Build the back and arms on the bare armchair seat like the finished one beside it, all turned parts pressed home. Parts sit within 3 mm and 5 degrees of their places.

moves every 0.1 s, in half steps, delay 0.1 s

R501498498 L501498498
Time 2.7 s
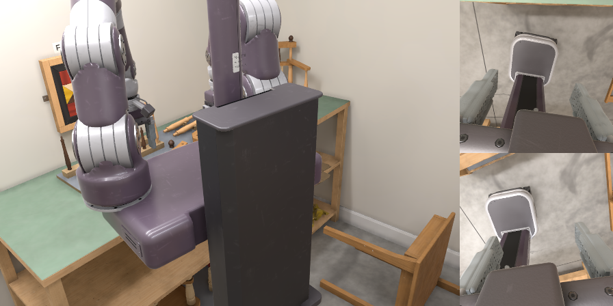C527 R487628537500600500579501562094e500509508 L428625499500600500579500561094e433513457

B502498496
B508491485
B515481471
R503502505 B522472457
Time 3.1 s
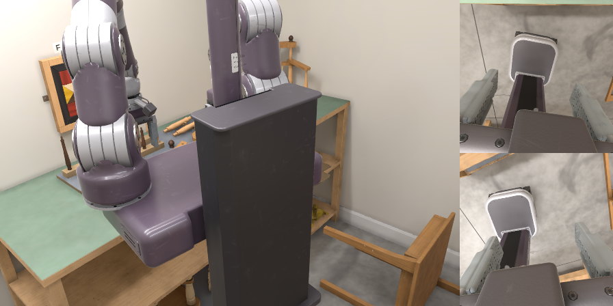C527 R492627540500600500581500558094e504509512 L431624505500600500582499558094e436513465

B527465445
B531458436
B534454429
L502498496 B536452426
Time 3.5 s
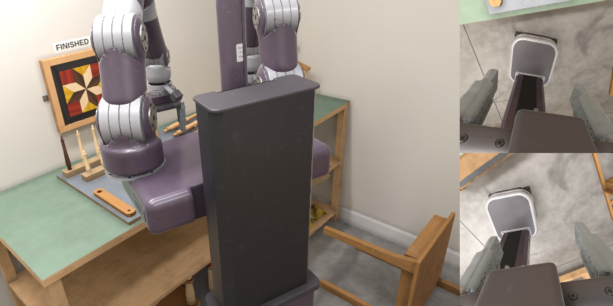C527 R518628559500600500590500543094e524509528 L452625536500600500591500542094e448513493

B536452425
B534453429
B532457434
B528464443
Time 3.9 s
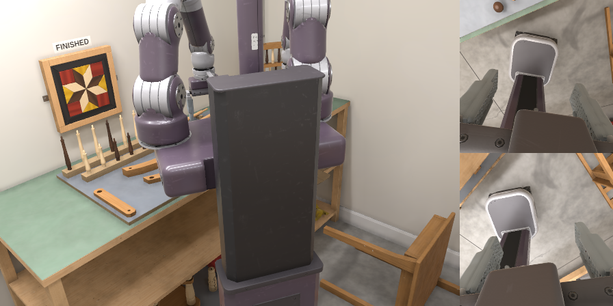C527 R551628573499600500597501523094e550509541 L482625564500600499598500522094e469512523

B523471454
B516480468
B508489483
B505496491
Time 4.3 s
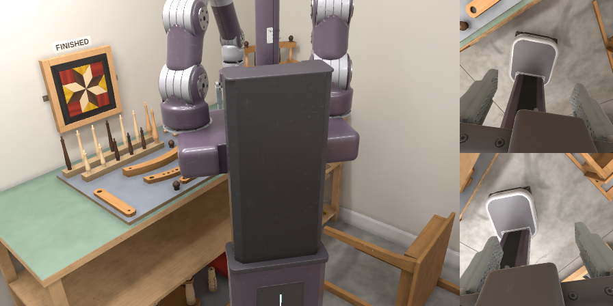C527 R568628577499600500599501513094e564509545 L499625575500600499599500512094e481512536

B510496487
B521493474
B532488459
B541483446
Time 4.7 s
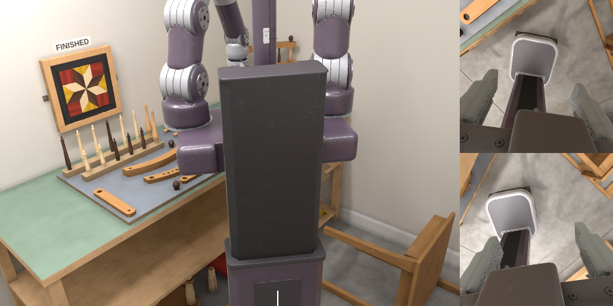C527 R575627579500600501600500505094e570509550 L505624582500600500600500505094e486513547

B549479436
B554477430
B556477426
B555476426
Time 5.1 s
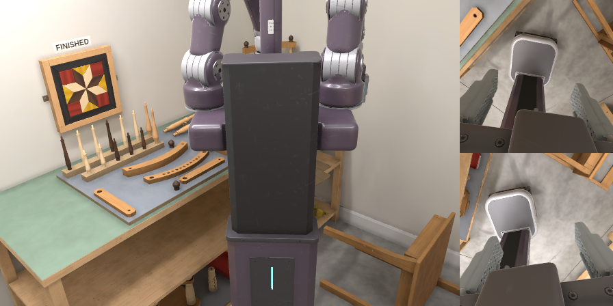C527 R600628590499600500599501485094e588509560 L533625607500600499599500484094e506513574

B553477429
B549479435
B543482443
B534486455
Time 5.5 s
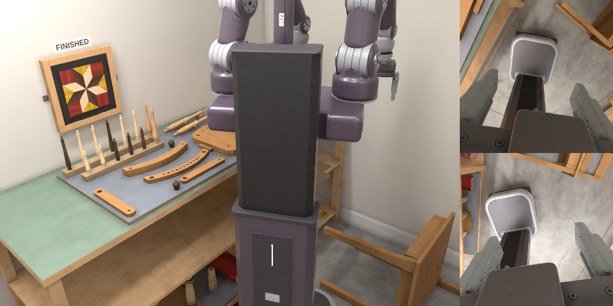C527 R626628593499600500594501466094e607509566 L563625623500600499594500466094e530512595

B524491468
B513495482
hold
hold
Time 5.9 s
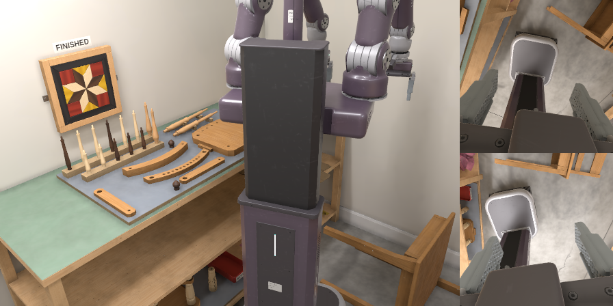C527 R633628592499600500592501460094e614509566 L573625626500600500591500460094e538512601

hold
hold
hold
hold
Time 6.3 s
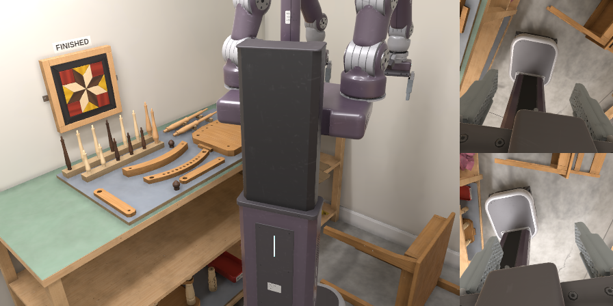C527 R633628592499600500592501460094e614509567 L572625626500600500592500460094e538513601

hold
hold
hold
hold
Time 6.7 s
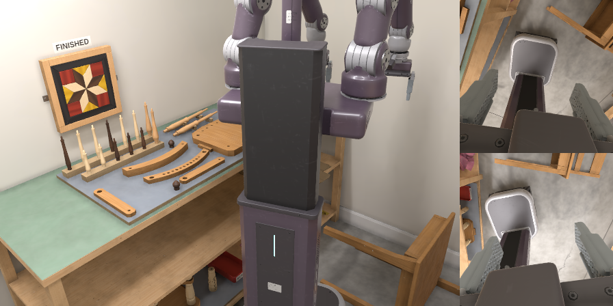C527 R633628592499600500592501460094e614509567 L572625626500600500592500460094e538513601

hold
R499508499e500510500 L499510499e500510500
R499526499e500526500 L499526499e500526500
R499540499e501542501 L499540499e501540501
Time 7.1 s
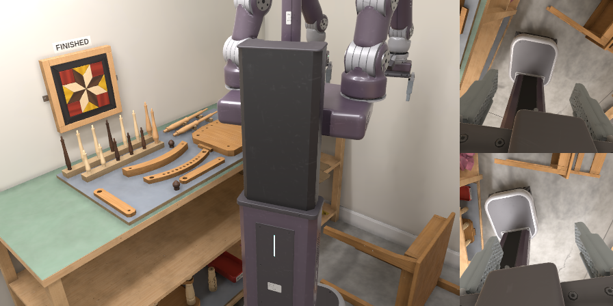C527 R633631592499600500592501460094e614512567 L572628626500600500592500460094e538515601

R497548500e504546504 L497548500e503546503
R497550500e504548507 L497550500e503548503
R499544499e501544501 L499544499e500544500
R497530497e493536490 L497530497e494536494
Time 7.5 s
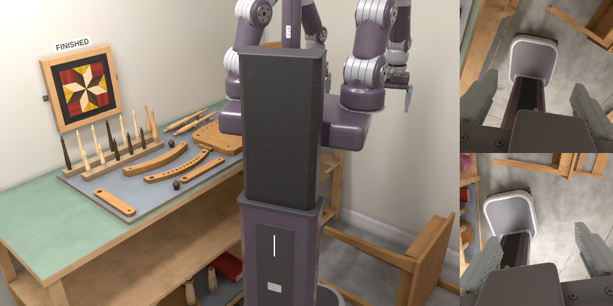C527 R633642592499600500592501460094e615522568 L572638626500600500592500460094e539525602

R497512497e493520490 L497512497e493520496
hold
hold
hold
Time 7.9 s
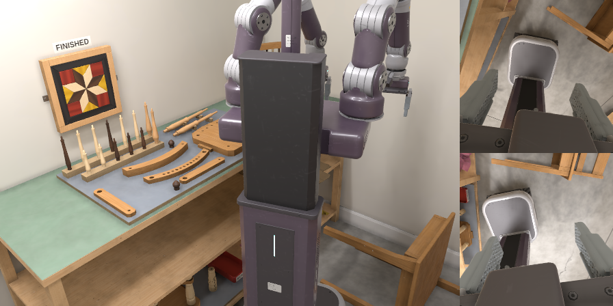C527 R633643592499600500592501460094e614525567 L572640626500600500592500460094e538528601

hold
E502500
E514500
E539500
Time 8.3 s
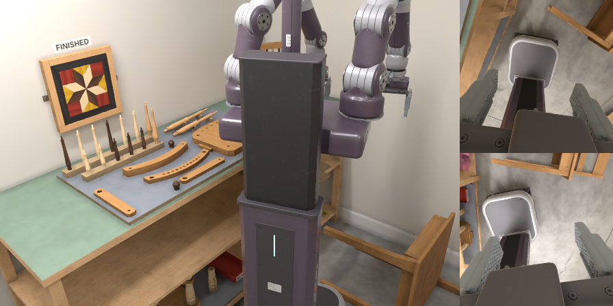C527 R633643592499600500592501460094e614525567 L572640626500600500592500460094e538528601

E571500
E602501
E629501
E648501
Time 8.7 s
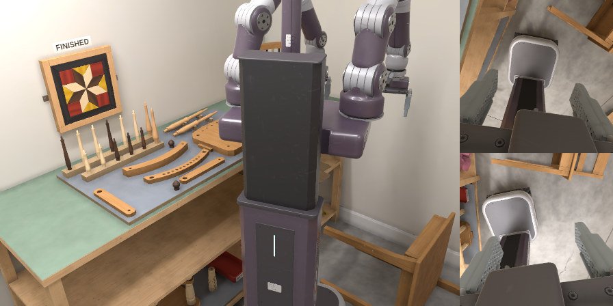C527 R633643592499600500592501460094e614525567 L572640626500600500592500460094e538528601

E657501
E657501
E646501
E627500
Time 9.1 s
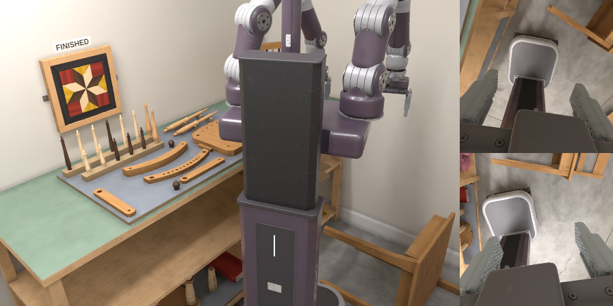C527 R633643592499600500592501460094e614525567 L572640626500600500592500460094e538528601

E599500
E565500
hold
hold
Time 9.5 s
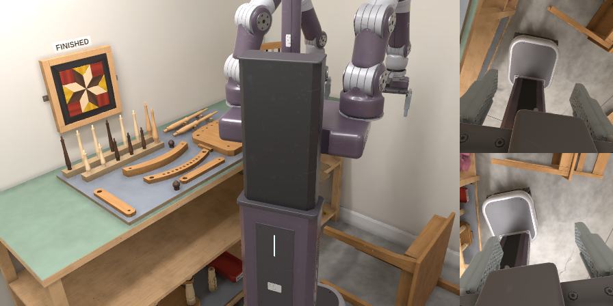C527 R633643592499600500592501460094e614525567 L572640626500600500592500460094e538528601

hold
hold
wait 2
L496498499500500500460
L479498502500496500460
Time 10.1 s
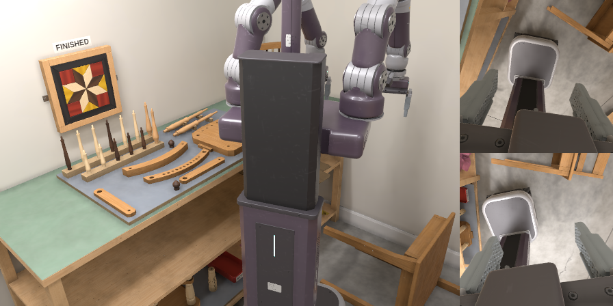C527 R633643592499600500592501460094e614525567 L572640626500600500592500460094e538528601

L456498505501492498460
L427500508501488498487
L406498513501482498500
L394498516503476500500
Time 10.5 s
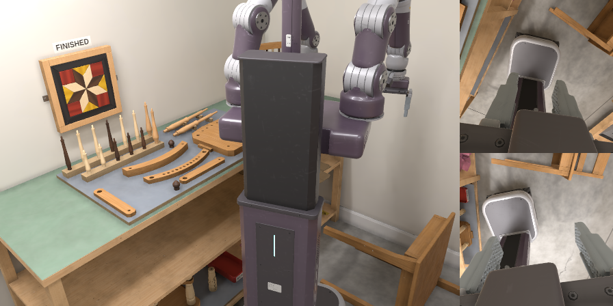C527 R633643592499600500592501460094e614525567 L561640628501600500594499466046e530525601

L387498516503472500500
L384498516502468501500
L385498517502464501500
L385500517503460502500
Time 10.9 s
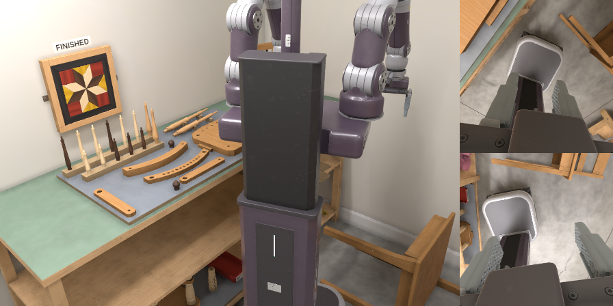C527 R633643592499600500592501460094e614525567 L538640632502600501599498487046e518522601

L385500517503458502500
L384498516503456502500
L384498516503456502500
L384498516502456504500
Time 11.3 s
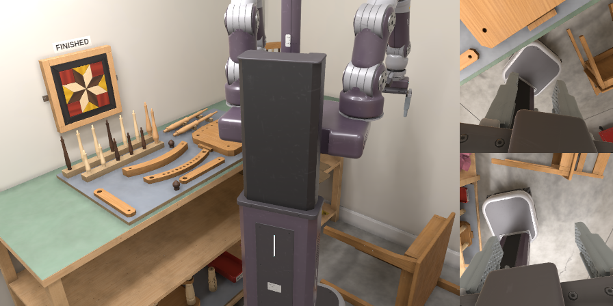C527 R633643592499600500592501460094e614525567 L514640635502600504598497518046e507521601

L383500518502456504500
L383500518502460504500
L383500518502462504500
L384500516502466504500
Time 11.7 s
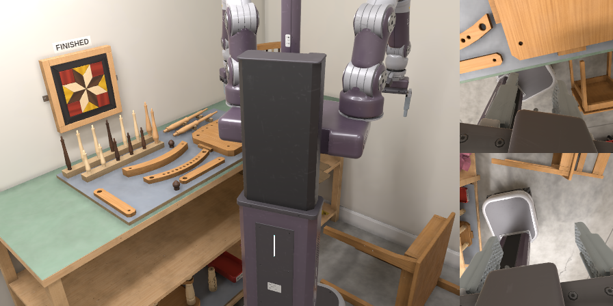C527 R633643592499600500592501460094e614525567 L490640639501600505588497547046e496522604

L384500516502468504500
L383500518502472507500
L384502516502476507500
L384502516501480506500
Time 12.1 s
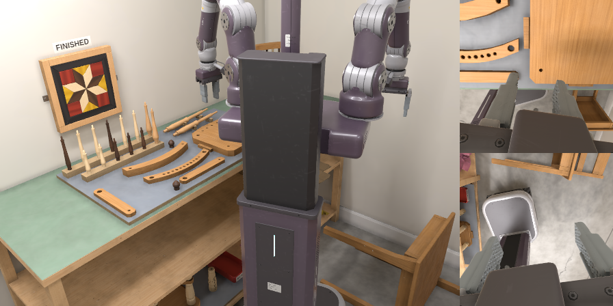C527 R633643592499600500592501460094e614525567 L466640643498600506576497565046e485526607

L384502516502482504500
L384502516502484504500
L384502516501486506500
L384500516501490506500
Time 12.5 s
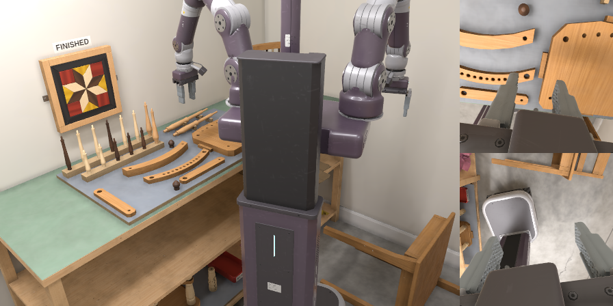C527 R633643592499600500592501460094e614525567 L442641647496600507567498574046e472532610

L387500516501492506500
L394500516501492506500
L405502514
L428500509
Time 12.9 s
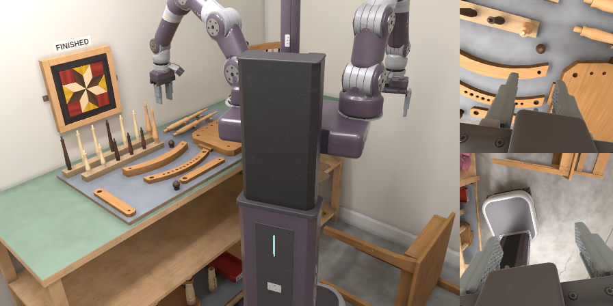C527 R633643592499600500592501460094e614525567 L419641651493600507563499578046e461540613

L454498506500498503500
L478498503
L493498500
hold
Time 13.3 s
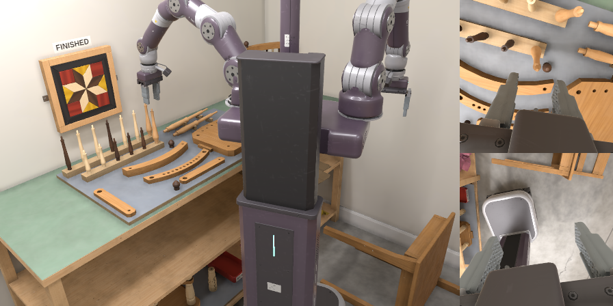C527 R633643592500600500592500460094e614525567 L410642652493600507562499579046e457543614

L501498498502500501500
hold
hold
hold
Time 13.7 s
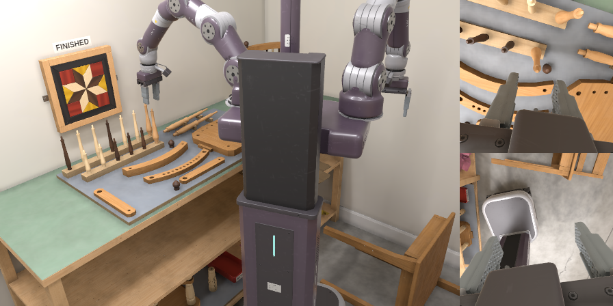C527 R632643592500600500592500460094e614525567 L410642652492599507562499579046e457543614

hold
L502496497
L504494495
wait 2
L503498500
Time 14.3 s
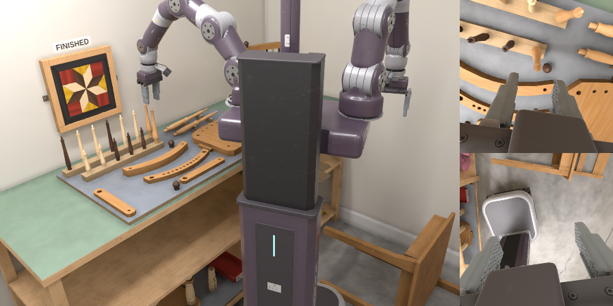C527 R633643592500600500592500460094e614525567 L410641652492599507562499579046e458542613

hold
L500504500500500500482
L499516502
L498534503
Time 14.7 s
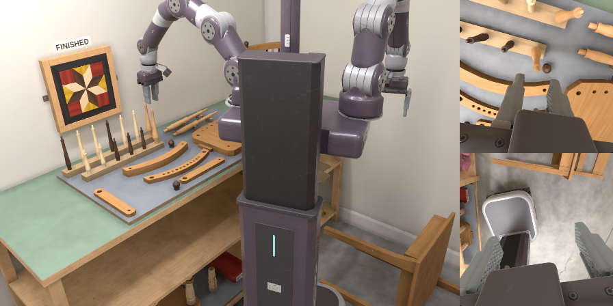C527 R633643592500600500592500460094e614525567 L410643652492599507562499579028e457544614

L495550504500502500500
L494558505
L495558504
L499548502
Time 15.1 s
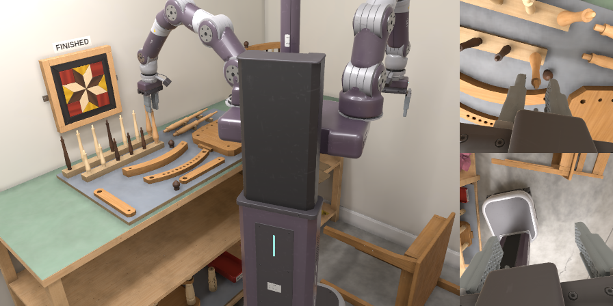C527 R632643592500600500592500460094e614525567 L409655654493600507563499578028e453552617

L500532500
L501516498
hold
hold
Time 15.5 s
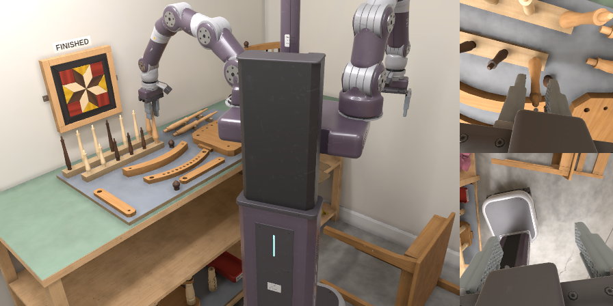C527 R633643592500600500592500460094e614525567 L409660654492599507563499578028e451555619

hold
L501498498500500500473
hold
hold
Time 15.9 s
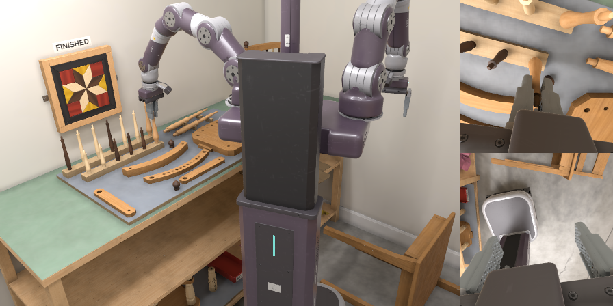C527 R633643592500600500592500460094e614525567 L409660654492599507563500578012e451555619

hold
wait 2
L501478498500500500500
L504460501
L530448507500506500500
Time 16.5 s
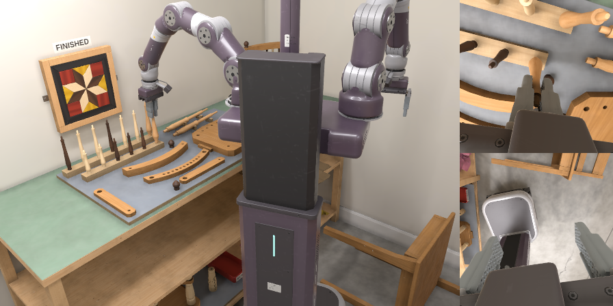C527 R632643592500600500592500460094e614525567 L409656654492599507563500578012e453552618

L560450512500512500500
L587462520500518500500
L602478523498522499500
L607492527500526497500
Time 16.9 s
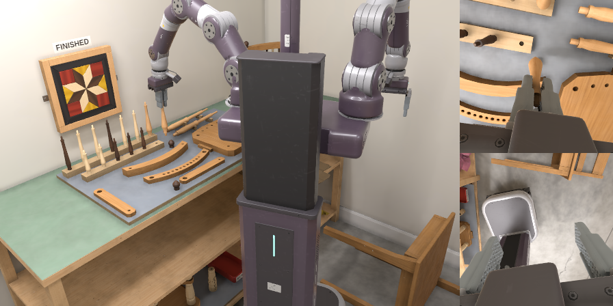C527 R633643592500600500592500460094e614525567 L425649658492599507571500570012e463543619

L608498525500528497500
L609498524501528498500
L610498526501528498500
L611498525501530498500
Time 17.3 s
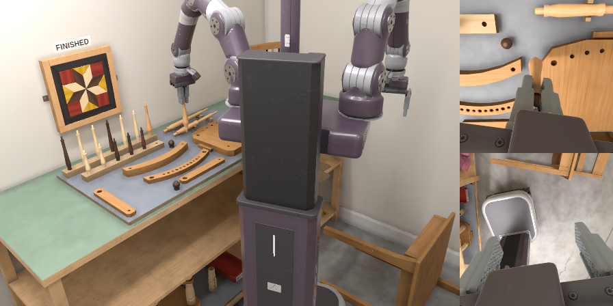C527 R633643592500600500592500460094e614525567 L447648664494599509584500554012e475538621

L611498525498532499500
L611498525498532499500
L608498525501532498500
L608500525501534498500
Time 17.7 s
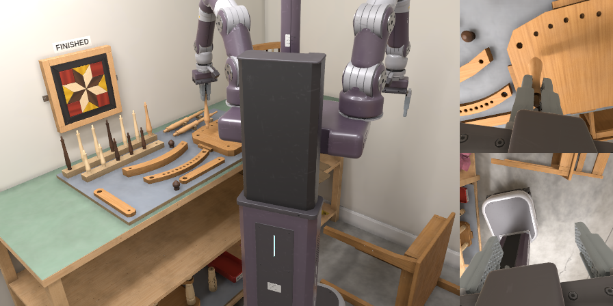C527 R633643592500600500592500460094e614525567 L470648669496599509594501534012e487536624

L610500526501534498500
L609498524500534497500
L609498524500534497500
L608498525501532498500
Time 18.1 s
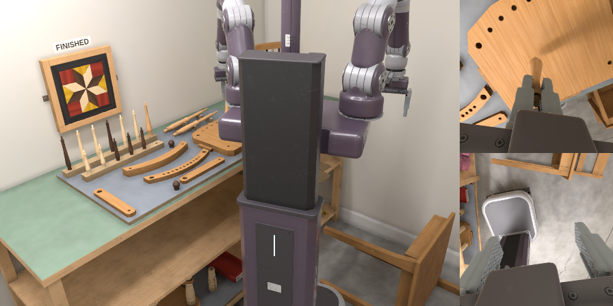C527 R633643592500600500592500460094e614525567 L493648675499600510600501510012e499536627

L608498525501532498500
L609498524500532497500
L608498525500530497500
L599500524501528498500
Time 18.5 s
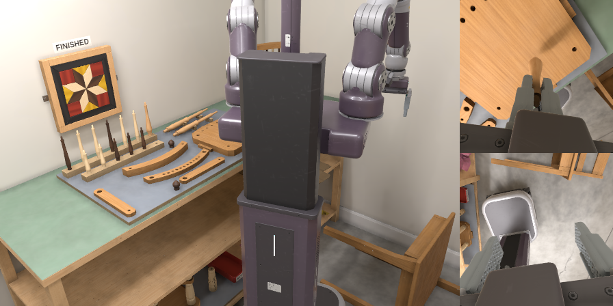C527 R633643592500600500592500460094e614525567 L516648680501600509599500488012e510538630

L589500521501524498500
L566500514501518498500
L546498509501512498500
L522498504
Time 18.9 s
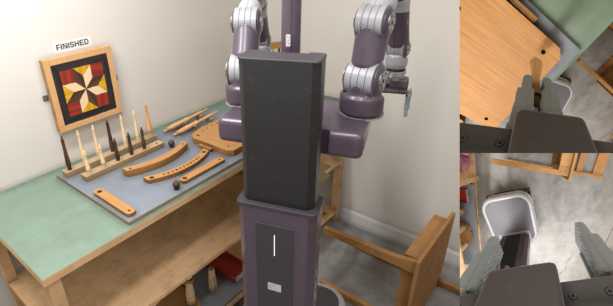C527 R633643592499600500592500460094e614525567 L531648684502599510597500474012e518541632

hold
hold
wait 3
L497500498
hold
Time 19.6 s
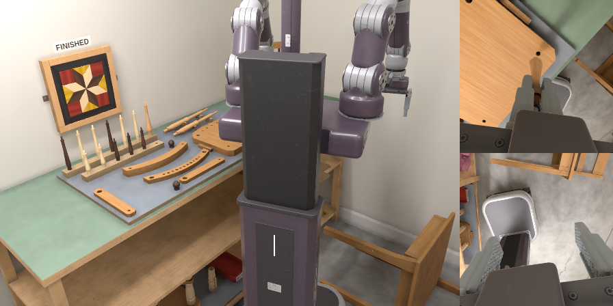C527 R633643592499600500592501460094e614525567 L532648684503599510597500474012e518541632

hold
hold
L506510502
L512522504
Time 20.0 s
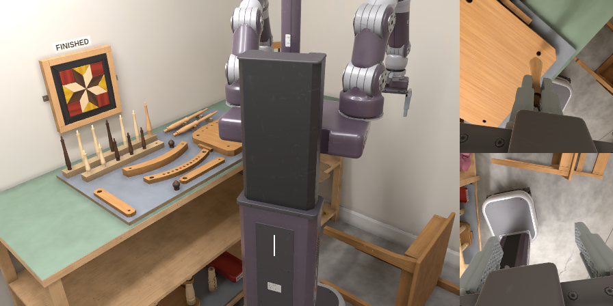C527 R633643592499600500592501460094e614525567 L532650684503599510597500474012e518542633

L510526503500498500500
L504524501
L501522498
L500520497
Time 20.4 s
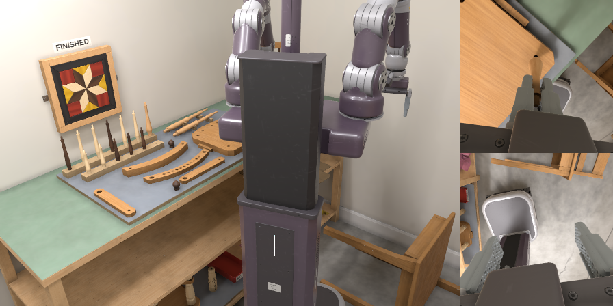C527 R633643592499600500592501460094e614525567 L533655685503600509597500475012e520546636

L500522497
L498524499
L500524500
L500524497
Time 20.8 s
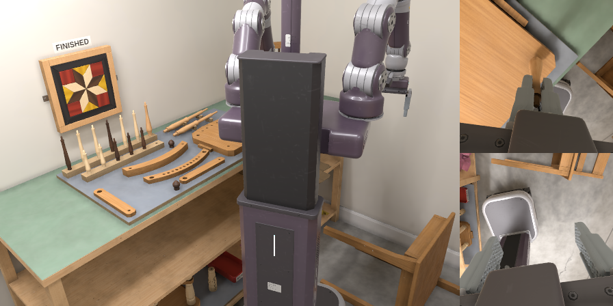C527 R633643592499600500592501460094e614524567 L533659685503599510597500475012e520549637

L498524496
hold
hold
hold
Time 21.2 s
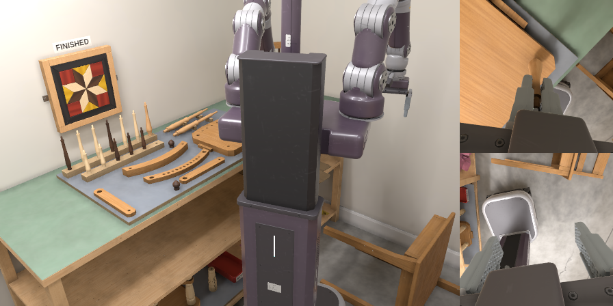C527 R633643592499600500592501460094e614525567 L533660685503599511597500475012e520549638

L498506496
L498496496
L498494496
hold
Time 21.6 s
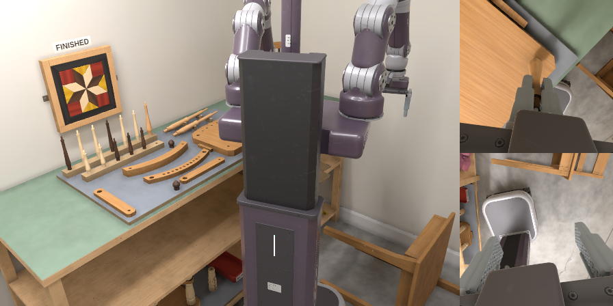C527 R633643592499600500592500460094e614525567 L533660685503599510597500475012e520549637

hold
hold
L498494496499500502510
hold
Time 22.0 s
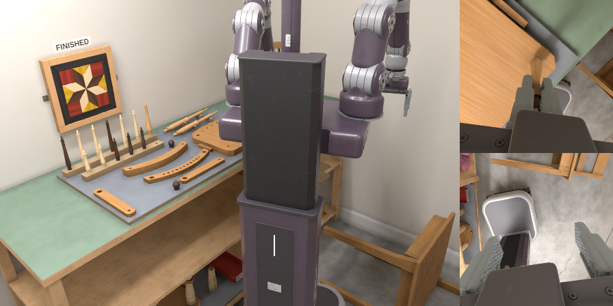C527 R633643592499600500592501460094e614524567 L533660685503599510597500475022e520549637

hold
hold
hold
hold
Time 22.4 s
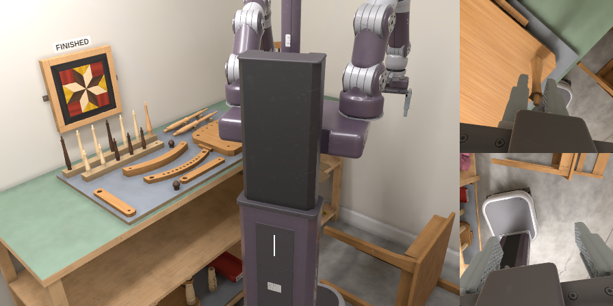C527 R633643592499600500592501460094e614525567 L533659685502600510597500475022e520549637

hold
hold
L500478497
L496458495501500498523
L484444491500498500500
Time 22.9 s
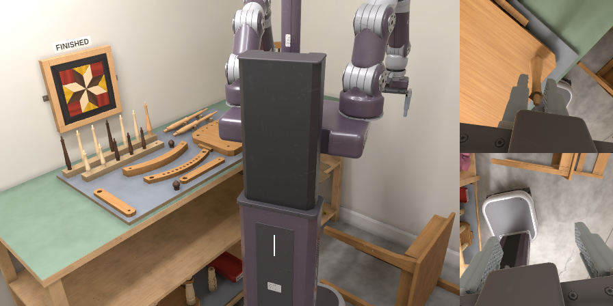C527 R633643592499600500592500460094e614525567 L533657685502599510597500475025e520546635

L468442489500492500500
L436460485500484500500
L406484483501476498500
L391496482500472500500
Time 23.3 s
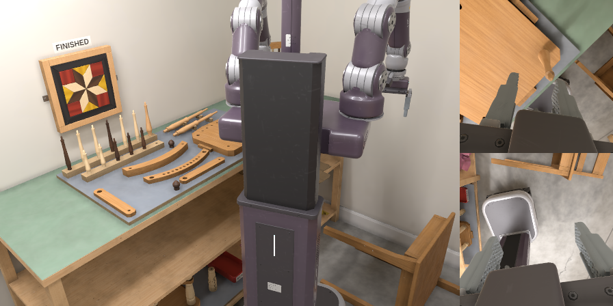C527 R633643592499600500592501460094e614525567 L523647683502599511598500483045e512539630

L389500482502470501500
L389500482502470501500
L388498480502470501500
L388498480502468501500
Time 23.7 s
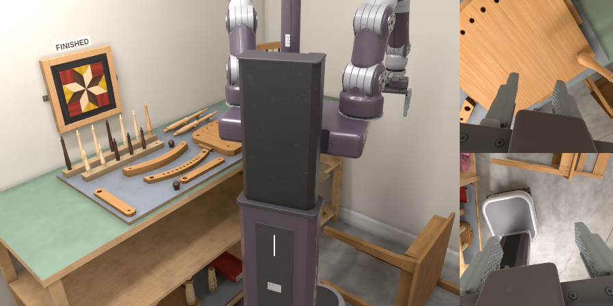C527 R633643592499600500592501460094e614525567 L500647679500599512600499504045e500537628

L388500480500468503500
L388500480500468503500
L390500481500468503500
L388500480500470503500
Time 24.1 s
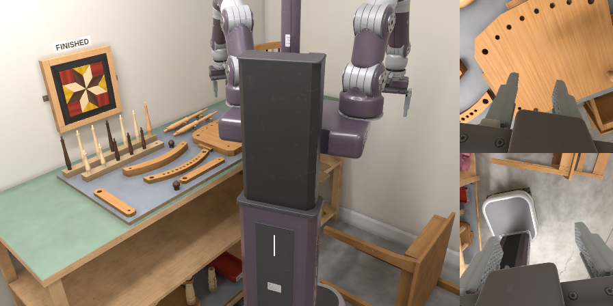C527 R633643592499600500592501460094e614525567 L477647676497599512596499527045e489537626

L388500480502470501500
L388498480502470501500
L388498480502472504500
L388498480502472504500
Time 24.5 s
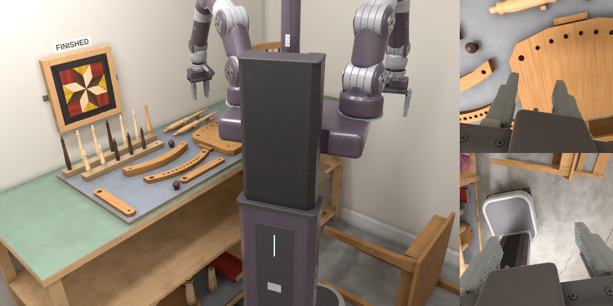C527 R633643592499600500592501460094e614525567 L453647672495599512588499547045e477539624

L388500480500472503500
L390500481500474503500
L388498480500476503500
L388498480502478504500
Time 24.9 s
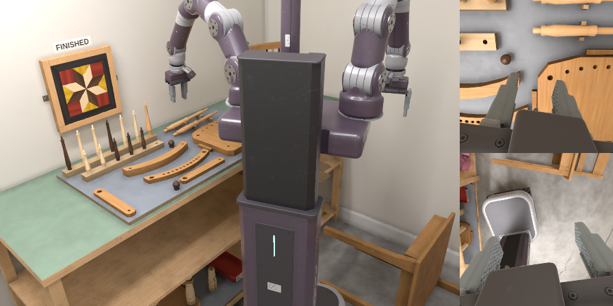C527 R633643592499600500592501460094e614525567 L430647668492599511578499563045e465544622

L390498481502478504500
L391500479500480503500
L391500479500480503500
L399498482502482504500
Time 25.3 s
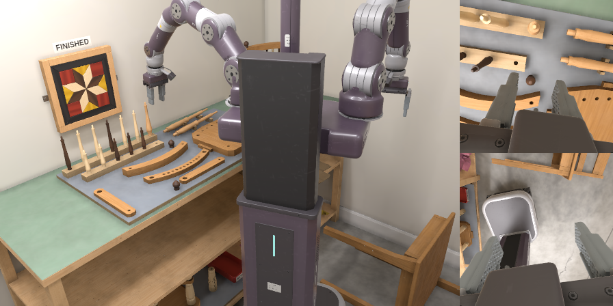C527 R633643592499600500592501460094e614525567 L407647665489599510567500574045e454553620

L410498483502486504500
L432498487500490503500
L456498490502492501500
L479498495
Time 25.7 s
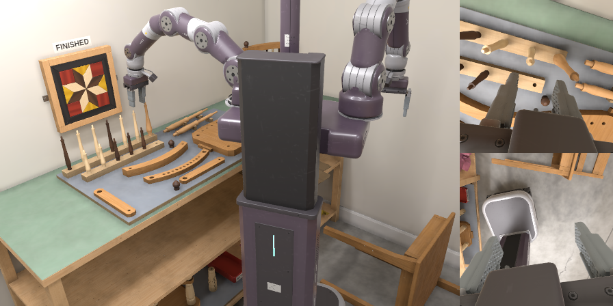C527 R632643592500600500592500460094e614525567 L390647662487599510560500580045e446561619

L494498498
hold
hold
hold
hold
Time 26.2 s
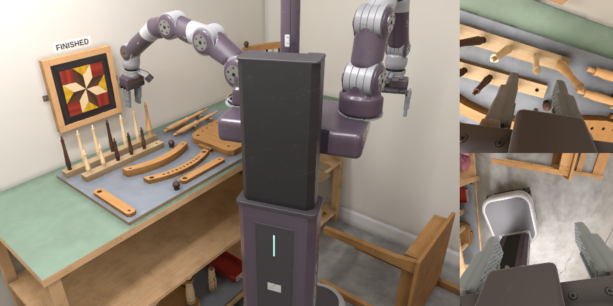C527 R633643592500600500592500460094e614525567 L388647662487599510559499581045e446561619

L503498500
hold
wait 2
L500516500500500500482
L496536502
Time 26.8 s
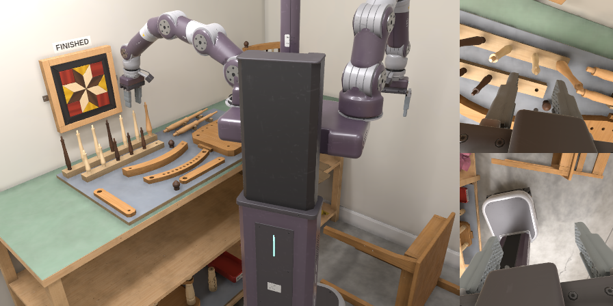C527 R633643592500600500592500460094e614525567 L388648662487599510559499581044e446562619

L494558505
L491568506
L495558504
L496540502
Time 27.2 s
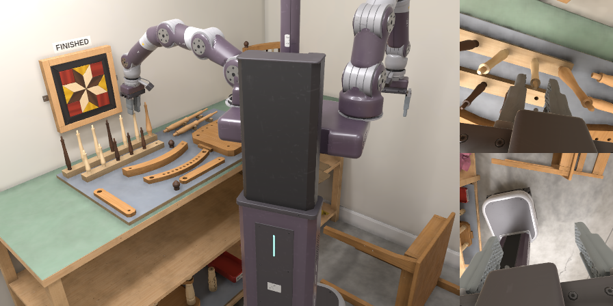C527 R632643592500600500592500460094e614525567 L386661663487599510559500581027e443573621

L500518500
L501504498
hold
L501498498500500500473
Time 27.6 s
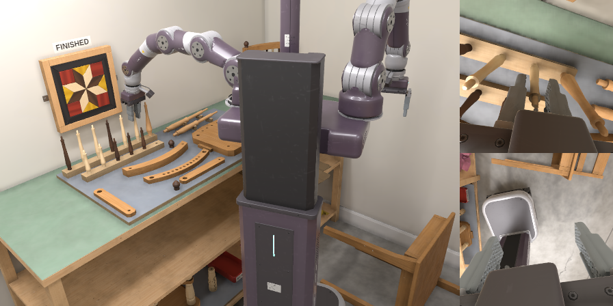C527 R633643592500600500592500460094e614525567 L386665664487599510559500581027e442575622

hold
hold
hold
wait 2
L501478498
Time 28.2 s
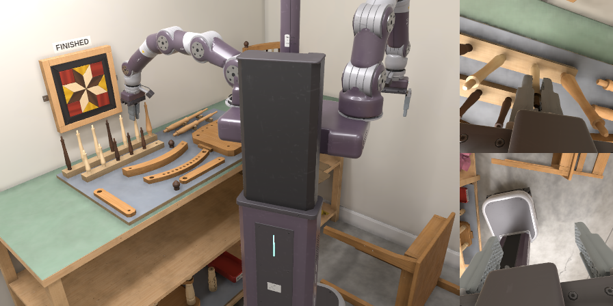C527 R633643592500600500592500460094e614525567 L386665664487599510559500581012e442575622

L504456498
L516432505500504500500
L532422514500506500500
L558430526500512500500
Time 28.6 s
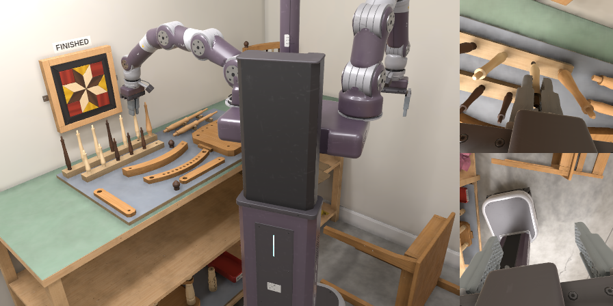C527 R632643592500600500592500460094e614525567 L388655665487599510561500580012e446565621

L583450536500516500500
L596472541500520500500
L601486545498522499500
L603494546500524497500
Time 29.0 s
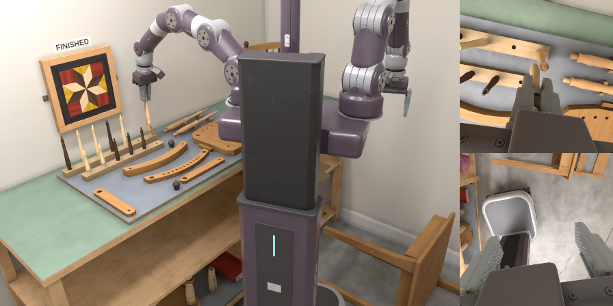C527 R633643592500600500592500460094e614525567 L405646673487598512570500572012e457554624

L603498546500524497500
L604500544501524498500
L603498546501524498500
L603498546500524500500
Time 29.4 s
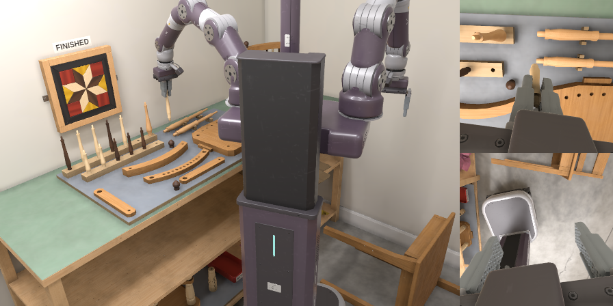C527 R633643592500600500592500460094e614525567 L427646683490599514581500559012e467549629

L601498545500526500500
L602502543500526497500
L602504543500526497500
L602508543501526498500
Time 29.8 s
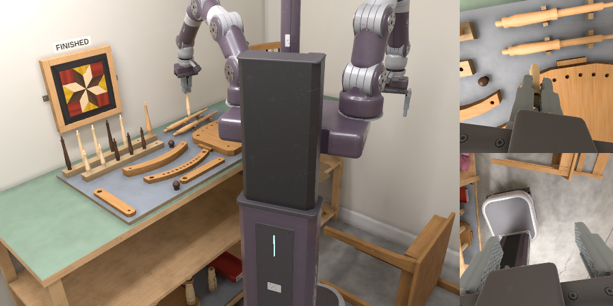C527 R633643592500600500592500460094e614525567 L448646692493599515590500543012e478549634

L601512545501526498500
L601514545501524498500
L599516544500524500500
L592518541500522500500
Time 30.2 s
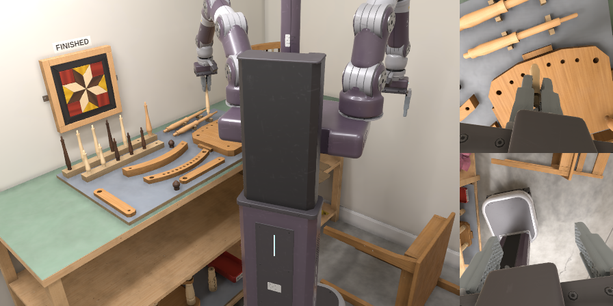C527 R633643592500600500592500460094e614525567 L470649702496599516597500526012e488552640

L581518535501520498500
L561512525501516498500
L538506516501510498500
L520502507
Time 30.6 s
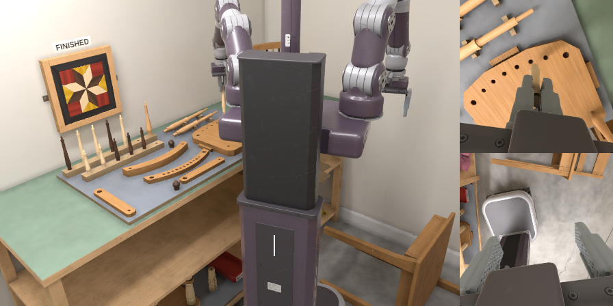C527 R633643592500600500592500460094e614525567 L485653709498599516599500513012e494556644

hold
hold
hold
hold
hold
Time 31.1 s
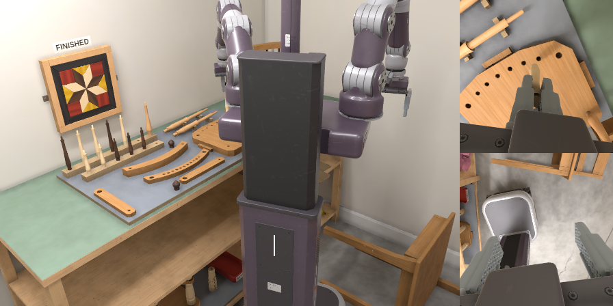C527 R633643592500600500592500460094e614525567 L486653710499599516599499512012e495556644

L498498496
hold
hold
hold
L508510506
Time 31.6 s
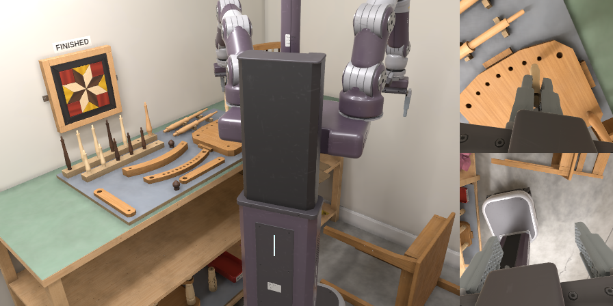C527 R633643592500600500592500460094e614525567 L486653710499599516599499512012e495556644

L512522514502500501500
L510526513
L507522508
L504520501
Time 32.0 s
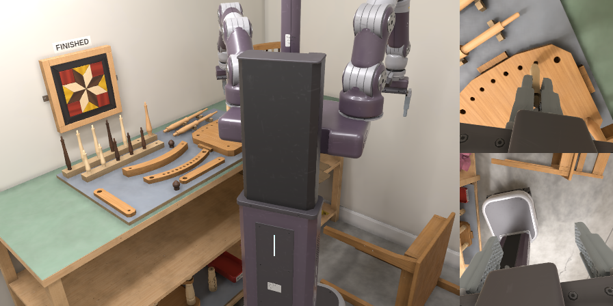C527 R633643592500600500592500460094e614525567 L488658712498599516599500512012e496561647

L502522497
L500524497
L500526497
L500526497
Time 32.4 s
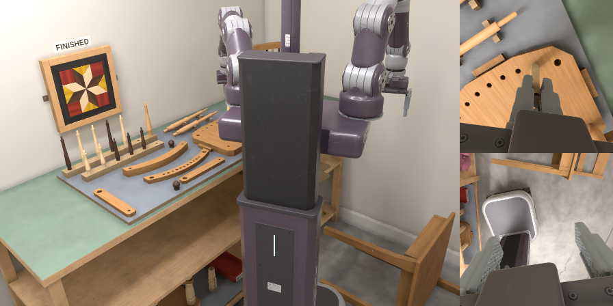C527 R633643592500600500592500460094e614524567 L488663712498599517599500512012e495564648

L500528497
L500528497
hold
hold
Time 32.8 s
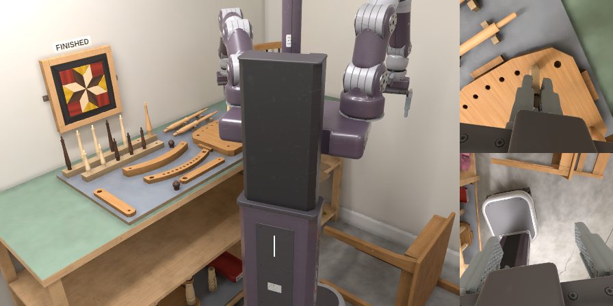C527 R633643591499600500592501460094e614525567 L488664713498598518599500512012e495565649

hold
L501510496
L500496497
L500492497
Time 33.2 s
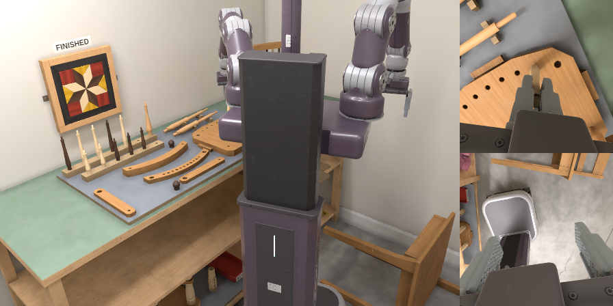C527 R633643592499600500592501460094e614525567 L488664713498598517599500512012e496565648

hold
hold
L500492497500500500510
hold
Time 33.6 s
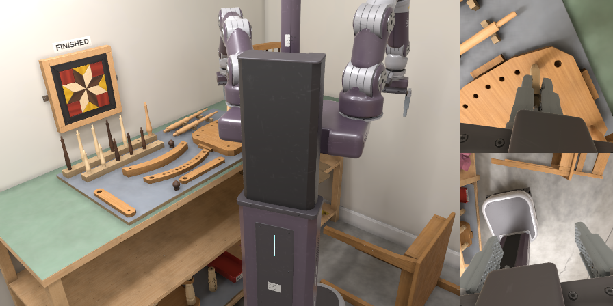C527 R633643592500600500592500460094e614524567 L488664713498599517599500512022e495564648

hold
hold
hold
hold
L502480494
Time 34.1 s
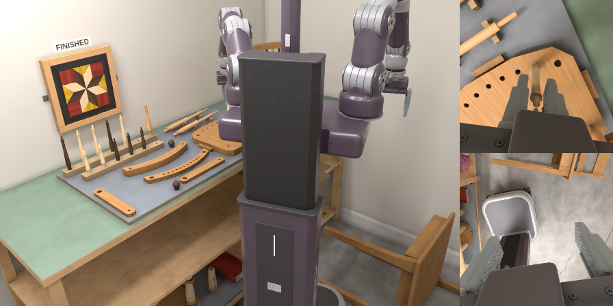C527 R633643592500600500592500460094e614525567 L488663713498599517599500512022e495564648

L502458491500500500523
L500434487
L490424483500498500500
L459440467500490500500
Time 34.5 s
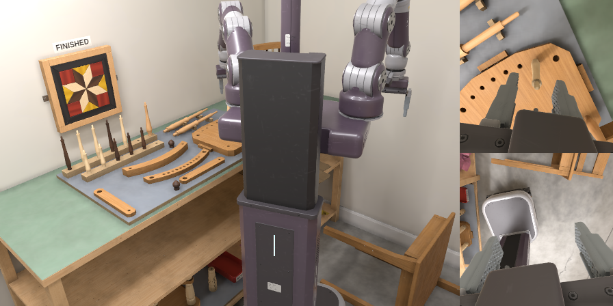C527 R633643592500600500592500460094e614524567 L488651710498599517599500512045e496555644

Re500500500 L427468451500482500500e465454474
L408488442500478500500e456466472
L404494441502478501500e454478471
L407498441502476501500e454486471
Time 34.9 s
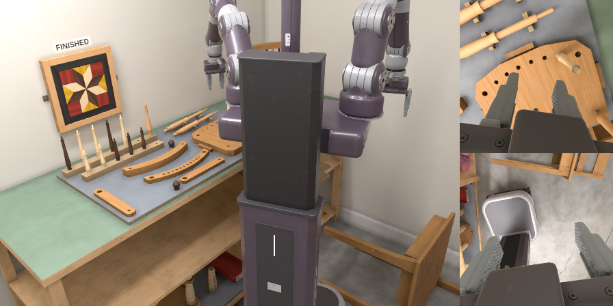C527 R633643592500600500592500460094e613525566 L470647700496598517596500526045e487548638

L407498441502474501500e453488473
L407500441500474500500e456490472
L407498441500476503500e455494474
L405498440500476503500e456496472
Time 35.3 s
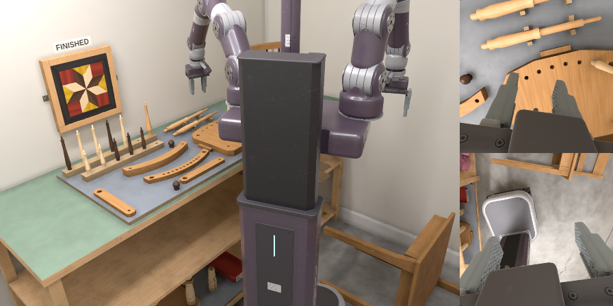C527 R633643592499600500592501460094e613525566 L450647688492598517590499544045e477545631

L405498440500474503500e454498471
L405500440500474503500e453502473
L405498440500474503500e453504473
L405498440502474501500e453508473
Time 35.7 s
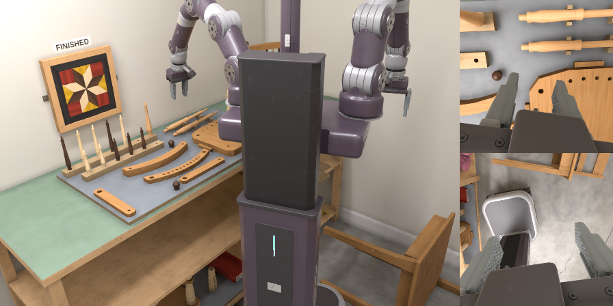C527 R633643592499600500592501460094e613525566 L430647676488598516580500560045e468545625

L406498438502474501500e454510471
L405498440500476503500e455514474
L405498440500476503500e455516474
L407500441500476503500e455518474
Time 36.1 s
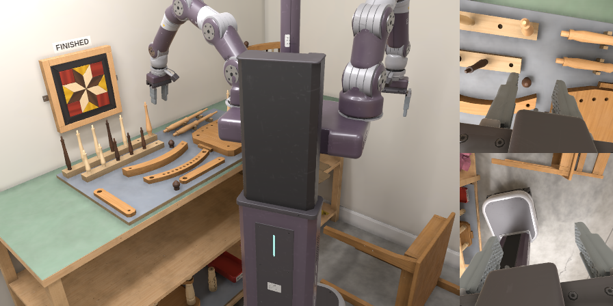C527 R633643592499600500592501460094e613525566 L410647664485598515568499573045e458547619

L407500441500476503500
L406498438500478503500
L408498439500478503500
L407498441500480503500
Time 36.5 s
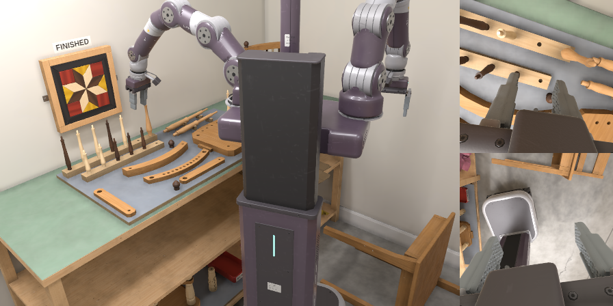C527 R633643592499600500592501460094e614525567 L390647652482598513555499584045e448552613

L407498441500480503500
L414500444499482504500
L424500451499484504500
L443498463500488503500
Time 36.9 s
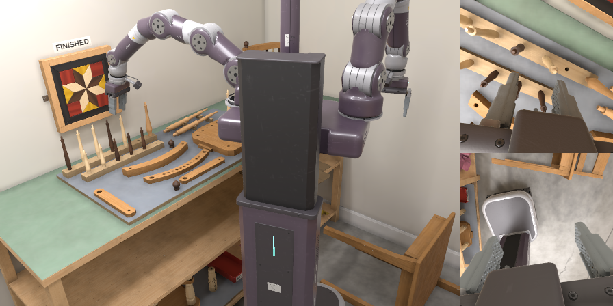C527 R632643592500600500592501460094e614525566 L372647641479597510544500590045e439561607

L463498475
L484498488
L495498496499498502500
hold
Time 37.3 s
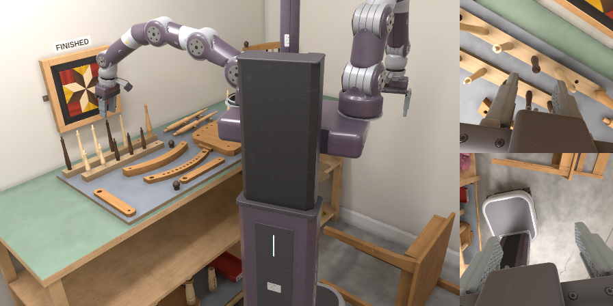C527 R633643592500600500592500460094e614525566 L367647638479597510541500591045e437564606

hold
hold
hold
L504498498
hold
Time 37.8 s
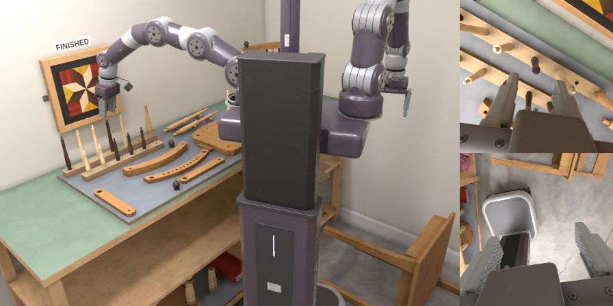C527 R632643592500600500592500460094e614525566 L367647638478597509541500591045e437564606

hold
hold
L497516500500500500482
L493538502
L489560504
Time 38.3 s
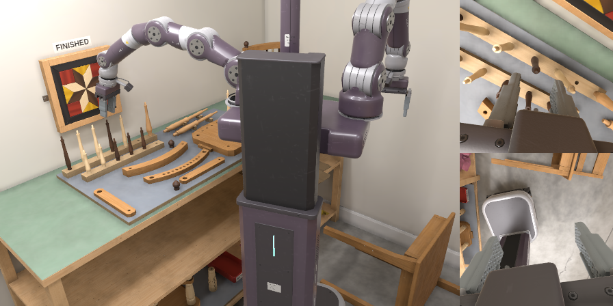C527 R633643592500600500592500460094e614525566 L366650638479597509541500591027e436567607

L485568507
L489558504
L493540502502502501500
L497518500
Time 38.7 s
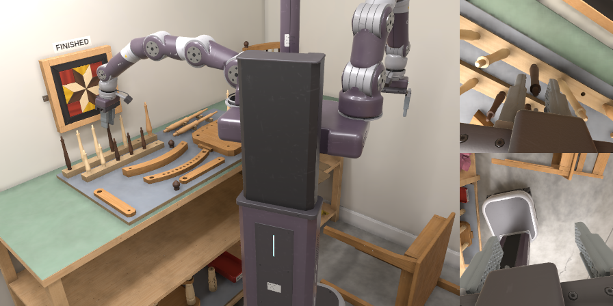C527 R632643592500600500592500460094e614525566 L363663639479597509541500591027e433579608

hold
hold
L503498500500500500473
hold
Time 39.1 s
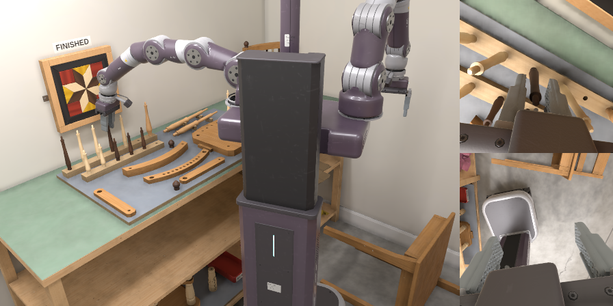C527 R633643592500600500592500460094e614525567 L363664639479597510541500591027e433580608

hold
hold
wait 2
L501476498502500501500
L501454498502500504500
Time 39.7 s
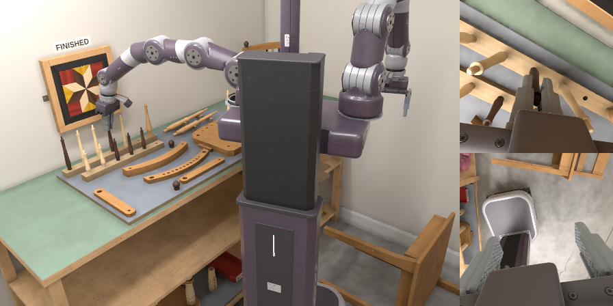C527 R633643592500600500592500460094e614525567 L363664640479597510541500591012e433578608

L501424498502500507500
L504404501504500508500
L512392507504502505500
L523390512502504504500
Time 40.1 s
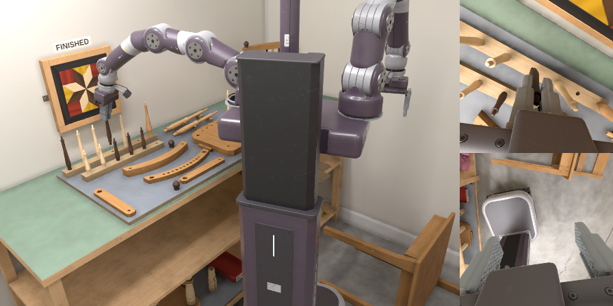C527 R633643592500600500592500460094e614525567 L363648640474596512542500591012e437563606

L541396523500506503500
L557406530498510499500
L573424539496514495500
L586438546496516492500
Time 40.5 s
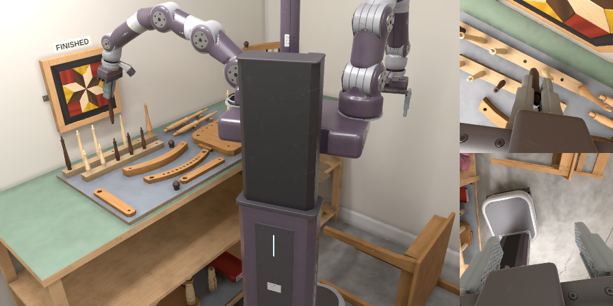C527 R633643592500600500592500460094e614525567 L373627645473595514547500588012e447548607

L595452550496518492500
L599462551498522493500
L601472552498522493500
L602478553496522495500
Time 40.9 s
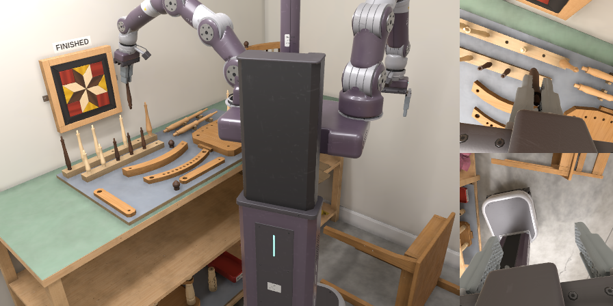C527 R633643592500600500592500460094e614525567 L392618656479597515559500581012e459538610

L603486556498524496500
L603492556500526497500
L604496554501526498500
L606498556501528498500
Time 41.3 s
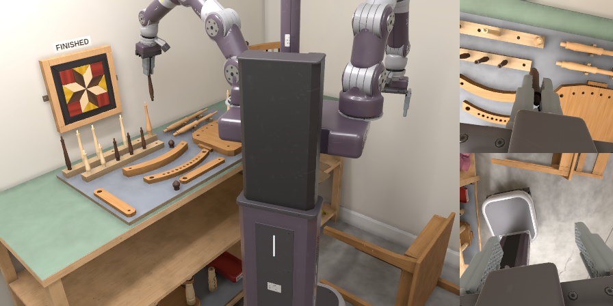C527 R633643592500600500592500460094e613525567 L414615667483597517572500570012e470532613

L604500554501528498500
L604502554500528497500
L602512553500528497500
L600524554501528498500
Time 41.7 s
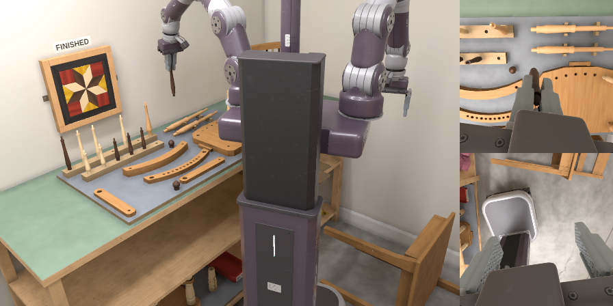C527 R633643592500600500592500460094e613525567 L435616679487597520584500554012e478531617

L596538551501526498500
L592550548500524500500
L585564543500522500500
L579574541501522498500
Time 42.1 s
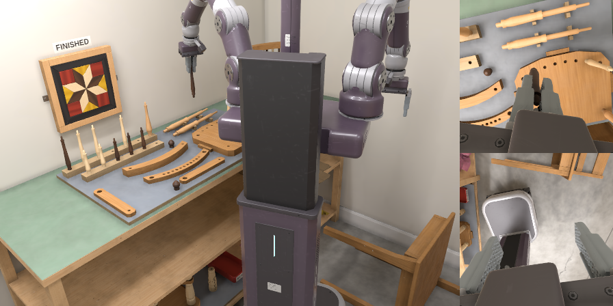C527 R633643592500600500592500460094e613525567 L455625690490597521592501538012e484535624

L573580536501520498500
L569582534501518498500
L565580530501518498500
L556572529503516500500
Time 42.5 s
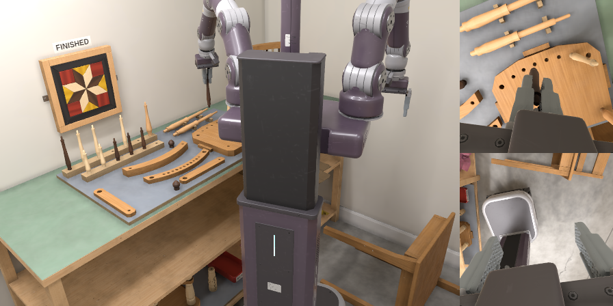C527 R633643592500600500592500460094e613525566 L470642698494597522597500525012e488544634

L543554519502512501500
L530534513500508500500
L516516505
hold
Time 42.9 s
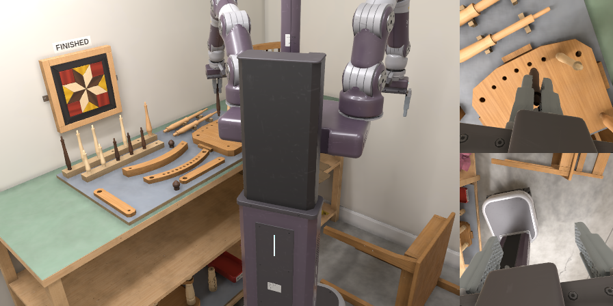C527 R633643592500600500592500460094e613525566 L478653702496597522598500518012e491550639

hold
hold
hold
L504506511
L511514523
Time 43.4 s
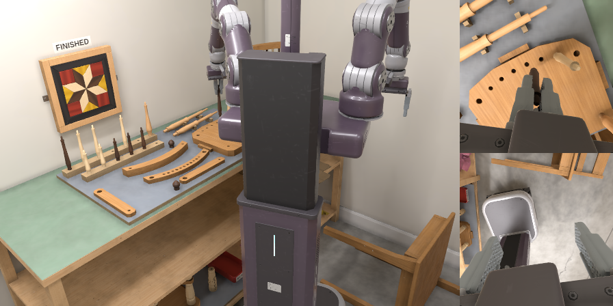C527 R633643592500600500592500460094e613525566 L478653702496597523598500518012e491551640

L514520525502500501500
L512520521
L507518510503500500500
L503518502
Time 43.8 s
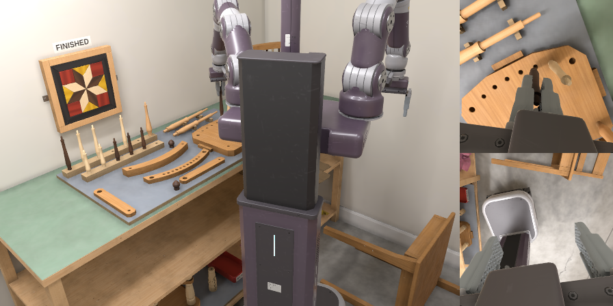C527 R633643592500600500592500460094e613525566 L480658707496597523598500518012e492556643

L501518498
L501520496
L500522497
L501524498
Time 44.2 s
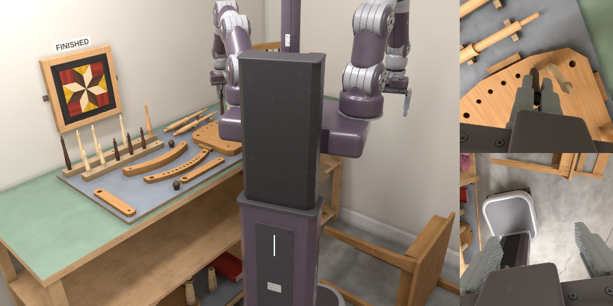C527 R633643592500600500592500460094e613525566 L481662708496597524598500518012e492559645

L501522498
L501526496
L501528496
hold
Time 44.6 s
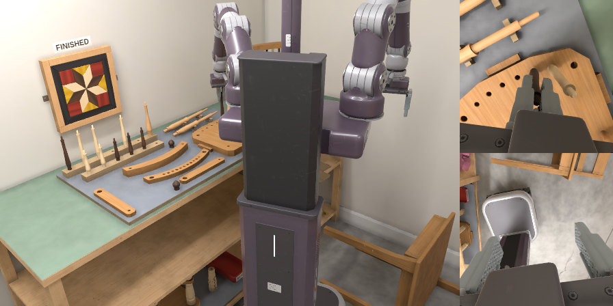C527 R633643591499600500592501460094e614525567 L481664708495597525598500518012e491560645

hold
L500510497
L500494497
L501490498
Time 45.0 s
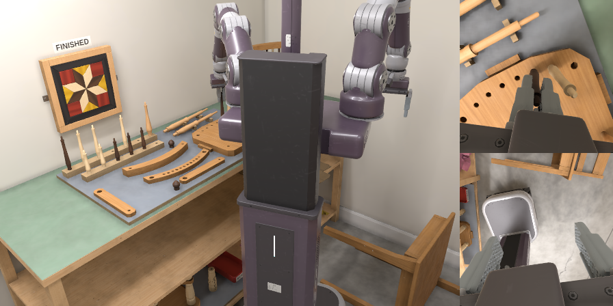C527 R633643592499600500592501460094e613525567 L481664708496597525598500518012e492560645

hold
hold
hold
L501490498500500500510
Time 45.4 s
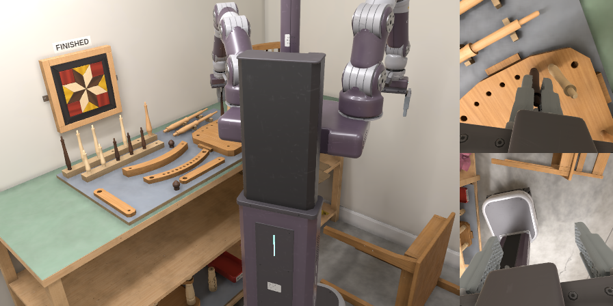C527 R633643592500600500592500460094e613525566 L481664708496597524598500518012e492560645

hold
hold
hold
hold
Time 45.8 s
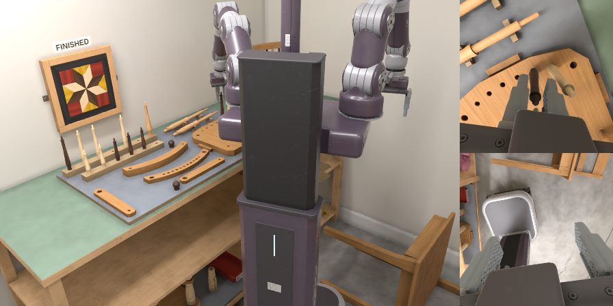C527 R633643592500600500592500460094e613525566 L481663708496597524598500518022e492559645

hold
hold
hold
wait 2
L500498497
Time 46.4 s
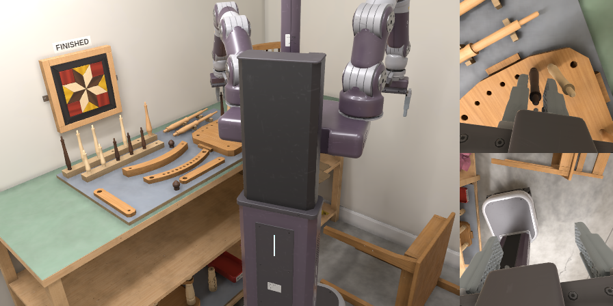C527 R633643592500600500592500460094e613525566 L481663708496597524598500518022e492559645

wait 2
L500478493
L501456488
L502432484
L499420482498498499523
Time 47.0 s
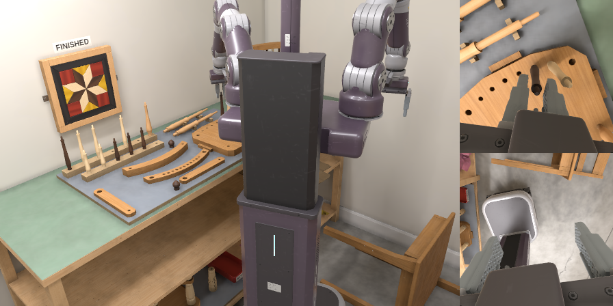C527 R633643592500600500592500460094e613525566 L481655706496597524598500518022e492553641

L470428473498492499500
L437448461497484500500
L414470451497478500500
L405486447500476500500
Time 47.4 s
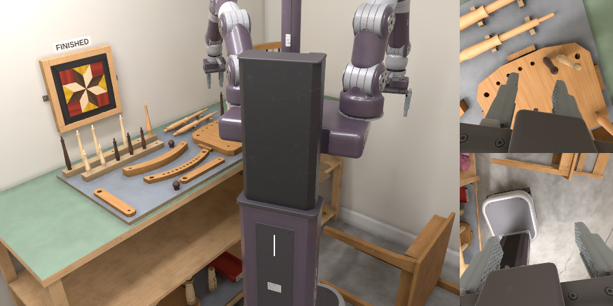C527 R633643592499600500592501460094e613525566 L470644699494597522596500528045e488544634

L402496445500476500500
L400498443497474500500
L402500445497474500500
L402498445499474502500
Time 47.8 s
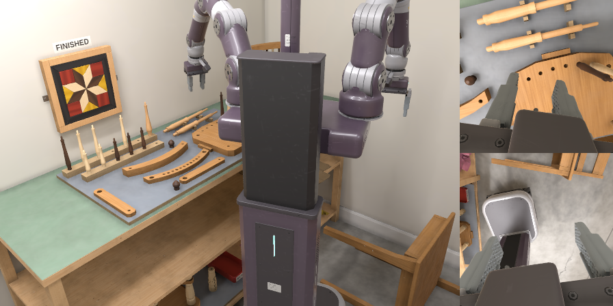C527 R633643592499600500592501460094e614525566 L449643688491597520590499545045e478543629

L400498443499474502500
L402498445499474502500
L400500443500474500500
L400500443500474500500
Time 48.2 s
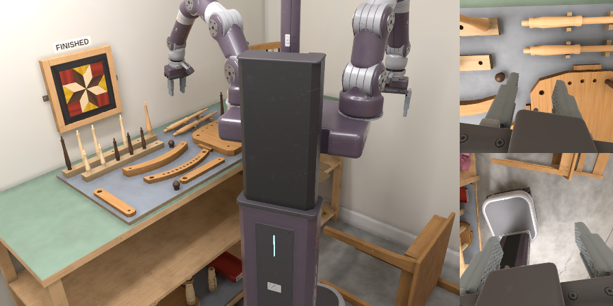C527 R633643592499600500592501460094e614525567 L428643677488598518579499561045e468544623

L402500445499476502500
L403502443497476500500
L403504443499476502500
L403506443499476502500
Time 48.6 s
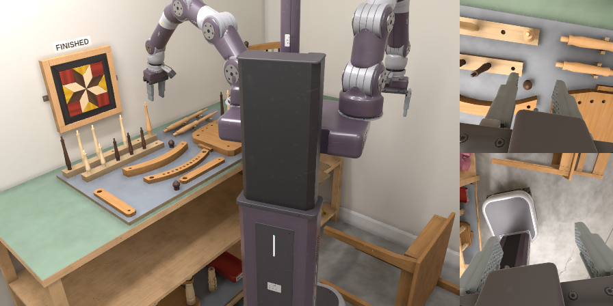C527 R633643592499600500592501460094e614525567 L407644665485598515568499574045e457548619

L404508444499478502500
L404508444499480502500
L411508449500480500500
L422508455500482500500
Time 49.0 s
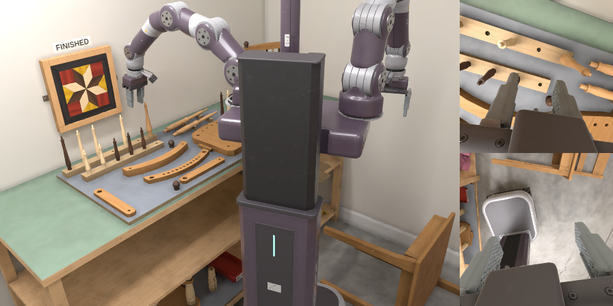C527 R633643592499600500592501460094e614525566 L387646655484598512556499583045e447556614

L441506466499488502500
L462504477499492502500
L482500487
hold
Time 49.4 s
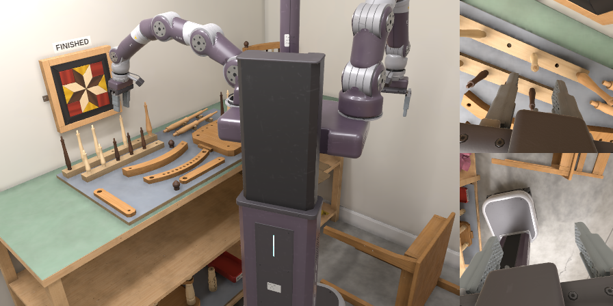C527 R632643592500600500592500460094e614525566 L378647649483598510550499587045e442562612

hold
hold
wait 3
L502498501
hold
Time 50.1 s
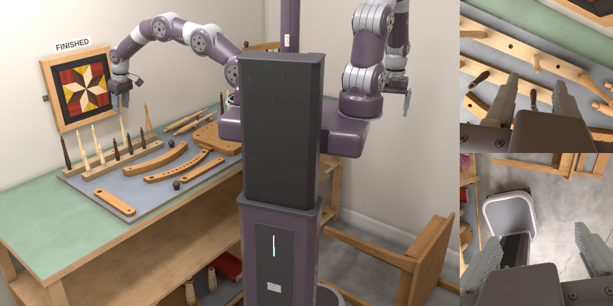C527 R633643592500600500592500460094e614525567 L378647650483598510550500587045e442562612

hold
hold
L498516499500500500482
L496538502
L491560506
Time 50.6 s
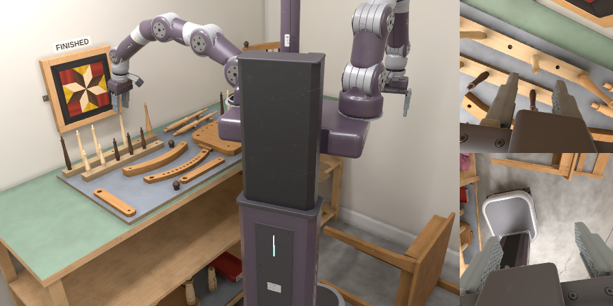C527 R633643592500600500592500460094e614525566 L377650650483598510550500587027e441565613

L487568508
L489558504
L494538501
L500518500
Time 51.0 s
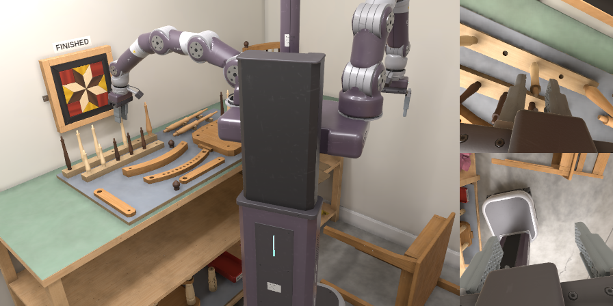C527 R632643592500600500592500460094e614525566 L375663652483598510550500587027e438576614

hold
hold
L501498498502502501473
hold
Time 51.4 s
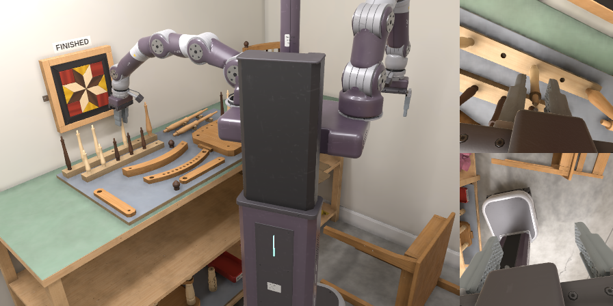C527 R633643592500600500592500460094e614525567 L375664652483598510550500587025e438576614

L501498498500500500500
hold
hold
hold
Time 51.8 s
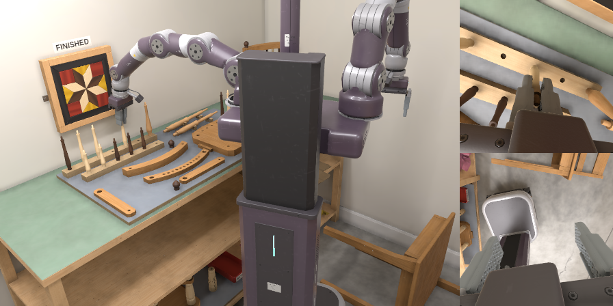C527 R633643592500600500592500460094e614525566 L375664652483598510550500586012e438576614

L501478498
L506458502
L530446513500506500500
L563450526500512500500
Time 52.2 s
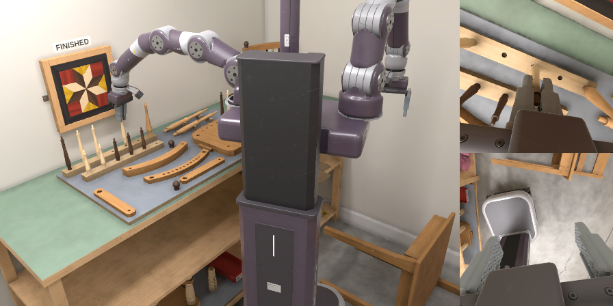C527 R632643592500600500592500460094e614525567 L377658653483598511552500586012e440570615

L586462539500516500500
L598480545500518500500
L603492549498522499500
L606498548500522497500
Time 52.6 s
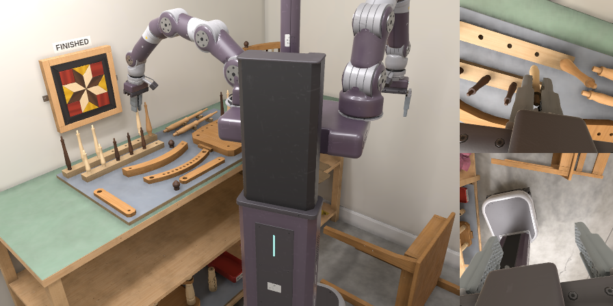C527 R633643592500600500592500460094e614525567 L396653662483598513563501578012e450557619

Re498500499 L606498548500524497500e546464529
L606498548501524498500
L606498548501526498500
L607498547501526498500
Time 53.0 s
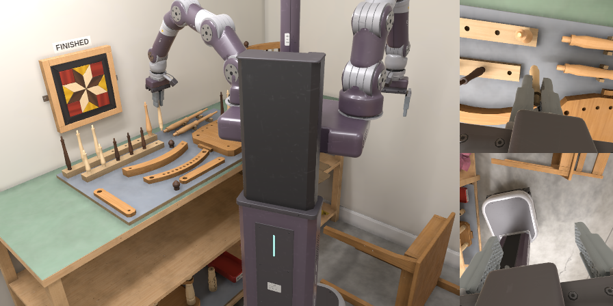C527 R633643592500600500592500460094e613525566 L418653672486598515575500566012e460550625

L607498547500526500500
L606498548500526500500
L606498548500528497500
L606498548500528497500
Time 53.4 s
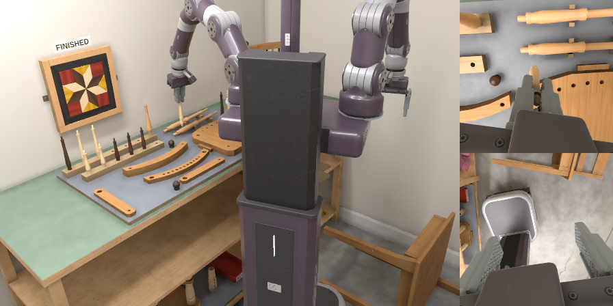C527 R633643592500600500592500460094e613525566 L441653683489598517586500550012e472548630

L604498547501528498500
L604498547501528498500
L599498544501526498500
L589498538501524498500
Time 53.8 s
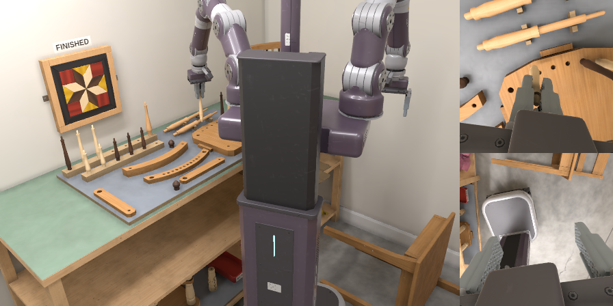C527 R633643592500600500592500460094e613525566 L462653693493598519594500533012e482548636

L566498529501518498500
L543498519500512500500
L521498508
L509498502
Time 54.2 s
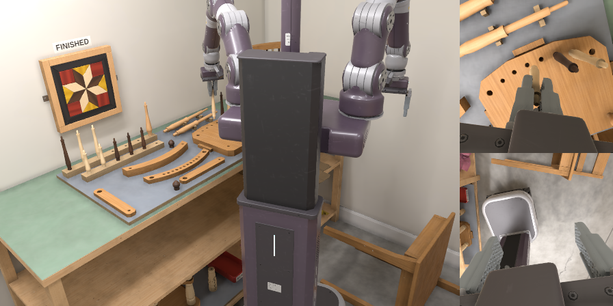C527 R633643592500600500592500460094e613525566 L472653697495598519597500524012e488548638

L501498498501500498500
hold
hold
hold
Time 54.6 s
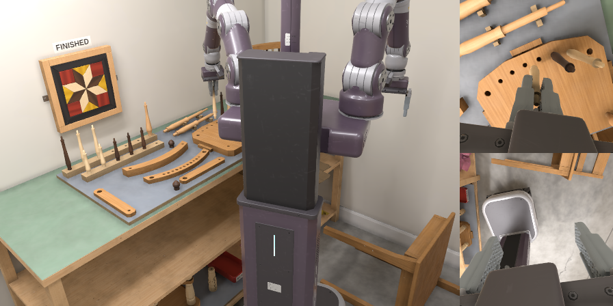C527 R633643592500600500592500460094e613525566 L472653697496598520597500524012e487548638

hold
L506508509
L510520520
L509526519
L505524514
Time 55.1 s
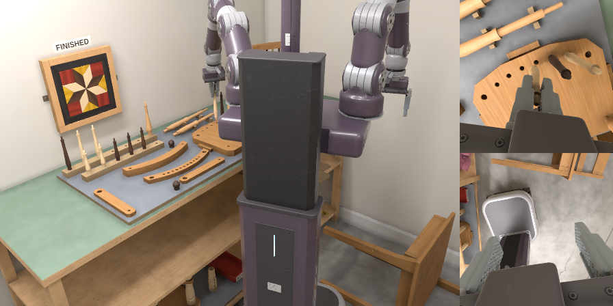C527 R633643592500600500592500460094e613525566 L473657701496598519597500524012e488553641

L502520504
L501520498
L501524496
L501528498
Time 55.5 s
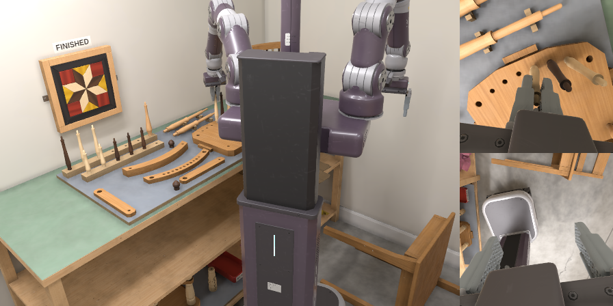C527 R633643592500600500592500460094e613525566 L474662701496598520597500524012e488556643

L501526498
L501526498
L501528498
hold
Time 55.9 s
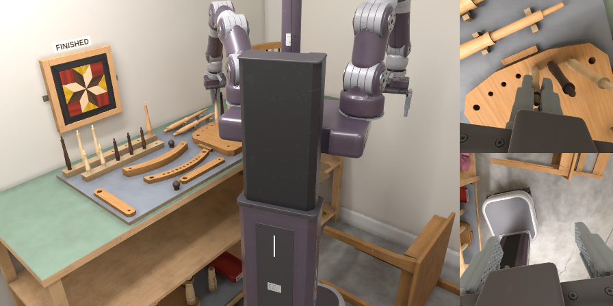C527 R633643591499600500592501460094e614525567 L474664702495598521597500524012e487558644

hold
hold
L501508496
L501494496
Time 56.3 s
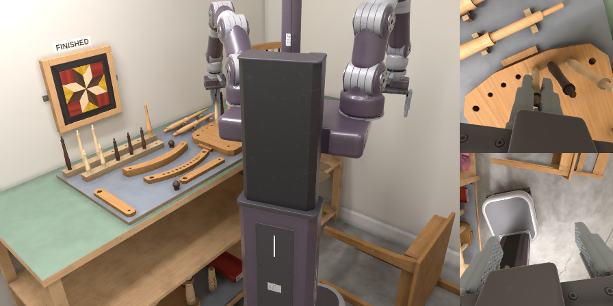C527 R633643592499600500592501460094e613525566 L474664702495598521597500524012e487558644

L501492498
hold
hold
L501492498500500500510
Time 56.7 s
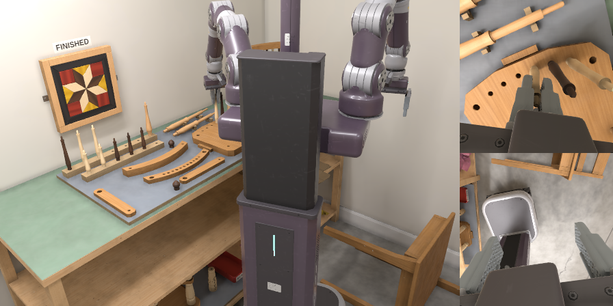C527 R633643592500600500592500460094e613525566 L474664701495598520597500524012e488558643

hold
hold
hold
hold
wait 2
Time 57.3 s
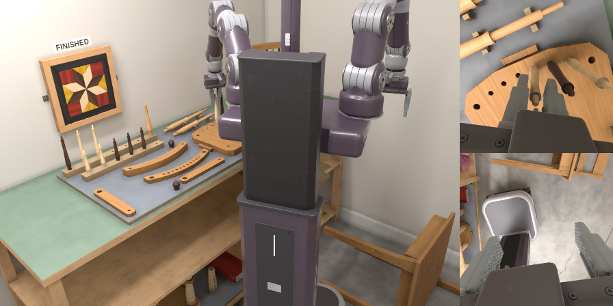C527 R633643592500600500592500460094e613525566 L474663702495598520597500524022e488557643

hold
L501498496
hold
L500496497
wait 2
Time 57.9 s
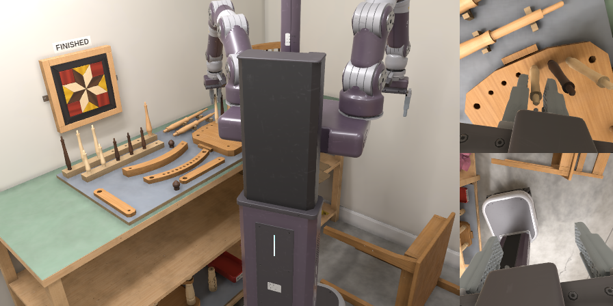C527 R633643592500600500592500460094e613525566 L474663701495598520597500524022e488557643

L502480494
L503460490
L502436487
L497420483500498500523
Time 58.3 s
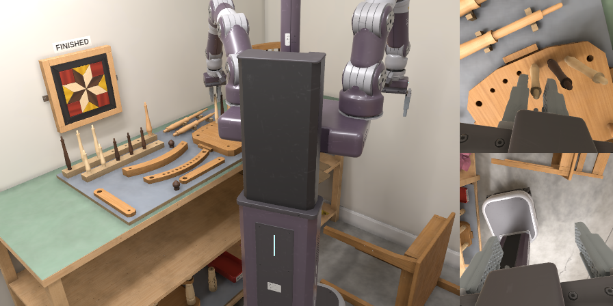C527 R633643592500600500592500460094e613525566 L474658700495598520597500524022e488551640

L471428471502492501500
L441448459502484501500
L419470448502478501500
L410486443502476501500
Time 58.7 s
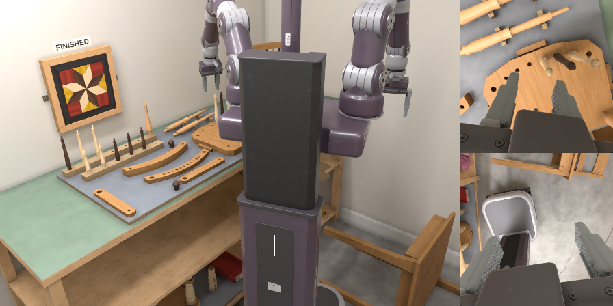C527 R633643592499600500592501460094e613525566 L466645694493598521595500531045e485542632

L408496439502474501500
L408498439502474501500
L406498438502474501500
L406498438502474501500
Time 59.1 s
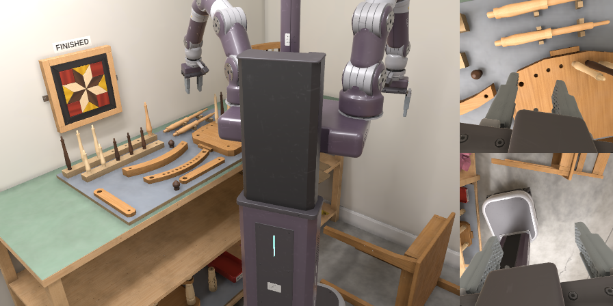C527 R633643592499600500592501460094e613525566 L446644682489597521588499548045e475540625

L406498438500474503500
L406498438500474503500
L406500438500474503500
L406500438500474503500
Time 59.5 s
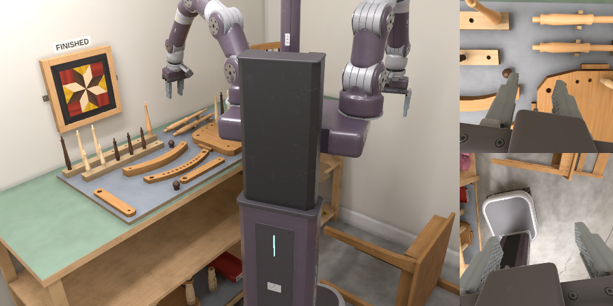C527 R633643592499600500592501460094e613525566 L426644670485597519577499564045e466541619

L408498437502474504500
L408498437502474504500
L406498438500476503500
L406502438500476503500
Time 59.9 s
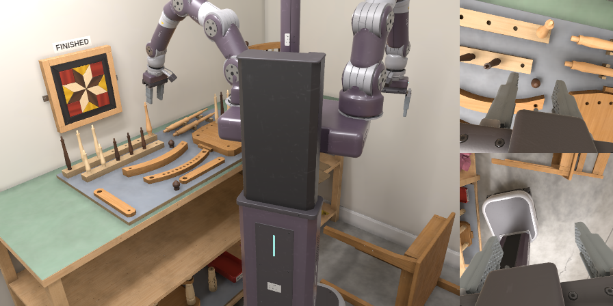C527 R633643592499600500592501460094e613525566 L407644657480596517564499577045e457544613

L406502438500476503500
L408504439502478504500
L408504439501480506500
L408504437499480504500
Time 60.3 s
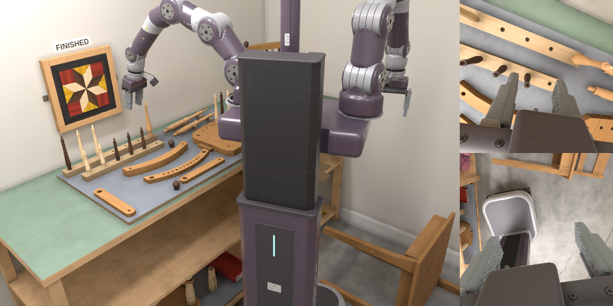C527 R632643592499600500592501460094e613525566 L387645645477596515551499586045e447550607

L408506437500480503500
L409508438500480503500
L414508444499484504500
L427506451501486506500
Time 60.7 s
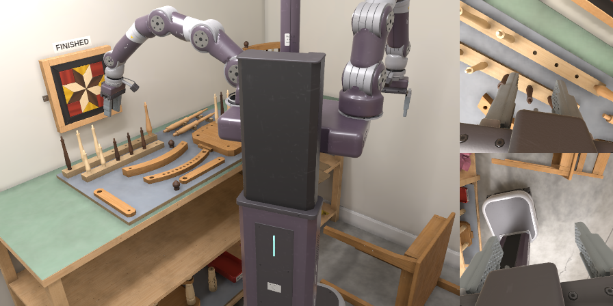C527 R632643592499600500592501460094e613525566 L367646632474596511538499593045e438560602

L446504462502490504500
L465502474500494503500
L482500487
L495500496499498502500
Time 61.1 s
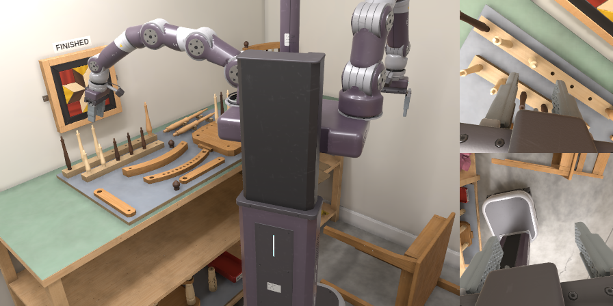C527 R632643592500600500592500460094e614525566 L357647625472595510532499595045e434566599

hold
hold
hold
hold
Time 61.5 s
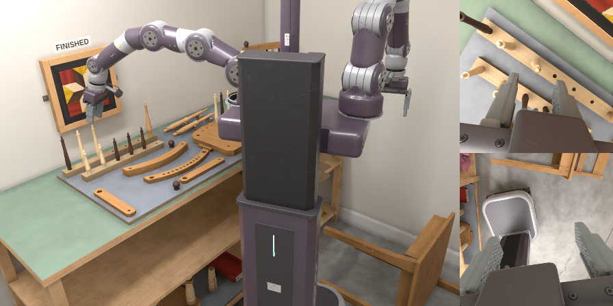C527 R632643592500600500592500460094e613525566 L357648625471595510532500595045e434566599

L502496501
hold
hold
L503498500
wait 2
L497516500500500500482
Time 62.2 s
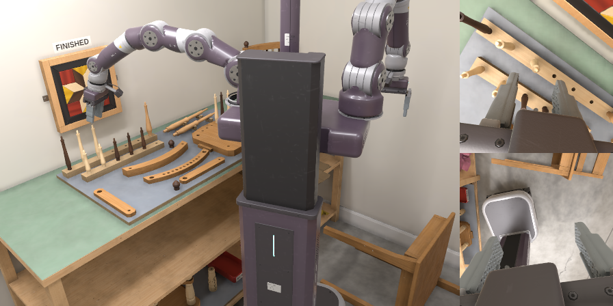C527 R632643592500600500592500460094e613525566 L357648626471595510532500595045e434566600

L490536503
L485558504
L481568506
L484558505
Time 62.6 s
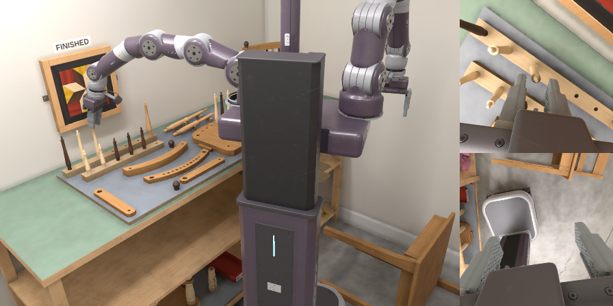C527 R632643592500600500592500460094e613525566 L353659627472595509532500595027e430578601

L490538503
L497516500
hold
L501498498
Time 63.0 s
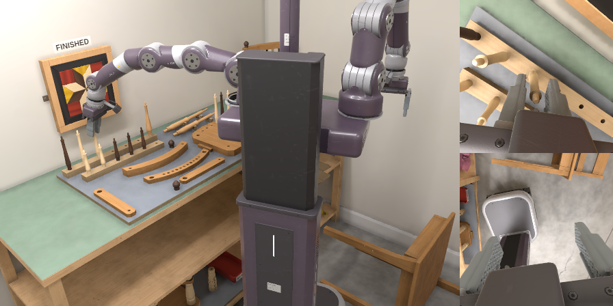C527 R633643592500600500592500460094e614525566 L352664627471595510532500595027e429584601

L501500498502500501473
hold
hold
hold
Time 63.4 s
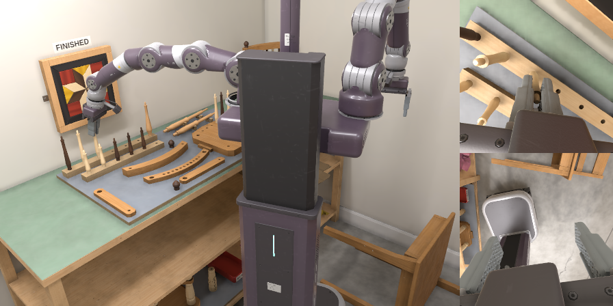C527 R633643592500600500592500460094e613525566 L352664627471595510531500595012e429584601

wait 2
L502478501
L506460502500502500500
L529446514500506500500
L557448527500508500500
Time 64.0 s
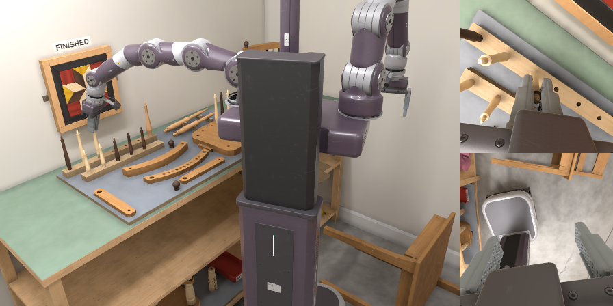C527 R632643592500600500592500460094e614525566 L354658629471595511533499594012e431577601

L581460538500512500500
L597478547500516497500
L602492550500518497500
L601498552498518499500
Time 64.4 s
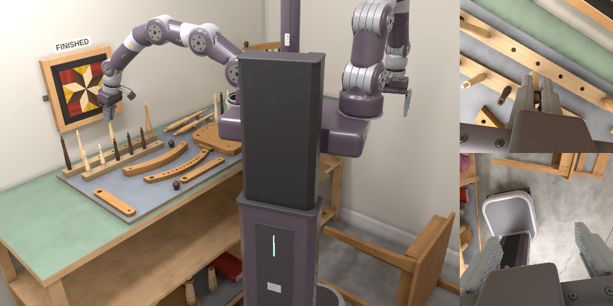C527 R633643592500600500592500460094e613525566 L372653638472595513543500590012e440559606

L601498552500520500500
L602498550501520498500
L602498551500522497500
L604498552500524497500
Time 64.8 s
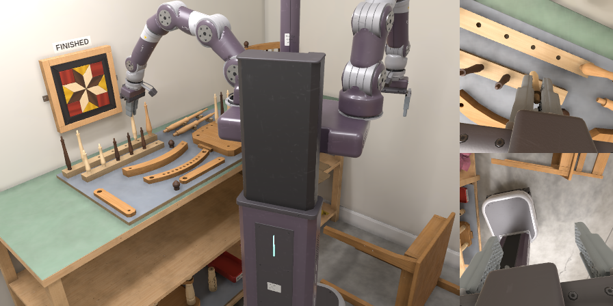C527 R633643592500600500592500460094e613525566 L393653649474595517555500583012e450551611

L604498552501524498500
L602498551501524498500
L602500551500526497500
L602498550498526499500
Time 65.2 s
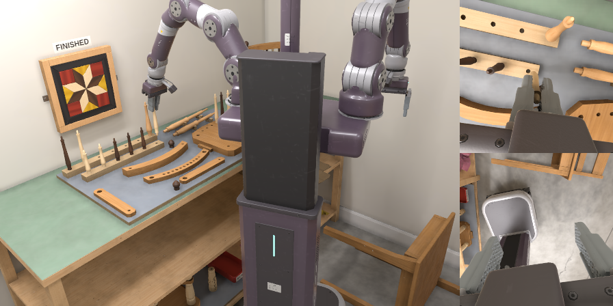C527 R633643592500600500592500460094e613525566 L415653660478595521569500572012e460545616

L604498552500528500500
L604498552501528498500
L602500551501528498500
L604498552500528500500
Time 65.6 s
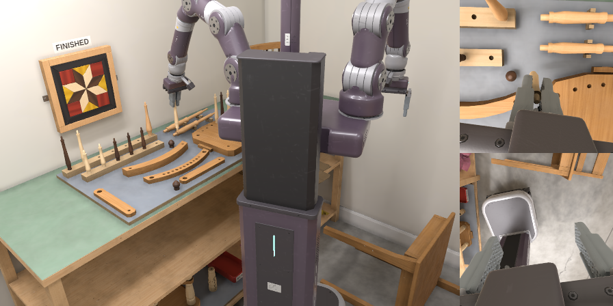C527 R633643592500600500592500460094e613525566 L436653670482595525582500557012e471543622

L604498552500530500500
L602498550501530498500
L596498546501528498500
L586498541501526498500
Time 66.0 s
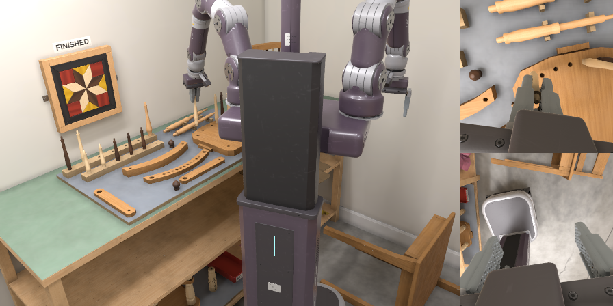C527 R633643592500600500592500460094e613525566 L457653681487595528592501539012e481542627

L566498532501520498500
L543498519501512498500
L523498509
hold
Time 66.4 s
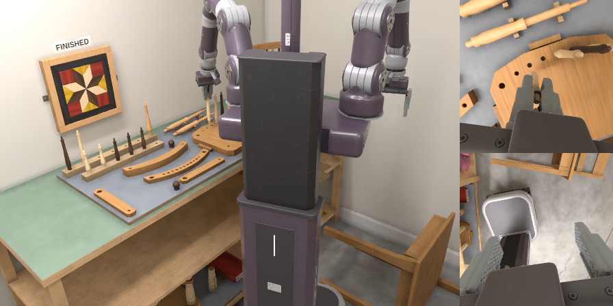C527 R633643592500600500592500460094e613525566 L467653686491595530595500530012e485542629

hold
L500498497500502500500
hold
L500498497500500500500
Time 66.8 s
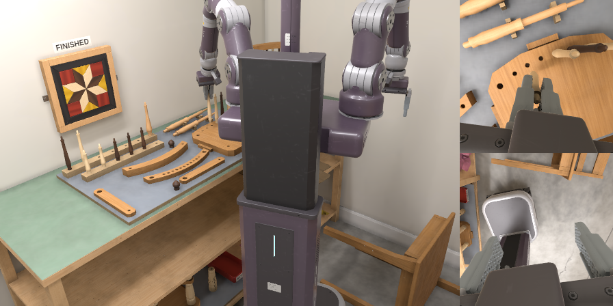C527 R633643592500600500592500460094e613525566 L467653686491595530596500530012e485543629

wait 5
L500498497
hold
hold
L500502513
L503510530
L504516538
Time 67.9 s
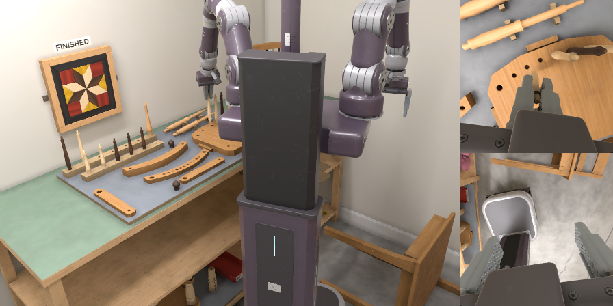C527 R633643592500600500592501460094e613525566 L467654689491595529596500530012e485545632

L503518540
L503520527
L503518510
L503518500
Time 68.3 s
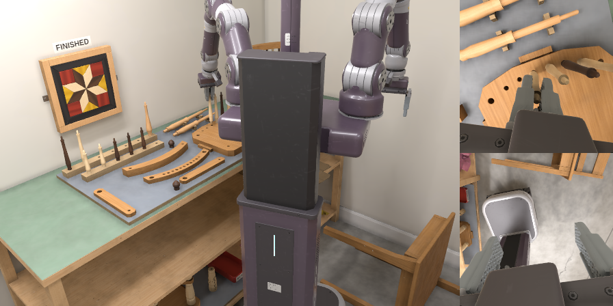C527 R633643592500600500592500460094e613525566 L467659695491595529596500530012e485550636

L501518498
L500522497
L500526497
L500524497
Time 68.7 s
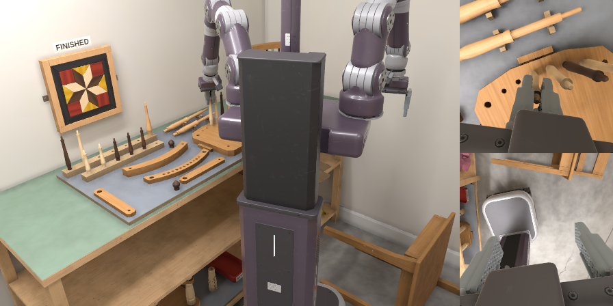C527 R633643592499600500592500460094e613525566 L467663695491595530596500530012e485553638

L501524496
L501526496
hold
hold
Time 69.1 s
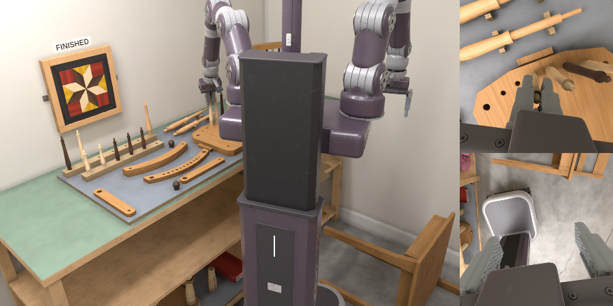C527 R633643591499600500592501460094e614525567 L467664695490594531596500529012e485554638

hold
L501508496
L501496496
L500492497
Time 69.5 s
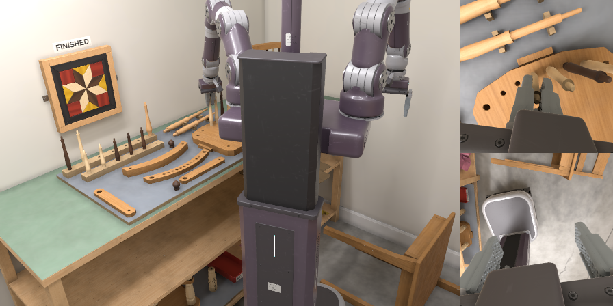C527 R633643592499600500592500460094e613525566 L467664695491595530596500529012e485554638

hold
hold
L501492496500498500510
hold
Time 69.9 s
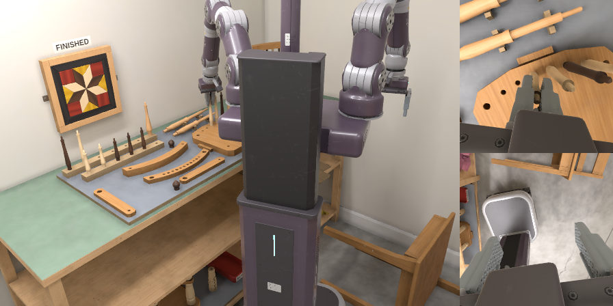C527 R633643592500600500592500460094e613525566 L467664695491595530595500530012e485554638

hold
hold
hold
hold
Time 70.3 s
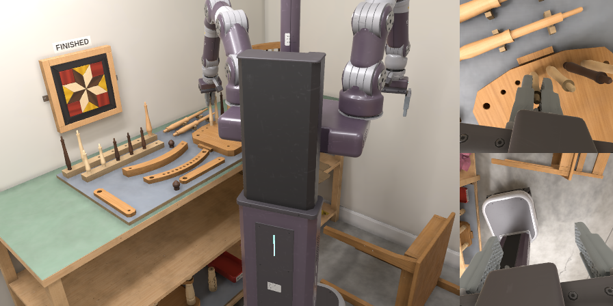C527 R633643592500600500592500460094e613525566 L467663695491595530595500530022e485553638

L501496496
hold
hold
hold
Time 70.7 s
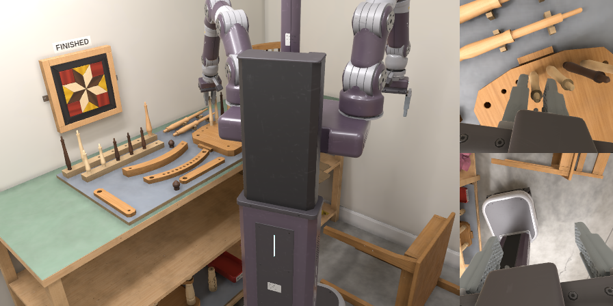C527 R633643592500600500592500460094e613525566 L467663695491595530595500530022e485553638

hold
L503480490
L503460485500500500523
L497444478500498500500
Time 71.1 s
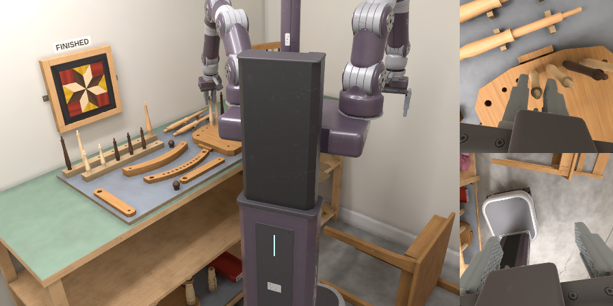C527 R633643592500600500592500460094e613525566 L467659694491595530595500530039e485550636

L484438468502494501500
L454456454503486502500
L426482443504478501500
L410496436504474501500
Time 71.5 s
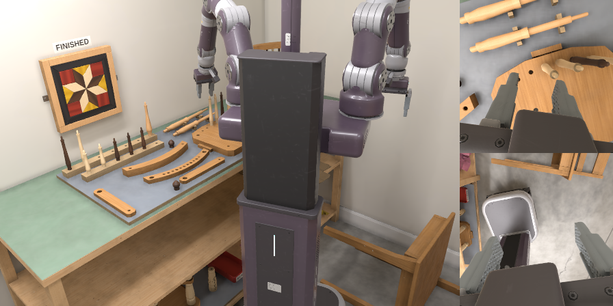C527 R633643592499600500592501460094e613525566 L459650685487594531592500539045e482542628

L406498435505474504500
L406498433505472504500
L407498431505472504500
L407498431504472505500
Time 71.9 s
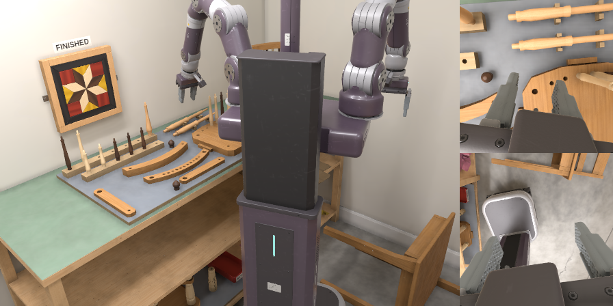C527 R633643592499600500592500460094e613525566 L439650672480593531582499557045e474541621

L407498431504472505500
L404498431504472505500
L402498430505472506500
L404498429505472506500
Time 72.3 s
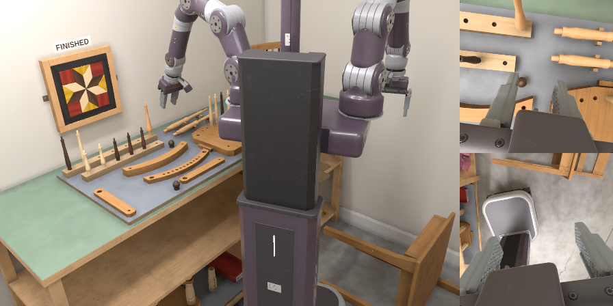C527 R633643592499600500592501460094e613525566 L420650659470591529569500572045e465541614

L405498427504474505500
L404498429504474505500
L405498427502476507500
L405498427502476507500
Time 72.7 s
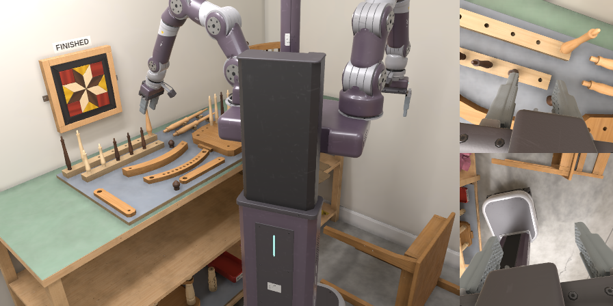C527 R633643592499600500592501460094e613525566 L400650646462589525555500584045e457544607

L405498427502476507500
L405498427502478507500
L406498428502478507500
L406496428504478508500
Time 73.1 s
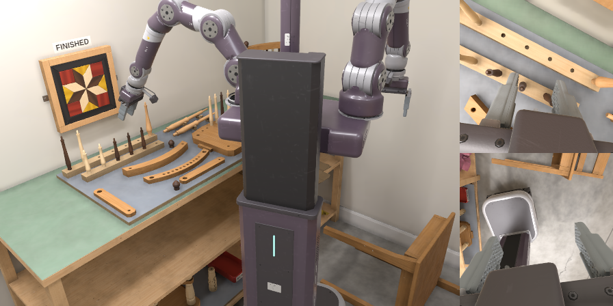C527 R632643592499600500592501460094e613525566 L380650632455587520541500591045e448549601

L409496428502480507500
L409498428501482508500
L410498431501482508500
L410498431501482508500
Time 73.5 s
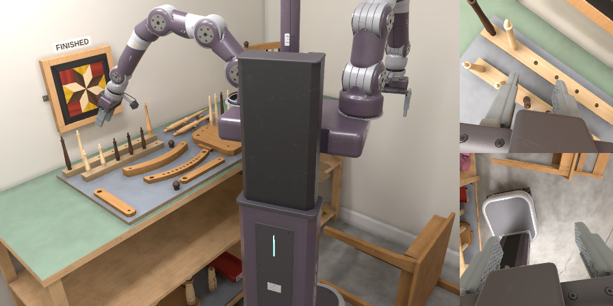C527 R633643592499600500592501460094e613525566 L361650618449584515528500596045e440555594

L411498432501484508500
L418496437500486507500
L426496445501488506500
L444496458501490506500
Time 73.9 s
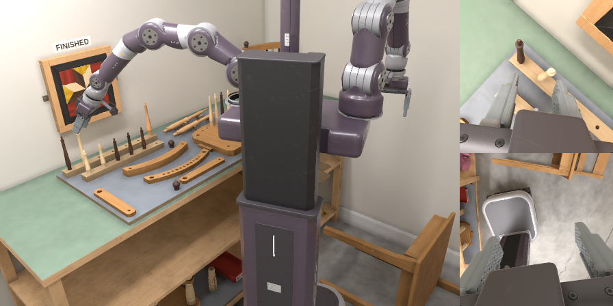C527 R632643592499600500592501460094e613525566 L343650605444582510518499598045e433565588

L464498471
L483498485499498504500
hold
hold
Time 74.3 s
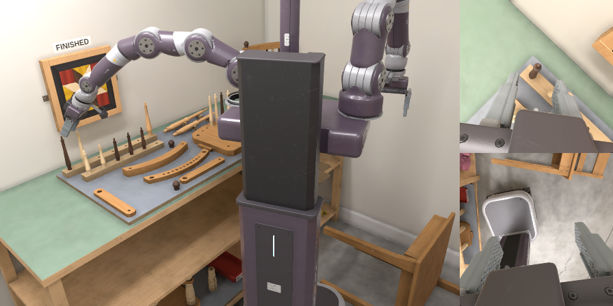C527 R632643592500600500592500460094e614525566 L338650601442581509515500599045e431569587

hold
hold
L502498501
L503498502
hold
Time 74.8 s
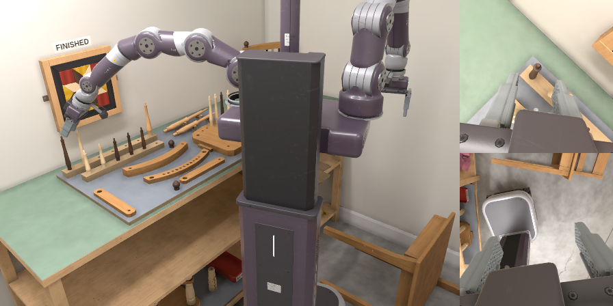C527 R632643592500600500592500460094e613525566 L338650601442581509515500599045e431569587

hold
hold
L492512501500500500482
L478530503
L465548507
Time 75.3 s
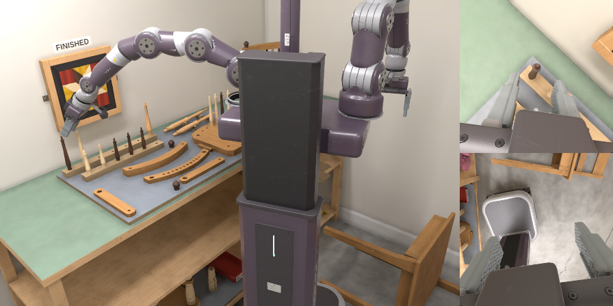C527 R633643592500600500592501460094e613525566 L337652602442581509515500599027e429574587

L460556507
L466548505
L478532503
L490514500
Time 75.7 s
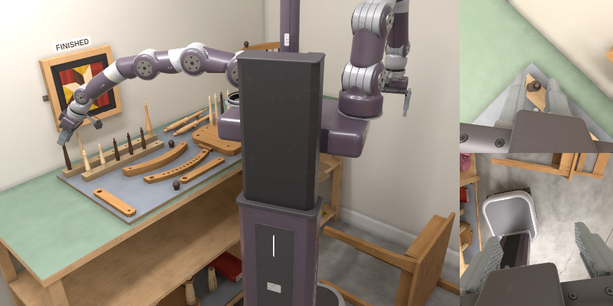C527 R632643592500600500592500460094e613525566 L329662603443582509515500599027e426593588

hold
hold
L502498501500500500473
L502498501
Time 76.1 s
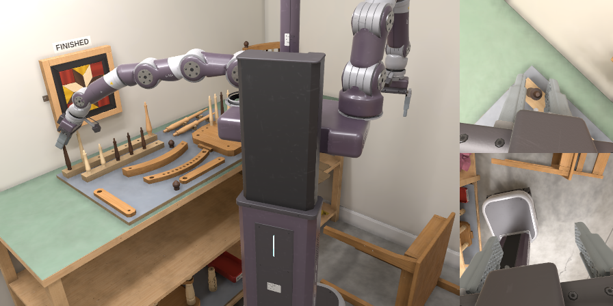C527 R633643592500600500592500460094e614525566 L328664603442581509515500599027e426595588

hold
hold
hold
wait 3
L504496498
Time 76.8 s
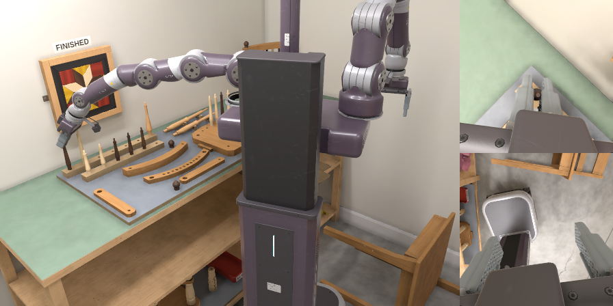C527 R632643592500600500592500460094e614525566 L328664603443581509515500599012e426595588

hold
hold
hold
L503478500
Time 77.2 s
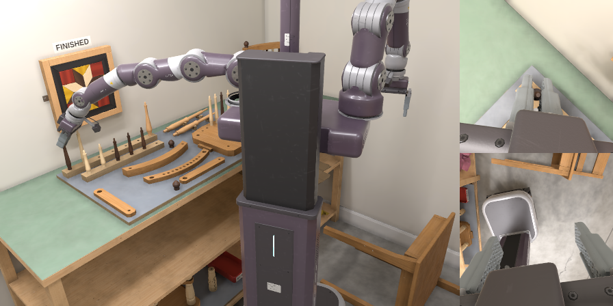C527 R632643592500600500592500460094e614525566 L328664603443581509515500599012e426594588

L503456500
L504428501
L508408503
L517396507500502500500
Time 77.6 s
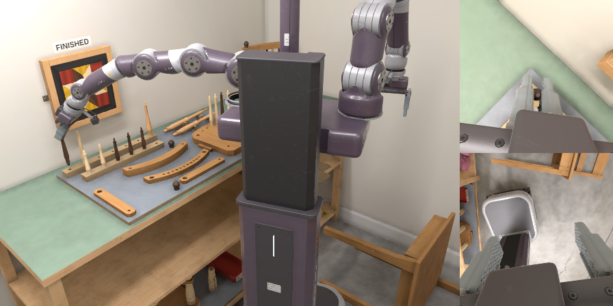C527 R632643592500600500592500460094e614525566 L328650603442581509515500599012e427582588

L533398517500504500500
L556412529500506500500
L575432540501508498500
L590458547500510497500
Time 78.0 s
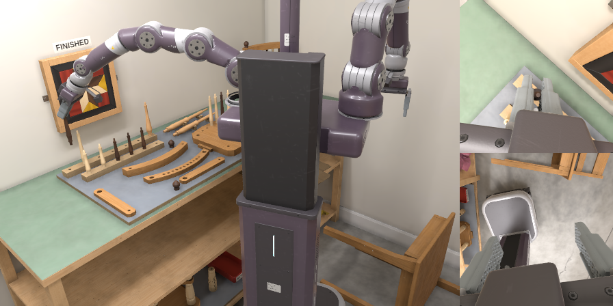C527 R632643592500600500592500460094e613525566 L338632609442580512519500598012e435559590

L598478553500514497500
L600492554500514497500
L601498555500514497500
L603500556500516497500
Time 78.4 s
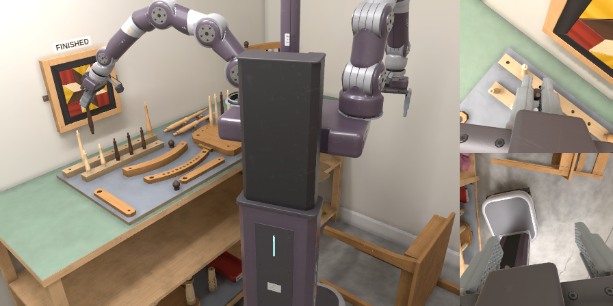C527 R633643592500600500592500460094e613525566 L359629620444581517528500596012e447545593

L603500556500518500500
L603500556500518500500
L601500555500520497500
L602500558500520497500
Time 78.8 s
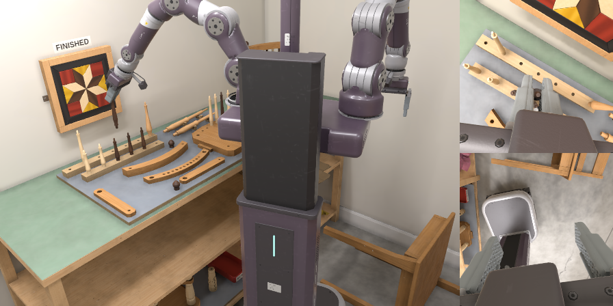C527 R633643592500600500592500460094e613525566 L380629631446581524540500592012e458537596

Re498500499 L603500559500520497500e543468519
Re497500498 L605500560500522500500e539466521
L605500560500524500500
L605502560501526498500
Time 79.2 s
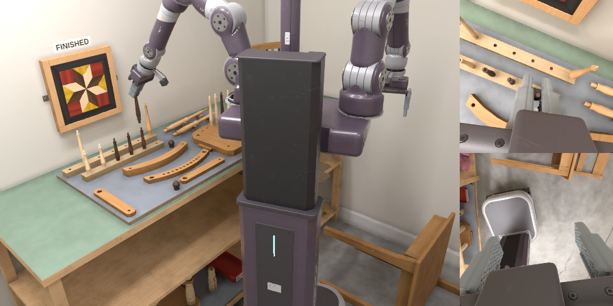C527 R632643592500600500592500460094e613525566 L401630642450581531554501584012e467530600

L605504560500526497500
L605512560501528498500
L606518558501528498500
L604526557501528498500
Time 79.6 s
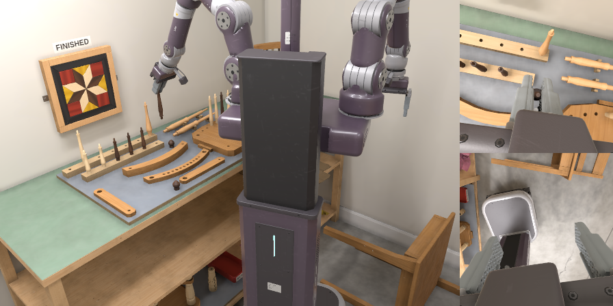C527 R633643592500600500592500460094e613525566 L422632654457581540569500573012e475528604

L603532556498530499500
L600538554500530500500
L598544553501530498500
L596548551501528498500
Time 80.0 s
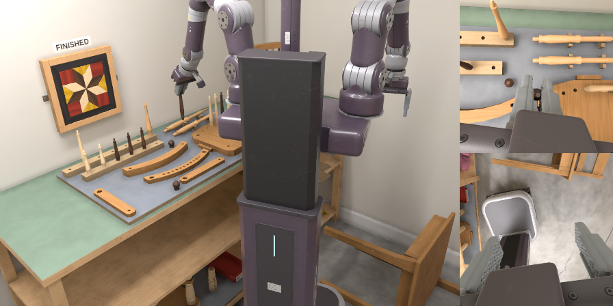C527 R633643592500600500592500460094e613525566 L443640665466581548582501557012e480532612

L594548547501528498500
L588544545501528498500
L579540538501526498500
L559530528500520500500
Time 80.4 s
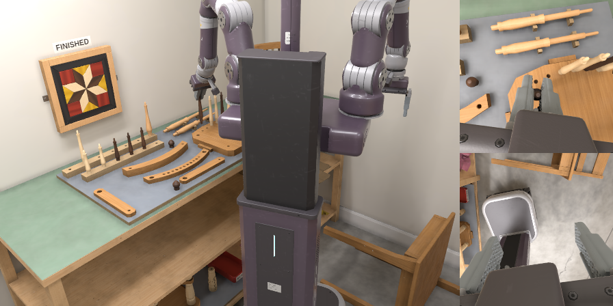C527 R633643592500600500592500460094e613525566 L461649675476581553591500541012e484538621

L539518519500512500500
L521510508
L509502502501502498500
hold
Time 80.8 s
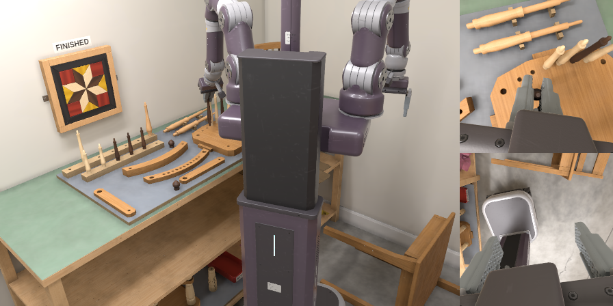C527 R633643592499600500592500460094e613525566 L466652678479581554593500536012e486540624

hold
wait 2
L498498496
hold
L498498496
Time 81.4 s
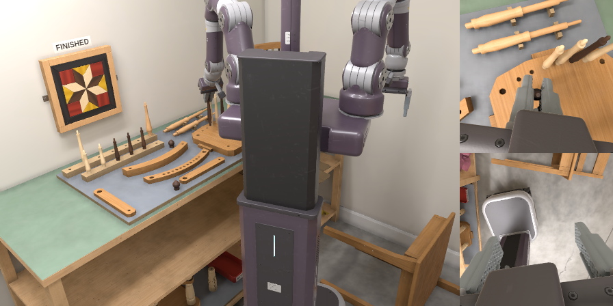C527 R633643592499600500592500460094e613525566 L466652677479581554593500536012e486540624

hold
hold
hold
Re492506491 L494504515e500512503
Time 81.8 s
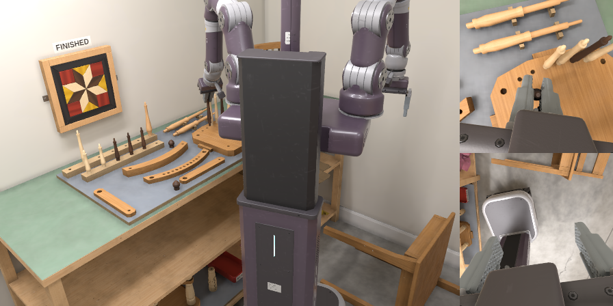C527 R633643592499600500592500460094e613525566 L466652677479581554593500536012e486540624

L488510533
L482514544
L480514547
L485518536
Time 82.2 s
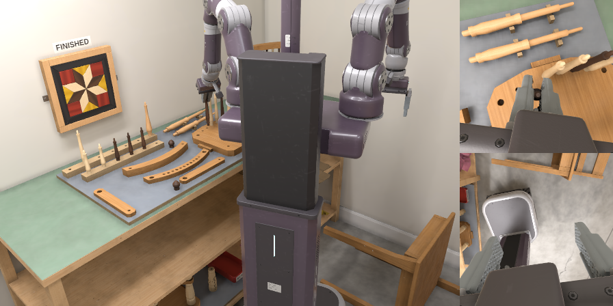C527 R633643592500600500592501460094e612526565 L462655686480582554593500536012e484545628

L493518520
L498518506
L500518497
L500522497
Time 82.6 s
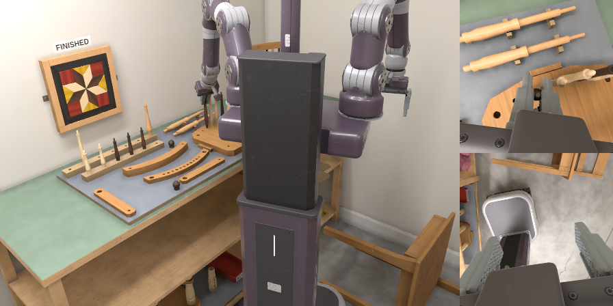C527 R633643592499600500592501460094e612526565 L461660689479581554593500536012e483550631

L500526497
L500526497
L501522498
L501524496
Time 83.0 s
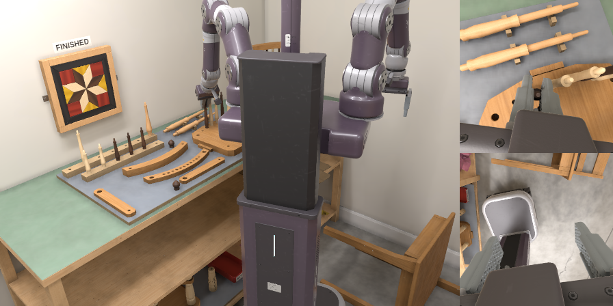C527 R633643592499600500592501460094e612526565 L461663689479581555593500536012e482553633

hold
hold
L501508496
L501496496
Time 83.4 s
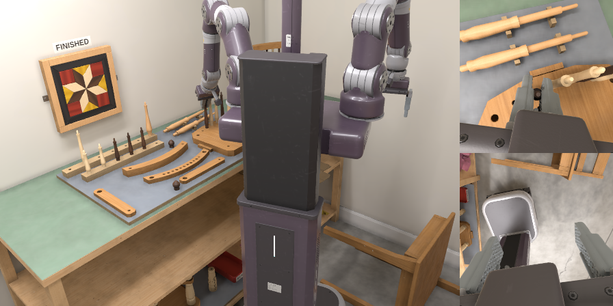C527 R633643592499600500592501460094e612526565 L461663689479580556593500536012e482553633

L501494496
L501492496
hold
hold
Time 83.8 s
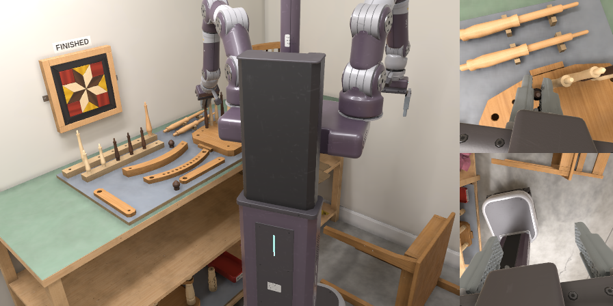C527 R633643592500600500592500460094e612526565 L461663689479581555593500536012e483552633

L500492497500500500510
hold
L502496494
hold
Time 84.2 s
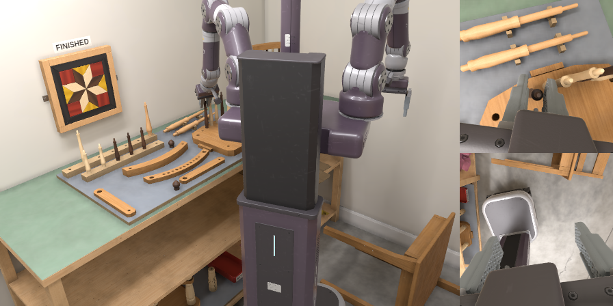C527 R633643592499600500592501460094e612526565 L461662689479581555593500536022e483552632

hold
hold
hold
L504482488
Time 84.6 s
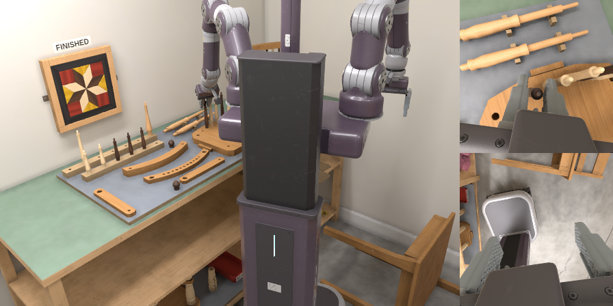C527 R633643592499600500592500460094e612526565 L461663689479581555593500536022e483552632

L508462476500500500523
L509440467
L500428463497496500500
L464444454496486499500
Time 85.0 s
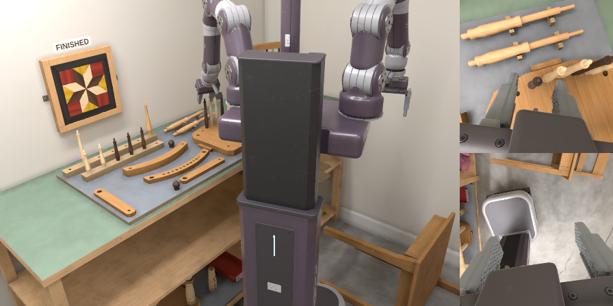C527 R633643592500600500592500460094e612526565 L462652683478581554593500537045e485542625

L426470445495478496500
R498498499 L402488440495472496500
L398496439495470496500
L398498440494468498500
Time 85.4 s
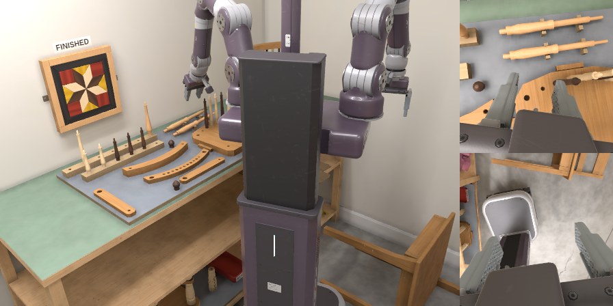C527 R633643592499600500592501460094e612526565 L445648672472584547585499553045e478538617

L398498437496468499500
L399500435497470498500
L399500435497470498500
L398500437497472498500
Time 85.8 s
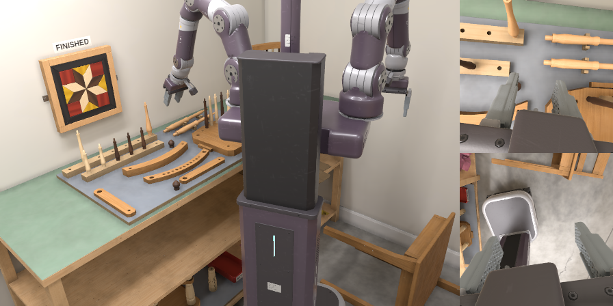C527 R633643592499600500592501460094e612526565 L424648659464586537572499570045e469539612

L398498437497472498500
L397500434495472496500
Re502500501 L397500434495474496500e463526470
Re503500502 L397498434497476498500e463532465
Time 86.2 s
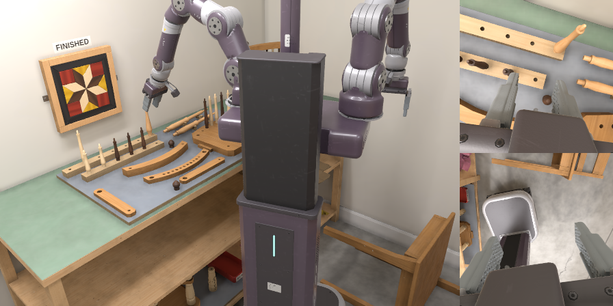C527 R632643592499600500592501460094e612526565 L403648647460588527557500582045e460542607

L398496432500476497500
L401496432498476496500
L400500433497478498500
L402500435497480498500
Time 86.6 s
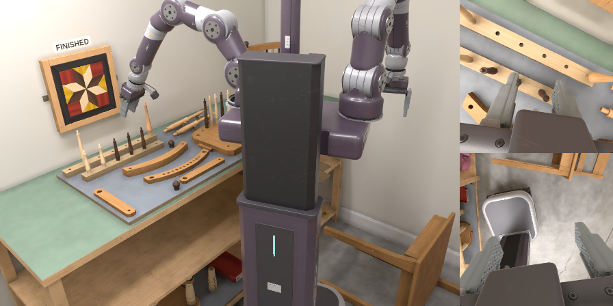C527 R632643592499600500592501460094e612526565 L382648635459589520543500590045e450549602

L402500437498480496500
L404498439498480496500
L406498438498482499500
L411500442498484499500
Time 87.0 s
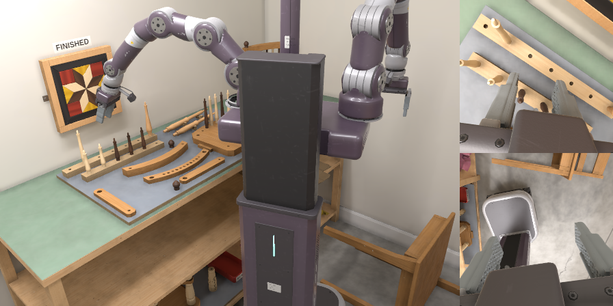C527 R632643592499600500592501460094e613526565 L361648622460591513530500595045e440558596

L421500449498486499500
L441500462498490499500
L462498474500494500500
L482498487
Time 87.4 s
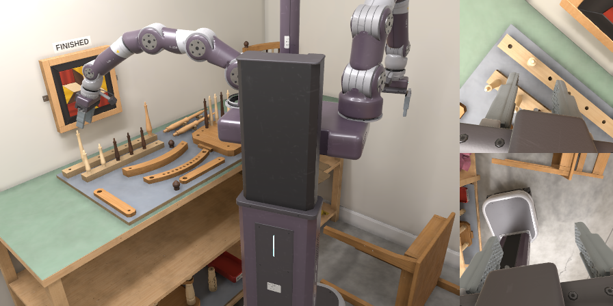C527 R632643592500600500592501460094e613526565 L348648614461592510524500597045e432569593

hold
hold
hold
L500498500
hold
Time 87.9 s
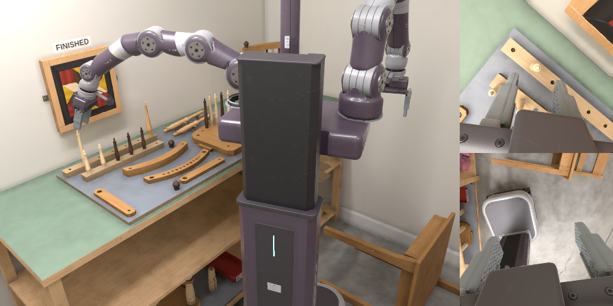C527 R632643592500600500592500460094e613526565 L347648613461591510523500597045e432570593

L497506500500500500482
L490524503
L482544504
L475562507
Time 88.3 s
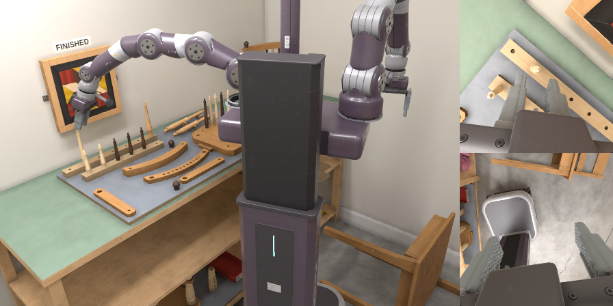C527 R633643592499600500592501460094e613526565 L345652614461592510523500597027e430576593

L474562505
L482546504
L490526503
L497508500
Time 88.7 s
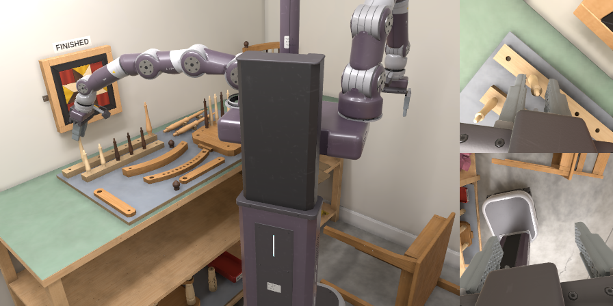C527 R632643592500600500592500460094e613526565 L340663615461592510523500597027e427591594

hold
hold
L503498500500500500473
hold
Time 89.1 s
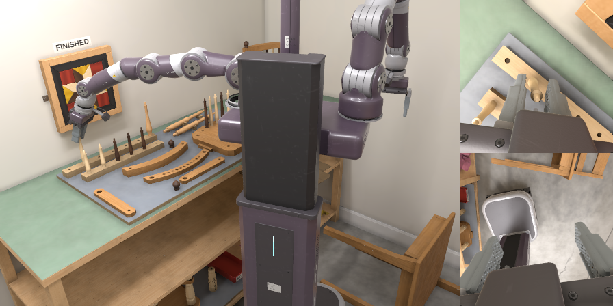C527 R633643592500600500592500460094e613526565 L340664615461591510523500597027e427592594

hold
hold
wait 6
L504478501
L506458502
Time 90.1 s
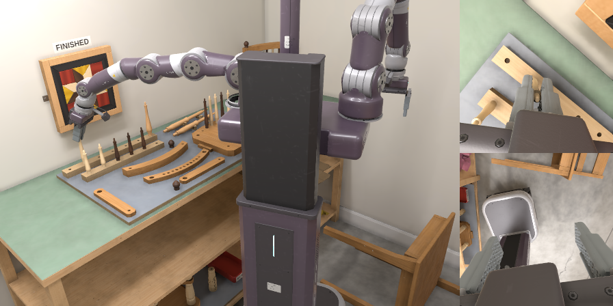C527 R632643592500600500592500460094e613526565 L340664615461592510523500597012e427591594

L521436508500502500500
L543426517500504500500
L565426526500508500500
L584438535500512497500
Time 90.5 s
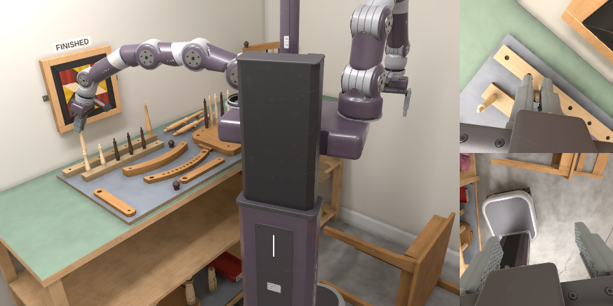C527 R632643592500600500592500460094e613526565 L345651618460591511525500597012e432570595

L595450540500512497500
L598458543500514497500
L598460543500516497500
L598462543500516497500
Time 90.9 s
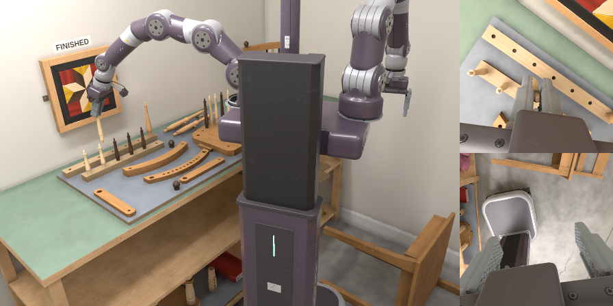C527 R632643592500600500592500460094e612526565 L365641626462591514534500594012e445551598

L601462542501516498500
L601464542500518500500
L599466544498520499500
L600472544500520497500
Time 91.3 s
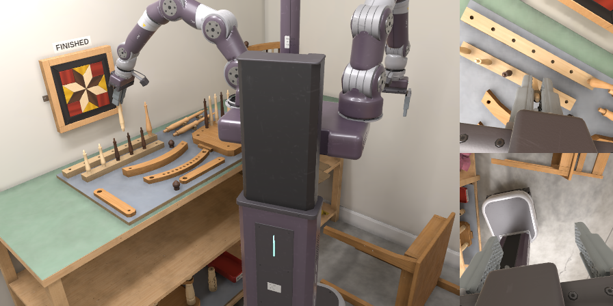C527 R633643592500600500592500460094e612526565 L386633635463591518545500589012e459539600

L602486543500522497500
L604502544501522498500
L604516544501524498500
L600528544501526498500
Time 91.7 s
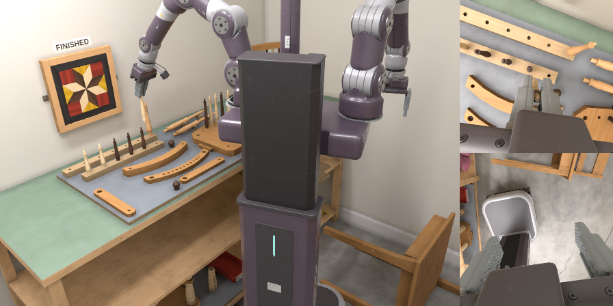C527 R633643592500600500592500460094e612526565 L407632644467591524558500581012e470533601

L598534543498526499500
L601538542497526500500
L600538544500526500500
L600538544501528498500
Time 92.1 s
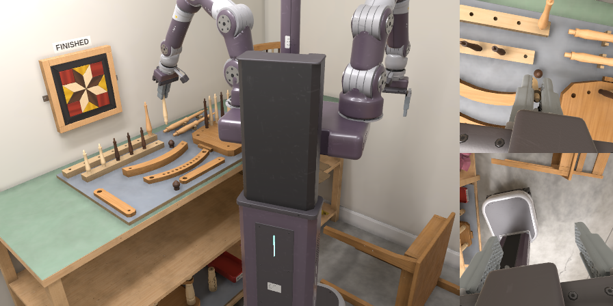C527 R633643592500600500592500460094e612526565 L427639653471591528572501569012e476534606

L601538542501530498500
L601538542501530498500
L595536540501528498500
L584530537501526498500
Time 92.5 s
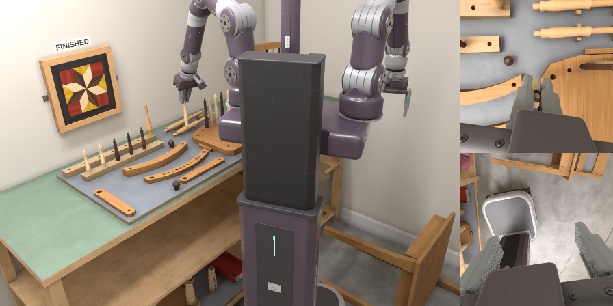C527 R633643592500600500592500460094e612526565 L447648661478591534585501553012e483539610

L564520528501520498500
L543512519501514498500
L523506509501508498500
L508500503
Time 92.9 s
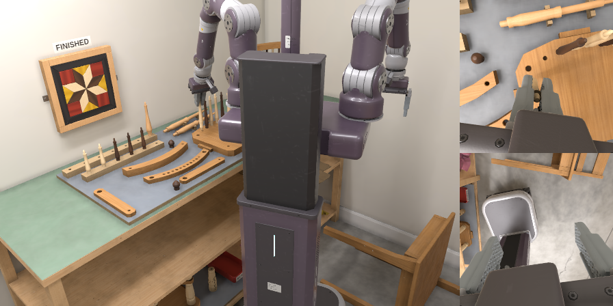C527 R633643592500600500592500460094e612526565 L459652666483591537591500542012e487543610

hold
hold
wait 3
L500500497
hold
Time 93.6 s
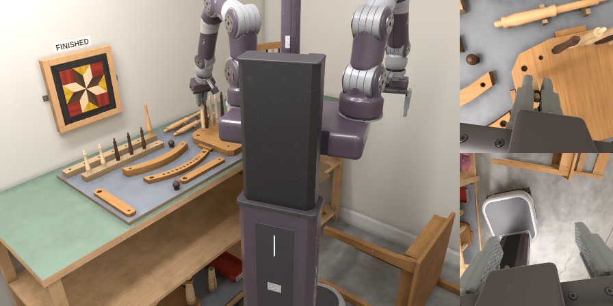C527 R633643592499600500592501460094e612526565 L460653667484591537591500541012e487543610

L498498499
hold
hold
L498504516
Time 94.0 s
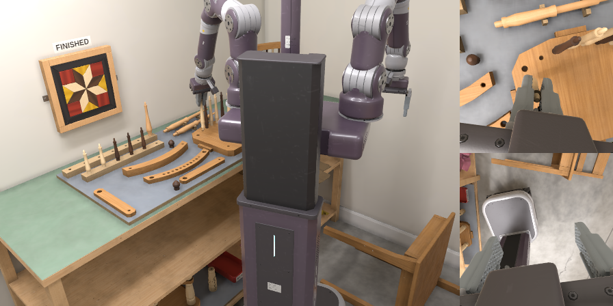C527 R633643592499600500592501460094e612526565 L459653667484591537591500541012e487544610

L494508535
L491512553
L492514558500500500500
Re502500501 L493518547e480508560
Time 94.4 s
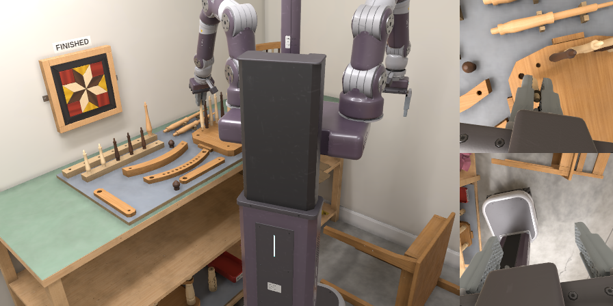C527 R633643592499600500592501460094e612526565 L458655675484592537591500541012e483545621

L496518529
L499516512
L502518501
L502522497
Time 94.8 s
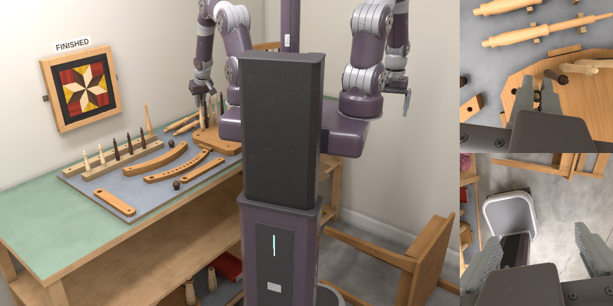C527 R633643592499600500592500460094e613526565 L457660681484592537591500541012e481549626

L502524497
L501524498
L500522497
L501524496
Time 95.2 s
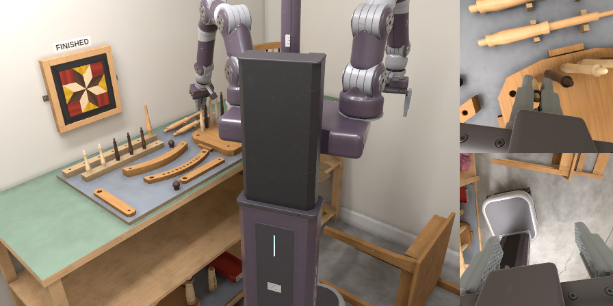C527 R633643592499600500592501460094e613526565 L457663681484591537591500541012e482553625

hold
hold
L501508498
L500496497
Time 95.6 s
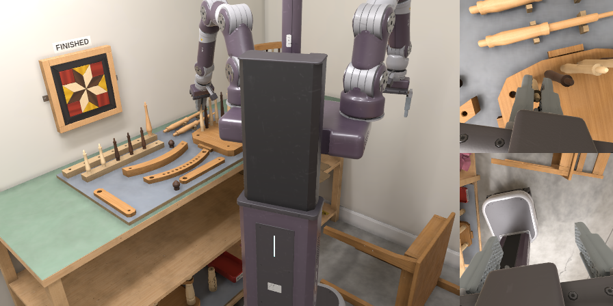C527 R633643591499600500592501460094e613526565 L457663681483591538591500541012e482553625

L500492497
hold
hold
L500492497500500500510
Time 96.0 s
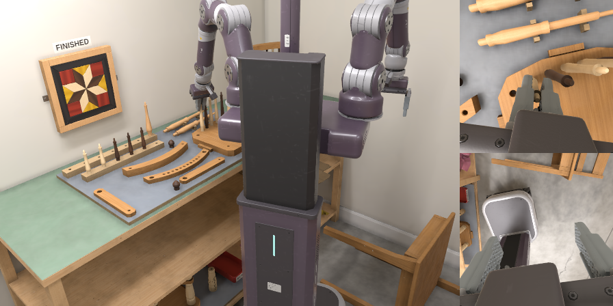C527 R633643592500600500592500460094e612526565 L457663681484591537591500541012e482552626

hold
hold
hold
hold
L501498498
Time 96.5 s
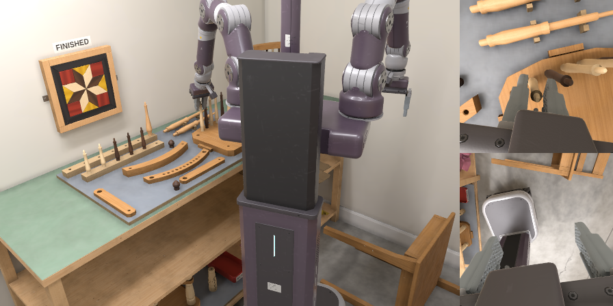C527 R633643592499600500592500460094e613526565 L457663681484592537591500541022e482551626

hold
hold
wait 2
L504482491
L505464486
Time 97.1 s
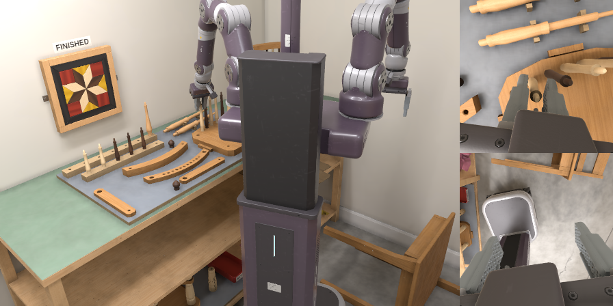C527 R633643592499600500592500460094e613526565 L457662681484592537591500541022e482550625

L505450494496508502500
L503446502492516504540
L499460524488528506500
L491474546484538508500
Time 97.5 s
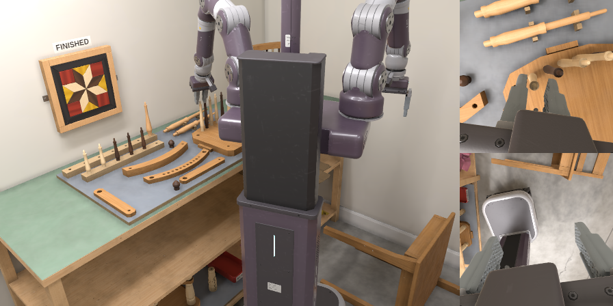C527 R633643592499600500592501460094e613526565 L458652680485592535594503534055e482540627

L486484557482544507500
L488486560484546505500
L490504554485548504500
L491528546485548504500
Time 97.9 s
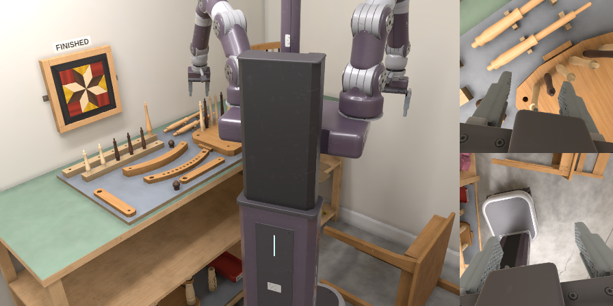C527 R633643592499600500592501460094e613526565 L456649693491596527600510501062e479546634

L490546540486546505500
L493552537488546503500
Re498500499 L494556535488548503500e482572544
L493558532489548502500
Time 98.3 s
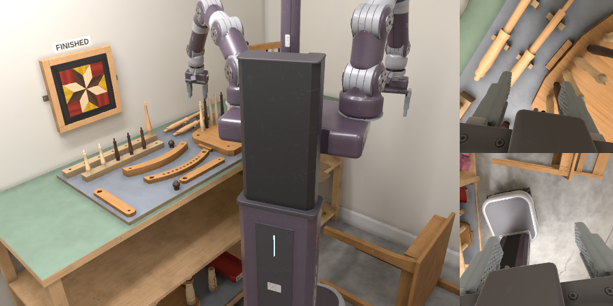C527 R633643592499600500592501460094e612526565 L454659702497598518593510465062e476561643

L493556530490544500500
L494550528493538500500
L496536522494530501500
L498524513497520500500
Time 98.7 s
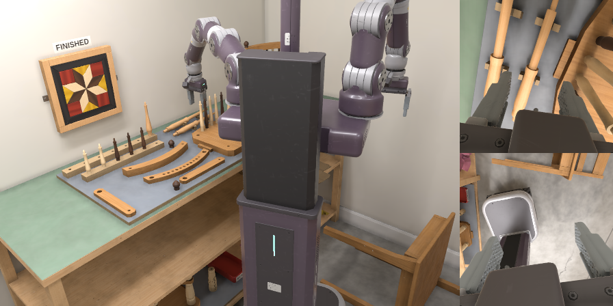C527 R632643592500600500592500460094e612526565 L452671708501599510578506438062e474578649

L498510506500510500500
L500502500
L501498498500500500500
hold
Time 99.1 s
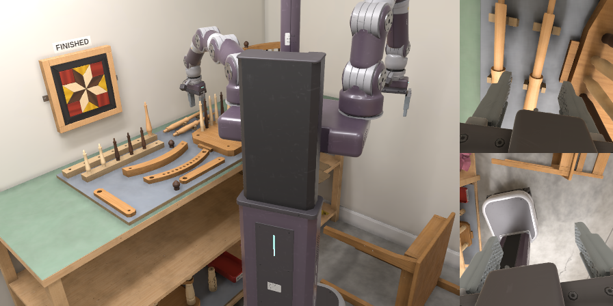C527 R633643592500600500592500460094e612526565 L452673710502600509573505432062e473581649

hold
hold
hold
L501496496
L502496494
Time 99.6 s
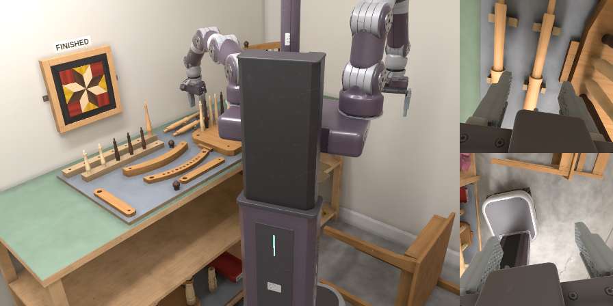C527 R633643592500600500592500460094e612526565 L452673710502600509573505432062e473581649

hold
hold
L501512498500500500467
L502528497
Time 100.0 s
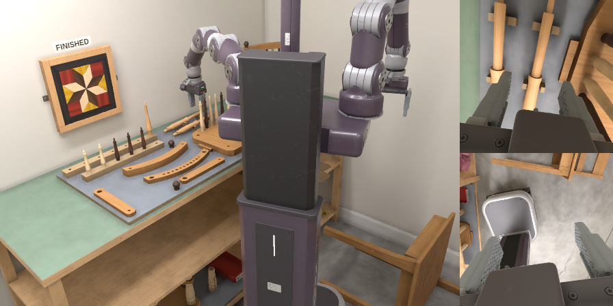C527 R633643592500600500592500460094e612526565 L452673710502600509573505432062e473582649

L502546497
L502558497
L501562498
L501556498
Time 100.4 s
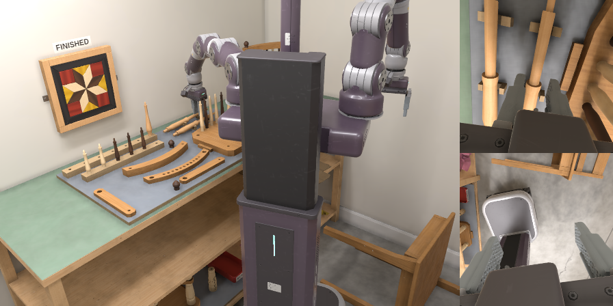C527 R633643592500600500592500460094e612526565 L452684710502600509573504432029e473593650

L501542498
L500526500
L501512498
hold
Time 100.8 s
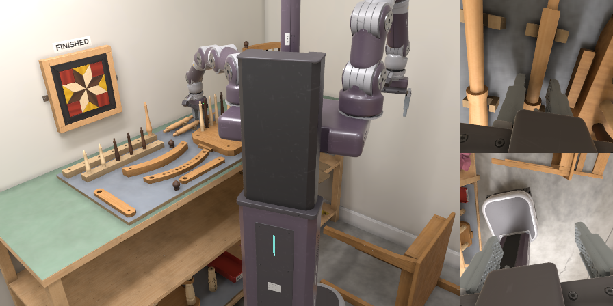C527 R633643592500600500592500460094e612526565 L452693710502600509573504432029e473600650

hold
L501496498500500500471
hold
hold
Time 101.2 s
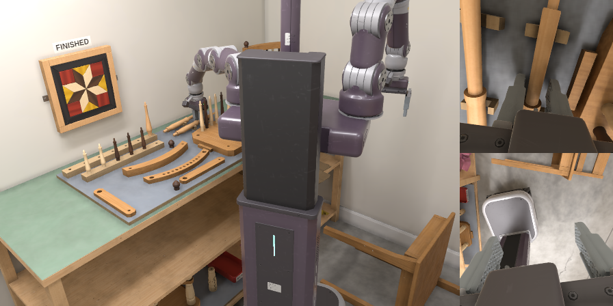C527 R633643592500600500592500460094e612526565 L452693710502600509573504432016e474601650

hold
hold
hold
L501478498
L501456498503500500500
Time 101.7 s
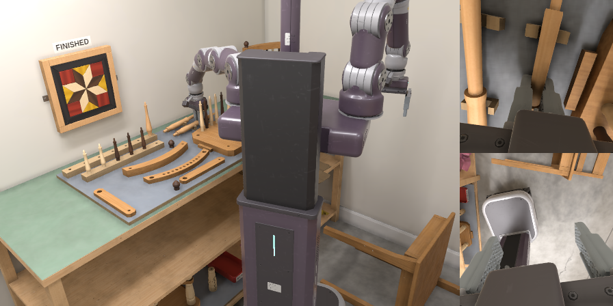C527 R633643592500600500592500460094e612526565 L452692710502600509573505432015e474599650

L504430498504496501500
L506408499508488503500
L510394500514480505500
L513390502518472506500
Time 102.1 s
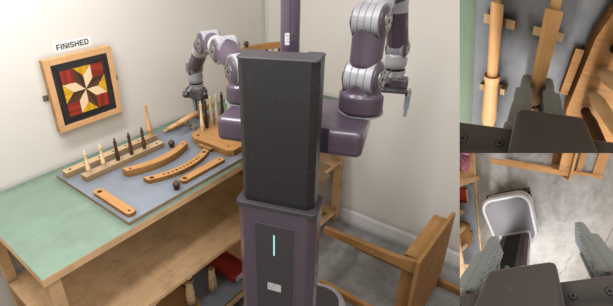C527 R633643592500600500592500460094e612526565 L453675711499599516579511439015e475578649

L516386505524468505500
L517386507526468505500
L517390507532468504500
L515398506536468502500
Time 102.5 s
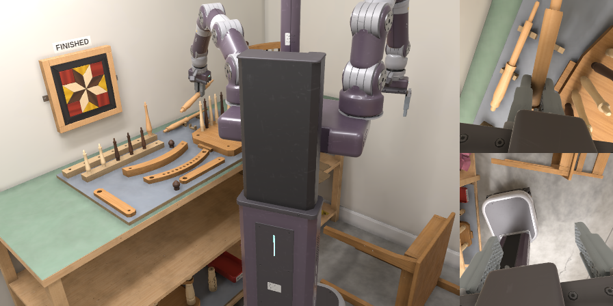C527 R633643592500600500592500460094e612526565 L456652712489593534590524463015e481554642

L514408505540470500500
L512418507541474498500
L510442507532482497500
L505462506523488499500
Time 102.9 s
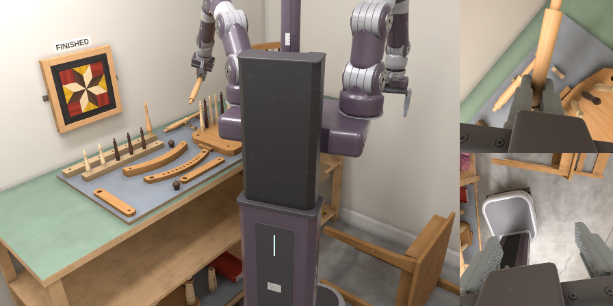C527 R633643592500600500592500460094e612526565 L459635714482581556595529488015e485542633

L502472504517492500500
L503472500518492499500
L504474498518492499500
L506468499522492497500
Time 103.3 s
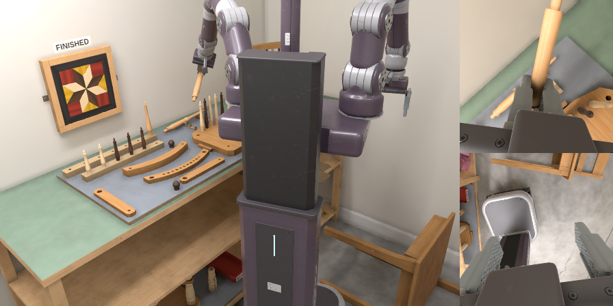C527 R633643592500600500592500460094e612526565 L460630715478573565595530499015e487539630

L506466502525492496500
L506464502530492497500
L506468502527492497500
L504472501522494497500
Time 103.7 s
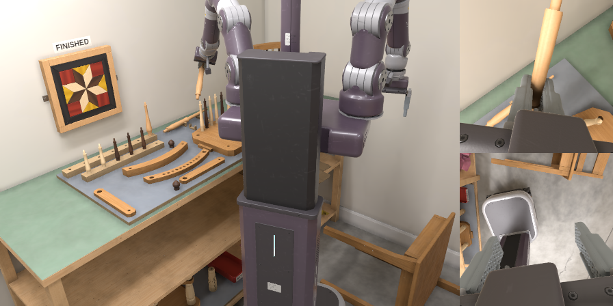C527 R633643592500600500592500460094e612526565 L461623716476559577596526510015e488537627

L501476498520494497500
L506478499520496497500
L509476502520496497500
L512470501526496495500
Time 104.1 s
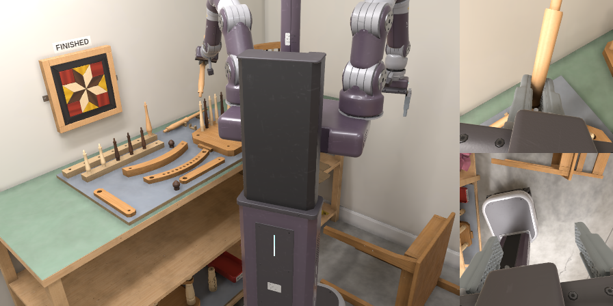C527 R633643592500600500592500460094e612526565 L462619716474548584596522517015e489537627

L519458501539496491500
L530450503547498490500
L545448503550502490500
L565458503546508489500
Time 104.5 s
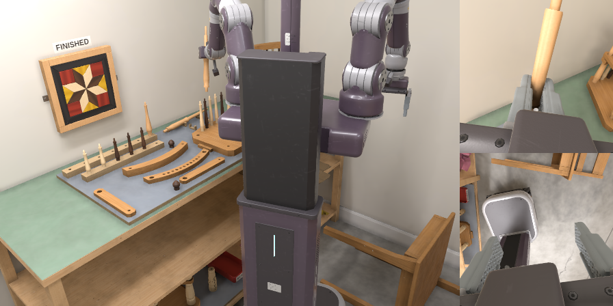C527 R633643592500600500592500460094e612526565 L468610717475522594597509523015e491539627

L590468507539516491500
L604488507526520495500
L608514505516522499500
L595542503507520500500
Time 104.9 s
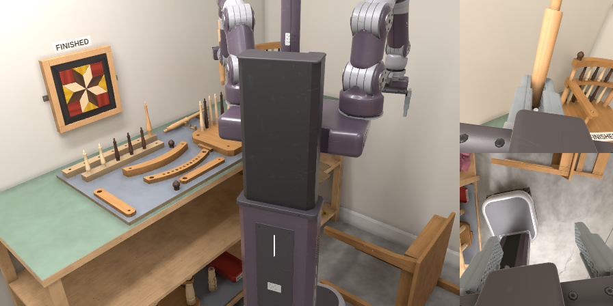C527 R633643592500600500592500460094e612526565 L488607719488503599599500512015e498544631

L572570504504516501500
L544592500503510500500
L521604498502506501500
L505604496
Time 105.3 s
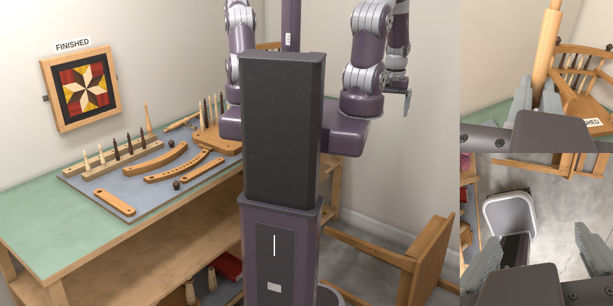C527 R633643592499600500592501460094e612526565 L499625720496501600600500504015e502560641

L501596496
L498576496
L500552497
L500530497
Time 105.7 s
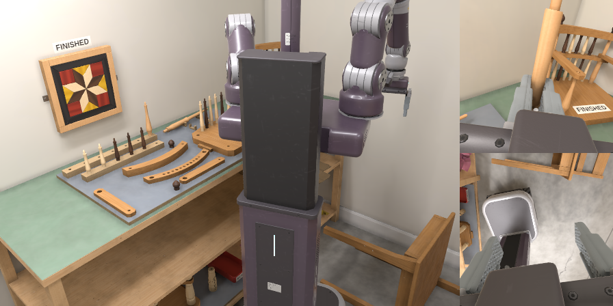C527 R633643592499600500592501460094e612526565 L499642720496500600600501504015e501575646

L501512496
hold
hold
hold
hold
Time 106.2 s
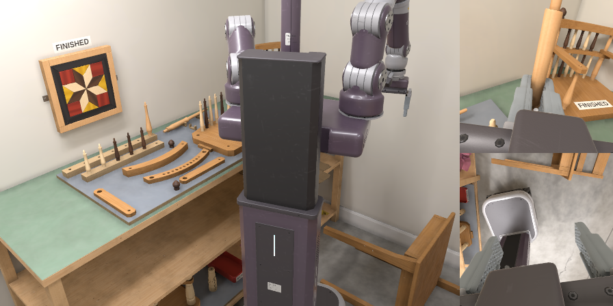C527 R633643592499600500592501460094e612526565 L499644720496501600600501504015e502577646

hold
L498498499
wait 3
L501506498
L501516498
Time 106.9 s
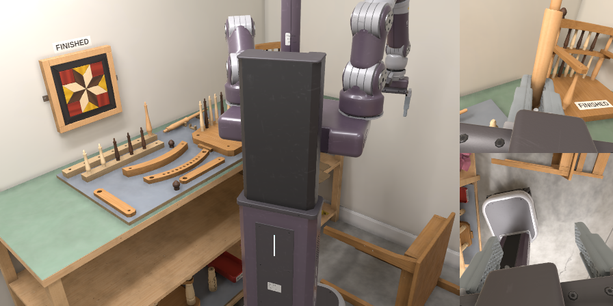C527 R633643592499600500592501460094e612526565 L499645720496501600600501504015e501577646

L498522499501500498500
L500522497
L500524497
L500526497
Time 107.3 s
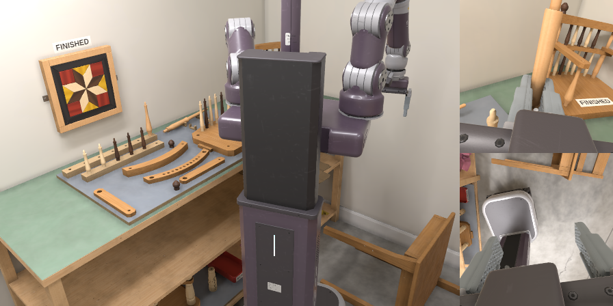C527 R633643592499600500592501460094e612526565 L499650720496500600600500504015e501583647

L500528497
L500528497
L501532496
L501538496
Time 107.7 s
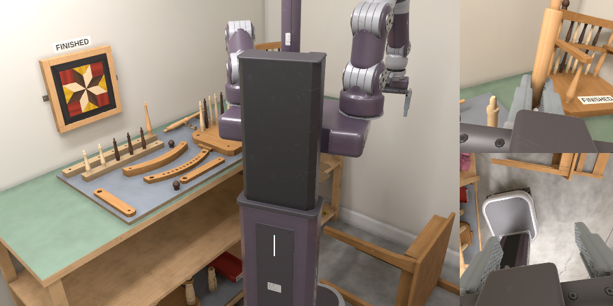C527 R633643591499600500592501460094e612526565 L499653720496497600600500504015e501589648

L501538496
hold
hold
L501526496
L501516496
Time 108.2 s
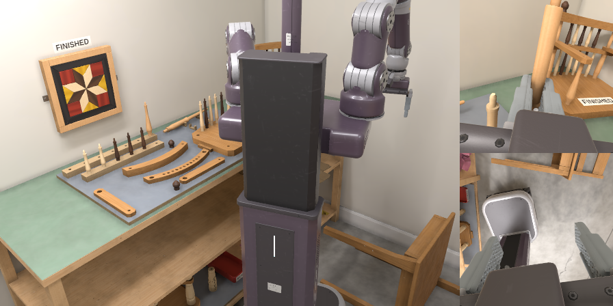C527 R633643591499600500592501460094e613526565 L499654720496496600600500504015e501590648

L501506496
L501496496
L501494496493500500500
hold
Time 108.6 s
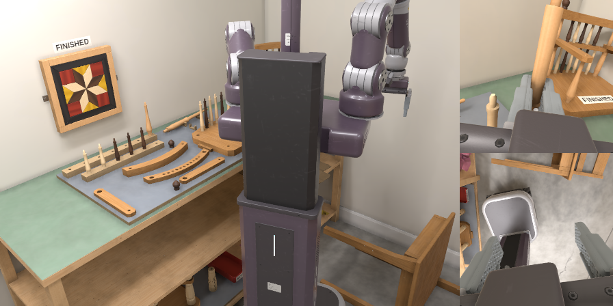C527 R633643592499600500592500460094e612526565 L499654720496500600600500504015e502587648

hold
hold
L501494496500500500526
hold
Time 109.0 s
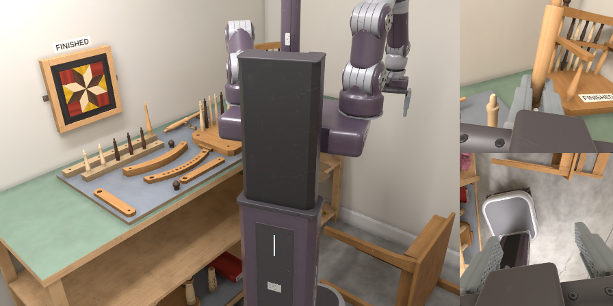C527 R633643592500600500592500460094e612526565 L499654720496501600600500504017e502586648

hold
hold
hold
hold
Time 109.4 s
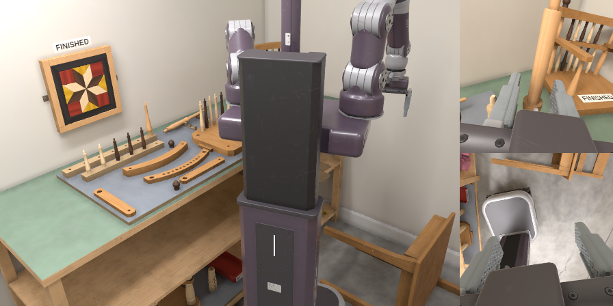C527 R633643592499600500592501460094e612526565 L499653720496501600600500504041e502586648

hold
hold
L501498478
L500496460
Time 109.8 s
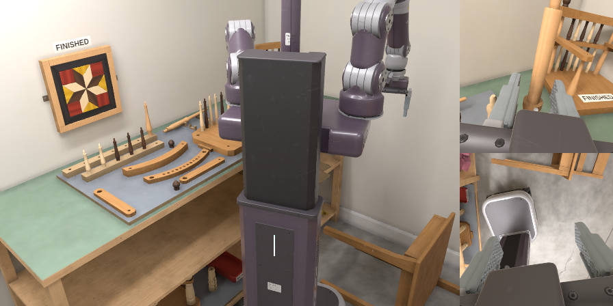C527 R633643592499600500592501460094e612526565 L499653718496501600600500504041e502586647

L495486449492500507500
L488474452485498514522
L477464471475496524500
L463460493467496531500
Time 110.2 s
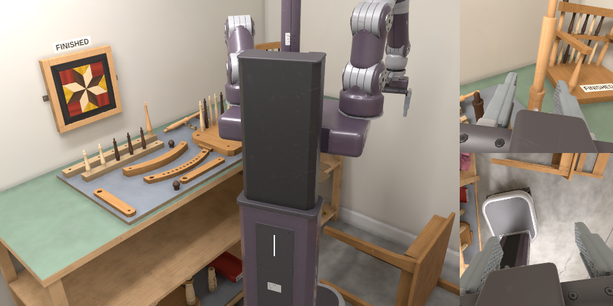C527 R633643592499600500592501460094e612526565 L497649710494511599599510505063e500575644

L451468506462498531500
L443480510459498532500
L436490510457498531500
L430498510459500529500
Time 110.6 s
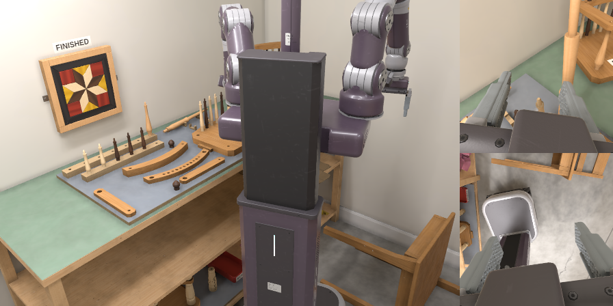C527 R633643592499600500592501460094e612526565 L485645712487537592594534500063e495557639

L426504510458502526500
L424506511457504525500
L424506509453506523500
L425508507453508520500
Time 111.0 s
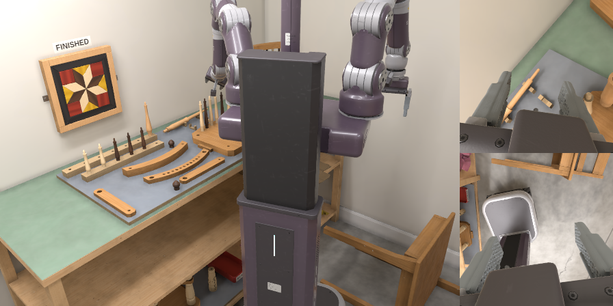C527 R633643592499600500592501460094e612526565 L469646715481561577586549483063e488551637

L425510507454512516500
L422512507452514514500
L421516506453516513500
L426526505456518510500
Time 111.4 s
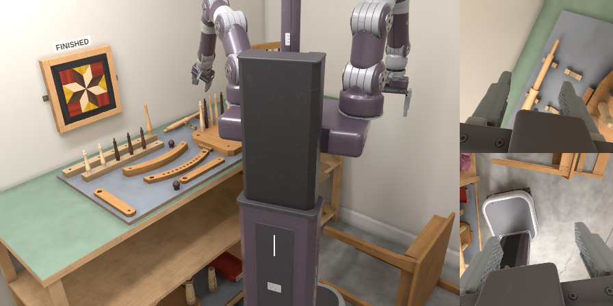C527 R633643592499600500592501460094e612526565 L453649717480581554577548457063e481553639

L432550507461516506500
L443574510467512508500
L463586510478504509500
L481582509488500509500
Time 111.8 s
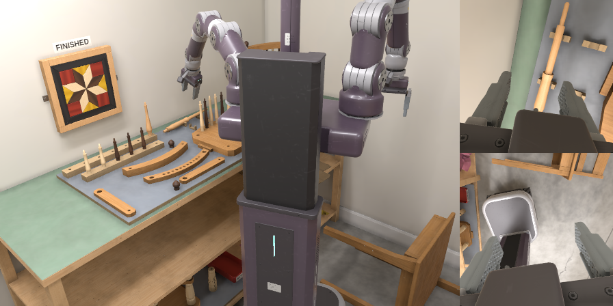C527 R632643592500600500592500460094e612526565 L441663720480591535570539440063e475571646

L494562505497498508500
L499538502500498507500
L501518498
hold
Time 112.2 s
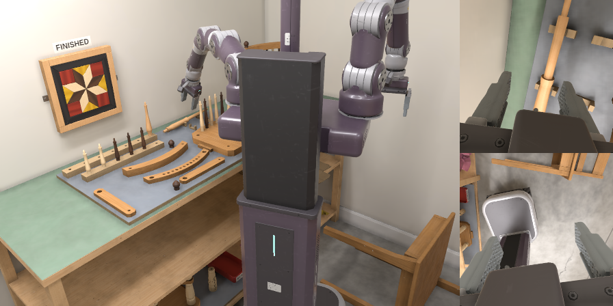C527 R633643592499600500592501460094e612526565 L439673721475591533569540440063e475581649

L501500498
hold
L501500498500498500467
L501510498
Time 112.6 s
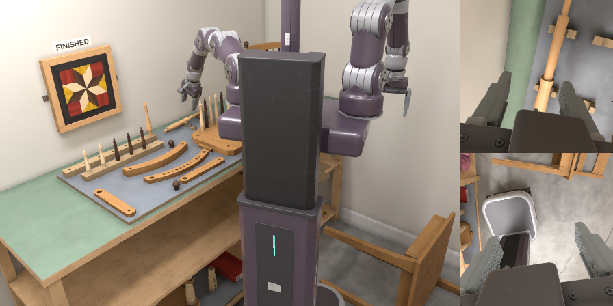C527 R633643592500600500592500460094e612526565 L439673721475591533569540440058e475582649

L502526497
L501544498
L501558498
L500562500
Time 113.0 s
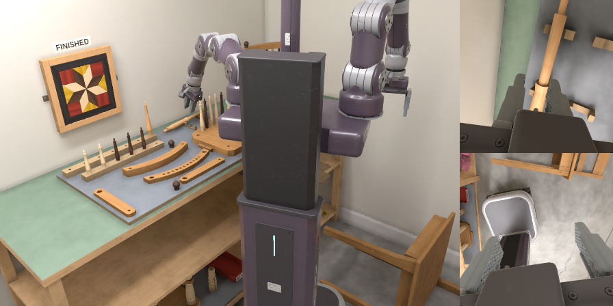C527 R633643592500600500592500460094e612526565 L439682721475591532569540440030e475590650

L498556503
L495540504
L495526504
hold
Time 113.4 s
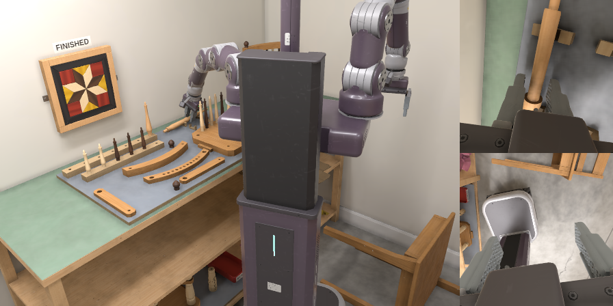C527 R633643592500600500592500460094e612526565 L439692722475591532569540440030e475602649

hold
L501496498
L501498498500502500471
hold
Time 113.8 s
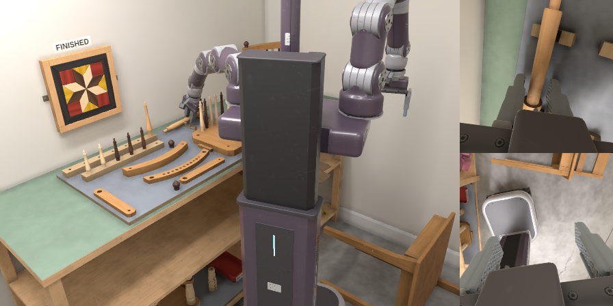C527 R633643592500600500592500460094e612526565 L439693723475591532569540440016e475603649

hold
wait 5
L502496497
hold
L501496496
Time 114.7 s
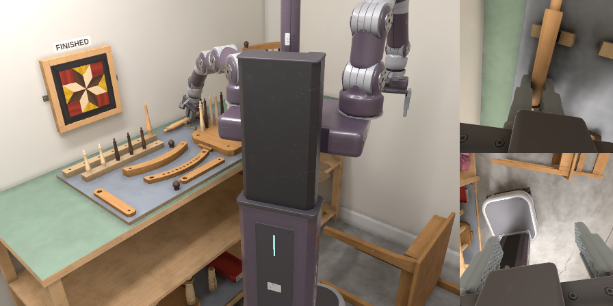C527 R633643592500600500592500460094e612526565 L439693723476591532569540439015e475603649

hold
hold
L501478498
L502458497503498500500
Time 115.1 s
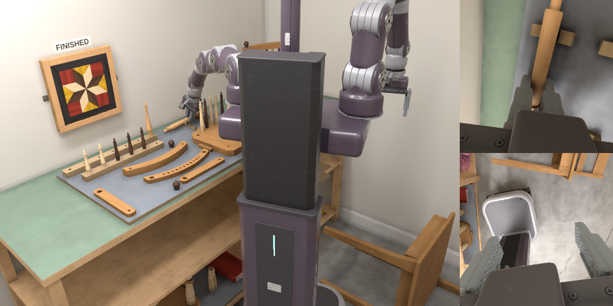C527 R633643592500600500592500460094e612526565 L438692723476591533569540440015e474601649

L505434486508494496500
L510420473514488491500
L515416456523480485500
L517422443527474483500
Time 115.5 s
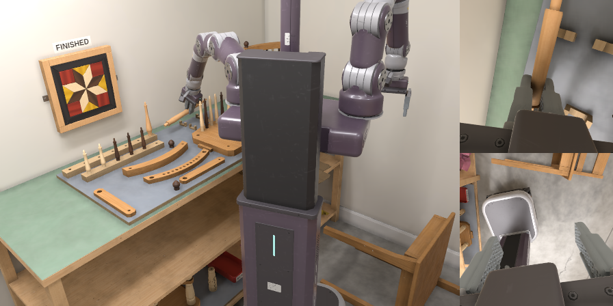C527 R633643592500600500592500460094e612526565 L440677718478588541576542451015e473579647

L516434442525472486500
Re502500501 L512446450522474491500e511438458
Re503500502 L510454456522476494500e516456455
L511450451526472495500
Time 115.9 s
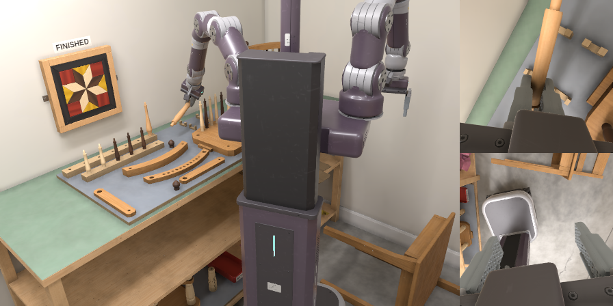C527 R633643592499600500592500460094e613526565 L443665707475582552587543474015e475564638

L512446447532468494500
L512446447538470493500
L512450450542474491500
L512454454544476490500
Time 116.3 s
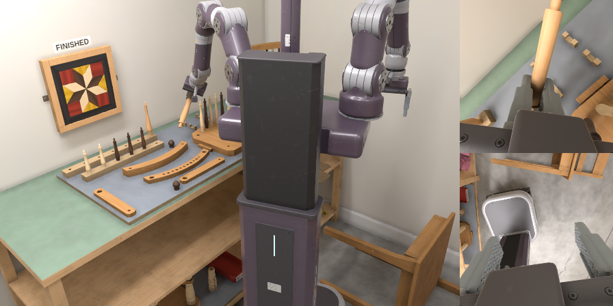C527 R633643592500600500592500460094e613526565 L446654697467567566591540505015e479554629

L510458456543478492500
L509458457545480493500
L510460460548482493500
L510464460548484493500
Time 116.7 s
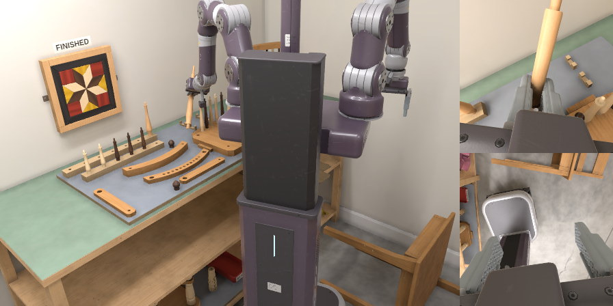C527 R633643592500600500592500460094e613526565 L448646688459546579591529530015e480553624

L509468457548486493500
L509474454549488494500
L511480451548490496500
L512494450547492497500
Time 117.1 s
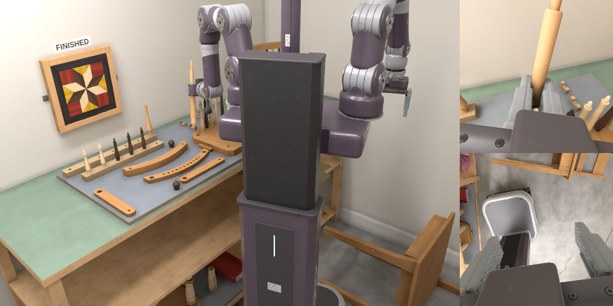C527 R633643592499600500592500460094e613526565 L450640678454520586589511545015e479561623

L512510450540494500500
L511520458527496500500
L507520470514498501500
L503512485
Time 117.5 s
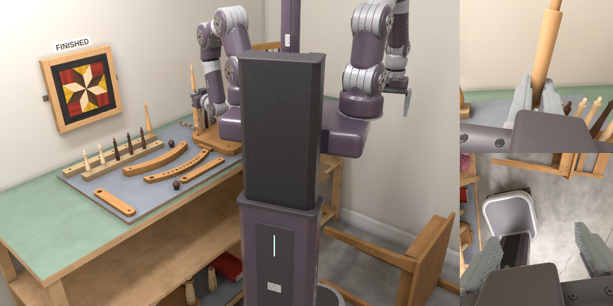C527 R633643592499600500592501460094e613526565 L452643670451502587587501549015e477575624

L502504494
hold
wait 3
L498498499
L500500500
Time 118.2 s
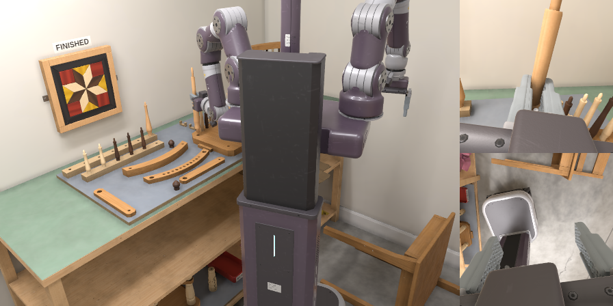C527 R633643592499600500592500460094e613526565 L452644670451501587587501549015e477576624

L500500500
hold
hold
hold
L500506497
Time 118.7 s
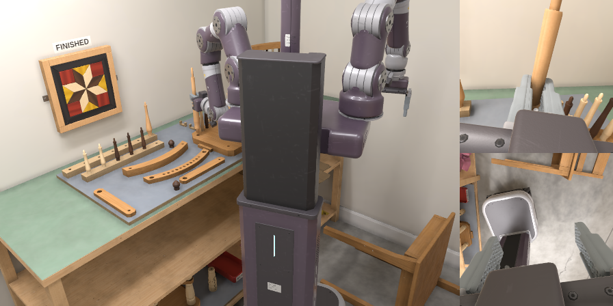C527 R633643592499600500592500460094e613526565 L452644670451501587587501549015e477576624

L500516497503500500500
L501520498
L501520498
L501520498
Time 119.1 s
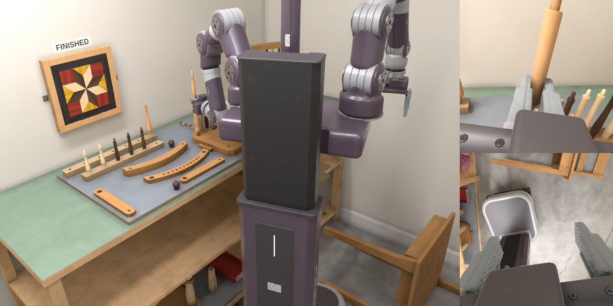C527 R633643592499600500592500460094e613526565 L452649670451500587587500549015e477581625

L501522496
L501526496
L501528498
L501526498
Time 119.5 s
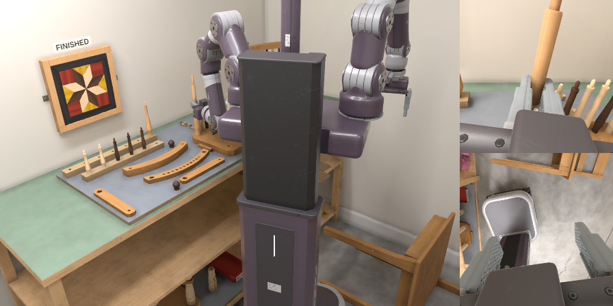C527 R633643592499600500592501460094e613526565 L452653670451499587587500549015e476586626

L501532496
L501532496
hold
hold
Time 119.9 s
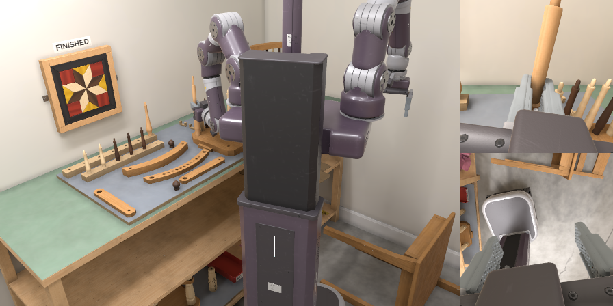C527 R633643591499600500592501460094e613526566 L452654670451496587587500549015e476589626

L500514497
L501500498
L501498498
L501496496
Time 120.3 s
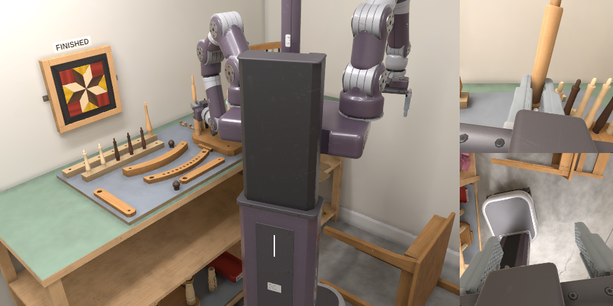C527 R633643592500600500592500460094e613526565 L452654670451499587587500549015e476587626

hold
hold
L502496497498500499525
hold
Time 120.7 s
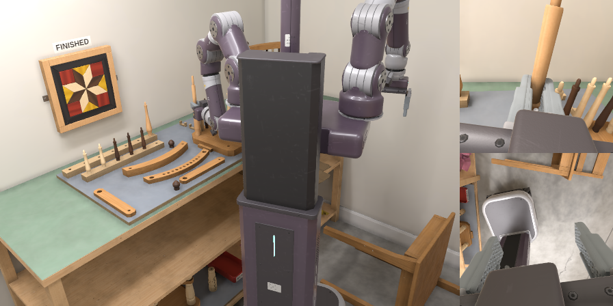C527 R633643592500600500592500460094e613526565 L452654670451500587587500549029e476586626

hold
hold
hold
hold
L509498482
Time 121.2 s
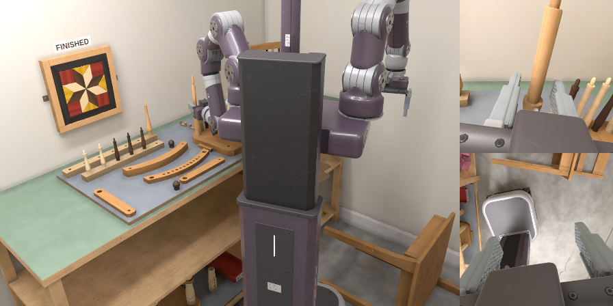C527 R633643592499600500592500460094e613526565 L452654670451501587587500549040e476586626

L519494464e509496484
Re502498501 L524476453495500496500e515466476
L525452456488500493505
L516426472478500489500
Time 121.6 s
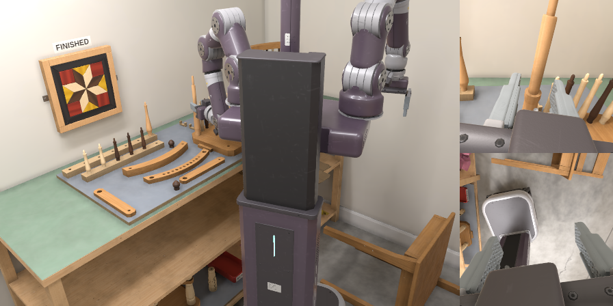C527 R633643592500600500592500460094e613525566 L456649662451506587587500549044e478578621

L507408488473500485500
L501398496470500483500
L496396499469498482500
L483398503465496479500
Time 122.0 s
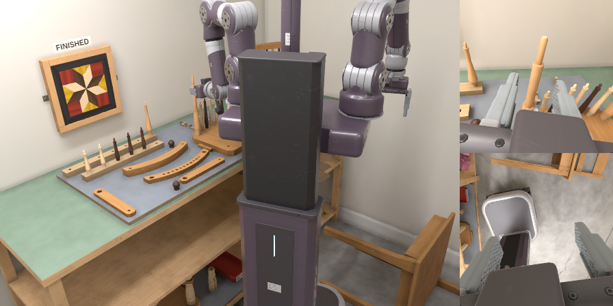C527 R633643592500600500592500460094e613525566 L457629660453530583587500549045e485543610

L468404506464492478500
L443422510461488476500
L419442515460484473500
L403468520465482474500
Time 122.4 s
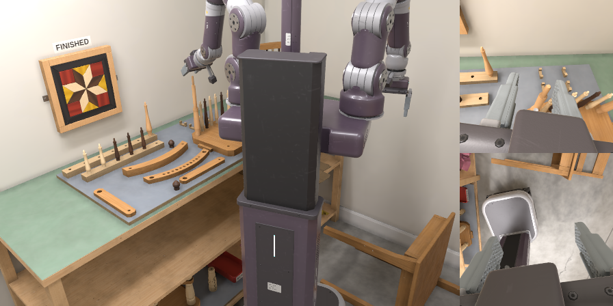C527 R633643592499600500592501460094e613525566 L446612662455559567583500556045e494521592

L398490524468482476500
L406508523473484480500
L420516518476488482500
L425524514479490482500
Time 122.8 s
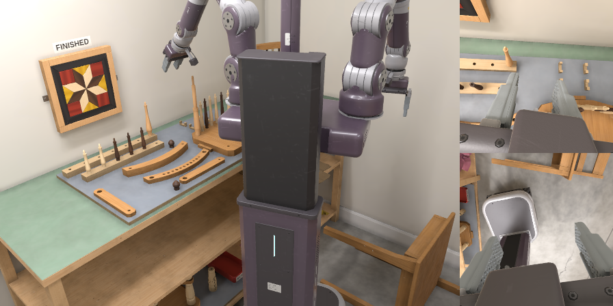C527 R633643592499600500592501460094e613525566 L427613668460579547576500565045e484522600

L420540513478488479500
L417560515473488475500
L422578515472490474500
L432586514473492475500
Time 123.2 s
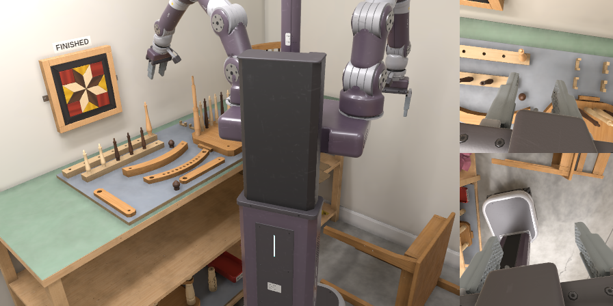C527 R633643592499600500592501460094e613525566 L410624671473592528571500570045e467535613

L446586512478494476500
L460580507481494481500
L472560504487496488500
L483538503493498492500
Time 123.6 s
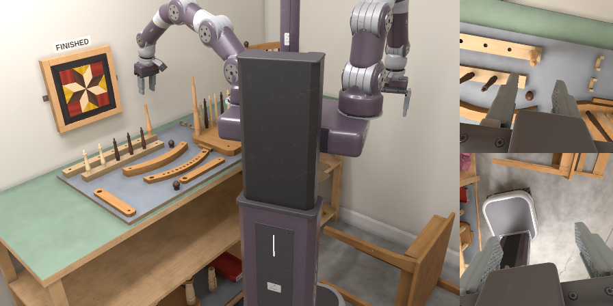C527 R632643592500600500592500460094e613525566 L401640673486598513568500573045e454554623

L493518500498500496500
hold
hold
L501498498
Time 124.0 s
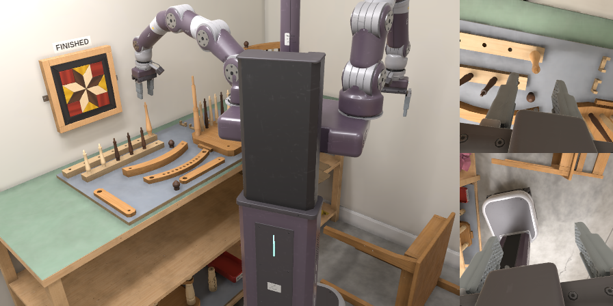C527 R633643592499600500592500460094e613525566 L400643674488599512568499573045e452557624

hold
L500502500500500500482
L497518500
L496538502
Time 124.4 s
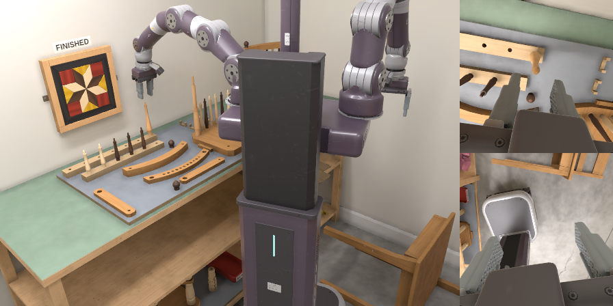C527 R633643592500600500592500460094e613525566 L399645674488599512568500573027e452559625

L494558505
L492568507
L494558505
L496536502
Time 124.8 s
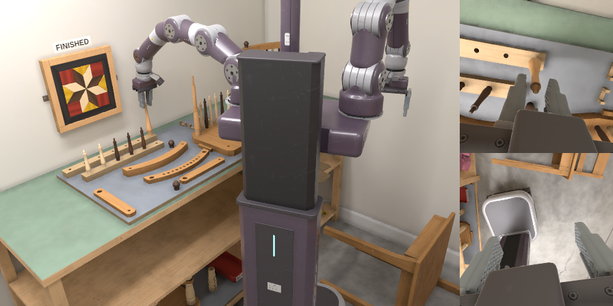C527 R632643592500600500592500460094e613525566 L398658676488599511568500573027e449569627

L498516499
hold
hold
L501496498500500500473
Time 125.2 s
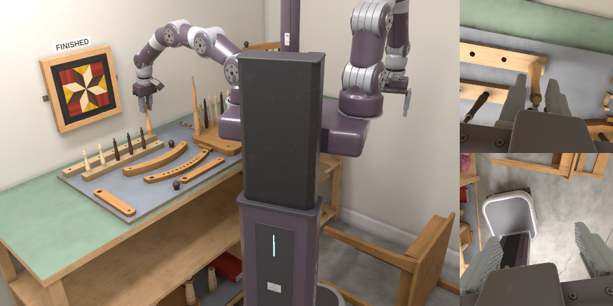C527 R633643592499600500592500460094e613525566 L397660676488599512568500573027e449570627

hold
hold
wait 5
L502496497
hold
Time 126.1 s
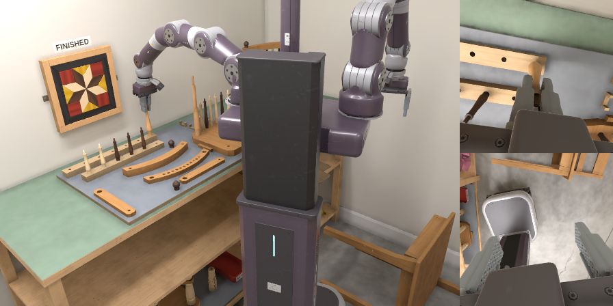C527 R633643592500600500592500460094e613525566 L397660676488599512568500573012e449570627

hold
L501494498
L501478498
L505462496
L526452485500502500500
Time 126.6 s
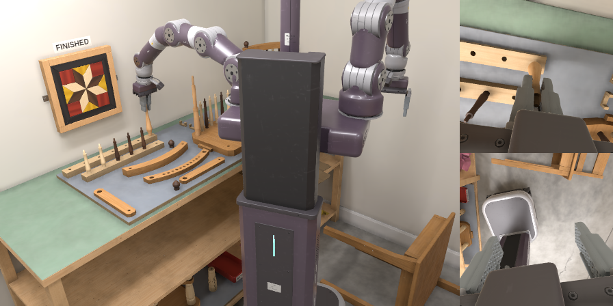C527 R632643592500600500592500460094e613525566 L397657676488599512568500573012e449567627

L552450474500504500500
L575462463500506500500
L589478454498508499500
L596490451498508499500
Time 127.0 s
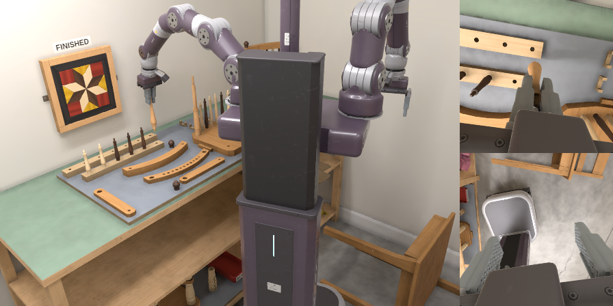C527 R633643592500600500592500460094e613525566 L409649670487598513571500571012e458551622

L596496451500510497500
L597498450500512497500
L597498450498512499500
L598498451498512499500
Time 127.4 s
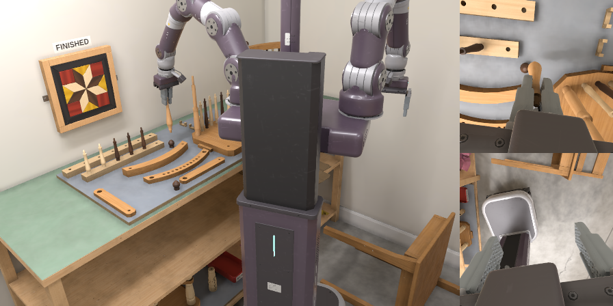C527 R632643592500600500592500460094e613525566 L429648660489598514576500565012e468539617

L598498451498514499500
L597498450500516497500
L597500450500516497500
L597500450498518499500
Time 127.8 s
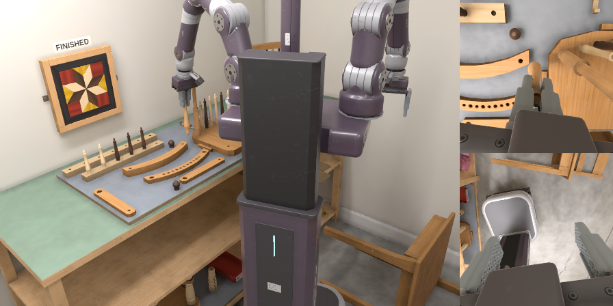C527 R633643592500600500592500460094e613525566 L449648650490598515582500557012e478532612

L598498451497520500500
L598498451498522499500
L596500451500526497500
L588500455500526497500
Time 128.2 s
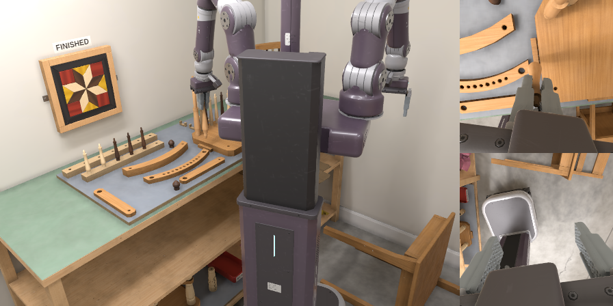C527 R633643592500600500592500460094e613525566 L469648640492598515589500545012e488528606

L579498461498524499500
L559498471498520499500
L537498483500514497500
L520498493500508497500
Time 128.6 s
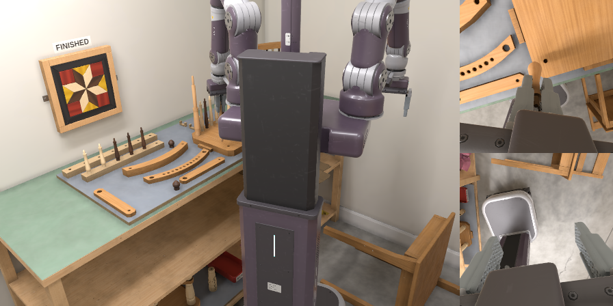C527 R633643592500600500592500460094e613525566 L483649632495599516595500530012e495527600

L507498498
hold
hold
hold
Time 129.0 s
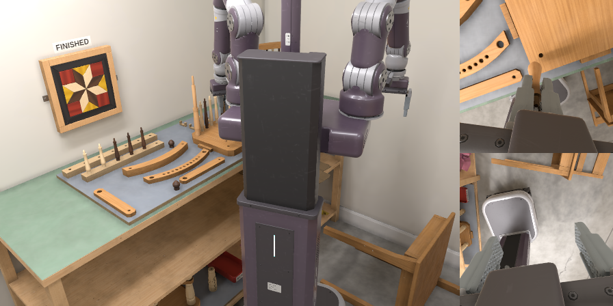C527 R633643592499600500592501460094e613525566 L485649632496599516596499528012e496527599

hold
hold
L498500499
hold
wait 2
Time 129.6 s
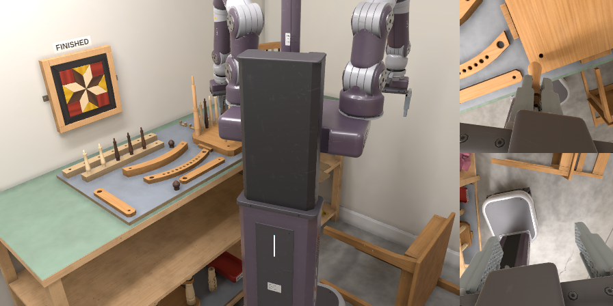C527 R633643592499600500592501460094e613525566 L485649632496599516596499528012e496527599

L507508510
L513518522
L512522524
L510522517
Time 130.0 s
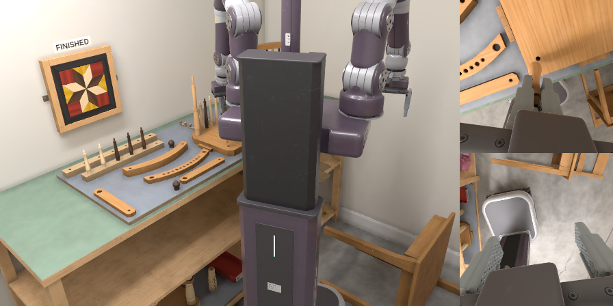C527 R633643592499600500592501460094e613525566 L487652636496599516596500528012e495530606

L506520509
L502520501
L500520497
L500522497
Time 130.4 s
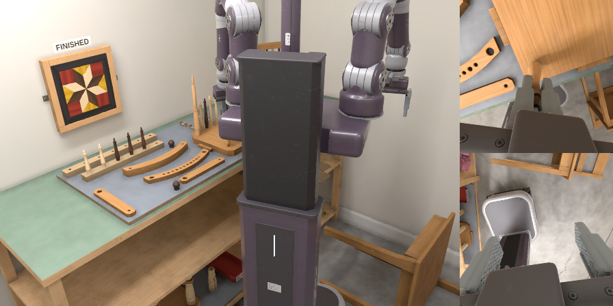C527 R633643592499600500592501460094e613525566 L487657637496599516596499528012e495535607

L501522498
L500520500
L501516498
hold
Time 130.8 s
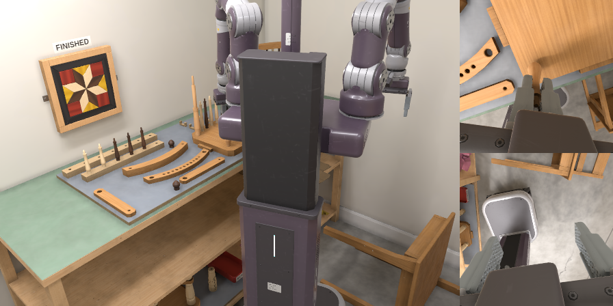C527 R633643591499600500592501460094e613525566 L487660637495598517596500528012e496537607

L500514500497500500500
hold
hold
hold
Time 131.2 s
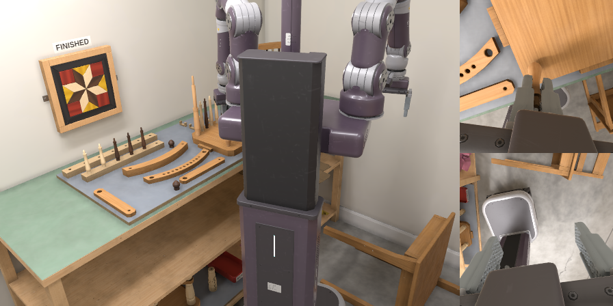C527 R633643592499600500592501460094e613525566 L487660637495598517596500528012e495537608

L500504500
L500496500
hold
hold
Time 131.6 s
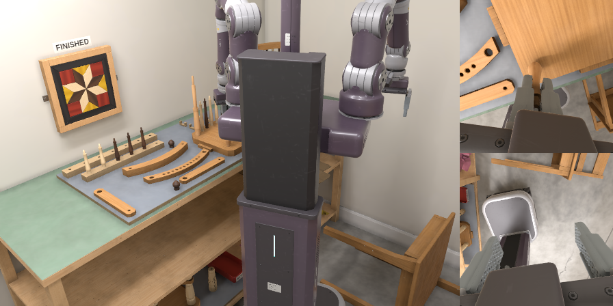C527 R633643592500600500592500460094e613525566 L487660637495599516596500528012e495537608

hold
hold
L500494500500500500510
hold
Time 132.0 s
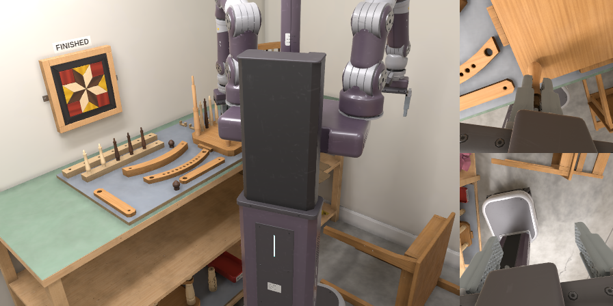C527 R633643592500600500592500460094e613525566 L487660637496599516596500528017e495537608

hold
hold
hold
hold
R498496499 L498496499
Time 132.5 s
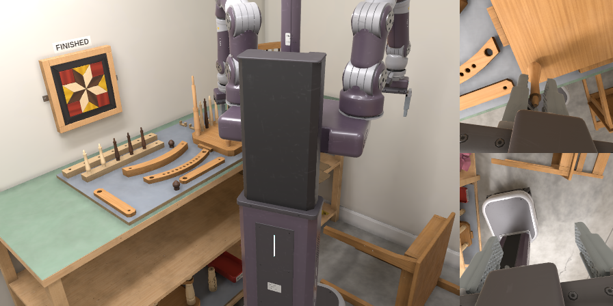C527 R633643592499600500592501460094e613525566 L487659637495599516596500528022e495536608

R501484498e500486500 L500486497e500488497
R501470498e502470501 L500470497e501472498
R500456497e498458499 L501456498e500458500
R498446499e495452494 L500446500e500448503
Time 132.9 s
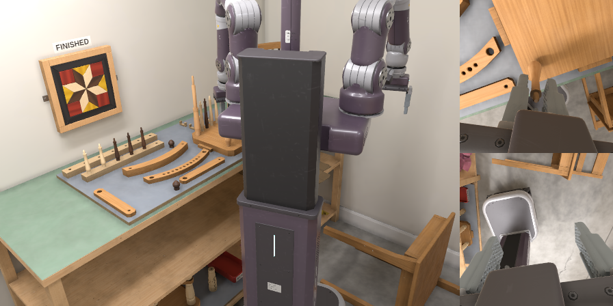C527 R633639592499600500592501460094e612520565 L487655637495599516596500528022e495530608

R498448499e496452495 L498448499e499448502
R500452497e500454500 L498452499e500452500
R501454498e502456501 L501454498e500456500
R501456498e502456501 L501454498e500456500
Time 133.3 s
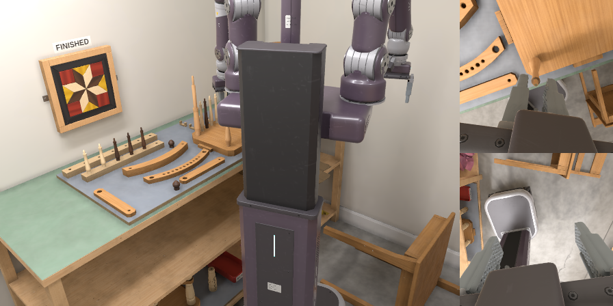C527 R633628592499600500592501460094e612510564 L487644637496599516596500528022e495520608

R500456500e502458501 L501456498e500456500
R498456499e500456500 L500456500e500458500
R498460499e503458502 L498460499e500460500
R501470498e508464509 L500470497e500470500
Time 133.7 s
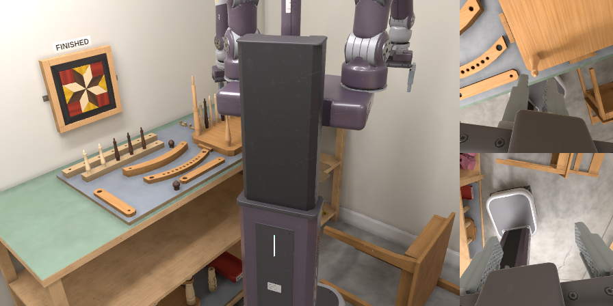C527 R633618592499600500592501460094e612500565 L487634637496599516596500528022e495511608

R501484498e508478509 L501484498
Re503492502 L501494498
hold
hold
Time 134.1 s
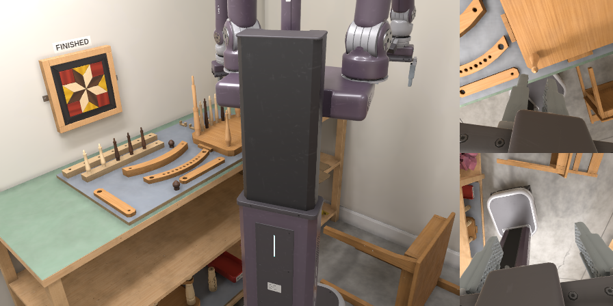C527 R633616592499600500592501460094e613498566 L487632637495599516596500528022e495509608

hold
L488498489498488499540
L475498479500474497540
L461500469500460497540
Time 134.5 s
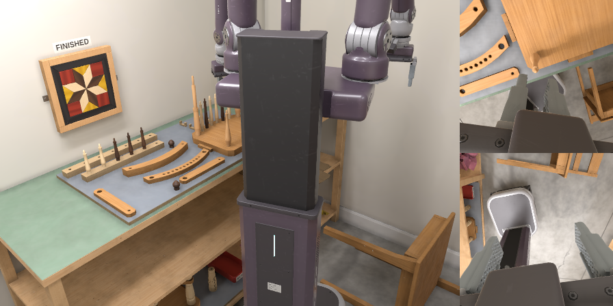C527 R633616592499600500592501460094e613498566 L486632636495599515594499533055e494508607

L453500460498448496500
L444502454498438493500
L441506452498434493500
L443512453498432496500
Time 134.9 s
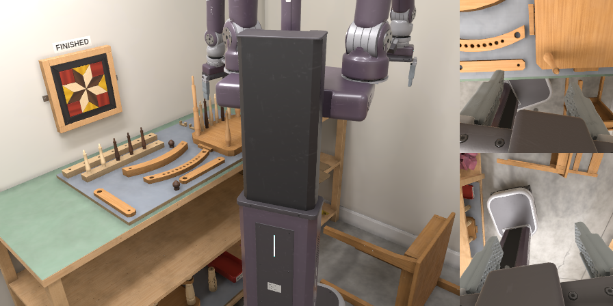C527 R633616592499600500592501460094e613498566 L475632628494599512574496567080e487509603

L446518452498432496500
L447526454498434496500
L449532455498434496500
L452542454496432495500
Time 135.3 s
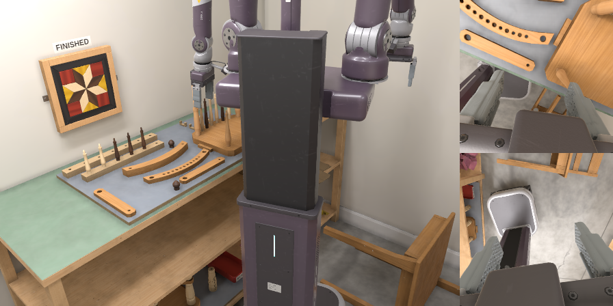C527 R633616592499600500592501460094e613498566 L464636618494599508534494594080e478513601

L452550457496432495500
L454562458499432494500
L454570461499434494500
L455578460498434496500
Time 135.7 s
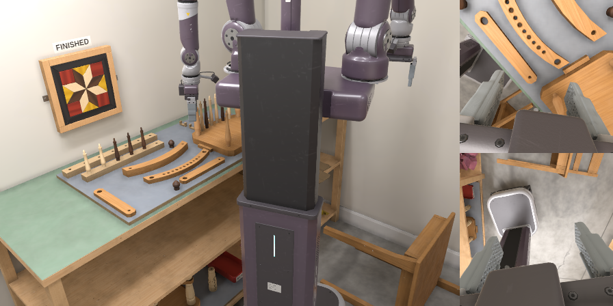C527 R633616592499600500592501460094e613498566 L454648610496600504484495599080e465525600

L457582461496434495500
L460578463498438496500
L464570468498444496500
R501500498 L473552475498458499500
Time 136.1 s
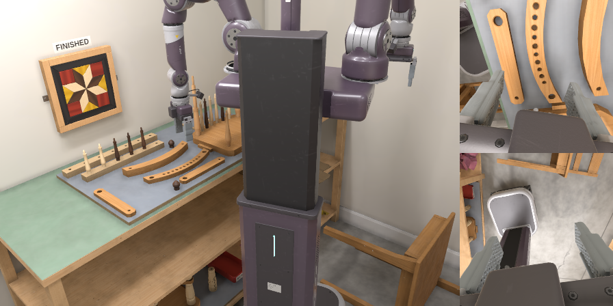C527 R633615592499600500592501460094e613498566 L445665602500600502441499581080e452541597

L483534483498474499500
L492516491499486502500
hold
hold
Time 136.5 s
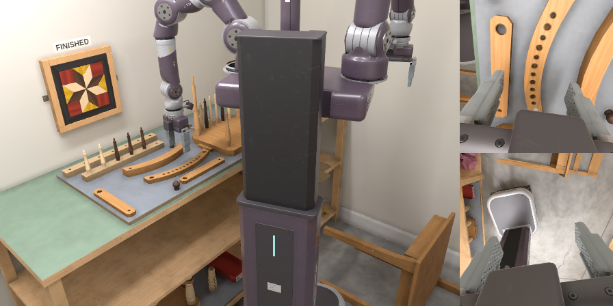C527 R632616592500600500592500460094e613498566 L441672600501600501428500569080e449546596

L503498500
hold
L503508500500500500470
L506522502
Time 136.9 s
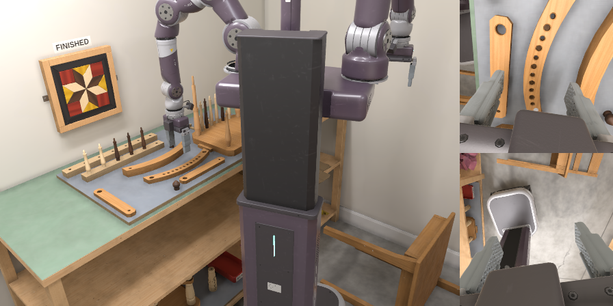C527 R633616592500600500592500460094e613498566 L441672600500600501428500569080e450546596

L511540506
L513556510500502500500
L512560507
L509554504
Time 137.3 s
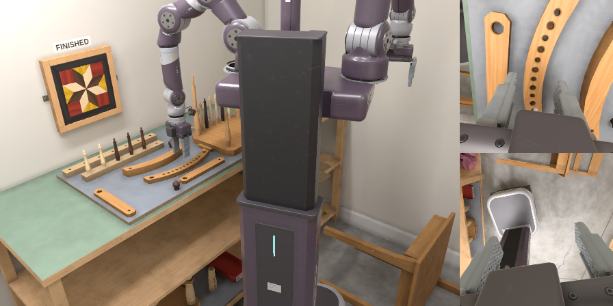C527 R633616592500600500592501460094e613498566 L443682601501600500429500570050e451557597

L505544504
L502538501
L501534498
L501530498
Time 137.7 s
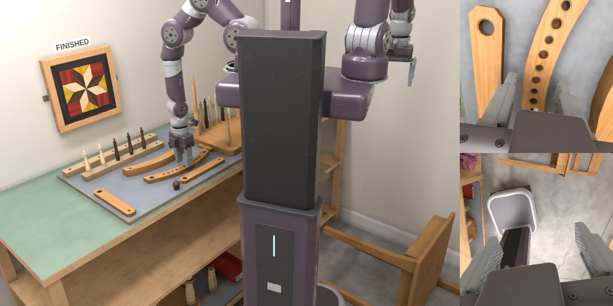C527 R633616592500600500592501460094e613498566 L444692602501600500429500570050e452567598

L501520498
hold
hold
hold
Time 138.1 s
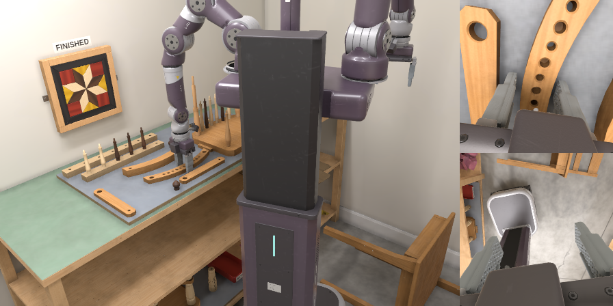C527 R632616592500600500592500460094e613498566 L444696602501600500429500570050e452569597

L500498500500500500460
L500500500500500500460
L503500500500500500465
hold
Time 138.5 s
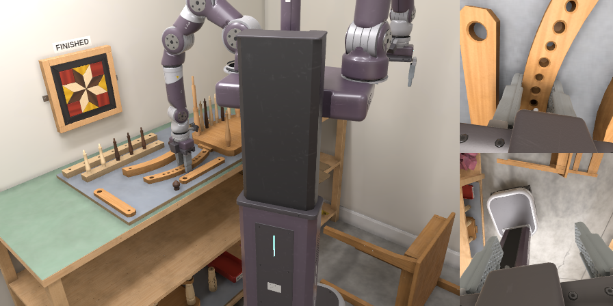C527 R633616592500600500592500460094e613498566 L444696602501600500429500570035e452569598

hold
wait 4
L500480500
L500458503500504500500
L502432507500516500500
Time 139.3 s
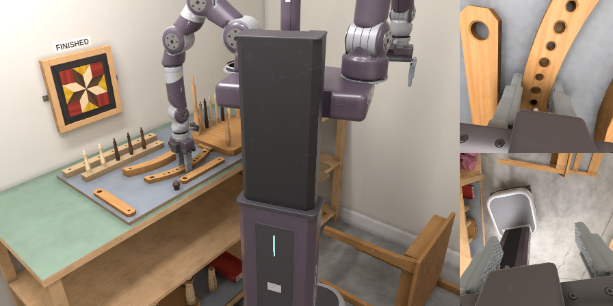C527 R632616592500600500592500460094e613498566 L444693602500600500429500570035e452565598

L506412512500530500500
L509398522501542498500
L510394527501552498500
L511396528500558500500
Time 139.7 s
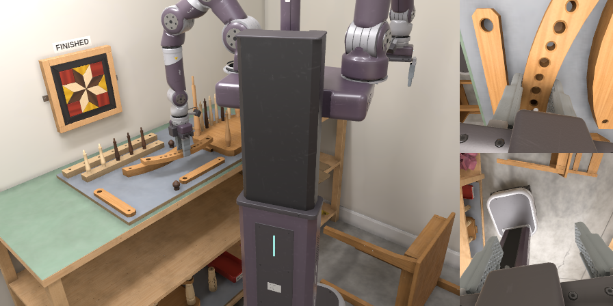C527 R633616592500600500592500460094e613498566 L445674605500600501448499585035e454545601

L512398531498560499500
L512398531498562499500
L510402530501560498500
L510412527501554498500
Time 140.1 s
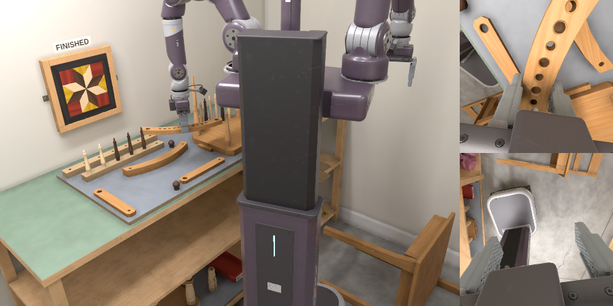C527 R633616592500600500592500460094e613498566 L447652612500600500490500599035e455524607

L509424524500548500500
L509430524500546500500
L512426531501552498500
L514422535498558499500
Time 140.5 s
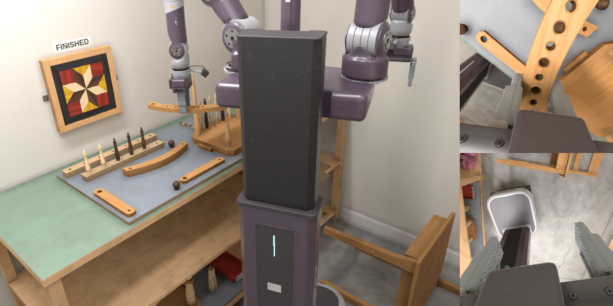C527 R633616592500600500592500460094e613498566 L449636617501600501526499597035e459508610

L515428541499562502500
L518438546500562500500
L521450553500562500500
L520460560500562500500
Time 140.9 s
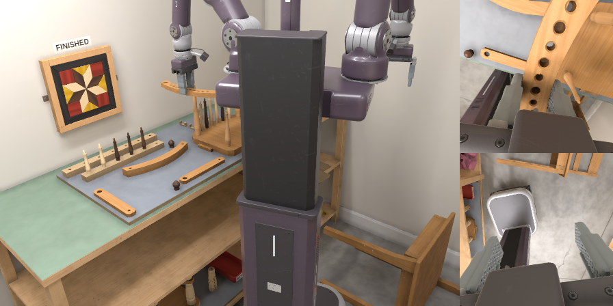C527 R633616592500600500592500460094e613498566 L453622626501600500565500576035e472499609

L521472565501562498500
L523480567501562498500
L525488571501562498500
L527492577503562500500
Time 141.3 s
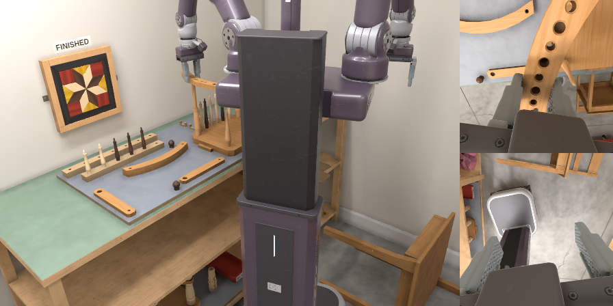C527 R633616592500600500592500460094e613498566 L457617640501600499592500539035e478499614

L529496581503562500500
L529498581502562501500
L529498586503562500500
L530498587501562498500
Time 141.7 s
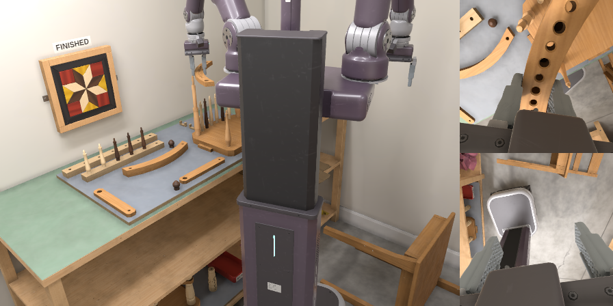C527 R633616592500600500592500460094e613498566 L463616657500600499600500494035e482503623

L531500590501562498500
L531500590503560500500
L530498584503558500500
L527498575503550500500
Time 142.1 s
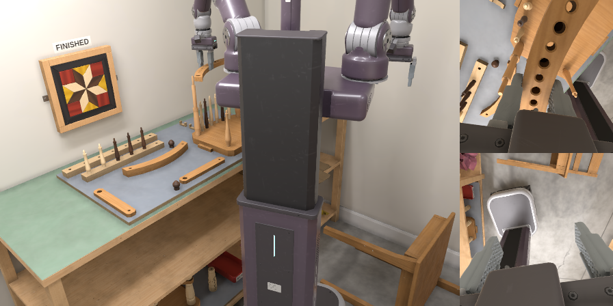C527 R633616592500600500592500460094e613498566 L470616676500600499587499451035e486510632

L520498554503536500500
L512498534503524500500
L507496515
hold
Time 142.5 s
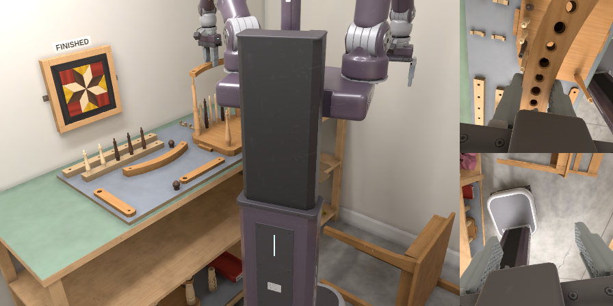C527 R633616592500600500592500460094e613498566 L474616687501600499573499432035e487514636

hold
L501498498
L500498503
L494500518
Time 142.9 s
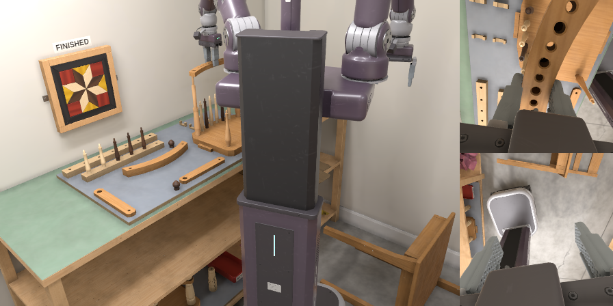C527 R633616592500600500592500460094e613498566 L474616687501600500573499432035e487514637

L489504532
L488512543
L488522543
L493536527
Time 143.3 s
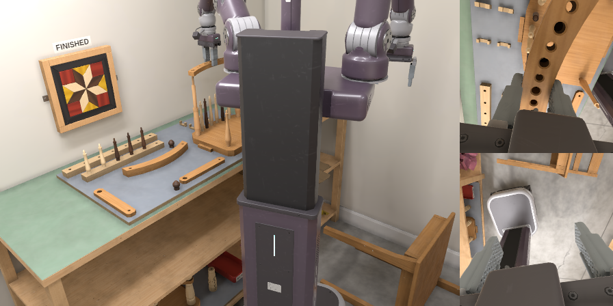C527 R633616592499600500592501460094e613498566 L472618695501600499573499432035e486522642

L498546506
L501544496
L502538494
L501532496
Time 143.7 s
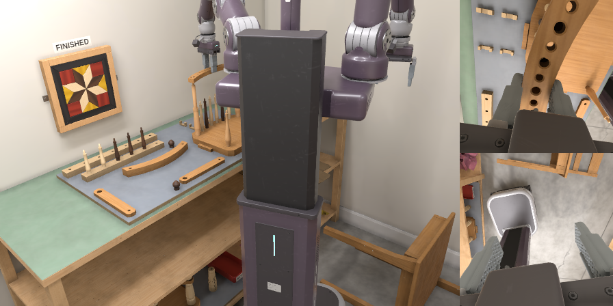C527 R633616592500600500592500460094e613498566 L471628697501600500573499432035e485528645

L501530498
L501540498
L502554497
L501562498
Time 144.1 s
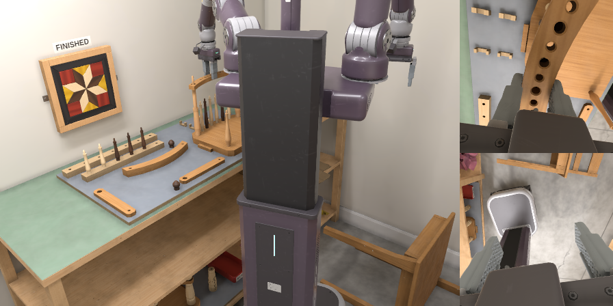C527 R633616592500600500592500460094e613498566 L471637697501600500573499432035e484534648

L502564497
L502556497
L502544497
L502532497
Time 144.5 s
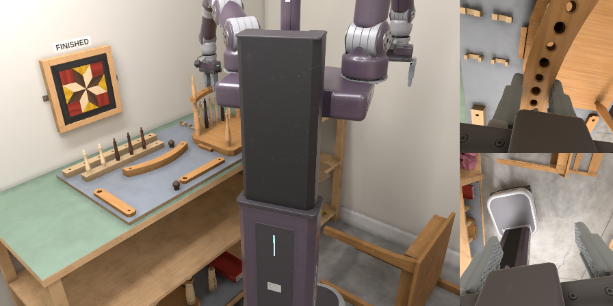C527 R632616592500600500592500460094e613498566 L471650697501600500573499432035e483544651

L502522497
L502518497
L501516498
hold
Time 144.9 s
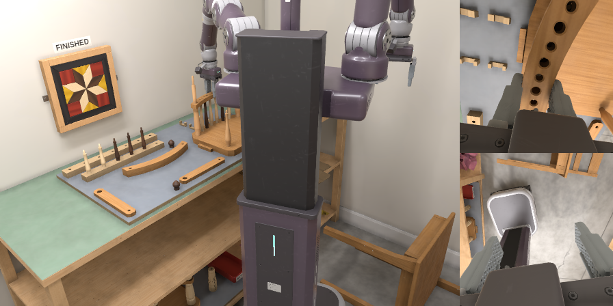C527 R633616592500600500592500460094e613498566 L471655697501600500573499432035e483548652

L502502497
hold
hold
L502502497500500500518
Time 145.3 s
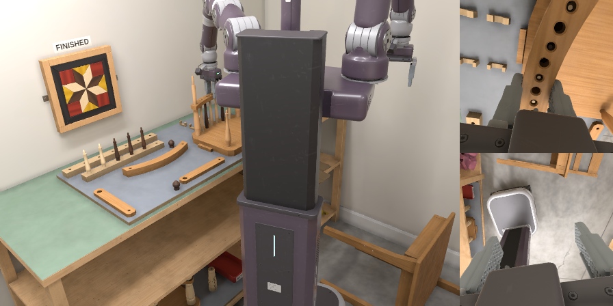C527 R633616592500600500592500460094e613498566 L471656697501600500573499432035e483548652

hold
hold
hold
hold
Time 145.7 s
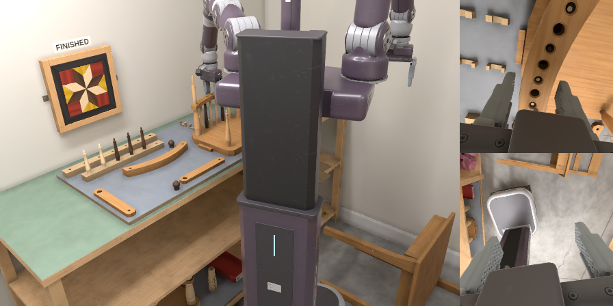C527 R633616592500600500592500460094e613498566 L471657697501600500573499432053e483548652

hold
hold
hold
hold
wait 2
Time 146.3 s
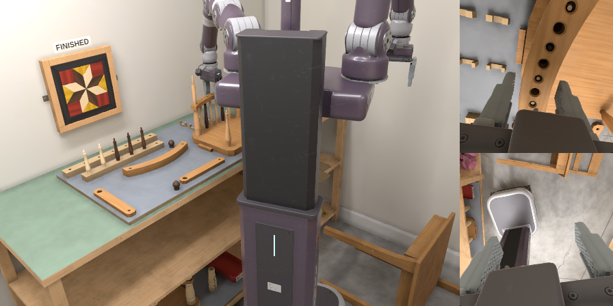C527 R633616592500600500592500460094e613498566 L471656697501600500573499432053e483548652

hold
L501478496
L499456494500498500500
L497434480500488500500
L495422464500474500527
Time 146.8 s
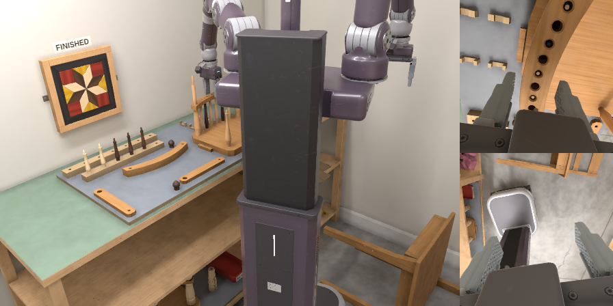C527 R633616592500600500592500460094e613498566 L471651697501600500574499433053e483541650

L490416446500460500500
L487414433498452499500
L486414428498448499500
L486414428497444500500
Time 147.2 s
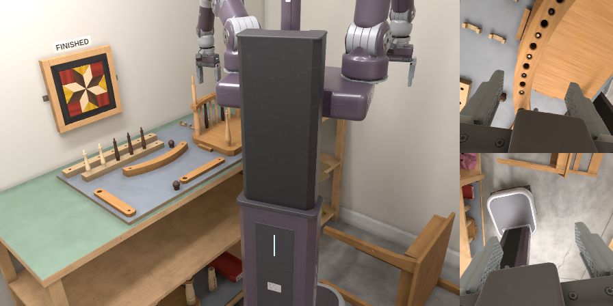C527 R633616592500600500592500460094e613498566 L468633685501600501591500458080e482521640

L486414428497444500500
L485414427498444499500
L483414425498440499500
L480420423497438500500
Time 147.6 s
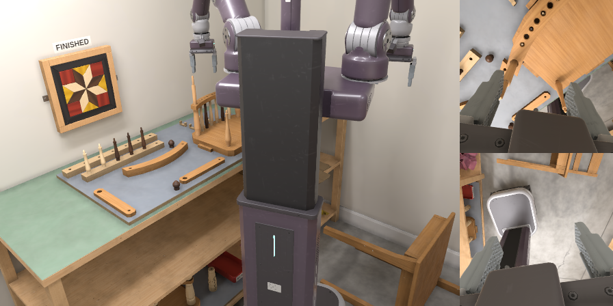C527 R633616592500600500592500460094e613498566 L465615671501600501600499497080e483505625

L472438427497436500500
L466464428498434499500
L472512427498434499500
L486556425498436499500
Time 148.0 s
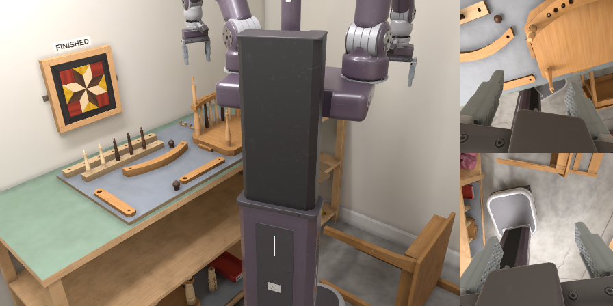C527 R633616592499600500592501460094e613498566 L459605655500600501590499543080e482498614

L496578425497438500500
L503580425497440500500
L506580425499440502500
L507580426500440500500
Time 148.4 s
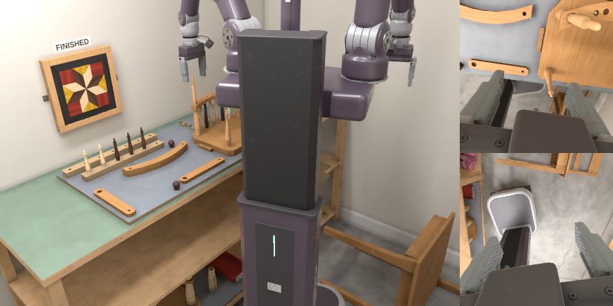C527 R633616592499600500592500460094e613498566 L458622640501600500561500579080e474503616

L507580426500438500500
L506580425499438502500
L506580425499436502500
L506580428500436500500
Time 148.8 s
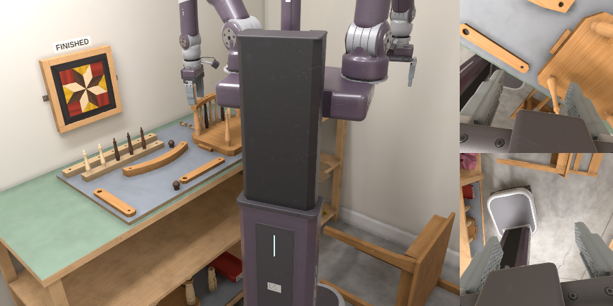C527 R633616592499600500592501460094e613498566 L459639625501600499520501598080e462515619

L508580429502434501500
L507578430500432503500
L508574432499434502500
L506572435500434500500
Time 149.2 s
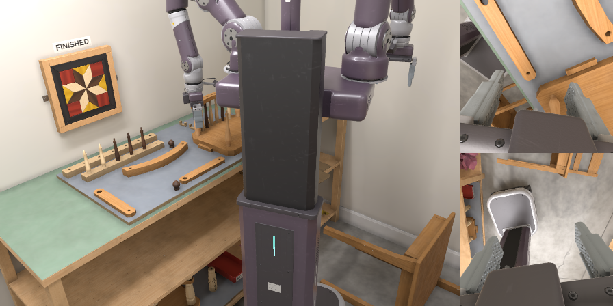C527 R633616592499600500592501460094e613498566 L460657610501600500470501596080e447534616

L506564442500438500500
L506556448499446502500
L504540461499460502500
L502526477499474502500
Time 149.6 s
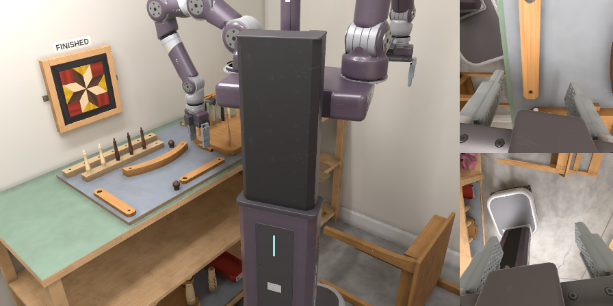C527 R632616592499600500592501460094e613498566 L461671598501600500433501574080e438549607

L503512490499486502500
hold
L501498498
hold
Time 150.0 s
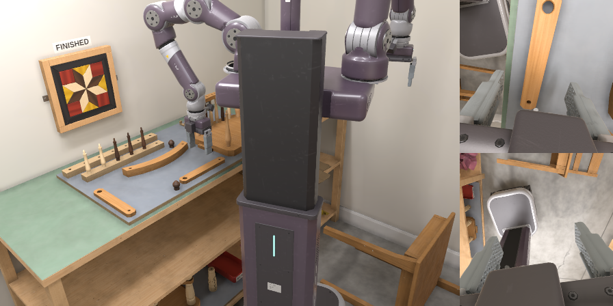C527 R633616592500600500592500460094e613498566 L461673596501600500427501568080e437551606

L501500498500502500470
L501512498
L500530500
L500548500
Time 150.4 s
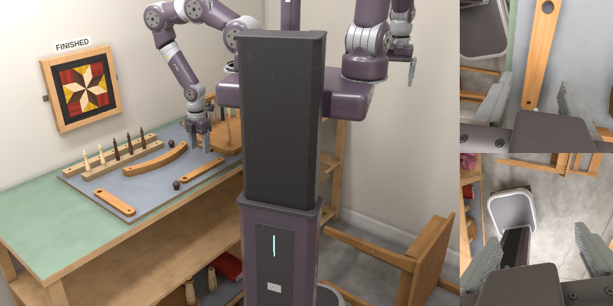C527 R633616592500600500592500460094e613498566 L461675596501600499427501569050e437555606

L503556500
L503554500
L500546500
L501540498
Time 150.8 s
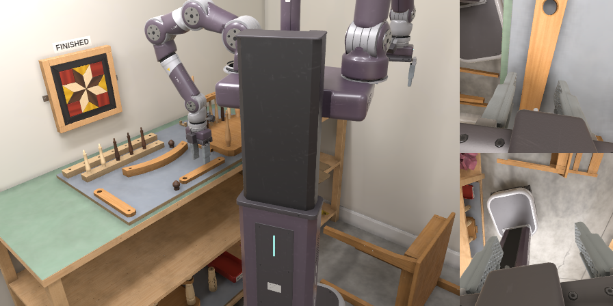C527 R632616592500600500592500460094e613498566 L461687596501600499427501569050e437567607

L501536498
L503530500
L503524500
L501512498
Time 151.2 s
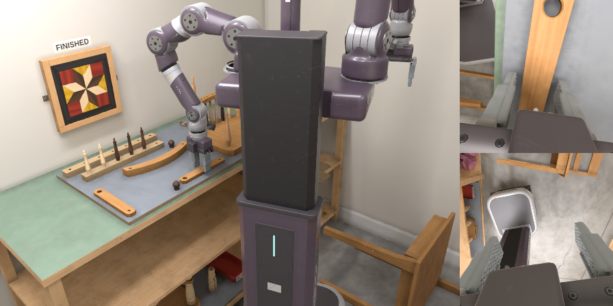C527 R633616592500600500592500460094e613498566 L461695596501600499427501569050e437574606

hold
L500498500
L500498500502500501460
L501498498502500501460
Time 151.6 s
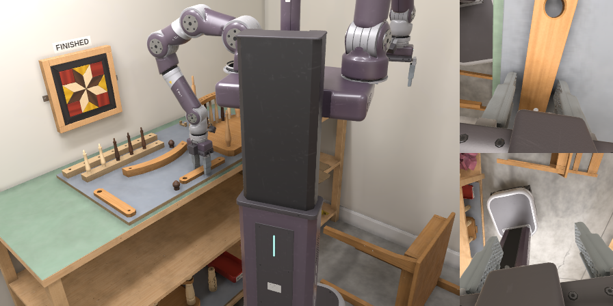C527 R633616592500600500592500460094e613498566 L461696596501600500427501569050e437574606

L501498498500500500460
L503498500500500500490
L502498501500500500490
L501498498500500500490
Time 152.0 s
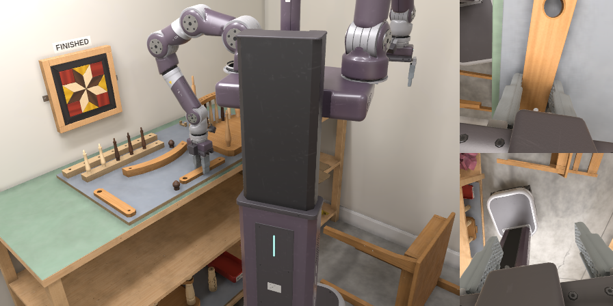C527 R632616592500600500592500460094e613498566 L461696596500600500427500569036e437574606

hold
hold
hold
hold
hold
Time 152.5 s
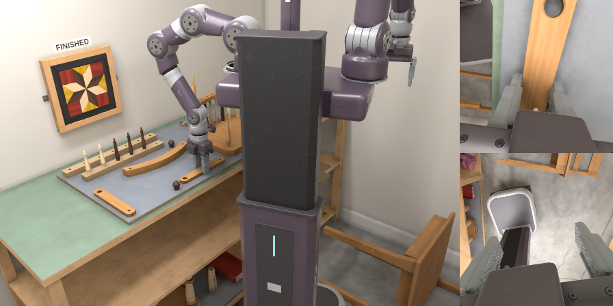C527 R633616592500600500592500460094e613498566 L461696596500600500427500569036e437574606

hold
L502478501
L504456505500504500500
L509430514500514500500
L517412527500524500500
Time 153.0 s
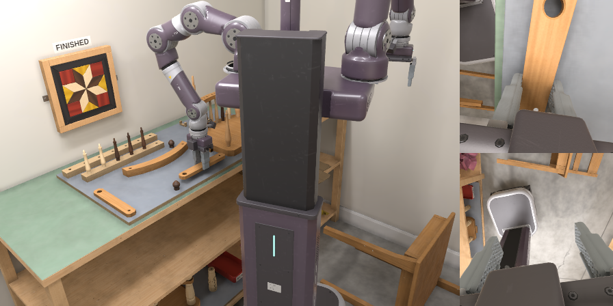C527 R632616592500600500592500460094e613498566 L462687597500600500430500572036e438566609

L522404541500532500500
L528402550501540498500
L531404555501544498500
L532406558500546500500
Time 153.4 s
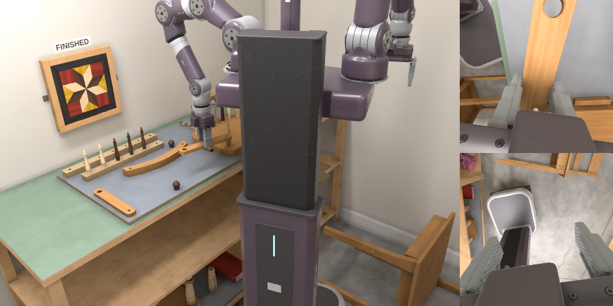C527 R633616592500600500592500460094e613498566 L467667607500600500452500588036e449544622

L530406560498546499500
L530406560500544497500
L532406558501542498500
L532406558501542498500
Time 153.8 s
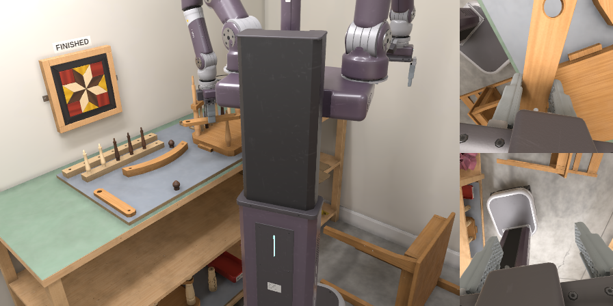C527 R633616592500600500592500460094e613498566 L474647620500600499482500598036e468521627

L532406561501540498500
L531410563500538500500
L533416567500536500500
L536424572500538500500
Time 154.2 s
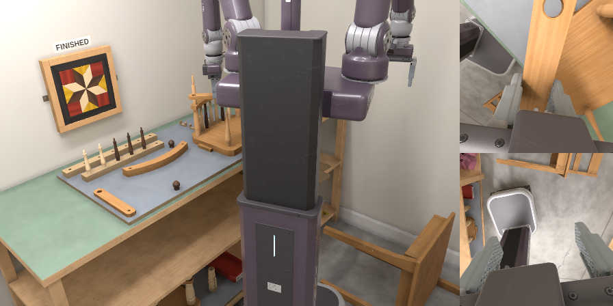C527 R633616592500600500592500460094e613498566 L481628633499600500510500599036e486503620

L545436583500540497500
L548448593500538497500
L549464598501536498500
L552478601501534498500
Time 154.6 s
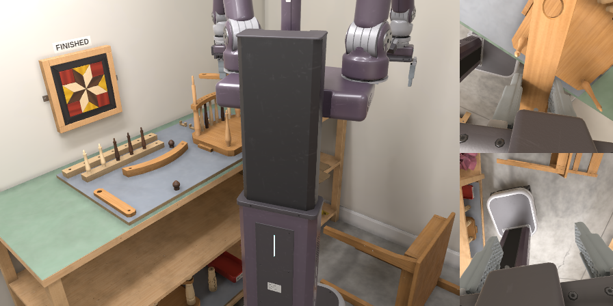C527 R633616592500600500592500460094e613498566 L490617652500600499537501593036e496499620

L554490602501532498500
L553496604501530498500
L553498604503526500500
L552498601503524500500
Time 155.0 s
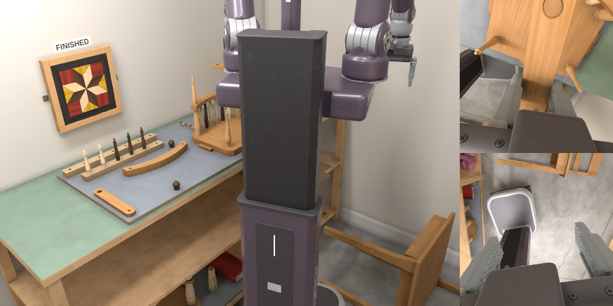C527 R633616592500600500592500460094e613498566 L502616674500600499556501583036e503505630

L549498596503522500500
L544498585501520498500
L532500564501514498500
L522500541503508500500
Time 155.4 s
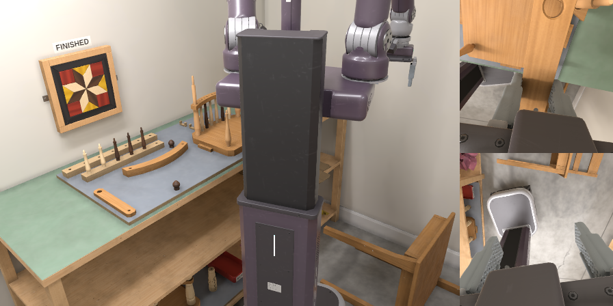C527 R633616592499600500592501460094e613498566 L511616691500600498567501574036e508514639

L510498520503504500500
hold
L501496498
hold
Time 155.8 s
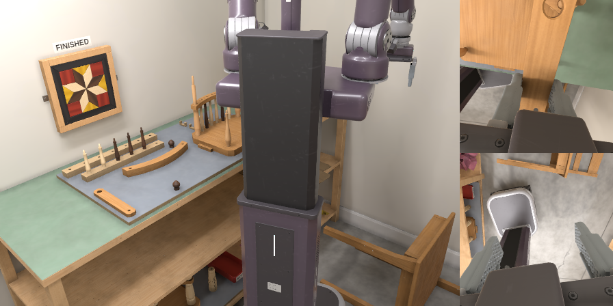C527 R633616592499600500592501460094e613498566 L512616694500600500568500573036e508516640

L502498501
L507500518
L513506532
L515518536
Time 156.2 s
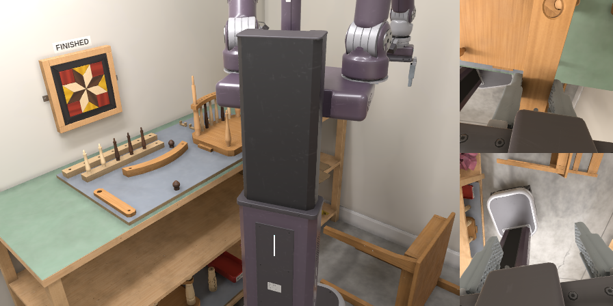C527 R633616592499600500592501460094e613498566 L514616698500600499568501573036e509519642

L512532531
L507544518
L502550504
L500544497
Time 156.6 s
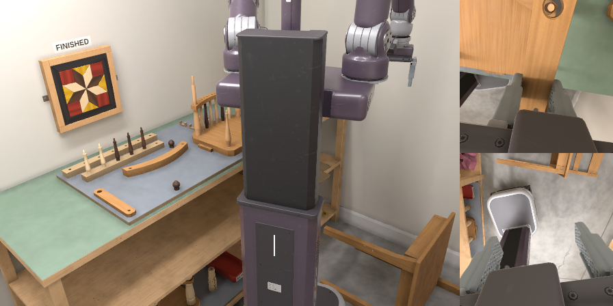C527 R633616592499600500592501460094e613498566 L516625703500600499568501573036e510527647

L499534494
L500530497
L500536497
L501550498
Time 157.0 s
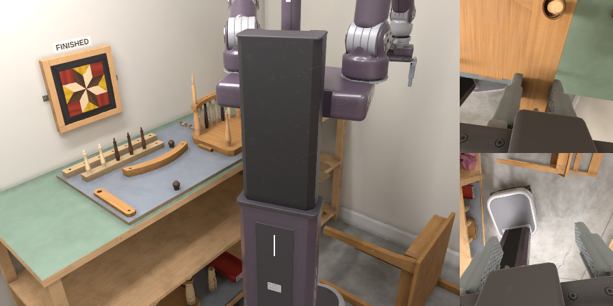C527 R633616592499600500592501460094e613498566 L516633702500600499568501573036e511532649

L500560500
L501558498
L501548498
L500536497
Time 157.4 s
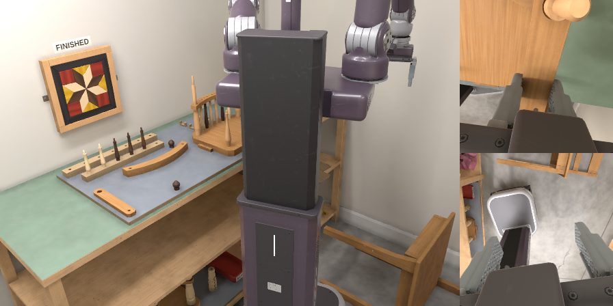C527 R633616592499600500592501460094e613498566 L516646702500600499568501573036e511541652

L500526497
L500520497
L500518500
L501510498
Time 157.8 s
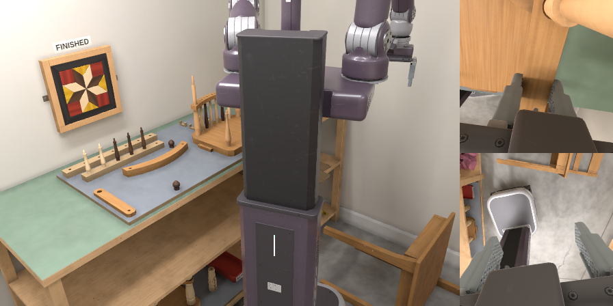C527 R633616592499600500592501460094e613498566 L516651702500600499568501573036e511545654

L501502498
hold
hold
L500502500500500500519
hold
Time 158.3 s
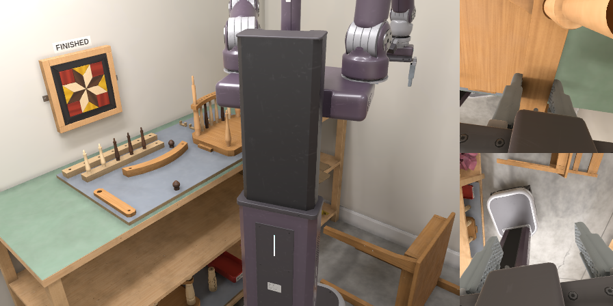C527 R633616592499600500592501460094e613498566 L516651702500600499568500573041e511546654

hold
hold
hold
hold
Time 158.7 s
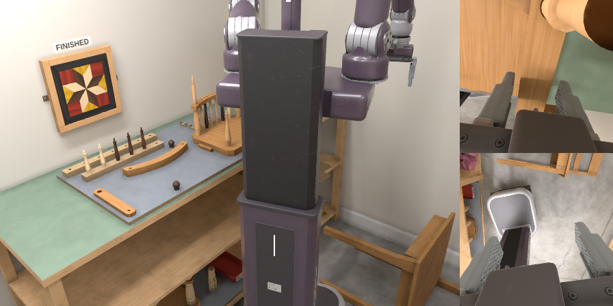C527 R633616592499600500592500460094e613498566 L516652703500600499568500573055e511546654

hold
hold
L500478497
L496458492
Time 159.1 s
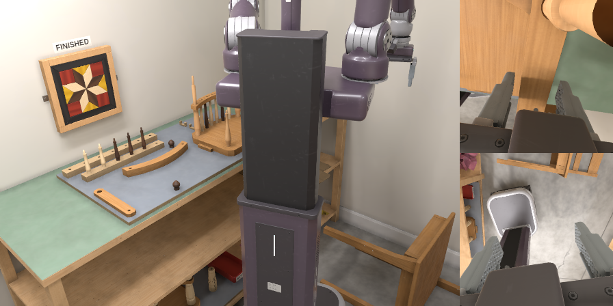C527 R633616592499600500592500460094e613498566 L516650702500600499568501573055e511544653

L479454472502504501500
L456464445500508500526
L437478426500510500500
L430490416500510500500
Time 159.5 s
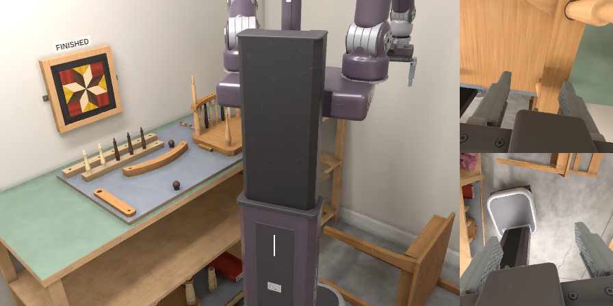C527 R633616592499600500592501460094e613498566 L507643693500600500572500570081e506532649

L427498411498510499500
L425498410497508500500
L425498410499506502500
L425498410499504502500
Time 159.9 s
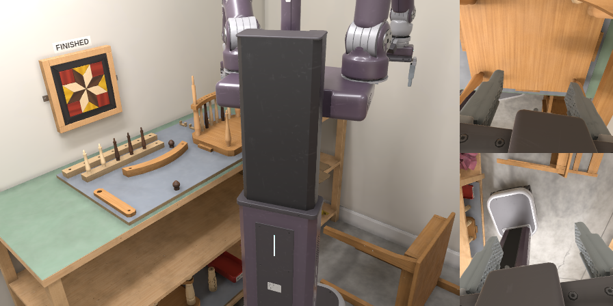C527 R633616592499600500592501460094e613498566 L492643675501600500576499565081e495524643

L425500410
L425500410
L425500410
L425498410499496502500
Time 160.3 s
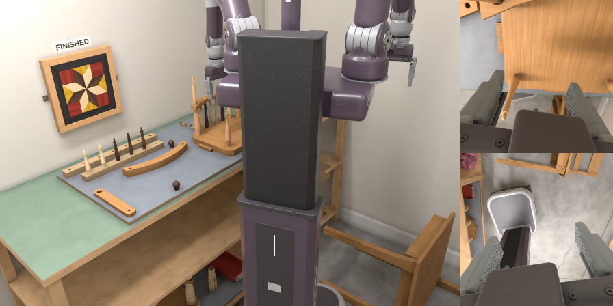C527 R633616592499600500592501460094e613498566 L476643656501600500576499565081e482520636

L425498410499492502500
L425498410500492500500
L425500410500490500500
L423502409499488502500
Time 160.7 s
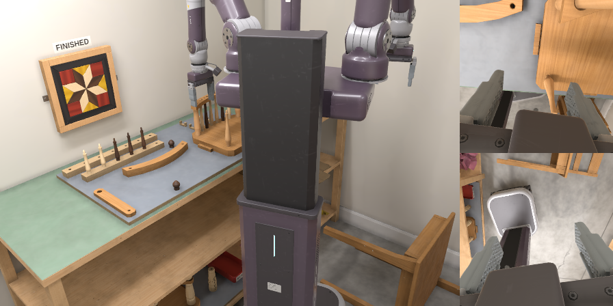C527 R633616592499600500592501460094e613498566 L460643638501600501572499569081e468518625

L425504407497486500500
L426508408497486500500
L427514411499486502500
L425518413499486502500
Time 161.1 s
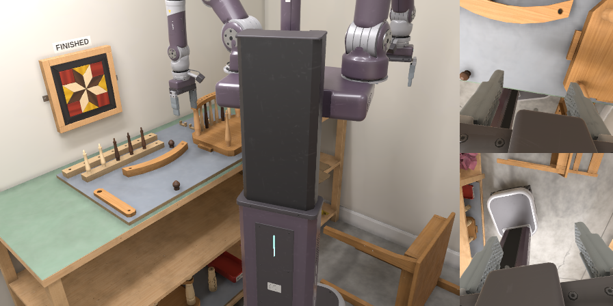C527 R633616592499600500592501460094e613498566 L444645620501600500565499576081e454519612

L425522413500488500500
L428528412500490500500
L428532412499494502500
L430534413499496502500
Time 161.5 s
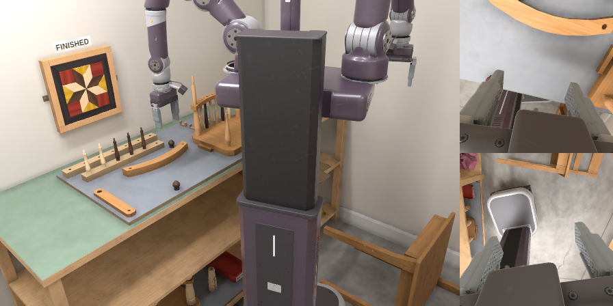C527 R632616592499600500592501460094e613498566 L428651602501600501560499580081e442526596

L430536413499496502500
L430536413
L429534415
L430534416499504502500
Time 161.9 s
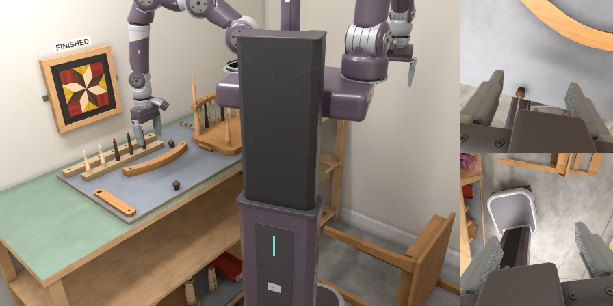C527 R632615592499600500592501460094e613498566 L413658584501600501558499581081e434535582

L430536416499506502500
L431536414499506502500
L430536413498508503500
L430534416498510503500
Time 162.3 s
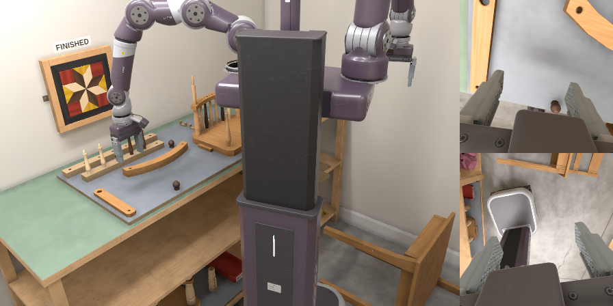C527 R632615592499600500592501460094e613498566 L398666567501600501562499578081e429547569

L434532421499512502500
L441530429499510502500
L458522446499508502500
L473514465499506502500
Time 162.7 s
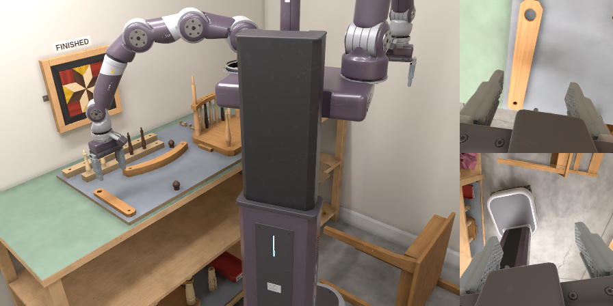C527 R632615592500600500592501460094e613498566 L386672552502600501568498573081e428561560

L487506483
hold
hold
hold
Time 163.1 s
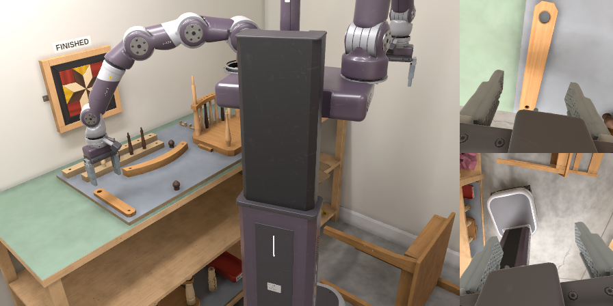C527 R632615592500600500592500460094e613498566 L384673550501600501569499572081e428563559

hold
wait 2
L503498502
hold
hold
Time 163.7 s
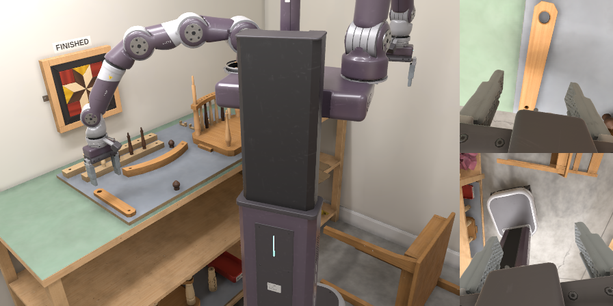C527 R632615592500600500592500460094e613498566 L384673551501600500569499573081e428563559

hold
L502512501499500502470
L503530500
L503548500
L503556500
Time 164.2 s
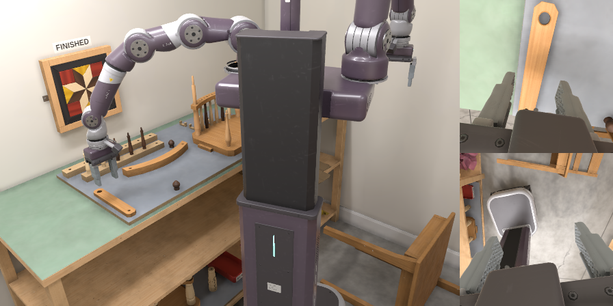C527 R632615592500600500592500460094e613498566 L384678551501600500569500573051e428569559

L504554501
L502546501
L502540501
L504536501
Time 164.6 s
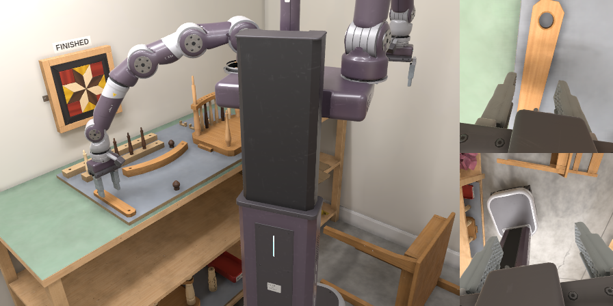C527 R632615592500600500592500460094e613498566 L384689551501600500569499573051e429581560

L503530500
L501522498
L502512501
hold
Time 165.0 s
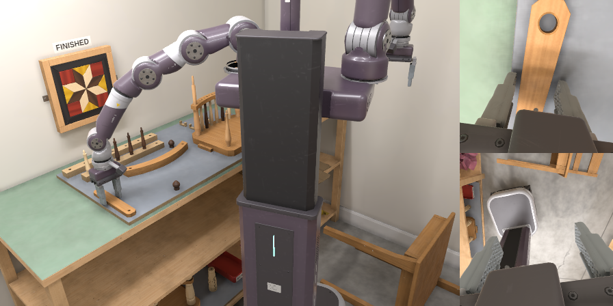C527 R632615592500600500592500460094e613498566 L384695550501600500569500573051e430588560

hold
L503498500500500500460
L503498500500500500460
L503498500500500500461
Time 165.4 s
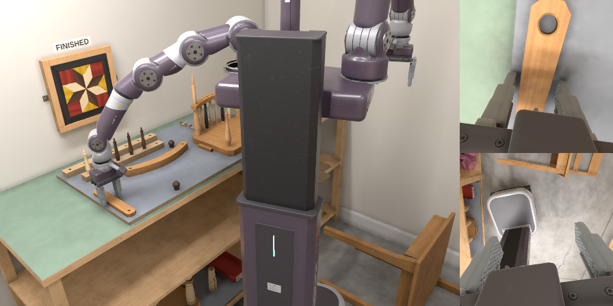C527 R632615592500600500592500460094e613498566 L384696551501600500569500573036e430588560

hold
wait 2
L503478502
L504454505
L514428515500496500500
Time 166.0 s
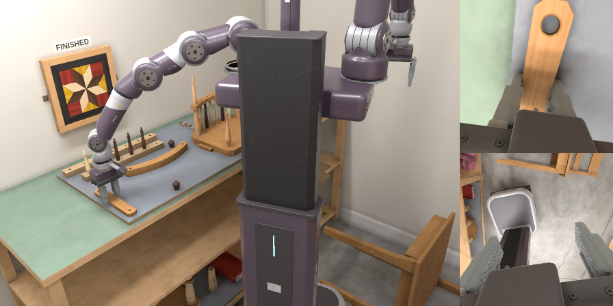C527 R632615592500600500592500460094e613498566 L384693551500600500569500573035e429582560

L526410529501492498500
L535402541501488498500
L540402550501488498500
L547406554501486498500
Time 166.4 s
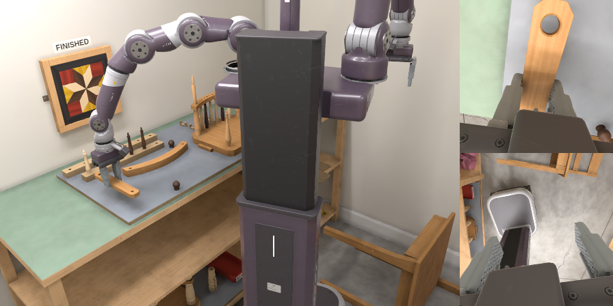C527 R632615592500600500592500460094e613498566 L389675557500600500564500577035e428557564

L547408557501486498500
L549408558500488497500
L549408558500488497500
L549408558501488498500
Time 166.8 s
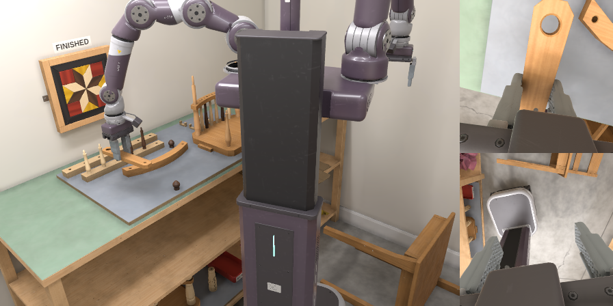C527 R632615592500600500592500460094e613498566 L399656569500600500557501582035e433535572

L547410557501488498500
L549410558501490498500
L549410558501492498500
Re498500499 L552414561501492498500e553422536
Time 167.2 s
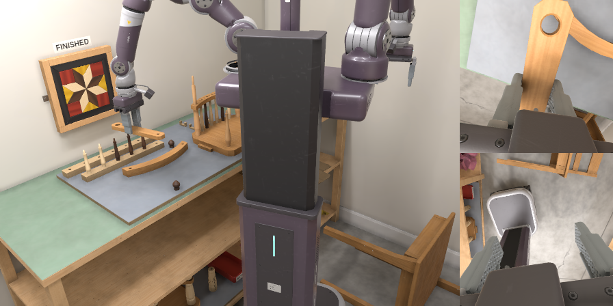C527 R632616592500600500592500460094e613498566 L409637581499600500550500587035e444517580

L556420566
L559432571
L565444578
L568458583501504498500
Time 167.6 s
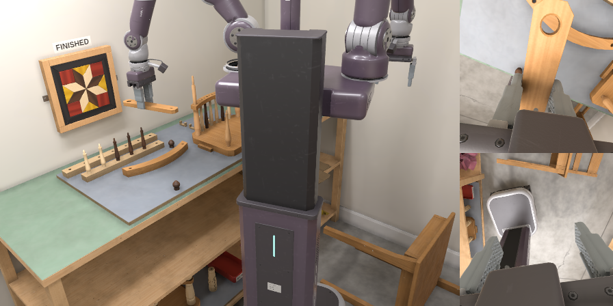C527 R632616592500600500592500460094e613498566 L421622595500600500547501588035e457504588

L572470588501508498500
L573482589501510498500
L573492589502512497500
L573498589502516497500
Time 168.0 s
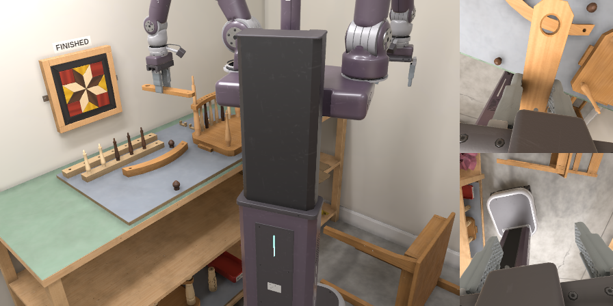C527 R633616592500600500592500460094e613498566 L436617613499600499552501585035e467499598

L575498590501516498500
L575498590501516498500
L575498587501516498500
L570498584501514498500
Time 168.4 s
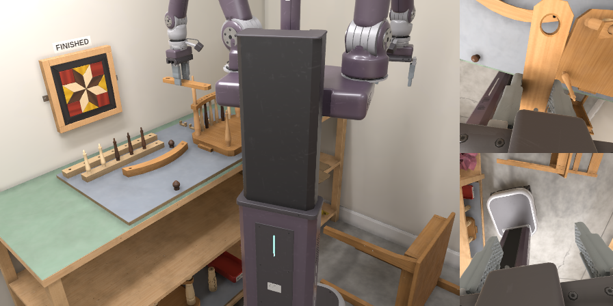C527 R633616592500600500592500460094e613498566 L451617632500600499562501579035e476499609

L563498576501512498500
L547498557502510497500
L531498535
L515498516
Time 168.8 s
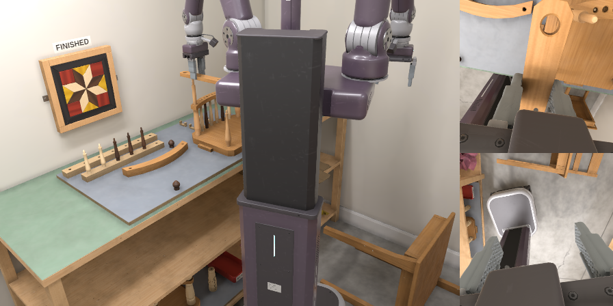C527 R633616592500600500592500460094e613498566 L463617646500600499568501574035e481501615

L506498505
hold
hold
hold
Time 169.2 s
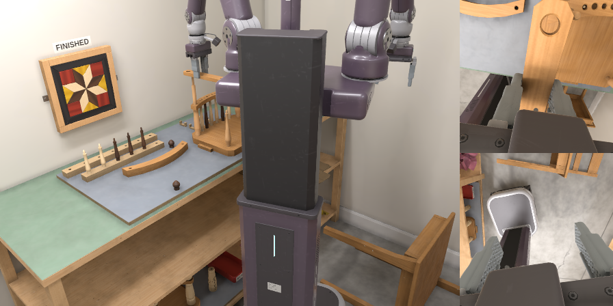C527 R633616592499600500592500460094e613498566 L464617648501600499568500573035e482501616

hold
L500498497
L498498496
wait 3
L509500514
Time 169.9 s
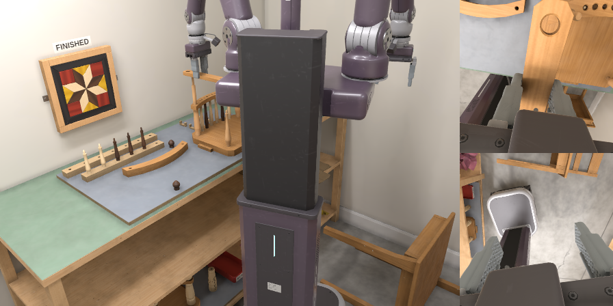C527 R633616592500600500592500460094e613498566 L464617647501600499568500573035e482501616

L515504531
L515518536
L513534530502500501500
L508546516
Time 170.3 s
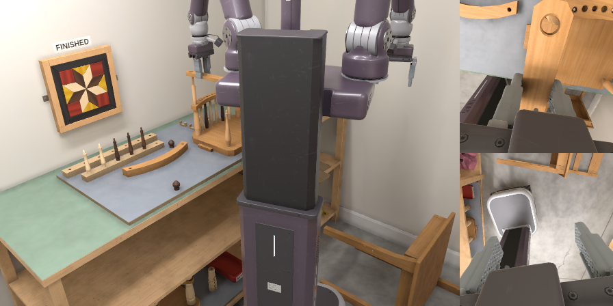C527 R633616592499600500592501460094e613498566 L467621654500600499568500573035e482505622

L502548504
L500542497
L501532496
L501532496
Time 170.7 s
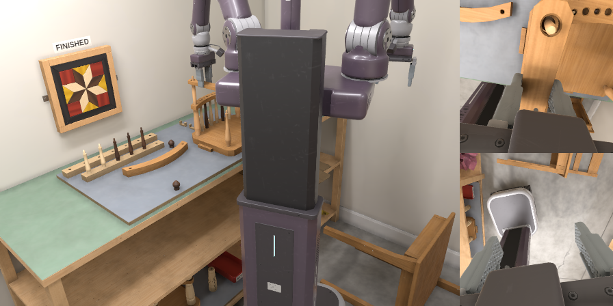C527 R633616592500600500592500460094e613498566 L467630655500600499568500574035e480511627

L501536498
L501548498
L501558498
L500558497
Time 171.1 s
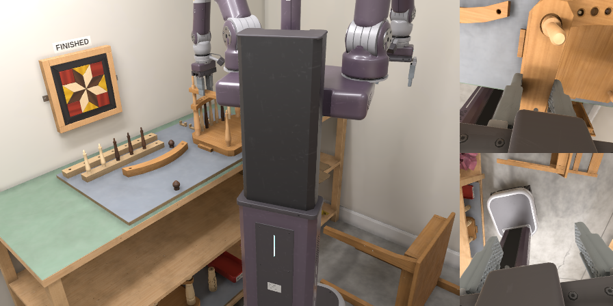C527 R633616592499600500592501460094e613498566 L467641655500600499568500574035e477519632

L500548497
L500534497
L502524497
L502520497
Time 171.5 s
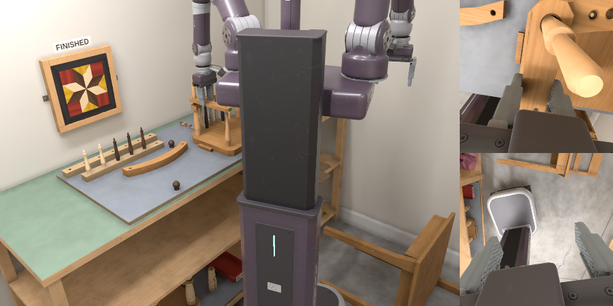C527 R633616592500600500592500460094e613498566 L467650655500600500568500574035e475526636

L501516496
L500510497
hold
hold
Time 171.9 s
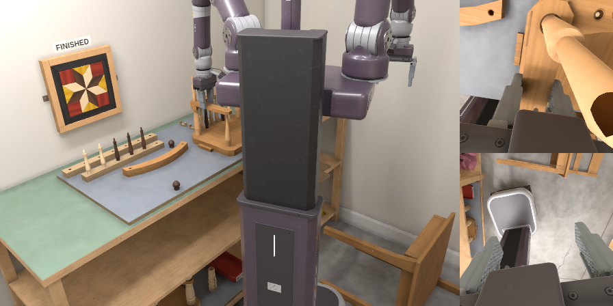C527 R633616592499600500592501460094e613498566 L467652655500600499568500574035e475528637

hold
L501502498500500500519
hold
hold
hold
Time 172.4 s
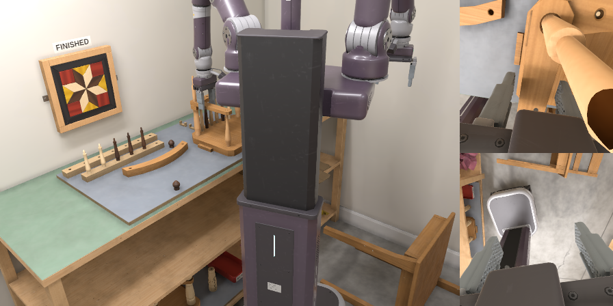C527 R633616592500600500592500460094e613498566 L467652655500600499568500573054e475529637

L500498497
hold
hold
hold
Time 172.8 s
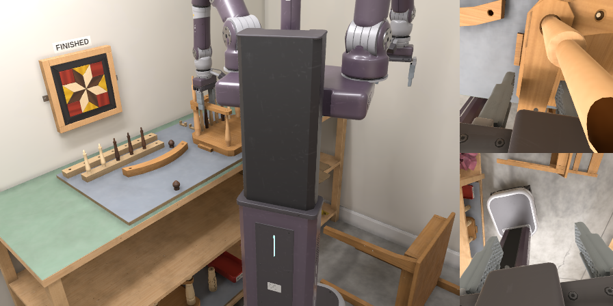C527 R633616592500600500592500460094e613498566 L467652655500600499568500573054e475529637

L501480498
L497460498
L479446492502496501500
L458444486502492501500
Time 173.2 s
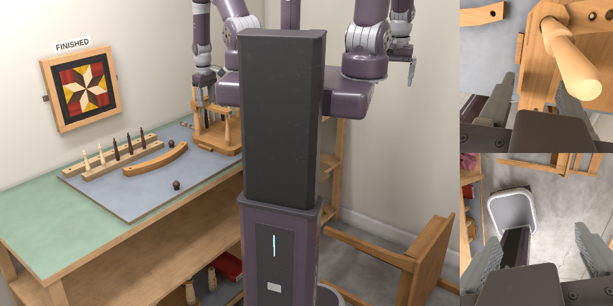C527 R633616592499600500592500460094e613498566 L465646655500600500567500574054e475523634

L429458482502490501500
L407478478503486502500
L396492476503484502500
L395498477502486504491
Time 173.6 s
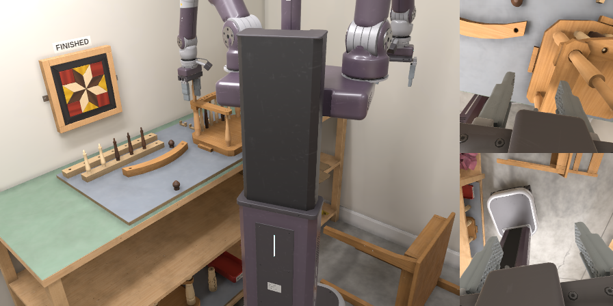C527 R633616592499600500592501460094e613498566 L447640651499600502560499580054e466520626

L396504476502488504500
L399510475502490504500
L399518475502492507500
L402528475502494507500
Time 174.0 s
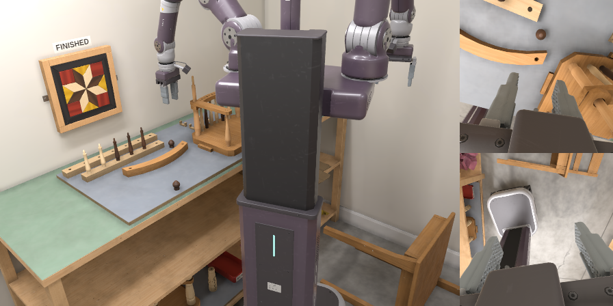C527 R633616592499600500592501460094e613498566 L425642647497600504553498585045e454525620

L405540477502496507500
L411550479501498506500
L421554482501500506500
L435550484501500506500
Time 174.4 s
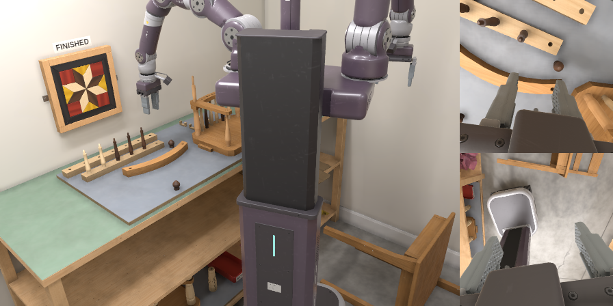C527 R632616592499600500592501460094e613498566 L406652643494600505552499586045e443538617

L454540488501500506500
L472526491
L488512496
hold
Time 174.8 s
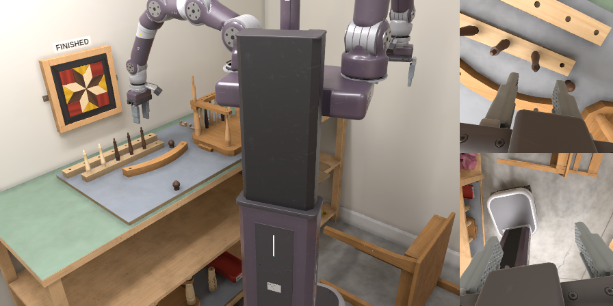C527 R632616592500600500592500460094e613498566 L399658641492600505552500586045e439546615

hold
L501498498
L501502498500500500482
L500518500
L497538500
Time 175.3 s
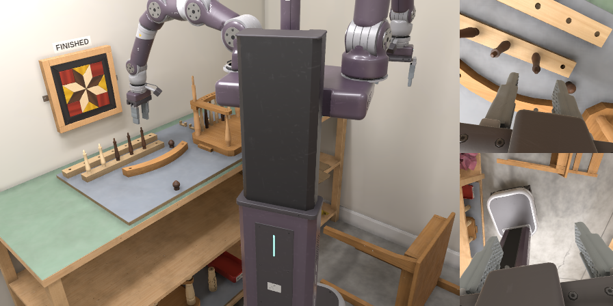C527 R633616592500600500592500460094e613498566 L399659641492600505552500586028e439548616

L496558502
L495568504
L496558502
L497540500
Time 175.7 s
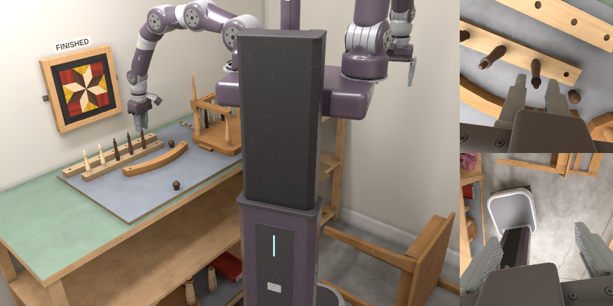C527 R632616592500600500592500460094e613498566 L397672642493600505552500586027e438561617

L500518500
L501504498
hold
L501498498500500503473
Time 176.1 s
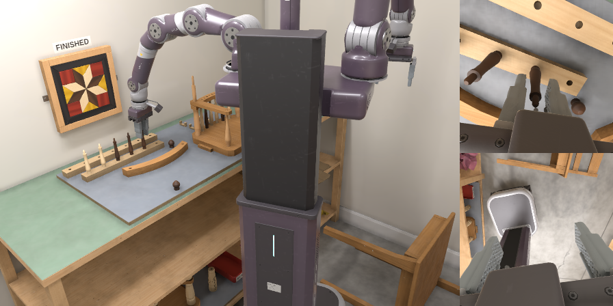C527 R633616592500600500592500460094e613498566 L397676642492600505552500586027e437563617

hold
hold
hold
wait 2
L501478498
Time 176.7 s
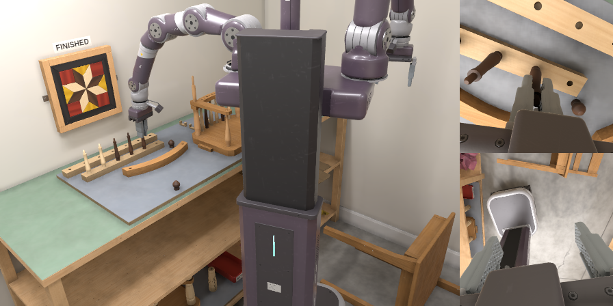C527 R632616592500600500592500460094e613498566 L397676642491599505552500586012e438563617

L503458500500502500500
L514436508501504498500
L527422517501506498500
L543416529498510499500
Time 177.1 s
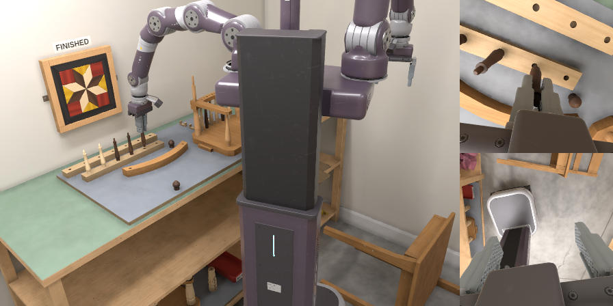C527 R632616592500600500592500460094e613498566 L399666643491599506553500585012e440551618

L556420542498516499500
L566428549498520499500
L571434552501520498500
L572434554501520498500
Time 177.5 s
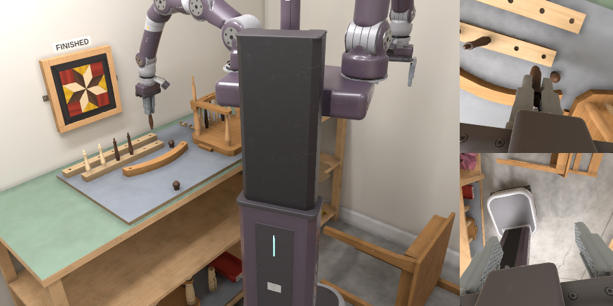C527 R633616592500600500592500460094e613498566 L411650652491599506563501578012e449536623

L572436554500522497500
L575440553498522499500
L576444556500522500500
L579448558501524498500
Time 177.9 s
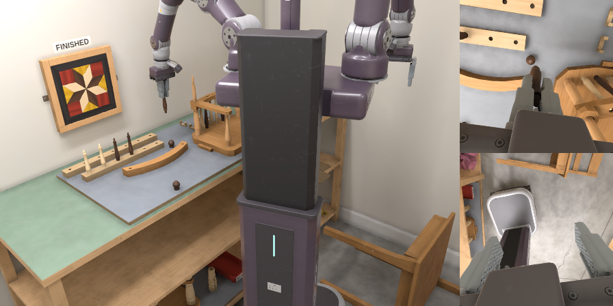C527 R633616592500600500592500460094e613498566 L426637664492599507574501567012e460525627

L582456561501526498500
L584466562501526498500
L586472561501526498500
L588482563500526500500
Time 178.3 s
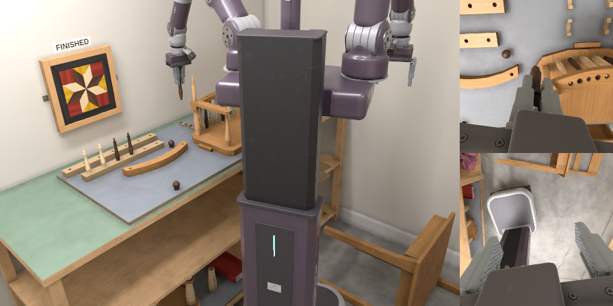C527 R633616592500600500592500460094e613498566 L443629677494599509585500553012e472520632

L588490565500526500500
L588496565501526498500
L590498564501526498500
L588498563501524498500
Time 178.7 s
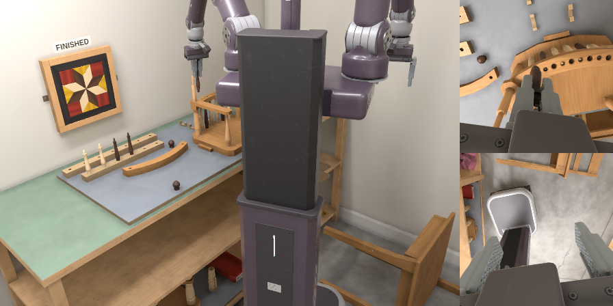C527 R633616592500600500592500460094e613498566 L461627690496599509593501536012e482523639

L587498564501522498500
L580498559501522498500
L572498551501518498500
L554498538501514498500
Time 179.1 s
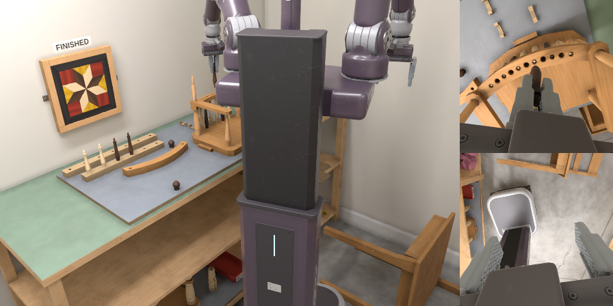C527 R633616592500600500592500460094e613498566 L479627703498600510598500520012e491528645

L534498525
L517498510502504501500
hold
hold
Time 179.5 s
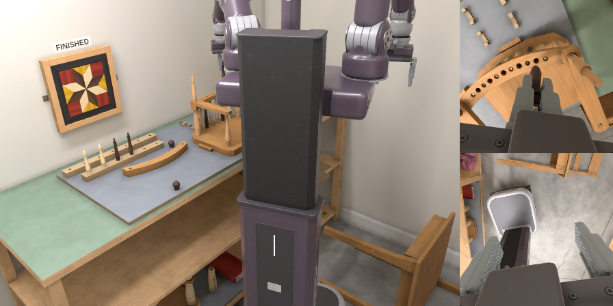C527 R633616592500600500592500460094e613498566 L485627708498599510599501515012e494529647

hold
L499512502
L499526504
L499528504
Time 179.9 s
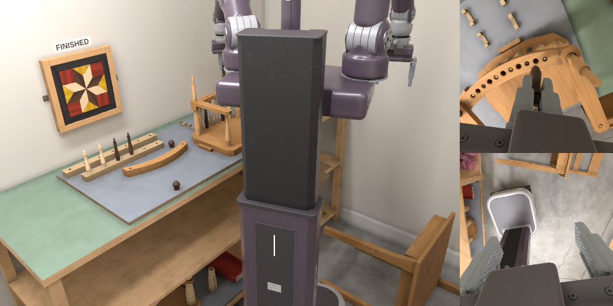C527 R633616592499600500592501460094e613498566 L485629709498599510599501515012e494532648

L500522503501500498500
L500518500
L501520496
L501522496
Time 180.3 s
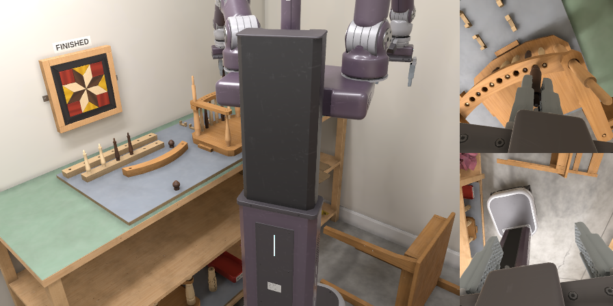C527 R633616592500600500592500460094e613498566 L485635710499599510599500515012e493536649

L502524497
L501526498
L502526497
L501528496
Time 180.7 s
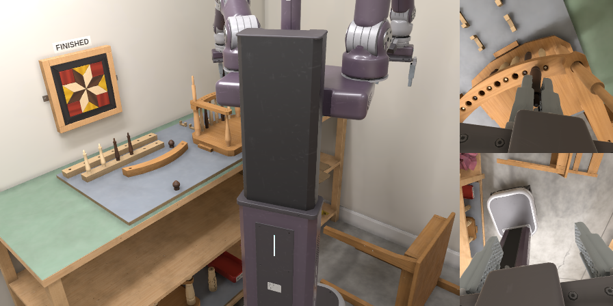C527 R633616592499600500592501460094e613498566 L485638709498599511599500515012e493538650

hold
hold
L502510497
L502496497
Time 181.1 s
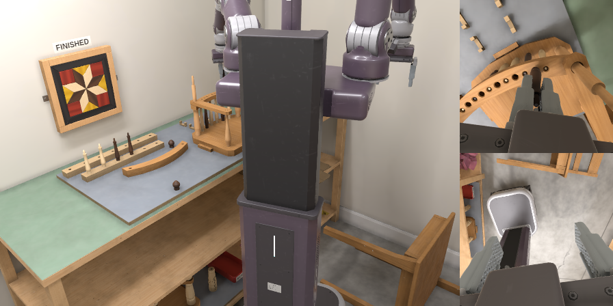C527 R633616591499600500592501460094e613498566 L485638710498599512599500515013e493538650

L502492497
hold
hold
hold
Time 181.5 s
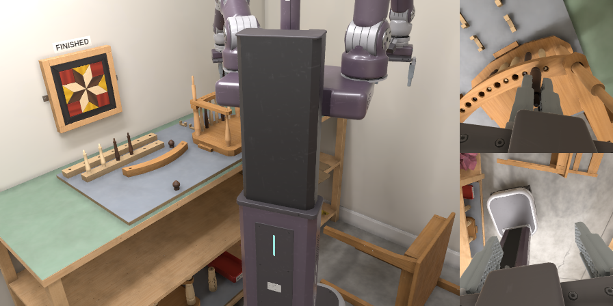C527 R632616592500600500592500460094e613498566 L485638710498599511599500515012e493537650

hold
hold
L502496497498500499510
hold
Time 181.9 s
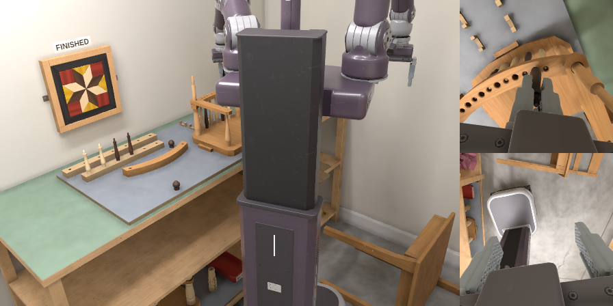C527 R633616592500600500592500460094e613498566 L485637710498599511599500515015e493537650

hold
hold
hold
L500498497
hold
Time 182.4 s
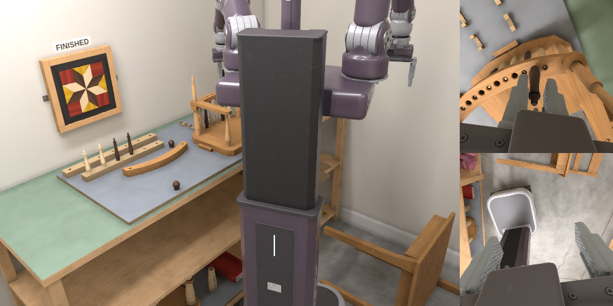C527 R633616592500600500592500460094e613498566 L485637710499599510599500515022e493537650

hold
L501478496
L500458493500500500523
L497436488
L488426479500496500500
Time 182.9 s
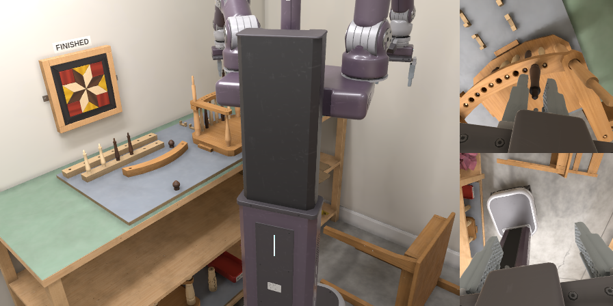C527 R633616592500600500592500460094e613498566 L485632709499599510599500515045e493531647

L461444459500488500500
L432472437500482500500
L418490427500478500500
L414496424500478500500
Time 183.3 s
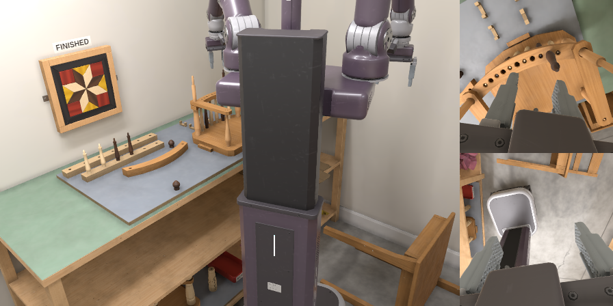C527 R633616592499600500592501460094e613498566 L475622699498599511597500524045e487521640

L416498425500476500500
L417500424499474502500
L417500424499474502500
L415498423499474502500
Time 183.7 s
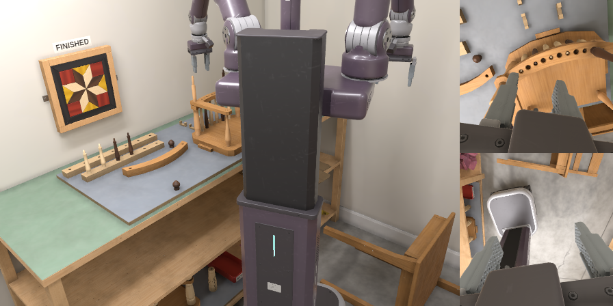C527 R633616592499600500592500460094e613498566 L457622684496599510591499541045e478516632

L415498423499472502500
L415498423499472502500
L416498425502472501500
L417498424500472500500
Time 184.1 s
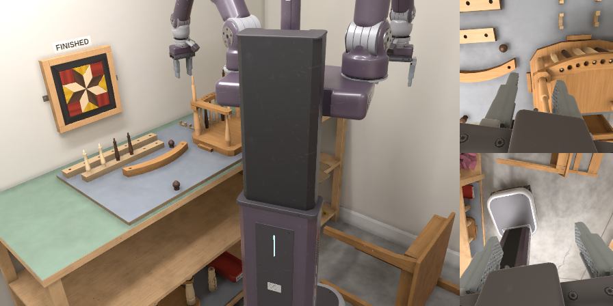C527 R633616592499600500592501460094e613498566 L439622669494599510581499558045e468514624

L415498423499472502500
L415498423499470502500
L415500423499470502500
L417504424500472503500
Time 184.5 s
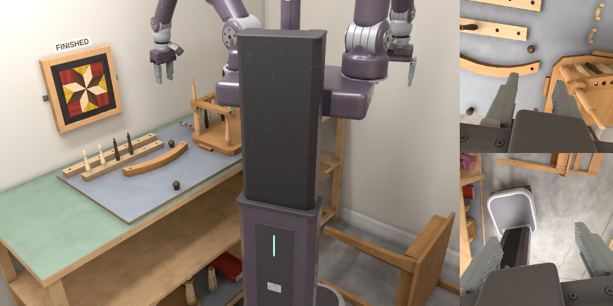C527 R633616592499600500592501460094e613498566 L421622653492599508567499574045e459515615

L417512424500474503500
L417518427499474502500
L419528428499474502500
L422538430499476502500
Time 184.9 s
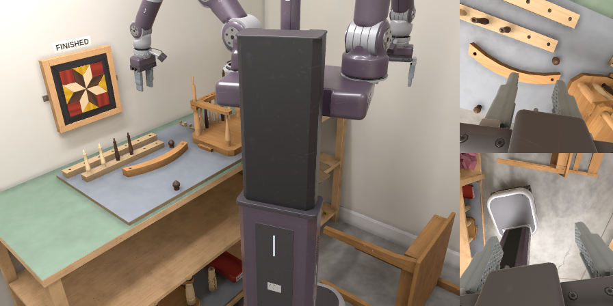C527 R633616592499600500592501460094e613498566 L403625638490599507552499586045e449520608

L426548433500478503500
L429556435499480504500
L433562436499482504500
L434564438499482502500
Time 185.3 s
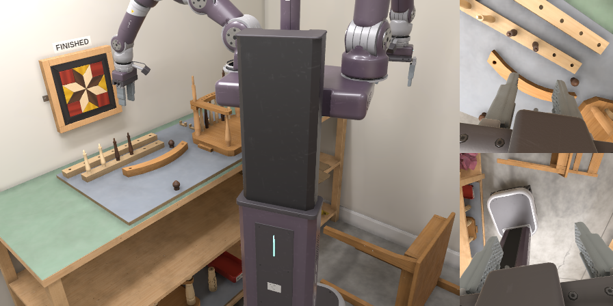C527 R632616592499600500592501460094e613498566 L388636624489599505538499593045e438532602

L435566440499482502500
L435566440500484503500
L439562445500486503500
L447554451500488503500
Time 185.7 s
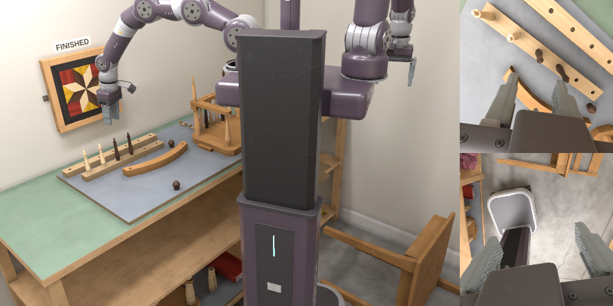C527 R632616592499600500592501460094e613498566 L373650612488599504526499597045e430550595

Re498500499 L460540463499490504500e479558482
L475526477
L488514489500496503500
hold
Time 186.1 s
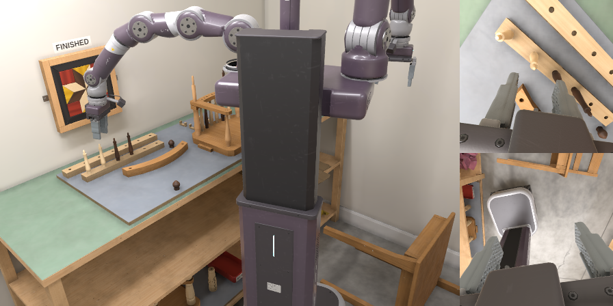C527 R632616592499600500592501460094e613498566 L366658605487599503521500598045e427559592

hold
hold
hold
hold
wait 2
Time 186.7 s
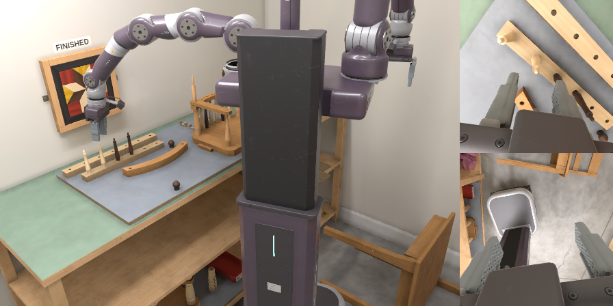C527 R632616592500600500592500460094e613498566 L365658605487599503520500598045e427559592

hold
L502516501500500500482
L496538502
L493560502
L492568501
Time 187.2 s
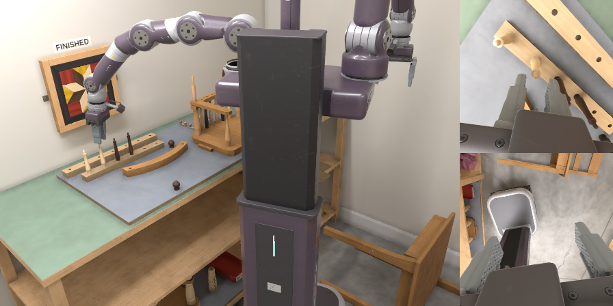C527 R632616592500600500592501460094e613498566 L364666606487599503520500598027e427568592

L494558501
L497540500499502502500
L500518500
hold
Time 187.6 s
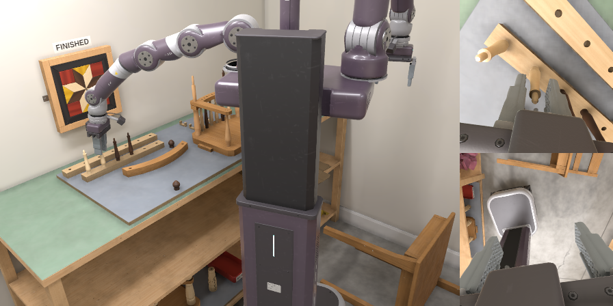C527 R632615592500600500592500460094e613498566 L363676606487599502520500598027e428582592

L500498500
L501498498502500501473
hold
hold
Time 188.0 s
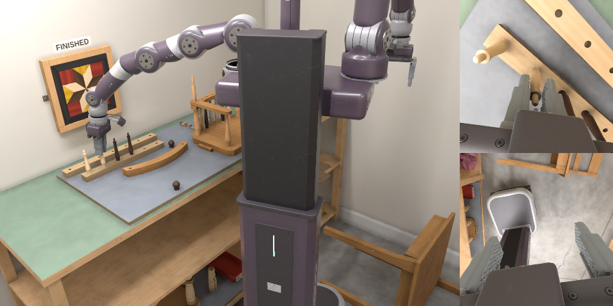C527 R632616592500600500592500460094e613498566 L363675606487599503521500598012e428582592

hold
hold
hold
L503478500
L502454501
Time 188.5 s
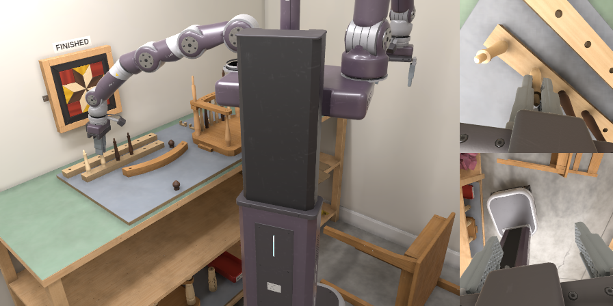C527 R632616592500600500592500460094e613498566 L363674606486599503521500598012e428579592

L503424502
L508404503
L519392511498502499500
L532392524500506497500
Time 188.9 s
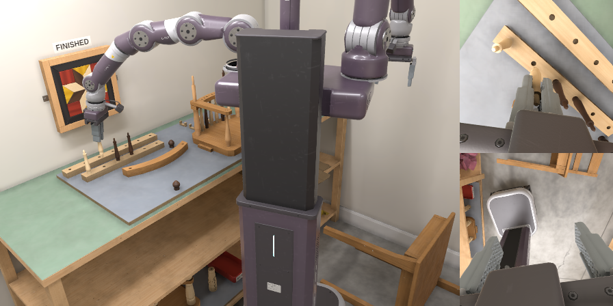C527 R632616592500600500592500460094e613498566 L364656607486599503521500598012e427558593

L549406541500512497500
L562422554500514497500
L575440563500516497500
L583456569500520497500
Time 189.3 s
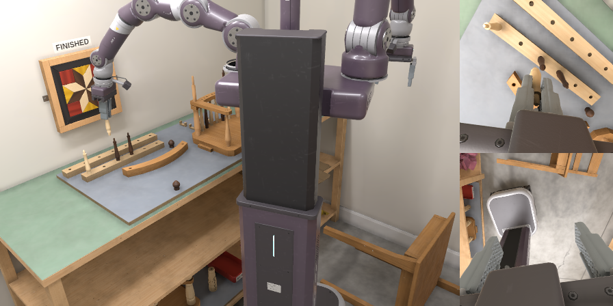C527 R632616592500600500592500460094e613498566 L376639617486599504530500595012e434537599

L588466573500522500500
L589470575500524500500
L589472575501524498500
L588474573500526497500
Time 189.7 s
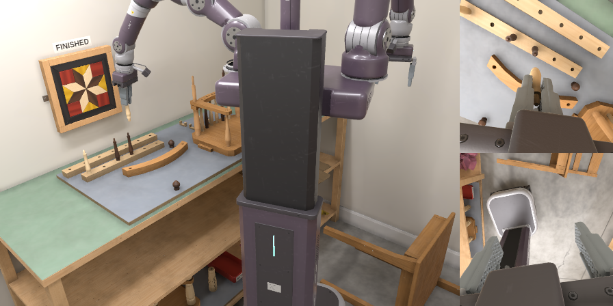C527 R633616592500600500592500460094e613498566 L395633633487599506545500589012e444525607

L588474573500526497500
L589476575501528498500
L590482577501528498500
L591486575501528498500
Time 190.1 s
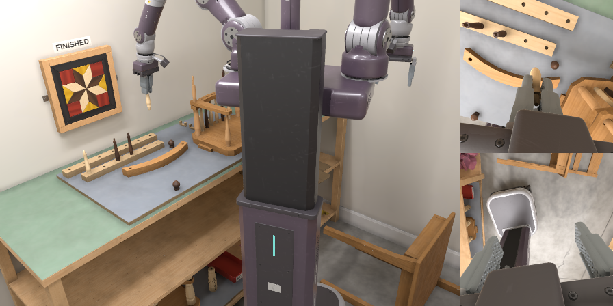C527 R633616592500600500592500460094e613498566 L413629648489599508562501579012e454519616

L591488575501530498500
L589490575501530498500
L591494575501530498500
L591498575501530498500
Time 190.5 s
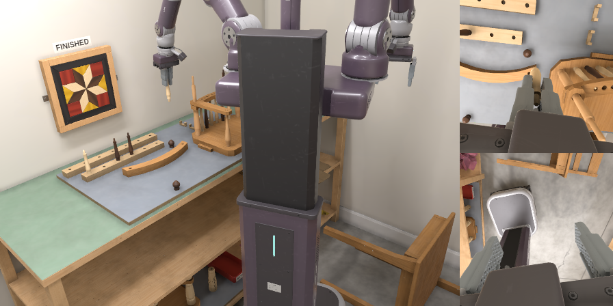C527 R633616592500600500592500460094e613498566 L432627664491599510577500564012e465517624

L591498575501530498500
L591498575501530498500
L591498575500530500500
L591498575500530500500
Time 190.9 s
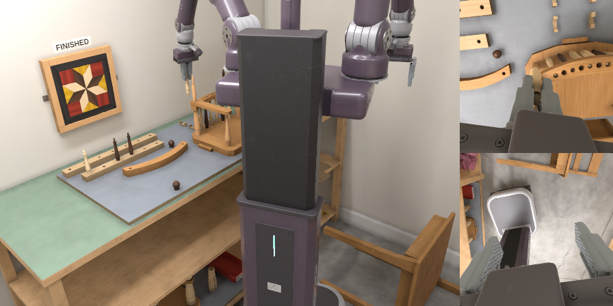C527 R633616592500600500592500460094e613498566 L451627680493599512589501546012e475518633

L590498574501528498500
L591500572501526498500
L586498569501524498500
L575498563501522498500
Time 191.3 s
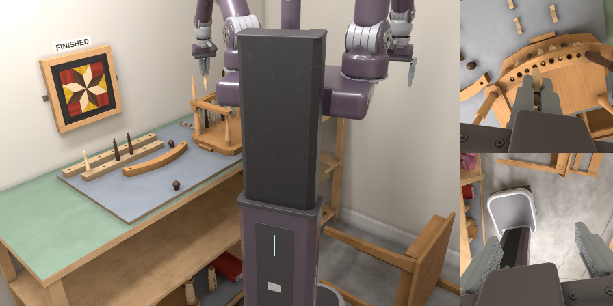C527 R633616592500600500592500460094e613498566 L469627696496599512596501529012e485522640

L557498547501516498500
L539498529503510500500
L520498513503506500500
hold
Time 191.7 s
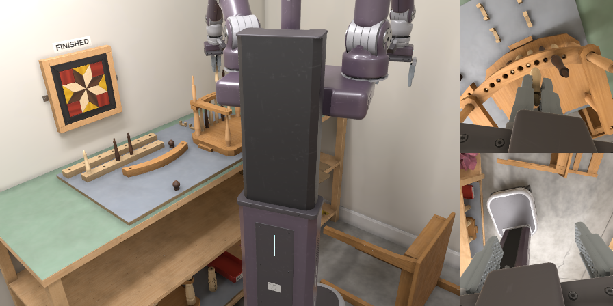C527 R633616592500600500592500460094e613498565 L478627703497599514598500521012e490525643

hold
hold
hold
hold
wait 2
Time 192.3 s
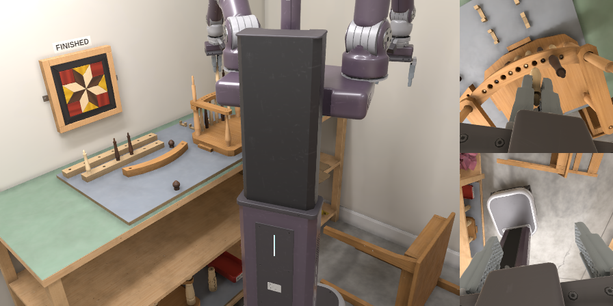C527 R633616592499600500592500460094e613498566 L478627703497599514598500520012e490525643

hold
L498510499
L498524503
L499526504
L500522503
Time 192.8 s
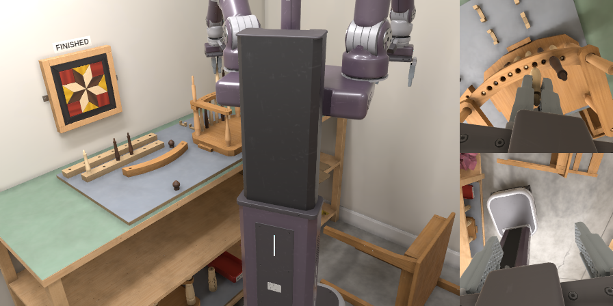C527 R633616592499600500592501460094e613498566 L478631704497599513598500520012e490529645

L501520498
L501520496
L501520496
L502524497
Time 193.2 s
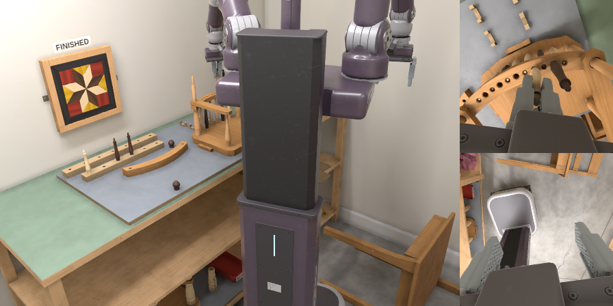C527 R633616592500600500592500460094e613498565 L478635704497599514598500520012e489532647

L501526498
L501522498
L502524497
hold
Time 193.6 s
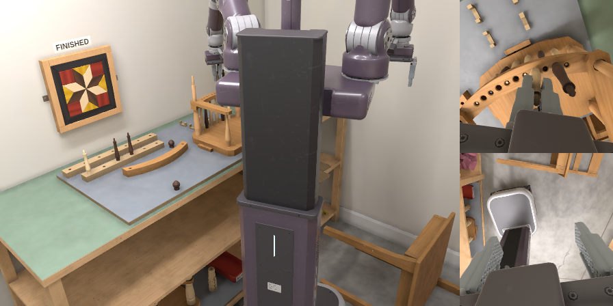C527 R633616591499600500592501460094e613498566 L477638704497599514598500521012e489534647

hold
L501508498
L501494498
L501492498
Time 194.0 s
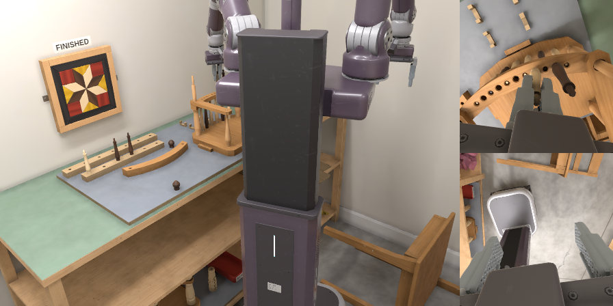C527 R633616592499600500592501460094e613498566 L477638704497599514598500521012e489533647

hold
L502492497
hold
hold
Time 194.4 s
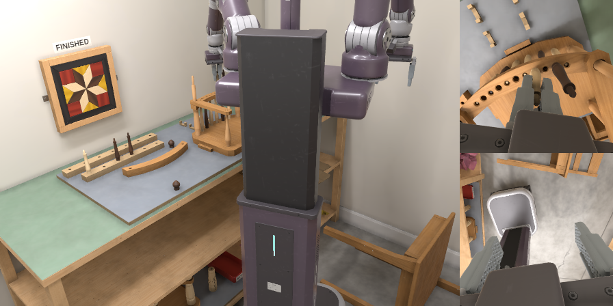C527 R633616592500600500592500460094e613498565 L477637704497599514598500521012e489532647

hold
L502496497500500500510
hold
hold
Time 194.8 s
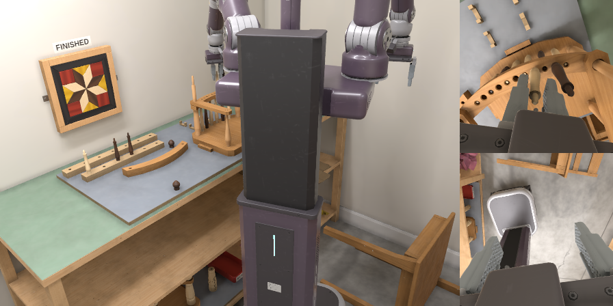C527 R633616592500600500592500460094e613498565 L478637704497599514598500521022e490532647

hold
L500498497
hold
hold
hold
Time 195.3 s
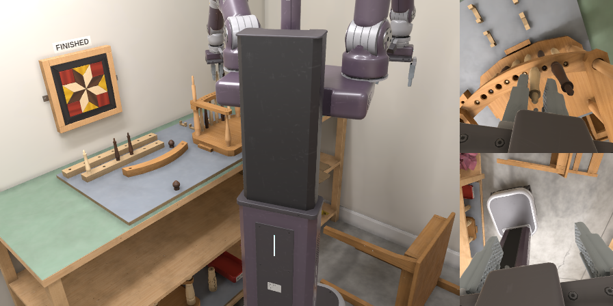C527 R633616592500600500592500460094e613498565 L478637704497599514598500521022e489532647

L501480496
L500458490500498500500
L491438481500496500500
L479428472500494500523
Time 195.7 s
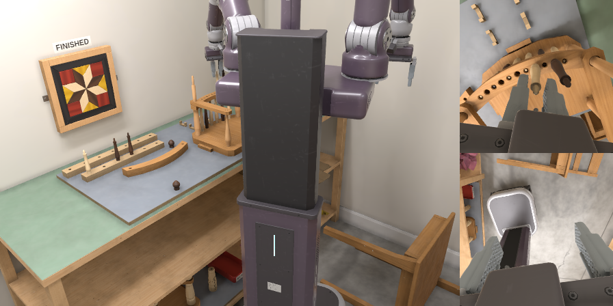C527 R633616592500600500592500460094e613498565 L477630703497599514598500522022e489526644

L456436455498488499500
L434452441498482499500
L423470433498478499500
L418482429497476500500
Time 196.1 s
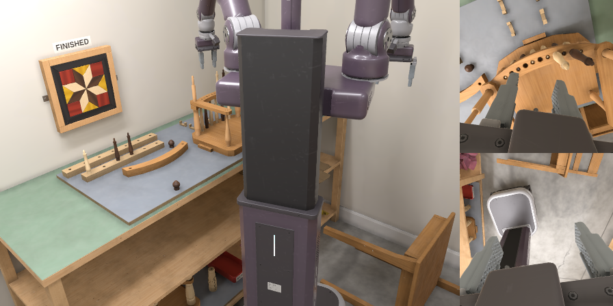C527 R633616592499600500592501460094e613498566 L465619692496599513594499533045e484516635

L415492427497474500500
L415496427497474500500
L415498427497474500500
L415498427497472500500
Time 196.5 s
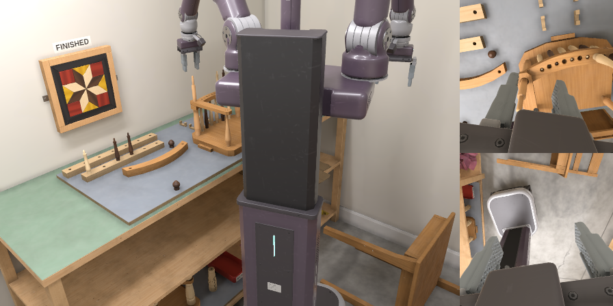C527 R633616592499600500592501460094e613498566 L446618677494599511587500550045e475513627

L415500427500472500500
L415500427500472500500
L416504425497472500500
L416512425497472500500
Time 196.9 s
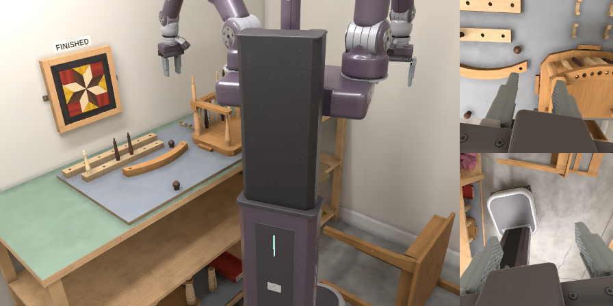C527 R633616592499600500592501460094e613498566 L428618663493599509575499567045e465513620

L418526429499474502500
L421538432499474502500
L426550435499476502500
L431560439499478502500
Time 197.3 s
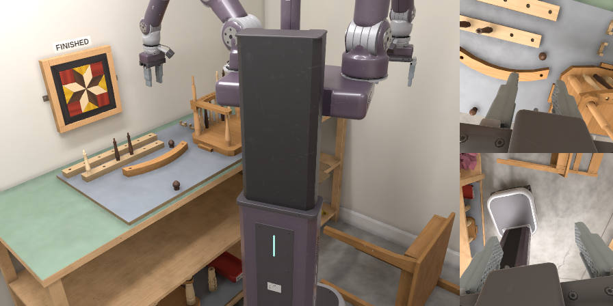C527 R633616592499600500592501460094e613498566 L411626649491599507561499579045e454519615

L437570444500480500500
L442576447500482500500
L445580450499484502500
L446582452499484502500
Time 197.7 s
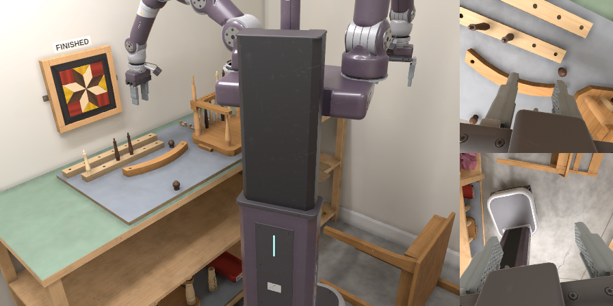C527 R632616592499600500592501460094e613498566 L398642638491599506550499587045e443533612

L450576456499486502500
L457568461499488502500
L468550469500490500500
L478532479
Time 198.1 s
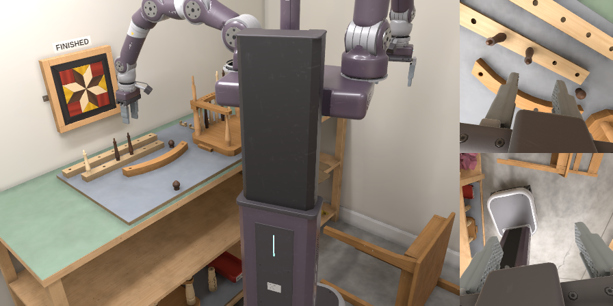C527 R632616592500600500592501460094e613498566 L389656630492600504542500591045e435547608

L491516488500496503500
hold
hold
hold
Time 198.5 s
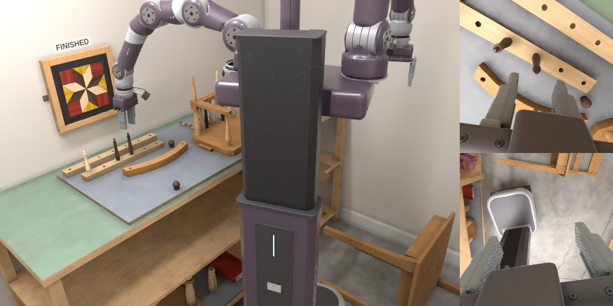C527 R633616592500600500592500460094e613498566 L387658629491599504540500592045e435549607

hold
hold
L500516500500500500482
L497538500
L496560502500502500500
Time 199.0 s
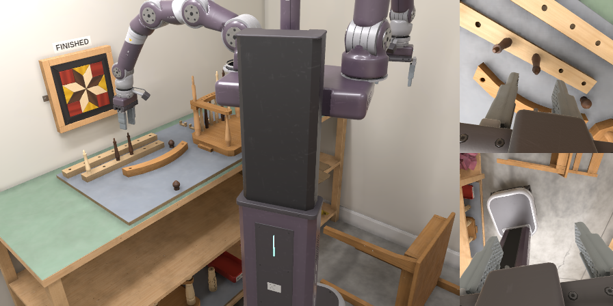C527 R633616592500600500592500460094e613498566 L387661629491599504540500592029e434553608

L493570502
L496560502
L497540500
L500518500
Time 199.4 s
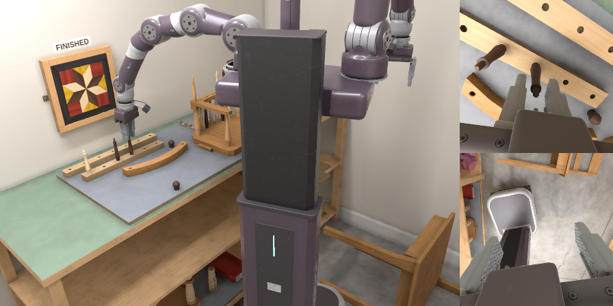C527 R632615592500600500592500460094e613498566 L386674630491600504541500591027e433566608

hold
hold
L501496498500500500473
hold
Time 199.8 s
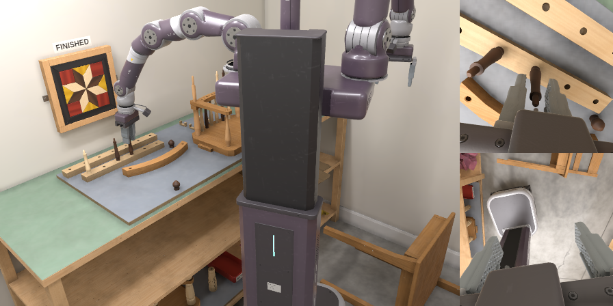C527 R633616592500600500592500460094e613498566 L386676630491599504541500591027e433567608

hold
hold
hold
hold
L501480498
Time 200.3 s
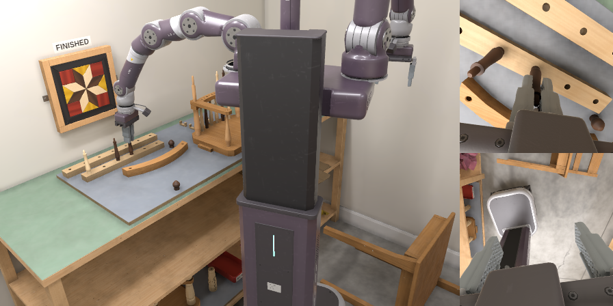C527 R632616592500600500592500460094e613498566 L386676630491600504541500591012e433567608

L504460501
L513436510500502500500
L526422519500506500500
L541416533500510500500
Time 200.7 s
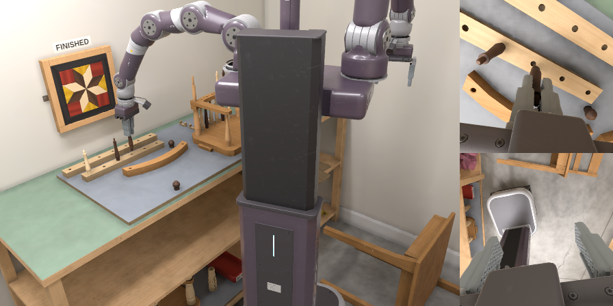C527 R632616592500600500592500460094e613498566 L388664632490599505543500590012e435554609

L556420542500514497500
L563428549500518497500
L566432552500520497500
L570434554498520499500
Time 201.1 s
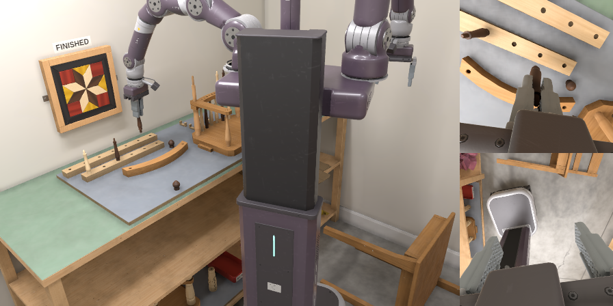C527 R633616592500600500592500460094e613498566 L400648642491599505553500585012e443538615

L571436555500520500500
L571440555501522498500
L572442558500522497500
L575448560500524497500
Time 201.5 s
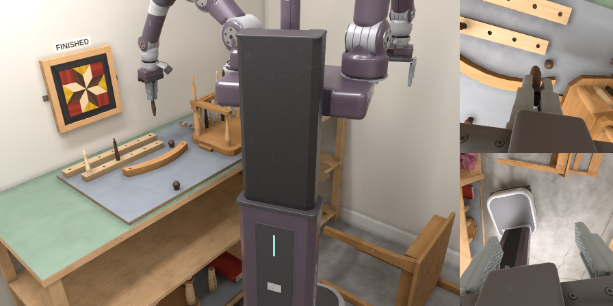C527 R633616592500600500592500460094e613498566 L415636654492599506565500576012e454526620

L579456561501524498500
L582464563501526498500
L583472566500526500500
L586482566500528500500
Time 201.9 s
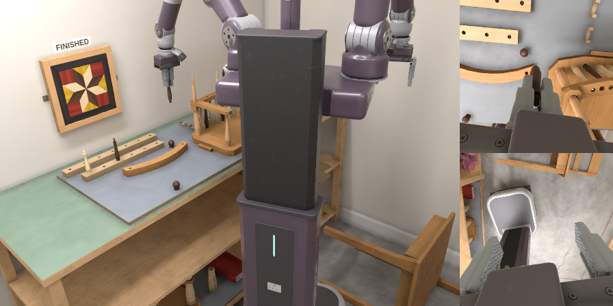C527 R633616592500600500592500460094e613498566 L432628667493600507578501563012e465520626

L587488567501528498500
L587494567501528498500
L587498567501526498500
L587500567501526498500
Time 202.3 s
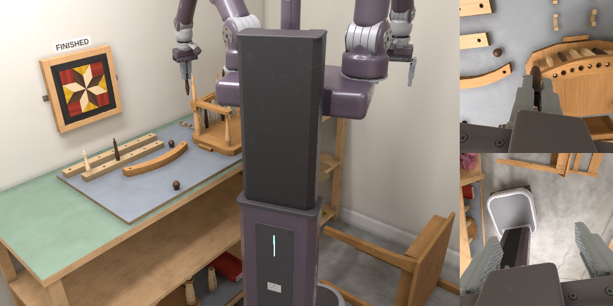C527 R633616592500600500592500460094e613498566 L450627681495600508589501546012e475520633

L584498567501526498500
L579498561501524498500
L570498554501520498500
L551498538500514500500
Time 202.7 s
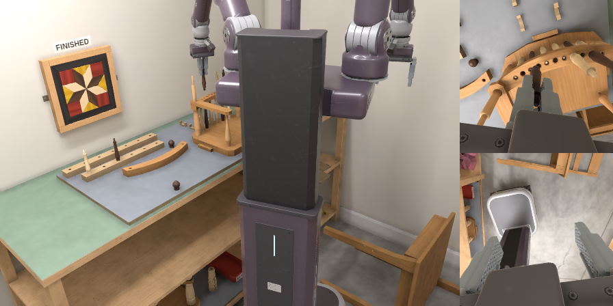C527 R633616592500600500592500460094e613498566 L466627694497600509595500531012e484524640

L535498523500510500500
L517498510
L506498502
hold
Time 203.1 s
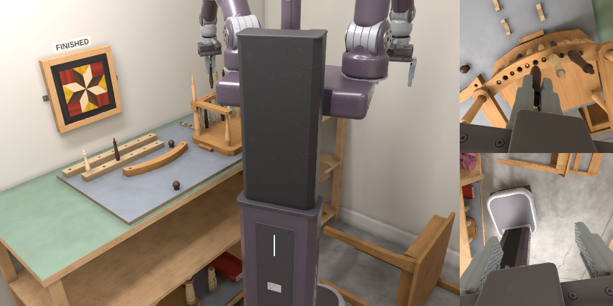C527 R633616592500600500592500460094e613498565 L471627698497600509596500527012e486525642

hold
L501512498
L501524498
L501526498
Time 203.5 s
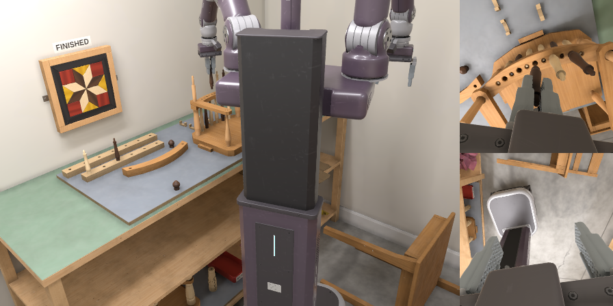C527 R633616592499600500592500460094e613498566 L471630698497600509596500527012e486527643

L501522498
L501520498
L500518497
L501520496
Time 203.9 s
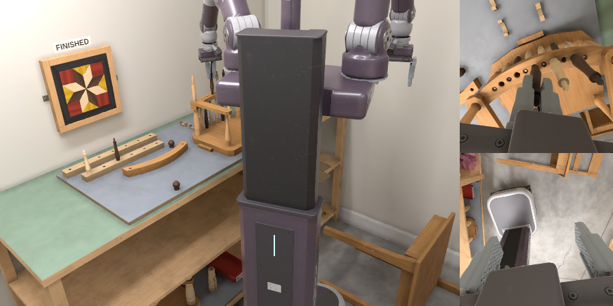C527 R633616592500600500592500460094e613498566 L471635698497600509596500527012e486530644

L501524496
L501524498
L501522498
L502522497
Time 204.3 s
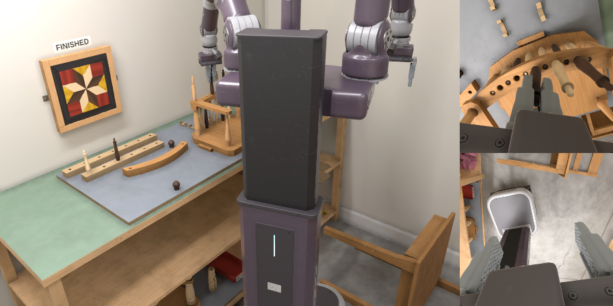C527 R633616592499600500592501460094e613498566 L471638698497600509596500527012e485533645

hold
hold
L501508498
L502494497
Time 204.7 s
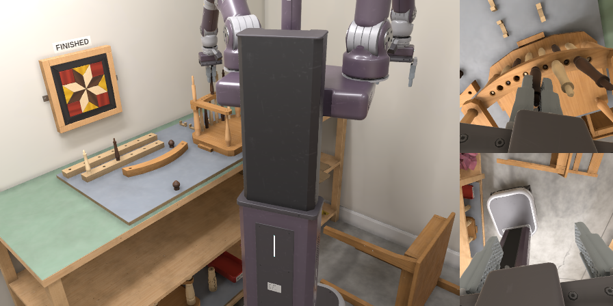C527 R633616592499600500592501460094e613498566 L471638698497599510596500527012e485533645

L501492498
hold
L502492497
hold
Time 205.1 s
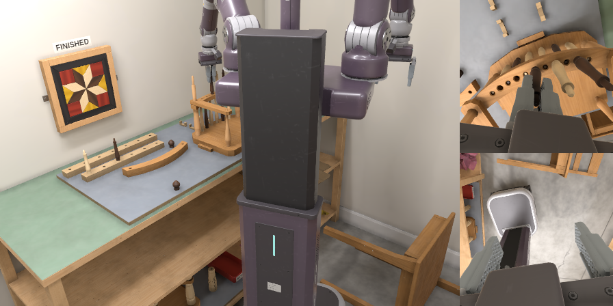C527 R632616592500600500592500460094e613498565 L471637698497600509596500527012e485532645

hold
L501496498501500498500
L501496498501500498510
hold
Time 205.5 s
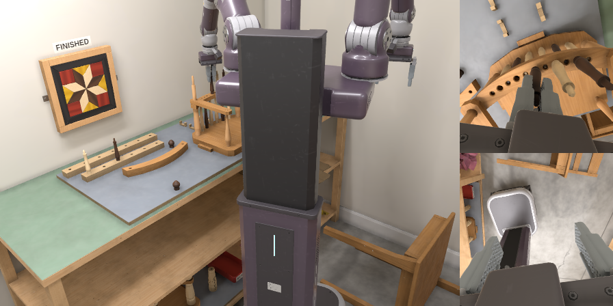C527 R633616592500600500592500460094e613498566 L471637698497600509596500527012e485532645

hold
hold
hold
hold
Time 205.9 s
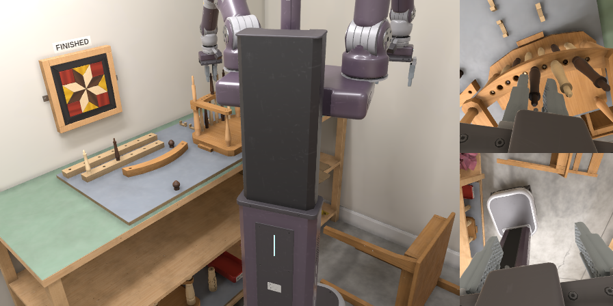C527 R633616592499600500592500460094e613498566 L471637698498600509596500527022e485531645

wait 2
L501478496
L502458491
L493436482502498501500
L480426470502494501523
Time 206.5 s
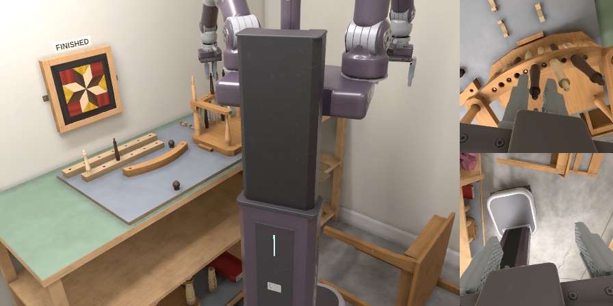C527 R633616592500600500592500460094e613498566 L471631697497599510596500527022e486525641

L459426455502486501500
L440438440502482501500
L427456431503478500500
L420470426503476502500
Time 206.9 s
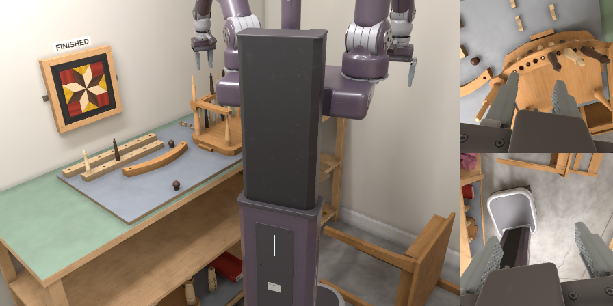C527 R633616592499600500592501460094e613498566 L461617688496599512593500537045e481514631

L418484422503474502500
L418490422503472502500
L417494421502472504500
L418498419502472504500
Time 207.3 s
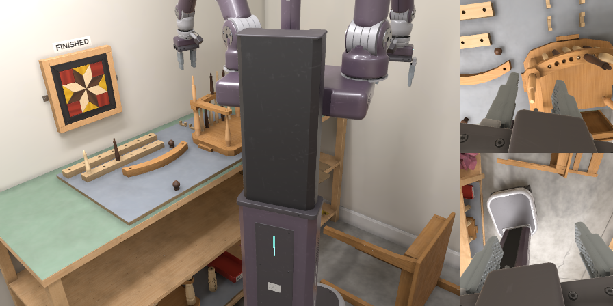C527 R633616592499600500592501460094e613498566 L444614672492599514584499554045e474509621

L418500419502470504500
L415498420502470504500
L417498421502470504500
L418498419502470504500
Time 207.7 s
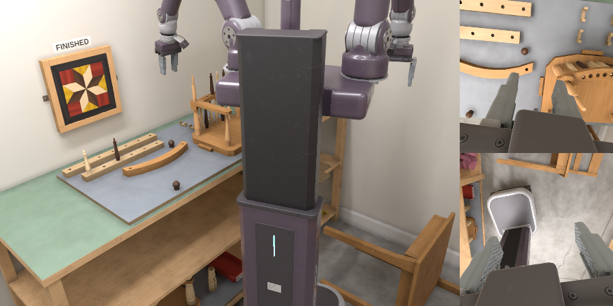C527 R633616592499600500592501460094e613498566 L426614656487598514571499571045e466508613

L416500418501472506500
L416500418501472506500
L418504419501472506500
L418508419501472506500
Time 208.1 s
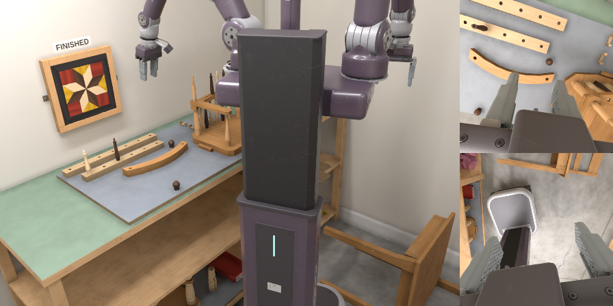C527 R633616592499600500592501460094e613498566 L408614640482598512555499584045e458510605

L418520422501474506500
L421530425501476506500
L425542427501478506500
L430552430502478507500
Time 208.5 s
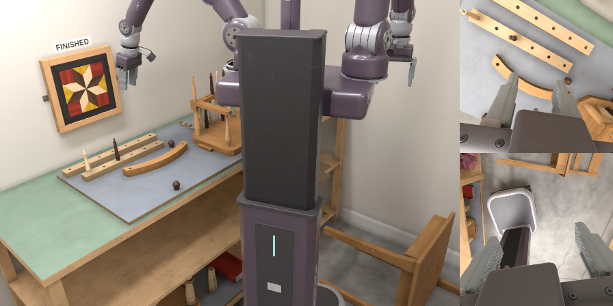C527 R632616592499600500592501460094e613498566 L391619624477597510539500592045e448517598

L434564434502480507500
L438572439501484506500
L440576440500486507500
L441576442500486507500
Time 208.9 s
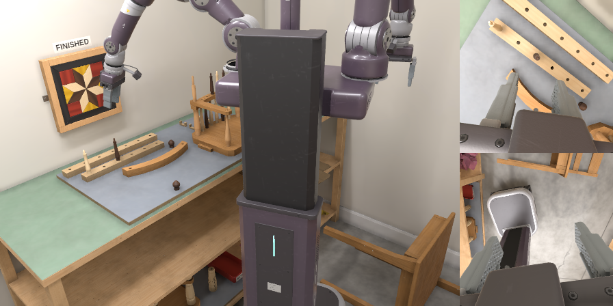C527 R632616592499600500592501460094e613498566 L377633611473596508526499596045e437530593

L443576443500486507500
L444576444501486506500
L448572446501486506500
L454564451500488507500
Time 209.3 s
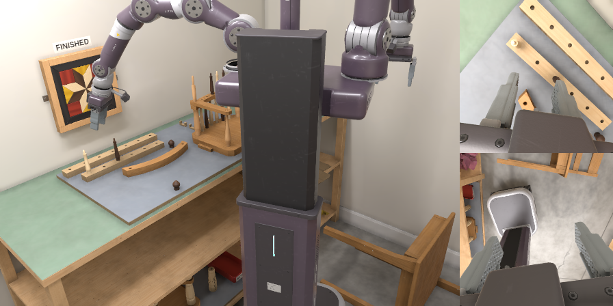C527 R632616592499600500592501460094e613498566 L364650600470595506516499599045e430548587

L466548465
L478530476499496504500
L490512487
hold
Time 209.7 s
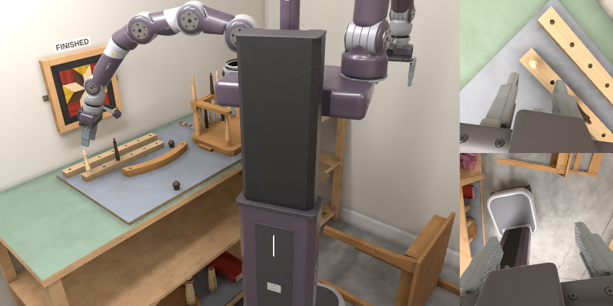C527 R632615592500600500592500460094e613498566 L357659593467594504511500599045e427558584

hold
L502500501
hold
L500502500500498500482
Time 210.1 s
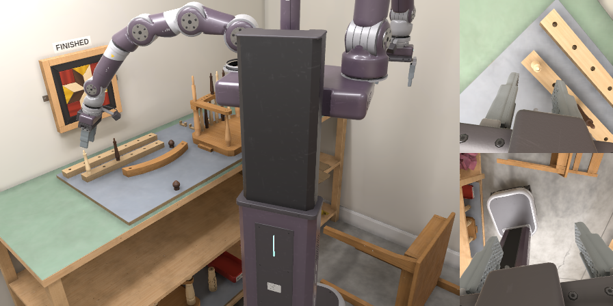C527 R632616592500600500592500460094e613498566 L357659593466594504511500599045e427558584

L496514499
L489534502500500500500
L482556501
L478566503
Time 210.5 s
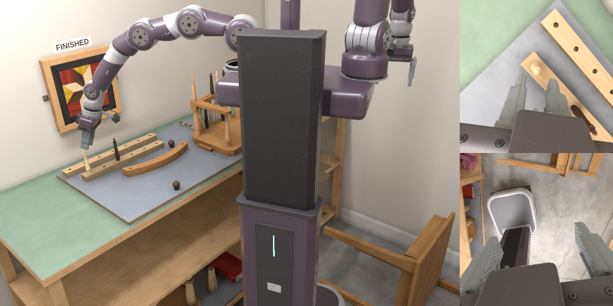C527 R633616592499600500592501460094e613498566 L355664593467594503511500599027e427568585

L482556501
L487538500
L494518501
hold
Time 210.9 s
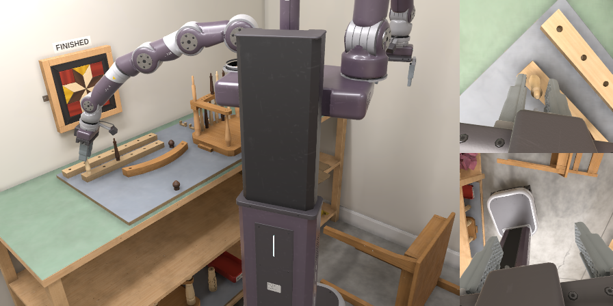C527 R632615592500600500592500460094e613498566 L351675593467594503511500599027e428584584

hold
L503498500500502500473
hold
hold
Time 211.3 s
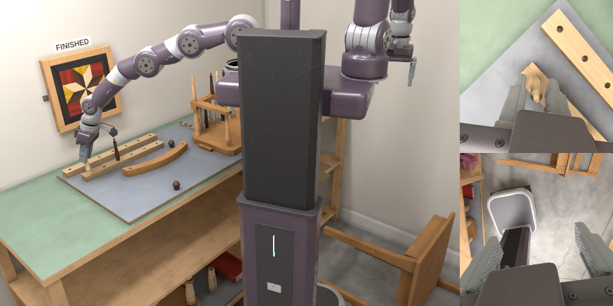C527 R632616592500600500592500460094e613498566 L351676593467594504512500599013e428584584

hold
hold
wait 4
L504496501
hold
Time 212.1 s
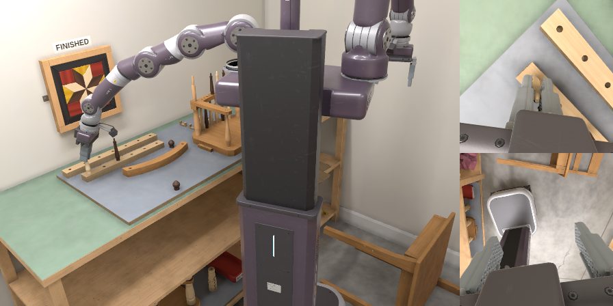C527 R632616592500600500592500460094e613498566 L351676594467594504512500599012e428584584

hold
hold
L503478500
L503456502
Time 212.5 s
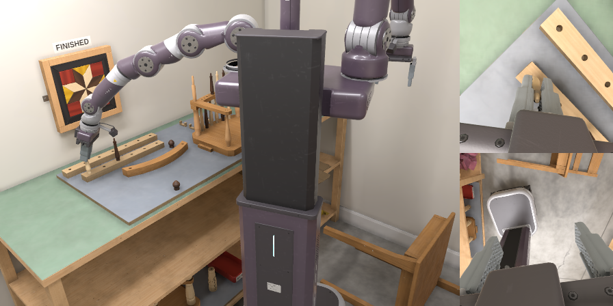C527 R632616592500600500592500460094e613498566 L351674594467594504512500599012e428581584

L518430513500502500500
L534418528500506500500
L554418545500510500500
L568426556500514497500
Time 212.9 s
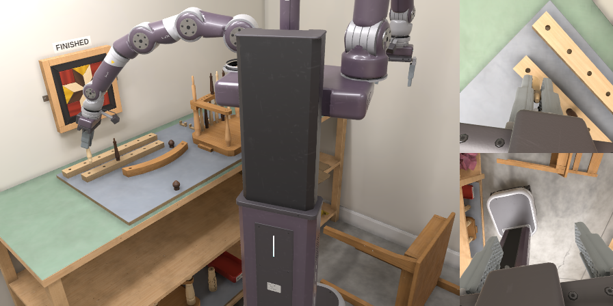C527 R632616592500600500592500460094e613498566 L357659599466594505515500599012e428558588

L575436563500516497500
L577442567500516497500
Re498500499 L579444568501518498500e533418537
L580444567501520498500
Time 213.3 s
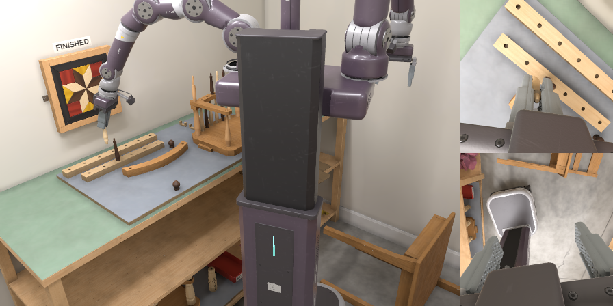C527 R633616592500600500592500460094e613498566 L373646613467594509527500596012e435539595

L580446567500520497500
L580448569500520497500
L580450569501522498500
L582452571501524498500
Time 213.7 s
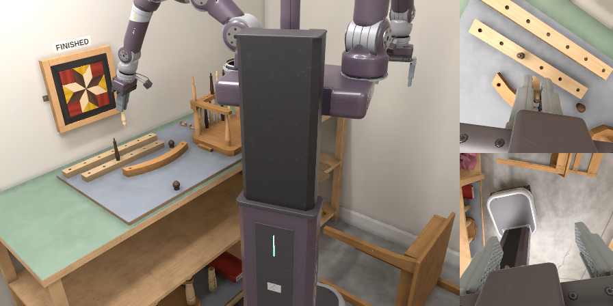C527 R633616592500600500592500460094e613498565 L390635627469594514541500591012e445525602

L585460573498526499500
L587466574498526499500
L589474575501526498500
L592482578501528498500
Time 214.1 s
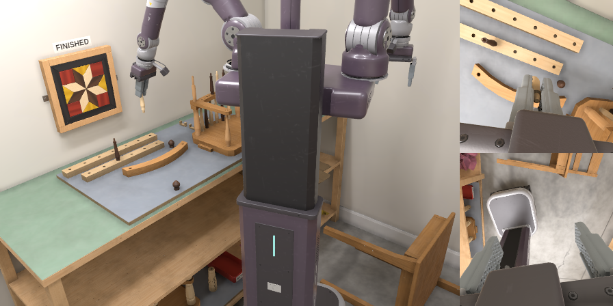C527 R632616592500600500592500460094e613498565 L408628641472594519557500582012e455516609

L592490578501530498500
L592494578501532498500
L592496581500532500500
L593498579498530499500
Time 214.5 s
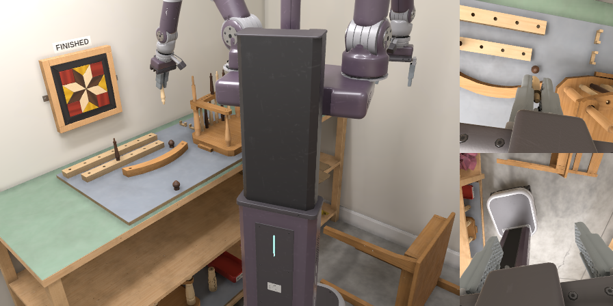C527 R633616592500600500592500460094e613498565 L426627657477594525573500568012e465514617

L593498579500530497500
L595498580501532498500
L593498579501532498500
L593498576500530500500
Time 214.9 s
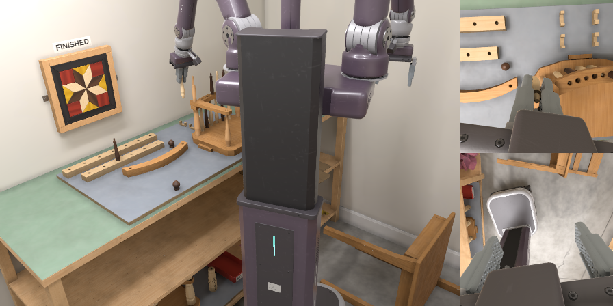C527 R633616592500600500592500460094e613498565 L445627673483594528586500550012e474514625

L588498573500528500500
L580496567503524500500
L562498548501518498500
L542498531501512498500
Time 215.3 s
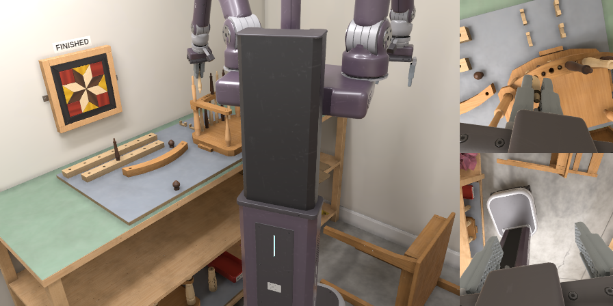C527 R633616592500600500592500460094e613498565 L461627686488594531594501535012e482516631

L521498515501508498500
hold
hold
hold
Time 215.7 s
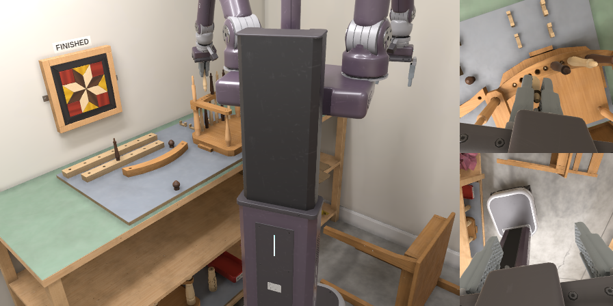C527 R633616592500600500592500460094e613498565 L464627689490594532595500532012e483517632

hold
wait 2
L498498496
hold
hold
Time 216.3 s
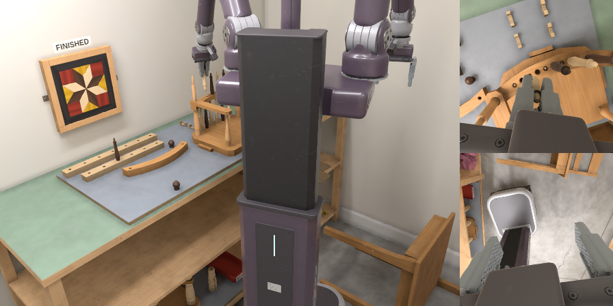C527 R633616592499600500592500460094e613498565 L463627689490594531595500532012e483517632

hold
L505508506
L509520514500498500500
L508524513
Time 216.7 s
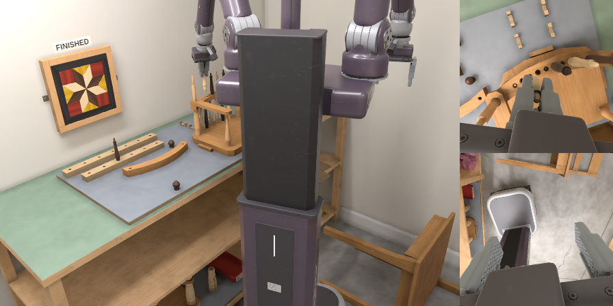C527 R633616592499600500592501460094e613498565 L464629690490594531595500532012e484519634

L507522508502500501500
L503520502
L501518498
L501520496
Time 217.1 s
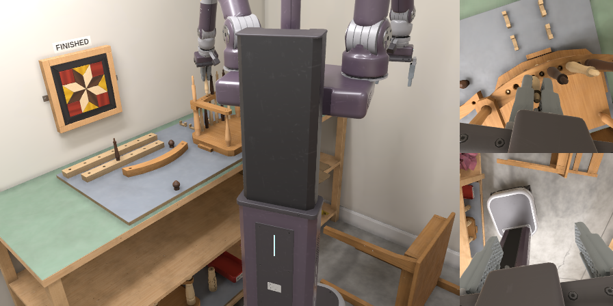C527 R633616592500600500592500460094e613498565 L465634692489594532595500533012e483523637

L500524497
L500526497
L500522497
L501520496
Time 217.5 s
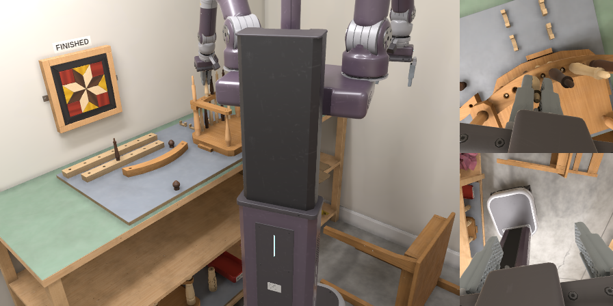C527 R633616592499600500592501460094e613498566 L465638692489594532594500533012e483526638

L502520494
hold
hold
L501506496
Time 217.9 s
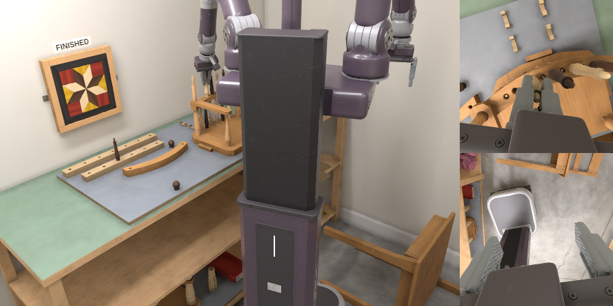C527 R633616592499600500592501460094e613498566 L465638692489594533594500533012e483526638

L502494494
L501492496
hold
hold
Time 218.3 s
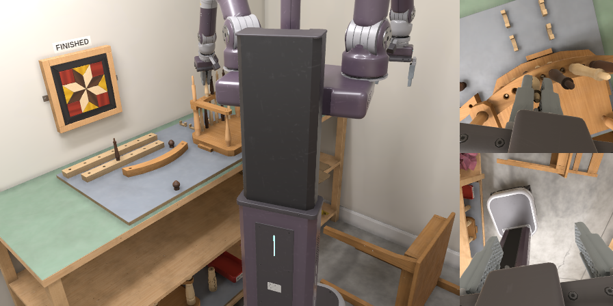C527 R633616593500600500592500460094e613498565 L465638692489594532595500533012e483525638

hold
hold
hold
L502496497498500499510
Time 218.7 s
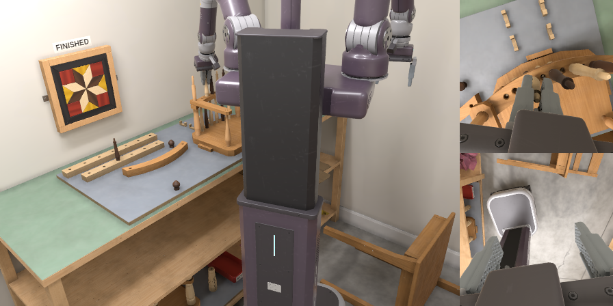C527 R633616592500600500592500460094e613498565 L465637692489594532595500533012e483525638

hold
L502496497500500500500
hold
hold
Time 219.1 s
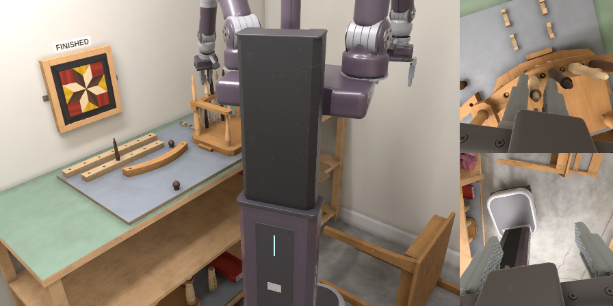C527 R633616592500600500592500460094e613498565 L465637692489594532595500533022e483525638

hold
L503480490
L503458482500500500523
L499436474500498500500
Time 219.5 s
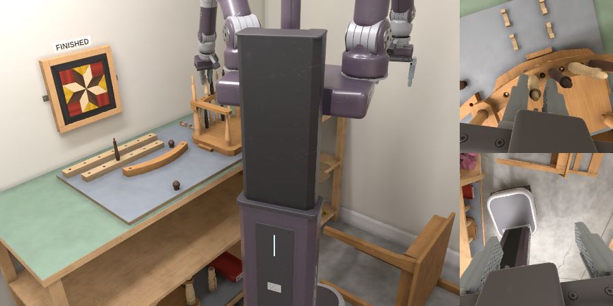C527 R633616592500600500592500460094e613498565 L465634691489594532595500533022e484521635

L488428466498494499500
L456448448496484499500
L424476434494476498500
L409494428494472495500
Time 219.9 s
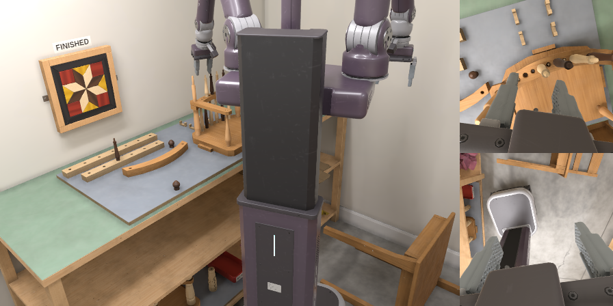C527 R633616592499600500592501460094e613498565 L459623682487595529592500540045e481512627

L406498425494470495500
L406498425494470498500
L407498424494470498500
L408500422494470498500
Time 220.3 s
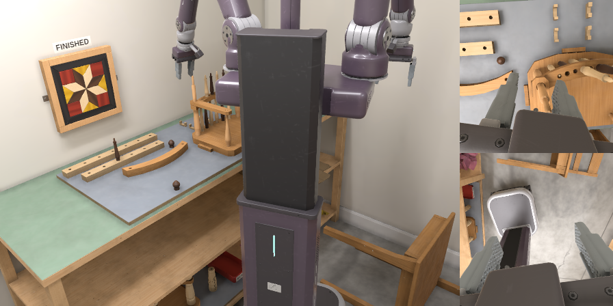C527 R632616592499600500592500460094e613498566 L440623668485596522581499558045e471511620

L407500424494470498500
L407500424495470496500
L407504424495470496500
L410512423495470496500
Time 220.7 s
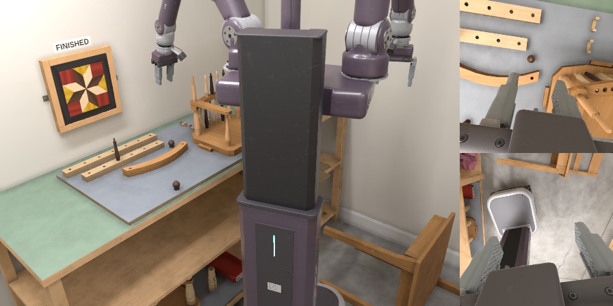C527 R633616592499600500592501460094e613498566 L420623652484597516567499574045e460513613

L413522426495472496500
L415534430495474496500
L418546432495476496500
L426560435495478496500
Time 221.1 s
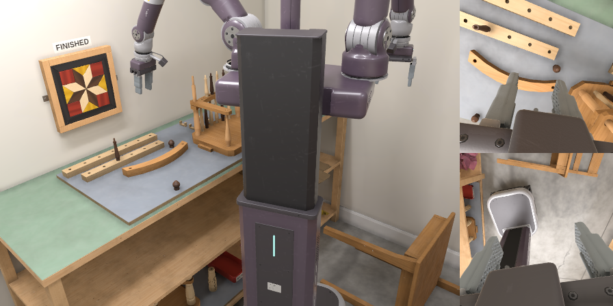C527 R633616592499600500592501460094e613498565 L402629638485598510551499586045e448522608

L432570440495480496500
L434576444498482496500
L438578446498484496500
L444576451497486498500
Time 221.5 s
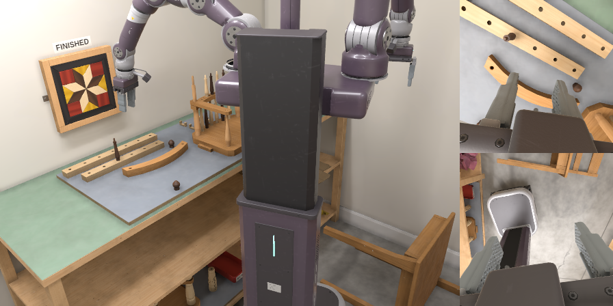C527 R632616592499600500592501460094e613498565 L387644626489599506539499592045e436539603

L450570456498486499500
L463552465498490499500
L477534478500494500500
L488516489
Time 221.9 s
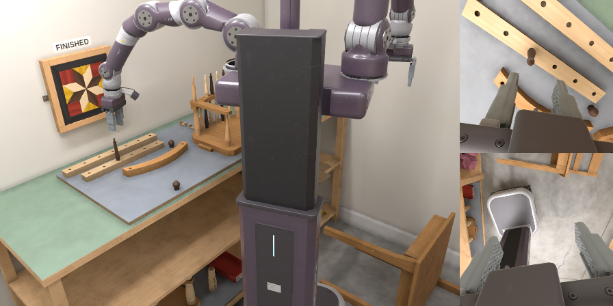C527 R632615592500600500592501460094e613498565 L377657618491600503531500595045e431554599

hold
hold
hold
hold
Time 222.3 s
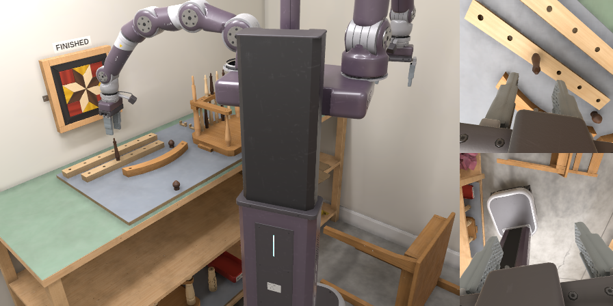C527 R632616592500600500592500460094e613498566 L376658617490599504530500595045e431554599

hold
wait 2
L502516501500500500482
L499538502
L496560502
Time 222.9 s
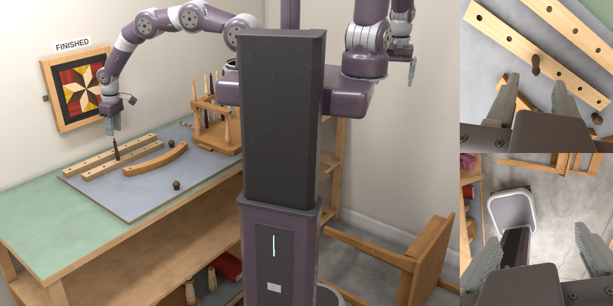C527 R633616592499600500592501460094e613498566 L376662617491599503530500595027e430559599

L494570501
L496560502
L497540500
L500518500
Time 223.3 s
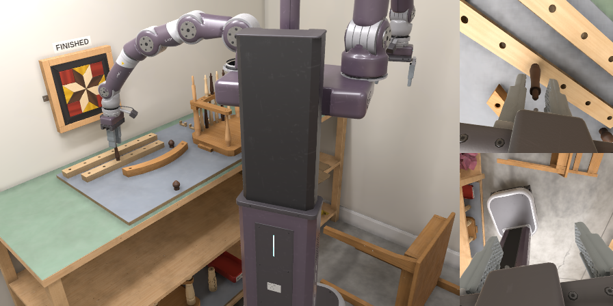C527 R632615592500600500592500460094e613498565 L374675618491600503530500595027e430572600

hold
hold
L501498498500500500473
hold
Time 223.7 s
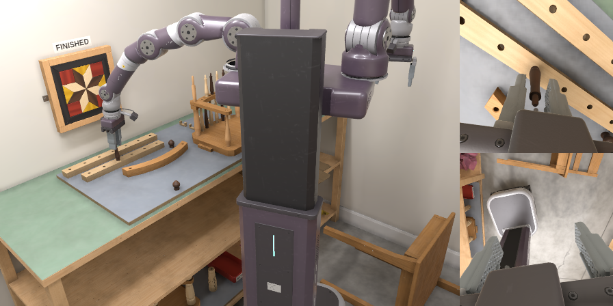C527 R633616592500600500592500460094e613498566 L375676618491599503530500595013e430573599

hold
hold
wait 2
L502480501
L503460502
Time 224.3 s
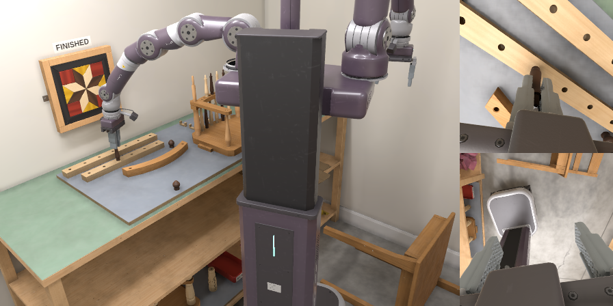C527 R632616592500600500592500460094e613498565 L374674618490599503530500595012e430572600

L512436507500502500500
L525422516500506500500
L542416531498510499500
L556420542500512497500
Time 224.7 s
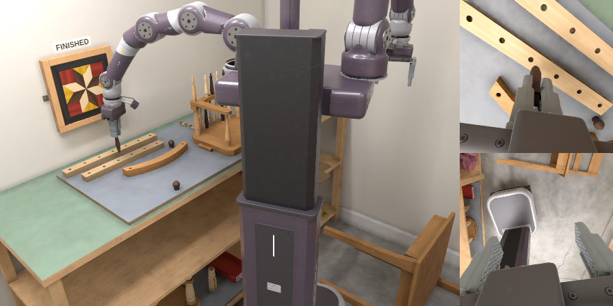C527 R632616592500600500592500460094e613498566 L379660622490599504534500594012e432554602

L566426549500514497500
L569432551500516497500
L569434551500518497500
L571434552501520498500
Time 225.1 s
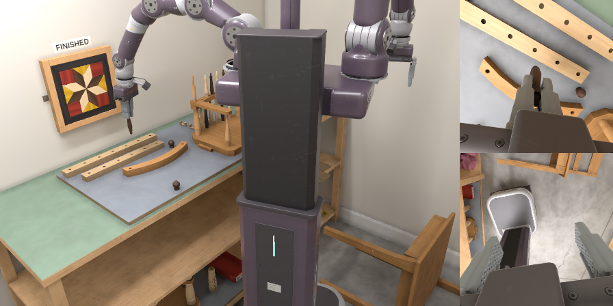C527 R632616592500600500592500460094e613498566 L393645632491599504544500590012e440537608

L572438554501520498500
L574442555498520499500
L577450557498522499500
L580456559501524498500
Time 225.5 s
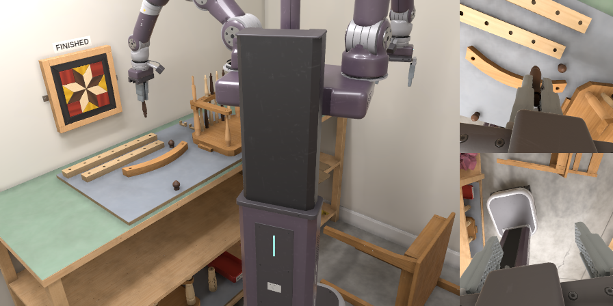C527 R633616592500600500592500460094e613498565 L408633644491599505557501582012e451524614

L582464561501524498500
L584472562500526497500
L585482563500528497500
L587488564501528498500
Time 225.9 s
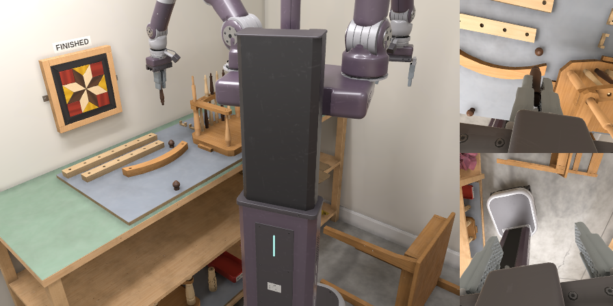C527 R633616592500600500592500460094e613498565 L425628657493600507571500570012e461518620

L588494565501528498500
L588496565501528498500
L587498564501528498500
L585498563500528500500
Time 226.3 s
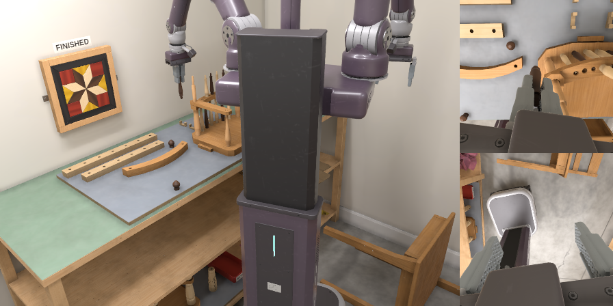C527 R633616592500600500592500460094e613498565 L444627671495600508584500554012e471518628

L580498559500526500500
L571498552501522498500
L553498536501516498500
L535498523501512498500
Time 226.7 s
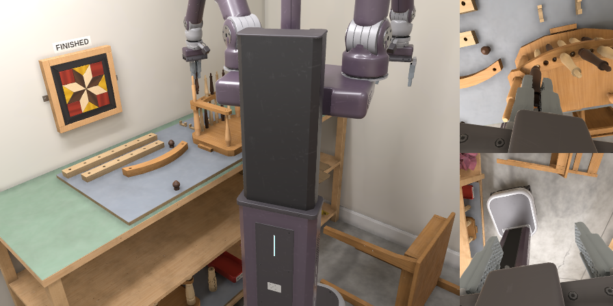C527 R633616592500600500592500460094e613498566 L458627682496600508591500541012e479519633

L517498510
hold
hold
hold
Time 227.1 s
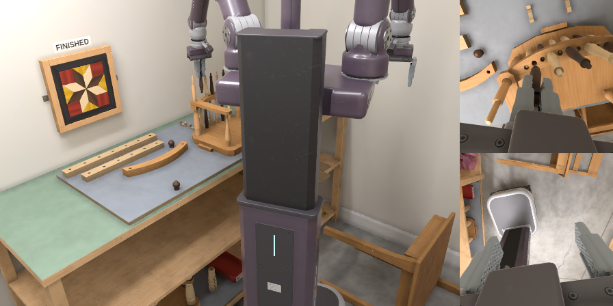C527 R633616592500600500592500460094e613498565 L460627683497600509592500538012e480519634

hold
hold
hold
L501498496
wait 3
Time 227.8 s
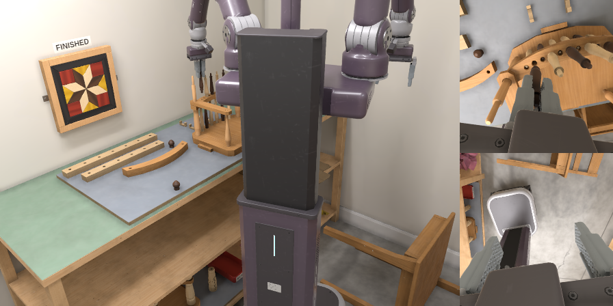C527 R633616592500600500592500460094e613498565 L460627683497600509592500538012e480519634

L501510496
L499522494502500501500
L499526494
L500522497
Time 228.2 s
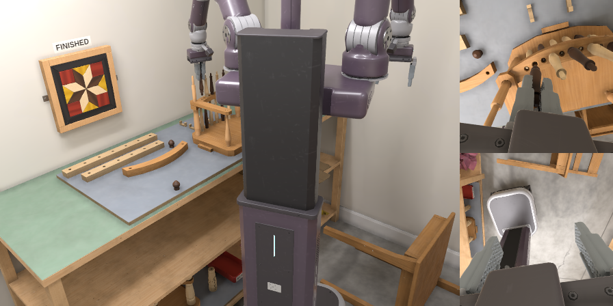C527 R633616592499600500592500460094e613498566 L460631683496600509592500538012e480522635

L501518498
L501518498
L501520496
L501522496
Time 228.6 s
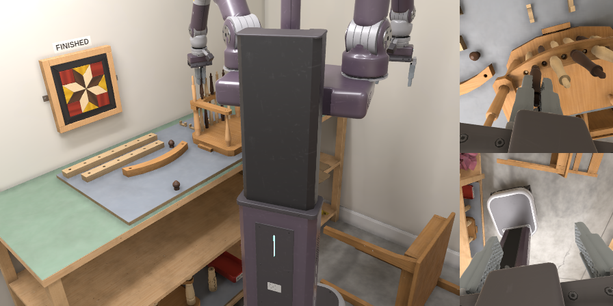C527 R633616592499600500592500460094e613498565 L460636683496600509592500538012e479525637

L501524496
L501520496
L502520497
hold
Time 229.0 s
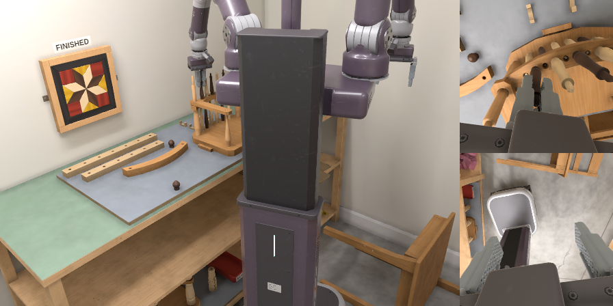C527 R633616591499600500592501460094e613498566 L460638683496599510592500538012e478527638

hold
hold
L501506496
L501494496
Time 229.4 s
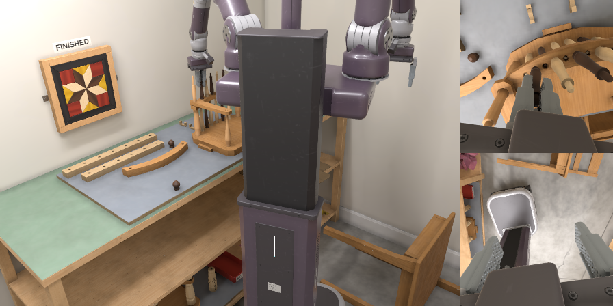C527 R633616592499600500592501460094e613498566 L460638683496599510592500538012e479526638

L502492497
hold
L501492496
hold
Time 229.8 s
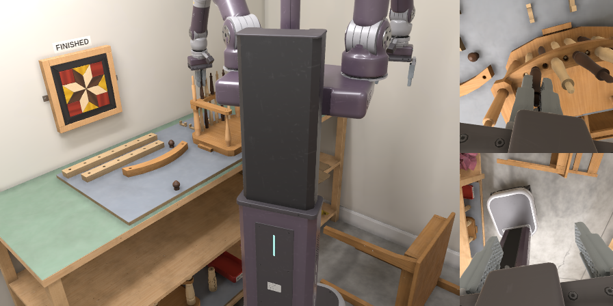C527 R633616592500600500592500460094e613498565 L460637683496599509592500538012e479526637

hold
hold
L502496497500498500510
hold
hold
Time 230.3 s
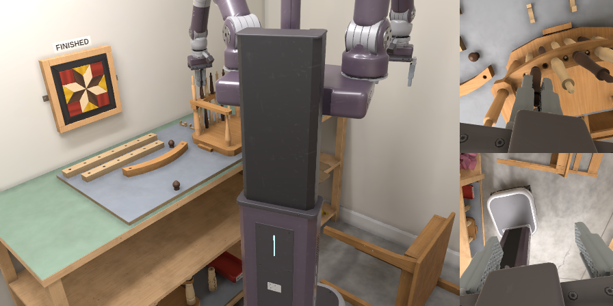C527 R633616592500600500592500460094e613498565 L460637683496599509592500539022e479525637

hold
hold
hold
L501478496
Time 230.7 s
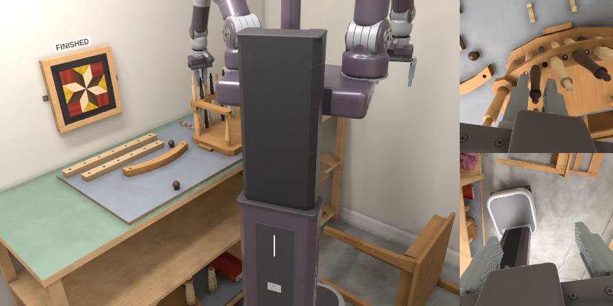C527 R633616592499600500592500460094e613498566 L460637683496599509592500539022e479525637

L500454493
L496430482500494500500
L490418470500484497540
L472420450498466496540
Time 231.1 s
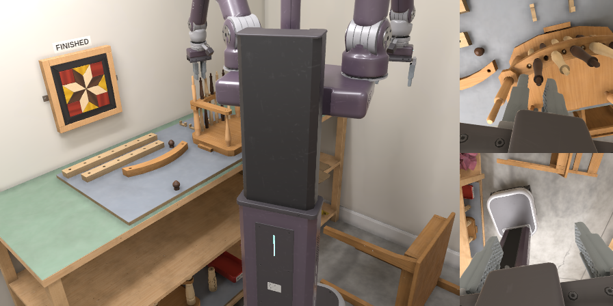C527 R633616592500600500592500460094e613498565 L459624680496599509590500544024e480516631

L456436428498450496540
L445460412498442496526
L440478403498438496500
L438490399498436496500
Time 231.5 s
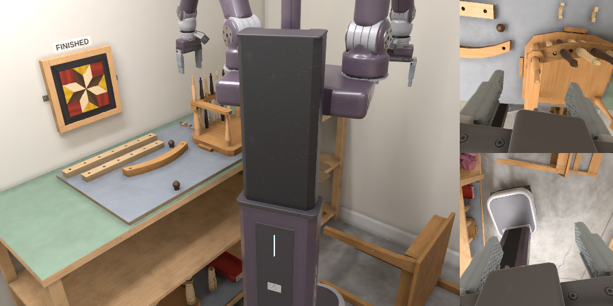C527 R633616592499600500592501460094e613498566 L448615663496600507566498575081e476507619

L438498399498436496500
L439510400498434496500
L441524402498432496500
L443542408497432498500
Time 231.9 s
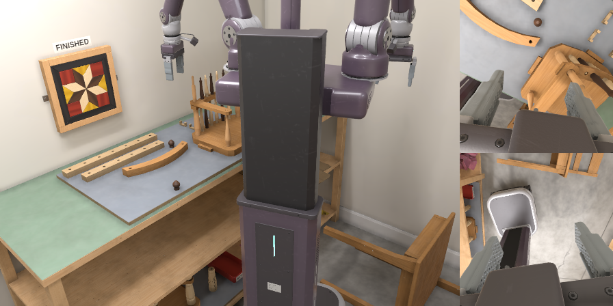C527 R633616592499600500592501460094e613498566 L435617643497600505524496597081e469506610

L450560416497432498500
L458578429497436498500
Re498500499 L465592439500442497500e431558499
L471600449498448499500
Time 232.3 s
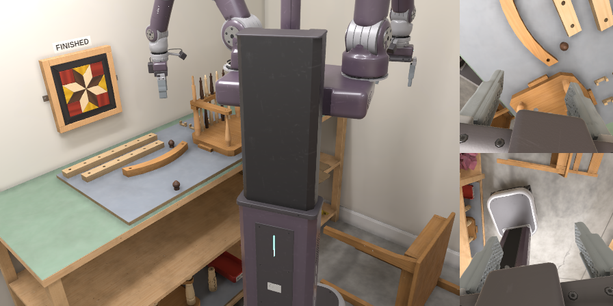C527 R633616592499600500592501460094e613498565 L426632628498600502478498597081e456515607

L474604454498452499500
L478606459498454499500
L478604459500454500500
L480598460500456500500
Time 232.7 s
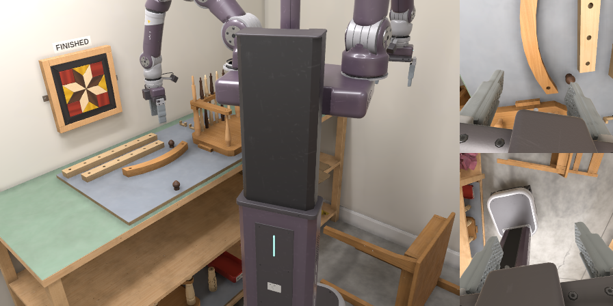C527 R632616592499600500592501460094e613498565 L420654619500600501446499584081e443533607

L482588464500460500500
L487566473500470500500
L493544482499480502500
L497520490499490502500
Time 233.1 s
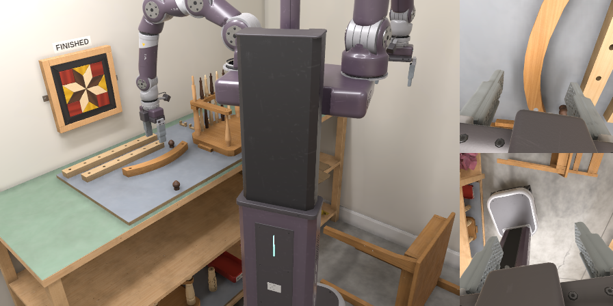C527 R632615592500600500592500460094e613498565 L417669614501600500429500570081e438546604

L501506496
hold
hold
hold
hold
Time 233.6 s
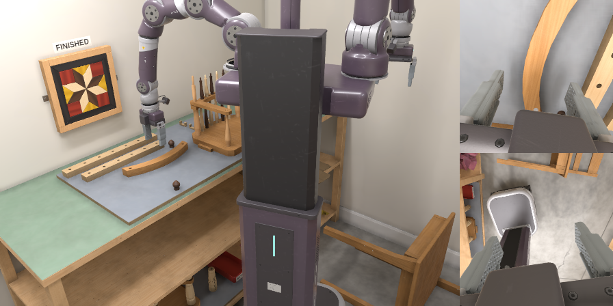C527 R632616592500600500592500460094e613498565 L416670613500600500428500569081e437547604

hold
L502498501
hold
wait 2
Re492506491 L506514502500500500469
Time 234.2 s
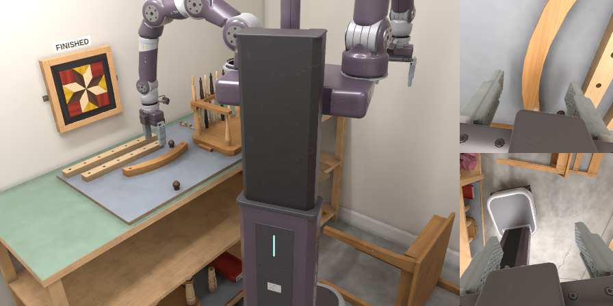C527 R632616592500600500592500460094e613498565 L416670614500600500428500569081e437547604

L511532506
L517550507
L517560510
L516562509
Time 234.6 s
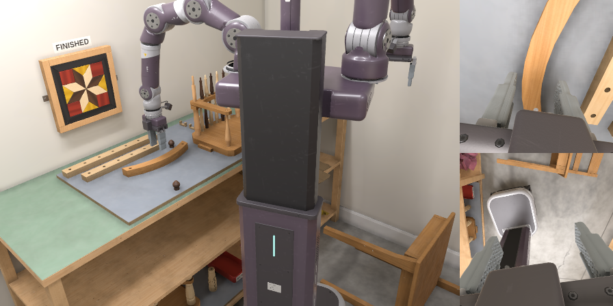C527 R632615592500600500592501460094e612499564 L419680615501600500428501569050e437557607

L511554506
L506544502
L503538500
L503534500
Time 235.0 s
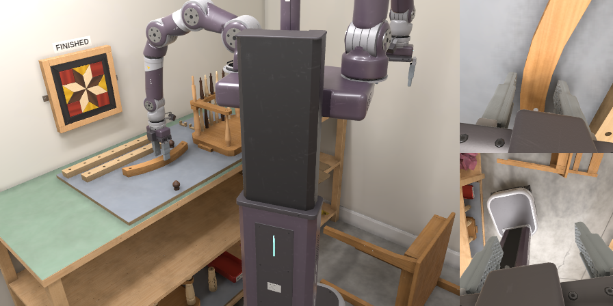C527 R632616592499600500592501460094e612499564 L420691616501600500428501569050e437567608

L504526498
L501514498
hold
hold
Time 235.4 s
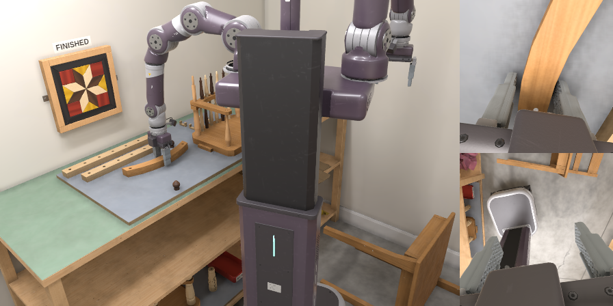C527 R632616592500600500592500460094e612499564 L420695616501600500428501569050e437571608

L503496500500500500460
L503498500500500500460
L501498498500500500460
hold
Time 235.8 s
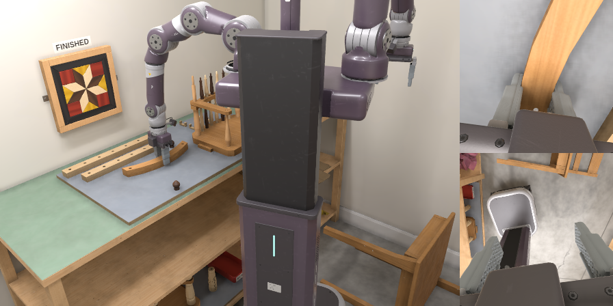C527 R633616592500600500592500460094e612499564 L420695616501600500428501569035e437571608

hold
hold
L503480500
L503458502500504500500
L507430508500516500500
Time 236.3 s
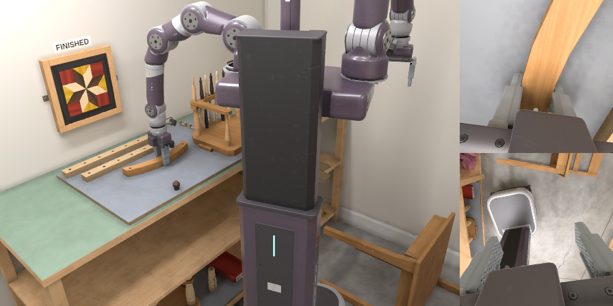C527 R632616592500600500592500460094e612499564 L420692617500600500428500569035e437567608

L512410511500530500500
L516396519500542500500
L521394525500552500500
L523396529500558500500
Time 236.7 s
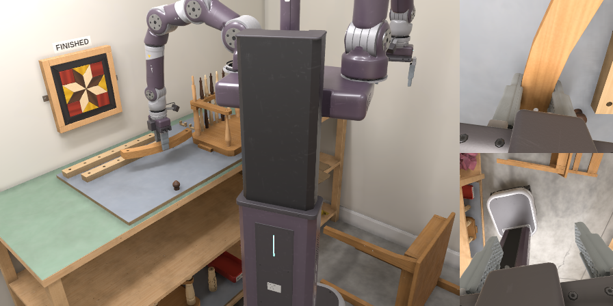C527 R633616592500600500592500460094e612499564 L423673620500600500447500585035e442547610

L523398529500560497500
L522400531500562497500
L522400531500562500500
L523402529500562500500
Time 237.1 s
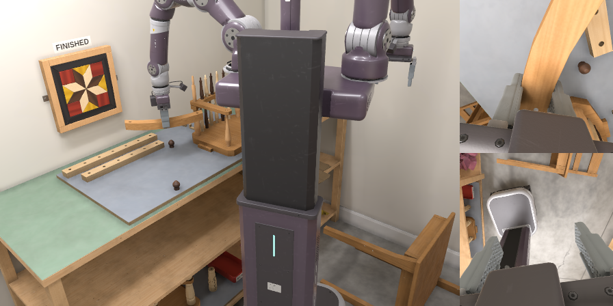C527 R632616592500600500592500460094e612499564 L428652626500600500489500599035e451528612

L524402528498562499500
L525406531498562499500
L527410535501562498500
L529422539501562498500
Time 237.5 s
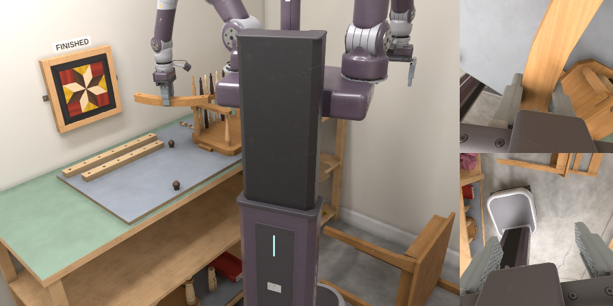C527 R633616592500600500592500460094e612499564 L433633633500600499534501594035e461514611

L532434541500562500500
L534446545500562500500
L537456547501562498500
L539466551501562498500
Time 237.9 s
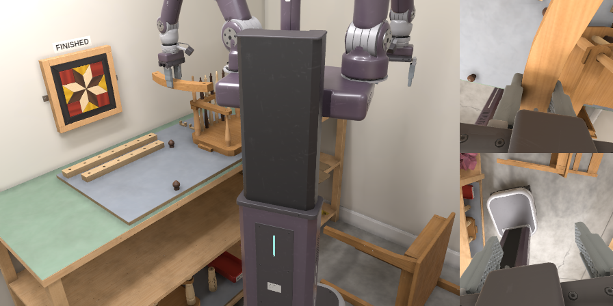C527 R633616592500600500592500460094e612499564 L440620642500600499572500569035e470507612

L541474555500562500500
L545484560500562500500
L546490562501562498500
L548494563501562498500
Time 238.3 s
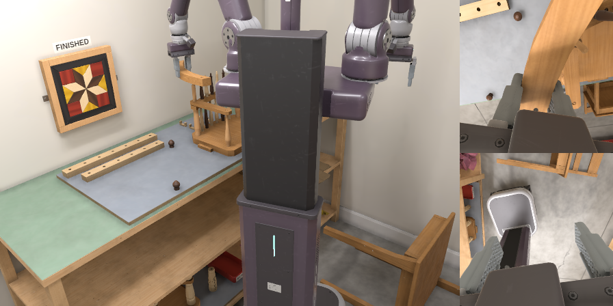C527 R633616592500600500592500460094e612499564 L449616654500600499595500530035e476507618

L550498564503562500500
L551498565503562500500
L551498565501562498500
L550496567500562500500
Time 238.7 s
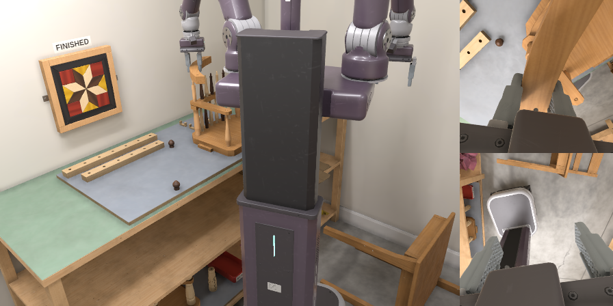C527 R633616592500600500592500460094e612499564 L459616668500600499599500484035e481510625

L550498567503560500500
L550498564503556500500
L544498555501550498500
L533496542501538498500
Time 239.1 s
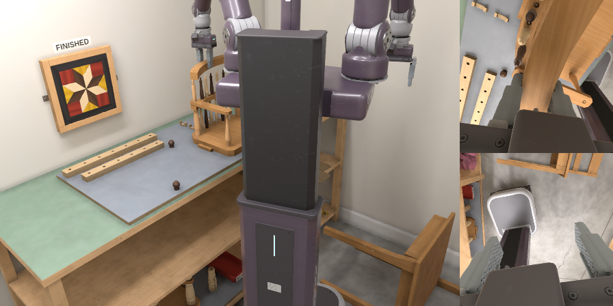C527 R633616592500600500592500460094e612499564 L470616682500600499583500444035e487514633

L521496525501524498500
L510496510502512501500
L503496502
hold
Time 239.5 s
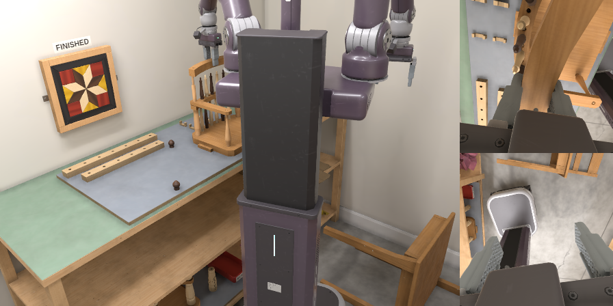C527 R633616592500600500592500460094e612499564 L474616687500600500573500431035e488516635

hold
hold
hold
L501496496
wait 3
L495498514
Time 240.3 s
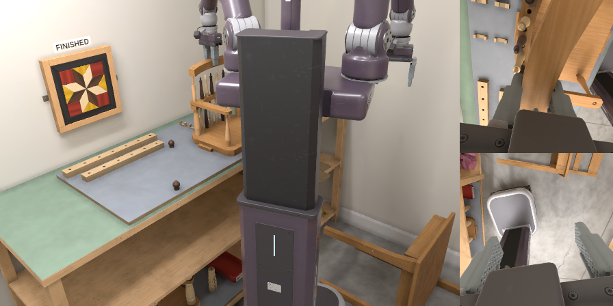C527 R633616592499600500592501460094e612499564 L474616687500600500573500432035e488516635

L491500533
L488504543
L490508540
L493512522
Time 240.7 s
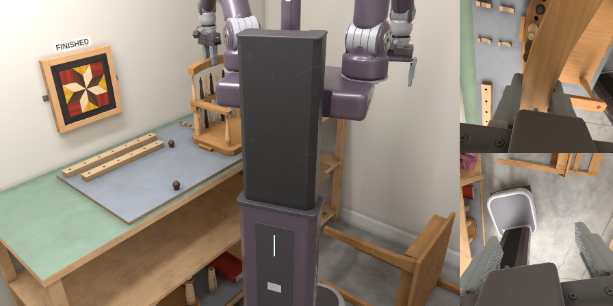C527 R633616592499600500592501460094e612499564 L472616695500600499573500432035e487522640

L497514508
L501518498
L502522497
L502526497
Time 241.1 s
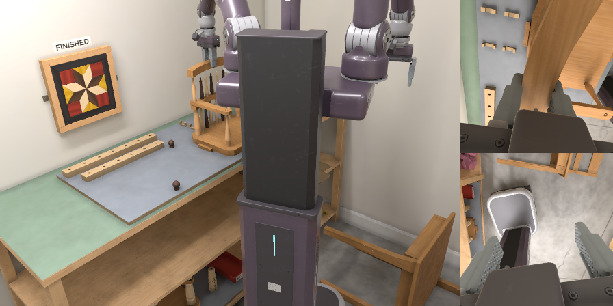C527 R633616592500600500592501460094e612499564 L471621697500600500573500432035e486526642

L500526497
L501524496
L501520496
L502516497
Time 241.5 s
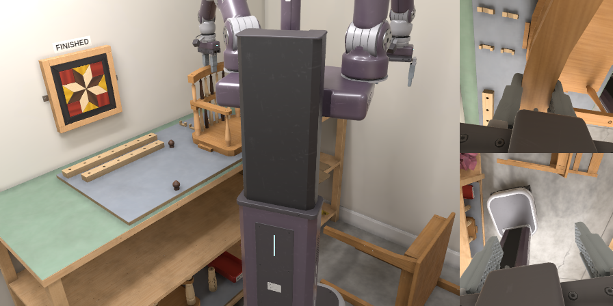C527 R633616592499600500592500460094e612499564 L471627697500600500573500432035e486529643

L502514497
L502508497
hold
hold
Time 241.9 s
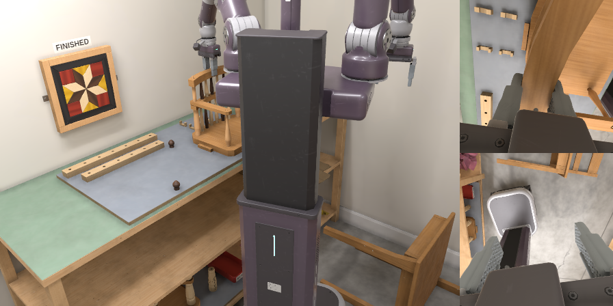C527 R633616592499600500592501460094e612499564 L471629697500600500573500432035e485530644

L500502497500500500518
hold
hold
hold
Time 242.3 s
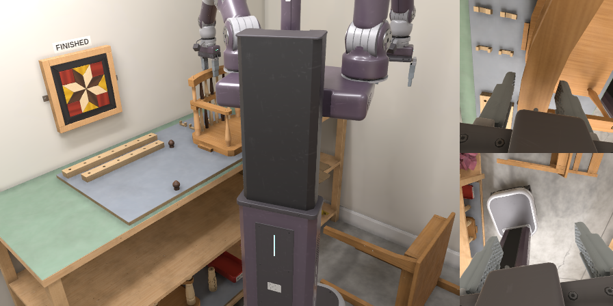C527 R633616592499600500592500460094e612499564 L471630697500600500573500432053e485531644

hold
hold
L502478497
L499458494500498500500
L481444479500488500500
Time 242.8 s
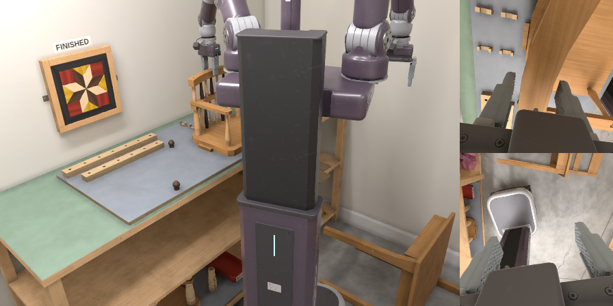C527 R633616592500600500592500460094e612499564 L471626697500600500573500432053e486528643

L462442457503474500506
L445448440503462500500
L432460427502454501500
L425474423502450501500
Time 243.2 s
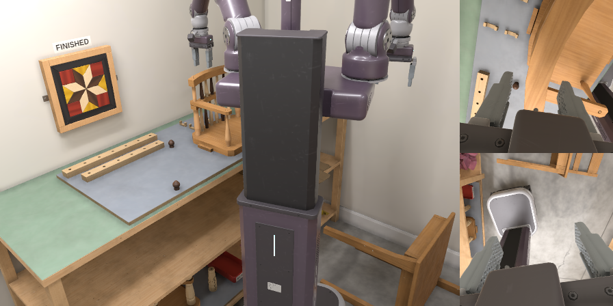C527 R633616592499600500592501460094e612499564 L460616686499600502588501453059e481517633

L425484420503448500500
L423492419503446500500
L423500419503444502500
L425514423503442502500
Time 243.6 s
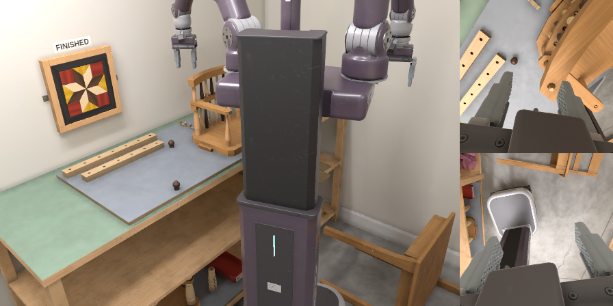C527 R633616592499600500592501460094e612499564 L443614670498600504599502490059e473512623

L432532427503444502500
L442558437503446502500
L454582451503448502500
L471598469503456502500
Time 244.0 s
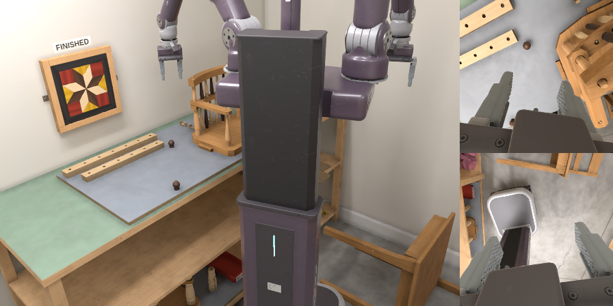C527 R633616592499600500592501460094e612499564 L431626657495600506596503530059e464517620

L484606481504464501500
L491610488504468501500
L493610490505470504500
L497610490505470504500
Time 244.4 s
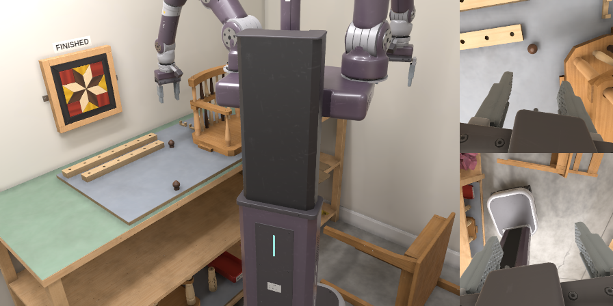C527 R632616592499600500592501460094e612499564 L427649655493600507585502552059e457532624

L497608490506470502500
L496602492506474502500
L498590493506476502500
L499568494504482501500
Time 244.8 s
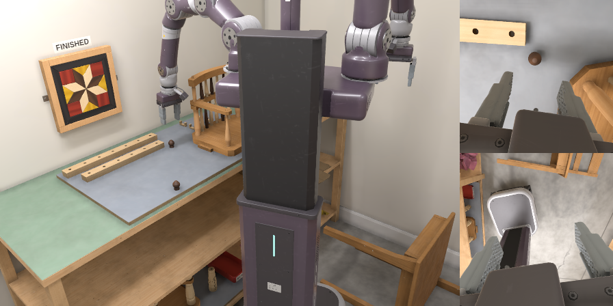C527 R632616592499600500592501460094e612499564 L426670653491599509573501568059e452550627

L499544494503488500500
L501522496
L502506497502498501500
hold
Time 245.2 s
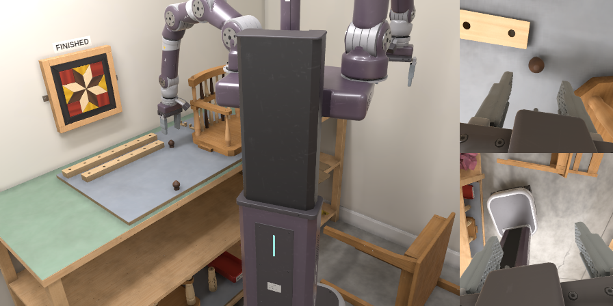C527 R633616592500600500592501460094e612499564 L426676653491599509569500572059e451556628

hold
L499516502500500500480
L498538503
L496560505
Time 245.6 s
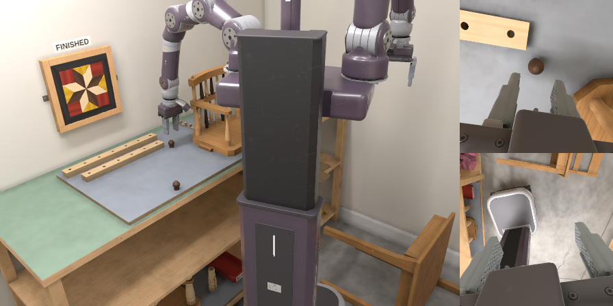C527 R633616592499600500592501460094e612499564 L426680654491599509569500572039e451560628

L495568506
L496558505
L498540503
L500518500
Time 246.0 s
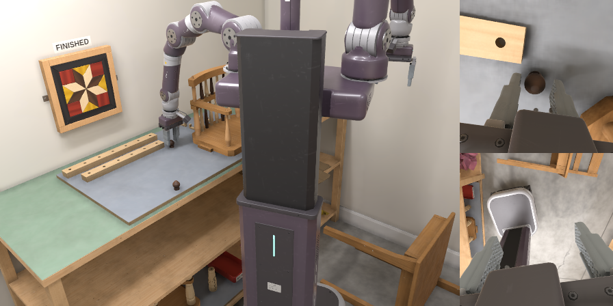C527 R632616592500600500592500460094e612499564 L425693655491599509569500572039e451573629

hold
hold
L501498498502502501461
hold
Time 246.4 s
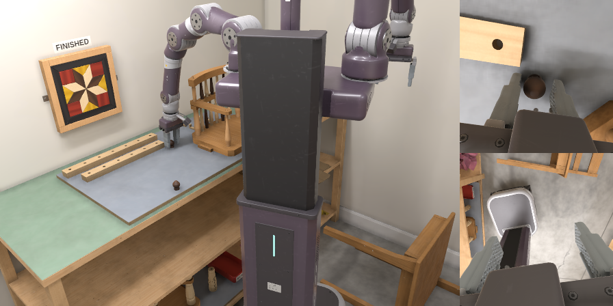C527 R633616592499600500592501460094e612499564 L425694655491599510570500572028e451574628

L500498497500500500500
hold
hold
hold
L501478498
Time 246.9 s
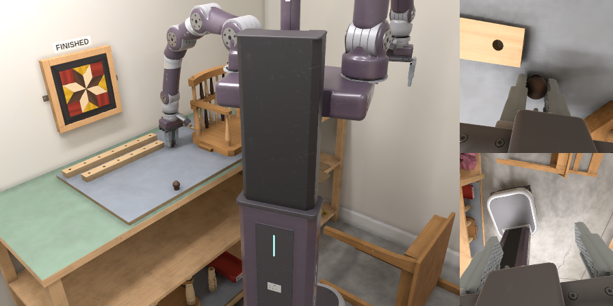C527 R632616592500600500592500460094e612499564 L425694655491599510570500572025e451574628

L501456498
L501430498
L503410500
L504394501
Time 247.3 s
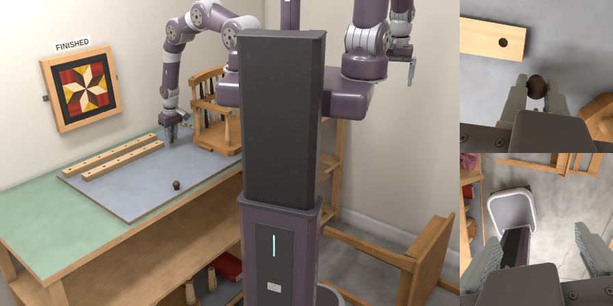C527 R632616592500600500592500460094e612499564 L424683655490599510570500572025e451560628

L506390505498502499500
L511390508498504499500
L516390512498506499500
L523390517500508500500
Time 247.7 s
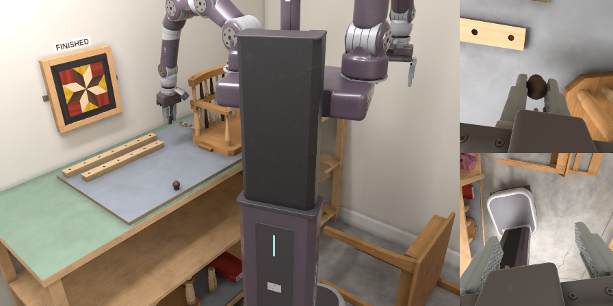C527 R633616592500600500592500460094e612499564 L426660656490599510571500570025e455540627

L527392520498508499500
L532394524498510499500
L534396528500512497500
L537398530501512498500
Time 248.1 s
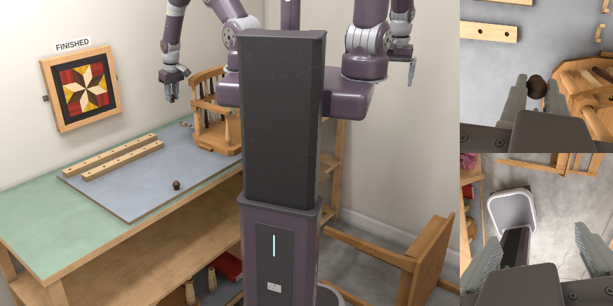C527 R633616592500600500592500460094e612499564 L432638661491599510576500565025e464523624

L541400533500514500500
L549406538498516499500
L557414544498518499500
L567430554501522498500
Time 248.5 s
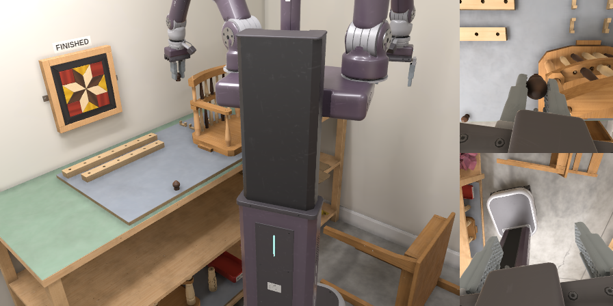C527 R633616592500600500592500460094e612499564 L441618669492599511582500557025e475511622

L575446560501526498500
L581464565500526497500
L586478569500526497500
L588490570501526498500
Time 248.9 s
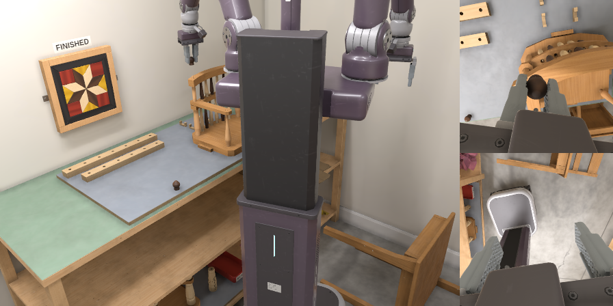C527 R633616592500600500592500460094e612499564 L457608681494599512591500542025e484509626

L589496571503528500500
L590500569501526498500
L590504569501524498500
L588506570501522498500
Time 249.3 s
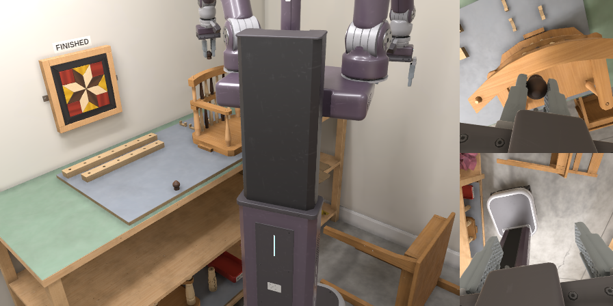C527 R633616592500600500592500460094e612499564 L476608696497599512597500524025e492514634

L586508569501522498500
L582508563503520500500
L573510556503518500500
L555508540501514498500
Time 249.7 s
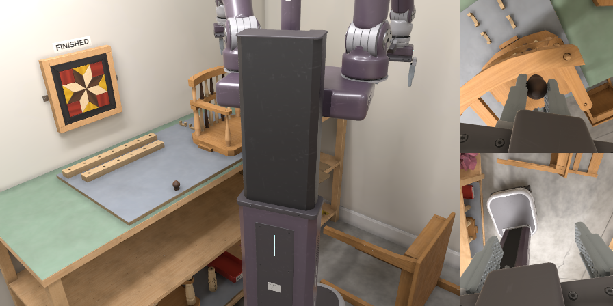C527 R633616592500600500592500460094e612499564 L493610710499599513600500509025e499522642

L537504527501508498500
L519502511
hold
L501498498
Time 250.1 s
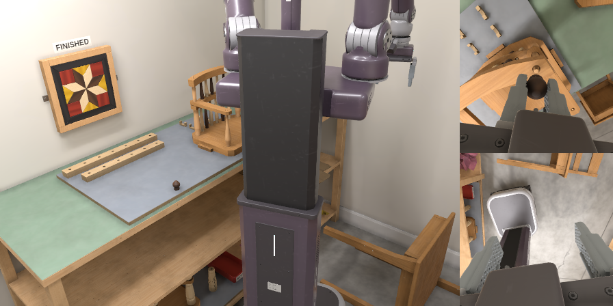C527 R633616592499600500592501460094e612499564 L500611716500599513600500504025e502526645

hold
L501500498
L500510503
L499520504
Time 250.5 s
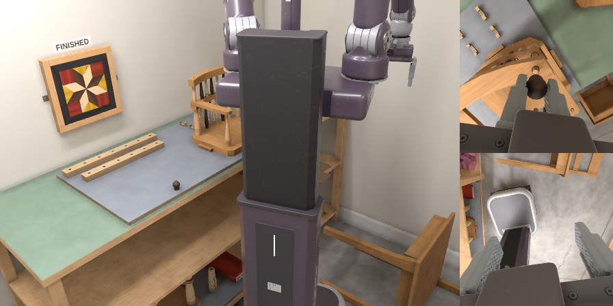C527 R633616592499600500592501460094e612499564 L500612716500599513600499504025e502527645

L500524503502500501500
L500522500
L500518497
L500516497
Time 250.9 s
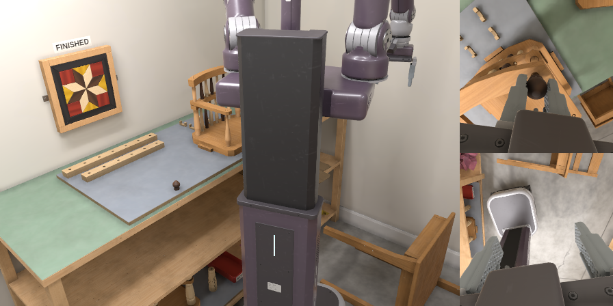C527 R633616592499600500592501460094e612499564 L500617717500599514600500504025e502530647

L500518497
L501522498
L501522498
L501522496
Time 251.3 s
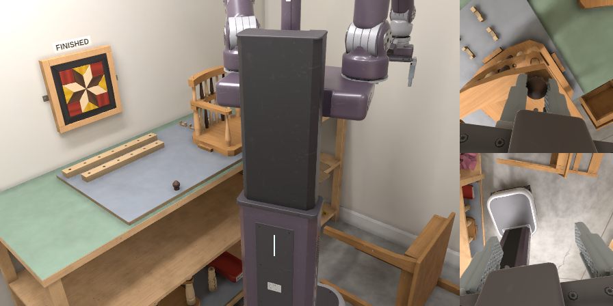C527 R633616592499600500592501460094e612499564 L499620717500599514600500504025e502532648

hold
L500524497
hold
hold
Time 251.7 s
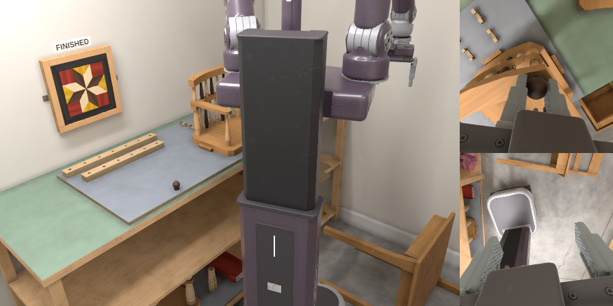C527 R633616591499600500592501460094e612499564 L499621717499599515600500504025e502532648

L500506497
L500494497
L501492498
hold
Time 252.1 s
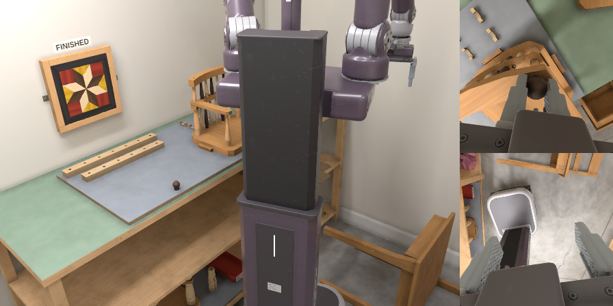C527 R633616592499600500592501460094e612499564 L499621717500599514600500504025e501532648

L501490496
hold
hold
hold
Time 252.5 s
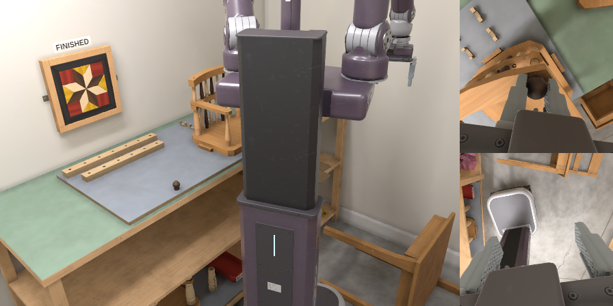C527 R633616592499600500592501460094e612499564 L499620717500599514600499504025e501531647

L501498498499500502514
hold
hold
hold
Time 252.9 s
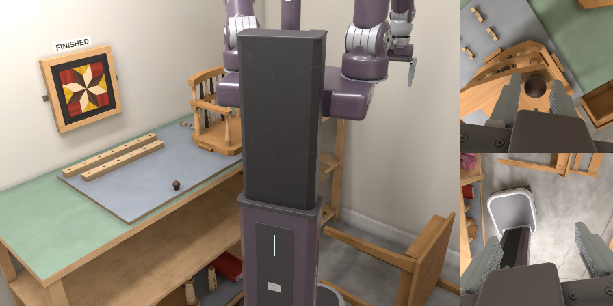C527 R633616592499600500592501460094e612499564 L500620717499599513600500504039e502531648

hold
hold
L499478494
L498458486
L488456459500496500500
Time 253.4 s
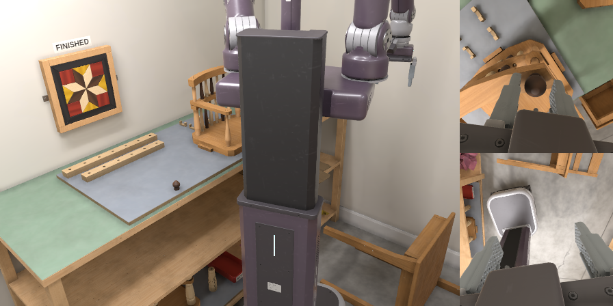C527 R633616592499600500592500460094e612499564 L499617717499599514600500504039e502528646

L476464428500494500520
L466476408500492500500
L460490396498490499500
L459498390497486500500
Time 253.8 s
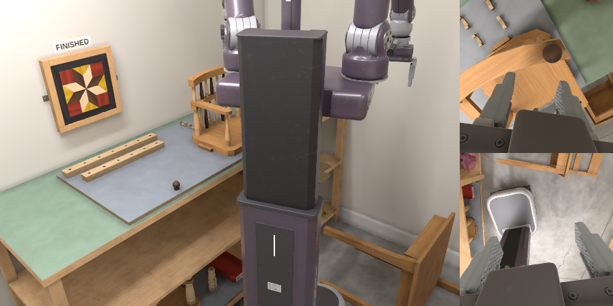C527 R633616592499600500592501460094e612499564 L494611702499599514600500508059e499514634

L459500390497486500500
L458498389497484500500
L459498387497482500500
L459498387497480500500
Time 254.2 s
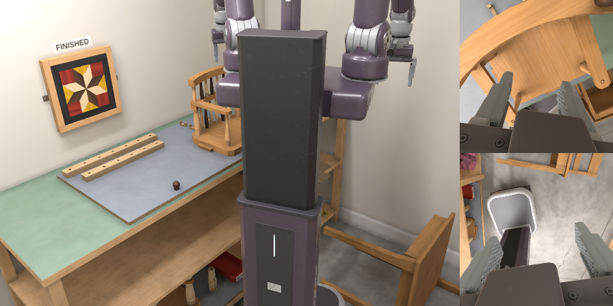C527 R633616592499600500592501460094e612499564 L485611679497599513598500519059e495504621

Re498500499 L459500387497480500500e483466445
L459500387497478500500
L458502389498474499500
L456508391498470499500
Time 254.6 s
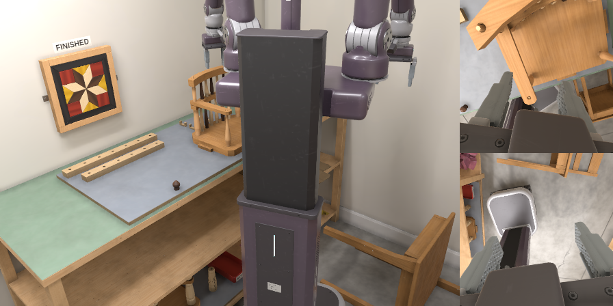C527 R633616592499600500592501460094e612499564 L476611656496599513594500534059e492498609

L456516391497468500500
L460530393497466500500
L462542397497464500500
L463552403497462500500
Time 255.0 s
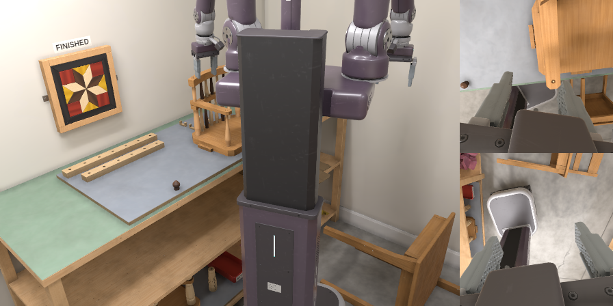C527 R633616592499600500592501460094e612499564 L468616634494599511583499555059e487498601

L463562405497460500500
L465570409497460500500
L465574412498460499500
L464576411500458500500
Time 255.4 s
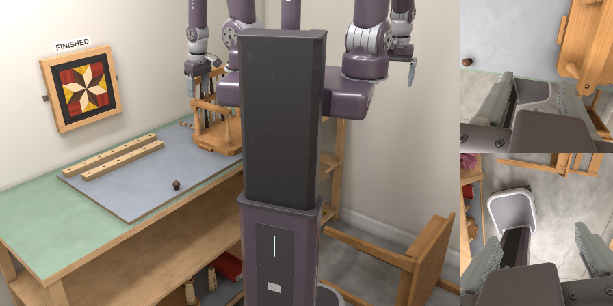C527 R633616592499600500592501460094e612499564 L461630616492599507564500576059e473507601

L465576412499456502500
L469576415499456502500
L470576416499456502500
L470576416497454500500
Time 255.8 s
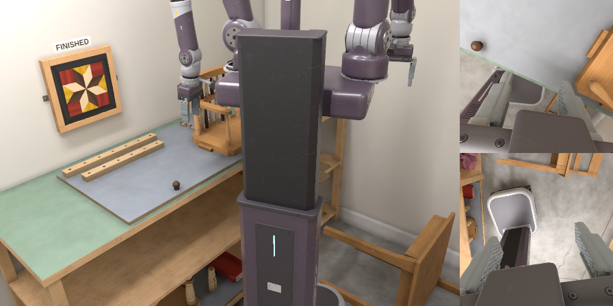C527 R633616592499600500592501460094e612499564 L453646598491599505538499593059e456522593

L470576416497454500500
L471576419499456502500
L472576420499458502500
L473572423497462500500
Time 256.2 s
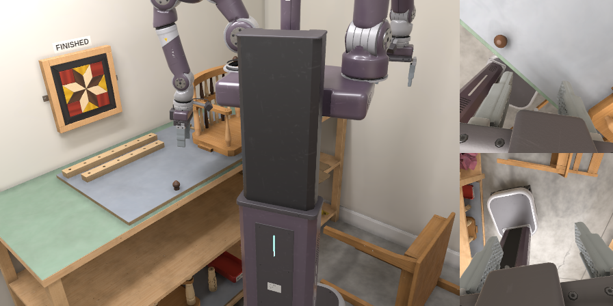C527 R632616592499600500592501460094e612499564 L446663581490600502506499600059e445539578

L477564431497468500500
L482548447499476502500
L489530464499484502500
L496514482
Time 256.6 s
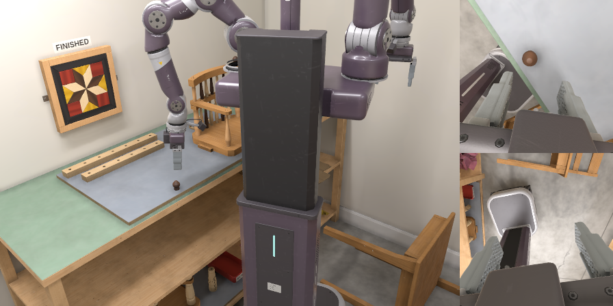C527 R632615592499600500592501460094e612499564 L442675568490600500486499599059e442549566

hold
L500500500
hold
hold
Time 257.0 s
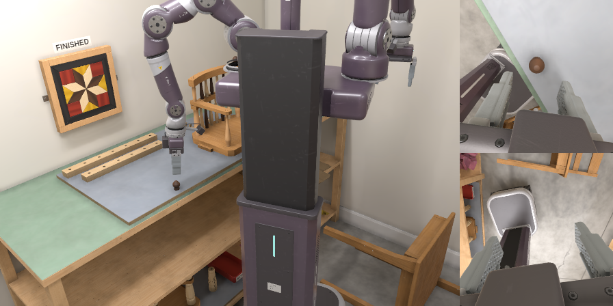C527 R633616592499600500592501460094e612499564 L441676566490600499484500599059e442550566

hold
L502500501
L502500504
hold
hold
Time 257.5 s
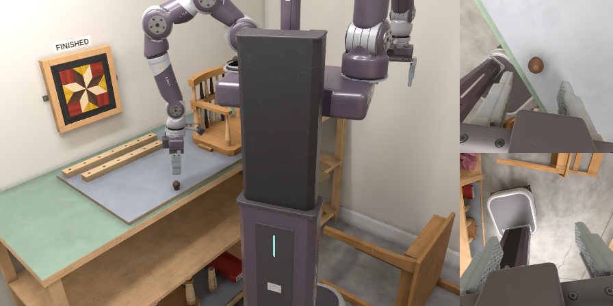C527 R632616592500600500592501460094e612499564 L441676567490600499484500599059e442550567

hold
L500518500500500500482
L498540499
L497560498
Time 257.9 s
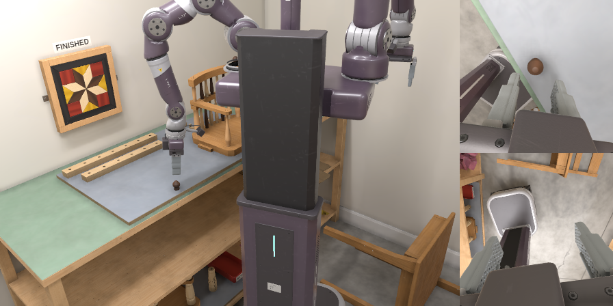C527 R633616592499600500592501460094e612499564 L441681567490600499484500599041e441555566

L494568498
L496558499500502500500
L497538500
L500518500
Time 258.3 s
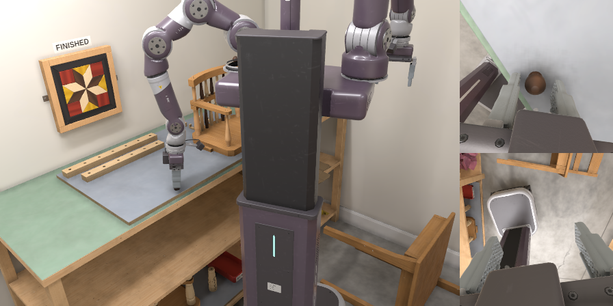C527 R632615592500600500592501460094e612499564 L439693567491600499485500599041e440567566

hold
hold
L502498501499500502460
hold
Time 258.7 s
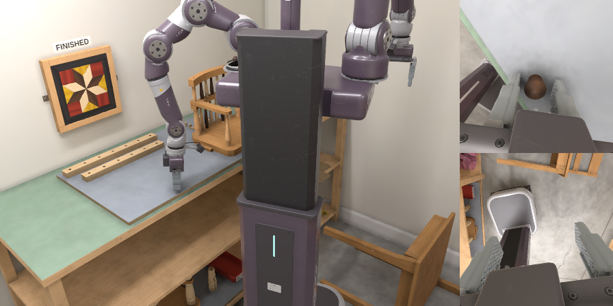C527 R633616592500600500592501460094e612499564 L440694567490600498485500599040e440568566

hold
hold
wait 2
L502480501
L502458504500502500500
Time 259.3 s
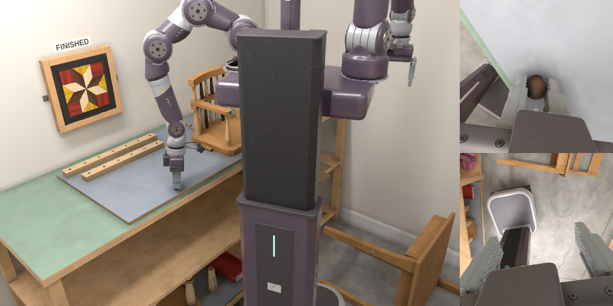C527 R632616592500600500592501460094e612499564 L440694567490599498485500599025e440566567

L504434515500508500500
L506416529501512498500
L508406543501518498500
L508404550501522498500
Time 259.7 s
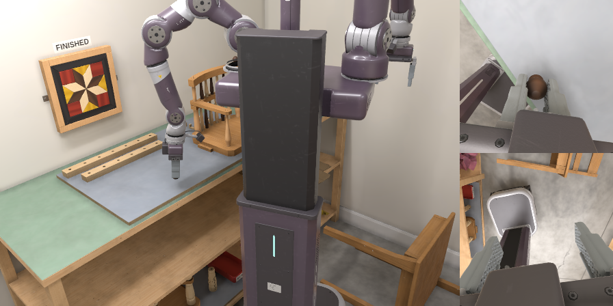C527 R632616592500600500592500460094e612499564 L440678571490599499491500600025e441550572

L510404554500524500500
L510404557500526500500
L510406560501528498500
L510406560501528498500
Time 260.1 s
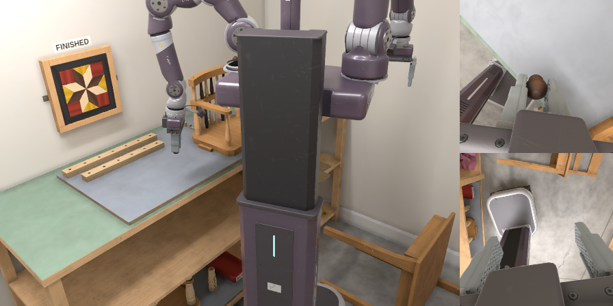C527 R632616592500600500592500460094e612499564 L442658583489599500509501600025e449529583

L509406559501528498500
L509406559501528498500
L509406559501526498500
L510408560501526498500
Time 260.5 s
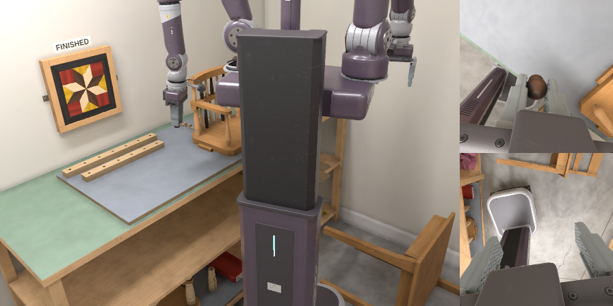C527 R633616592500600500592500460094e612499564 L443638595490599503529500596025e463511590

L511410566501530498500
L514416575498532499500
L514428585498534499500
L513440594501536498500
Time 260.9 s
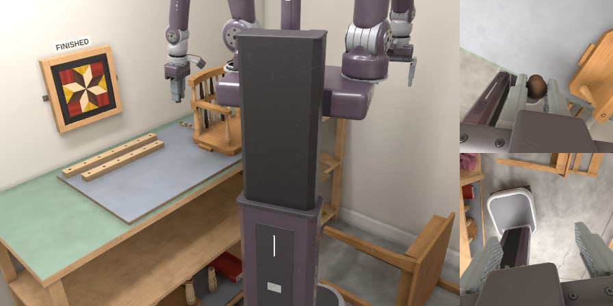C527 R633616592500600500592500460094e612499564 L446620609490599504548501587025e477499593

L514456602502536497500
L516470606501536498500
L516484609501534498500
L517492612503532500500
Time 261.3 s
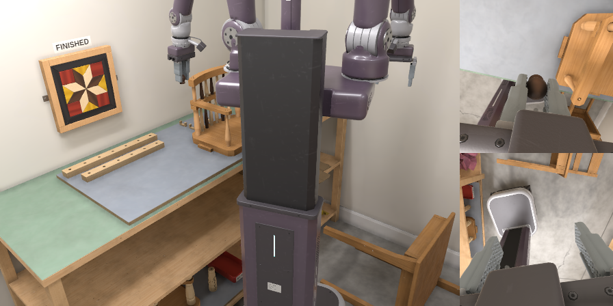C527 R633616592500600500592501460094e612499564 L449612630492600506569501572025e481498601

L517498612503530500500
L518500610503528500500
L517500602503524500500
L515498591503518500500
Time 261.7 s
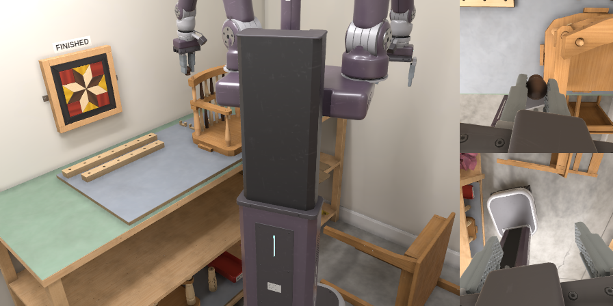C527 R633616592499600500592501460094e612499564 L452612653494600507583501556025e481503613

L513498567501514498500
L508498543
L505498521503504500500
L502498504
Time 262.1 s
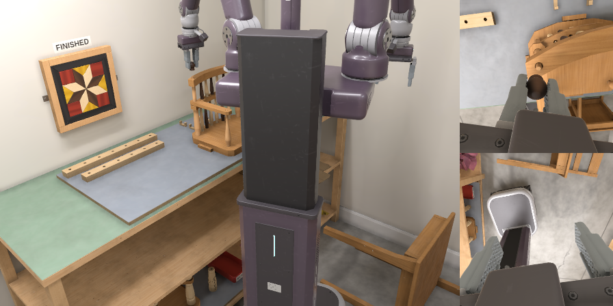C527 R633616592499600500592501460094e612499564 L454612666495600508587500550025e481506619

hold
hold
hold
hold
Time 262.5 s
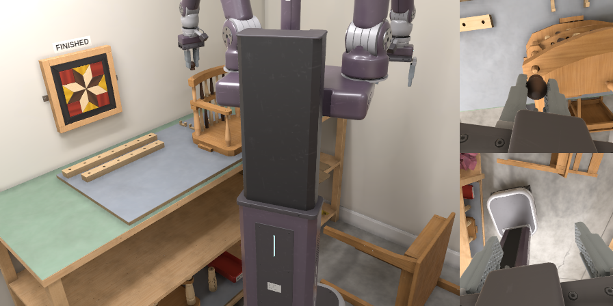C527 R633616592499600500592501460094e612499564 L454612667495599509587500549025e481506618

L500498497
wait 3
L500512500
L498526503
L498528503
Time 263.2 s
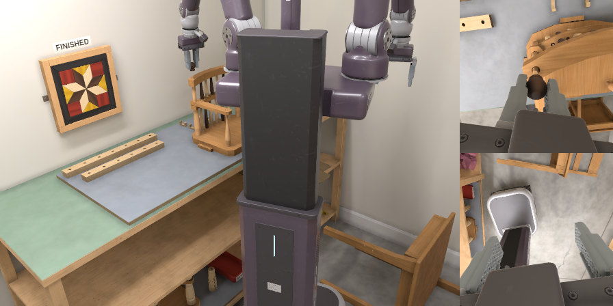C527 R633616592499600500592501460094e612499564 L454614667495599509587500549025e480507620

L497524500
L500522497
L501522496
L502522497
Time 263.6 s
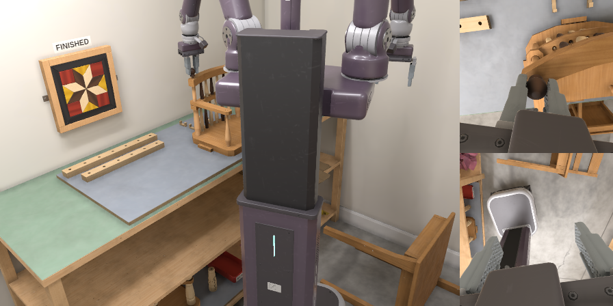C527 R633616592499600500592501460094e612499564 L454620667495599509587500549025e478510622

L501522498
hold
hold
hold
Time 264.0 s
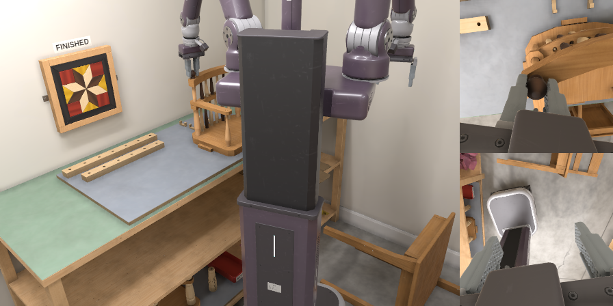C527 R633616592499600500592501460094e612499564 L454621667495599510587500549025e478511623

L500504497
L501494498
L501492498
hold
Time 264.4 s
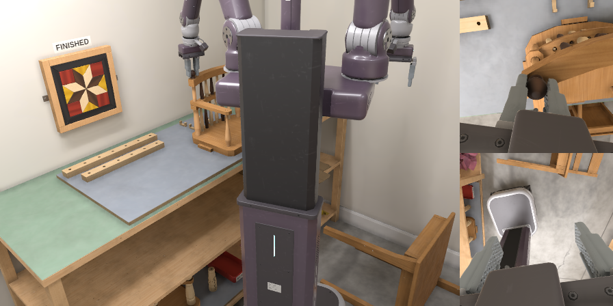C527 R632616592500600500592500460094e612499564 L453621668495599509587500549025e478511623

hold
hold
hold
hold
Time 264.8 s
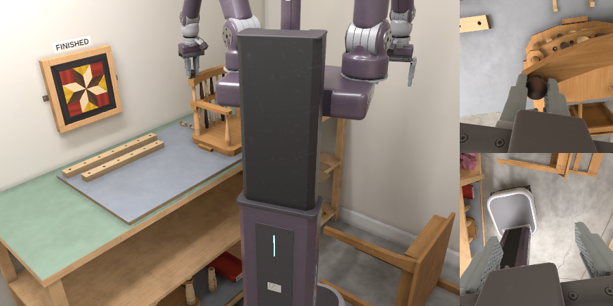C527 R633616592499600500592501460094e612499564 L454620668495599509587500549025e478511623

L500496497500500500514
hold
hold
hold
hold
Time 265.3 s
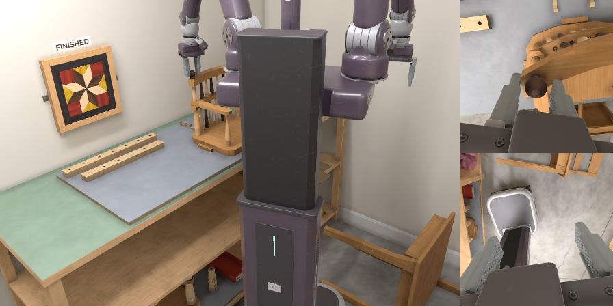C527 R633616592499600500592501460094e612499564 L453620667495599509587500549039e478511623

hold
L502480497
L499462492
L481456471502492501500
L460462450503482502540
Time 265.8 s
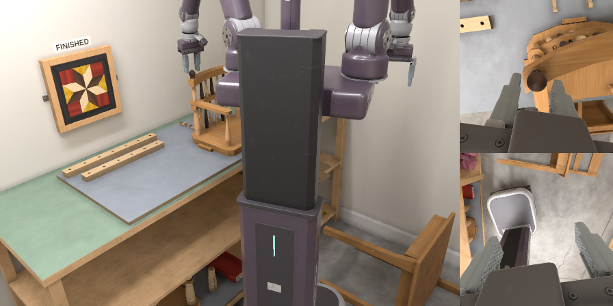C527 R633616592499600500592500460094e612499564 L452614665494599509586500551039e479507619

L440480433505474504540
L427498424506470505540
L421516422506470505515
L423526423504470505500
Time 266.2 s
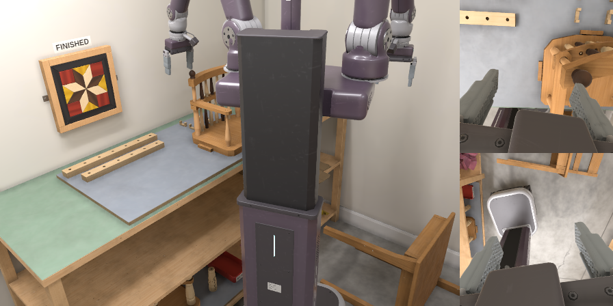C527 R633616592499600500592501460094e612499564 L437613651490599513574499567094e474504610

L431534429504472505500
L441534439502476507500
L456528452501482506500
L471518469502488504500
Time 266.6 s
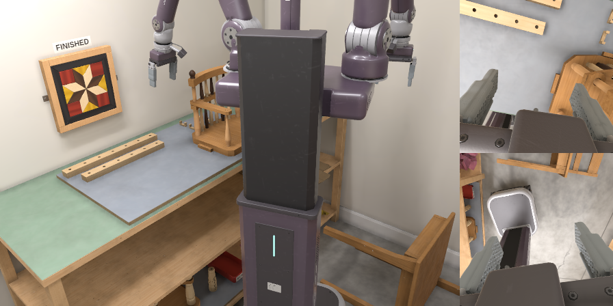C527 R632616592499600500592501460094e612499564 L424620639485598512561500579094e466508606

L487508483500494503500
hold
hold
hold
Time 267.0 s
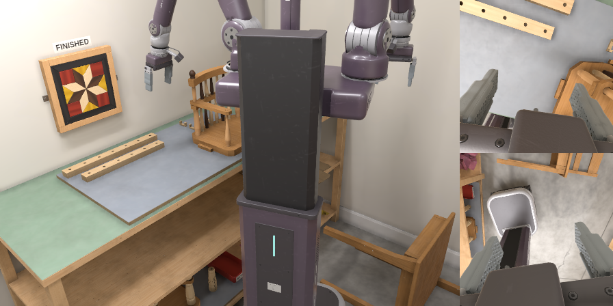C527 R633616592499600500592501460094e612499564 L423621637483598512559500581094e465509605

hold
hold
hold
hold
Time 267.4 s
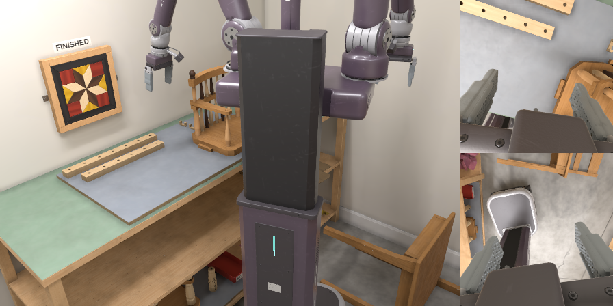C527 R633616592500600500592500460094e612499564 L423621637483598512559500581094e465509605

hold
hold
hold
hold
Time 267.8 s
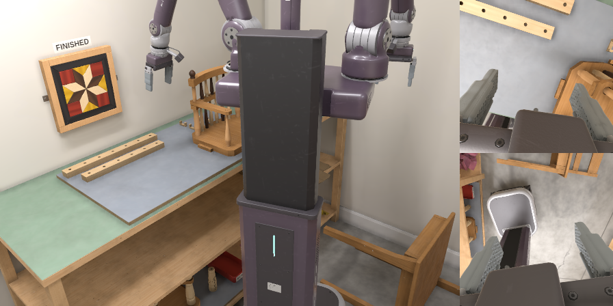C527 R633616592500600500592501460094e612499564 L423621637483598512559500581094e465509605

done
